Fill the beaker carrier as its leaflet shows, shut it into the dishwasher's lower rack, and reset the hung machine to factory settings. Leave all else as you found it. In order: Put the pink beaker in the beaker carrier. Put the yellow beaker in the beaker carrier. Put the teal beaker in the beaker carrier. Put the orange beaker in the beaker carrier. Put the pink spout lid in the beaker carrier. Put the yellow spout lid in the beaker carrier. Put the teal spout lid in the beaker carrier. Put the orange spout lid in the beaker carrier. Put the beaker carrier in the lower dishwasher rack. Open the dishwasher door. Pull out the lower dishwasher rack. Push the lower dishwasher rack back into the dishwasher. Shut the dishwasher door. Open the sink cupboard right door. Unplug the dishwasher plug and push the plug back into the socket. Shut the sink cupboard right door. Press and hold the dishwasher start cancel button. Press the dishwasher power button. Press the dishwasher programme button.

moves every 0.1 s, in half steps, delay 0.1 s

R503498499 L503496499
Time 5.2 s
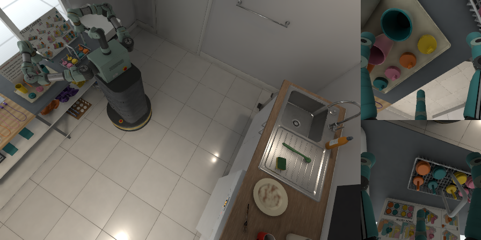C566 R305831597500600500432500427142t500418647i571541647m429541647e363785635 L228846520500600500568500573142t500582647i571459647m429459647e252805456

B502503506
B505511521
B510522540
B513530554
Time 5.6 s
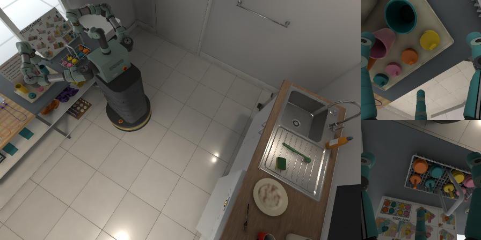C566 R298831592500600499436499424142t500418647i571541647m429541647e353785632 L225845511500600499564501577142t500582647i571459647m429459647e252805448

B515534560
R498498495 L498502495 B513532557
B511525545
B506513526
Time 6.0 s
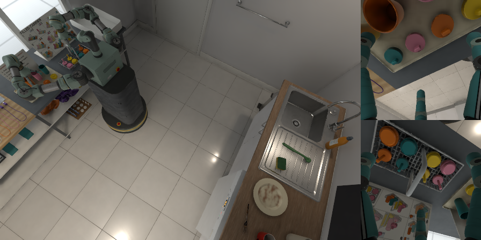C566 R272832570501600500448501414142t500418647i571541647m429541647e323785620 L213847478501600500551499586142t500582647i571459647m429459647e252805422

hold
hold
hold
hold
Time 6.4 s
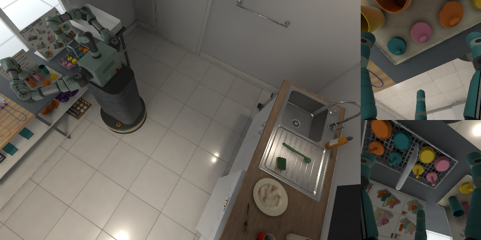C566 R273831570500600499449499414142t500418647i571541647m429541647e321785619 L215845478500600500550500586142t500582647i571459647m429459647e252805420

hold
hold
hold
hold
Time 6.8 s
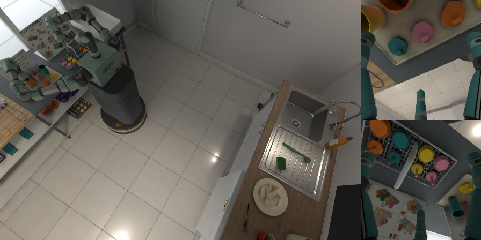C566 R272832568500600500450500414142t500418647i571541647m429541647e320785618 L213847476501600500550500587142t500582647i571459647m429459647e252805420

hold
hold
hold
hold
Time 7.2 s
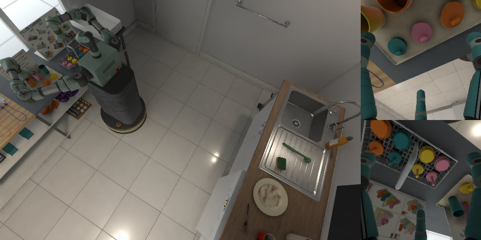C566 R272831569500600500450500414142t500418647i571541647m429541647e320785619 L214846476500600500550500587142t500582647i571459647m429459647e252805420

hold
L504496501e502480501
Le505468498
Le504460499
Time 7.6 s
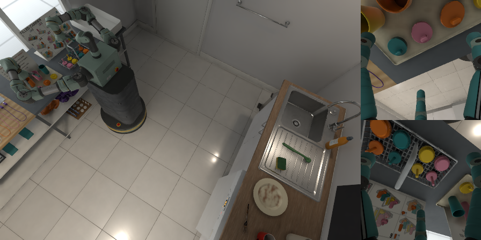C566 R272832569500600500450500414142t500418647i571541647m429541647e320785618 L214846476500600500550500587142t500582647i571459647m429459647e252802420

Le504464501
Le503464503
Le506462502
Le505462504
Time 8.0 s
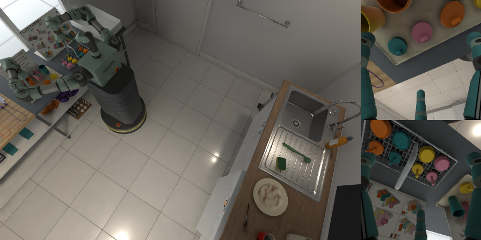C566 R272831569500600500450500414142t500418647i571541647m429541647e320785619 L214846476501600500550500587142t500582647i571459647m429459647e254796419

Le507458505
Le505460508
Le505460510
Le505462510
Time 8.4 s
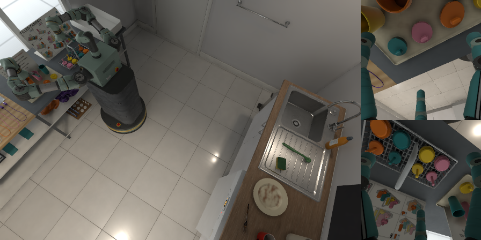C566 R272832569500600500450500414142t500418647i571541647m429541647e320785619 L214846476501600500550500587142t500582647i571459647m429459647e255789419

hold
hold
hold
hold
R505474521500494500500t500506500i495497500m505497500 L504492506500480500500t500494500i495503500m505503500
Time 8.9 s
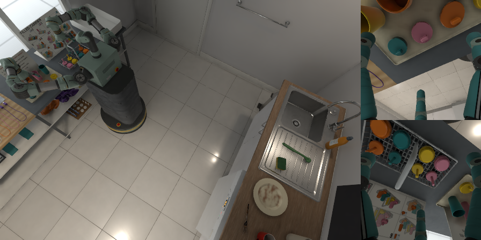C566 R272831569500600500450500414142t500418647i571541647m429541647e320785619 L214846476500600500550500587142t500582647i571459647m429459647e256785420

R513454545498482499500t500512500i490494500m510494500 L503488514500456500500t500488500i489506500m511506500
R538452582487460495500t500511500i490494500m510494500 L505484523500426500500t500489500i490506500m510506500
R566474607474438489500t500509499i491495499m509495499 L506480530500408500500t500491500i491505500m509505500
R586498627465422485500t500506500i491495500m509495500 L506478532500396500500t500494500i491506500m509506500
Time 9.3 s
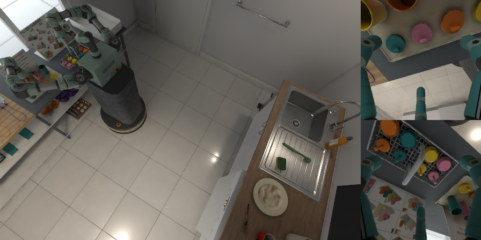C566 R275825577502600496463497407124t500430647i560535647m440535647e330781626 L214845479501600500523500597124t500570647i560465647m440465647e255785422

R592508629459416485500t500505500i490495500m510495500 L505478534499394502500t500495500i490506500m510506500
R591512624455416490500t500506500i490494500m510494500 L504480529500394500500t500495500i497502500m503502500
R585512618451422495500t500507500i490494500m510494500 L504480529500398500500t500493500i496502500m504502500e489490530
R563504597440444512500t500508500i490494500m510494500 L504482529500396500500t500495500
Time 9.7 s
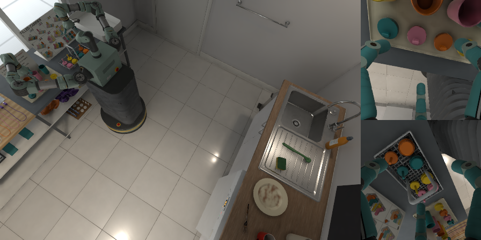C566 R291827599517596476509474404101t500438647i549528647m451528647e348784639 L214842484500600500461500592106t500563647i552470647m448470647e253785425

R532494569427474527500t500508500i490494500m510494500 L503482533500396500500t500489500i478512498m522512498
R495484532416510538500t500508500i490494500m510494500 L496494541500392500500t500499500i499501500m502501500
R466478500415536542500t500508500i496498500m504497500 L487508548500392500500t500495500i494504500m506504500
R449474477416552540500t500509500i496497500m504497500 L476524560500390500500t500502499i509495500m491495500
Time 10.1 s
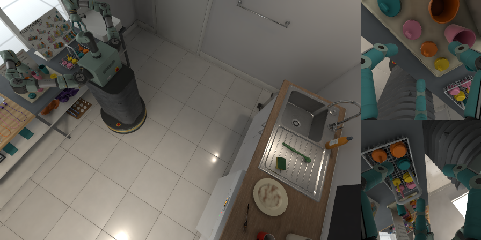C566 R295826609508579439528439426077t500447647i538522647m462522647e360798646 L214840491500600500414500551086t500556647i542476647m458476647e250784431

R441472468414556537500t500511500i497498500m503498500 L472534564500390500500
R441472464411556534500t500503500i495497499m506497499 L469540568500392500500t500502500
R443472464411552534500t500515497i477487493m523487493 L470540566499396502500
R451476470422546527500t500504500i499500500m501500500 L473534556499412502500
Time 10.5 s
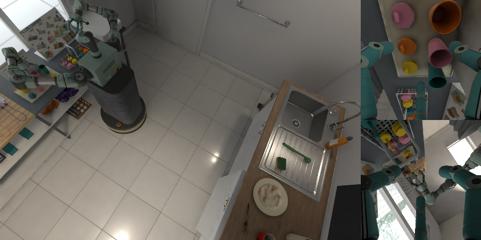C566 R283820603470536412525414456063t500457647i533519646m467519646e370819649 L208846502501600500401501487096t500557646i549472647m452472647e245789443

R462482476439536521500m495503501 L481526542501430503500
R478488484464522512500 L489514524502458501500
R489492490483510507500
Ri502501500
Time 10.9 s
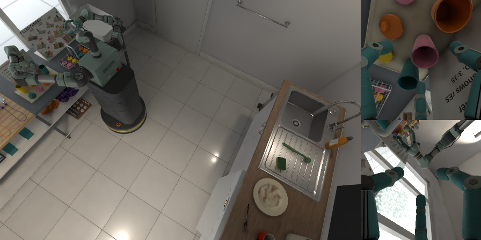C566 R276817600450501414529406482060t500461647i532519647m467519646e375830648 L205851509500600500413500450097t500557647i549472647m451472647e243792450

L501498498
hold
hold
R503498497
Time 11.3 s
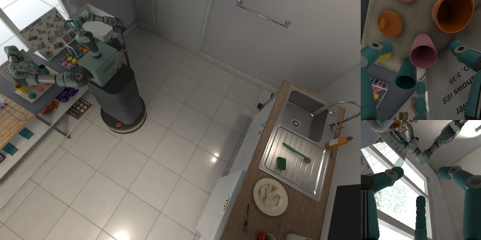C566 R276816600449500414529406483062t500461647i534519647m466519646e375831648 L204851509500600500414500450097t500557647i549472647m451472647e243792450

R503498497 L503496497
L505494498
hold
hold
hold
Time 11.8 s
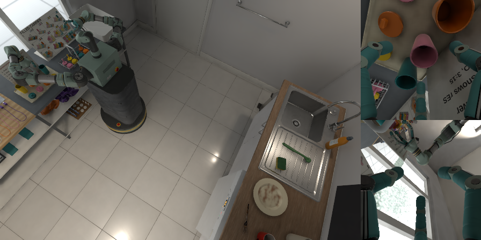C566 R276816600449500414529406483062t500461647i534519647m466519646e375831648 L205850509500600500414500450097t500557647i549472647m451472647e243791449

L496518501t500497500i498501500m502501500
L489538502500498500500t500488500i490505500m510505500
L489550502t500488500i489506500m511506500
L494544500t500490500i490506500m510506500
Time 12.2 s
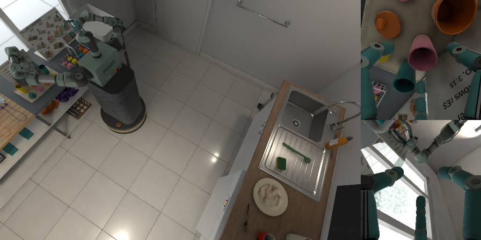C566 R276816600449500414529406483062t500461647i534519647m466519646e375831648 L203856510500600500414500449080t500547647i542476647m458476647e242794450

L500528500t500489500i490506500m510506500
L503516499t500488500i490506500m510506500
Lt500488500i490506500m510506500
L503500497t500488500i489506500m511506500
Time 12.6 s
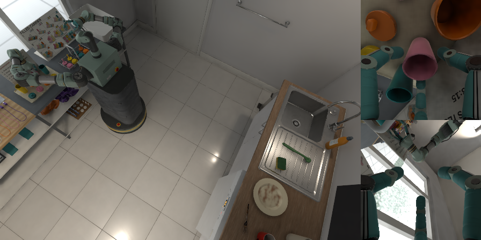C566 R276816600449500414529406483062t500461647i534519647m466519646e375831648 L203860510500600500414500449054t500534647i531482647m469482647e242797450

Lt500496499i495503499m505503499
L503498499t500487495i484509494m516509494
L503498499t500478490i473516486m527516486
L503496499t500474488i468518482m531518482
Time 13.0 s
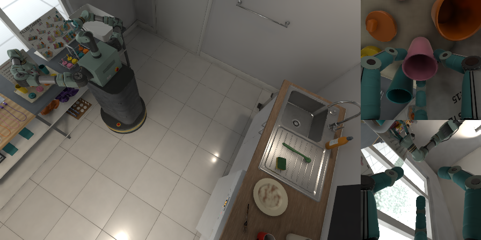C566 R276816600449500414529406483062t500461647i534519647m466519646e375831648 L203860510500600500414500449047t500530646i528484647m472484646e242797450

Li469518482
Lt500476489
hold
hold
R490486475 L506468496
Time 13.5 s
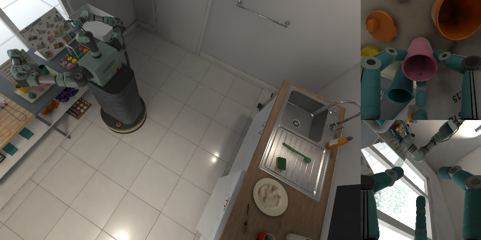C566 R276816600449500414529406483062t500461647i534519647m466519646e375831648 L203860510500600500414500449046t500529646i527484646m473485646e242797450

R473478450 L513436492504500499500
R456480416 L528396480516500491500
R446494402 L545380469532500482500
R450508408 L559378460549502471500
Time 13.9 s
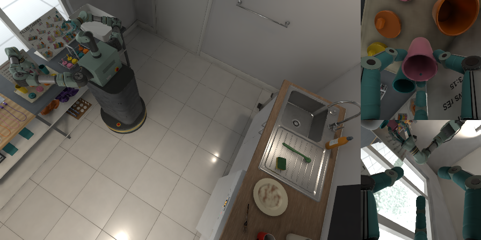C566 R271814591450500414529406483062t500461647i534519647m466519646e367831647 L206849508503600505414505449046t500529646i527484646m473485646e244791444

R461512426 L572390460562502465500
R478510460 L577408481567500461500m531516483
L580424514568500459500
R501500498 L579444563566500458500e505552468
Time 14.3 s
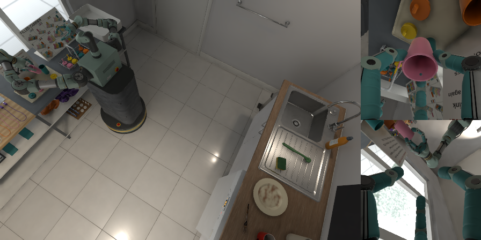C566 R264816579450500414529406482062t500461647i534519647m466519646e361832645 L218830504522589540418539458046t500529646i527484646m473484646e250795426

L579462599565502462500e497554490
L577474623562500463500e487562512
L575480629560500464500e482568526
L573480633560500464500
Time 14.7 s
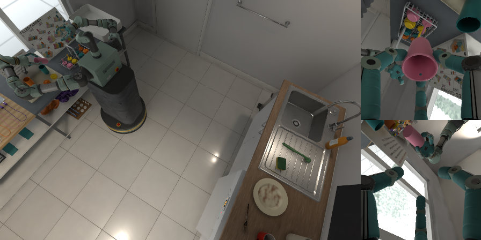C566 R264817579449500414529406483062t500461647i534519647m466519646e361832645 L232823522540561569431569479046t500529646i527484646m473484646e249805426

L575484633560500464500
L575484633560500464500
L572486626557500465500
L560488605546500472500
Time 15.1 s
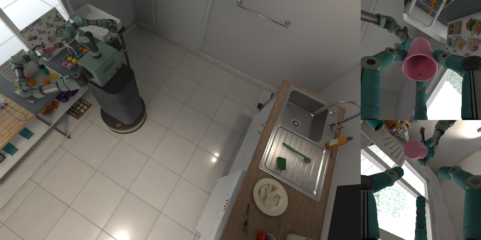C566 R264816579449500414529406483062t500461647i534519647m466519646e361832645 L245819545549524584447585507046t500529646i527484646m473484646e245820435

R501496496 L546492578535498479500
R495496485 L526494546521498488500
R487496470 L514496520
R482498466
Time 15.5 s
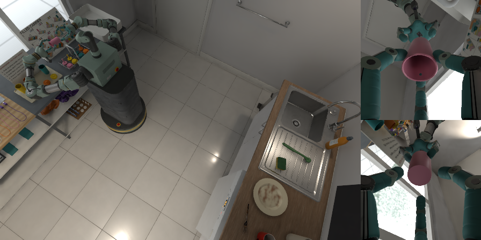C566 R263816578450500414529406483062t500461647i534519647m466519646e359832644 L251817558550500587457587524046t500529646i527484646m473484646e245830442

R485498471
R492498482
hold
hold
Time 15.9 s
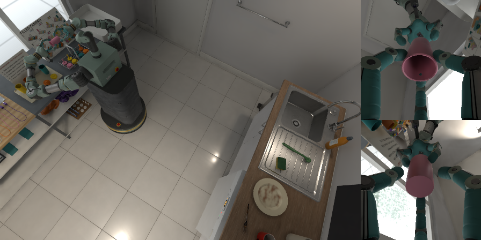C566 R261816573450500414529406483062t500461647i534519647m466519646e356832644 L251817559550500587457587525046t500529646i527484646m473484646e245830442

hold
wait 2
R503496499
R504494499
hold
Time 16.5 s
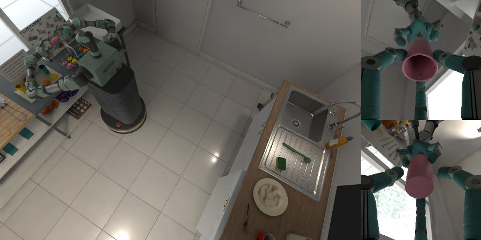C566 R261816573449500414529406483062t500461647i534519647m466519646e357832644 L252817559550500587457587525046t500529646i527484646m473484646e245830442

hold
R503498499
hold
Rt500504500i497498500m503498500
Rt500512500i490494500m510494500
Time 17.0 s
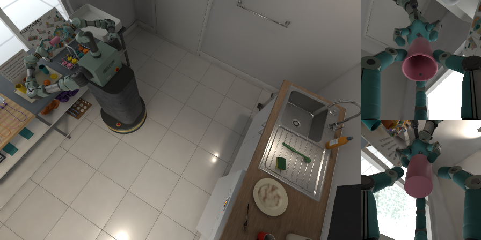C566 R261816574449500414529406483061t500462647i533519647m467519646e357832644 L252817559550500587457587525046t500529646i527484646m473484646e245830442

Rt500512500i490494500m510494500 Lt500477490i469519482m532515483
Rt500505500i493496500m507496500
Rt500506497i493496497m507496497
Rt500516493i483490491m518489491
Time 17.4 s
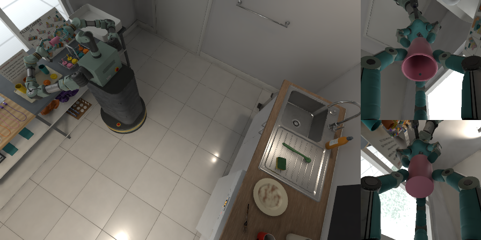C566 R261816574449500414529406483043t500470647i524514646m474515647e357832644 L252817559550500587457587525046t500529646i528484646m473483646e245830442

Rt500525488i473485484m528483483
hold
Ri475486485m527483484
hold
Li469518482m531517483
hold
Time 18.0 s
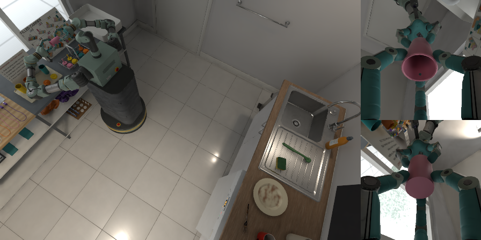C566 R261816573449500414529406482040t500472646i523513645m475515646e357832644 L252817559550500587457587525046t500529646i528484646m474483646e245830442

Lt500483493i475514488m524513489
Lt500494498i491505497m509505497
L502498501t500501500i501500500m499500500
L503498499t500502500i501499500m498499500
Rm527482484 Lt500503500i502499500m498499500
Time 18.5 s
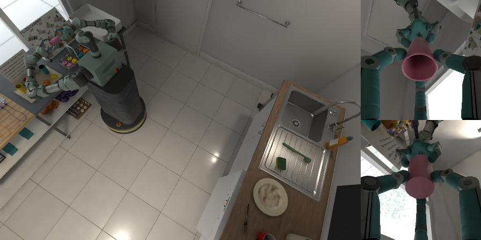C566 R261816574449500414529406482040t500472646i523513645m475515646e357832644 L252817559550500587457587525050t500531646i530483647m472482646e245830442

L501498496t500504500i503499500m497498500
L498498493t500512500i510494500m489494500
L486498469t500520500i516491500m483491500
R504496501 L468498442497500503500t500520500i516490500m483491500
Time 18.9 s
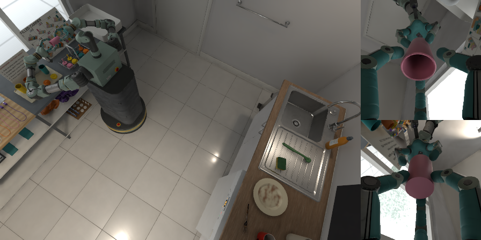C566 R261816574449500414529406483040t500472646i523513645m475515646e357832644 L251817557550500587457587525072t500543646i539478647m462477647e245830441

R512492515506500496500 L447502406487500508500i511494500
R518486526516500491500i475487486m527481483 L429508383475500516500t500506500
R510484514535500481500 L420512369462500522500
R493488489551498472500 L418516366456500527500
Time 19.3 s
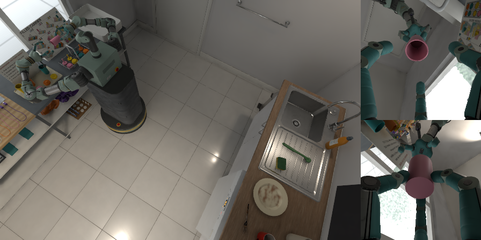C566 R263815577450510414525407475040t500472646i522513645m475514646e359825646 L240819539549514586450586514097t500556646i549472647m452471646e248823429

R479490469562500463500 L416518368452500527500m499500500
R473492463566500460500 L416522368452500527500
R471492462567502461500 L416520368452500527500
R472492460567500461500 L418520368451502529500
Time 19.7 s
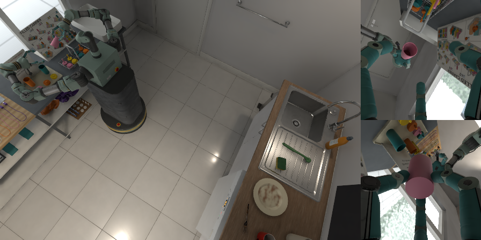C566 R259815571457551426505419441040t500472646i522513645m475514646e348799642 L225824515544545578437577490097t500557646i549472647m451472646e250811423

R474490461569502461500 L419520371449502528500
R474490461569502461500 L419520371449500528500
R474492461567502461500 L420520373449500528500
R473494458567500461500 L418522375449500530500
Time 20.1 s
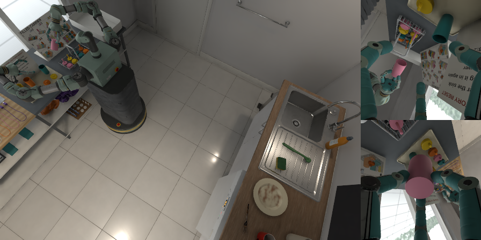C566 R254815565473585455489451414040t500472646i522513645m475514646e332773624 L210829491534572560426560470097t500557646i549472647m451472646e250802423

R473496458565500462500i476486487m527481483 L415536387444502533500
R476496461562500463500 L414550403438502537500
R482496468551500470500 L416572438433502539500
R487496476538500478500 L423584472432502541500
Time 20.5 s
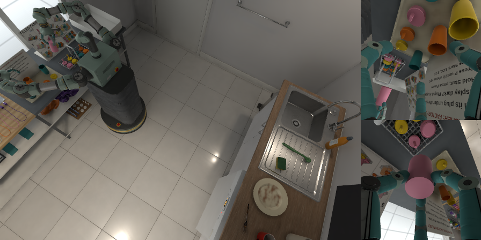C566 R249815559495599490482490402040t500472646i522513645m475514646e317760594 L194838472518593531417531454097t500557646i549472647m451472646e249795429

R494498487521500488500 L438582501440502536500
L458566517453502530500
L479538518
R506498500 L494516511
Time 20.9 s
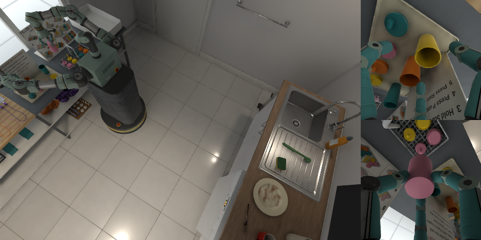C566 R248816558500600500482500402040t500472646i522513645m475514646e314759586 L184851472501600501414502449097t500557646i549472647m451472646e245797436

L499502502497500503500
L503498499499500502500
hold
hold
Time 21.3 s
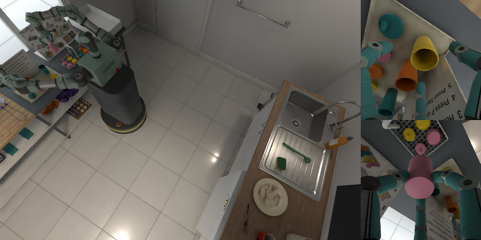C566 R248815558500600500482500402040t500472646i522513645m475514646e314759585 L184851472500600500414500449097t500557646i549472647m451472646e245797436

hold
hold
R506498502 L506496502
hold
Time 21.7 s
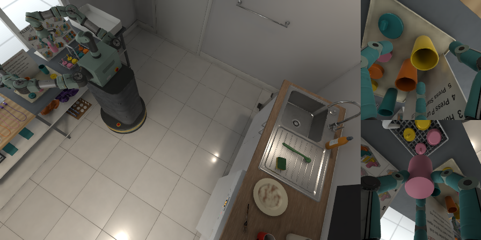C566 R248816558500600500482500402040t500472646i522513645m475514646e314759586 L184851472500600500414500449097t500557646i549472647m451472646e245797436

R506498502 L506496502
Ri477486487m527480483
hold
hold
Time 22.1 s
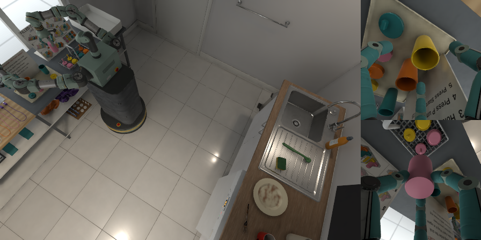C566 R249816558500600500482500402040t500472646i522513645m475514646e314759586 L184851472500600500414500449097t500557646i549472647m451472646e245797436

R506526500 L496514505t500492500i493504500m508504500
R506558500 L490532509t500488500i490505500m511506500
R509598499 L490542509i490505500m511506500
R506620500500502500500 L495538507t500489500i490506500m510506500
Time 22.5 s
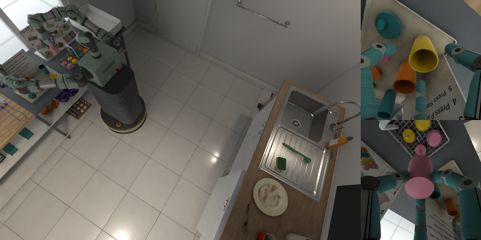C566 R249824558500600500482500402040t500472646i522513645m475514646e313763589 L183856473500600500414500449078t500546646i541476647m460476646e244800438

R507632498 L501526503t500489500i490506500m510506500
R507630498 L504514501t500489500i489506500m510506500
R506614500 L504504499t500488500i489506500m510506500
R504594501 Lt500492500
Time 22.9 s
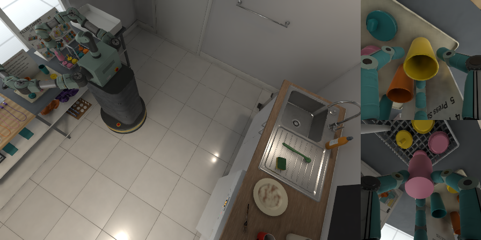C566 R250847558500600500481500402040t500472646i522513645m475514646e309774594 L182860474500600500414500449051t500533647i530483647m471483647e244802438

R504566501 Lt500493498i490506497m509506497
R502544501 Lt500484493i479512490m521512490
R504530499 Lt500475489i469518482m531518482
R504524499 Lt500475489i469518482
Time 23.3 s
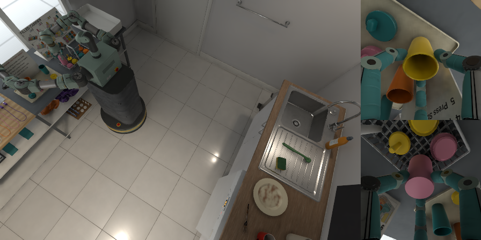C566 R249857558500600500481500402040t500472646i522513645m475514646e307780596 L182860473500600500414500449046t500531646i527484646m473485646e244802438

R504514499
hold
Ri478486488m527480482
hold
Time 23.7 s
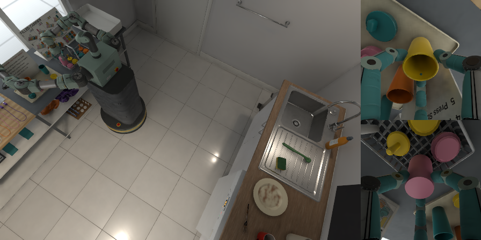C566 R250859558500600500481500402040t500471646i523513645m475514645e307781596 L182860473500600500414500449046t500531646i527484646m473485646e244802438

hold
hold
hold
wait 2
R502496501t500512496i488493495m515489493 L507466498
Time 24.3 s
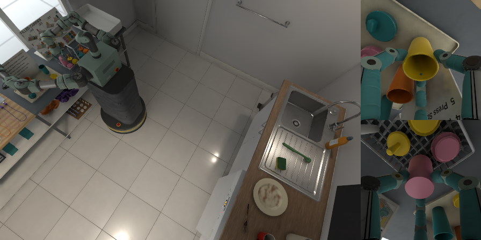C566 R250859558500600500481500402040t500471646i523513645m475514645e307781596 L182860473500600500414500449046t500531646i527484646m473485646e244802438

Rt500501500i499500500m501500500 L515434493503500499500
R502494501t500499500i501501500m499501500 L530396483516500491500
R504488499t500498500i502501500m498501500 L547378470530500481500i470518483m531516484
R504464499t500497500i503501500m497501500 L563378461549500471500
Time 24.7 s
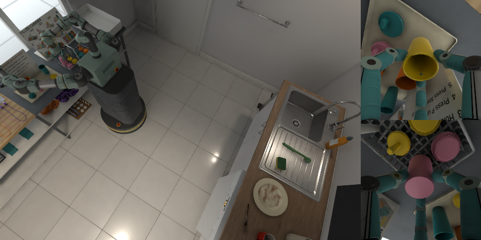C566 R249859558500600500481500402045t500469646i524514645m473516646e307781596 L186846471504600508414508450046t500530646i527484646m473485646e246795434

R504430499t500493500i508504500m494503500 L575388463560500464500
R504390501499500502500t500493500i508504501 L584408490566500460500
R508368507494498504500i506504501 L590422526565500462500
R521374529477496517500i503502501 L591446573555500467500
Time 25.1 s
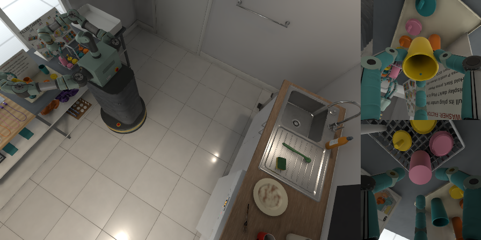C566 R250843557499600499481499402059t500462646i532518646m467518646e310772595 L200828470525587543420543459046t500530646i527484646m473484646e251793424

R539396552458492534500 L587466606546500472500e505540474
R553424572443490545500i501501500 L582482627539502476500
R557440578439488552500 L580486637536500477500
R556450575437488552500e642590662 L579488635536500477500
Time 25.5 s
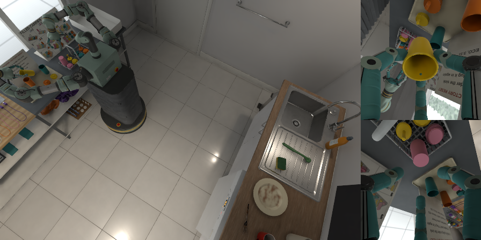C566 R256828567477593470491467406061t500461646i533519646m467519646e330773622 L214823490537568563428564474046t500530646i527484646m473485646e252801420

R553454570437488552500e640608636 L578490630536500477500
R553454570435488551500 L577490630538500478500
R553456572437488552500 L578490632538498478500
R552456574437488552500 L578490637538498478500
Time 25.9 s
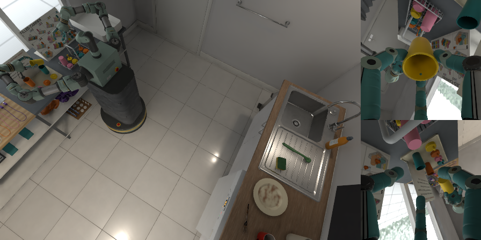C566 R264819578456563437513435426061t500461646i533519646m467519646e354793644 L227821513545547576437577490046t500530646i527484646m473485646e251809421

R548462566437488552500 L578490637535498479500e482548538
R526480535437488552500 L578490637535500479500e477546553
R503502499439488550500 L577490634535500479500
R481518465452492540500 L576492632535500479500
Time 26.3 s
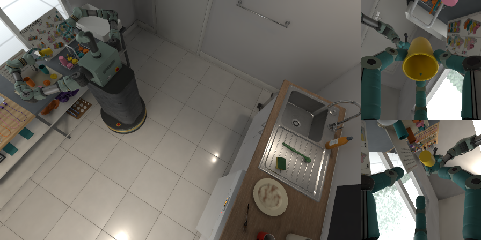C566 R269814586448521417540420455061t500461646i533519646m467519646e367817649 L241818537550524583447585507046t500530646i527484646m473485646e248817428

R472522454465494528500 L572492626535498479500
R480514461479496516500 L561494603530498483500
R490506475 L547494576522498487500
R491498478 L529494542
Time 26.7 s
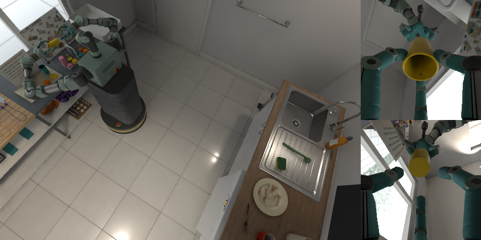C566 R265816580449500414551420469061t500461646i533519646m467519646e363830646 L251817556551503586457587522046t500530646i527484646m473485646e245827440

R486498467 L517496519506500496500
R483498464 L505496504
R486498469
R492496482
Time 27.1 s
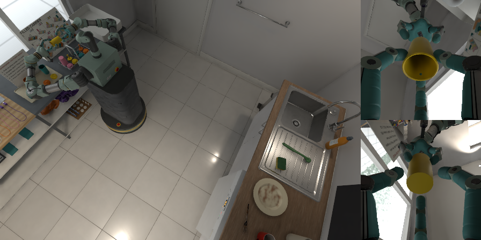C566 R263816575449500414552420470061t500461646i533519646m467519646e359831645 L253817559551500586458588525046t500530646i527484646m473485646e244829442

hold
hold
hold
L503498499
hold
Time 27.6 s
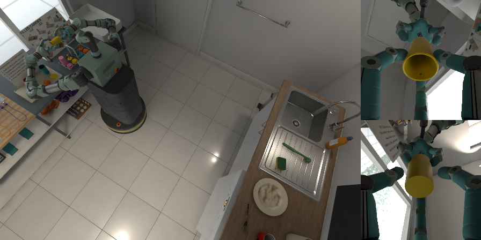C566 R262816574449500414552420470061t500461646i533519646m467519646e358831645 L253817559551500586458588524046t500530646i527484646m473485646e244829442

R501498498 L501500496
hold
hold
Lm531515484
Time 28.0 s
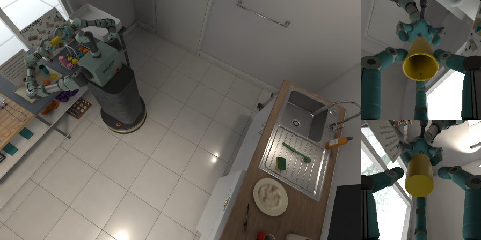C566 R262816574449500414551420470061t500461646i533519646m467519646e358831644 L252817559551500586458588524046t500530646i527484646m473485646e245829442

hold
hold
R503498499t500507500i493496500m507497500
Rt500511500i490494500m510495500
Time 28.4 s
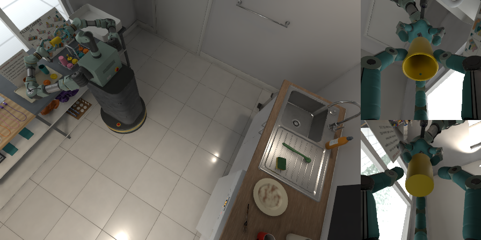C566 R262816574449500414551420470059t500463646i532519646m468518646e358831644 L252817559551500586458588524046t500530646i528484646m474484646e245829442

Rt500511500i490494500m510495500
R501498496t500502500i497498500m503498500
Rt500508496i489494495m510494495
Rt500518492i478487488m522487488
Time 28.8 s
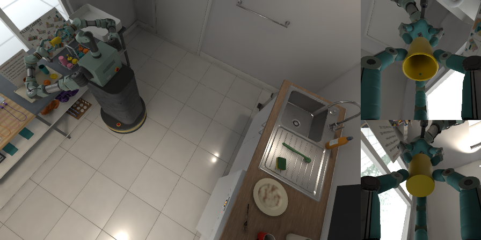C566 R262816574449500414551420470042t500470646i525514646m475515646e358831644 L252817558551500586458588525046t500530646i528484646m474484646e245829442

R503496499t500524489i472484483m528483483
Rm526484485
Ri474485485
hold
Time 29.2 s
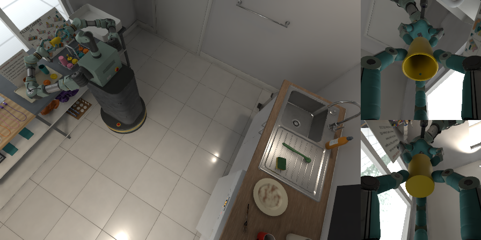C566 R262816574449500414551420470040t500471645i523514645m477514645e358831644 L253817559551500586458588525046t500530646i528484646m474484646e245829442

Ri474484485
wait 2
Lt500488496i483510493m516509494
L502498501t500501500i499500500m501500500
Lt500501500i501499500m499499500
L501498498t500502500i502499500m498499500
Lt500503500i502499500m497499500
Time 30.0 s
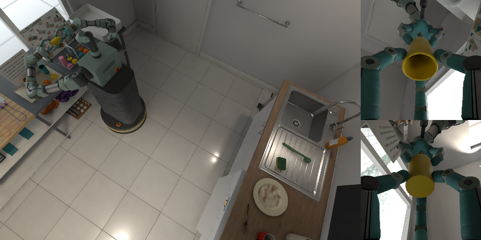C566 R262816574449500414551420470040t500471645i523514645m477514645e358831644 L252817559551500586458588525050t500532646i530483647m472483646e245829442

L498498493t500508500i506497500m493497500
L485498471499500502500t500516500i514492499m486493500
R504498501501500498500 L470500447494500504500t500521501i518490500m482490501
R513492517506500496500 L451508423477500515500i514492500m485492500
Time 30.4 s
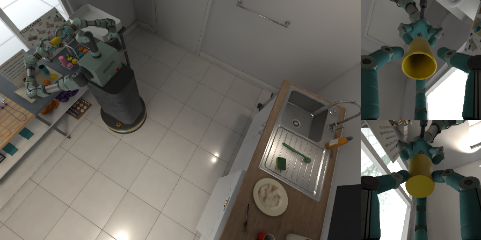C566 R262816574449500414551420470040t500471645i523514645m477514645e358830645 L251817556551500586458587524072t500544646i539478647m463478646e245828439

R521488531516500491500 L444516414458500527500t500509500
R516484527535500481500 L443522418440500536500
R505486508551500472500 L448526426432500541500
R494488494562500463500 L449530435429500543500
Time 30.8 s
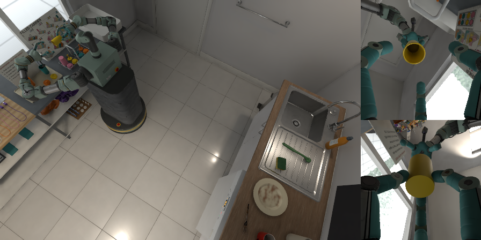C566 R264815578450514415546420460040t500471645i523514645m477514645e360818647 L241821542548530582445583502097t500557647i549472647m451472646e246814432

R488490487566500460500i475483485m525483485 L450532437429500543500
R486490484568500459500 L450536444429500543500
R487490483568500459500 L451540448429500543500
R487490483567502461500 L450548461429500543500
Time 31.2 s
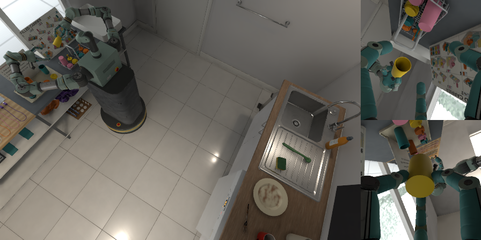C566 R262816576459557429528434431040t500471645i523513645m477514645e350791642 L232829530536571560426561471098t500557646i549472647m451472646e245799436

R486492484567502461500 L450558473429500543500
R486492484567502461500 L448572492429500543500
R487494483567500461500 L447580506432500541500
R488494481566500460500 L454576515445500535500
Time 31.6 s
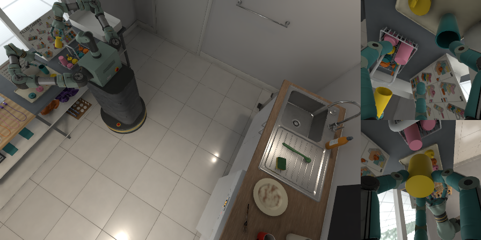C566 R260816574476588459515462409039t500471645i523513645m477514645e336769624 L222841525515596524416525452098t500557646i549472647m451472646e243789450

R488496481562500463500 L466560518458500527500
R491496484551500470500 L483536513477500517500
R494496487540500478500
R498496493
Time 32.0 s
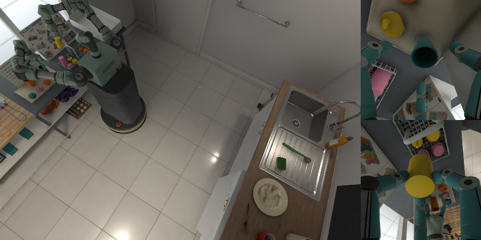C566 R258816572496600493510494401040t500471645i523513645m477514645e325757603 L215851527500600500414500449098t500557646i549472647m451472646e243788462

R501496496510500495500
R504498501
hold
hold
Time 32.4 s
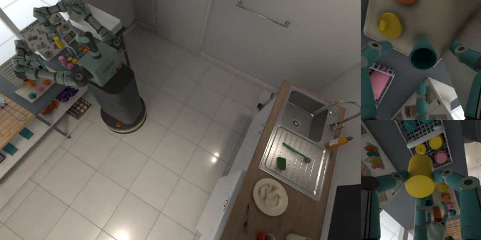C566 R258815572500600500510500400040t500471645i523513645m477514645e323756599 L215851527499600500414499449098t500557646i549472647m451472646e243788462

hold
hold
hold
R506500502i476483485m524482485
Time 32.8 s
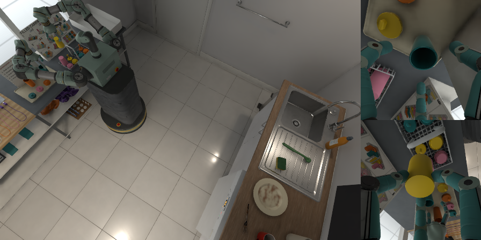C566 R258815572500600500510500400040t500471645i523513645m477514645e323756599 L215851527500600500414500449098t500557646i549472647m451472646e243788462

hold
hold
hold
hold
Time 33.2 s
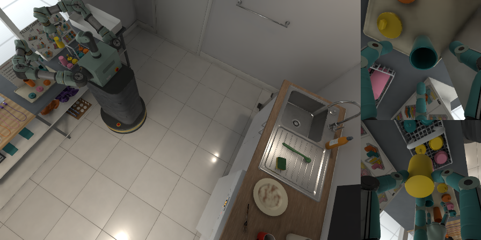C566 R258816572500600500510500401039t500471645i523513645m476513645e323756599 L215851527500600500414500449098t500557646i549472647m451472646e243788462

R504524499 L497516503t500490500i493504500m508504500
R505556498500498500500 L491534507t500487500i490506500m511506500
R505598498 L491544507t500488500i490506500m511506500
R505620498500496500500 L495538507500500500500t500489500i490506500m510506500
R505632498 L501526503t500489500i490506500m510506500
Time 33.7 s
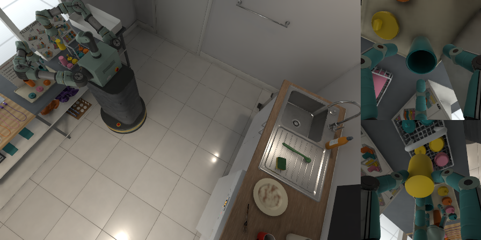C566 R258827571500600500511500401039t500471645i523513645m476513645e321763603 L213857528500600500414500449074t500544647i540477647m461477646e242792463

R504628499 L503514499t500488500i489506500m510506500
R504612499 Lt500488500i489506500m510506500
R504592499 Lt500495500i490506500m510505500
R504566499 L504498501t500499500i499501500m501500500
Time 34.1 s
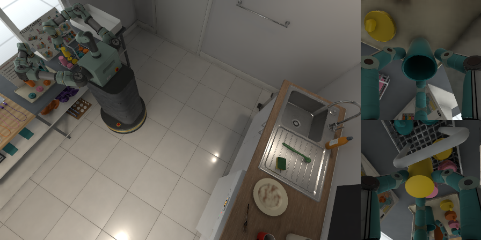C566 R258849571500600500512500401039t500471645i523513645m476513645e316774607 L213860528500600500414500449049t500531647i529483647m471483647e241793463

R504544499 Lt500490496i487507495m512507495
R502530501i477482486 Lt500480492i475514488m524514488
R502524501 L504496499t500473488i467518481m532518482
hold
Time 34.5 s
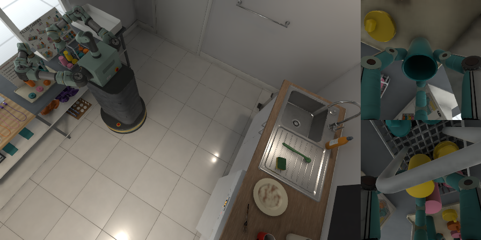C566 R258857571500600501512501401039t500471645i523513645m476513645e315778608 L213860528500600500414500449046t500530646i528484647m472485646e241793463

Lt500475489
Li469519482
L502496501
R504498501
hold
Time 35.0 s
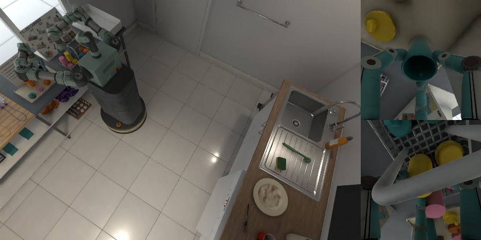C566 R258859571500600500512500401039t500471645i523513645m476513645e315779608 L213860528500600500414500449046t500529646i528484646m472485646e241793463

hold
hold
L504496501
R504496501 L506496502
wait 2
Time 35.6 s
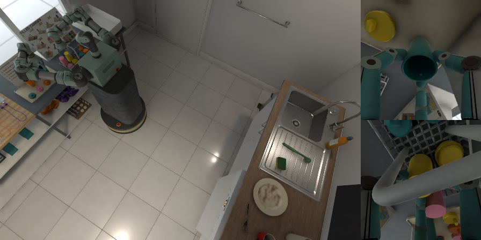C566 R258859571500600500512500401039t500471645i523513645m476513645e315779609 L213860528500600500414500449046t500529646i528484646m472485646e241793463

hold
R502496501t500518493i482486491m519486491 L508464496
R502494501t500506498i494495498m507495498 L515430493505500498500
Rt500499500i501500500m499500500 L533390480519500490500
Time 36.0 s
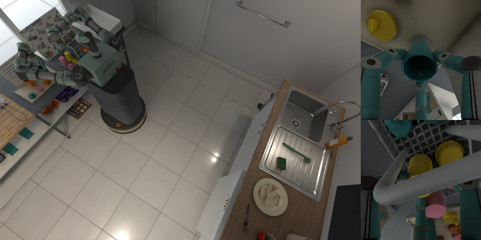C566 R258859571500600500512500401040t500470646i524513645m476513645e315779609 L214856528500600501414500449046t500529646i528484646m472485646e242790462

R504488499t500498500i502501500m498501500 L549374469535500479500e517466412
R504464499 L566376460552500468500m532516483
R503430499 L575390463565500462500
R502388501497500501500 L578412485570500459500
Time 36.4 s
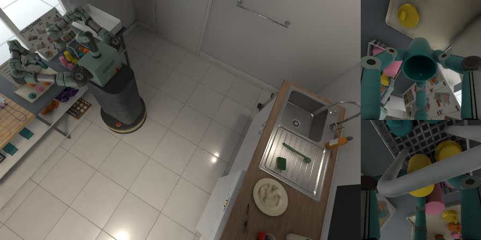C566 R258854571500600500512500401045t500468646i526514645m474514645e316776608 L224835523515595527416527453046t500529646i528484646m473484646e245787443

R505366504490502503500i502501500m499501500 L574428514573500458500
R515372518471506509500t500499501i503502501m497502501 L571446551573502456500
R526398535447512517500i503502501 L567460579575502457500
R532426548431516522500t500498501i502502501e599544627 L566472600575500457500
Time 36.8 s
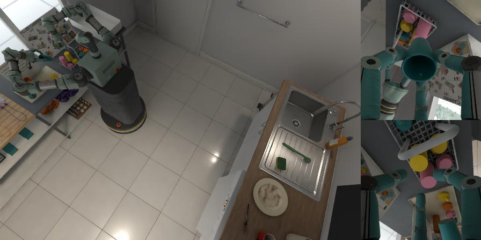C566 R260833573495599486509487401049t500467646i528515646m472516646e325769614 L237824529536568564427563474046t500529646i528484646m473484646e247800431

R535444551423518525500e604572629 L564476610573500456500
R534452546421516525500 L564478612573500456500
R534454540421516525500i501501500m499501500 L560482605570500459500
R534454540421516525500 L551486589559498466500
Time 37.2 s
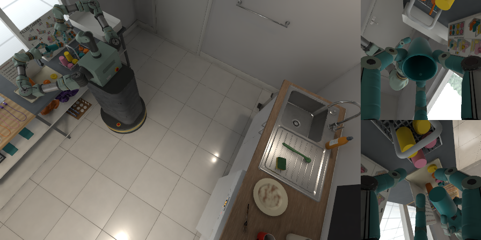C566 R265823580478580444505444417051t500466647i529517646m471516646e344782636 L248819549548524584446584507046t500529646i528484646m473484646e245818435

R534454542423518525500 L539490567546498474500
R534458542423518525500 L524492539527500484500
R530460534423516525500
R514480507423516525500 L503496503
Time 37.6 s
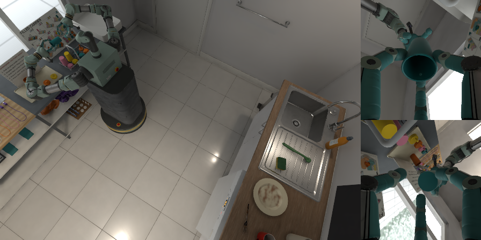C566 R269815587461543418508413451052t500466647i530517646m471517646e361802647 L253817558549500587456586524046t500529646i528484646m473484646e245830441

R494500476425516524500
R478518454440514519500
R472522447457510514500
R472514447
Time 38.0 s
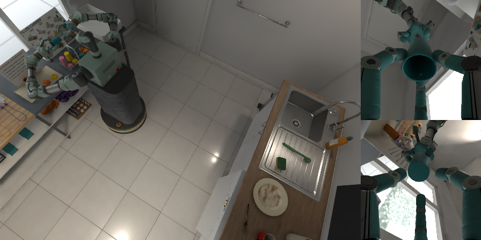C566 R267815582451505413517403485052t500466647i530517646m471517646e364822648 L253817559549500587456586525046t500529646i528484646m473484646e245831441

R475506451490502505500
R481500459497500501500
R486500467
hold
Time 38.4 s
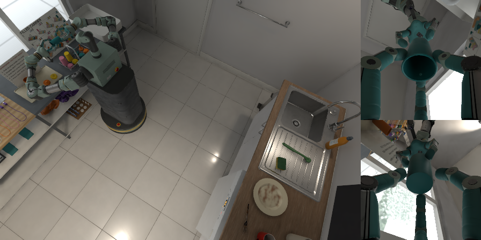C566 R263816574450500413518402490052t500466647i530517646m471517646e359825646 L253817558549500587456586525046t500529646i528484646m473484646e245830441

hold
hold
hold
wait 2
R501496496
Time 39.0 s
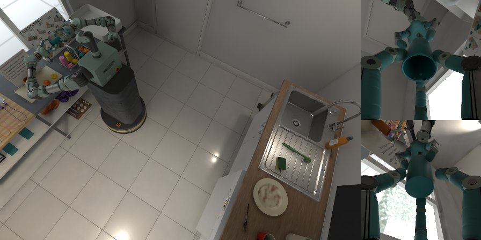C566 R262816573450500413518402490052t500466647i530517646m471517646e358825646 L253817559549500587456586525046t500529646i528484646m473484646e245830441

L501498498
hold
R501498498
hold
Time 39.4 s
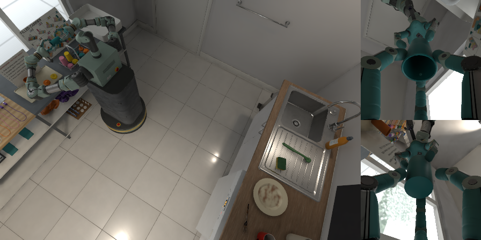C566 R262816573450500413518402490052t500466647i530517646m471517646e358825646 L253817558549500587456586525046t500529646i528484646m473484646e245831441

hold
R504498501t500504500i497498500m503498500
Rt500505500i492495500m508495500 Li467518482
R503498499t500505500i496498500m505497500
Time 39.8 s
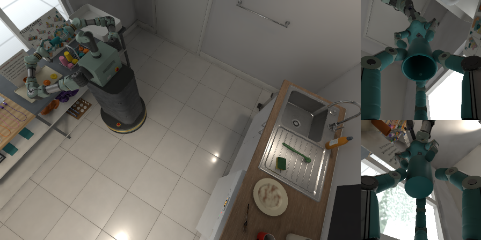C566 R262816573450500413518402490047t500468647i527516646m473516646e358825646 L253817558549500587456586525046t500529646i528484646m473484646e245831441

Rt500501500i496498500m499500500
Rt500505498i495497498m505497498
Rt500515494i483490492m518489492
R503496499t500524490i473484485m530483485
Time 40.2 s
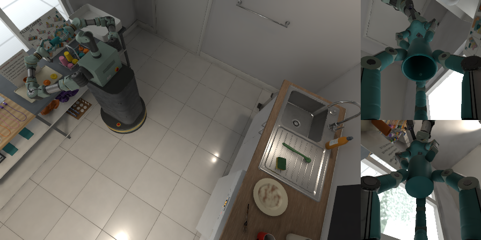C566 R262816573450500413518402490040t500471646i522513645m475515646e358825646 L253817558549500587456586525046t500529646i528484646m473484646e245831441

Rt500526488i471483482m532481481
Rt500526488
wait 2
L504498499t500487495i482510493m517509493
Lt500499500i499500500m501500500
Lt500501500i501499500m499499500
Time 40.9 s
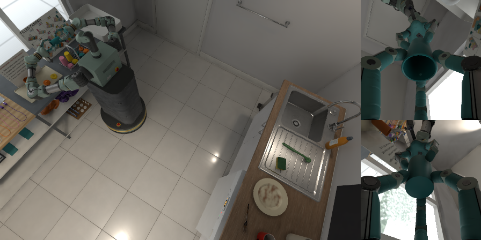C566 R262816573450500413518402490039t500471646i522513645m476515646e358825646 L253817558549500587456586525047t500529646i529483647m472484646e245831441

L503498499t500503500i502499500m498499500
L501498498t500504500i502499500m498499500
L498498493t500509500i506497500m494497500
L485498471t500516500i513493500m486492500
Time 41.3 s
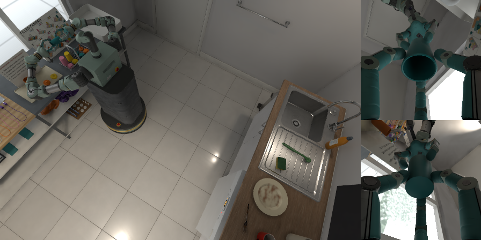C566 R262816573450500413518402490039t500471646i522513645m476515646e358825646 L253817558549500587456586525056t500535646i532481647m469482646e245831441

R504496501 L470498442497500503500t500522500i518490500m481489500
R514492520506500496500 L447504411484500509500m486492500
R524488539515500493500 L432510388470500517500
R527486544534500482500 L421516378457500525500
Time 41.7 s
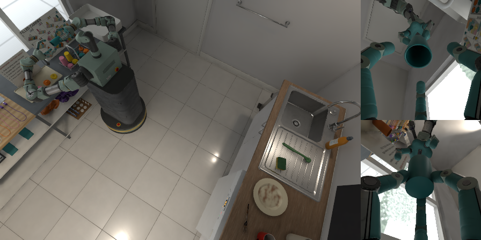C566 R264815576450504413516402486039t500471646i522513645m476515646e360822647 L245818545549509587452586518095t500556646i548472647m452472647e247826432

R521486535551500472500 L420520375449500530500
R512488526562500463500 L419522377443500535500
R507490522567500461500 L417524377441500534500
R506492519567500461500i472484483m530480482 L417526377439500533500e505424493
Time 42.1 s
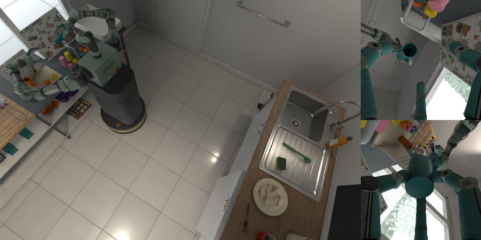C566 R266815582455541420499411455039t500471646i522513645m476515646e361800647 L230824523544545578437577491097t500557646i549471647m451472646e249813425

R506492519567500461500 L416526378439500533500
R508492520569502461500 L418526379438500535500
R508494518569500461500 L418530385438500537500
R507494517569500461500 L417542400435500538500
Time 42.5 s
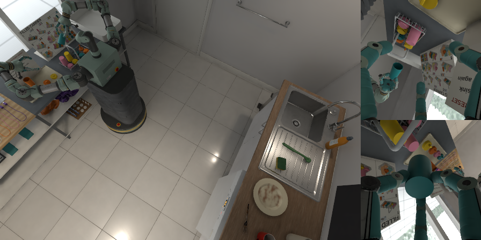C566 R268816586469578446481439423039t500471646i522513645m475515646e353777638 L215830501531577556424556467097t500557646i549471647m451472646e250801424

R505494515567500461500 L417558423430500541500
R505494515567502462500e432398395 L421574454430500541500
R507496515564502464500 L429584485431502539500
R506496513553500470500 L445578506443502535500
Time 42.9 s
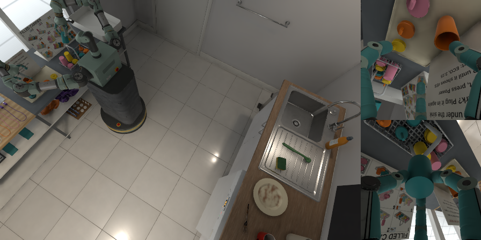C566 R269816590489598482470480407039t500471646i522513645m475515646e343759622 L200843489512597520415520451097t500557646i549471647m451472646e247795432

R505496510538500478500 L462562516456502527500
R504498506522500487500 L480536514475502516500
hold
L501500504497500503500
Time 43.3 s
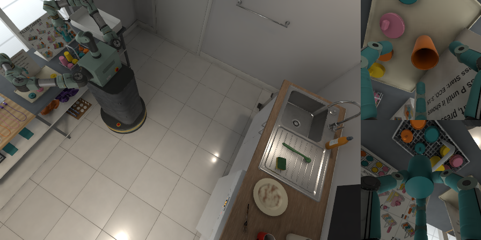C566 R269816592500600500469500405039t500471646i522513645m475515646e337753612 L194851490500600500414500450097t500557646i549471647m451472646e244795440

hold
hold
R504526499 L496516505t500495500i497502500m504502500
R507558498500498500500 L490534509t500487500i490506500m511506500
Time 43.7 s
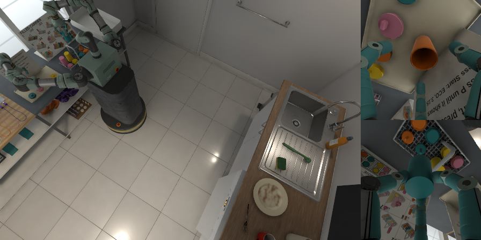C566 R269816591500600500469500405039t500471646i522513645m475515646e337753612 L194852490500600500414500449096t500556646i549472647m452472646e244796440

R510598497 L491544507
R508620496 L496538505t500489500i490506500m510506500
R507632498 L502526501t500489500i490506500m510506500
R504630499 L504514501t500489500i489506500m510506500
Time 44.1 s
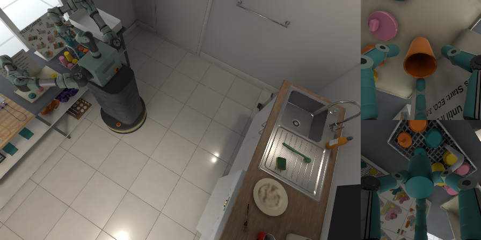C566 R270836591500600500470501405039t500471646i522513645m475515646e334762618 L192859491500600500414500449067t500541647i537479647m464479647e243800442

R504614499 Lt500488500i489506500m510506500
R504594499 Lt500489500i489506500m510506500
R504566501 Lt500496499i495503498m505503499
R504546499 Lt500489495i484510493m516509493
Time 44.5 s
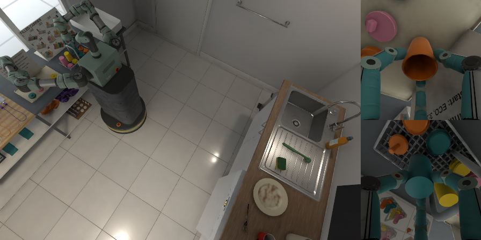C566 R270854591500600500470500405039t500471646i522513645m475515646e330772621 L192860492500600500414500449049t500531647i529483648m472483647e243800442

R502530501 Lt500479490i472516485m527516485
R503522499 L504496499t500475488i468518482m531518482
R504514499 Lt500476489m530517483
hold
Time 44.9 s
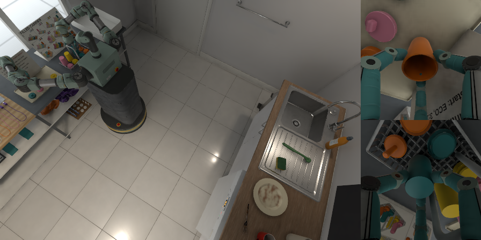C566 R270859591500600500470500405039t500471646i522513645m475514646e329775622 L193860491500600500414500449046t500530645i528484646m473485646e243800442

Lt500477490i469518483
hold
R502498501
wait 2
L504494501
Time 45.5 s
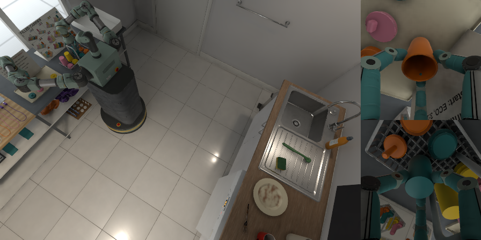C566 R270859591500600500470500405039t500471646i522513645m475514646e329775622 L193860491500600500414500449046t500530645i528484646m473485646e243800442

hold
hold
hold
Rt500520492i478487488m524484487 L507466498
R504496501t500507498i492495497m509494497 L515432493505500498500
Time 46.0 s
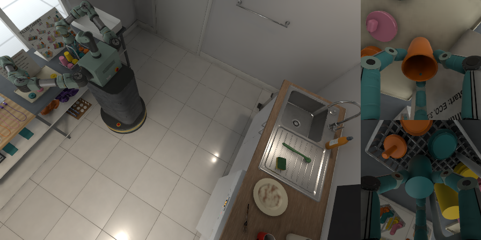C566 R270859591500600500470500405039t500471646i522513645m475514646e329775622 L193860491500600500414500449046t500530645i528484646m473485646e243800442

Rt500499500i501500500m499500500 L532392482519500490500
R504490499t500498500i502501500m498501500 L551374470535500481500
R503464499t500497500i502502500m498501500 L569374463553500470500
R503432499t500497500i503502500m497502500 L580386467564500464500
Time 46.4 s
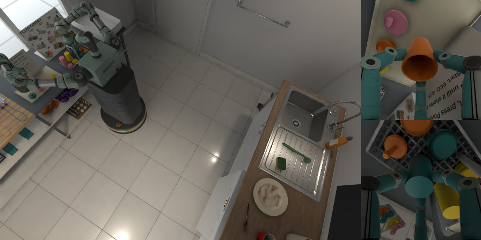C566 R270859591500600500470500405045t500468646i524514646m473516646e329774622 L198842488507599513414512450046t500530645i528484646m473485646e248793432

R502390501497500501500t500492500i509505500m494504500 L590408498570500459500
R504368501492500504500t500494500 L595426538570502459500
R505372504474500514500i507503501m496502500 L593450585564502464500e508544471
R509396505453502524500 L588468615556500469500
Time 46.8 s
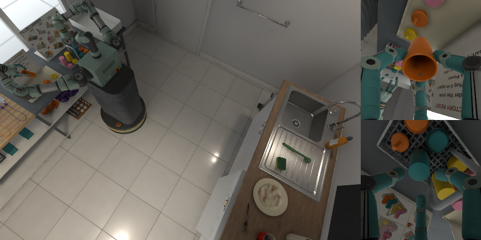C566 R270840591499600498470498405059t500461646i531519646m468519646e336765621 L214826491528581551421550464046t500530645i528484646m473485646e253799420

R511426506435504532500 L583480634549500471500
R511442506428504536500e587570589 L583484641546500472500
R511452504425504537500 L583486641548500473500
R510452502425504537500 L584488639548500473500
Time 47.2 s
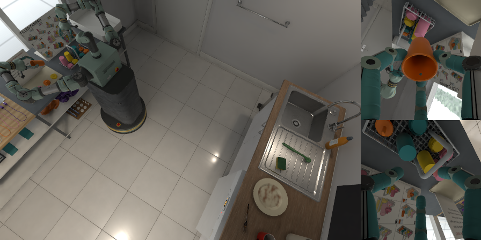C566 R271827590481590462473458414061t500461646i534519647m467519646e351775637 L228822514540557572431570482046t500530645i528484646m473485646e251807421

R511454500426506535500 L585488637549500471500
R509454499426506535500 L584488639548500473500
R509456499425506537500 L582488638548498473500
R506460496425504537500 L580488633546498474500m530516483
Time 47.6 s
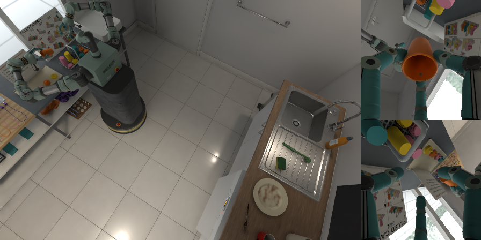C566 R272818589463559428483420443062t500461646i534519647m467519646e363793647 L242819538547527584444582505046t500530645i528484646m473485646e247818429

R494480476427504537500 L568490612538498478500
R480502455430504534500 L552494585530500483500
R472518443444504526500 L530496547
R470522440459504519500 L515498518508500495500
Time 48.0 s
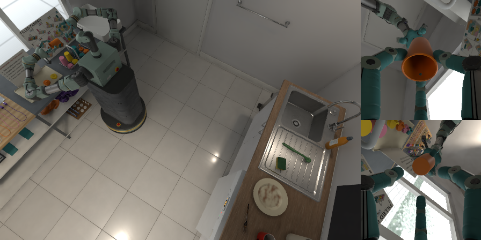C566 R270814585453515413502402482062t500461646i534519647m467519646e366815649 L253817557548503588454586523046t500530645i528484646m474484646e245829440

R474514444479502512500 L504496501
R476506449
R481498459
R487498470
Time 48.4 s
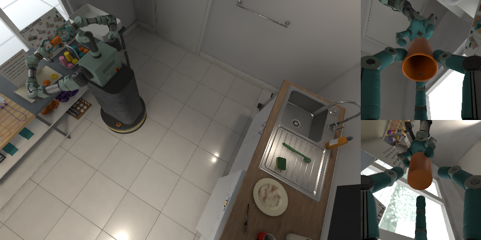C566 R265816576451500413508400496062t500461646i534519647m467519646e360822647 L254816558548500588456586525046t500530645i528484646m474484646e245830440

R493498483
hold
hold
hold
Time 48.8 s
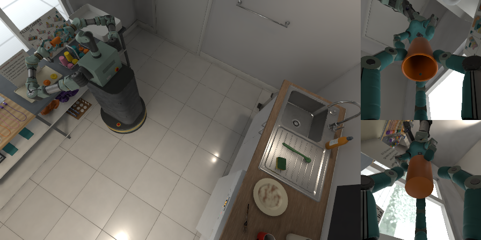C566 R263816573451500413508400496062t500461646i534519647m467519646e359822646 L254817558548500588456586524046t500530645i528484646m474484646e245830440

hold
hold
L503498499
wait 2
Rt500508500i492496500m507496500 L501498498
Rt500512500i489494500m510494500
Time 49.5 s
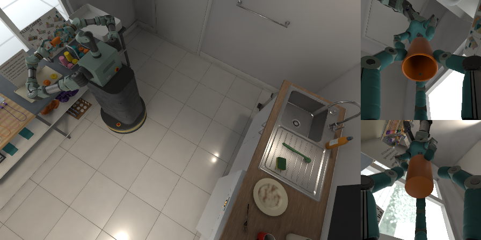C566 R263816573451500413508400496061t500461646i533519647m467519646e359822646 L254817558548500588455586524046t500530645i528484646m474484646e245830440

Rt500512500i489494500m510494500
Rt500502499i496498498m503498499
Rt500510496i488493494m514492494 L503498499
Rt500520491i478487487m525485486
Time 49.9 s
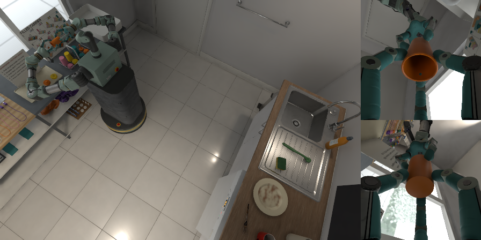C566 R263816573451500413508400496043t500469646i523513646m474516646e359822646 L254817558548500588456586525046t500530645i528484646m474484646e245830440

Rt500524489i474485484m530482482
Ri475486485m528482483
hold
Ri476486486
hold
Lt500483493i475514488m523513489
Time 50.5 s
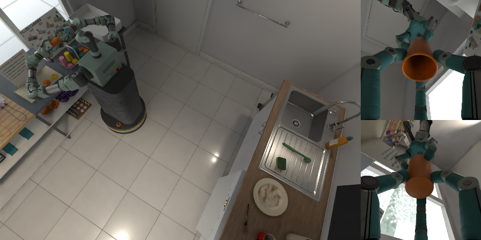C566 R263816573451500413508400496040t500471645i522513645m475515645e358822646 L254817558548500588456586525046t500530645i528484646m474484646e245830440

L503498499t500494498i491505497m508505497
Lt500501500i501500500m499500500
Lt500502500i502499500m499499500
Rm527481484 Lt500503500i502499500m498499500
L501498498t500504500i503498500m497498500
L498498493t500506500i504497500m494497500
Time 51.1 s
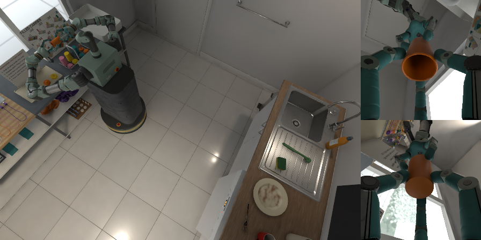C566 R263816573451500413508400496040t500471645i522513644m475515645e359822646 L254817558548500588456586524052t500533646i531482647m471483646e245830440

L489498473499500502500t500505501i503498500
R505496504i476486487m527480483 L475498446497498503500t500504501
R515492523505500498500 L462506412483496505500
R527488544513500492500 L456516386470494506500
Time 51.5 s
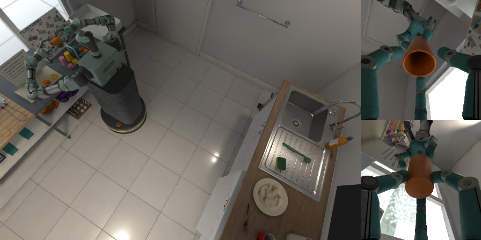C566 R263816573451500413508400496040t500471645i522513645m475515645e359822646 L251817552548502588455586523063t500539647i534480647m466480646e247829434

R533486555532500482500 L455526371454492511500
R532488552551498472500 L458534368442490513500
R525488547564500464500 L458536368438488514500m500500501
R522490546567500461500 L458540368435488515500
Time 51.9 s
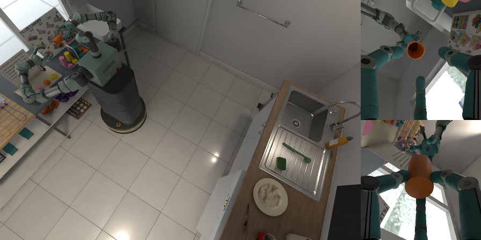C566 R268815582453523415497403475040t500471646i521513645m474515645e364804648 L243823530542529586449586496063t500539647i534480647m466480646e253816417

R520492545569502461500 L458540368435488515500
R520492545569500461500 L458540368433488514500
R519492543569500461500 L458540370433486514500
R519492541569500461500 L459540372433486514500
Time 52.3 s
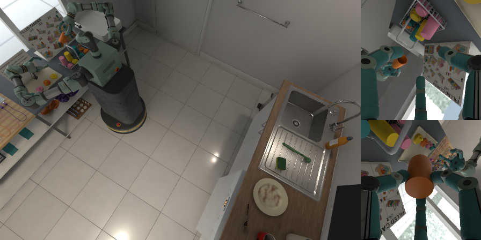C566 R272816591463565434476425439040t500471646i521513645m474515645e361782643 L235832507532563571444573461063t500539647i534480647m465480647e259809409

R520494539569500461500i477487488m527479483e452386434 L459544377433488516500
R520494539569500461500e449392424 L456550386431488515500
R520494539567500462500e444402418 L454560409426488516500e482470526
R518496538564500464500 L450570437424486515500
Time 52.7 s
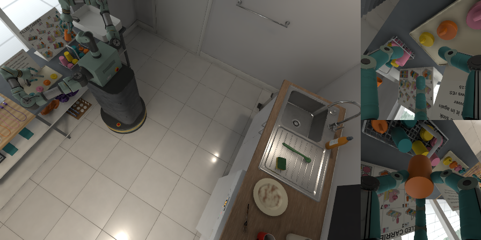C566 R275816599482593468462463415040t500471646i521513645m474514645e354763631 L227841484521588542444546431063t500539647i534480647m465480647e260804408

R514498531553500470500 L450578469424488517500
R513500524540500478500t500524489i478485488 L451582495428488517500
R508498513522500487500 L458572510441490515500
L470556517455492512500
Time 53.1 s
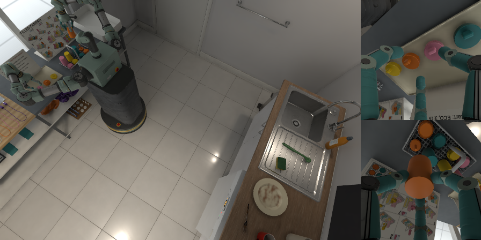C566 R278816605498600498459497409040t500471646i521513645m474514645e348754621 L218855477511599501448507415063t500539647i534480647m465480647e252801421

L484530514
L495512507
L502500501497500501500
hold
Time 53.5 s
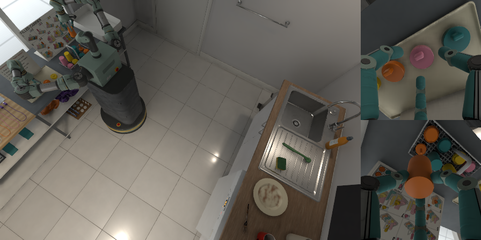C566 R278816606500600500459500409040t500471646i521513645m474514645e347754620 L214861478508599487451492413063t500539647i534480647m465480647e249801427

hold
hold
Ri479484488m528481482
R504500501 L503496503
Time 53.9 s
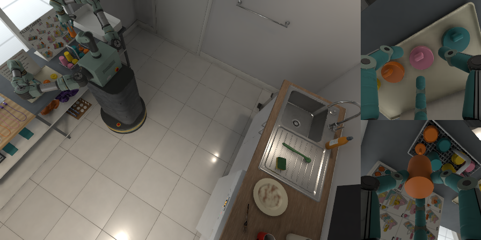C566 R278816606500600500459500409040t500471646i521513645m474514645e347754620 L214861478508599486451492413063t500539647i534480647m465480647e249801427

R506500502 L503496503
hold
hold
L502496501
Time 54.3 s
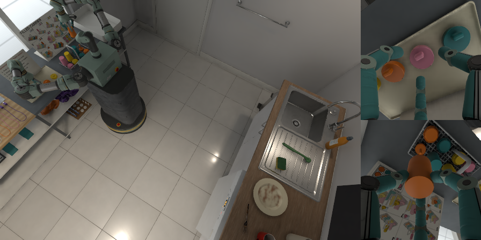C566 R278816606500600500459500409040t500470646i522512645m475514645e348754621 L214861478508599486451492413063t500539647i534480647m465480647e248801427

R502498501 L502496501
hold
R503514497 L502506501t500492500i493504500m508505500
R506540494 L502524501t500488500i490506500m511507500
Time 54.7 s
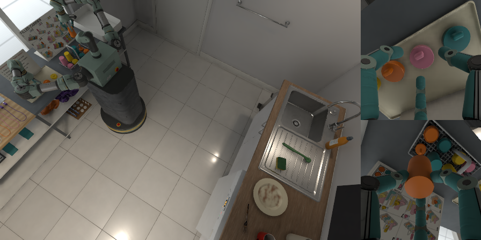C566 R278816606500600500459500409040t500470646i522512645m475514645e347754621 L214861478508599486451492413060t500538647i533481647m467480647e248801427

R509576493500502500500i478486488m527480483 L501540503t500488500i490506500m511507500
R506604496 L501546503t500489500i490506500m510506500
R504624499 L499536502t500496499i495503499m506503498
R504632501 L502520501t500488496i485508494m516509493
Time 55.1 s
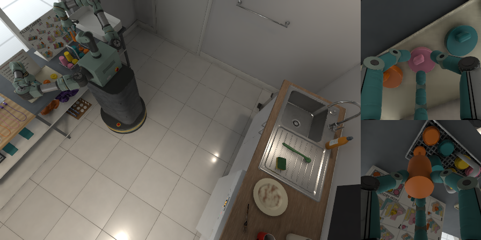C566 R278833605500600500458500409040t500470646i522512645m475514645e345761625 L214869479508599486451492413032t500524647i522488647m479488647e248805428

R504626501 Lt500498499i498501499m503502499
R504608499 Lt500490497i489507495m512507495
R503582499 Lt500503502i504498503m495497503
R503556499 Lt500495498i493504497m506504497
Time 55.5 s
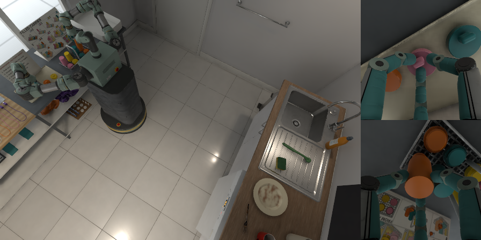C566 R278853605500600500458500409040t500470646i522512645m475514645e341772630 L214870479508599486451492413014t500516644i514493643m488493643e248806428

R503536499i479486489 Lt500505503i506496504m492495504
R504526501 Lt500504502i504497503m494497503
R504520501 Li506496503m493495503
Lm497498501
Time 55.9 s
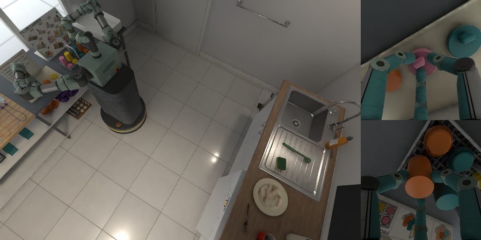C566 R279859605500600500458500409040t500470646i522512645m475514645e340775631 L214870479508599486451492413026t500521647i518490647m482490647e248806428

Li501500500m499499500
hold
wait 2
Rt500519492i484490492m521484488 L502498501t500495500i496502500m504502500
R503498499t500506498i494496498m508494497 Lt500491500i492504500m508505500
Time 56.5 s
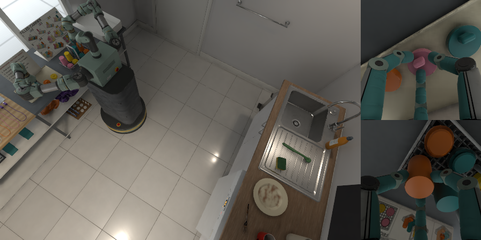C566 R278859605500600500458500409040t500470646i522512645m475514645e340776631 L214870479508599486451492413026t500521647i519490647m481489647e248806428

R503496499t500499500i501500500m499500500 L503500499t500495498i494503497m506503497
R503490499t500498500i502501500m498501500 L503500499t500497500i497502500m502502500
R504468501t500498500i503502500m498501500 L503500499t500496500i496502500m504502500
R506438502t500497500i503502500m497502500e512464490 L502500501t500497501i498501501m502501501
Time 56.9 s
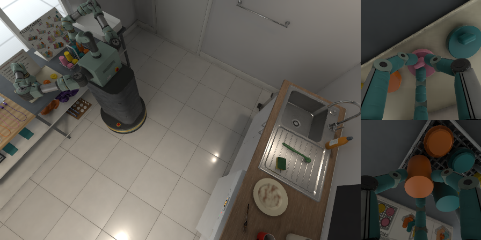C566 R278858605500600500458500409046t500467646i524513646m472516646e340775631 L214871478508599486451492413014t500514647i513493647m487492646e248806428

R518404509499496502500t500491500i510506500m492505500 L504500501t500497500i496502500m504502500
R536386517499490504500t500493501i510506501m493504501 L504496499t500496498i494503497m505503497
R569396538497480508500m495503501 L506472502500502500500t500491495i487507492m512507493
R599418557496470511500 L511444506500510500500t500487492i482510488m517509489
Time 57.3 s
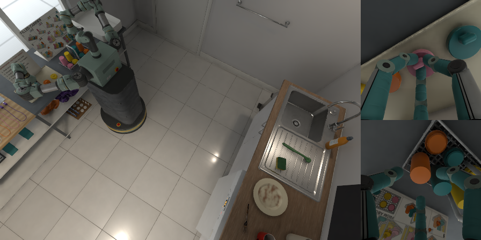C566 R283841608498600499463498407063t500460647i534519646m465520646e350765631 L214870478508599486450492414009t500511646i511494646m488494646e248805427

R622442569495464513500 L527424527500536500500t500488493i483509489
R627452573493462514500i501501500 L548426549500566500500
R625458571493462512500e654544545 L564442565500590500500
R616460567491464512500 L569460569500602500500
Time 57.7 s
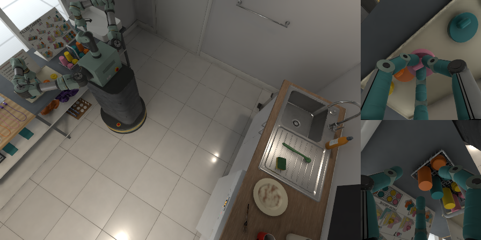C566 R304831620490599494485492402065t500459647i535520646m465520647e379768640 L220858485503599485426492434007t500510645i510494646m489494646e248798430

R597468554495468509500 L570472572500606500500
R571474540495476507500e576544514 L570476572500606500500
R541484521 L570476570500604500500
L570476570500604500500
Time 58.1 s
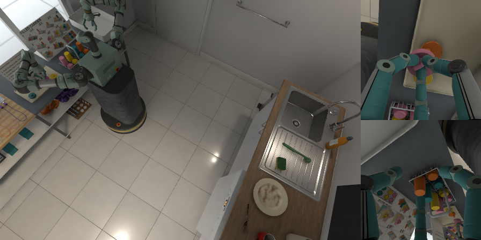C566 R318827628486598489501489401065t500459647i535520646m465520647e396776644 L232854498493599486401492492007t500510645i510494646m489494646e246793437

L568476571500604500500
L567478573500604500500
L566482577501604498500
L563484580501606498500
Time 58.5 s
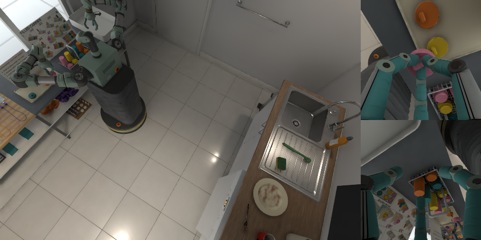C566 R318827629486598489501489401065t500459647i535520646m465520647e396776644 L243850512486599492415492552007t500510645i510494646m489494646e244788446

L561488584501606498500
L559490585500604500500e497478573
L556492586500604500500e499480574
L554492587500604500500
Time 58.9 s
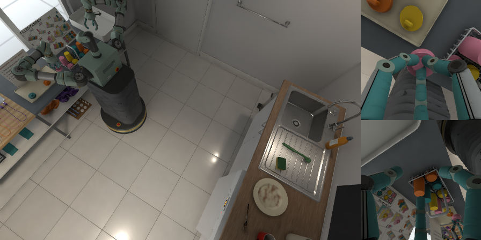C566 R318827629486598489501489401065t500459647i535520646m465520647e396776644 L253849527484599502463493593007t500510645i510494646m489494646e244784459

L553494596501602498500
L549496601503596499500t500490495i484508490m517508489
L539498593503578499500
L525500573502556501500
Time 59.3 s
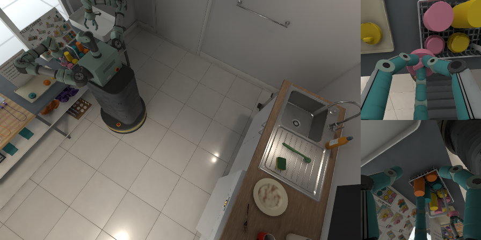C566 R318827629486598489501489401065t500459647i535520646m465520647e396776644 L262848545488599510521492598007t500510645i511494646m489494646e244783473

L513500541500530500500
L507498517
L502498501
L501498496502500501500
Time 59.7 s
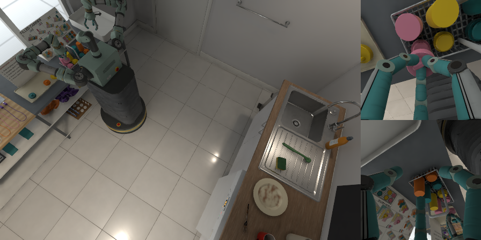C566 R318827629486598489501489401065t500459647i535520646m465520647e396776644 L263849551490599511534493594007t500510645i511494646m489494645e245783478

hold
hold
hold
hold
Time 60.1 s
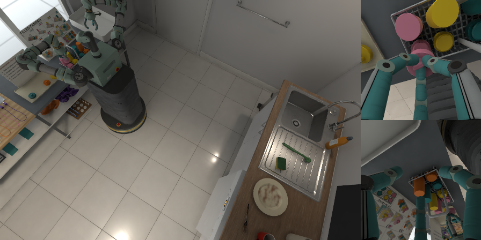C566 R318827629486598489501489401065t500459647i535520646m465520647e396776644 L263849551490599512534492594007t500510645i511494646m489494645e245783478

R499496496 L499498496
R500494494 L498498493
Li483507490m517507490
hold
hold
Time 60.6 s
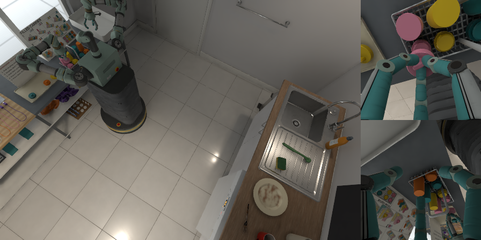C566 R318827628486598489501489401065t500459647i535520646m465520647e396776644 L263849550490599512534492594007t500510645i511494646m489494646e245783478

L501522498
L500548500
L497570501
L495570502
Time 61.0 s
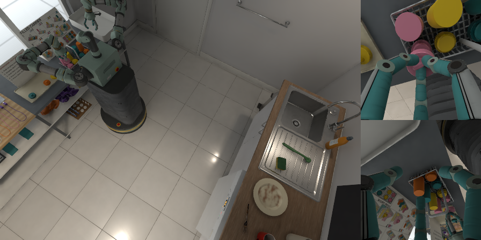C566 R318826628486598489501489401065t500459647i535520646m465520647e396776644 L263854550489599512534492594007t500510645i511494646m489494646e243787479

L496556501
L498540499
L501528498
L501520498
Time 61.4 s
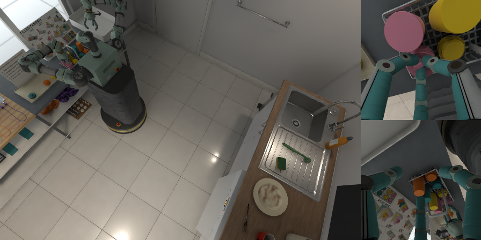C566 R318827628486598489501489401065t500459647i535520646m465520647e396776644 L262864551490599512533492594007t500510645i511494646m489494646e242793480

L501514496
hold
hold
hold
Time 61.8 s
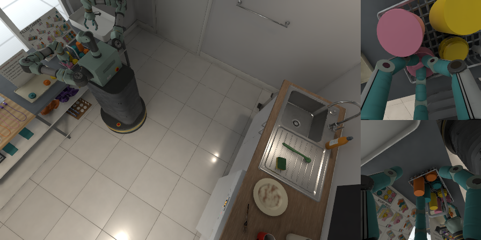C566 R318826628486598489501489401065t500459647i535520646m465520647e396776644 L262866551490599512534492594007t500510645i511494646m489494646e242794480

L501496498t500493496i487505492m514505492
Lt500498499i495502498m505502498
L501494498t500501500i501500500m499500500
L501490496t500502500i502499500m498499500
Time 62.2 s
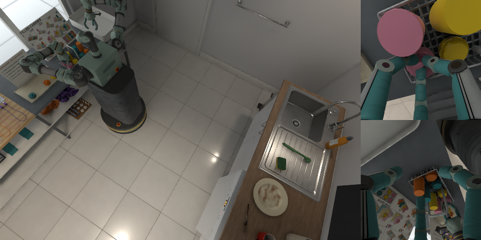C566 R318827628486598489501489401065t500459647i535520646m465520647e396776644 L262866551490599512534492594009t500511646i512494646m488494646e242794480

L500464494t500503500i502498500m497498500
L497440484498502499500t500504500i503498500m497498500
L478426456494506494500t500507500i505497500m495496500
L453432424485510488500t500507500i505497500m496497500
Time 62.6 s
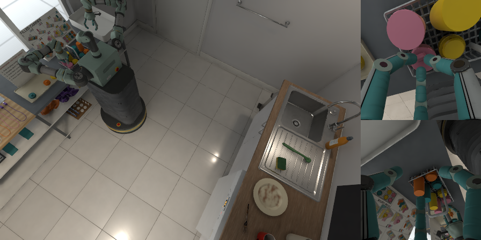C566 R318827629486598489501489401065t500459647i535520646m465520647e396776644 L261858549490599511535493593018t500516646i515492646m484491646e243789477

L422460398479514482500t500505501
L406492390473516480500
L401524390473518480500m499500501
L408538397473518482500
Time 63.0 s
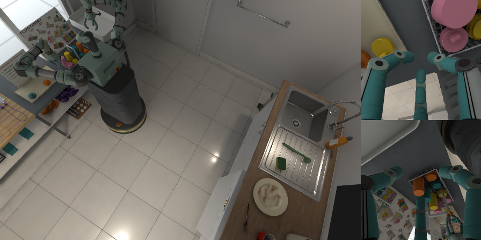C566 R318826628486598489501489401065t500459647i535520646m465520647e396776644 L247855530502600497542501591026t500521647i519490646m482489646e243786462

L427540412478514486500
L448530432484510490500
L472516460491506495500
hold
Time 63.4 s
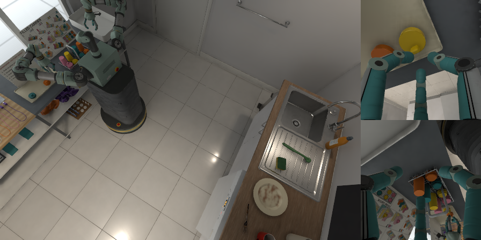C566 R318826628486598489501489401065t500459647i535520646m465520647e396776644 L236861517510599486549507587027t500521647i519489646m481489647e243788457

hold
L503498499
hold
hold
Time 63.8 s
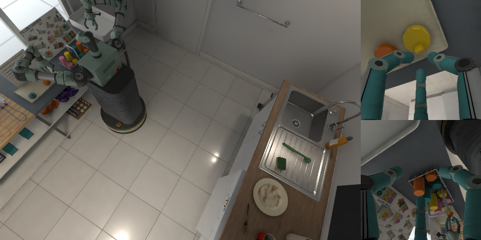C566 R318826628486598489501489401065t500459647i535520646m465520647e396776644 L236861516510598485550508587027t500521647i519489646m481489647e243788457

L501498498
L501508498
L501526498
R501498498 L501542498
L501548498
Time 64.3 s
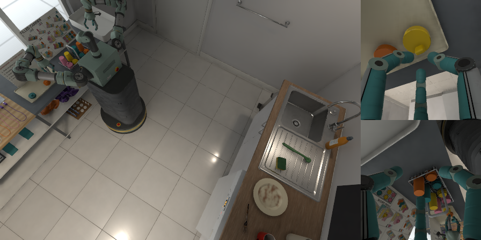C566 R318826628486598489501489401065t500459647i535520646m465520647e396776644 L236864516510598485550508586027t500521647i519489646m481489647e242790457

L501538498
hold
hold
hold
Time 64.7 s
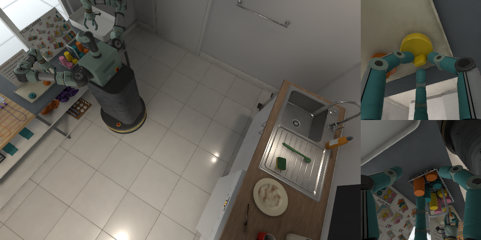C566 R318827628486598489501489401065t500459647i535520646m465520647e396776644 L236870516510598485550508586027t500521647i519489646m481489647e242793458

L501498498t500496500i497502500m504502500
L501500498t500490500i491505500m509505500
L501502498t500496499i496502499m506503498
Lt500498500i498501500m503502499
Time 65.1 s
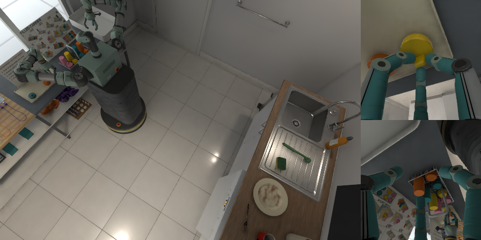C566 R318827628486598489501489401065t500459647i535520646m465520647e396776644 L236870516510598486550508587014t500514647i513492646m487493647e241793458

L503502499t500499500i499500500m502501499
Lt500493498i492504497m508505497
L503502497t500488494i485508492m515508492
L501496496t500486493i483510490m517510490
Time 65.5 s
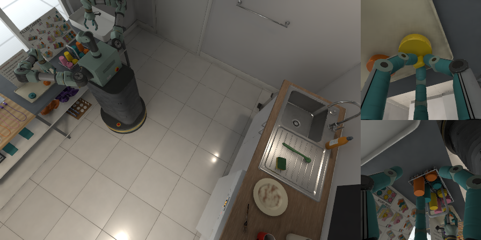C566 R318827628486598489501489401065t500459647i535520646m465520647e396776644 L236871516510598486550508587009t500512646i512493646m489494646e241794458

L503472499500498500500
L506444502500492500500t500488494m516508490
L517420512500466500500t500491495i484507491
L532416524500436500500m517506490
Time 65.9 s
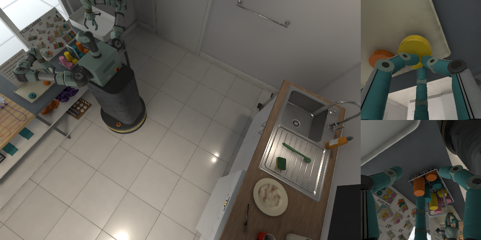C566 R318827628487598489501489401065t500459647i535520646m465520647e396776644 L237864517510598486544508589006t500510645i511495645m490496645e242790457

L543428535500412500500
L550444539500400500500
L550454539500396500500
L552458540500394500500
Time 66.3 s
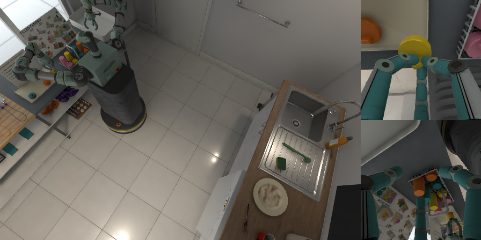C566 R318827628486598489501489401065t500459647i535520646m465520647e396776644 L245853524516599494490508599006t500510645i511495645m490496645e243788458

L552458538500394500500
L552458538500396500500
L550458539501396498500
L547460540503394499500i483506490m518505490
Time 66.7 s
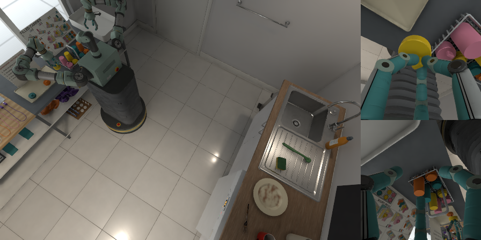C566 R318827628486598489501489401065t500459647i535520646m465520647e396776644 L253846532516599504433508574006t500510645i511495645m490496645e243788459

L545460542503394499500
L542460543500394500500e502486529
L538460543500394500500e504480536
L535460545500394500500
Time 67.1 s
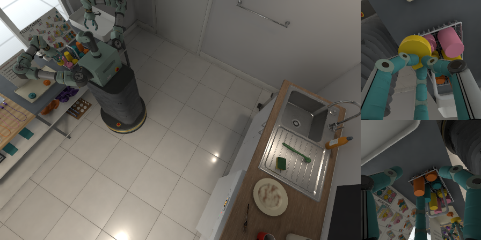C566 R318827628486598489501489401065t500459647i535520646m465520647e396776644 L260839540510599513402507520006t500509645i511494645m490496645e243786463

L532462546501394498500
L532462548501396498500
L531468560501398498500
L533474574502404501500t500492496m519504489
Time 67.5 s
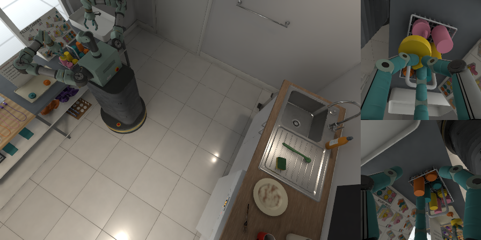C566 R318827628486598489501489401065t500459647i535520646m465520647e396776644 L265833549501599517409508458006t500509645i511494645m490495645e244782472

L530486577502422501500
L525494566502444501500
L514498539500468500500
L505500515
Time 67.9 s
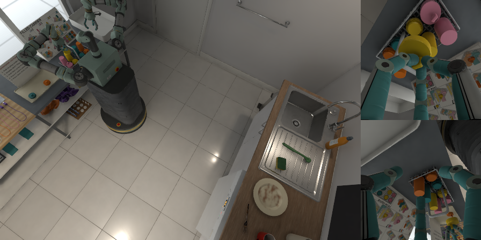C566 R318827629486598489501489401065t500459647i535520646m465520647e396776644 L269832561494598516432507427006t500509645i512494645m490495645e247779486

Lt500493496i482506489
hold
hold
L503528499
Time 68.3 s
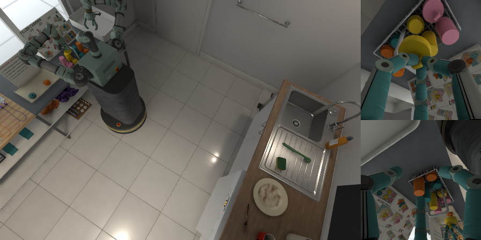C566 R318827628486598489501489401065t500459647i535520646m465520647e396776644 L269832562493599516433507426006t500509645i511494645m490495645e248779487

L503560499
L501604496
L501626498
L501628503
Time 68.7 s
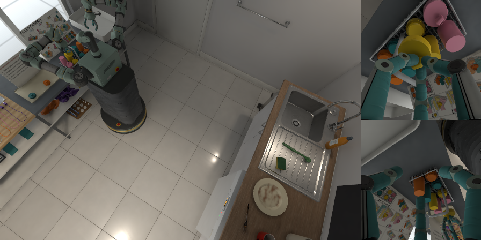C566 R318827629486598489501489401065t500459647i535520646m465520647e396776644 L269847562493599516433507426006t500509645i511494645m490495645e245789488

L503610510t500494497i481506489
L502576511
L501552509
L499532502i481505490m519504489
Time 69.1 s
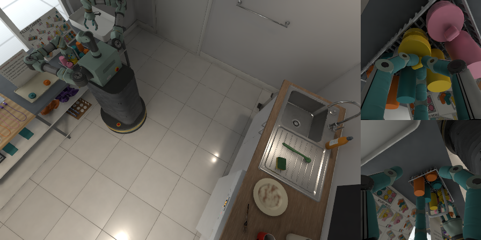C566 R318827629486598489501489401065t500459647i535520646m465520647e396776644 L270863564493599516433507426006t500509645i511494645m490495645e244800491

L501526498
hold
L501506498t500495497
Li482505490
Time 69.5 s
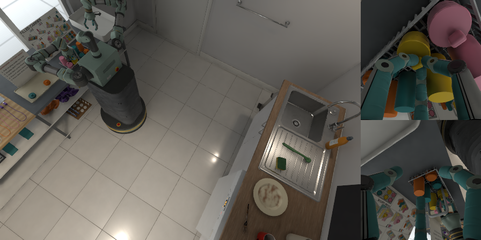C566 R318827628486598489501489401065t500459647i535520646m465520647e396776644 L269866564493599516433508426006t500509645i511494645m490495645e243803491

hold
hold
L501498496t500497499i491503496m510502495
Lt500499500i500500501m501500500
L501496496t500501500i501499500m499499500
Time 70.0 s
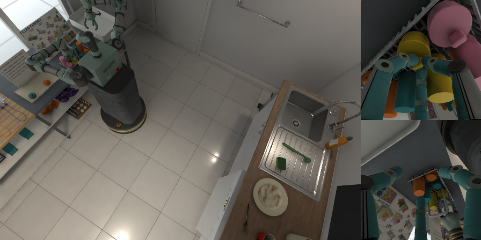C566 R318827628486598489501489401065t500459647i535520646m465520647e396776644 L269867564494599516433508426008t500510645i511494645m489495646e243803491

L501490496t500503500i503498500m498498500
L500468494t500504499i503498499m498498499
L495442483t500508500i506496500m495496500
L482424449499498497500t500507501i505497501
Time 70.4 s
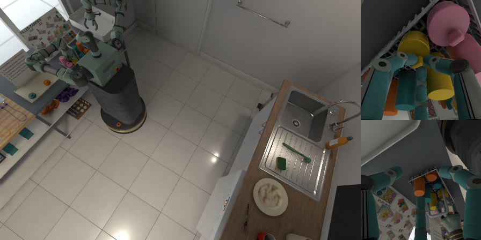C566 R318827629486598489501489401065t500459647i535520646m465520647e396776644 L269862563493599516433507426016t500515645i515491645m486493645e243800490

L466426411498496495500t500506501i503498501m496497501
L444448384494494494500t500504501i501499501e484468379
L426474375495494492500e488484368
L413492375493492491500t500501501
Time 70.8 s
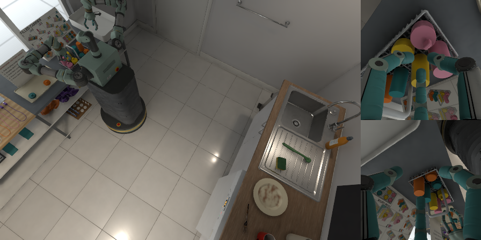C566 R318827628486598489501489401065t500459647i535520646m465520647e396776644 L261853546496599513436508424026t500521646i518489646m482490646e241794471

L411498376493492491500
L411498376493492491500m499499500
L413500375493492491500
L413502375493492491500
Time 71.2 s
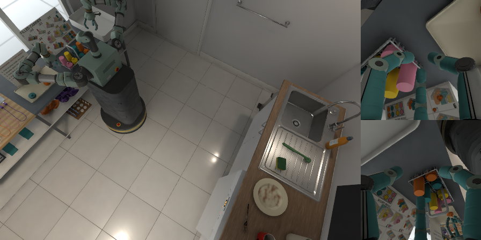C566 R318827628486598489501489401065t500459647i535520646m465520647e396776644 L246853524502600510440509421027t500521647i518489646m481489646e243795448

L414506373492494493500
L413508375492494493500
L416512374493494491500
L418514375493492491500
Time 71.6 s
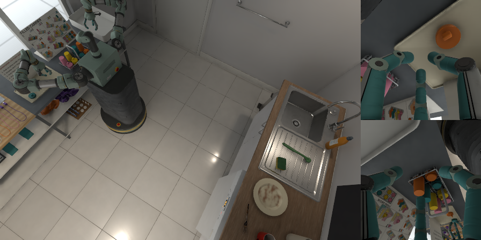C566 R318826628486598489501489401065t500459647i535520646m465520647e396776644 L231854502507600506444509418027t500521647i518489646m481489646e247796431

L418516373493492491500
L418518373492494493500
L420520373492494493500e515500469
L421518376492494493500
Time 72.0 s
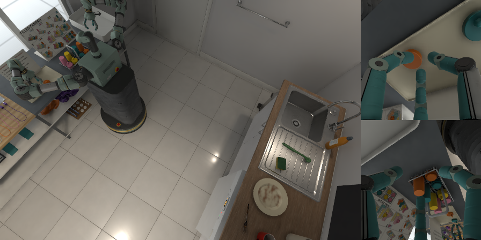C566 R318826628486598489501489401065t500459647i535520646m465520647e396776644 L216858480513599502448509415027t500521647i518489646m481489646e252798422

L425516384494494494500
L439514404496494494500
L456510429495496496500
L476504460
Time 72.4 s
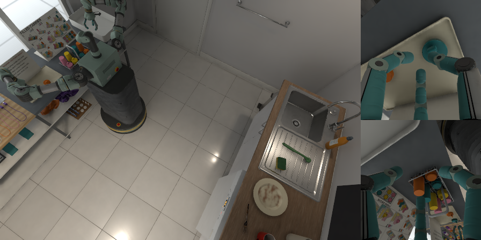C566 R318826628486598489501489401065t500459647i535520646m465520647e396776644 L205861462517599500451509413027t500521647i518489646m481489646e252798420

hold
hold
hold
L503496499500500500500
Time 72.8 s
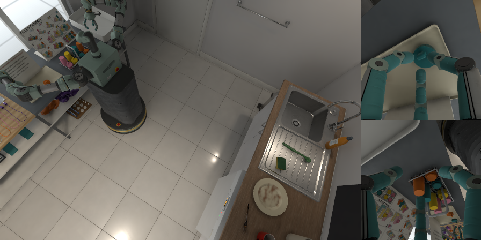C566 R318826628487598489501489401065t500459647i535520646m465520647e396776644 L204861459517599499451508413027t500521647i518489646m481489646e252798421

hold
L500508500
L500526500
L499542502
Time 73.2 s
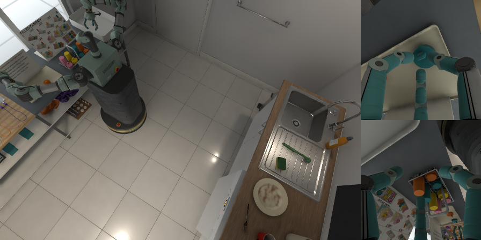C566 R318826628486598489501489401065t500459647i535520646m465520647e396776644 L203863459517598499451508413027t500521647i518489646m481489646e252799421

L500546500
L500536500
hold
L502504501
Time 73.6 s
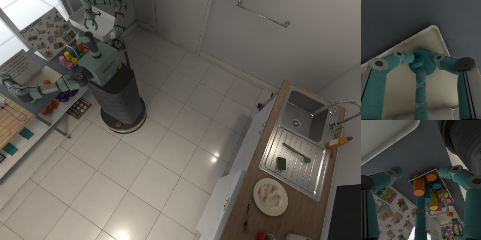C566 R318826628487598489501489401065t500459647i535520646m465520647e396776644 L203870459518598499451508413027t500521647i518489646m481489646e251802421

hold
hold
hold
hold
L504498501
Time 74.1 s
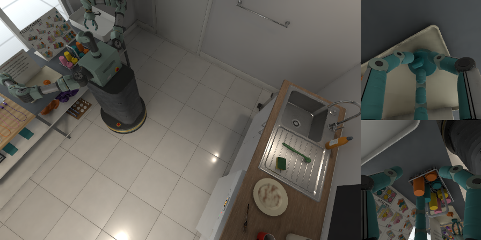C566 R318826628486598489501489401065t500459647i535520646m465520647e396776644 L203870460517598499451508413027t500521647i518489646m481489646e251802421

hold
hold
hold
Lt500495500i497502500m503502500
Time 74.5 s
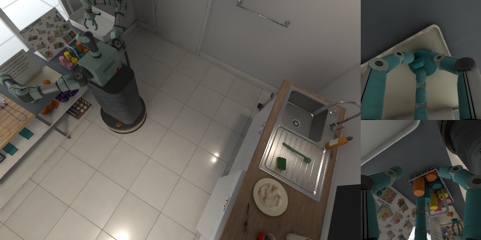C566 R318826628486598489501489401065t500459647i535520646m465520647e396776644 L203870460517598499451508413027t500521647i518489646m481489646e251802421

Lt500490500i491505500m509505500
L503500499t500496498i495503498m505503498
Lt500497500i498501500m502501500
L503502499t500497500i497502500m504502500
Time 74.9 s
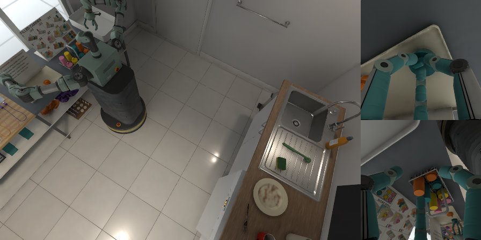C566 R318826628487598489501489401065t500459647i535520646m465520647e396776644 L203870460517598499451508413014t500515646i513492646m487492646e251802421

Lt500496499i495503498m505503498
L502500501t500491496i488507494m512507494
L504496501t500488493i483509489m516509490
L506470502500502500500t500489494i484508490
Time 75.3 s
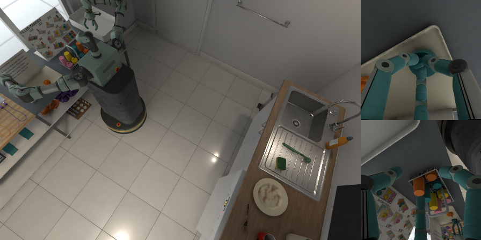C566 R318826628487598489501489401065t500459647i535520646m465520647e396776644 L203871460517598499451508413008t500511645i511494645m489495645e251803421

L511440510500506500500m515507491
L529414536500522500500t500491495
L554408568500540500500
L578420596500558500500
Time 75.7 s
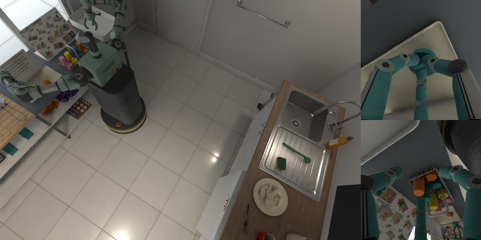C566 R318826628487598489501489401065t500459647i535520646m465520647e396776644 L207859465517598497442508419007t500510645i511495645m489495645e252797422

L590436611500568500500
L596448617500574500500
L597452620500574500500
L597454620500574500500e482450581
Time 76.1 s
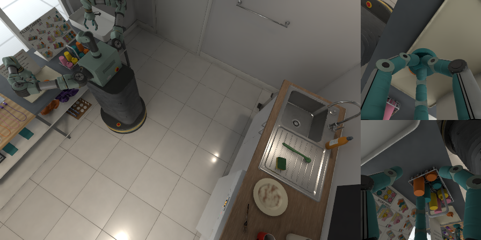C566 R318827628487598489501489401065t500459647i535520646m465520647e396776644 L223849485514599490413507450007t500510645i511495645m489495645e250790429

L597454620501574498500e482450591
L597452620501574498500
L596452617501574498500
L596454617500572500500
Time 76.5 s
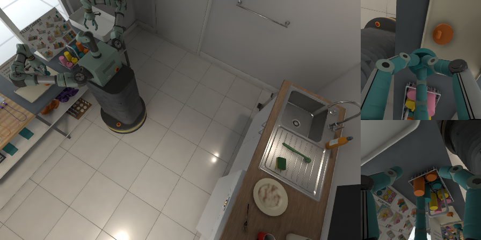C566 R318827628487598489501489401065t500459647i535520646m465520647e396776644 L239841506508598485401507493007t500510645i511495645m489495645e247781446

L596454617500572500500
L596454617501574498500
L596454617501576498500i486507492m516506491
L593460621501578498500
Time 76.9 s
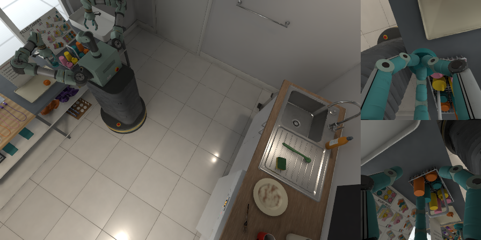C566 R318827628487598489501489401065t500459647i535520646m465520647e396776644 L255834527501598482408508537007t500510645i511495645m489495645e248772468

L589466626501584498500
L583478630501592498500
L575488633502598501500
L568498637502604501500
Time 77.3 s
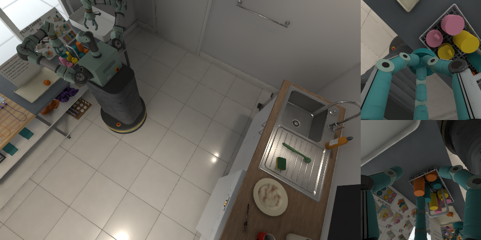C566 R318827629486598489501489401065t500459647i535520646m465520647e396776644 L269829551492598484440509580007t500510645i511495645m489494645e255766493

L561504637502606501500
L557508636501608498500
L552508627501602498500
L543508605503586499500
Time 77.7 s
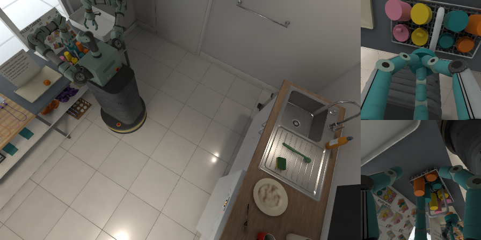C566 R318827629486598489501489401065t500459647i535520646m465520647e395776644 L279831576485598491500509600007t500510645i511495645m489494645e267766514

L532504577502564501500
L517502542502538501500i485506491
L507498515
hold
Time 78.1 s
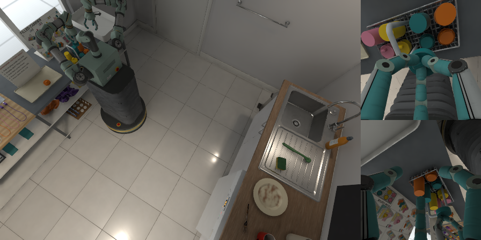C566 R318827629486598489501489401065t500459647i535520646m465520647e395776644 L283832586483598496529509595007t500510645i511494645m489494645e273767521

hold
hold
hold
hold
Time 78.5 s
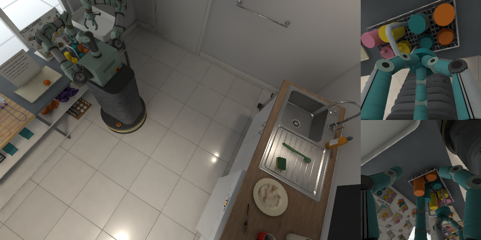C566 R318827628486598489501489401065t500459647i535520646m465520647e395776644 L283832586483598497529508595007t500510645i511494645m489494645e272767521

hold
L500498494
hold
hold
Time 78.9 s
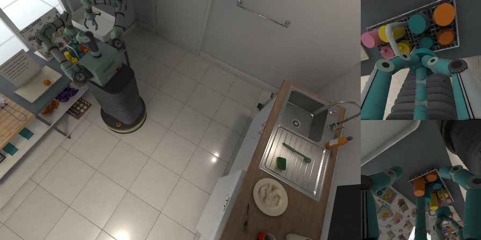C566 R318827628486598489501489401065t500459647i535520646m465520647e395776644 L283832586483598497529508595007t500510645i511494645m489494645e272767521

hold
L501528496
L501562496
L503604497
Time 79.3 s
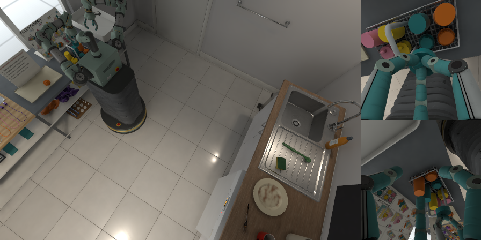C566 R318827628486598489501489401065t500459647i535520646m465520647e395776644 L283836586483598497529509595007t500510645i511494645m489494645e271770521

L501626498
L496626494
L491608490i485506492m517506490
L489576490
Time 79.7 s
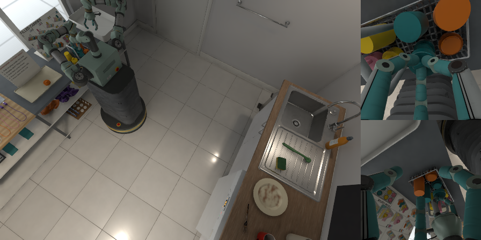C566 R318827629486598489501489401065t500459647i535520646m465520647e395776644 L283857586483598496529509595007t500510645i511494645m489494645e266783524

L493552491
L498534495
L499524497
L501514498
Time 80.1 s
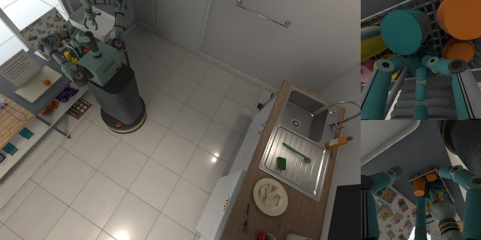C566 R318827628486598489501489401065t500459647i535520646m465520647e396776644 L282866585483598497529508595007t500510645i511494645m489494645e265788525

hold
hold
hold
Lt500496498i492503496m509503496
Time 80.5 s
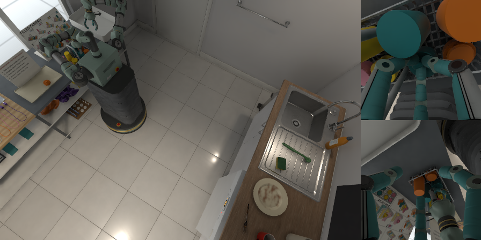C566 R318827629486598489501489401065t500459647i535520646m465520647e395776644 L282866585483598497529508595007t500510645i511494645m489494645e265788525

Lt500499500i499500500m501500500
L501496496t500501500i501499500m499499500
L501490496t500502500i502498500m498498500
L501466496t500504500i503498500m497498500
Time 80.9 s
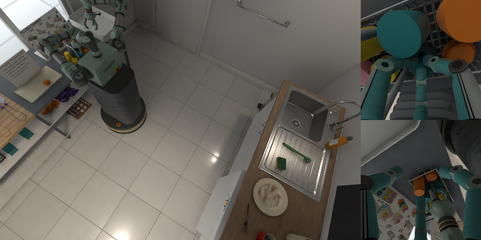C566 R318827628486598489501489401065t500459647i535520646m465520647e395776644 L282866585483598496529509595011t500512645i513494646m488493645e265788525

L504434499t500507500i505497500m495497500e506468494
L513394505t500507501i504497501m495497501
L523368508t500505501
L525352502t500503501
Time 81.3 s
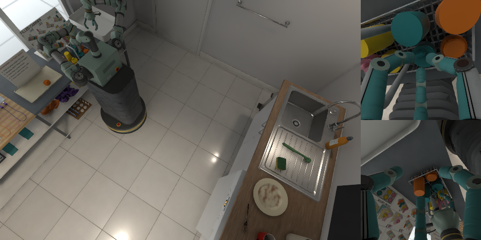C566 R318827628486598489501489401065t500459647i535520646m465520647e396776644 L283851586483598497529508595023t500519646i517491646m483490646e267779524

L520356486501502498500i501499500
L493392444502504494500m499499500
L464436400502506490500t500501500i501499500
L439476368502506488500
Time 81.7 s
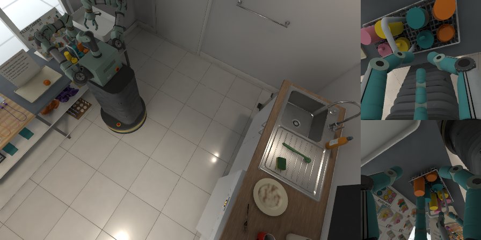C566 R318827629486598489501489401065t500459647i535520646m465520647e395776644 L284831579485599498531507595026t500521646i518490647m482490646e267766514

L433496357500506487500
L433506357500508487500
L432512359500508489500
L427520365500508487500
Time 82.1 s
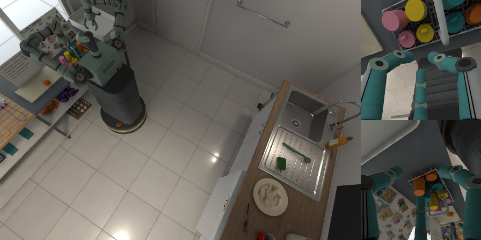C566 R318827628486598489501489401065t500459647i535520646m465520647e396776644 L272832554492600500536503593027t500522646i519489647m481489646e253768488

L422530370500508487500
L414544378500508487500
L408554384500508487500
L405560391500508487500
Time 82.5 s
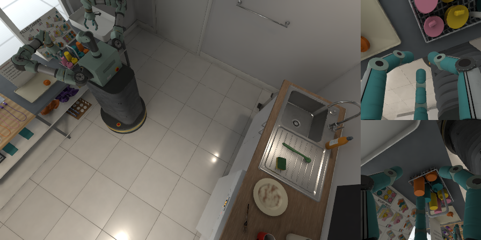C566 R318827628486598489501489401065t500459647i535520646m465520647e396776644 L258839532500600501541499591027t500522646i519489647m481489646e246775463

L404564395500508487500
L403564397500508487500
L405566398500508487500
L404564400500508489500
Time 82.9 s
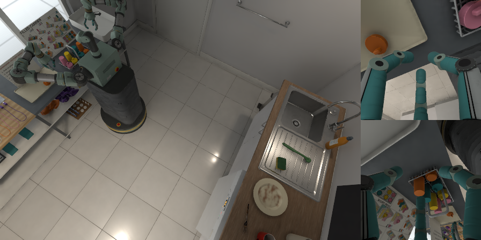C566 R318827628486598489501489401065t500459647i535520646m465520647e396776644 L241850514509600501545495589027t500522646i519489647m481489646e246785444

L409562404500508489500
L425550420499508491500
L445536440498506493500
L472518466
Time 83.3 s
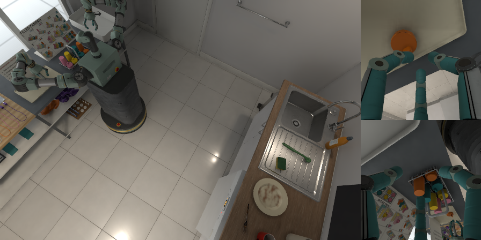C566 R318826628486598489501489401065t500459647i535520646m465520647e396776644 L227860500515599501548492587027t500522646i519489647m481489646e247792435

L488508485
L499500496
hold
hold
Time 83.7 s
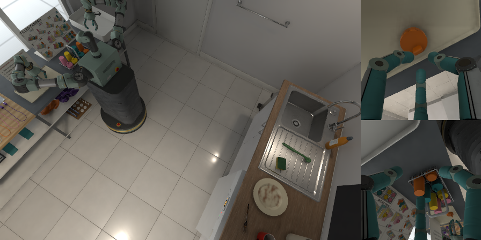C566 R318827628486598489501489401065t500459647i535520646m465520647e396776644 L225861498515599500549493587027t500522646i519489647m481489646e247792435

hold
hold
L503496503
hold
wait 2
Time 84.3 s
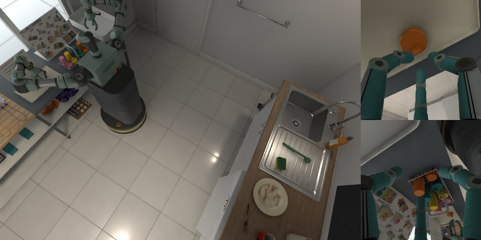C566 R318827628486598489501489401065t500459647i535520646m465520647e396776644 L225861498515599500549493587027t500522646i519489647m481489646e247792435

hold
L501516498
L501536498
L501548498
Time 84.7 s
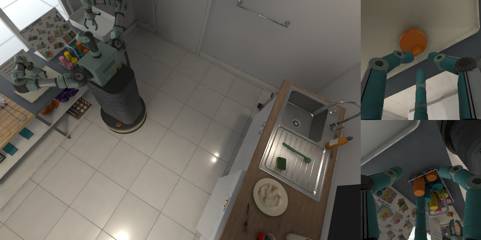C566 R318826628486598489501489401065t500459647i535520646m465520647e396776644 L225864498515599500549493587027t500522646i519489647m481489646e246794435

L500544500
L501528498
hold
hold
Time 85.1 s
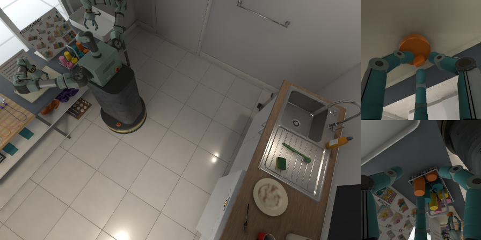C566 R318827628487598489501489401065t500459647i535520646m465520647e396776644 L225870498516599500549493587027t500522646i519489647m481489646e246797435

hold
Lt500496500i496502500m503502500
L502500501t500489500i491505500m509505500
Lt500497499i495503498m504502499
L503502499t500498500i498501500m502501500
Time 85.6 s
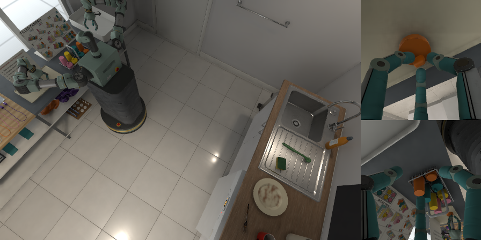C566 R318827628486598489501489401065t500459647i535520646m465520647e396776644 L225870498515599500549493587016t500515647i514492647m486492647e246797436

Lt500499500i499501500m501500500
L503500499t500493498i492505497m508504497
L503500499t500488495i485509492m514508492
L503496499t500487493i483510489m517510490
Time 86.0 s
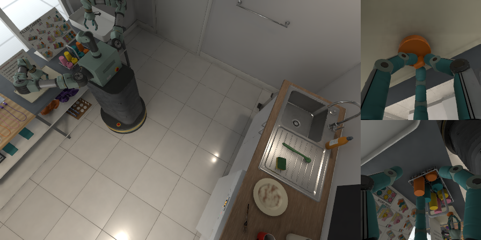C566 R318827628486598489501489401065t500459647i535520646m465520647e396776644 L225871498515599500549493587011t500513646i511494646m488493646e246797435

L504468501500498500500i484508490
L510436508500490500500
L530406530502464501500
L556398552500436500500
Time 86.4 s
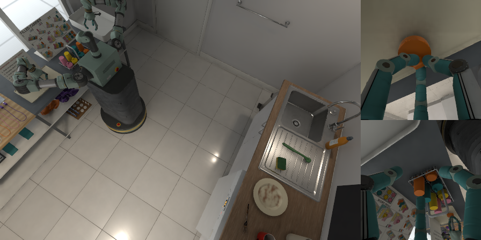C566 R318827628487598489501489401065t500459647i535520646m465520647e396776644 L226865499515599500546493589008t500511645i511495645m489494645e246793435

L574406571500412500500m515508491
L583420581500402500500
L586432586501398498500
L586436586501396498500
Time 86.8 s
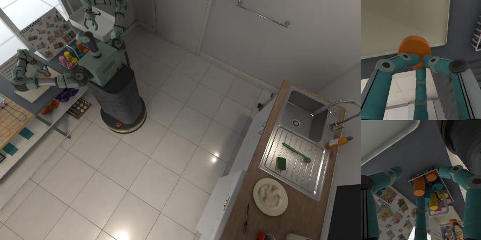C566 R318826628486598489501489401065t500459647i535520646m465520647e396776644 L238849512512599508497493600008t500511645i511495645m489494645e246789439

L587438584501396498500e493470561
L587438584500396500500
L588438587502394501500
L588440593503392499500
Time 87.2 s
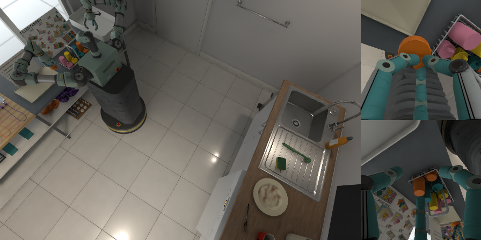C566 R318827628487598489501489401065t500459647i535520646m465520647e396776644 L253838527505599514439492579008t500511645i511495645m489494645e245782451

L588446604503392499500
L585460618501392498500
L583474630501392498500
L577488640502396501500
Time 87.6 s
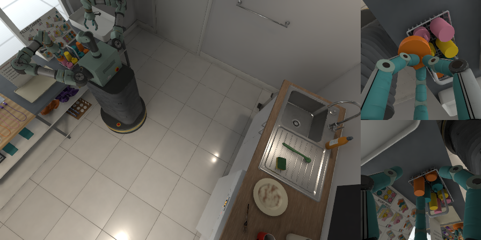C566 R318827628486598489501489401065t500459647i535520646m465520647e396776644 L267830546496599514404492527008t500511645i511495645m489494645e247775476

L573498645502400501500
L568504648502404501500
L567508645503408499500
L565508643502410501500t500490495i484506491
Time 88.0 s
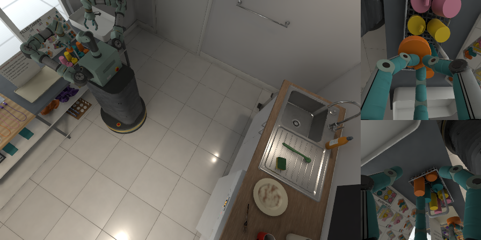C566 R318827629487598489501489401065t500459647i535520646m465520647e396776644 L279830573488599509406492467008t500511645i511495645m489494645e258773507

L559508632502416501500
L549504607502432501500
L533502574502452501500
L517500536502474501500
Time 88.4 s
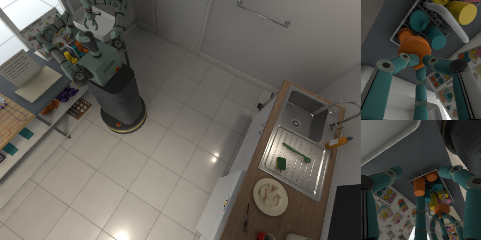C566 R318827629486598489501489401065t500459647i535520646m465520647e395776644 L289831595485599503431491428008t500511645i510494645m489494645e275775528

L507498511
hold
hold
hold
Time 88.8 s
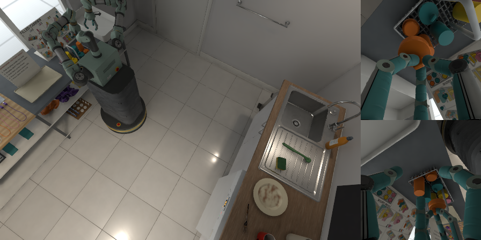C566 R318826628486598489501489401065t500459647i535520646m465520647e395776644 L290832598484599502437491422008t500511645i510494645m489494645e277775530

hold
hold
L499498496
hold
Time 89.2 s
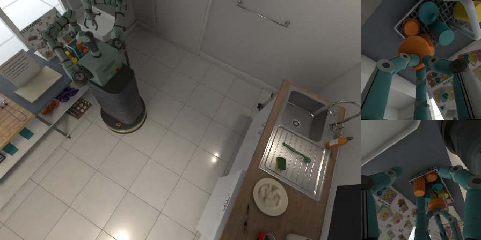C566 R318827629486598489501489401065t500459647i535520646m465520647e395776644 L290832598484599502437492423008t500511645i510494645m489494645e276775530

hold
hold
L505526491503502499500m516507491e486528503
L510558489503504499500e475550504
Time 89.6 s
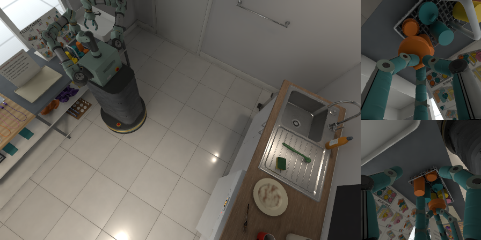C566 R318827628486598489501489401065t500459647i535520646m465520647e395776644 L290832598484599502437492423008t500511645i510494645m489494645e276776530

L510602489
L505624493
L498626499
L495608502
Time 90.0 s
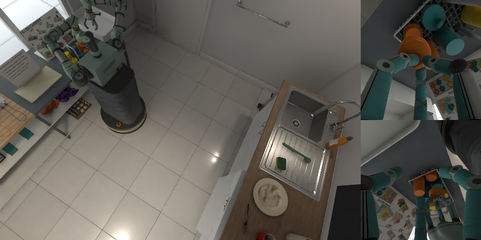C566 R318827628486598489501489401065t500459647i535520646m465520647e395776644 L291850597485599503436493424008t500511645i510494645m489494645e271790531

L495578502
L498552499
L499534497
L501524496
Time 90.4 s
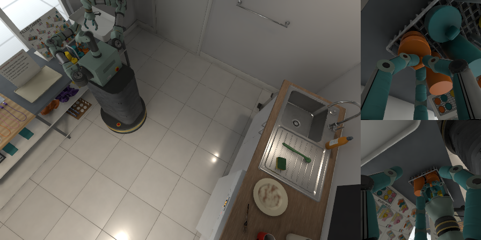C566 R318827629486598489501489401065t500459647i535520646m465520647e395776644 L290864598485599503436493424008t500511645i510494645m489494645e270798532

L501514498
hold
hold
L501498496
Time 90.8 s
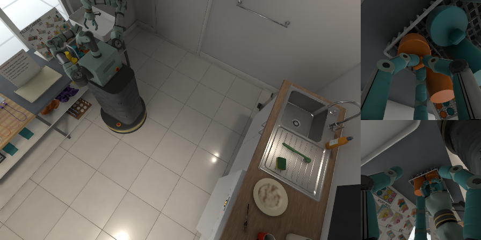C566 R318827628486598489501489401065t500459647i535520646m465520647e395776644 L290866598485599503436493424008t500511645i510494645m489493645e270799532

hold
Rt500505500i496498500m504498500 Lt500493496i487505493m513506493
Rt500508500i493496500m506497500 Lt500497499i496502498m504502498
Rt500505499i494497499m506497499 L501496496t500501500i501500500m499500500
Rt500503500i498499500m502499500 Lt500502500i502499500m498499500
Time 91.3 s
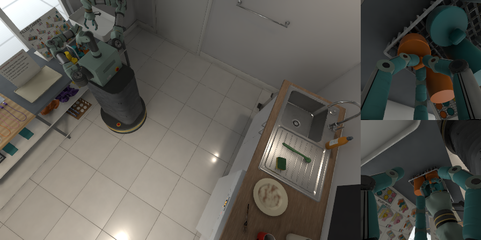C566 R318827628486598489501489401055t500465647i531518646m469518647e395776644 L290866598485599503436493424009t500512645i511494646m488493646e269799532

Rt500504500i496498500m504498500 L501490496t500503500i503498500m498498500
L501466496t500504500i503498500m497498500
Rt500501500i499499500m501499500 L503434497t500506500i505497500m495497500
Rt500506498i493496498m507496498 L506394494t500506501i505497501
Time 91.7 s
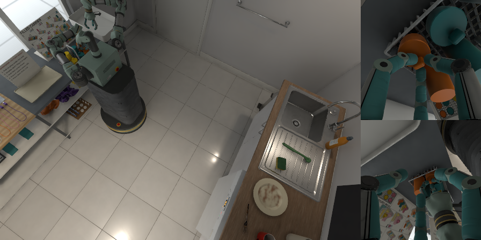C566 R318827629486598489501489401047t500469647i527516646m473516646e395776644 L290863598485599503436493424017t500516645i514492646m485491646e270796532

Rt500501500i499499500m501499500 L510368489m498498501
Rt500505499i494497499m506497499 L510354478500504500500m499499501
R499496496500496500500t500498501i502501501m498501501 L505358463500512500500
R491494488502482501500 L483390430503532499500t500501500
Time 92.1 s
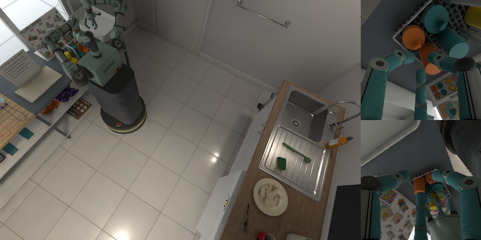C566 R318827628486598489501489401039t500473646i524514646m476514646e395776644 L292841596485599504435493424026t500521646i518490646m481489647e272780528

R482492479506466500500 L457430395503552497500
R470490466511444500500 L437470369504566495500
R462488457513428500500 L429490360505572493500
R459486453515418501500 L429500360505572493500
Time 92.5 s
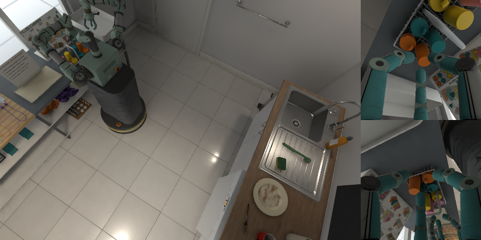C566 R315826625489599490524493403044t500470647i526515646m474515646e389772642 L285830579489599510415495448027t500521646i518490647m481489647e257775506

R459486453514416503500 L429502360504572495500
R461486454514416503500 L431504362504572495500
R461486454513416505500 L429506362502574494500
R459488453512416509500e449476482 L425508365502572494500
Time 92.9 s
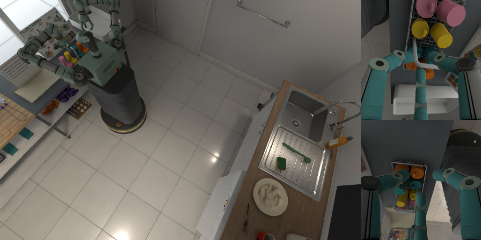C566 R308824617492599493568500427044t500470647i526515646m474515646e379767640 L272830554498599516401500489027t500521646i518490647m481489647e246779477

R459488453509416510500 L423512366501572496500
R459488453509414512500 L422516368499570496500
R458490451509414512500 L420518369499568496500
R454496450506414513500 L418520373498568493500
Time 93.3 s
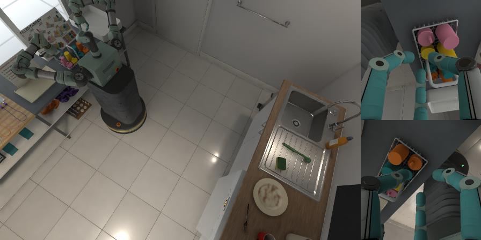C566 R300822609490599495595508470044t500470647i526515646m474515646e371764637 L259833531508598516405503531027t500521646i518490647m481489647e245785450

R451502446504416512500 L416522374500568494500
R446506442502416513500 L418522375498568495500
R443512439499416515500 L418522375497568497500
R440514436499416515500 L420522375495568496500
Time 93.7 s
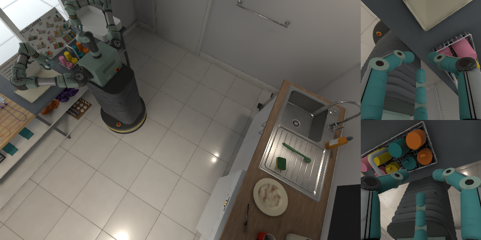C566 R291823600486599491596516521044t500470647i526515646m474515646e362765635 L245837508518598511425506566027t500521646i518490647m481489647e249788432

R440516438496416516500e429516485 L420522375495568496500
R440518436497416514500 L421522378495568496500
R443518441497420514500 L425520384497564497500
R453516449498432512500 L439514404496554499500
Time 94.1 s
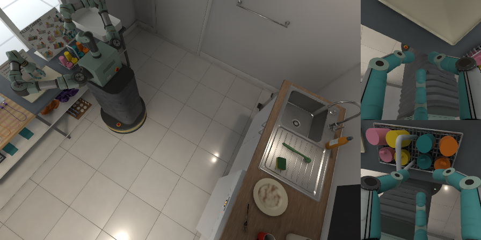C566 R280826588485597482572523565044t500470647i526515646m474515646e349768632 L231842486523597500457510590027t500521646i518490647m481489647e252788424

R465510462498450510500 L456510429496540499500
R482504479498470506500 L476504460497524501500
R495500492
hold
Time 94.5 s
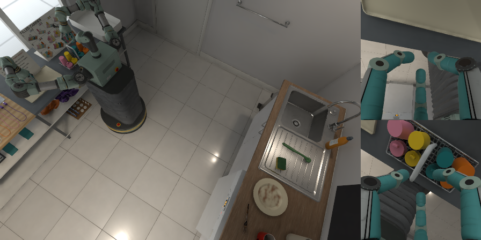C566 R274828581486596477549527583044t500470647i526515646m474515646e343770630 L223844474524597494479511597027t500521646i518490647m481489647e254787422

L504496501
hold
hold
hold
R504498501 L503496503
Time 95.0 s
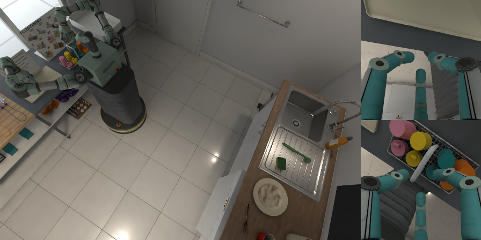C566 R274828581486596476549527583044t500470647i526515646m474515646e343770630 L223844474523597494479511597027t500522646i518490647m481489647e254787422

R505498504 L505496504
hold
hold
hold
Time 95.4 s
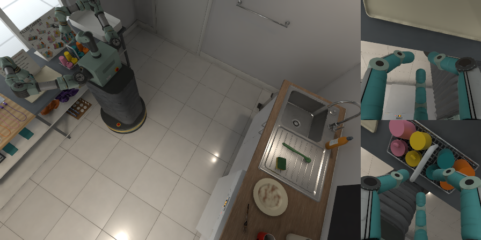C566 R274828582486596476549527583044t500470647i526515646m474515646e344770630 L223844474523597493479511597027t500521646i518490647m481489647e254787423

hold
R501522496
R499546491
R497572486
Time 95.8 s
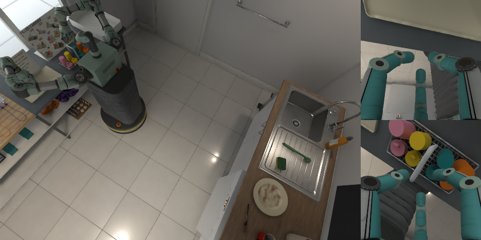C566 R274830581486596476549527583044t500470647i526515646m474515646e343772631 L223844474523597494479511597027t500522646i518490647m481489647e254787423

R493576485
R493570485
R494556487
R499532491
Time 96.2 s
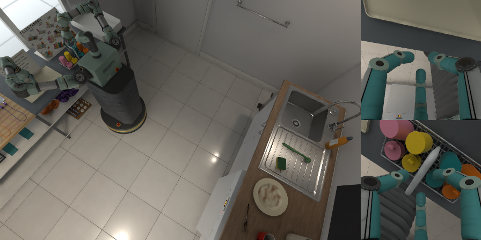C566 R272843579486596476549527583044t500470647i526515646m474515646e338778631 L223844474523597494479511597027t500522646i518490647m481489647e254787423

R501514496 L504496501
hold
hold
hold
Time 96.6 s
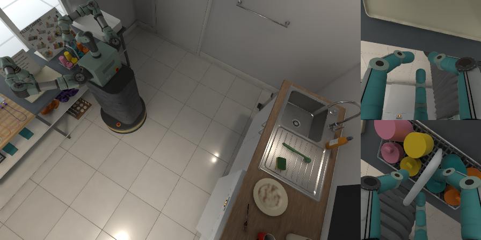C566 R272846578486596476549527583044t500470647i526515646m474515646e338780631 L223844474523597494479511597027t500521646i518490647m481489647e254787423

Rt500504500i497498500m503498500 L504504518511510504500t500504500i504497500m496498500
Rt500505500i496498500m504498500 L505512540522522510500t500513500i511493500m489494500
Rt500505500i496498500m504498500 L509520565539534516500t500520500i518489500m482490500
Rt500505500i496498500m504498500 L511522583548542521500t500522500i520489500m481489500
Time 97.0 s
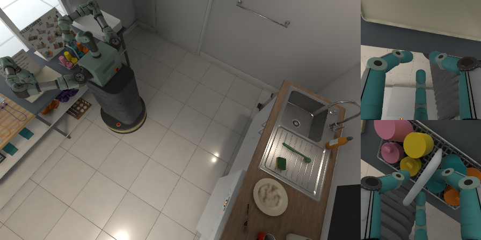C566 R272846578486596476549527583037t500474647i523513646m476513646e338780631 L223845478520598499486503599041t500530646i524486647m475486647e254790421

R504496501t500505500i496498500m504498500 L514518597558544523500i514492500
R504494501t500505500i496498500m504498500 L516508604561542524500
Rt500505500i496498500m504498500 L521494606565538526500
R502494501t500505500i496498500m504498500 L527480608567536526500
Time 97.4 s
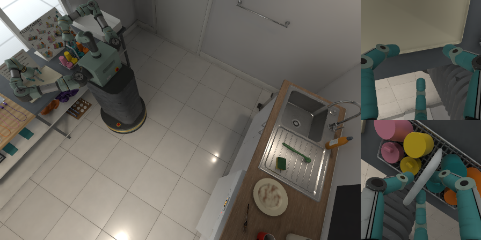C566 R272846578486596476549527583027t500480647i519511646m481511646e338779631 L225849496510595528514471595078t500548646i541477647m460477647e254798417

Rt500505500i496498500m504498500 L532462605569532527500
R503494499t500505500i496497500m504497500 L535448602571528526500
Rt500505500i496497500m504497500 L539430593571522526500e513530477
R503494499t500505500i496497500m504497500 L542418583573518526500e516526474
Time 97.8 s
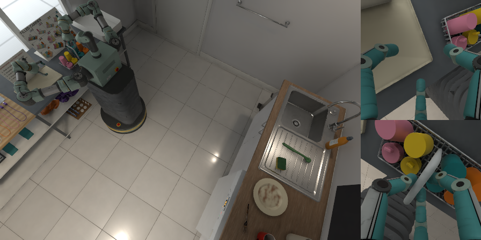C566 R272845578486596476549527583016t500486647i515509647m485509647e338779631 L229842515504578563537441571079t500548646i541476647m459476647e256804413

R504494501t500505500i496498500m504498500 L544402571576512525500e518522473
R504492501t500505500i496498500m505498500 L544392561577508523500
R504480501t500501500i496498500m505498500 L543380545577504523500
R502462501t500500499i496497500m505497500 L544372531577500523500
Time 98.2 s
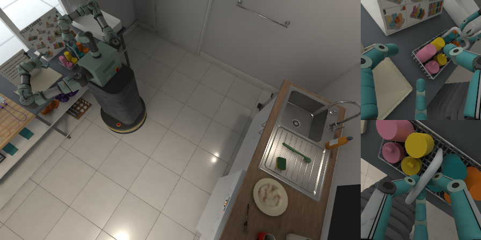C566 R272845578486596476549527583006t500491647i510506647m490506647e338779631 L236825528500544590552423537079t500548646i541476647m459476647e259808408

R502434501i495497500m505497500 L543362511577494521500
R502408501i494495499m506495499 L539356497576490519500
R504386501499502502500t500507497i492494495m508494495 L529352498576488513500
R506384506499506502500t500518491i481488485m519487485e518442479 L518348509575490504500
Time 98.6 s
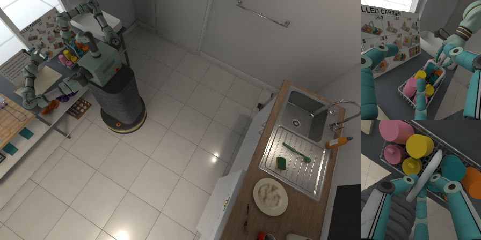C566 R272834578486596476549527583005t500487648i508506649m493506649e340772629 L242800530493499600562421504079t500548646i541476647m459476647e263811404

R509400522500520500500t500527484i471482474m529482474e528448487 L505348527575494493500
R511424540500534500500t500528481i470481472m530481471e534460495 L492348540575496487500e436522590
R513454553500546500500m529482473e538478507 L481356540574496478500
R515474559500550500500e538488514 L471368532572494471500
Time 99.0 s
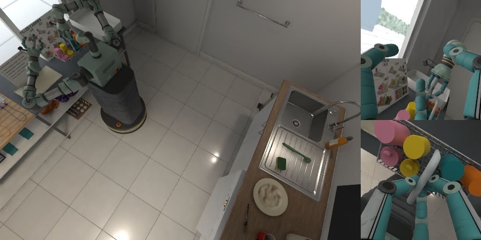C566 R272818582483596478559528576000t500492646i506504646m496504646e346764628 L242773534489457589560425471079t500548646i541476647m459476647e254814416

R517490559500550500500t500525483e537496515 L462382518570492464500
R516492557500550500500e535496515 L454396509567490461500
R516494555500550500500i471482474 L446420502563488455500
R516492555502550501500 L439442499559486449500
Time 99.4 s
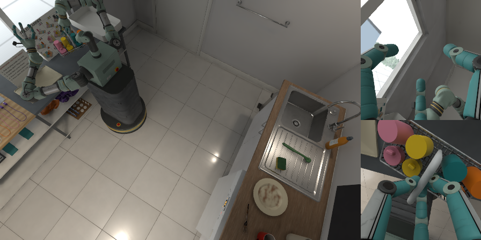C566 R274817593477596484579528554000t500492646i505504646m496504646e353764631 L234752537472428564546432443079t500548646i541476647m459476647e245817435

R516494555502550501500 L431468496555486443500
R514494556500550500500 L429488498550484439500
R514494556500550500500 L429514502543484435500
R514494556500550500500 L431536507535484432500
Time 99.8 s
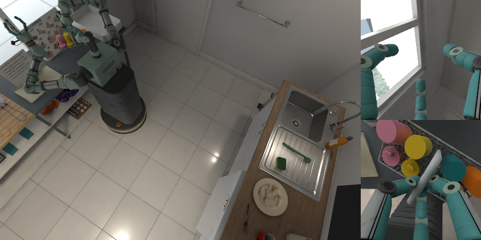C566 R276817603474596492592528528000t500492646i505504646m496504646e358763633 L221747535443426536530440426079t500548646i541476647m459476647e241825457

R514494554502550501500 L437558516528486427500
R514492554502550501500 L444574520523486425500
R514492554500550500500 L456594527514488424500
R513492552500548500500 L469610533506490424500
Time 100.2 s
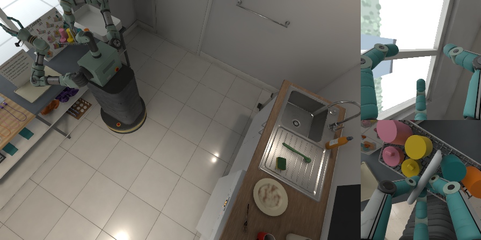C566 R278816613472596500596528499000t500492646i505504646m496504646e362763634 L208758538414453519511445417079t500548646i541476647m459476647e244834480

R510494542500540500500 L485622541499494421500
R508494531502530501500 L500626547492496421500
R505494515502518501500 L518628551487500425500e579540635
L528626551481504429500e584534622
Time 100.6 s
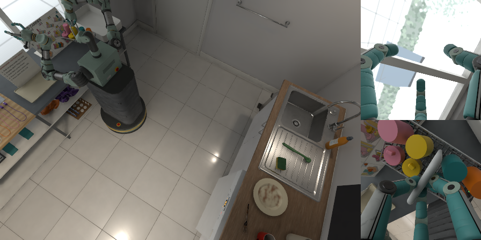C566 R280816621473596507593528477000t500492646i505504646m496504646e364763635 L205781545401498516488445418079t500548646i541476647m459476647e255843505

L531606543482506443500
L525578530486504457500
L514542514492502476500
R501492496 L507516505
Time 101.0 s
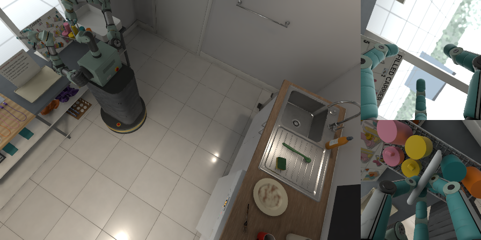C566 R280816622473596508593528475000t500492646i505504646m496504646e364763634 L210800553407531518467444424079t500548646i541476647m459476647e267847520

L501502496499500497500
L501498496
hold
hold
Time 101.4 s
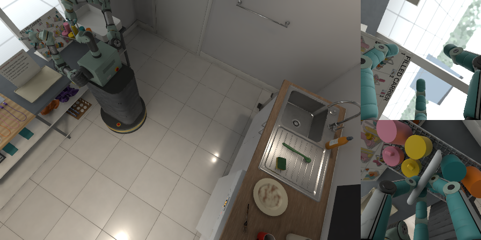C566 R280816622473596508593528475000t500492646i505504646m496504646e364763634 L210802554408534518465444425079t500548646i541476647m459476647e267847520

hold
R502494494 L500496494
R501494492 L501496492
hold
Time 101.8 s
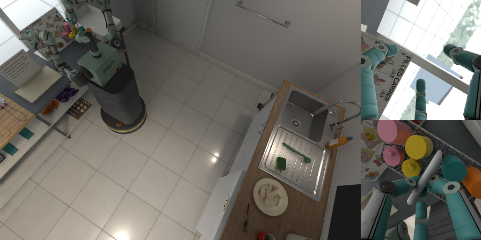C566 R280816622473596508593528475000t500492646i505504646m496504646e364763634 L210802554408534518465444425079t500548646i541476647m459476647e267847520

L500496494
hold
hold
hold
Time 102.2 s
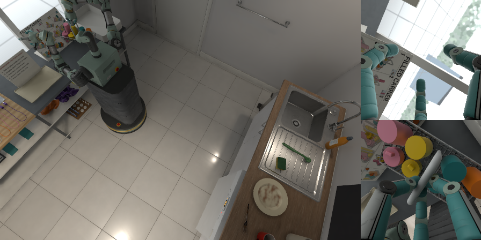C566 R280816621473596508593528475000t500492646i505504646m496504646e364763634 L210802553408534518465444425079t500548646i541476647m459476647e267847520

B497502503
B494505508
R502492494500500500500 L503496492 B490509514
B486512519
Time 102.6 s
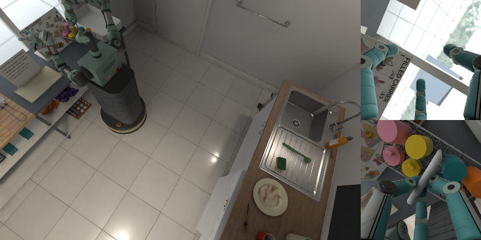C566 R279817619473596507593528476000t500492646i505504646m496504646e362762632 L210802550407534516466444424079t500548646i541476647m459476647e268847516

B482515525
B478518530
B475521534
B471524538
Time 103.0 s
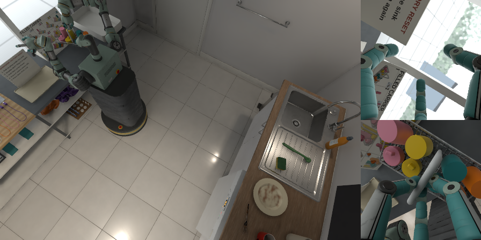C566 R274816602473596505595528483000t500492646i505504646m496504646e356762621 L211802528406534509472444422079t500548646i541476647m459476647e271847497

B468526543
B464528548
B461531553
B457534557
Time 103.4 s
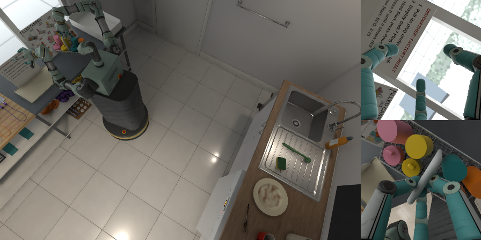C566 R270816574472596501596528495000t500492646i505504646m496504646e348762602 L216802493406534498482444419079t500548646i541476647m459476647e281847468

B454536560
B452537564
B449539567
B447541570
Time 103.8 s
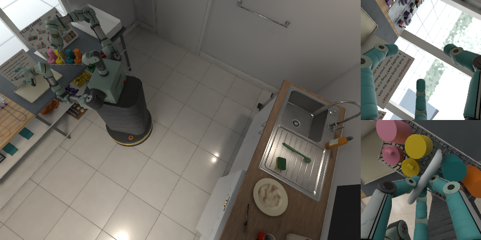C566 R269816534473596497595528511000t500492646i505504646m496504646e342762575 L230801445408534482496445417079t500548646i541476647m459476647e299847431

B444542573
B442543576
B440545578
B439546580
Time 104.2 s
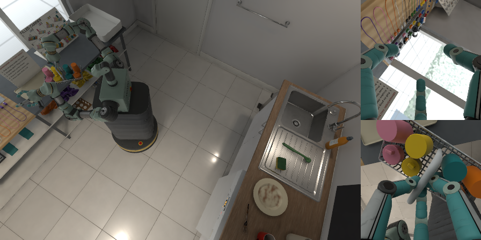C566 R278816488474596491591528531000t500492646i505504646m496504646e341762542 L258802392414534463513444418079t500548646i541476647m459476647e329847393

B438547581
B437547583
B436548584
B435548585
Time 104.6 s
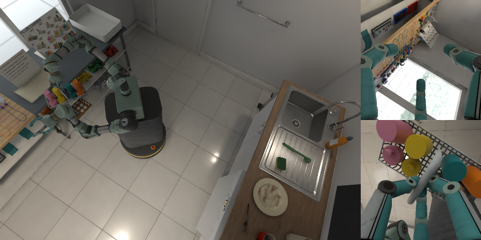C566 R298816439477596485582528551000t500492646i505504646m496504646e347763506 L301802342424534444532445423079t500548646i541476647m459476647e370847358

B435549584
B435548584
B436548584
B436547584
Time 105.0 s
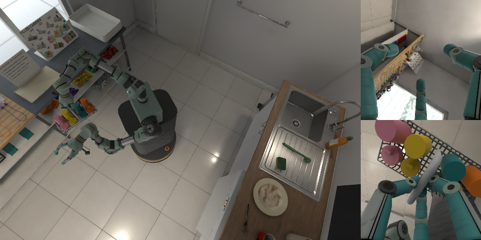C566 R331816395481596480567528569000t500492646i505504646m496504646e362762472 L357802301440534428549445433079t500548646i541476647m459476647e419847333

B437547583
B438547581
B439546579
B440545578
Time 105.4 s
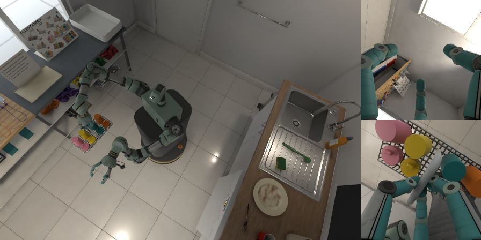C566 R371816361486596476549528582000t500492646i505504646m496504646e384763443 L418802276458534416563445446079t500548646i541476647m459476647e471847321

B442543576
B445542573
B447540569
B450539567
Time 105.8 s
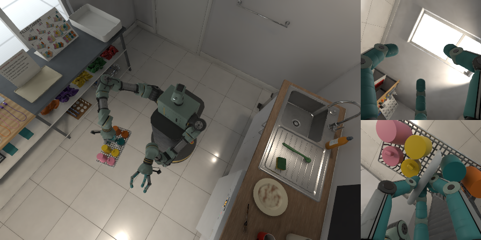C566 R415816339491596474531528591000t500492646i505504646m496504646e409763422 L478801266477534409573445460079t500548646i541476647m459476647e520847321

B452537563
B455535560
B458533556
B462531552
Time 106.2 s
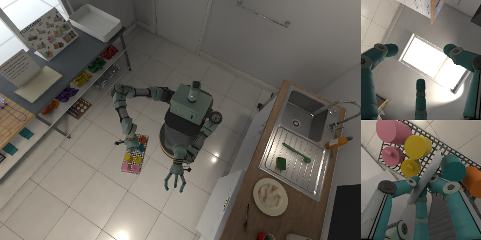C566 R453816328496596473514528595000t500492646i505504646m496504646e433763409 L529802267493534406579445474079t500548646i541476647m459476647e559847329

B465528547
B468526543
B471523538
B475520533
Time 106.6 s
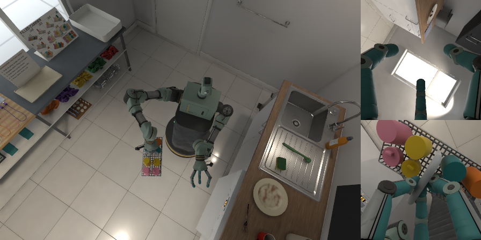C566 R483816324499596472502528596000t500492646i505504646m496504646e451763402 L566802273505534406582445485079t500548646i541476647m459476647e586847338

B479517528
B483515524
B487512519
B490508513
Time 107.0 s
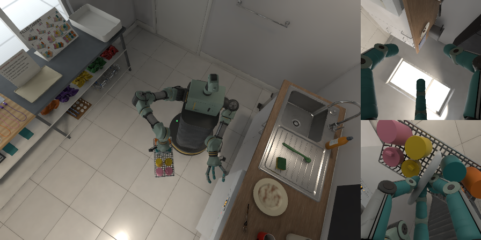C566 R500816324502596472494528596000t500492646i505504646m496504646e462763399 L587801280513534407583445491079t500548646i541476647m459476647e601847345

B494504508
hold
hold
hold
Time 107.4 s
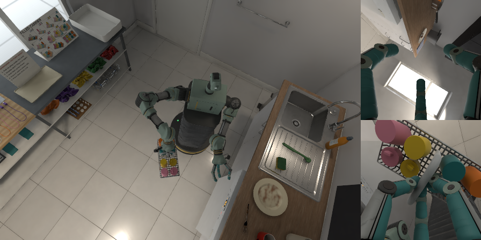C566 R505816324502596472492528596000t500493646i505504646m496504646e464763399 L593801282515534407583445493079t500548646i541476647m459476647e604847346

hold
hold
R505492504 L508528503499496502500
L508566501497490503500
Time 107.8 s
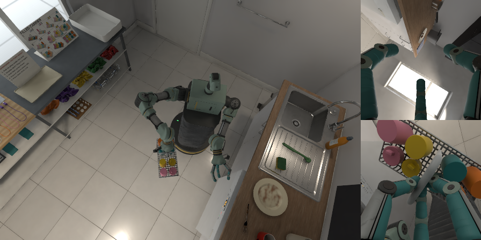C566 R504816324502596472492528596000t500493645i505504646m496504646e464763399 L592802282515534407583444493079t500548646i541476647m459476647e604848347

L514612497496482505500
L519636494494478506500
L527652491494478506500
L532656488494478506500e586588546
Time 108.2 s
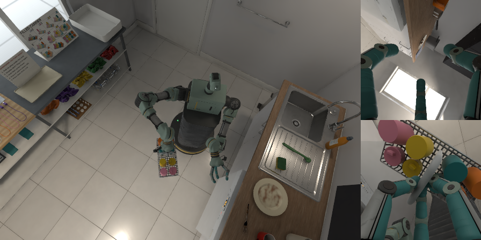C566 R504816324502596472492528596000t500493646i505504646m496504646e464763399 L594821281524532408585447503079t500548646i541476647m459476647e614864353

L537656486495480507500e586574544
L543654481495480507500
L548652479496482505500
L549642477496484505500
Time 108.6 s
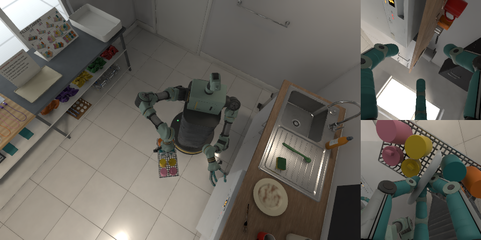C566 R505816324502596472492528596000t500493646i505504646m496504646e464763399 L601849278534530411585450516079t500548646i541476647m459476647e628876361

L544616480497488503500
L535586485499492504500
L522548491499496502500
hold
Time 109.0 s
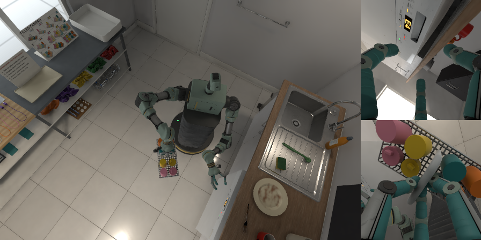C566 R504816324502596472492528596000t500493645i505504646m496504646e464763399 L608869274540529413585452523079t500548646i541476647m459476647e635880366

hold
L501496503
hold
L503496499t500496500i496502500m504502500
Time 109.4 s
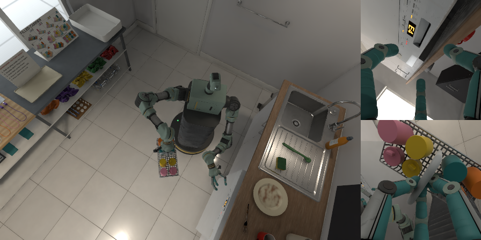C566 R504816324502596472492528596000t500493646i505504646m496504646e464763399 L609870274540529413585452523079t500548646i541476647m459476647e635880366

R503494503 L514498479t500488500i490506500m510506500
L529500455t500488500i490506500m510506500
L546504425t500492500i494504500m506504500
L558508404t500493498i490506497m510506497e538446448
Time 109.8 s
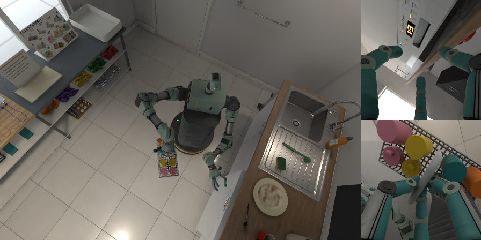C566 R504816324502596472492528596000t500493646i505504646m496504646e464763399 L611871269540529413585452523059t500537646i533481647m467481647e638877363

L564508393t500497500i497502500m503502500e536438443
L563508395t500492498i490505497m510506497e528436446
L554506415t500483495i480511492m520511492e517446457
L542504436t500497500i495503499m505503499
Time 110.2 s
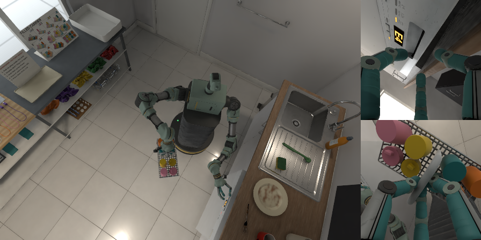C566 R505816324502596472492528596000t500493645i505504646m496504646e463763399 L622873251540529413585452523042t500530645i525486645m476486645e643867354

L533502457t500506502i508496503m492495503
L527500467t500511504
L528500474i516495506
L513500488i508498502
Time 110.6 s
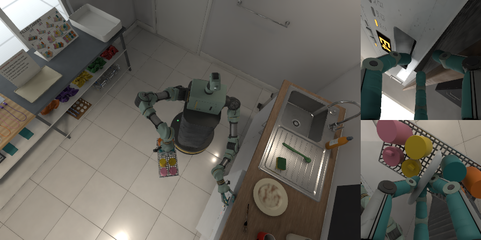C566 R504816324502596472493528596000t500493646i505504646m496504646e463763399 L627874243540530413585453523045t500531646i526484646m473485646e644863351

Li503499501
Li504499501
hold
Lt500495500i499502501m503502500
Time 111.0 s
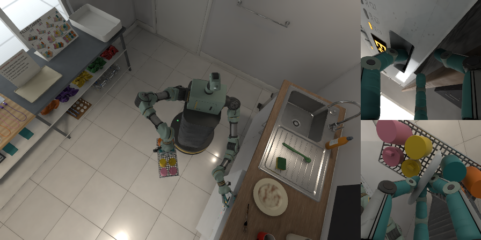C566 R504816324502596472493528596000t500493645i505504646m496504646e464763399 L627874242541529413585453524048t500533647i526484646m472484647e644863351

Lt500487500i492506501m510506500
Lt500487500i491506501m510506500
L504496499t500487500i491507501m511506500
Lt500494500i491506500m510506500
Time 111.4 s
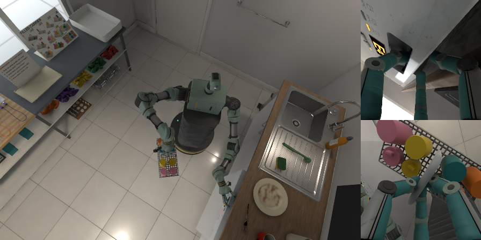C566 R505816324502596472492528596000t500493645i505504646m496504646e464763398 L628874242541529413585453524028t500520647i519487647m480488647e644863351

L498496506t500494500i495504500m505503500
Li494505499m505503500
L495496507t500490495i487509492m511506493
L488496510499500497500t500481489i476516483m522512485
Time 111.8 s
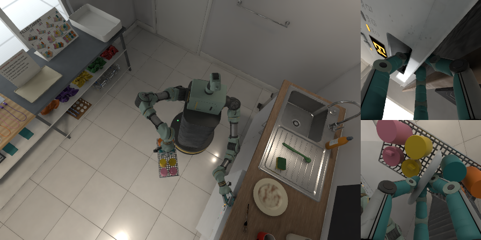C566 R505816324502596472492528596000t500493645i505504646m496504646e463763399 L628874242540529413585452523016t500515648i515490648m487493647e645863351

L477498517497500497500t500480488i475516481m523512483
L463500525497500497500i475516482m518508487
L444502537497502497500t500483489i472516479m518507487
L420504552498502495500
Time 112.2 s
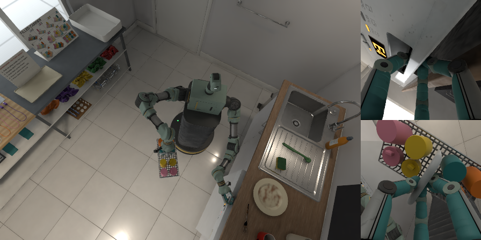C566 R505816323502596473492528596000t500493645i505504646m496504646e464763399 L627874242542526413583450525005t500510645i514494647m494501641e643864352

L393508568498504495500i471513480
L369514580498504493500t500484490i471511480m516505489
L368520582496502492500
L378526573495500490500t500483489i469514477m518507487e412526526
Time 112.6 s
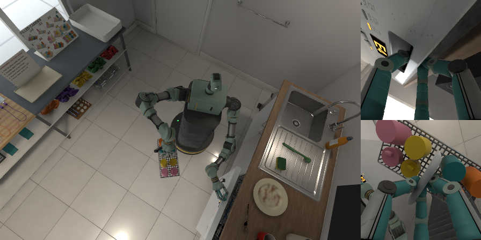C566 R505816324502596472493528596000t500493645i505504646m496504646e463763399 L610875252542520412580446526004t500508643i516495647m495500641e632871356

L381530572495500490500t500482488i467515475m520508485e409520529
L381534572495500490500t500481488i466515474m520509485e406516532
L388536568497500490500e407512533
L402536560498500493500
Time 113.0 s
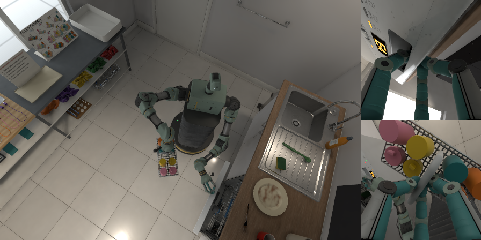C566 R505816324502596472492528596000t500493645i505504646m496504646e464763399 L591880264544512411575441529004t500508643i517495647m495500640e618874361

Rt500524484 L426530546499500496500
L450520533
L472512518
hold
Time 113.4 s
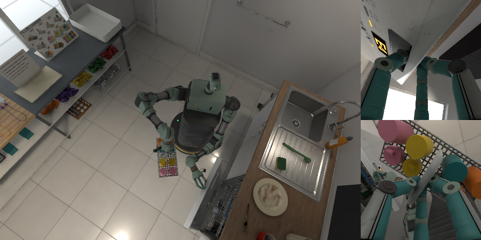C566 R504816324502596472492528596000t500493645i505504646m496504646e464763399 L578884271544506411572438531004t500508643i517495647m495500640e609875365

hold
hold
Lt500482488
L496502505t500491494i475511483m511504493
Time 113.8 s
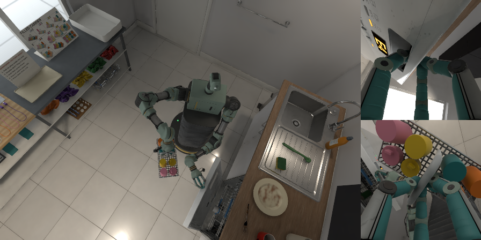C566 R505816324502596472492528596000t500493645i505504646m496504646e464763399 L578885271544506411572438531004t500508643i517495647m495500640e609875365

L495500507t500509501i494500495m493493503
Lt500521503i508492499m480486506
L497500509t500522504i510490499m479485506
L497496509t500518503i511489500m482488504
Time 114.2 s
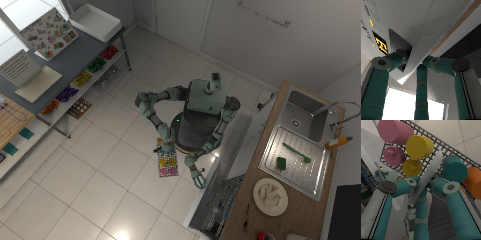C566 R504817324502596473492528596000t500493645i505504646m496504646e464763399 L577885271544508411573439530024t500521645i521492646m485492644e608875365

L499496508t500507501i507492500m492495501
L499496508t500501500i501498500
L489502519
L477506534502502501500
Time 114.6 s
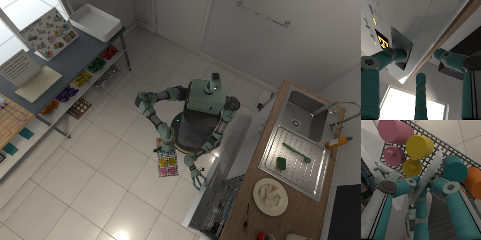C566 R504816324502596472493528596000t500493645i505504646m496504646e464763399 L576885272544509411573439530048t500532647i528483646m473484646e608876366

L469490546513510498500
L469466550529522498500
L481436542544534495500
L500420530555544494500e548500483
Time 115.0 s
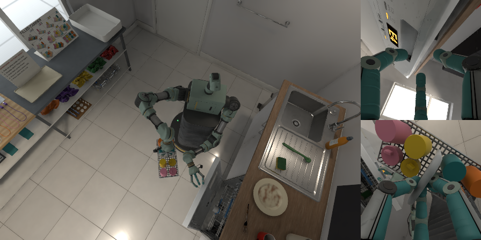C566 R504816324502596472492528596000t500493645i505504646m496504646e464763399 L571883280537519409575436518047t500531647i527484646m473484646e610879369

L542422500558550493500e576488461
L585432471554556492500
L621446448550558492500
L635456438548560492500
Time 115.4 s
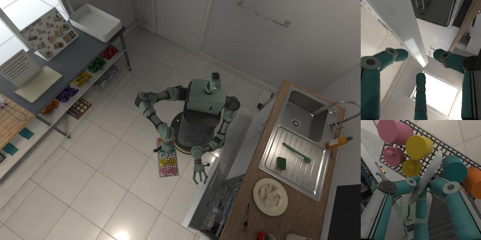C566 R504816324502596472492528596000t500493645i505504646m496504646e464763398 L578872279511548413570434473047t500531647i527484646m473484646e627876362

L635480438543556492500
L626510446536550489500
L603560463523538489500
L569598485511526487500
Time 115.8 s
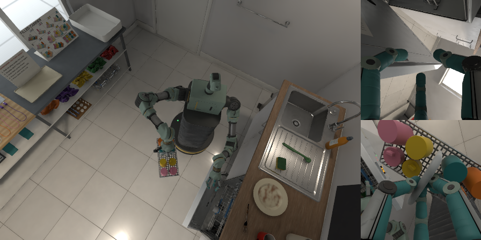C566 R505816324502596472492528596000t500493645i505504646m496504646e463763399 L600871269489568428552442437047t500531647i527484646m473484646e650867355

L517606519505520487500
L468584548505516485500
L433556567509514488500e465534521
L419544577511514487500e447532517
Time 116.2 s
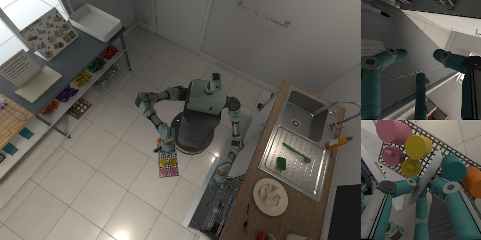C566 R505816324502596472492528596000t500493645i505504646m496504646e464763399 L603887272486572433539442429045t500531647i527484646m473488646e654872360

L410550584515516488500m499495501
L409550588517516489500m499494501
L411552589520514490500m499494501
L409554593520514490500m499493501
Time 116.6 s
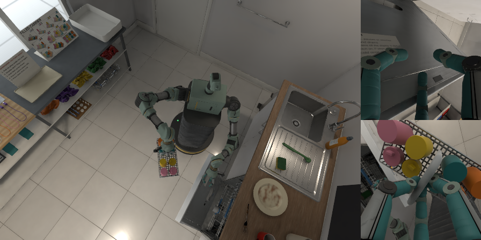C566 R505816324502596472492528596000t500493645i505504646m496504646e464763399 L588896285485579441529446421045t500531647i527484646m474488646e645877363

L409556593521514488500m499493501
L408560595523516489500m498493501
L408570595525518490500
L410578595527518491500m497493501e428522529
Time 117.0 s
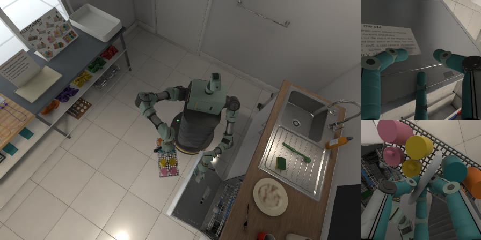C566 R505816324502596472492528596000t500493645i505504646m496504646e464763399 L573907301485587453519456412045t500531647i527484646m475486646e633881367

L412584596529518491500m496493501e429520532
L416584591528518493500e430516530
L430570577524514494500m496493501
L447552558517510495500m496494501
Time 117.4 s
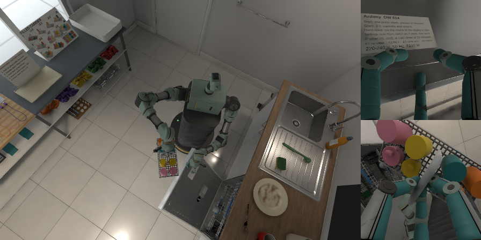C566 R504816324502596472492528596000t500493645i505504646m496504646e464763399 L558921317485594470508471405046t500531647i527484646m475484646e622884372

L471528534510506497500m496495501
L489510517m496497501
hold
Lm497498501
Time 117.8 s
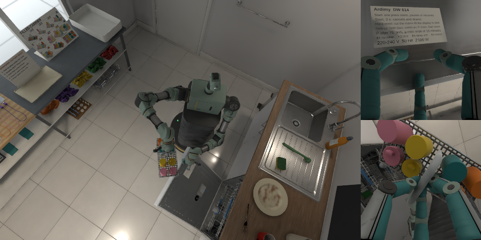C566 R504816324502596472492528596000t500493645i505504646m496504646e464763399 L552927322486596476504476403047t500531647i527484646m473482647e619885374

Lm497498501
Lm497499501
L499498502e506490483
Lm497500501e515482471
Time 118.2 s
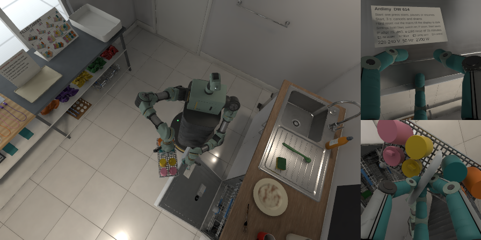C566 R504816324502596472492528596000t500493645i505504646m496504646e464763399 L552927323486596476504476403047t500531647i527484646m473482647e619885373

Lm497500501e520476463
hold
Lm497500501
hold
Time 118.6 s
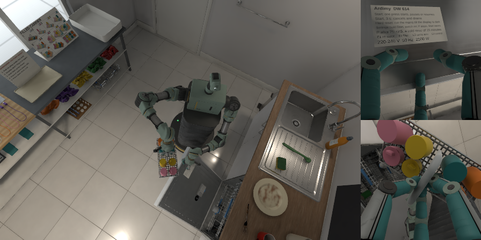C566 R505816324502596472492528596000t500493645i505504646m496504646e464763399 L552927323486596476504476403047t500531647i527484646m473484647e622882369

hold
hold
R503500503 L502502501
R503508503e502516494 L502512501m497500500e499512496
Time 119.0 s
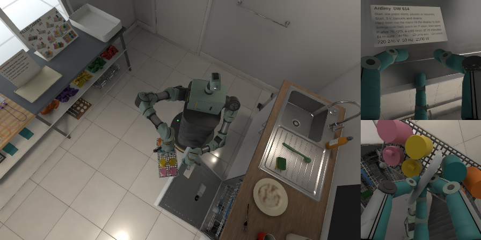C566 R504816324502596472492528596000t500493645i505504646m496504646e464763399 L552927323486596476504476403047t500531647i527484646m473484647e622882369

R503522503e504528495 L502526501e499524496
R501534503e504542495 L501540503e499540497
R502542501e504548495 L501550503m497497501e498546499
R502552501e500554494 L501558503e497550501
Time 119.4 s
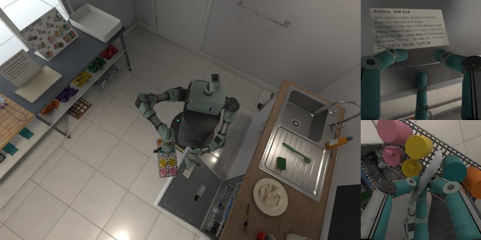C566 R504823324502596472492528596000t500493645i505504646m496504646e463769398 L552933322486596476504476403046t500531647i527484646m473487646e622887368

R503552503e500554494 L501560503m497495501e497550501
R503548503e501552496 L501556503e497550501
R503544503e503550497 L501552503e498550499
R503544503e503552497 L501550504m498495501e496552499
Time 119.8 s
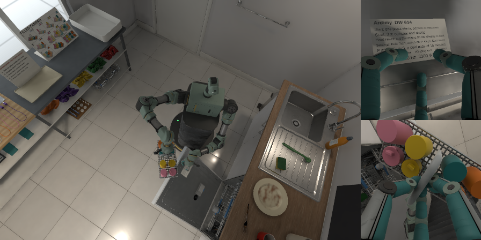C566 R504833324502596472493528596000t500493645i505504646m496504646e463778398 L552943322486596476504476403046t500531647i527484646m473486646e622896369

R503548503e502556494 L501554503e498552499
R503546503e502554494 L501552503e498552499
R501548503e502554494 L501554503m498496502e498552499
R502544501e503552497 L501550503e496552499
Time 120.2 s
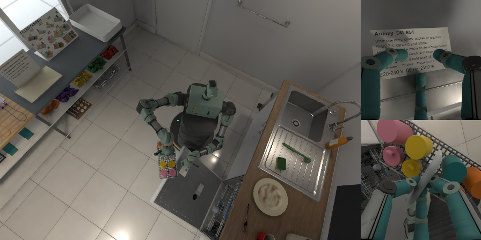C566 R505842324502596472492528596000t500493645i505504646m496504646e463788398 L552952322486596476504476403046t500531647i527484646m473484646e622906369

R502546501e503552497 L501552503e498552499
R504546501e504552495 L501554503e497552501
R503544503e501552496 L501552503e497550501
R503542503e501550496 L501550503e497550501
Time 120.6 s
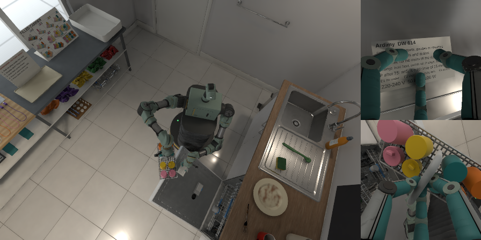C566 R505852324502596472492528596000t500493645i505504646m496504646e463797398 L552962322486596476504476403047t500531647i527484646m473484647e622915369

R501542503e501550496 L501550503e498550499
R501544503e503550497 L501550503e498550499
R501546503e501552496 L501554503m497498501e498552499
R504546501e501552496 L501554503e498552499
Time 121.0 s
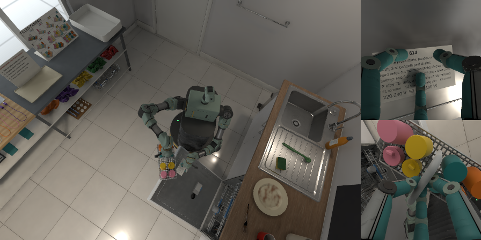C566 R504860324502596472492528596000t500493645i505504646m496504646e463806398 L552970322485596476504476403046t500531647i527484646m473484647e622924369

R504544501e501552496 L501552503e498552499
R504544501e503552497 L501550503m497497501e498550499
R501544503e501552496 L501550503e498550499
R501540503e503550497 L503548503e498550499
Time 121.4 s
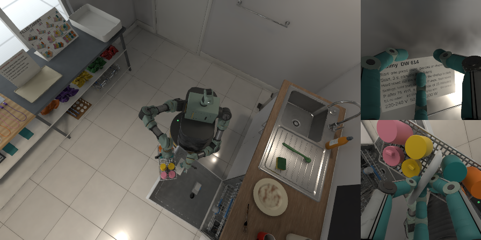C566 R505869324502596472492528596000t500493645i505504646m496504646e463815398 L552979322485596476504476403046t500531647i527484646m473485647e622933368

R501534503e504546499 L503542503e496548499
R501522503e505534498 L503532503e496540499
R503510503 Le496522499
Lm499496501
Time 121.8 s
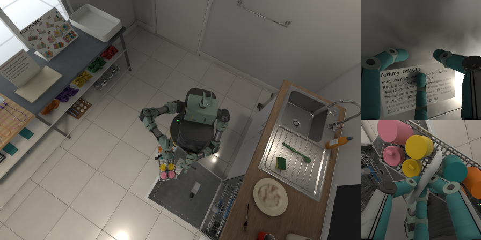C566 R504875324502596472492528596000t500493645i505504646m496504646e464821399 L552985323486596476504476403047t500531647i527484646m472484647e622940368

hold
Lm500497500
hold
Lm500498500
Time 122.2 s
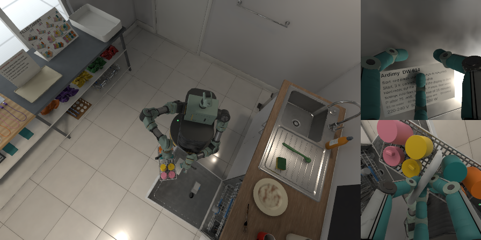C566 R505875324502596472492528596000t500493645i505504646m496504646e464821398 L552985323486596476504476403047t500531647i527484646m472483647e622940368

hold
L500500500m500499500e503494491
Le511482474
Le518470462
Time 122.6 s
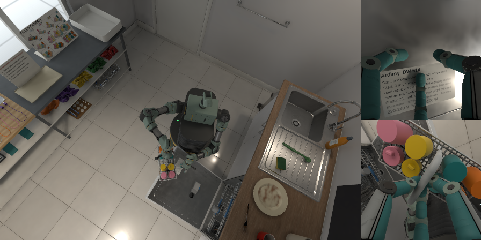C566 R505875324502596472492528596000t500493645i505504646m496504646e464821398 L552986323486596476504476403047t500531647i527484646m473484646e623939367

L502498501e522464457
Lt500502500i501500501m498498501e520462456
L503516503501502504500m497498501
L504542506505504510500e523498495
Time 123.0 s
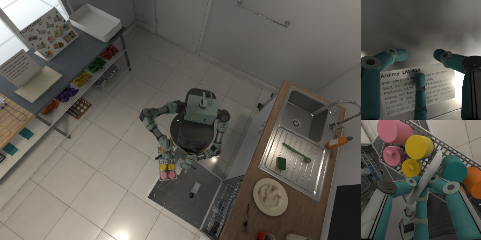C566 R505875324502596472492528596000t500493645i505504646m496504646e464822399 L552986322485596476504476403048t500532647i528484647m473484646e627933360

L504580512507506517500m496498501
R502494501 L507616517511508523500m496496502
L508638520511508527500
L510650520513510530500m497493502
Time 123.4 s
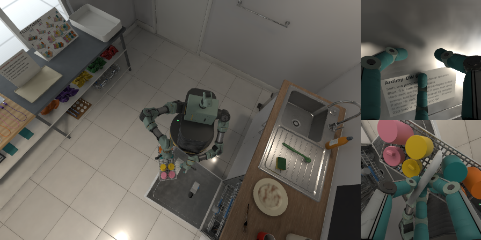C566 R505875324502596472492528596000t500493645i505504646m496504646e464821398 L552999325472594482503482402048t500533647i526485646m470486646e632938364

L510648520511510529500i502498501m499494502
L510642520511510529500i507496502m501499500
L508622518506508524500i511495503m502502499
L509594512505504517500i513493504m502503499
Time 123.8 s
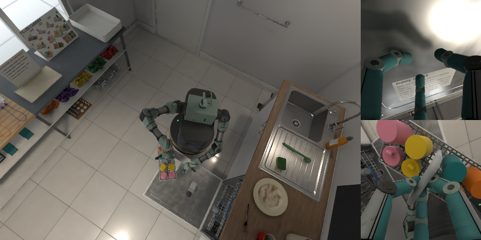C566 R505875324502596472492528596000t500493645i505504646m496504646e464821398 L552999328456589491499489401045t500533647i520488644m470481647e630943371

L505568508501502509500i515493504
L503548503i513493504
L507514498i512494503
L516470491
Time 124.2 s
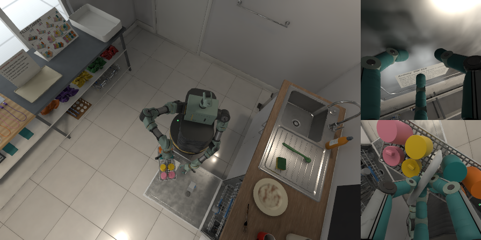C566 R504875324502596472492528596000t500493645i505504646m496504646e464821398 L553999329452588492499490400050t500533647i528483647m471483647e624944373

L528420480
L537380469i499500500
L554366458496498499500i494503499
L570368449491496495500i493504498
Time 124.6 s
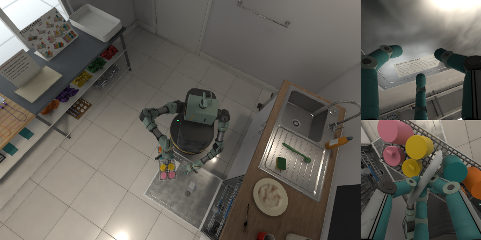C566 R505875324502596472492528596000t500493645i505504646m496504646e464821398 L559999324453588491499489401054t500533647i534480648m471483647e639941368

L589390441484492490500i495503499
L605412432478488484500
L618438426473484480500
L626456422470482478500e570478502
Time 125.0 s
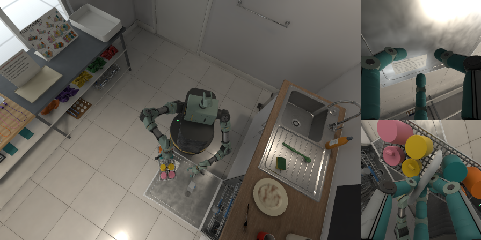C566 R505875324502596472492528596000t500493645i505504646m496504646e464821399 L577999312462590478504478403051t500533647i529483647m471483647e656934364

L630468422468480478500
L632474422466480475500
L632474422466480475500
L632476422466480475500
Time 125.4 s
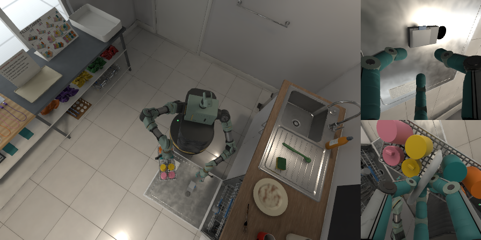C566 R505875324502596472492528596000t500493645i505504646m496504646e464822399 L600997298479587457511458410051t500533647i529483647m471483647e667931366

L632474422466480475500
L630474422466480475500
L628474421466480475500
L628476423468480478500
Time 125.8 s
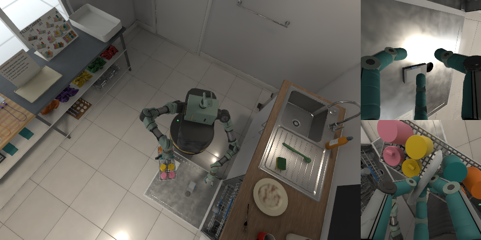C566 R505875324502596472492528596000t500493645i505504646m496504646e464822399 L624993283498579439513439422051t500533647i529483647m471483647e674928367

L612478432471484479500
L589482447476486483500
L555486467485492488500
L529492485
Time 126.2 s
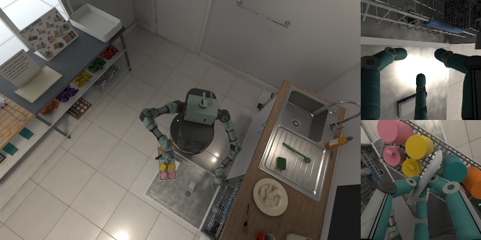C566 R505875324502596472492528596000t500493645i505504646m496504646e464822398 L641990273512569428512427432051t500533647i529483647m471483647e676927368

hold
L502496501498500499500
L499498502
hold
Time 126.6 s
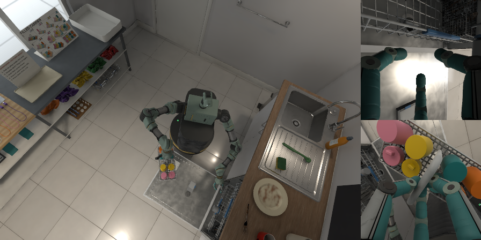C566 R505875324502596472492528596000t500493645i505504646m496504646e464822398 L643990272512568427512426433051t500533647i529483647m471483647e676927368

hold
L513500492
L539504476
L568514454
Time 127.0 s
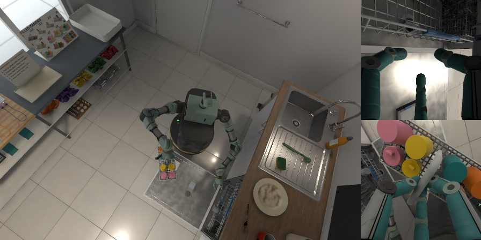C566 R505875324502596472492528596000t500493645i505504646m496504646e464822398 L645990271512568427512426434051t500533647i529483647m471483647e676926367

L587524440
L575540440
L543554452
L508560465
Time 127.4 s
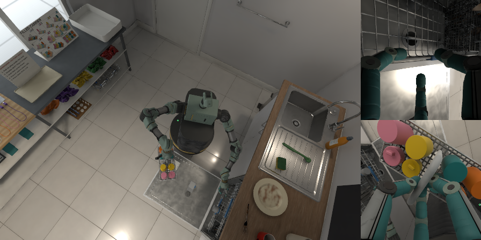C566 R505875324502596472492528596000t500493645i505504646m496504646e464822398 L658997260512568427512426433050t500533647i529483647m471483647e671924362

L492560476
L491542484
hold
Li497497500
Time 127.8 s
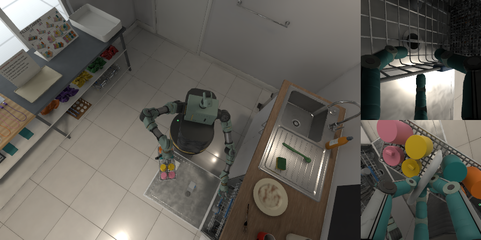C566 R505875324502596472492528596000t500493645i505504646m496504646e464821398 L657999256513568428511426433051t500533647i531486647m471483647e658926357

L492506504
hold
Li495496499
Lt500499500m501501500
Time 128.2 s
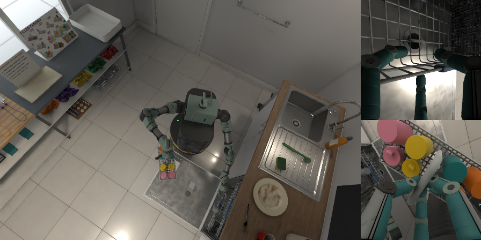C566 R505875324502596472492528596000t500493645i505504646m496504646e464822398 L657999257513568428510427432051t500533647i531486647m471483647e658925357

Lt500491500i489501500m508505500
L490504505t500488500i488503500m511506500
L487504506t500488500m511506500
L483504507t500488500i487503500m511506500
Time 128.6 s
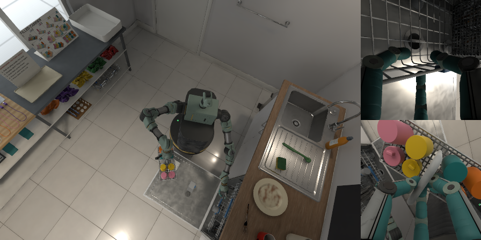C566 R505875324502596472492528596000t500493645i505504646m496504646e464822398 L658999257513569428510427432032t500522647i525490647m480488647e658925357

L478502507t500492500i487503500m503501500
L476502506t500495500i486502500m500500499
L471502509498496506500t500498499i492497498m508503497
L466502511498498506500t500496497i489498495m512506495
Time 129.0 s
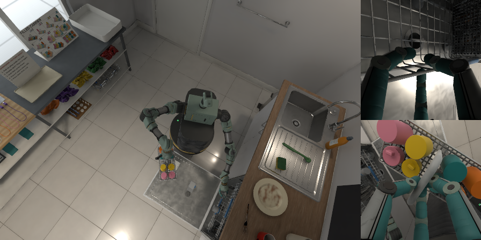C566 R505875324502596472492528596000t500493645i505504646m496504646e464822398 L658999258512569428509427432022t500514647i522496648m481490647e660926358

L459502515499498508500
L453502519499498508500t500496498i488496497m510506496
L444502525501498509500i489495499
L434502529501498509500t500496499i488495499m509505496
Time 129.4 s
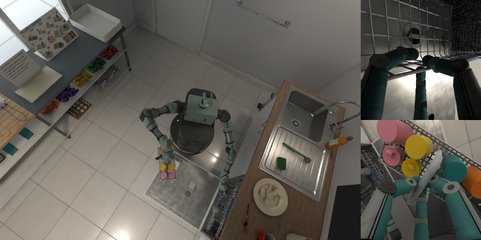C566 R505875324502596472492528596000t500493645i505504646m496504646e464822398 L654999260508570429509428431015t500511645i520500644m487493646e663926359

L421502537502500511500
L410502544504502512500
L396502552505504515500
L383502560509506516500
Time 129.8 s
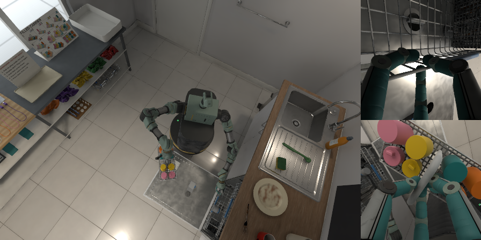C566 R505875324502596472492528596000t500493645i505504646m496504646e464822398 L644999265501572431510431428011t500512646i518499644m490494645e667927362

L369500568510510519500
L358500574512514521500t500493497i490498498m506504497
L353500579511516523500i491499497m507504496e485526518
L350500580513518524500t500491496i492501497m507504496e477526515
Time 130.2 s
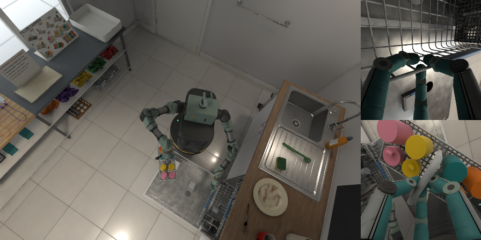C566 R505875324502596472492528596000t500493645i505504646m496504646e464822398 L626999276490576436511437423007t500513646i512497643m493496644e669929365

L347500581515520524500t500489495i491501496m508505495e473524509
L347500581516524525500e471520504
L349500584516524525500t500488494i490502495m509506494e466518500
L349500584516524525500t500488494i490503495m510506493
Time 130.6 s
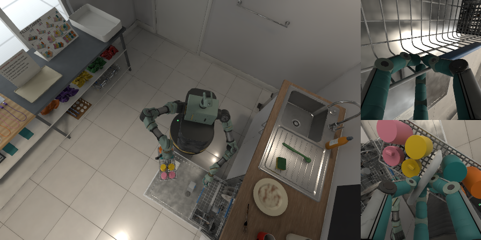C566 R505875324502596472492528596000t500493645i505504646m496504646e464822398 L605999288474579444511445417004t500512645i510497643m493496643e666932367

L349500584516524525500t500487494i489503495m511507493
L349500584516524525500t500487494i489503495m512508492
L353500583517524523500t500487493i489503494m513509491
L356500582515524523500t500487493i489503494m514510490
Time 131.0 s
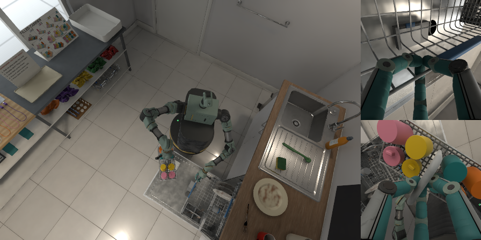C566 R505875324502596472492528596000t500493645i505504646m496504646e464821398 L584999300458579455507453412002t500510644i508499642m493494644e661934366

L364502576514522520500t500486493i488503493m515511489
L374502573512520519500t500486493i488503493m517512488
L387502566513518517500t500485492i487503492m518513487
L401502558512516515500t500485492i487504492m519514486
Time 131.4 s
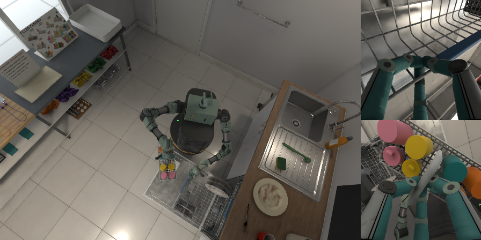C566 R505875324502596472492528596000t500493645i505504646m496504646e464821398 L565999310446576464503460409002t500509644i507500641m492493645e653936365

L414502550510514512500t500484491i486504491m520515484
L427500544507512509500t500484491i486505490m521515483e455510501
L440500538506510506500
L449500530504510506500
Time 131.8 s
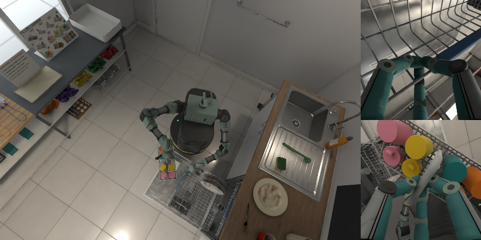C566 R505875324502596472492528596000t500493645i505504646m496504646e464821398 L556999316441575470501463407002t500509644i506500640m492492645e648937365

L459500526
hold
L474500518503506503500
hold
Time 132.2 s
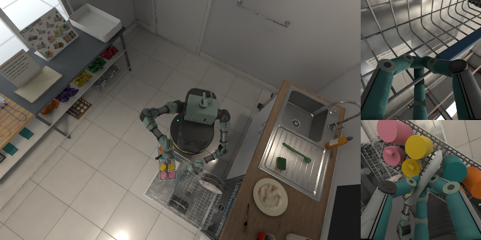C566 R505875324502596472492528596000t500493645i505504646m496504646e464821398 L553999317440574471500464407002t500509643i506500640m492492645e647937366

L477500515
hold
Le484494490
Le484484479
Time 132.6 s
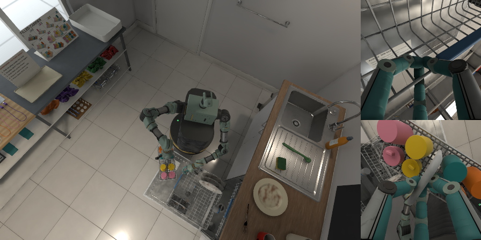C566 R505875324502596472492528596000t500493645i505504646m496504646e464821398 L553999317439574471500464407002t500509643i506500640m492492645e647937365

Le486476469
Le483470464
L477500515i486505491e481470465
Lt500489494i491502494m517513487e482474472
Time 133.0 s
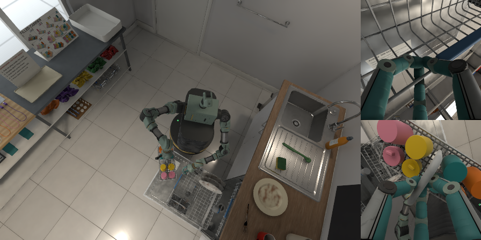C566 R505875324502596472492528596000t500493645i505504646m496504646e464822398 L553999317439574471500464407002t500509643i506500640m492491645e647933361

L479498516t500504500i504495502m502504496
Lt500518503i517487506m486496501
L481496517t500521504i520485507m483493502
R517500495500506500500 Lt500521503i519485505m483492502
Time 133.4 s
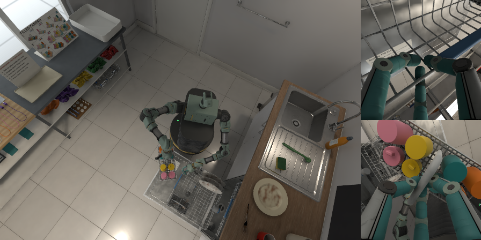C566 R505875324502596472493528596000t500493645i505504646m496504646e464822399 L552999318439574472500464407027t500523646i519492645m482489645e646931359

R542508483500512500500 L491492512t500514501i513488502m491495501
R574522465500522500500 Lt500510501i508491501
R600530453500530500500 L495488507
R615538446500534500500 L509470510t500495499i488507497m510506497
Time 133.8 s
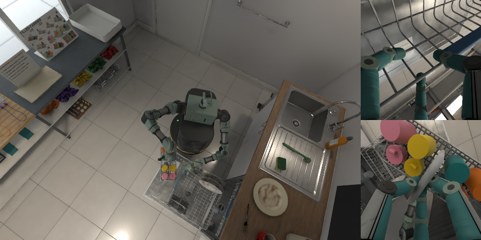C566 R514879319499596473503527596000t500493645i505504646m496504646e471821390 L552999319439574473499465406050t500531646i532480647m474485646e646931359

R623538442500536500500 L526446518t500485495i475516490m520512491
R623540442498538499500 L515412524498498495500t500478492i469519485m526515487
R621540442497538501500 L482388527493492489500t500504502i504498502m492495503
R620542443498538499500 L434400542491488484500i515490507
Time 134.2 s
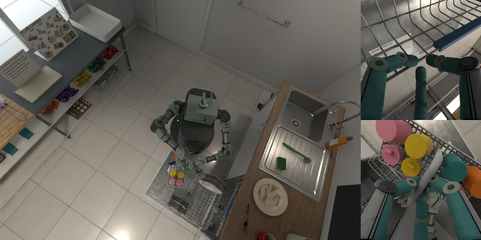C566 R536887308493596474525527593000t500493645i505504646m496504646e491823374 L553994322441575471499464407007t500516641i509495639m493496638e653929358

R618544443500536500500 L404446565490486480500i517489508
R613556447500534500500 L390498592490486480500
R605570451498530499500 L390532605490486481500
R586590461498526499500 L408540595491488484500
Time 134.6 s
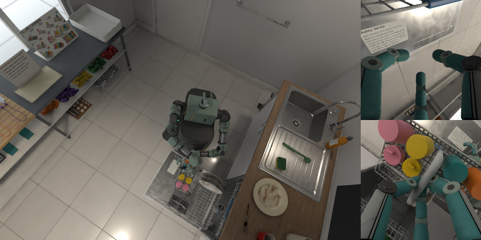C566 R556897299487596476544527586000t500493645i505504646m496504646e514831362 L536990335452580463502459409043t500530646i526485647m475485646e634936362

R568608469498520499500 L430536577493492489500
R547622483498514499500 L458522546496494492500e440514530
R531630492 L479510524e471502511
R517632500
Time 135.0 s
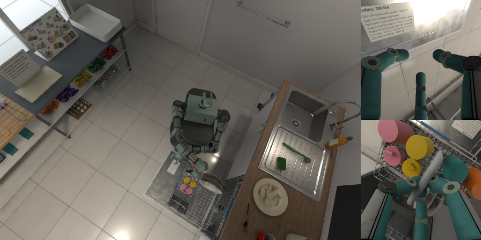C566 R566919294485596477552527581000t500493645i505504646m496504646e526845356 L527995345459581458504456410044t500530646i526485647m474485646e621940369

R510634502
R508632503
R508630503
R505612504
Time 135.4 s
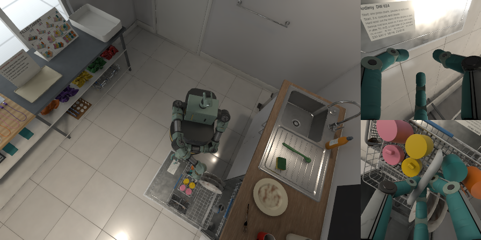C566 R567943294485596477552527581000t500493645i505504646m496504646e528861353 L526995345459581458504456410044t500530646i526485647m474485646e620940369

R505586504
R503548503
R503518503
R501500503
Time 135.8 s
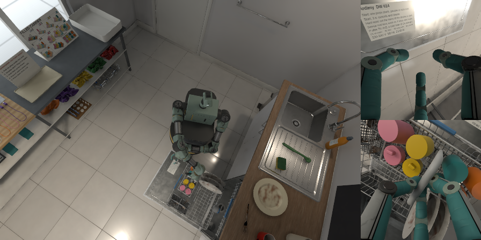C566 R568956294485596477552528581000t500493645i505504646m496504646e530870353 L526995345459581458504456410044t500530646i526485647m474485646e620940369

hold
hold
hold
hold
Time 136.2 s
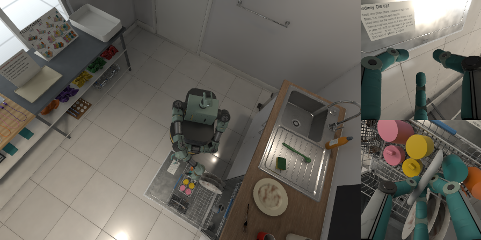C566 R568956295485596477552528581000t500493645i505504646m496504646e530871353 L526995345459581458504456410044t500530646i526485647m474485646e620940369

R499492502
R497492501 L498498499
hold
R497492501
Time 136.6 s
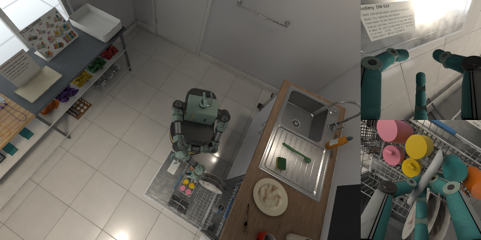C566 R568956294485596477552528581000t500493645i505504646m496504646e530871353 L526995345459581458504456410044t500530646i526485647m474485646e620940369

hold
hold
hold
R505524508
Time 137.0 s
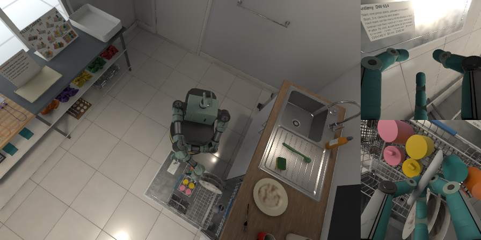C566 R568955294485596477552528581000t500493645i505504646m496504646e530870353 L526995345459581458504456410044t500530646i526485647m474485646e620940369

R508556513500498500500
R509588516
R504598508499498502500
R502604505
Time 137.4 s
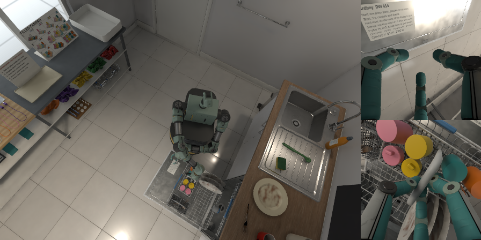C566 R569969296485596477552527581000t500493645i505504646m496504646e532880354 L526995345459581458504456410044t500530646i526485647m474485646e620940369

R501604503
R499592502
R499576502
R499554502
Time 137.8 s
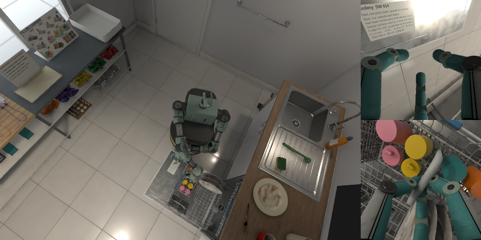C566 R569986296485596477551528581000t500493645i505504646m496504646e539895357 L526995345459581458504456410044t500530646i526485647m474485646e620940369

R501538503
R501526503
R501522503
hold
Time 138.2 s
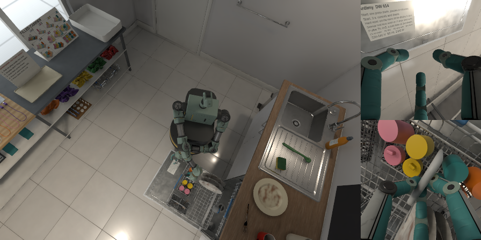C566 R569993296485596476551528581000t500494645i505503645m496503645e543902360 L526995345459581458504456410044t500530646i526485647m474485646e620940369

R499506504
hold
hold
R499500502
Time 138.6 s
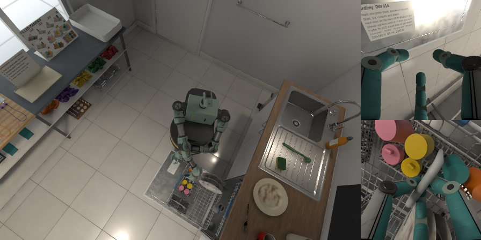C566 R569994296485596476551528581000t500494645i505503645m495503645e544903361 L526995345459581458504456410044t500530646i526485647m474485646e620940369

hold
hold
hold
hold
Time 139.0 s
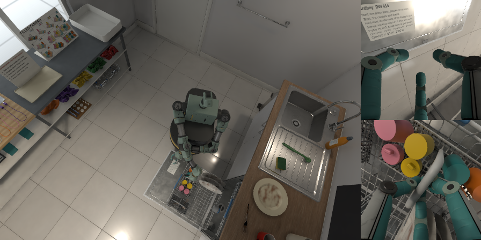C566 R569995296485596476551528581000t500494645i505503645m495503645e545903361 L526995345459581458504456410044t500530646i526485647m474485646e620940369

Rt500520486i473485476m527484476
R499494504t500499498i494496493m506496493 L503500499
Rt500462504i530517504m469517504 L515514488
R499492504t500448503i550529502m449529502 L533532474498498499500
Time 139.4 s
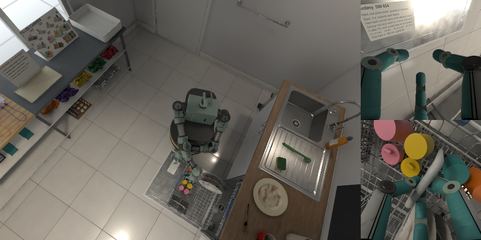C566 R569995296485596476551528581006t500485646i509504645m492504645e544903361 L527996344459581459504456410044t500530646i526485647m474485646e621940369

R501492503t500453501i548528502m451528502 L554554456
R501492503t500472497 L568566448498496499500
R501492503i512507497m488507497e497506503 L570560449
R501492504i504503499 L562540458498498499500
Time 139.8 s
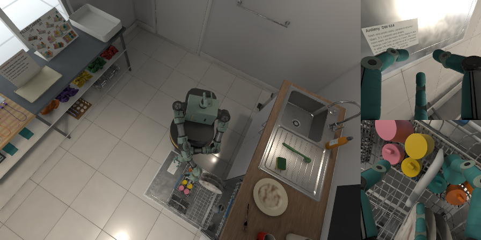C566 R569994296485596476551528581111t500437647i555531647m445531647e544903361 L537999336460581457505455411044t500530646i526485647m474485646e628940368

Rt500499500 L548518466
R501488504i499501500m501500500 L539506476
R503464510i499500500m501500500 L530500481
R505432517 L521498488
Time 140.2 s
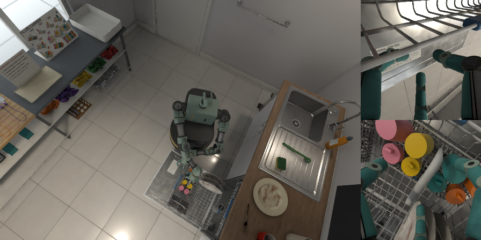C566 R570992296485596476551528581113t500435647i556532647m444532647e542901360 L545999331460581456506455411044t500530646i526485647m474485646e634939366

R486396522 L519496490
R460376522500498500500 L516496491
R422374515502496501500 L516496491i500501500
R394384511503494499500 L521498488i503502500
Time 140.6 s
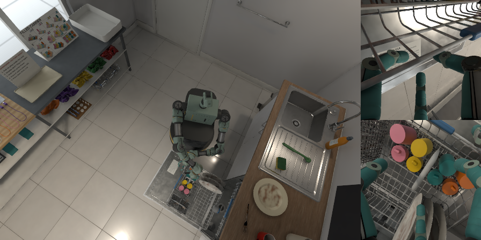C566 R564973300485596476550529582113t500436647i556532647m444532647e526883354 L547999330460581457506455411043t500530646i522482646m474485646e636939366

R374402520503490492500 L527498484499500497500
R364420540502486482500 L538498478
R364450570501482467500 L554498468496500492500i507503501
R372474594502478454500 L570498459495500492500i508503501
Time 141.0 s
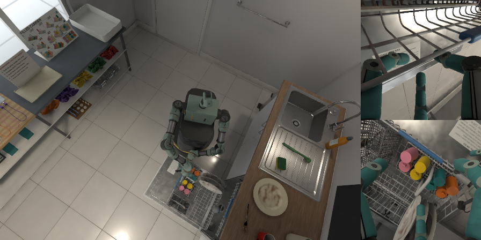C566 R542959305496597476546523586113t500436647i556532647m444532647e495870359 L549999328461581455508455411042t500530646i520482646m474485646e638939366

R381498612503474446500 L583498451495500490500i511505501
R387508619501474443500 L596498445493498489500i513506501
R391516618501474443500 L610496438494498487500i515507501
R395516615501476445500 L618496432493498485500i516507501
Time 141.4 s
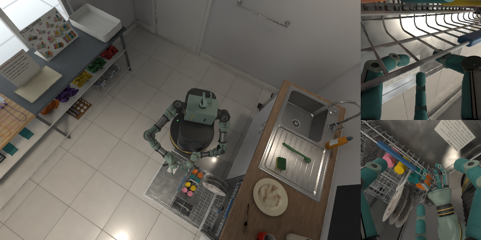C566 R522960325531593479537508592113t500436647i556532647m444532647e459877383 L561999321467581451511452413041t500530646i518481646m474485646e645937364

R401520611498476446500 L626496428492496482500i518508501
R406524608497478448500e428568653 L631496426492496480500i519508501
R413540611494480451500e451574642 L639496421490494480500i520508500
R423560615491482454500e470572623 L648494415490494480500i521508500
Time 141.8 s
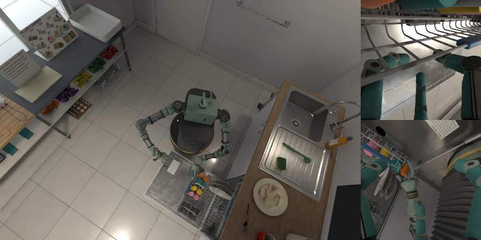C566 R506964344561578485526499597113t500436647i556532647m444532647e444888411 L579999310476581447512448416042t500530646i520482646m474485646e654933363

R441586611484488462500e487568602 L655496411491494478500i519506500
R464610600476496472500e501572581 L657494412491494478500i519507500
R493630585471504485500 L657494412491492478500i519508499
R515644569470512500500 L656494414491492478500i518509499
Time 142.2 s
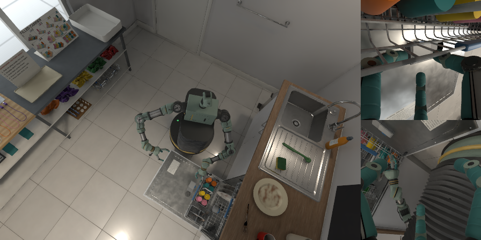C566 R498982361575563479522506597113t500436647i556532647m444532647e442900427 L602999297488580441513443419043t500529646i525482646m474485646e663928361

R533648556469518508500 L656494414491492478500t500502501i518510500
R543650547468522512500 L656494414489490477500
R546650544467524514500 L654494415489490477500i520511501
R546650542469524514500 L646492419490490480500
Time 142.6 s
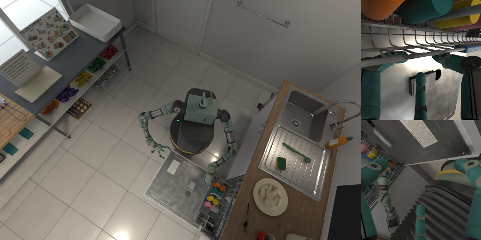C566 R504999369569560459533525591113t500436647i556532647m444532647e450919437 L624999284500578437512438423043t500529646i524483646m474485646e667924360

R541634540474522514500 L640492425490490480500t500503501i520511501
R533606533479518512500 L626490433492490482500i520512501
R522568523485514507500 L613492441492492482500t500504501
R513534511 L599490449
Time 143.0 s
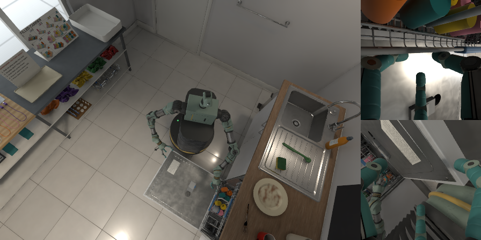C566 R509999375559558443540540583113t500436647i556532647m444532647e466938449 L642999273510575435512434426044t500529647i527484647m474485646e667922358

L586490457496498488500t500504501i518511500
L574490465
L561490473t500505501i518512500
L550490480
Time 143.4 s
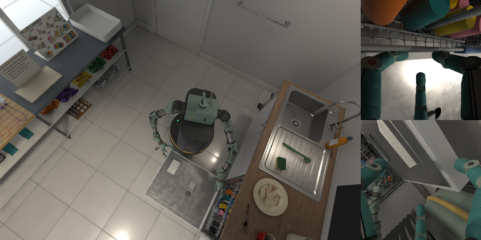C566 R510999375558557442541541581113t500436647i556532647m444532647e468939450 L651999268512574434511433427044t500529647i527484647m474485646e665921357

L541490485i517512500
L536490488t500505501
L534488487
L534488487t500505501
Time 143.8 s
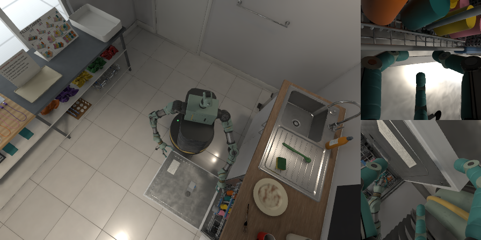C566 R510999375558557442541541581113t500436647i556532647m444532647e468939450 L653999267512574434511433427044t500529646i527485647m474485646e665921356

L520488499496494499500
L494486521495486507500t500506501
L458486551493474519500
L415484582491462531500t500502500i515509499
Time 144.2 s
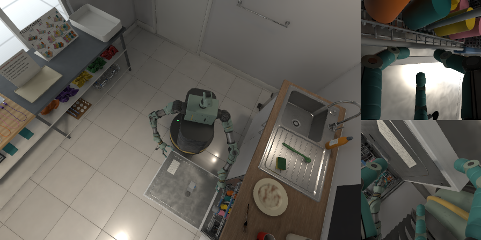C566 R510999375558557442541541581113t500436647i556532647m444532647e468939450 L652999270514574434519432429051t500534647i536494647m474485646e668921359

L384492598487448548500t500497499i504502499
L380496597482434562500t500496499i490494500e493568561
L397508584477424575500i486492500e476576566
L421518567473420580500t500498500i488493500
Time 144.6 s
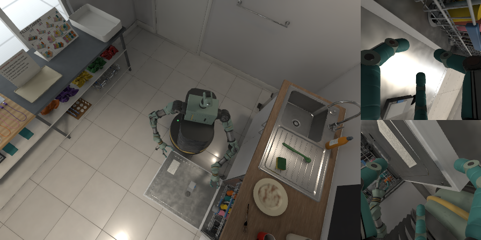C566 R510999375558557442541541581113t500436647i556532647m444532647e468939450 L632999286513572432563441450048t500531646i534491647m474485646e669932369

L441524553472418583500i492494500
L450528544470418583500
L455528541470416583500
L458530540470416583500
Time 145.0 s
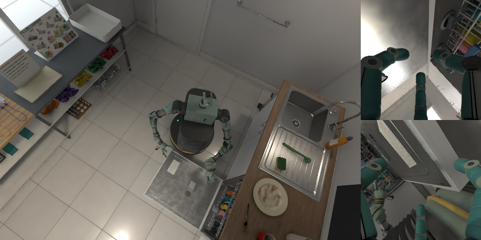C566 R510999375558557442541541581113t500436647i556532647m444532647e468939450 L622999294515566426598478500044t500530646i526485647m474485646e660946382

L476522542473414580500
L504512548479412577500
L550498556487406572500e476534578
L593482561497404567500
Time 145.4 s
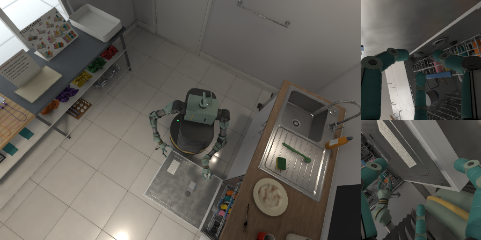C566 R510999375558557442541541581113t500436647i556532647m444532647e468939450 L622999302524565428583526550044t500530646i526485647m474485646e650955396

L628470563505402563500
L646464566510404561500
L653462566511404559500
L655460566511404557500e507506545
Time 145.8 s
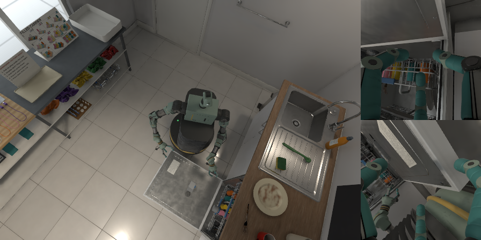C566 R510999375558557442541541581113t500436647i556532647m444532647e468939450 L645999314534579448527545585044t500530646i526485647m474485646e652957409

L655460565511406557500
L655462565511406557500
L637466558511418551500
L608474548508434541500
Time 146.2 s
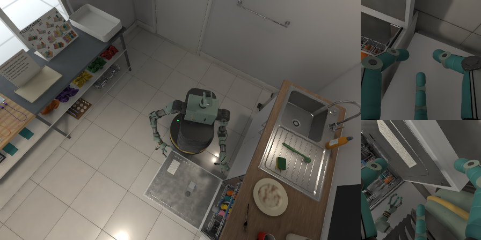C566 R510999375558557442541541581113t500436647i556532647m444532647e468939450 L672999327526592471463537585044t500530646i526485647m474485646e653958413

L572482530506456525500
L537488515503476514500
L513494505
hold
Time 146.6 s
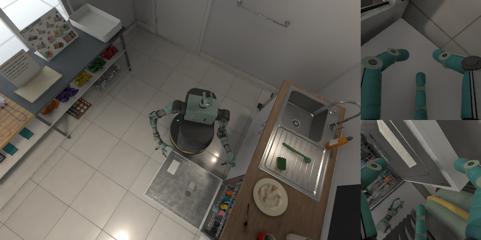C566 R510999375558557442541541581113t500436647i556532647m444532647e468939450 L680999331519596478442529576044t500530646i526485647m474485646e652958411

hold
hold
hold
hold
R500498500
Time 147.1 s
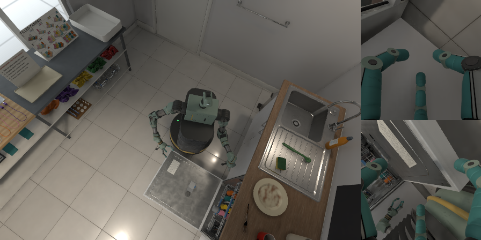C566 R510999375558557442541541581113t500436647i556532647m444532647e468939450 L680999331519596479442529577044t500530646i526485647m474485646e652958410

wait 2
R503530497
R508560495
R530582483
R549574471
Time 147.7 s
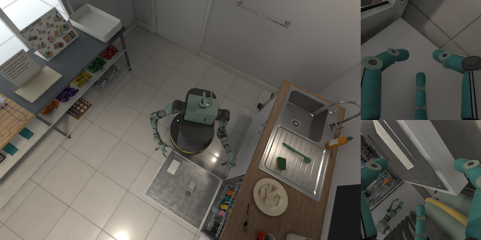C566 R511999375558557442541541581113t500436647i556532647m444532647e476945446 L680999331519596479442529577044t500530646i526485647m474485646e652958410

R566542460
R564506457
R540470466
R514448478498500499500
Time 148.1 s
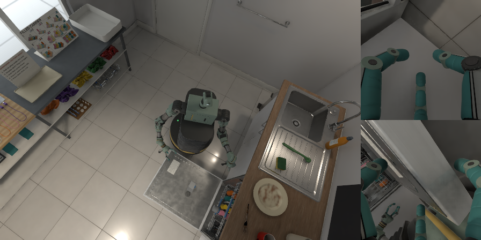C566 R521999368558557442541541581113t500436647i556532647m444532647e484950440 L680999331519596479442529577044t500530646i526485647m474485646e652958410

R498424482
R494404476495502496500i493496502
R491378467495502496500i492493502
R492356459494502494500i490492503
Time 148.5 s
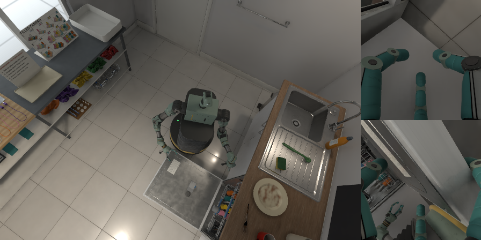C566 R520999365558556441542541581118t500436647i562538645m444532647e472943443 L680999331519596479443529577044t500530646i526485647m474485646e652958410

R492340452492500493500i489490503
R495336449492500493500i487489503
R500336447492500493500i487489503
R505338444492502493500i489491502
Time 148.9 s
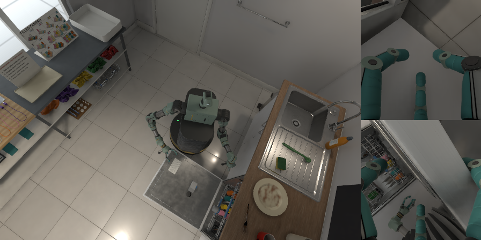C566 R519999358559552439544543579114t500436647i557533646m444532647e457928440 L680999331520596479443529577044t500530646i526485647m474485646e652958410

R511342440492502493500
R516344438494500494500
R519344437494500494500
R521342437493500495500i495496501
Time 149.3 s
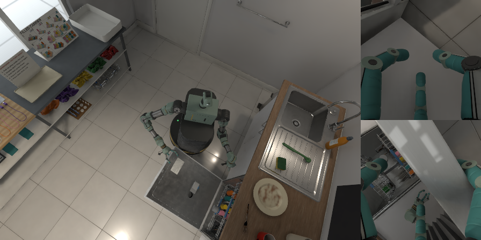C566 R521980348560548436547544577111t500435647i553531647m444532647e447912429 L680999331520596479442529577044t500530646i526485647m474485646e652958410

R529344438493496495500
R539348440493492495500i495495501
R551352440495486496500
R562354441495482496500
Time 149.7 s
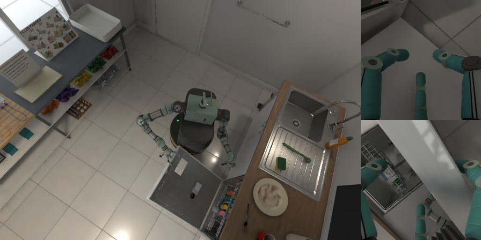C566 R527954337563544436546545576113t500436647i555533647m444532647e444894416 L680999331520596479443529577044t500530646i526485647m474485646e652958410

R569356440497480497500i493494500
R572358441497480497500i492493500
R576362438496478499500
R581366436494478498500i492492501
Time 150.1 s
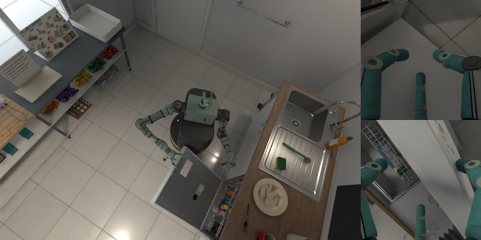C566 R538931327571542443539544581113t500436647i556533646m444532647e448874399 L680999331520596479443529577044t500530646i526485647m474485646e652958411

R587374429495478496500
R594380428497480497500
R597384425497480497500i493492501
R601386426495480496500i493492501
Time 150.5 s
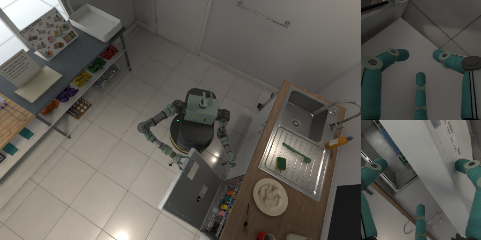C566 R553910316578540452529545585113t500436647i555533646m444532647e460856383 L680999331520596479443529577044t500530646i526485647m474485646e652958411

R607390432494484494500i493491501
R617396442493490491500
R627404454490498486500
R636412464489504483500
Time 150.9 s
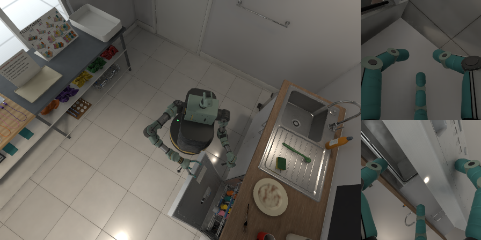C566 R572893305583536459522546586113t500436647i557531646m444532647e476847372 L680999331519596479443529577044t500530646i526485647m474485646e652958411

R643420475490508481500
R646424478488510481500i491496501
R650430480488510479500e599540442
R650438478488512479500i490500501e608556443
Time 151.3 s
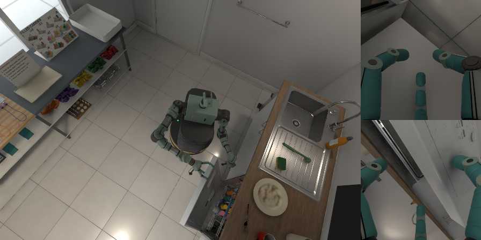C566 R597879299584525453531549581112t500436647i557526646m444532647e491848363 L680999331519596479443529577044t500530646i526485647m474485646e652958411

R653448477488510479500i490502501
R654456475488510479500i490503501
R647464474488510481500i492501501
R635468479490510481500i493502501
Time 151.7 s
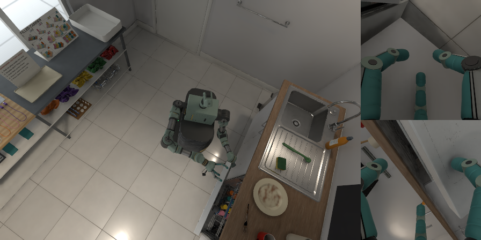C566 R623870295584513447541550576110t500436647i553528647m444532647e513857355 L681999331519596479442529577044t500530646i526485647m474485646e652958411

R604478484492508487500i495502501
R572486490493506489500i496503501
R546492491i499502501
R534494493496504494500i500502500
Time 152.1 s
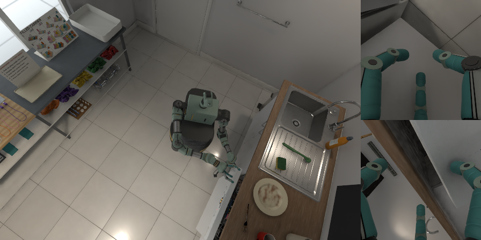C566 R640866292582504443548550572109t500436647i550531647m444532647e528864353 L681999331519596479442529577044t500530646i526485647m474485646e652958411

R534494495498502495500i501502500
R534496495498502495500i502502500
R530496494i504501499
R525498496497502497500i504500499
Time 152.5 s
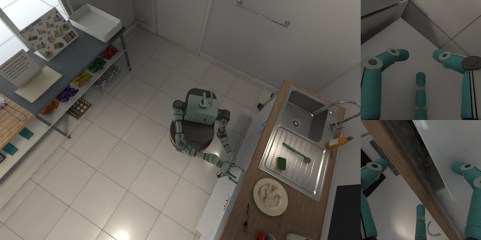C566 R647866290581501442550550571110t500436647i551532648m444532647e535867353 L681999331519596479442529577044t500530646i526485647m474485646e652958411

R516496497
Ri502500500
Ri502500501
Ri502499501
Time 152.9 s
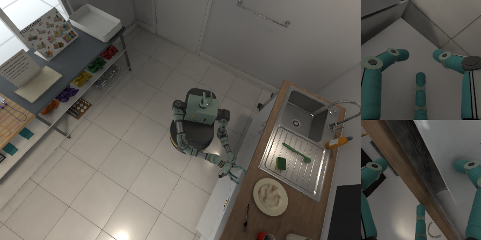C566 R648865290581501441551550570112t500436647i555533646m444532647e537866354 L680999331519596479443529577044t500530646i526485647m474485646e652958411

hold
R502498501t500505500i496496501m504498500
R480498514t500512500i488492501m511494500
R448498532496500499500
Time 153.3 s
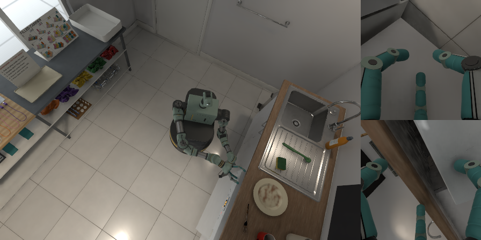C566 R648866290581502441550550570108t500438647i554532646m446531647e536866353 L680999331519596479442529577044t500530646i526485647m474485646e652958411

R406496553499500504500t500508500i489494500m511494500
R373492569500500511500t500504500i496498500m504498500
R358488576507502522500t500504500i496498500m504497500
R353490577512502532500t500505500i496498500m504497500
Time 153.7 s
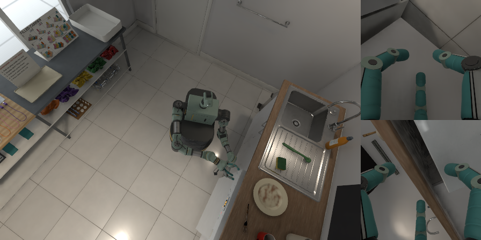C566 R633865298580504441549552570084t500449647i542524647m457525647e514862354 L681999331519596479442529577044t500530646i526485647m474485646e652958411

R354488575516502538500t500498500m503498500
R352492570517504540500t500506499i488493498m513493498
R349496565517508540500t500503500i499500500m502500500
R349508552513516541500t500510499i491495499m510495499
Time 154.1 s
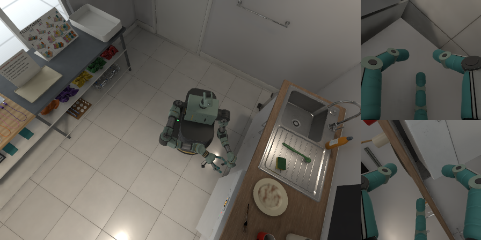C566 R607865311576526441538556574069t500453646i535520646m465520646e494834367 L681999331519596479442529577044t500530646i526485647m474485646e652958411

R361536520501532539500t500501500i505503501m495503501
R378566484487550536500e486478521
R406590449473562528500e524530468
R430596428464564523500e562564435
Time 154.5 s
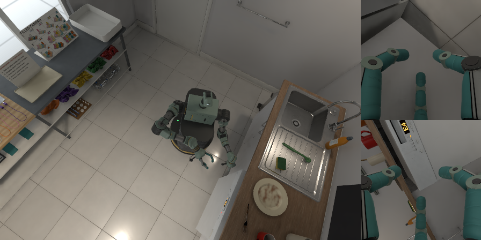C566 R583873312555540427540565565071t500456646i537522647m463522647e488826373 L681999331519596479442529577044t500530646i526485647m474485646e652958411

R446598419457566519500m499500500
R451600417455566518500
R460588428460558515500
R469568444468544512500
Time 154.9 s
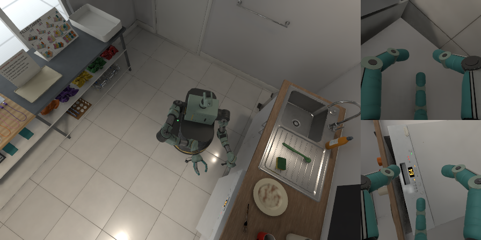C566 R573890297518523404550581529074t500455646i539523647m461522647e503845359 L681999331519596479442529577044t500530646i526485647m474485646e652958411

R480538467478528507500
R488518485
hold
hold
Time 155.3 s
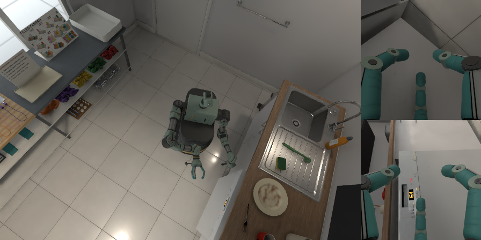C566 R569897291502512401550586511074t500455646i539523647m461522647e508854356 L681999331519596479442529577044t500530646i526485647m474485646e652958411

hold
B500500501
B498499506
B496499514
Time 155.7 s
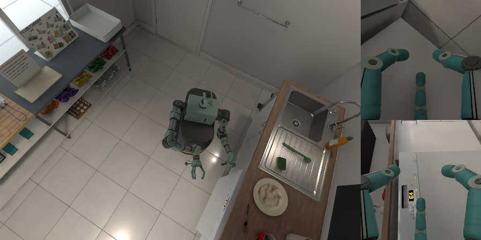C566 R569897291502512401550586511074t500455646i539523647m461522647e508854356 L681999331519596479442529576044t500530646i526485647m474485646e652958411

B493498524
B490497533
B487496541
R499496504 B485495549
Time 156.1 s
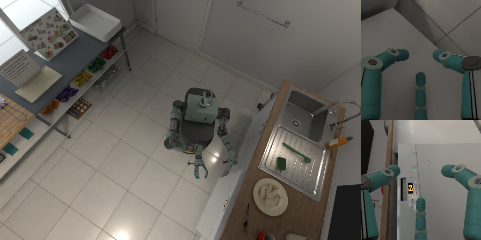C566 R580897294509512401549586515074t500455646i539523647m461522647e516854354 L688999342521596480437529572044t500530646i526485647m474485646e654958421

B484494556
B482494564
B480493569
B478492575
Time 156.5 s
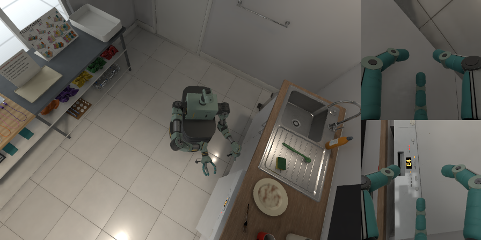C566 R604897303525512404546586523074t500455646i539523647m461522647e531854351 L702999368524596484426529561044t500530646i526485647m474485646e656958441

B477492579
B476491583
B475491586
B474490588
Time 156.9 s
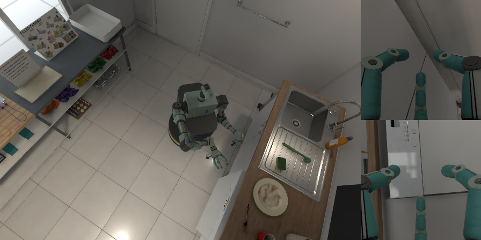C566 R633897321546512412540586532074t500455646i539523647m461522647e552854352 L715999406527596490414529543044t500530646i526485647m474485646e652958468

B474491589
B475491588
B475491587
B475491585
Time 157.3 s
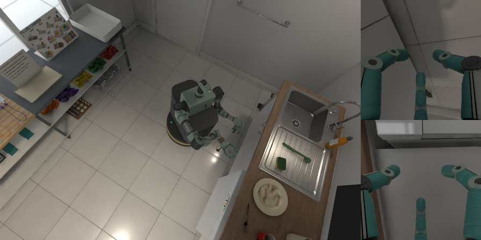C566 R659897348566512426530586541074t500455646i539523647m461522647e573854358 L718999451529596496406529520044t500530646i526485647m474485646e642958496

B476491583
B477491579
B478492574
B480493569
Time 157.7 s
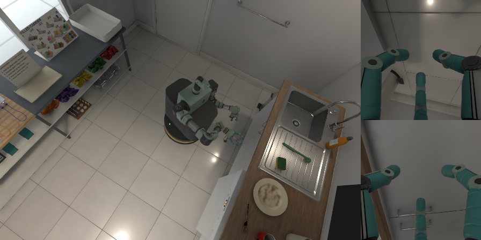C566 R677897379581512443520586547074t500455646i539523647m461522647e591854368 L710999492529596503404529498044t500530646i526485647m474485646e627958518

B482494563
B484494556
B486495548
B488496540
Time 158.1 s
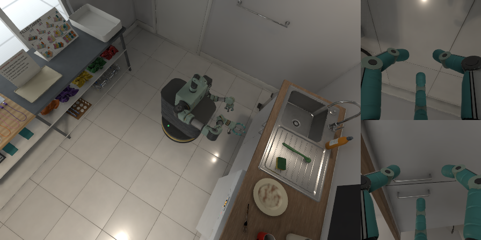C566 R686897404590512458512586550074t500455646i539523647m461522647e602854378 L699999521528596508406529482044t500530646i526485647m474485646e613958531

B491497531
B493498522
B496499514
hold
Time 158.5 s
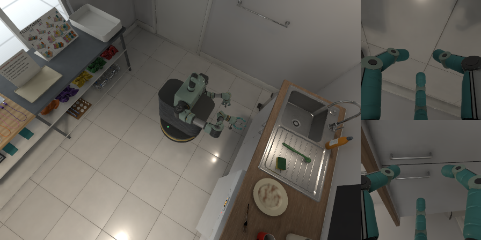C566 R688897416593512466508586551074t500455646i539523647m461522647e606854382 L691999534527596510408529474044t500530646i526485647m474485646e606958536

hold
hold
hold
hold
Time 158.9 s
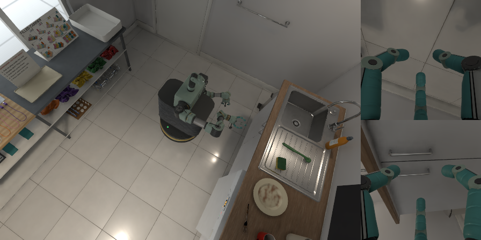C566 R688897417593512466507586551074t500455646i539523647m461522647e606854382 L691999535527596510408529473044t500530646i526485647m474485646e606958537

R523500489t500505500i496497500m504498500
R551504478
R588508462t500505500i496497500m504498500
R611512453t500505500i495497500m505497500e522506533
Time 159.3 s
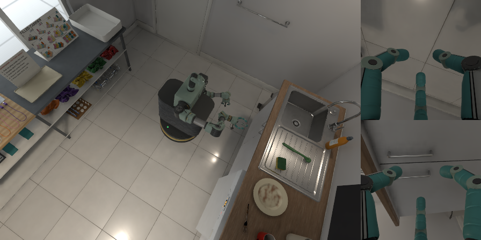C566 R696898413593512466508586551065t500460646i535520647m464521647e607855384 L691999535527596510408529473044t500530646i526485647m474485646e606958537

R626512446500500500500t500505500i495498500e529514544
R630512447t500505500i495498500m505497500e534536548
R622512450t500505500i495497500m505497500e531554545
R607512456t500505500i495497500m505497500e530562547
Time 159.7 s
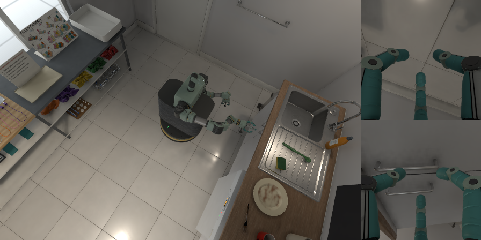C566 R719901405593512466508586550053t500466646i530517647m470518647e612859391 L691999535527596510408529473044t500530646i526485647m474485646e606958537

R588508464t500505500i495497500m505497500e526560546
R565504474t500505500i495497500m505497500e522554540
R540500485t500505500i495497500m505497500
R517500493t500505500i495497500m505497500
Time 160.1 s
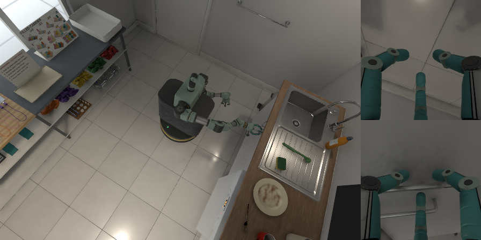C566 R732902399593512466508586550040t500472646i524514647m475514647e615868398 L691999535527596510408529473044t500530646i526485647m474485646e606958537

R502498501t500505500i495497500m505497500
Rt500505500i495497500m505497500
Rt500505500i495497500m505497500
R498496499t500505500i495497500m505497500
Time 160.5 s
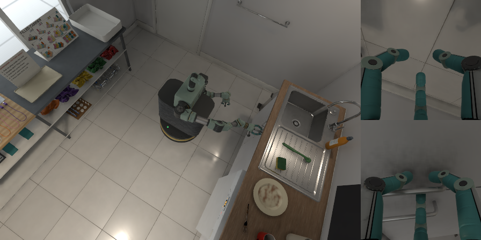C566 R733902399593512466507586550027t500478646i518511647m481511647e616869399 L691999535527596510408529473044t500530646i526485647m474485646e606958537

Rt500505500i495497500m505497500
R497496501t500505500i495497500m505497500
Rt500505500i495497499m505497499
Rt500505500i495497499m505497499
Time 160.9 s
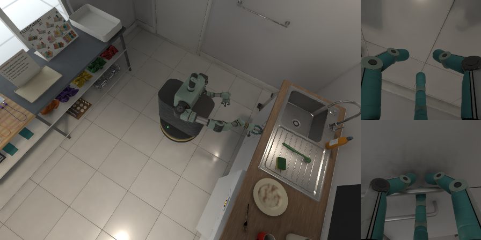C566 R733902400593512466507586550014t500485646i513507647m487508647e616869399 L691999535527596510408529473044t500530646i526485647m474485646e606958537

Rt500505500i495497500m505497500
Rt500505500
Rt500505500i496498500m504498500
R498498499t500505500i495497500m505497500
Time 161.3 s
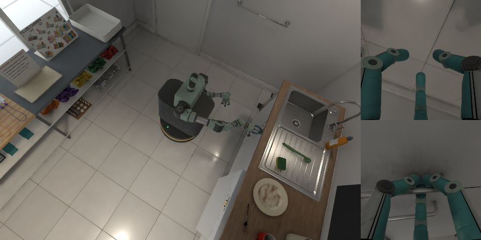C566 R733902400593512466507586551003t500491647i508505647m491505647e616869399 L691999535527596510408529473044t500530646i526485647m474485646e606958537

Rt500505500m505497500
R496498501t500506496i491495494m509495494
Rt500516489i479487483m522488483
Rt500527482i468481471m532482471
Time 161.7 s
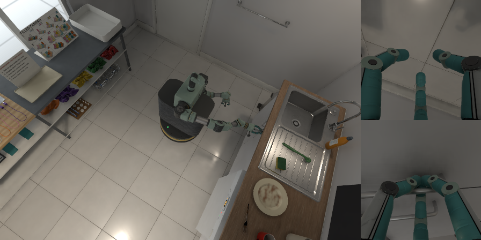C566 R733902400593512466507586551000t500494646i505503646m494503646e616869399 L691999535527596510408529473044t500530646i526485647m474485646e606958537

Rt500528481i467481469m534481469
Rt500530478i464479463m536479463
Rt500532474i462477457m539477457
Rt500536468i459474447m542475447
R491496507500498500500t500537467i459474446m542475446
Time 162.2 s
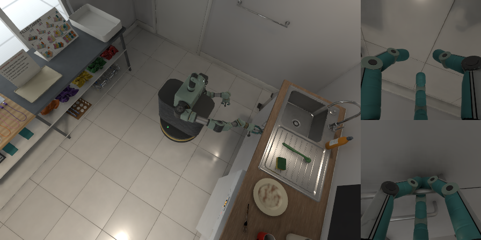C566 R733902399593512466507586550000t500495645i503504646m495503646e616869399 L691999535527596510408529473044t500530646i526485647m474485646e606958537

R485496512500496500500
R472496518500494500500
R457496525500490500500
R431496532500482500500
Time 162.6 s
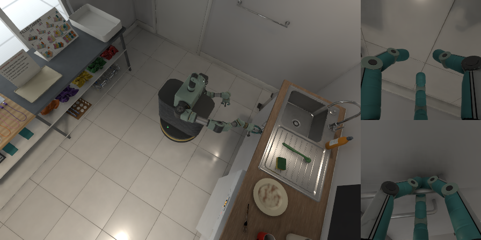C566 R730902401594512468506586551000t500495645i503504646m495503646e614867395 L691999535527596510408529474044t500530646i526485647m474485646e606958537

R412498538500476500500
R390498539500470500500e444472408
R375498540500466500500t500534471i461475453m540477453e435474404
R366498535500464500500t500537467i459474446m542476446e426480403
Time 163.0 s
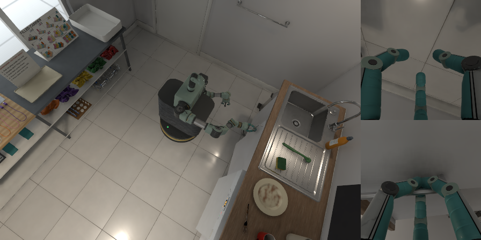C566 R713902408598512484498586551000t500495645i503504646m495502646e605862380 L691999535527596510408529474044t500530646i526485647m474485646e606958537

R362496529500464500500e421484408
R361496520500464500500e412490409
R359498515500464500500e407490415
R358498506501462498500e395492415
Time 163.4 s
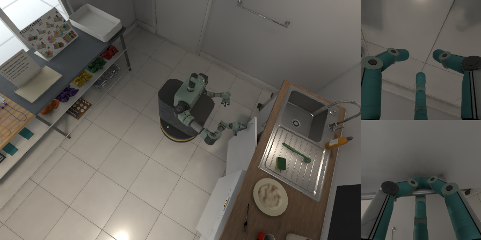C566 R689902412599512504487586549000t500495645i503504646m494502646e590860363 L691999535527596511408529474044t500530646i526485647m474485646e606958537

R358498500501462498500
R358498491500462500500m543476446
R363498485500464500500e359514426
R371498479500466500500e353526436
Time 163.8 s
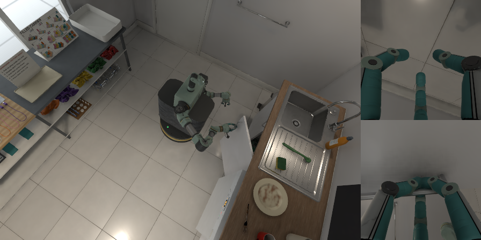C566 R665902411596512526477586546000t500495645i504504646m494502646e569859349 L691999535527596510408529473044t500530646i526485647m474485646e606958536

R383500477500468500500
R404500478499474502500
R428498482497480501500
R458498491
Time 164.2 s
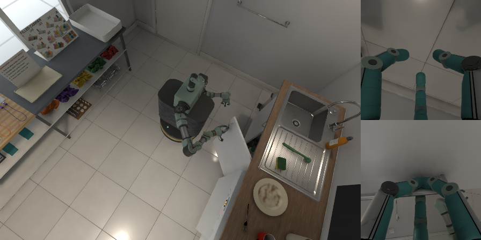C566 R647902406590512541470586541000t500495645i504504646m494502646e546864342 L691999535527596511408529474044t500530646i526485647m474485646e606958536

R482498498500494500500
hold
hold
hold
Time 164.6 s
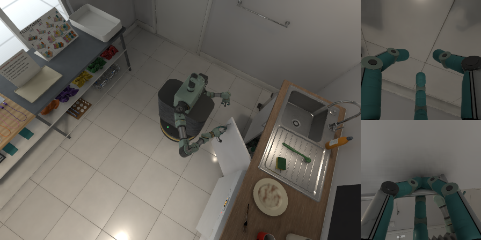C566 R644902406589512543469586541000t500495645i504504646m494502646e542865341 L691999535527596511408529474044t500530646i526485647m474485646e606958536

Rt500536468i459475447m542476447
R499498504t500524480i469480466m533482466
Rt500498496i496496492m506498492
R497498503t500477501i519509500m483511500
R497498501t500475502i522512502m480513501
R496498499t500476502
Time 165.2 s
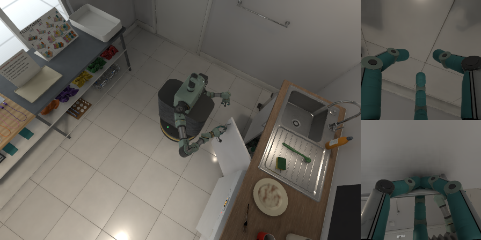C566 R644902406589512544469586541012t500483645i511506644m489506644e542865341 L691999535527596511408529474044t500530646i526485647m474485646e606958537

Rt500491501
R493498495t500499500
R475494487
R454490473503502499500t500502500
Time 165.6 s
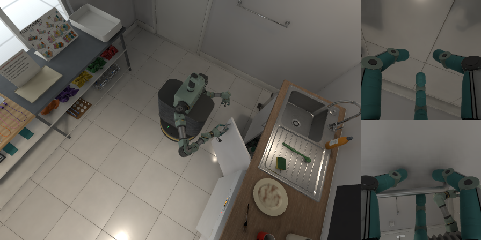C566 R643902406589512543469586541045t500469646i526515647m474515646e540865341 L691999535527596511408529474044t500530646i526485647m474485646e606958536

R451488442517512495500e408532495
R465488413531522490500e406552500 Le500498500
R497490390548532485500e441562504
R524490385555536484500e480554503
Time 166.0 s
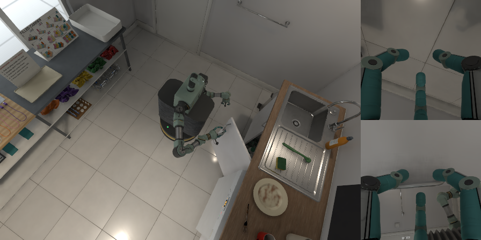C566 R637900394593504537475581553044t500470646i526515647m474515646e525872340 L691999535527596511408529473044t500530646i526485647m474485646e606958537

R540492389557538482500
R544492397555538484500
R534494417547532487500
R524494439536524489500
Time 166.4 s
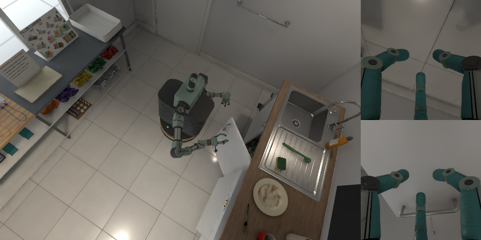C566 R643899374598487514497560580044t500470646i526515647m474515646e527880341 L691999535527596511408529474044t500530646i526485647m474485646e607958536

R514494467519514494500
R507496486
hold
hold
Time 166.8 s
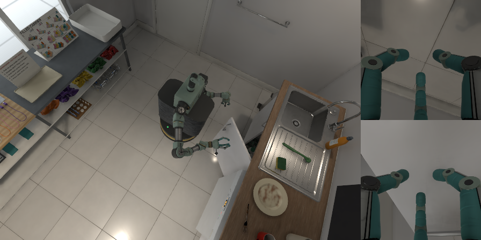C566 R646898368598482504506550587044t500470646i526515647m474515646e528882341 L691999535527596511408529474044t500530646i526485647m474485646e607958536

hold
hold
hold
R499496504
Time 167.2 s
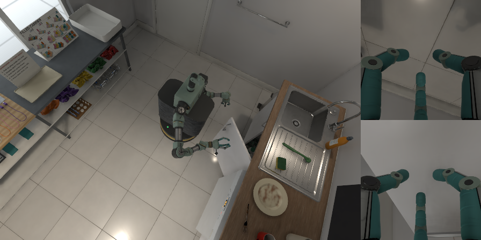C566 R646899368598482504506550586044t500470646i526515647m474515646e528882341 L691999535527596511408529474044t500530646i526485647m474485646e606958536

hold
R499496504
hold
hold
B500501498
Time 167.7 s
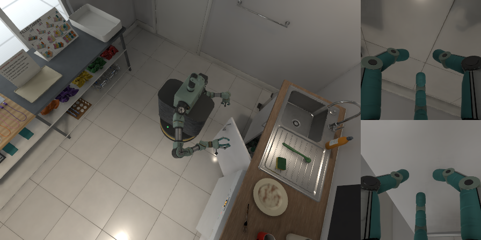C566 R646898368598483504506550586044t500470646i526515647m474515646e528882341 L691999535527596511408529474044t500530646i526485647m474485646e606958536

B501502492
B503504483
B504507473
B506509464
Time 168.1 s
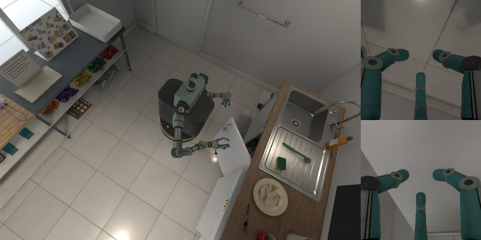C566 R643898366598482501508550586044t500470646i526515647m474515646e524882343 L694999531527596510407529476044t500530646i526485647m474485646e610958535

B507511455
B509513447
B510515439
B511516433
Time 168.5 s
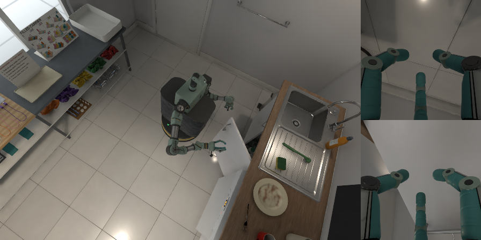C566 R632898357598482488520550584044t500470646i526515647m474515646e510882350 L704999514528596506405529489044t500530646i526485647m474485646e623958528

B512518427
B513519422
B514520417
B514520415
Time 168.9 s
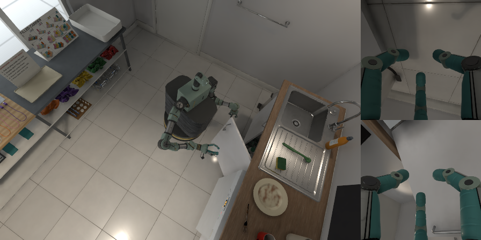C566 R612898346593483468537550578044t500470646i526515647m474515646e490882365 L715999484529596500405529509044t500530646i526485647m474485646e639958515

B514521413
B515521412
B515521412
B515521414
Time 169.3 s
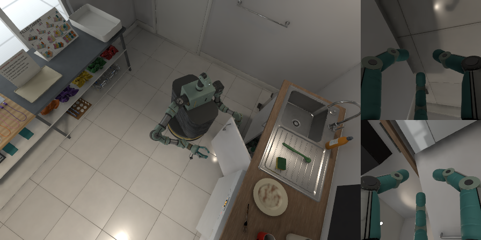C566 R586898338582482446555550567044t500470646i526515647m474515646e473882387 L720999448528596493410529532044t500530646i526485647m474485646e654958496

B514520416
B513519419
B512518423
B511517429
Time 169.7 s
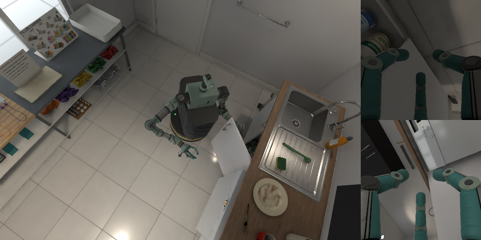C566 R561898337567483428569550552044t500470646i526515647m474515646e462882411 L716999413526596487420529552044t500530646i526485647m474485646e663958475

B511516436
B510514443
B508513450
B506510458
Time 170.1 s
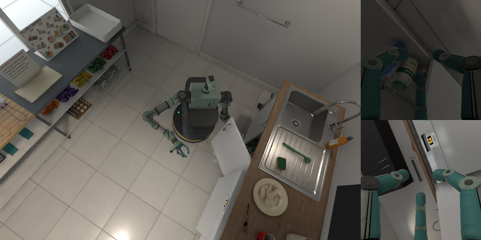C566 R542898340554483417577550539044t500470646i526515647m474515646e458882430 L708999387523596482430529565044t500530646i526485647m474485646e666958459

B505508468
B504505477
B502504487
hold
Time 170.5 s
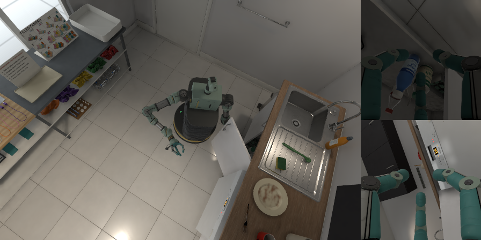C566 R533898343546483413580550533044t500470646i526515647m474515646e457882438 L702999375521596481436529571044t500530646i526485647m474485646e667958452

hold
hold
hold
L512484479489502507500t500503500i502498500m497499500
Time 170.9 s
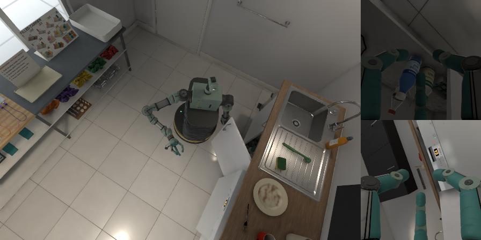C566 R533898343546482413580550532044t500470646i526515647m474515646e457882438 L702999375521596480436529571044t500530646i526485647m474485646e667958452

L525468454477504515500t500507500i506496500m494497500
L545446423463506525500
L554434403454508532500i504498500
L559426389448512537500
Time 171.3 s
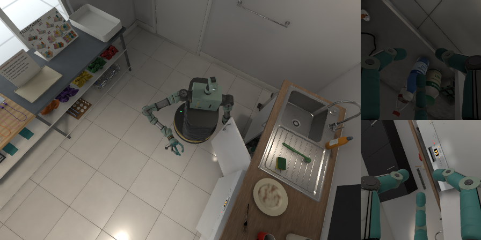C566 R533898343546482413580550532044t500470646i526515647m474515646e457882438 L707998366512594467435533569056t500536646i531482647m469482646e675955448

L546426389445518540500
L496436416448540537500
L446442449449560528500
L433420480438554512500e495510526
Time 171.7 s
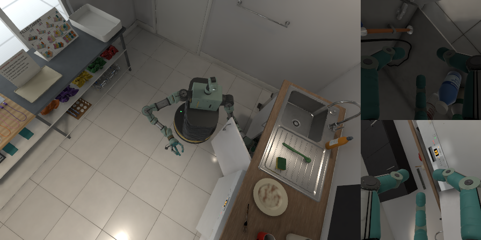C566 R533898343546483413580550532044t500470646i526515647m474515646e457882438 L711985348484578440437539568057t500537646i532482647m468482646e685950443

L456386497425530501500e465526545
L481362506417506495500e442536549
L492354510415496495500e433532538
L497356509414494497500e429526519
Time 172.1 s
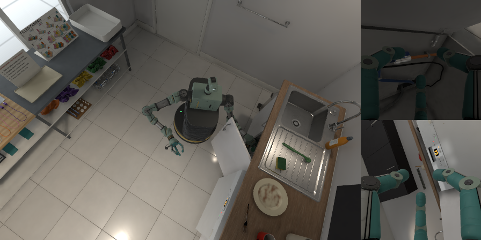C566 R533898343546482413580550532044t500470646i526515647m474515646e457882438 L703965346471547417449566555057t500537646i532482647m468482646e678955450

L497360508418494496500e432520499
L498384506431494496500
L499414504448496498500
L499450502468498499500
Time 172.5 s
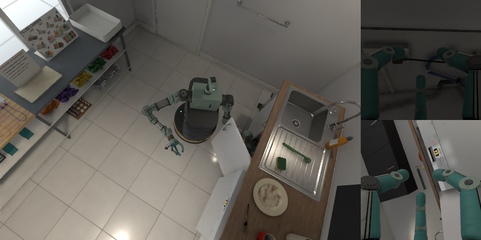C566 R533898343546483413580550532044t500470646i526515647m474515646e457882438 L702942346475505403450585518057t500537646i532482647m468482646e668957450

hold
hold
hold
hold
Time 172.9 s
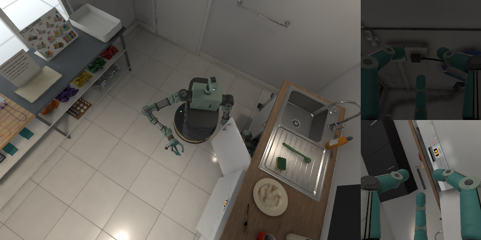C566 R533898343546483413580550532044t500470646i526515647m474515646e457882438 L702937346475496403451586509057t500537646i532482647m468482646e667957449

L518492474502502501500
L539484444503506499500
L566476407503510499500e583450406
L581474387503512497500e596428386
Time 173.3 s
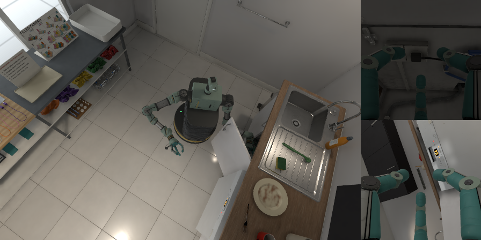C566 R533898343546483413580550532044t500470646i526515647m474515646e457882438 L708936338472497404451586512057t500537646i532482647m468482646e675954441

L585470377504512499500e596408375
L578470377505510498500e591392378
L543476381504508499500e558398387
L499484385e520414399
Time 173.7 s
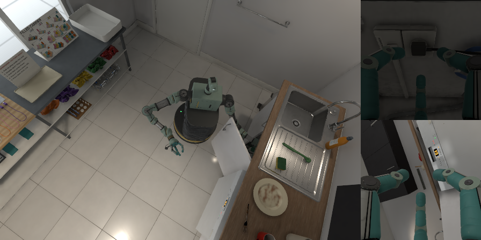C566 R533898343546483413580550532044t500470646i526515647m474515646e457882438 L721931317466499406453587516057t500537646i532482647m468482646e690936420

L466492400
L460496422
L473496452
L485496477
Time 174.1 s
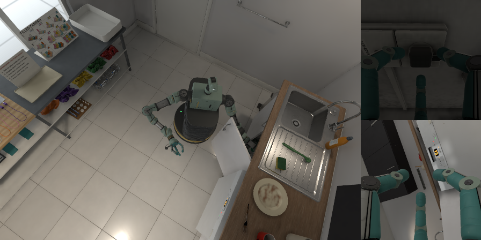C566 R533898343546483413580550532044t500470646i526515647m474515646e457882438 L716931302465499406453586517057t500537646i532482647m468482646e689928408

hold
L497498501
hold
Lt500499500i498501500m501501500
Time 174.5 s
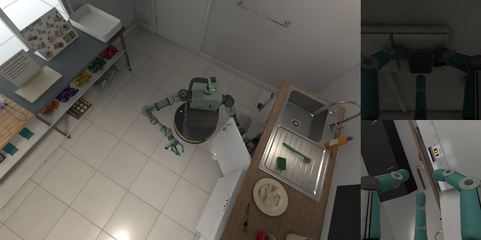C566 R533898343546483413580550532044t500470646i526515647m474515646e457882438 L715931301465500406453586517057t500537646i532482647m468482646e689927408

Lt500490500i491505500m508505500
Lt500488500i489506500m510506500
Lt500488500i489506500m510506500
Lt500501500i500500499m510506500
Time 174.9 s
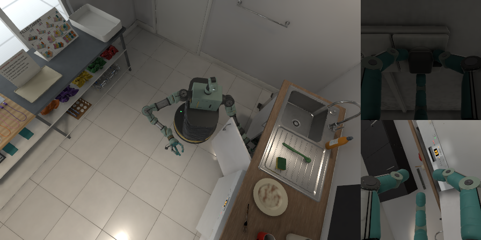C566 R533898343546483413580550532044t500470646i526515647m474515646e457882438 L715931301465500406453586518042t500529647i526484648m476487647e689928408

Lt500488495i484510492m513507494
Lt500472485i465521477m530517479
Lt500467483i461524473m534519474
Lt500466481i460525470m536520472
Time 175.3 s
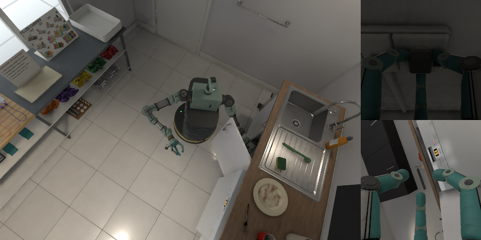C566 R533898343546483413580550532044t500470646i526515647m474515646e457882438 L715931300465500406453586517037t500527646i524484646m479488646e689927408

L501496504t500463478i457528464m539522467
Lt500460474i454530458m542524461
L504496508i454530457m542524460
L504496512
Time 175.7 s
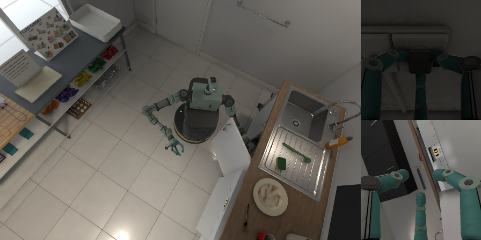C566 R533898343546483413580550532044t500470646i526515647m474515646e457882438 L715931300465500406453586517036t500526645i524484646m480488645e689927407

L507496515m541524461
L510496520
L512496526
L516496531i454529457m542525460
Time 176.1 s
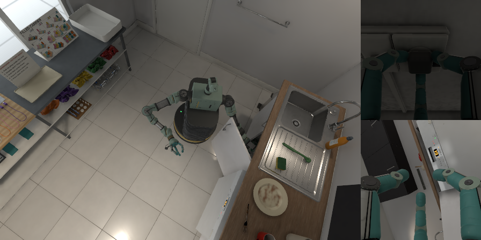C566 R532899343546483413580550532044t500470646i526515647m474515646e457881438 L715931301465500406453586517036t500526645i524484646m480488645e689928408

L521496537
L522496540
L515496529
L510496520
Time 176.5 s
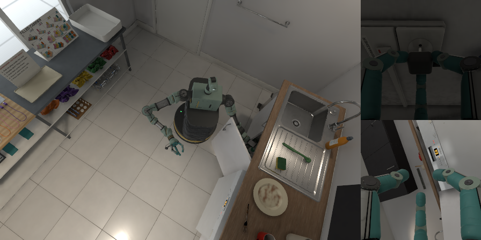C566 R533898344546482413580550532044t500470646i526515647m474515646e457881438 L719931307465500406453586517036t500526645i523484646m480489645e690930412

L507496515
L507496511
hold
L501496504i455530458m542523461
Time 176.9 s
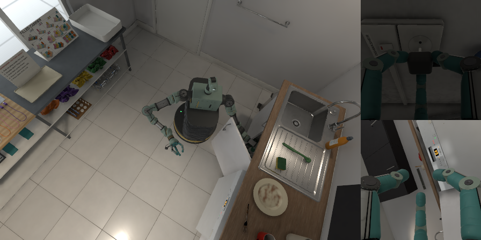C566 R533898343546483413580550532044t500470646i526515647m474515646e457882438 L720931309465500406453586517036t500526645i523484646m480489645e691931414

hold
L499496502
hold
hold
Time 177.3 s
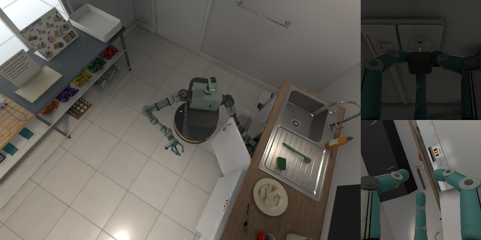C566 R533898343546483413580550532044t500470646i526515647m474515646e457882438 L720931309465500406453586517036t500526645i523484646m480489645e691931414

hold
hold
hold
L499494502
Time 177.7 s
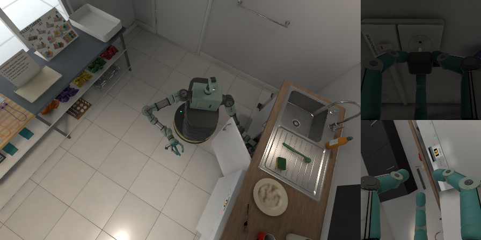C566 R533898343546483413580550532044t500470646i526515647m474515646e457882438 L720931309465500406453586517036t500526645i523484646m480489645e691931414

hold
hold
hold
hold
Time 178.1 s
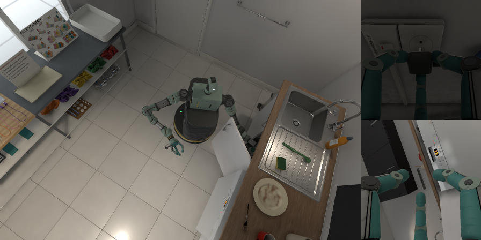C566 R533898343546483413580550532044t500470646i526515647m474515646e457882438 L720931309465500406453586517036t500526645i523484646m480489645e691931414

hold
hold
hold
hold
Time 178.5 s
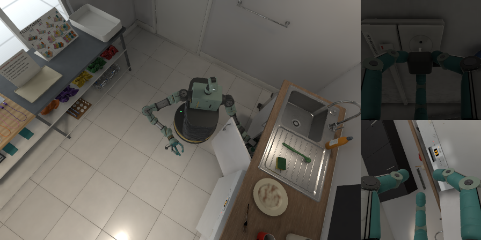C566 R533898343546483413580550532044t500470646i526515647m474515646e457882438 L720931309465500406453586517036t500526645i523484646m480489645e691931414

hold
Li455531458m542522462
hold
hold
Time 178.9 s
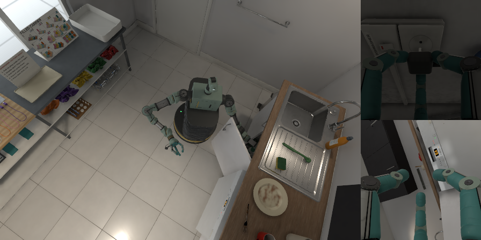C566 R533898343546483413580550532044t500470646i526515647m474515646e457882438 L720931309465500406453586517036t500526645i524484646m480488645e691931414

hold
hold
hold
hold
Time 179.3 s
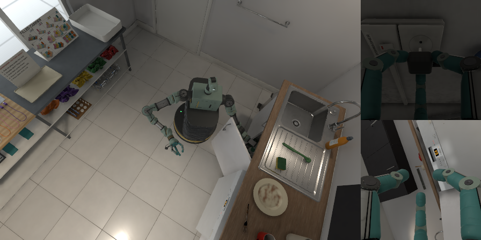C566 R533898343546483413580550532044t500470646i526515647m474515646e457882438 L720931309465500406453586517036t500526645i524484646m480488645e691931414

hold
hold
hold
hold
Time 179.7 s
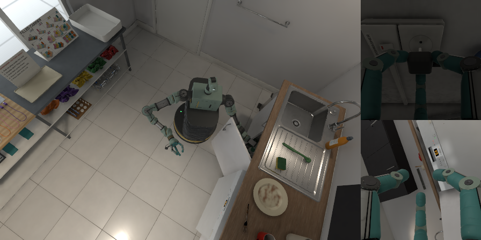C566 R533898343546483413580550532044t500470646i526515647m474515646e457882438 L720931309465500406453586517036t500526645i524484646m480488645e691931414

hold
hold
hold
hold
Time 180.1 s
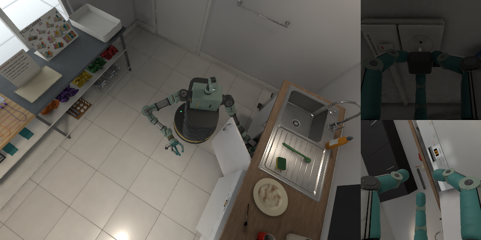C566 R533898343546483413580550532044t500470646i526515647m474515646e457882438 L720931309465500406453586517036t500526645i524484646m480488645e691931414

hold
hold
hold
hold
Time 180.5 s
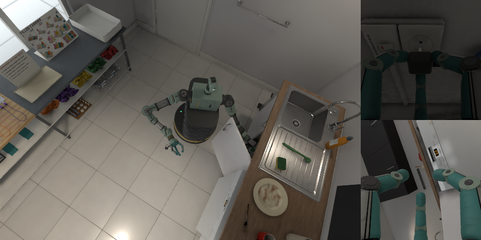C566 R533898343546483413580550532044t500470646i526515647m474515646e457882438 L720931309465500406453586517036t500526645i524484646m480488645e691931414

hold
hold
hold
hold
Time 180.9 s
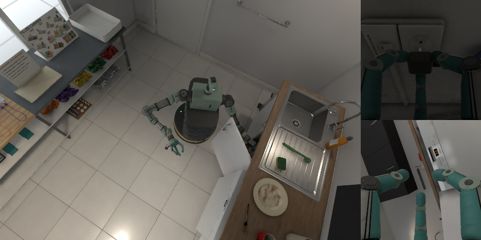C566 R533898343546483413580550532044t500470646i526515647m474515646e457882438 L720931309465500406453586517036t500526645i524484646m480488645e691931414

hold
L495496496
L491496488
L487496483
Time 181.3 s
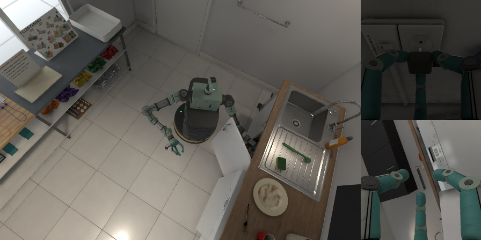C566 R533898343546483413580550532044t500470646i526515647m474515646e457882438 L720931308465500406453586517036t500526645i524484646m480488645e691931413

L486496480
L486496480
L487496483
L489494483
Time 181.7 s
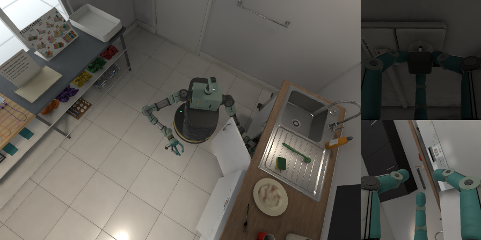C566 R533898343546483413580550532044t500470646i526515647m474515646e457882438 L717930304465500406453586517036t500526645i524484646m480488645e690929410

L488496485
L489494483
L488494485
L487494483t500460474m541522464
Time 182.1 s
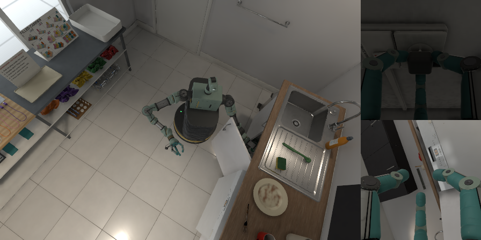C566 R533898343546483413580550532044t500470646i526515647m474515646e457882438 L716931302465500406453586518036t500526645i524484646m481488644e689928409

L489494483
L488494485
L487494483
L486494480
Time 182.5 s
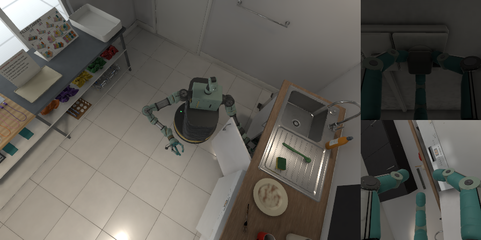C566 R533898344546482413580550532044t500470646i526515647m474515646e457882438 L716931301465500406453587518035t500526645i524484646m481488644e689927408

L485494477t500461475i453529458m541524462
L483494477
L483494477
L483494477
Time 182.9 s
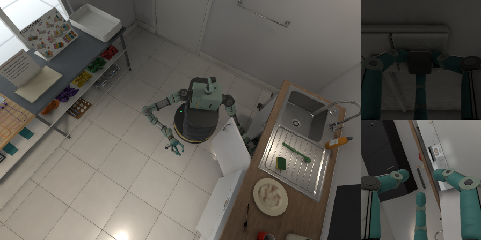C566 R533898344546483413580550532044t500470646i526515647m474515646e457882438 L715931300465500406453587518035t500526645i524484646m481488644e689926407

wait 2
L485492484t500469483i462525473m533520475
Lt500489496i485510494m513508494
L486492486t500501500i500500501m500500501
L486494486t500502500i502499500m499499500
L485494488500500500500t500502500i503499500m498498500
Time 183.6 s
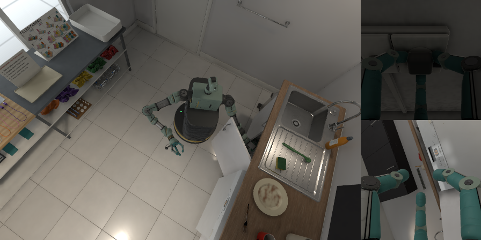C566 R533898343546483413580550532044t500470646i526515647m474515646e457882438 L715931300465500406453587518038t500528645i524483645m479488645e689926407

L487494495t500503501i504499501m498498500
L494494521i504499502
L503496556t500504501
L505508599500498506500t500503501i504499502
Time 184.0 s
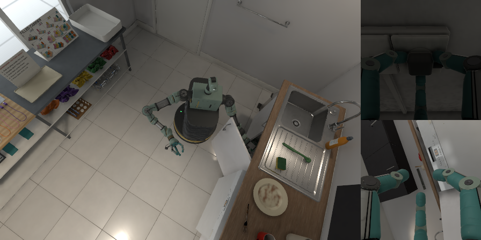C566 R533898343546483413580550532044t500470646i526515647m474515646e457882438 L714931300464500407454587518045t500531645i526481646m475485646e688929409

L500522636502496511500t500499500i501500500m504502498e475598610
L480542650502494518500t500499500m500500499e452608627
L461552650503494522500t500500501i501501500m497499501e435600632
L448562645504492525500t500502501i501501500m495498501e424588634
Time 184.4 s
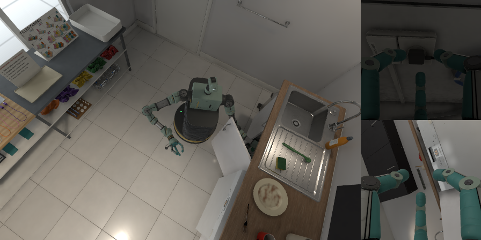C566 R532898344546482413580550532044t500470646i526515647m474515646e457882438 L713935323467499406447583518046t500531645i528481646m476485645e682947430

L444562644506492525500t500502501m496498501e420572635
L448566643513492524500t500502500i501501500e421556635
L454570641520492522500m498499501
L461578637533492520500t500501500
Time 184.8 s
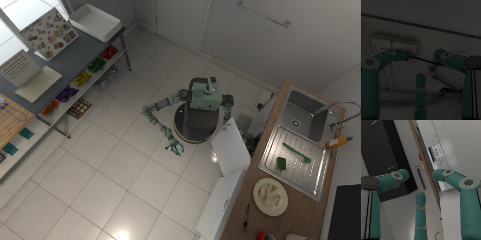C566 R533898343546482413580550532044t500470646i526515647m474515646e457882438 L704947348473500404435573519051t500533646i529483646m472483646e668958454

L467584633544492518500e466512636
L475590627558492515500e490498628
L482594621570494512500e509488616
L489598613578496509500e534478601
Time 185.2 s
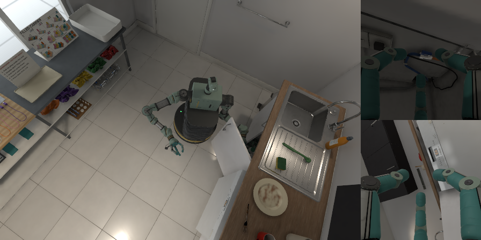C566 R533898343546482413580550532044t500470646i526515647m474515646e457882438 L698963371477525406426558534052t500534646i529483646m470483647e664959477

L494598611582496508500e551472582
L495600607585496507500e561468567
L495598607586494510500e567468550
L496600605586494510500e571468532
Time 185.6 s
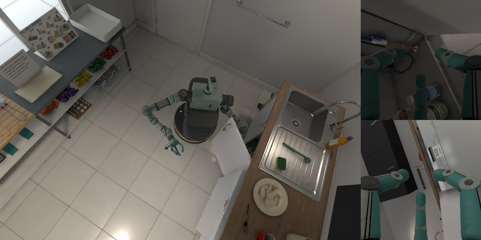C566 R533898343546482413580550532044t500470646i526515647m474515646e457882438 L697982390476565428422532554052t500534646i529483646m470483647e673954491

L496600605584494509500e573468516
L497600603585496507500e570470500
L496596599580496508500e565476485
L496580582568496505500
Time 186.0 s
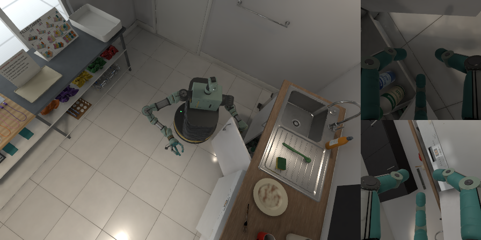C566 R533898343546482413580550532044t500470646i526515647m474515646e457882438 L695999410474591468420498559052t500534646i529483646m470483647e684949492

L497560563551496506500
L498534535531498503500
hold
hold
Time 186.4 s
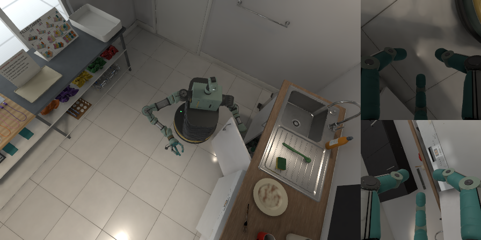C566 R533898343546483413580550532044t500470646i526515647m474515646e457882438 L695999421471596495419478554052t500534646i529483646m470483647e690947490

hold
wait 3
L501500498
hold
hold
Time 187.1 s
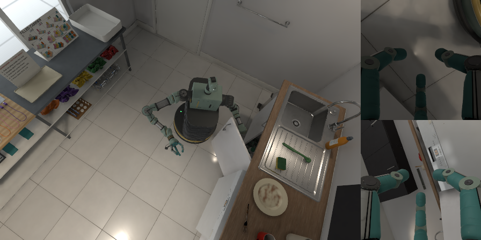C566 R533898343546483413580550532044t500470646i526515647m474515646e457882438 L695999421471596496419478554052t500534646i529483646m470483647e690947489

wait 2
B502497505
B505492515
B510485528
B514479540
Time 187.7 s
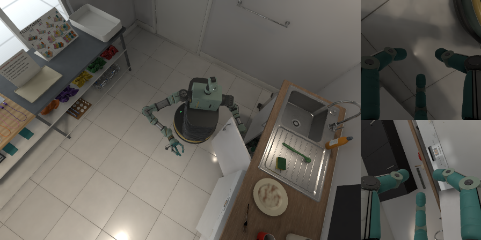C566 R534898341548483414579550534044t500470646i526515647m474515646e456882431 L695999422471596495418478552052t500534646i529483646m470483647e686947491

B518473550
B522469559
B525464567
B528461574
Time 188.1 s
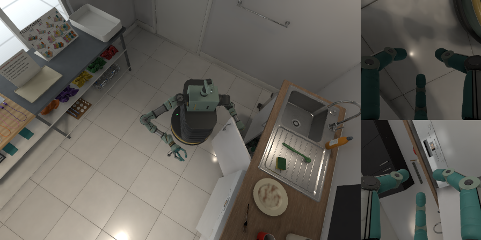C566 R544898327560482422574550546044t500470646i526515647m474515646e453882402 L690999431472596491411478539052t500534646i529483646m470483647e671947498

B529459579
B531458583
B532456585
B532456585
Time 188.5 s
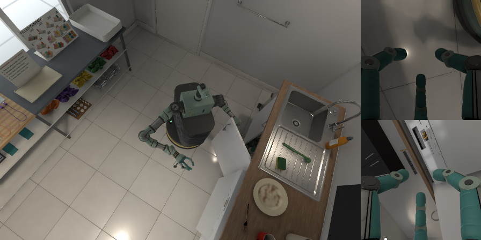C566 R562898308576482438561550561044t500470646i526515647m474515646e457882360 L681999442475596485404478518052t500534646i529483646m470483647e647947504

B531457583
B530459579
B528461574
B525465568
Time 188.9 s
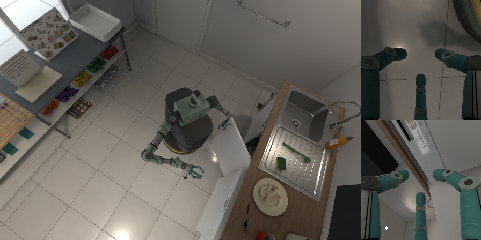C566 R584898293588482457546550573044t500470646i526515647m474515646e470882321 L670999452479596480403478496052t500534646i529483646m470483647e623947503

B522469560
B518473550
B514478540
B510485529
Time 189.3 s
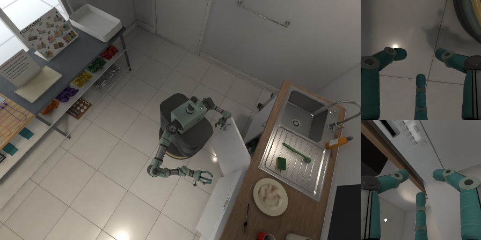C566 R602899286594483472533550580044t500470646i526515647m474515646e483882297 L661999456483596477404478480052t500534646i529483646m470483647e607947500

B506491517
hold
hold
hold
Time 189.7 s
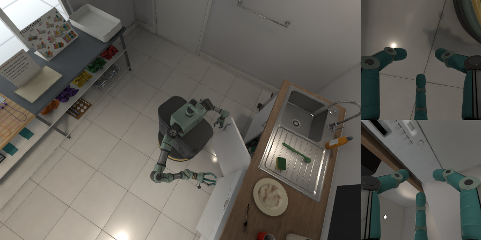C566 R606898285595482476530550581044t500470646i526515647m474515646e486882293 L658999458484596476405478476052t500534646i529483646m470483647e604947500

L500498500
hold
hold
hold
R516508525499492502500
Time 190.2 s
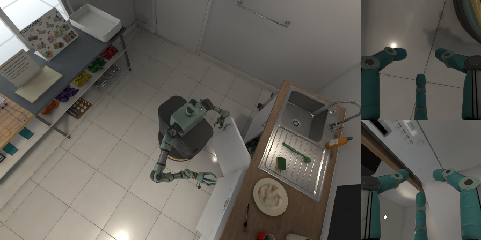C566 R606898285595483476530550581044t500470646i526515647m474515646e486882293 L658999457484596476405478476052t500534646i529483646m470483647e604947500

R535520551499482504500
R561536584495472507500
R576546602495464509500e580522484
R586552616495460509500e595520483
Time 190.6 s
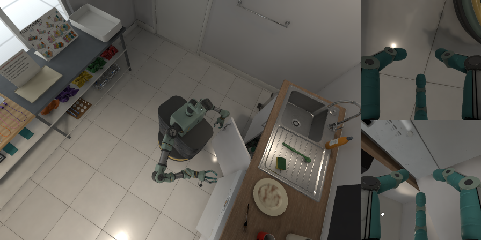C566 R613903295598485486520552583044t500470646i526515647m474515646e494885291 L658999457484596476405478476052t500534646i529483646m470483647e604947500

R587554619495458509500e602522488
R586552620495458509500e611520493
R587554619494458511500
R588554621494458511500
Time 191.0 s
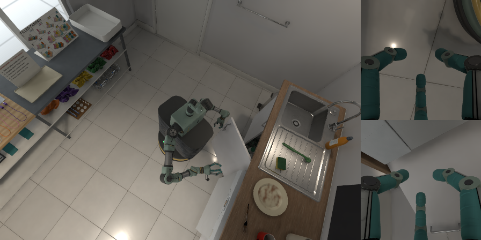C566 R629913316599490512496555583044t500470646i526515647m474515646e513889290 L658999457484596476405478476052t500534646i529483646m470483647e604947500

R589554619494458511500e627518514
R587552619495458509500e635510521
R586550614495460509500
R588540598497470508500
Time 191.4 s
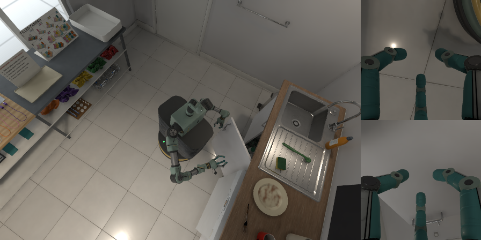C566 R644923338593496537472557577044t500470646i526515647m474515646e536891293 L658999457484596476405478476052t500534646i529483646m470483647e604947500

R587526576498482506500
R585512552499494502500
R583502536500504500500
R585496522502516494500e561538543
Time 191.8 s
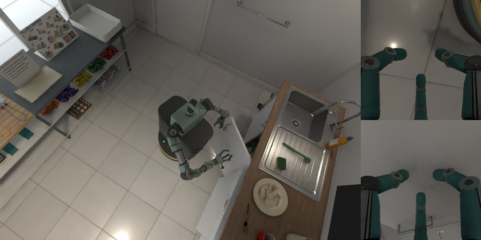C566 R659928352588499547462557573044t500470646i526515647m474515646e553894300 L658999457484596476405478476052t500534646i529483646m470483647e604947500

R591494518503528492500e556556552
R600494517503536491500t500496502e562564563
R600494511506540489500t500495502e563562572
R597494503506540489500t500495502
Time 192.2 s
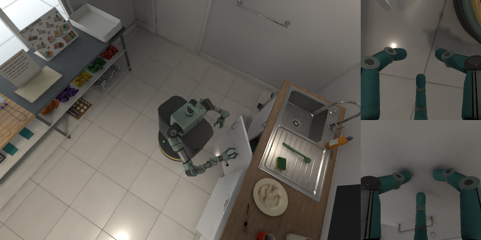C566 R676927355595494532477557579043t500472646i526515647m474515646e563904310 L658999458484596476405478476052t500534646i529483646m470483647e604947500

R595496496506540489500t500498500
R595494490504540489500t500501500
R592496486504538489500
R577494487503532491500
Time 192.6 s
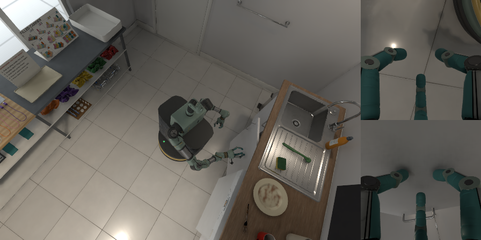C566 R693927353599487509500555584044t500470646i526515647m474515646e575912326 L658999458484596476405478476052t500534646i529483646m470483647e604947500

R558496487505524493500t500499500
R539496486504518495500
R527498489503514497500
R517496493
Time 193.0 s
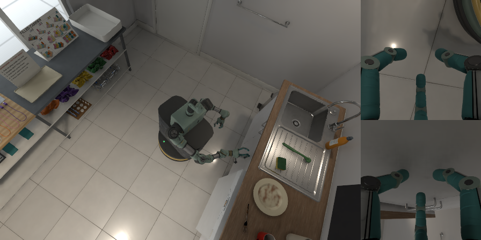C566 R704927351598483494514553584044t500470647i526515647m474515646e582913337 L658999458484596476405478476052t500534646i529483646m470483647e604947500

hold
hold
hold
R469496497502500501500 L513480477503508491500t500497500i497502500m504502500
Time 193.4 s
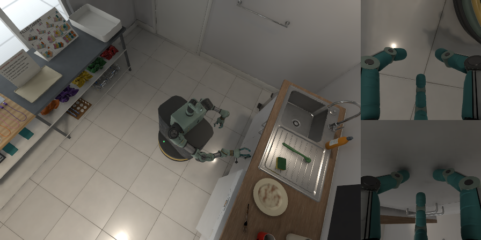C566 R705926350598482491517552584044t500471646i526515647m474515646e583914339 L658999458484596476405478476052t500534646i529483646m470483647e604947500

R436496494506498500500e447518441 L529462449507518479500t500495499i494504498m507504498
R391496490511498498500e411530411 L548436415512530466500t500481494i477514490m523514490
R362496487516496497500e390534405 L557422395513538458500t500496499i495503498m506503498
R348494479520500497500e376540413 L564414383515542452500t500484494i481511491m519511491
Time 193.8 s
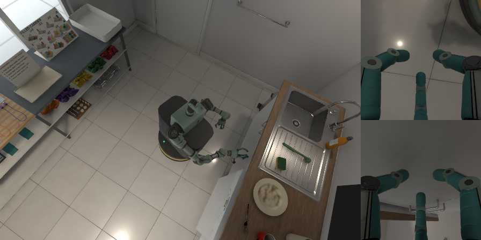C566 R694926349598482491517549586044t500470646i526515647m474515646e571918326 L664999448494598482401491487024t500522643i516491642m484491642e610949496

R346488468524504494500e370538425 L567412380515544452500t500509503i511493505m488493505
R351482453527510489500e372540443 L567412380516544450500t500509503
R359476436531514486500e373538456 L568412382516544450500
R372468418536520483500e380536472 L566412381516544450500
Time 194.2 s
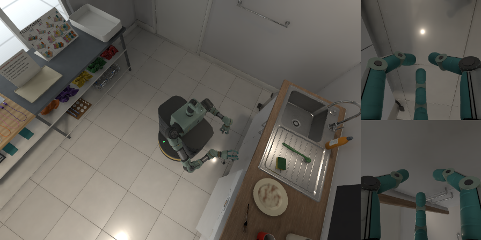C566 R667925342597481485521535591044t500470646i526515647m474515646e548925315 L677990428519598490403520514037t500528646i522487645m478487645e623951483

R383462405539526480500e392532482 L566412381515542452500m498499501
R391460395540530478500e403528493 L566412381515542452500
R396460392542532479500e412524496 L564414381516544450500
R398458389542532479500e417520500 L559412379516546450500
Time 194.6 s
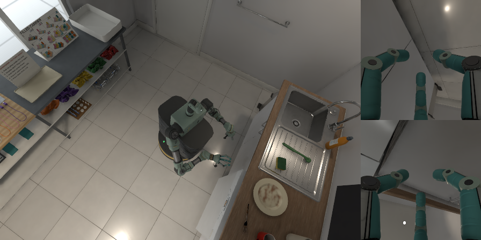C566 R647919325591477466537510592044t500470646i526515647m474515646e530929312 L690975407544589491420544541044t500530646i525485646m474485647e636949468

R399458391542532477500e425514501 L549412377516546450500
R400458389542532477500 L531410373514548450500
R401458390542532479500 L510410372514548450500
R401456390542532479500e442502500 L483412371513550452500
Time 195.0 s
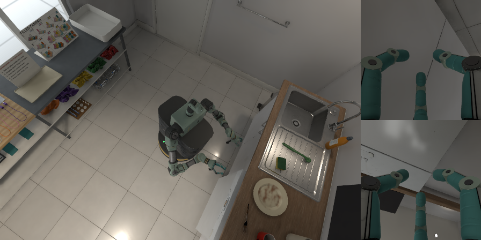C566 R629912304579478443554481582044t500470646i526515647m474515646e517931312 L699959385566574484451558565044t500530646i525485646m474485647e648943455

R401456390542532479500e450498497 L461414373511550453500
R401456390542534479500e457494495 L435420379509548457500
R402458388543532481500e462490495 L417426387508546460500
R405458385542530479500e465484490 L400432394507544464500
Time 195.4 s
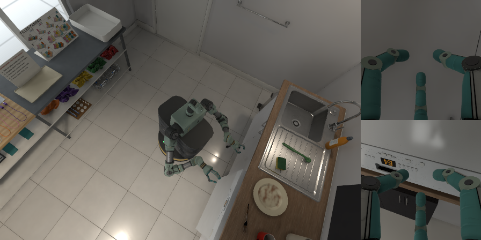C566 R612905284564487424564455562044t500470646i526515647m474515646e508930311 L692945362577555468489561579044t500530646i525485646m474485647e652940444

R411462381540528478500e467476484 L392436399506542466500
R423466372536524477500e471468479 L389438402505540468500
R434470364532520475500e473462473 L388438404506540470500
R448478356527514473500e474458472 L388438404506540470500e494476417
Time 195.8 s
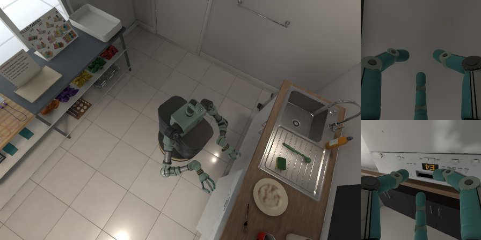C566 R597900262550499414565434539044t500470646i526515647m474515646e502925307 L674933343576541450522556580044t500530646i525485646m474485647e650938430

R459486353523510472500e480458472 L388438404506540470500e494470415
R471490351519506471500e491458473 L389438402505540470500e495460413
R479494357517504472500 L389438402505540470500e495454413
R488494381513502477500 L389438402505540470500e495448413
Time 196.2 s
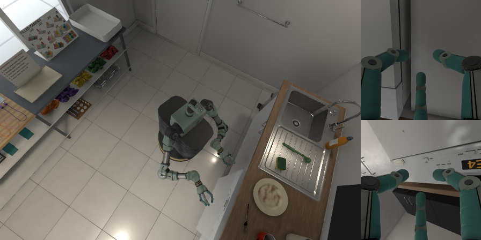C566 R590898235545503411554419524044t500470646i526515647m474515646e499918303 L654922325569530434550547573044t500530646i525485646m474485647e649932415

R491496412508500484500 L390436405507540469500e493442413
R495496454 L390438405507540469500e493434413
L390436405507542469500e493424413
R501498498 L392436404506542470500e491416414
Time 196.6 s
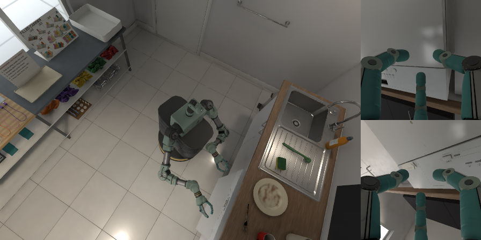C566 R588898220545504411546414520044t500470646i526515647m474515646e500915301 L634912307556521420573532560044t500530646i525485646m474485647e647921399

R501496503500500500500 L398436399506540470500e487408417
L426444388510534467500e489392419
L459450379510528465500
L495462390510518472500
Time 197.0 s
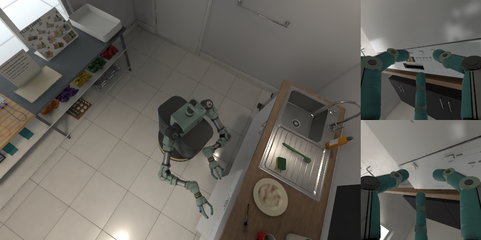C566 R588898220545504411546413520044t500470646i526515647m474515646e501915301 L618901288541516410589513543044t500530646i525485646m474485647e645904385

L514474414507510479500
L517486453504504489500
L511492481
hold
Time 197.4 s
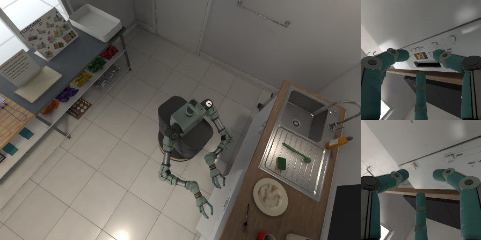C566 R589898220545504411546413520044t500470646i526515647m474515646e501915301 L619898273537516408593500537044t500530646i525485646m474485647e644894380

hold
L501498503
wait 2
L501498504
L500498506
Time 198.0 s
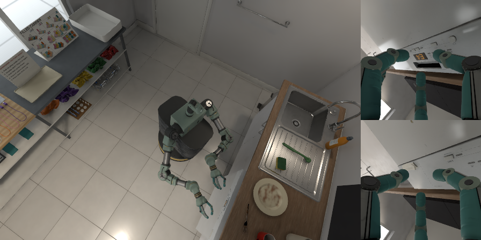C566 R589898220545504411546413520044t500470646i526515647m474515646e501915301 L619898273537516408593500537044t500530646i525485646m474485647e644894380

hold
hold
hold
R518496492 L515496495
R536498483 L528498487
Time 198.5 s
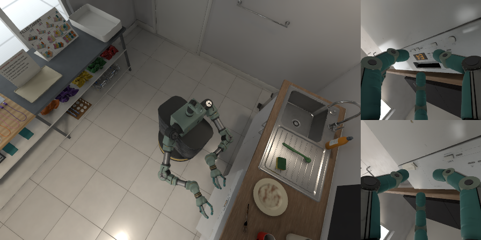C566 R589898220545504411546414520044t500470646i526515647m474515646e501915301 L620898273537516408593500537044t500530646i525485646m474485647e644895380

R551498476 L538498482
R554498475 L536498483
R547496476 L522496491
R537496481 L510496497
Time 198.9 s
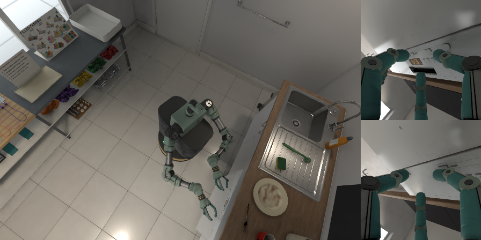C566 R598898215545504411546413520044t500470646i526515647m474515646e511914299 L626898270537516408593500537044t500530646i525485646m474485647e646893381

R520496490
hold
R505496498
Ri505503502
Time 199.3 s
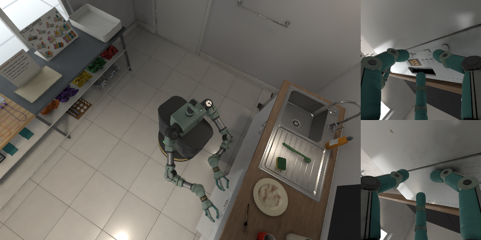C566 R600898214545504411546414520041t500470646i522512645m474515646e514914299 L626898270537516408593500537044t500530646i525485646m474485647e646893381

Ri506504502
Ri508505503 L502498501
Ri509506503 L510498495
Ri510506503 L520496490
Ri511507503 L528496487e506484500
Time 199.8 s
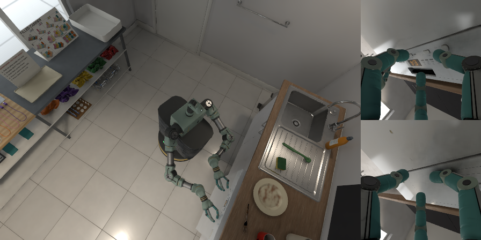C566 R600898214545504411546414520041t500470646i521512645m474515646e514914299 L627898269537516408593500537044t500530646i525485646m474485647e646892381

Ri512508504 L531496486e505480498
Ri512508504 L523498489
Ri513509504 L512498496t500501501
Ri514509504 L498498506
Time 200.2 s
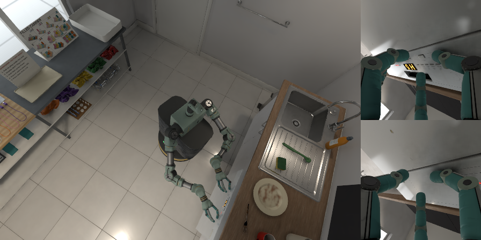C566 R600898214545504411546414520041t500470646i522512645m474515646e514914299 L630898267537516408593500537041t500526645i525485646m474485647e647890381

R501498503i514510504 L483498513t500505503
R490496511i515510504 L468498518t500506503
R474496518i515510504 L456498516
R465496526i514509503 L451496493t500500499
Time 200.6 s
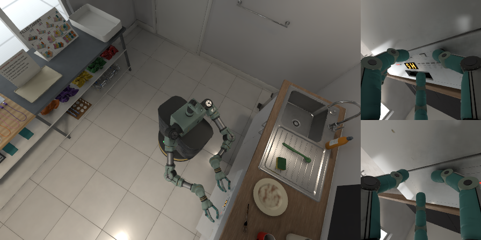C566 R599898214545504411546414520045t500470646i527516647m474515646e512914299 L627898269537516408593500537044t500531648i525485646m474485647e646892380

R464496523 L451496465
R475496516i497498499 L460496452
Ri491494498 L470496459
R498496506i490493498 L485496477
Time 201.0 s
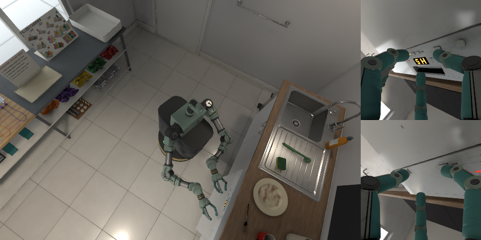C566 R594898217545504411546413520052t500470646i535521649m474515646e507915300 L620898263537516408593500537044t500530646i525485646m474485647e637891375

hold
Ri496497499
hold
hold
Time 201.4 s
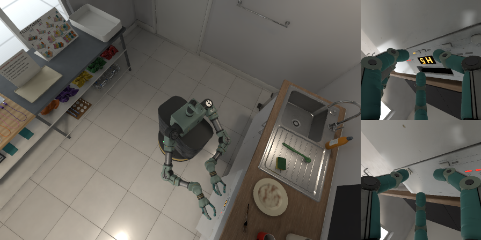C566 R594898218545504411546413520044t500470647i526515647m474515646e507915300 L618898261537516408593500537044t500530646i525485646m474485647e636891374

hold
L517496493
L531496486
L542496479e505478498
R499496502 L537498481
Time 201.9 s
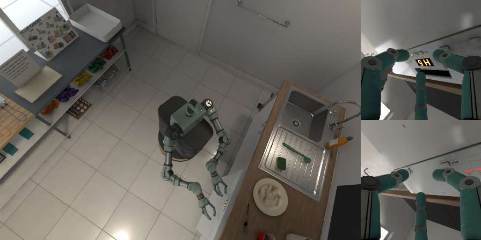C566 R594898218545504411546413520044t500470647i526515647m474515646e507915300 L622898259537516408593500537044t500530646i525485646m474485647e636889374

L526496488
L512496496
L495496507
L480496514t500505503
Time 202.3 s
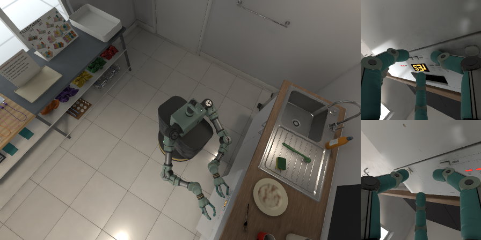C566 R593898218545504411546413520044t500470647i526515647m474515646e507915300 L625898257537516408593500537041t500526645i525485646m474485647e636887373

L466496524t500506503
L461498526t500503501
L469496521t500500499
Lt500499499
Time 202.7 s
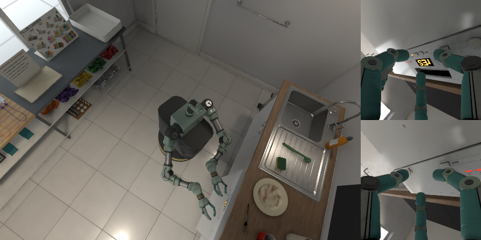C566 R594898218545504411546413520044t500470647i526515647m474515646e507915300 L619898261537516408593500537044t500531647i525485646m474485647e636890374

hold
hold
R515496495
R529496485e534490493
R541496481e546488491
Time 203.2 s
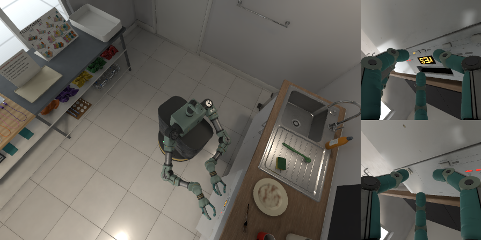C566 R595898217545504411546413520044t500470647i526515647m474515646e509915300 L618898261537516408593500537044t500531647i525485646m474485647e636890374

R539496480
R526496488
R510494495
R492496505i504503502
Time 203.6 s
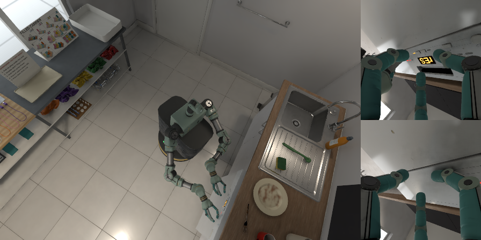C566 R600898214545504411546414520041t500470647i522512645m474515646e514914299 L618898261537516408593500537044t500531647i525485646m474485647e636890374

R477496515i505504502
R464496523i506504502
R459496526i503502501
R470496519i501500500
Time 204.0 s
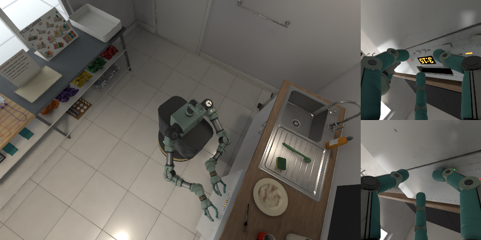C566 R597898216545504411546414520045t500470647i527516647m474515646e509915300 L618898261537516408593500537044t500531647i525485646m474485647e636890374

R485496512i499499500
hold
hold
R499496502
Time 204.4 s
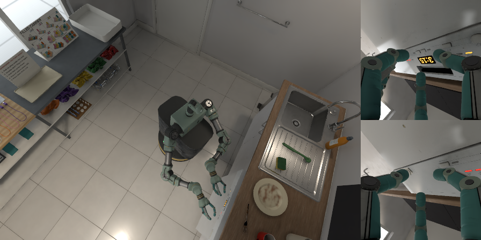C566 R594898218545504411546413520045t500470647i526515647m474515646e507915300 L618898261537516408593500537044t500531647i525485646m474485647e636890374

hold
hold
R477496515t500492500i507504500m493505500 L477498515t500508500i508496501m492496500
R453496530t500483500i515509500m485509500 L453498530t500517500i515491501m485491500
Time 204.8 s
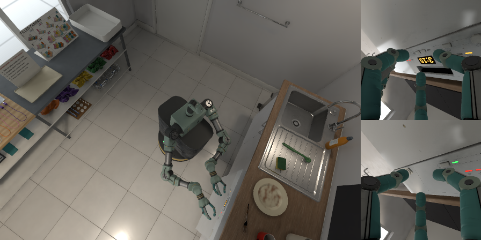C566 R593898218545504411546413520047t500468647i527516647m473516646e506915300 L618898261537516408593500537047t500532647i527484646m473484647e636890374

R424496547t500484500e414502516 L423498549t500516500i515492500m486492500e479524499
R410496555e399496521 L409496557
R418496551e405492521 L417498553
R436496541m498501500e429492519 L436498541
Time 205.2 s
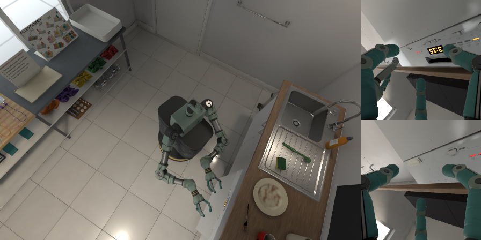C566 R579898226545504411546413520078t500453647i541523647m460523646e489915303 L604898270537516408593500537078t500548647i541476646m460477647e632895373

R466498524e462496512 L466498524
R485496512e483498505
hold
L499496502
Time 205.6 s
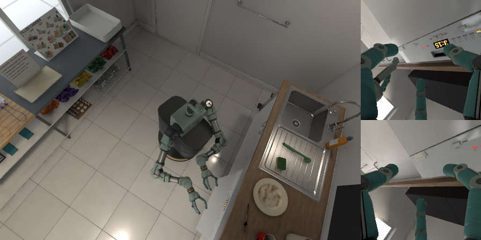C566 R574898229545504411546414520079t500452647i541524647m459524646e484914305 L599898272537516408593500537079t500548647i541476646m459476647e630898373

hold
hold
hold
hold
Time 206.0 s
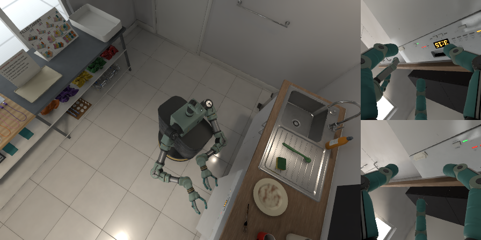C566 R574898229545504411546414520079t500452647i541524647m459524646e484914305 L599898272537516408593500537079t500548647i541476646m459476647e629898373

hold
hold
hold
hold
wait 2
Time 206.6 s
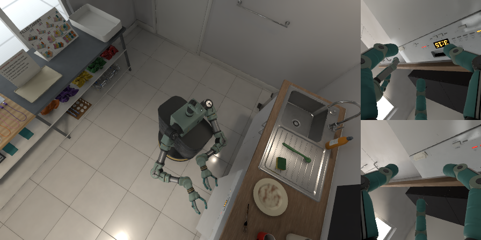C566 R574898229545504411546414520079t500452647i541524647m459524646e484914305 L599898272537516408593500537079t500548647i541476646m459476647e629898373

hold
hold
hold
hold
hold
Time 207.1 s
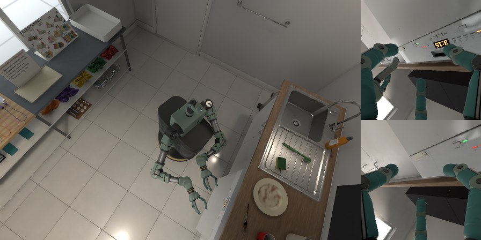C566 R574898229545504411546414520079t500452647i541524647m459524646e484914305 L599898272537516408593500537079t500548647i541476646m459476647e629898373

done
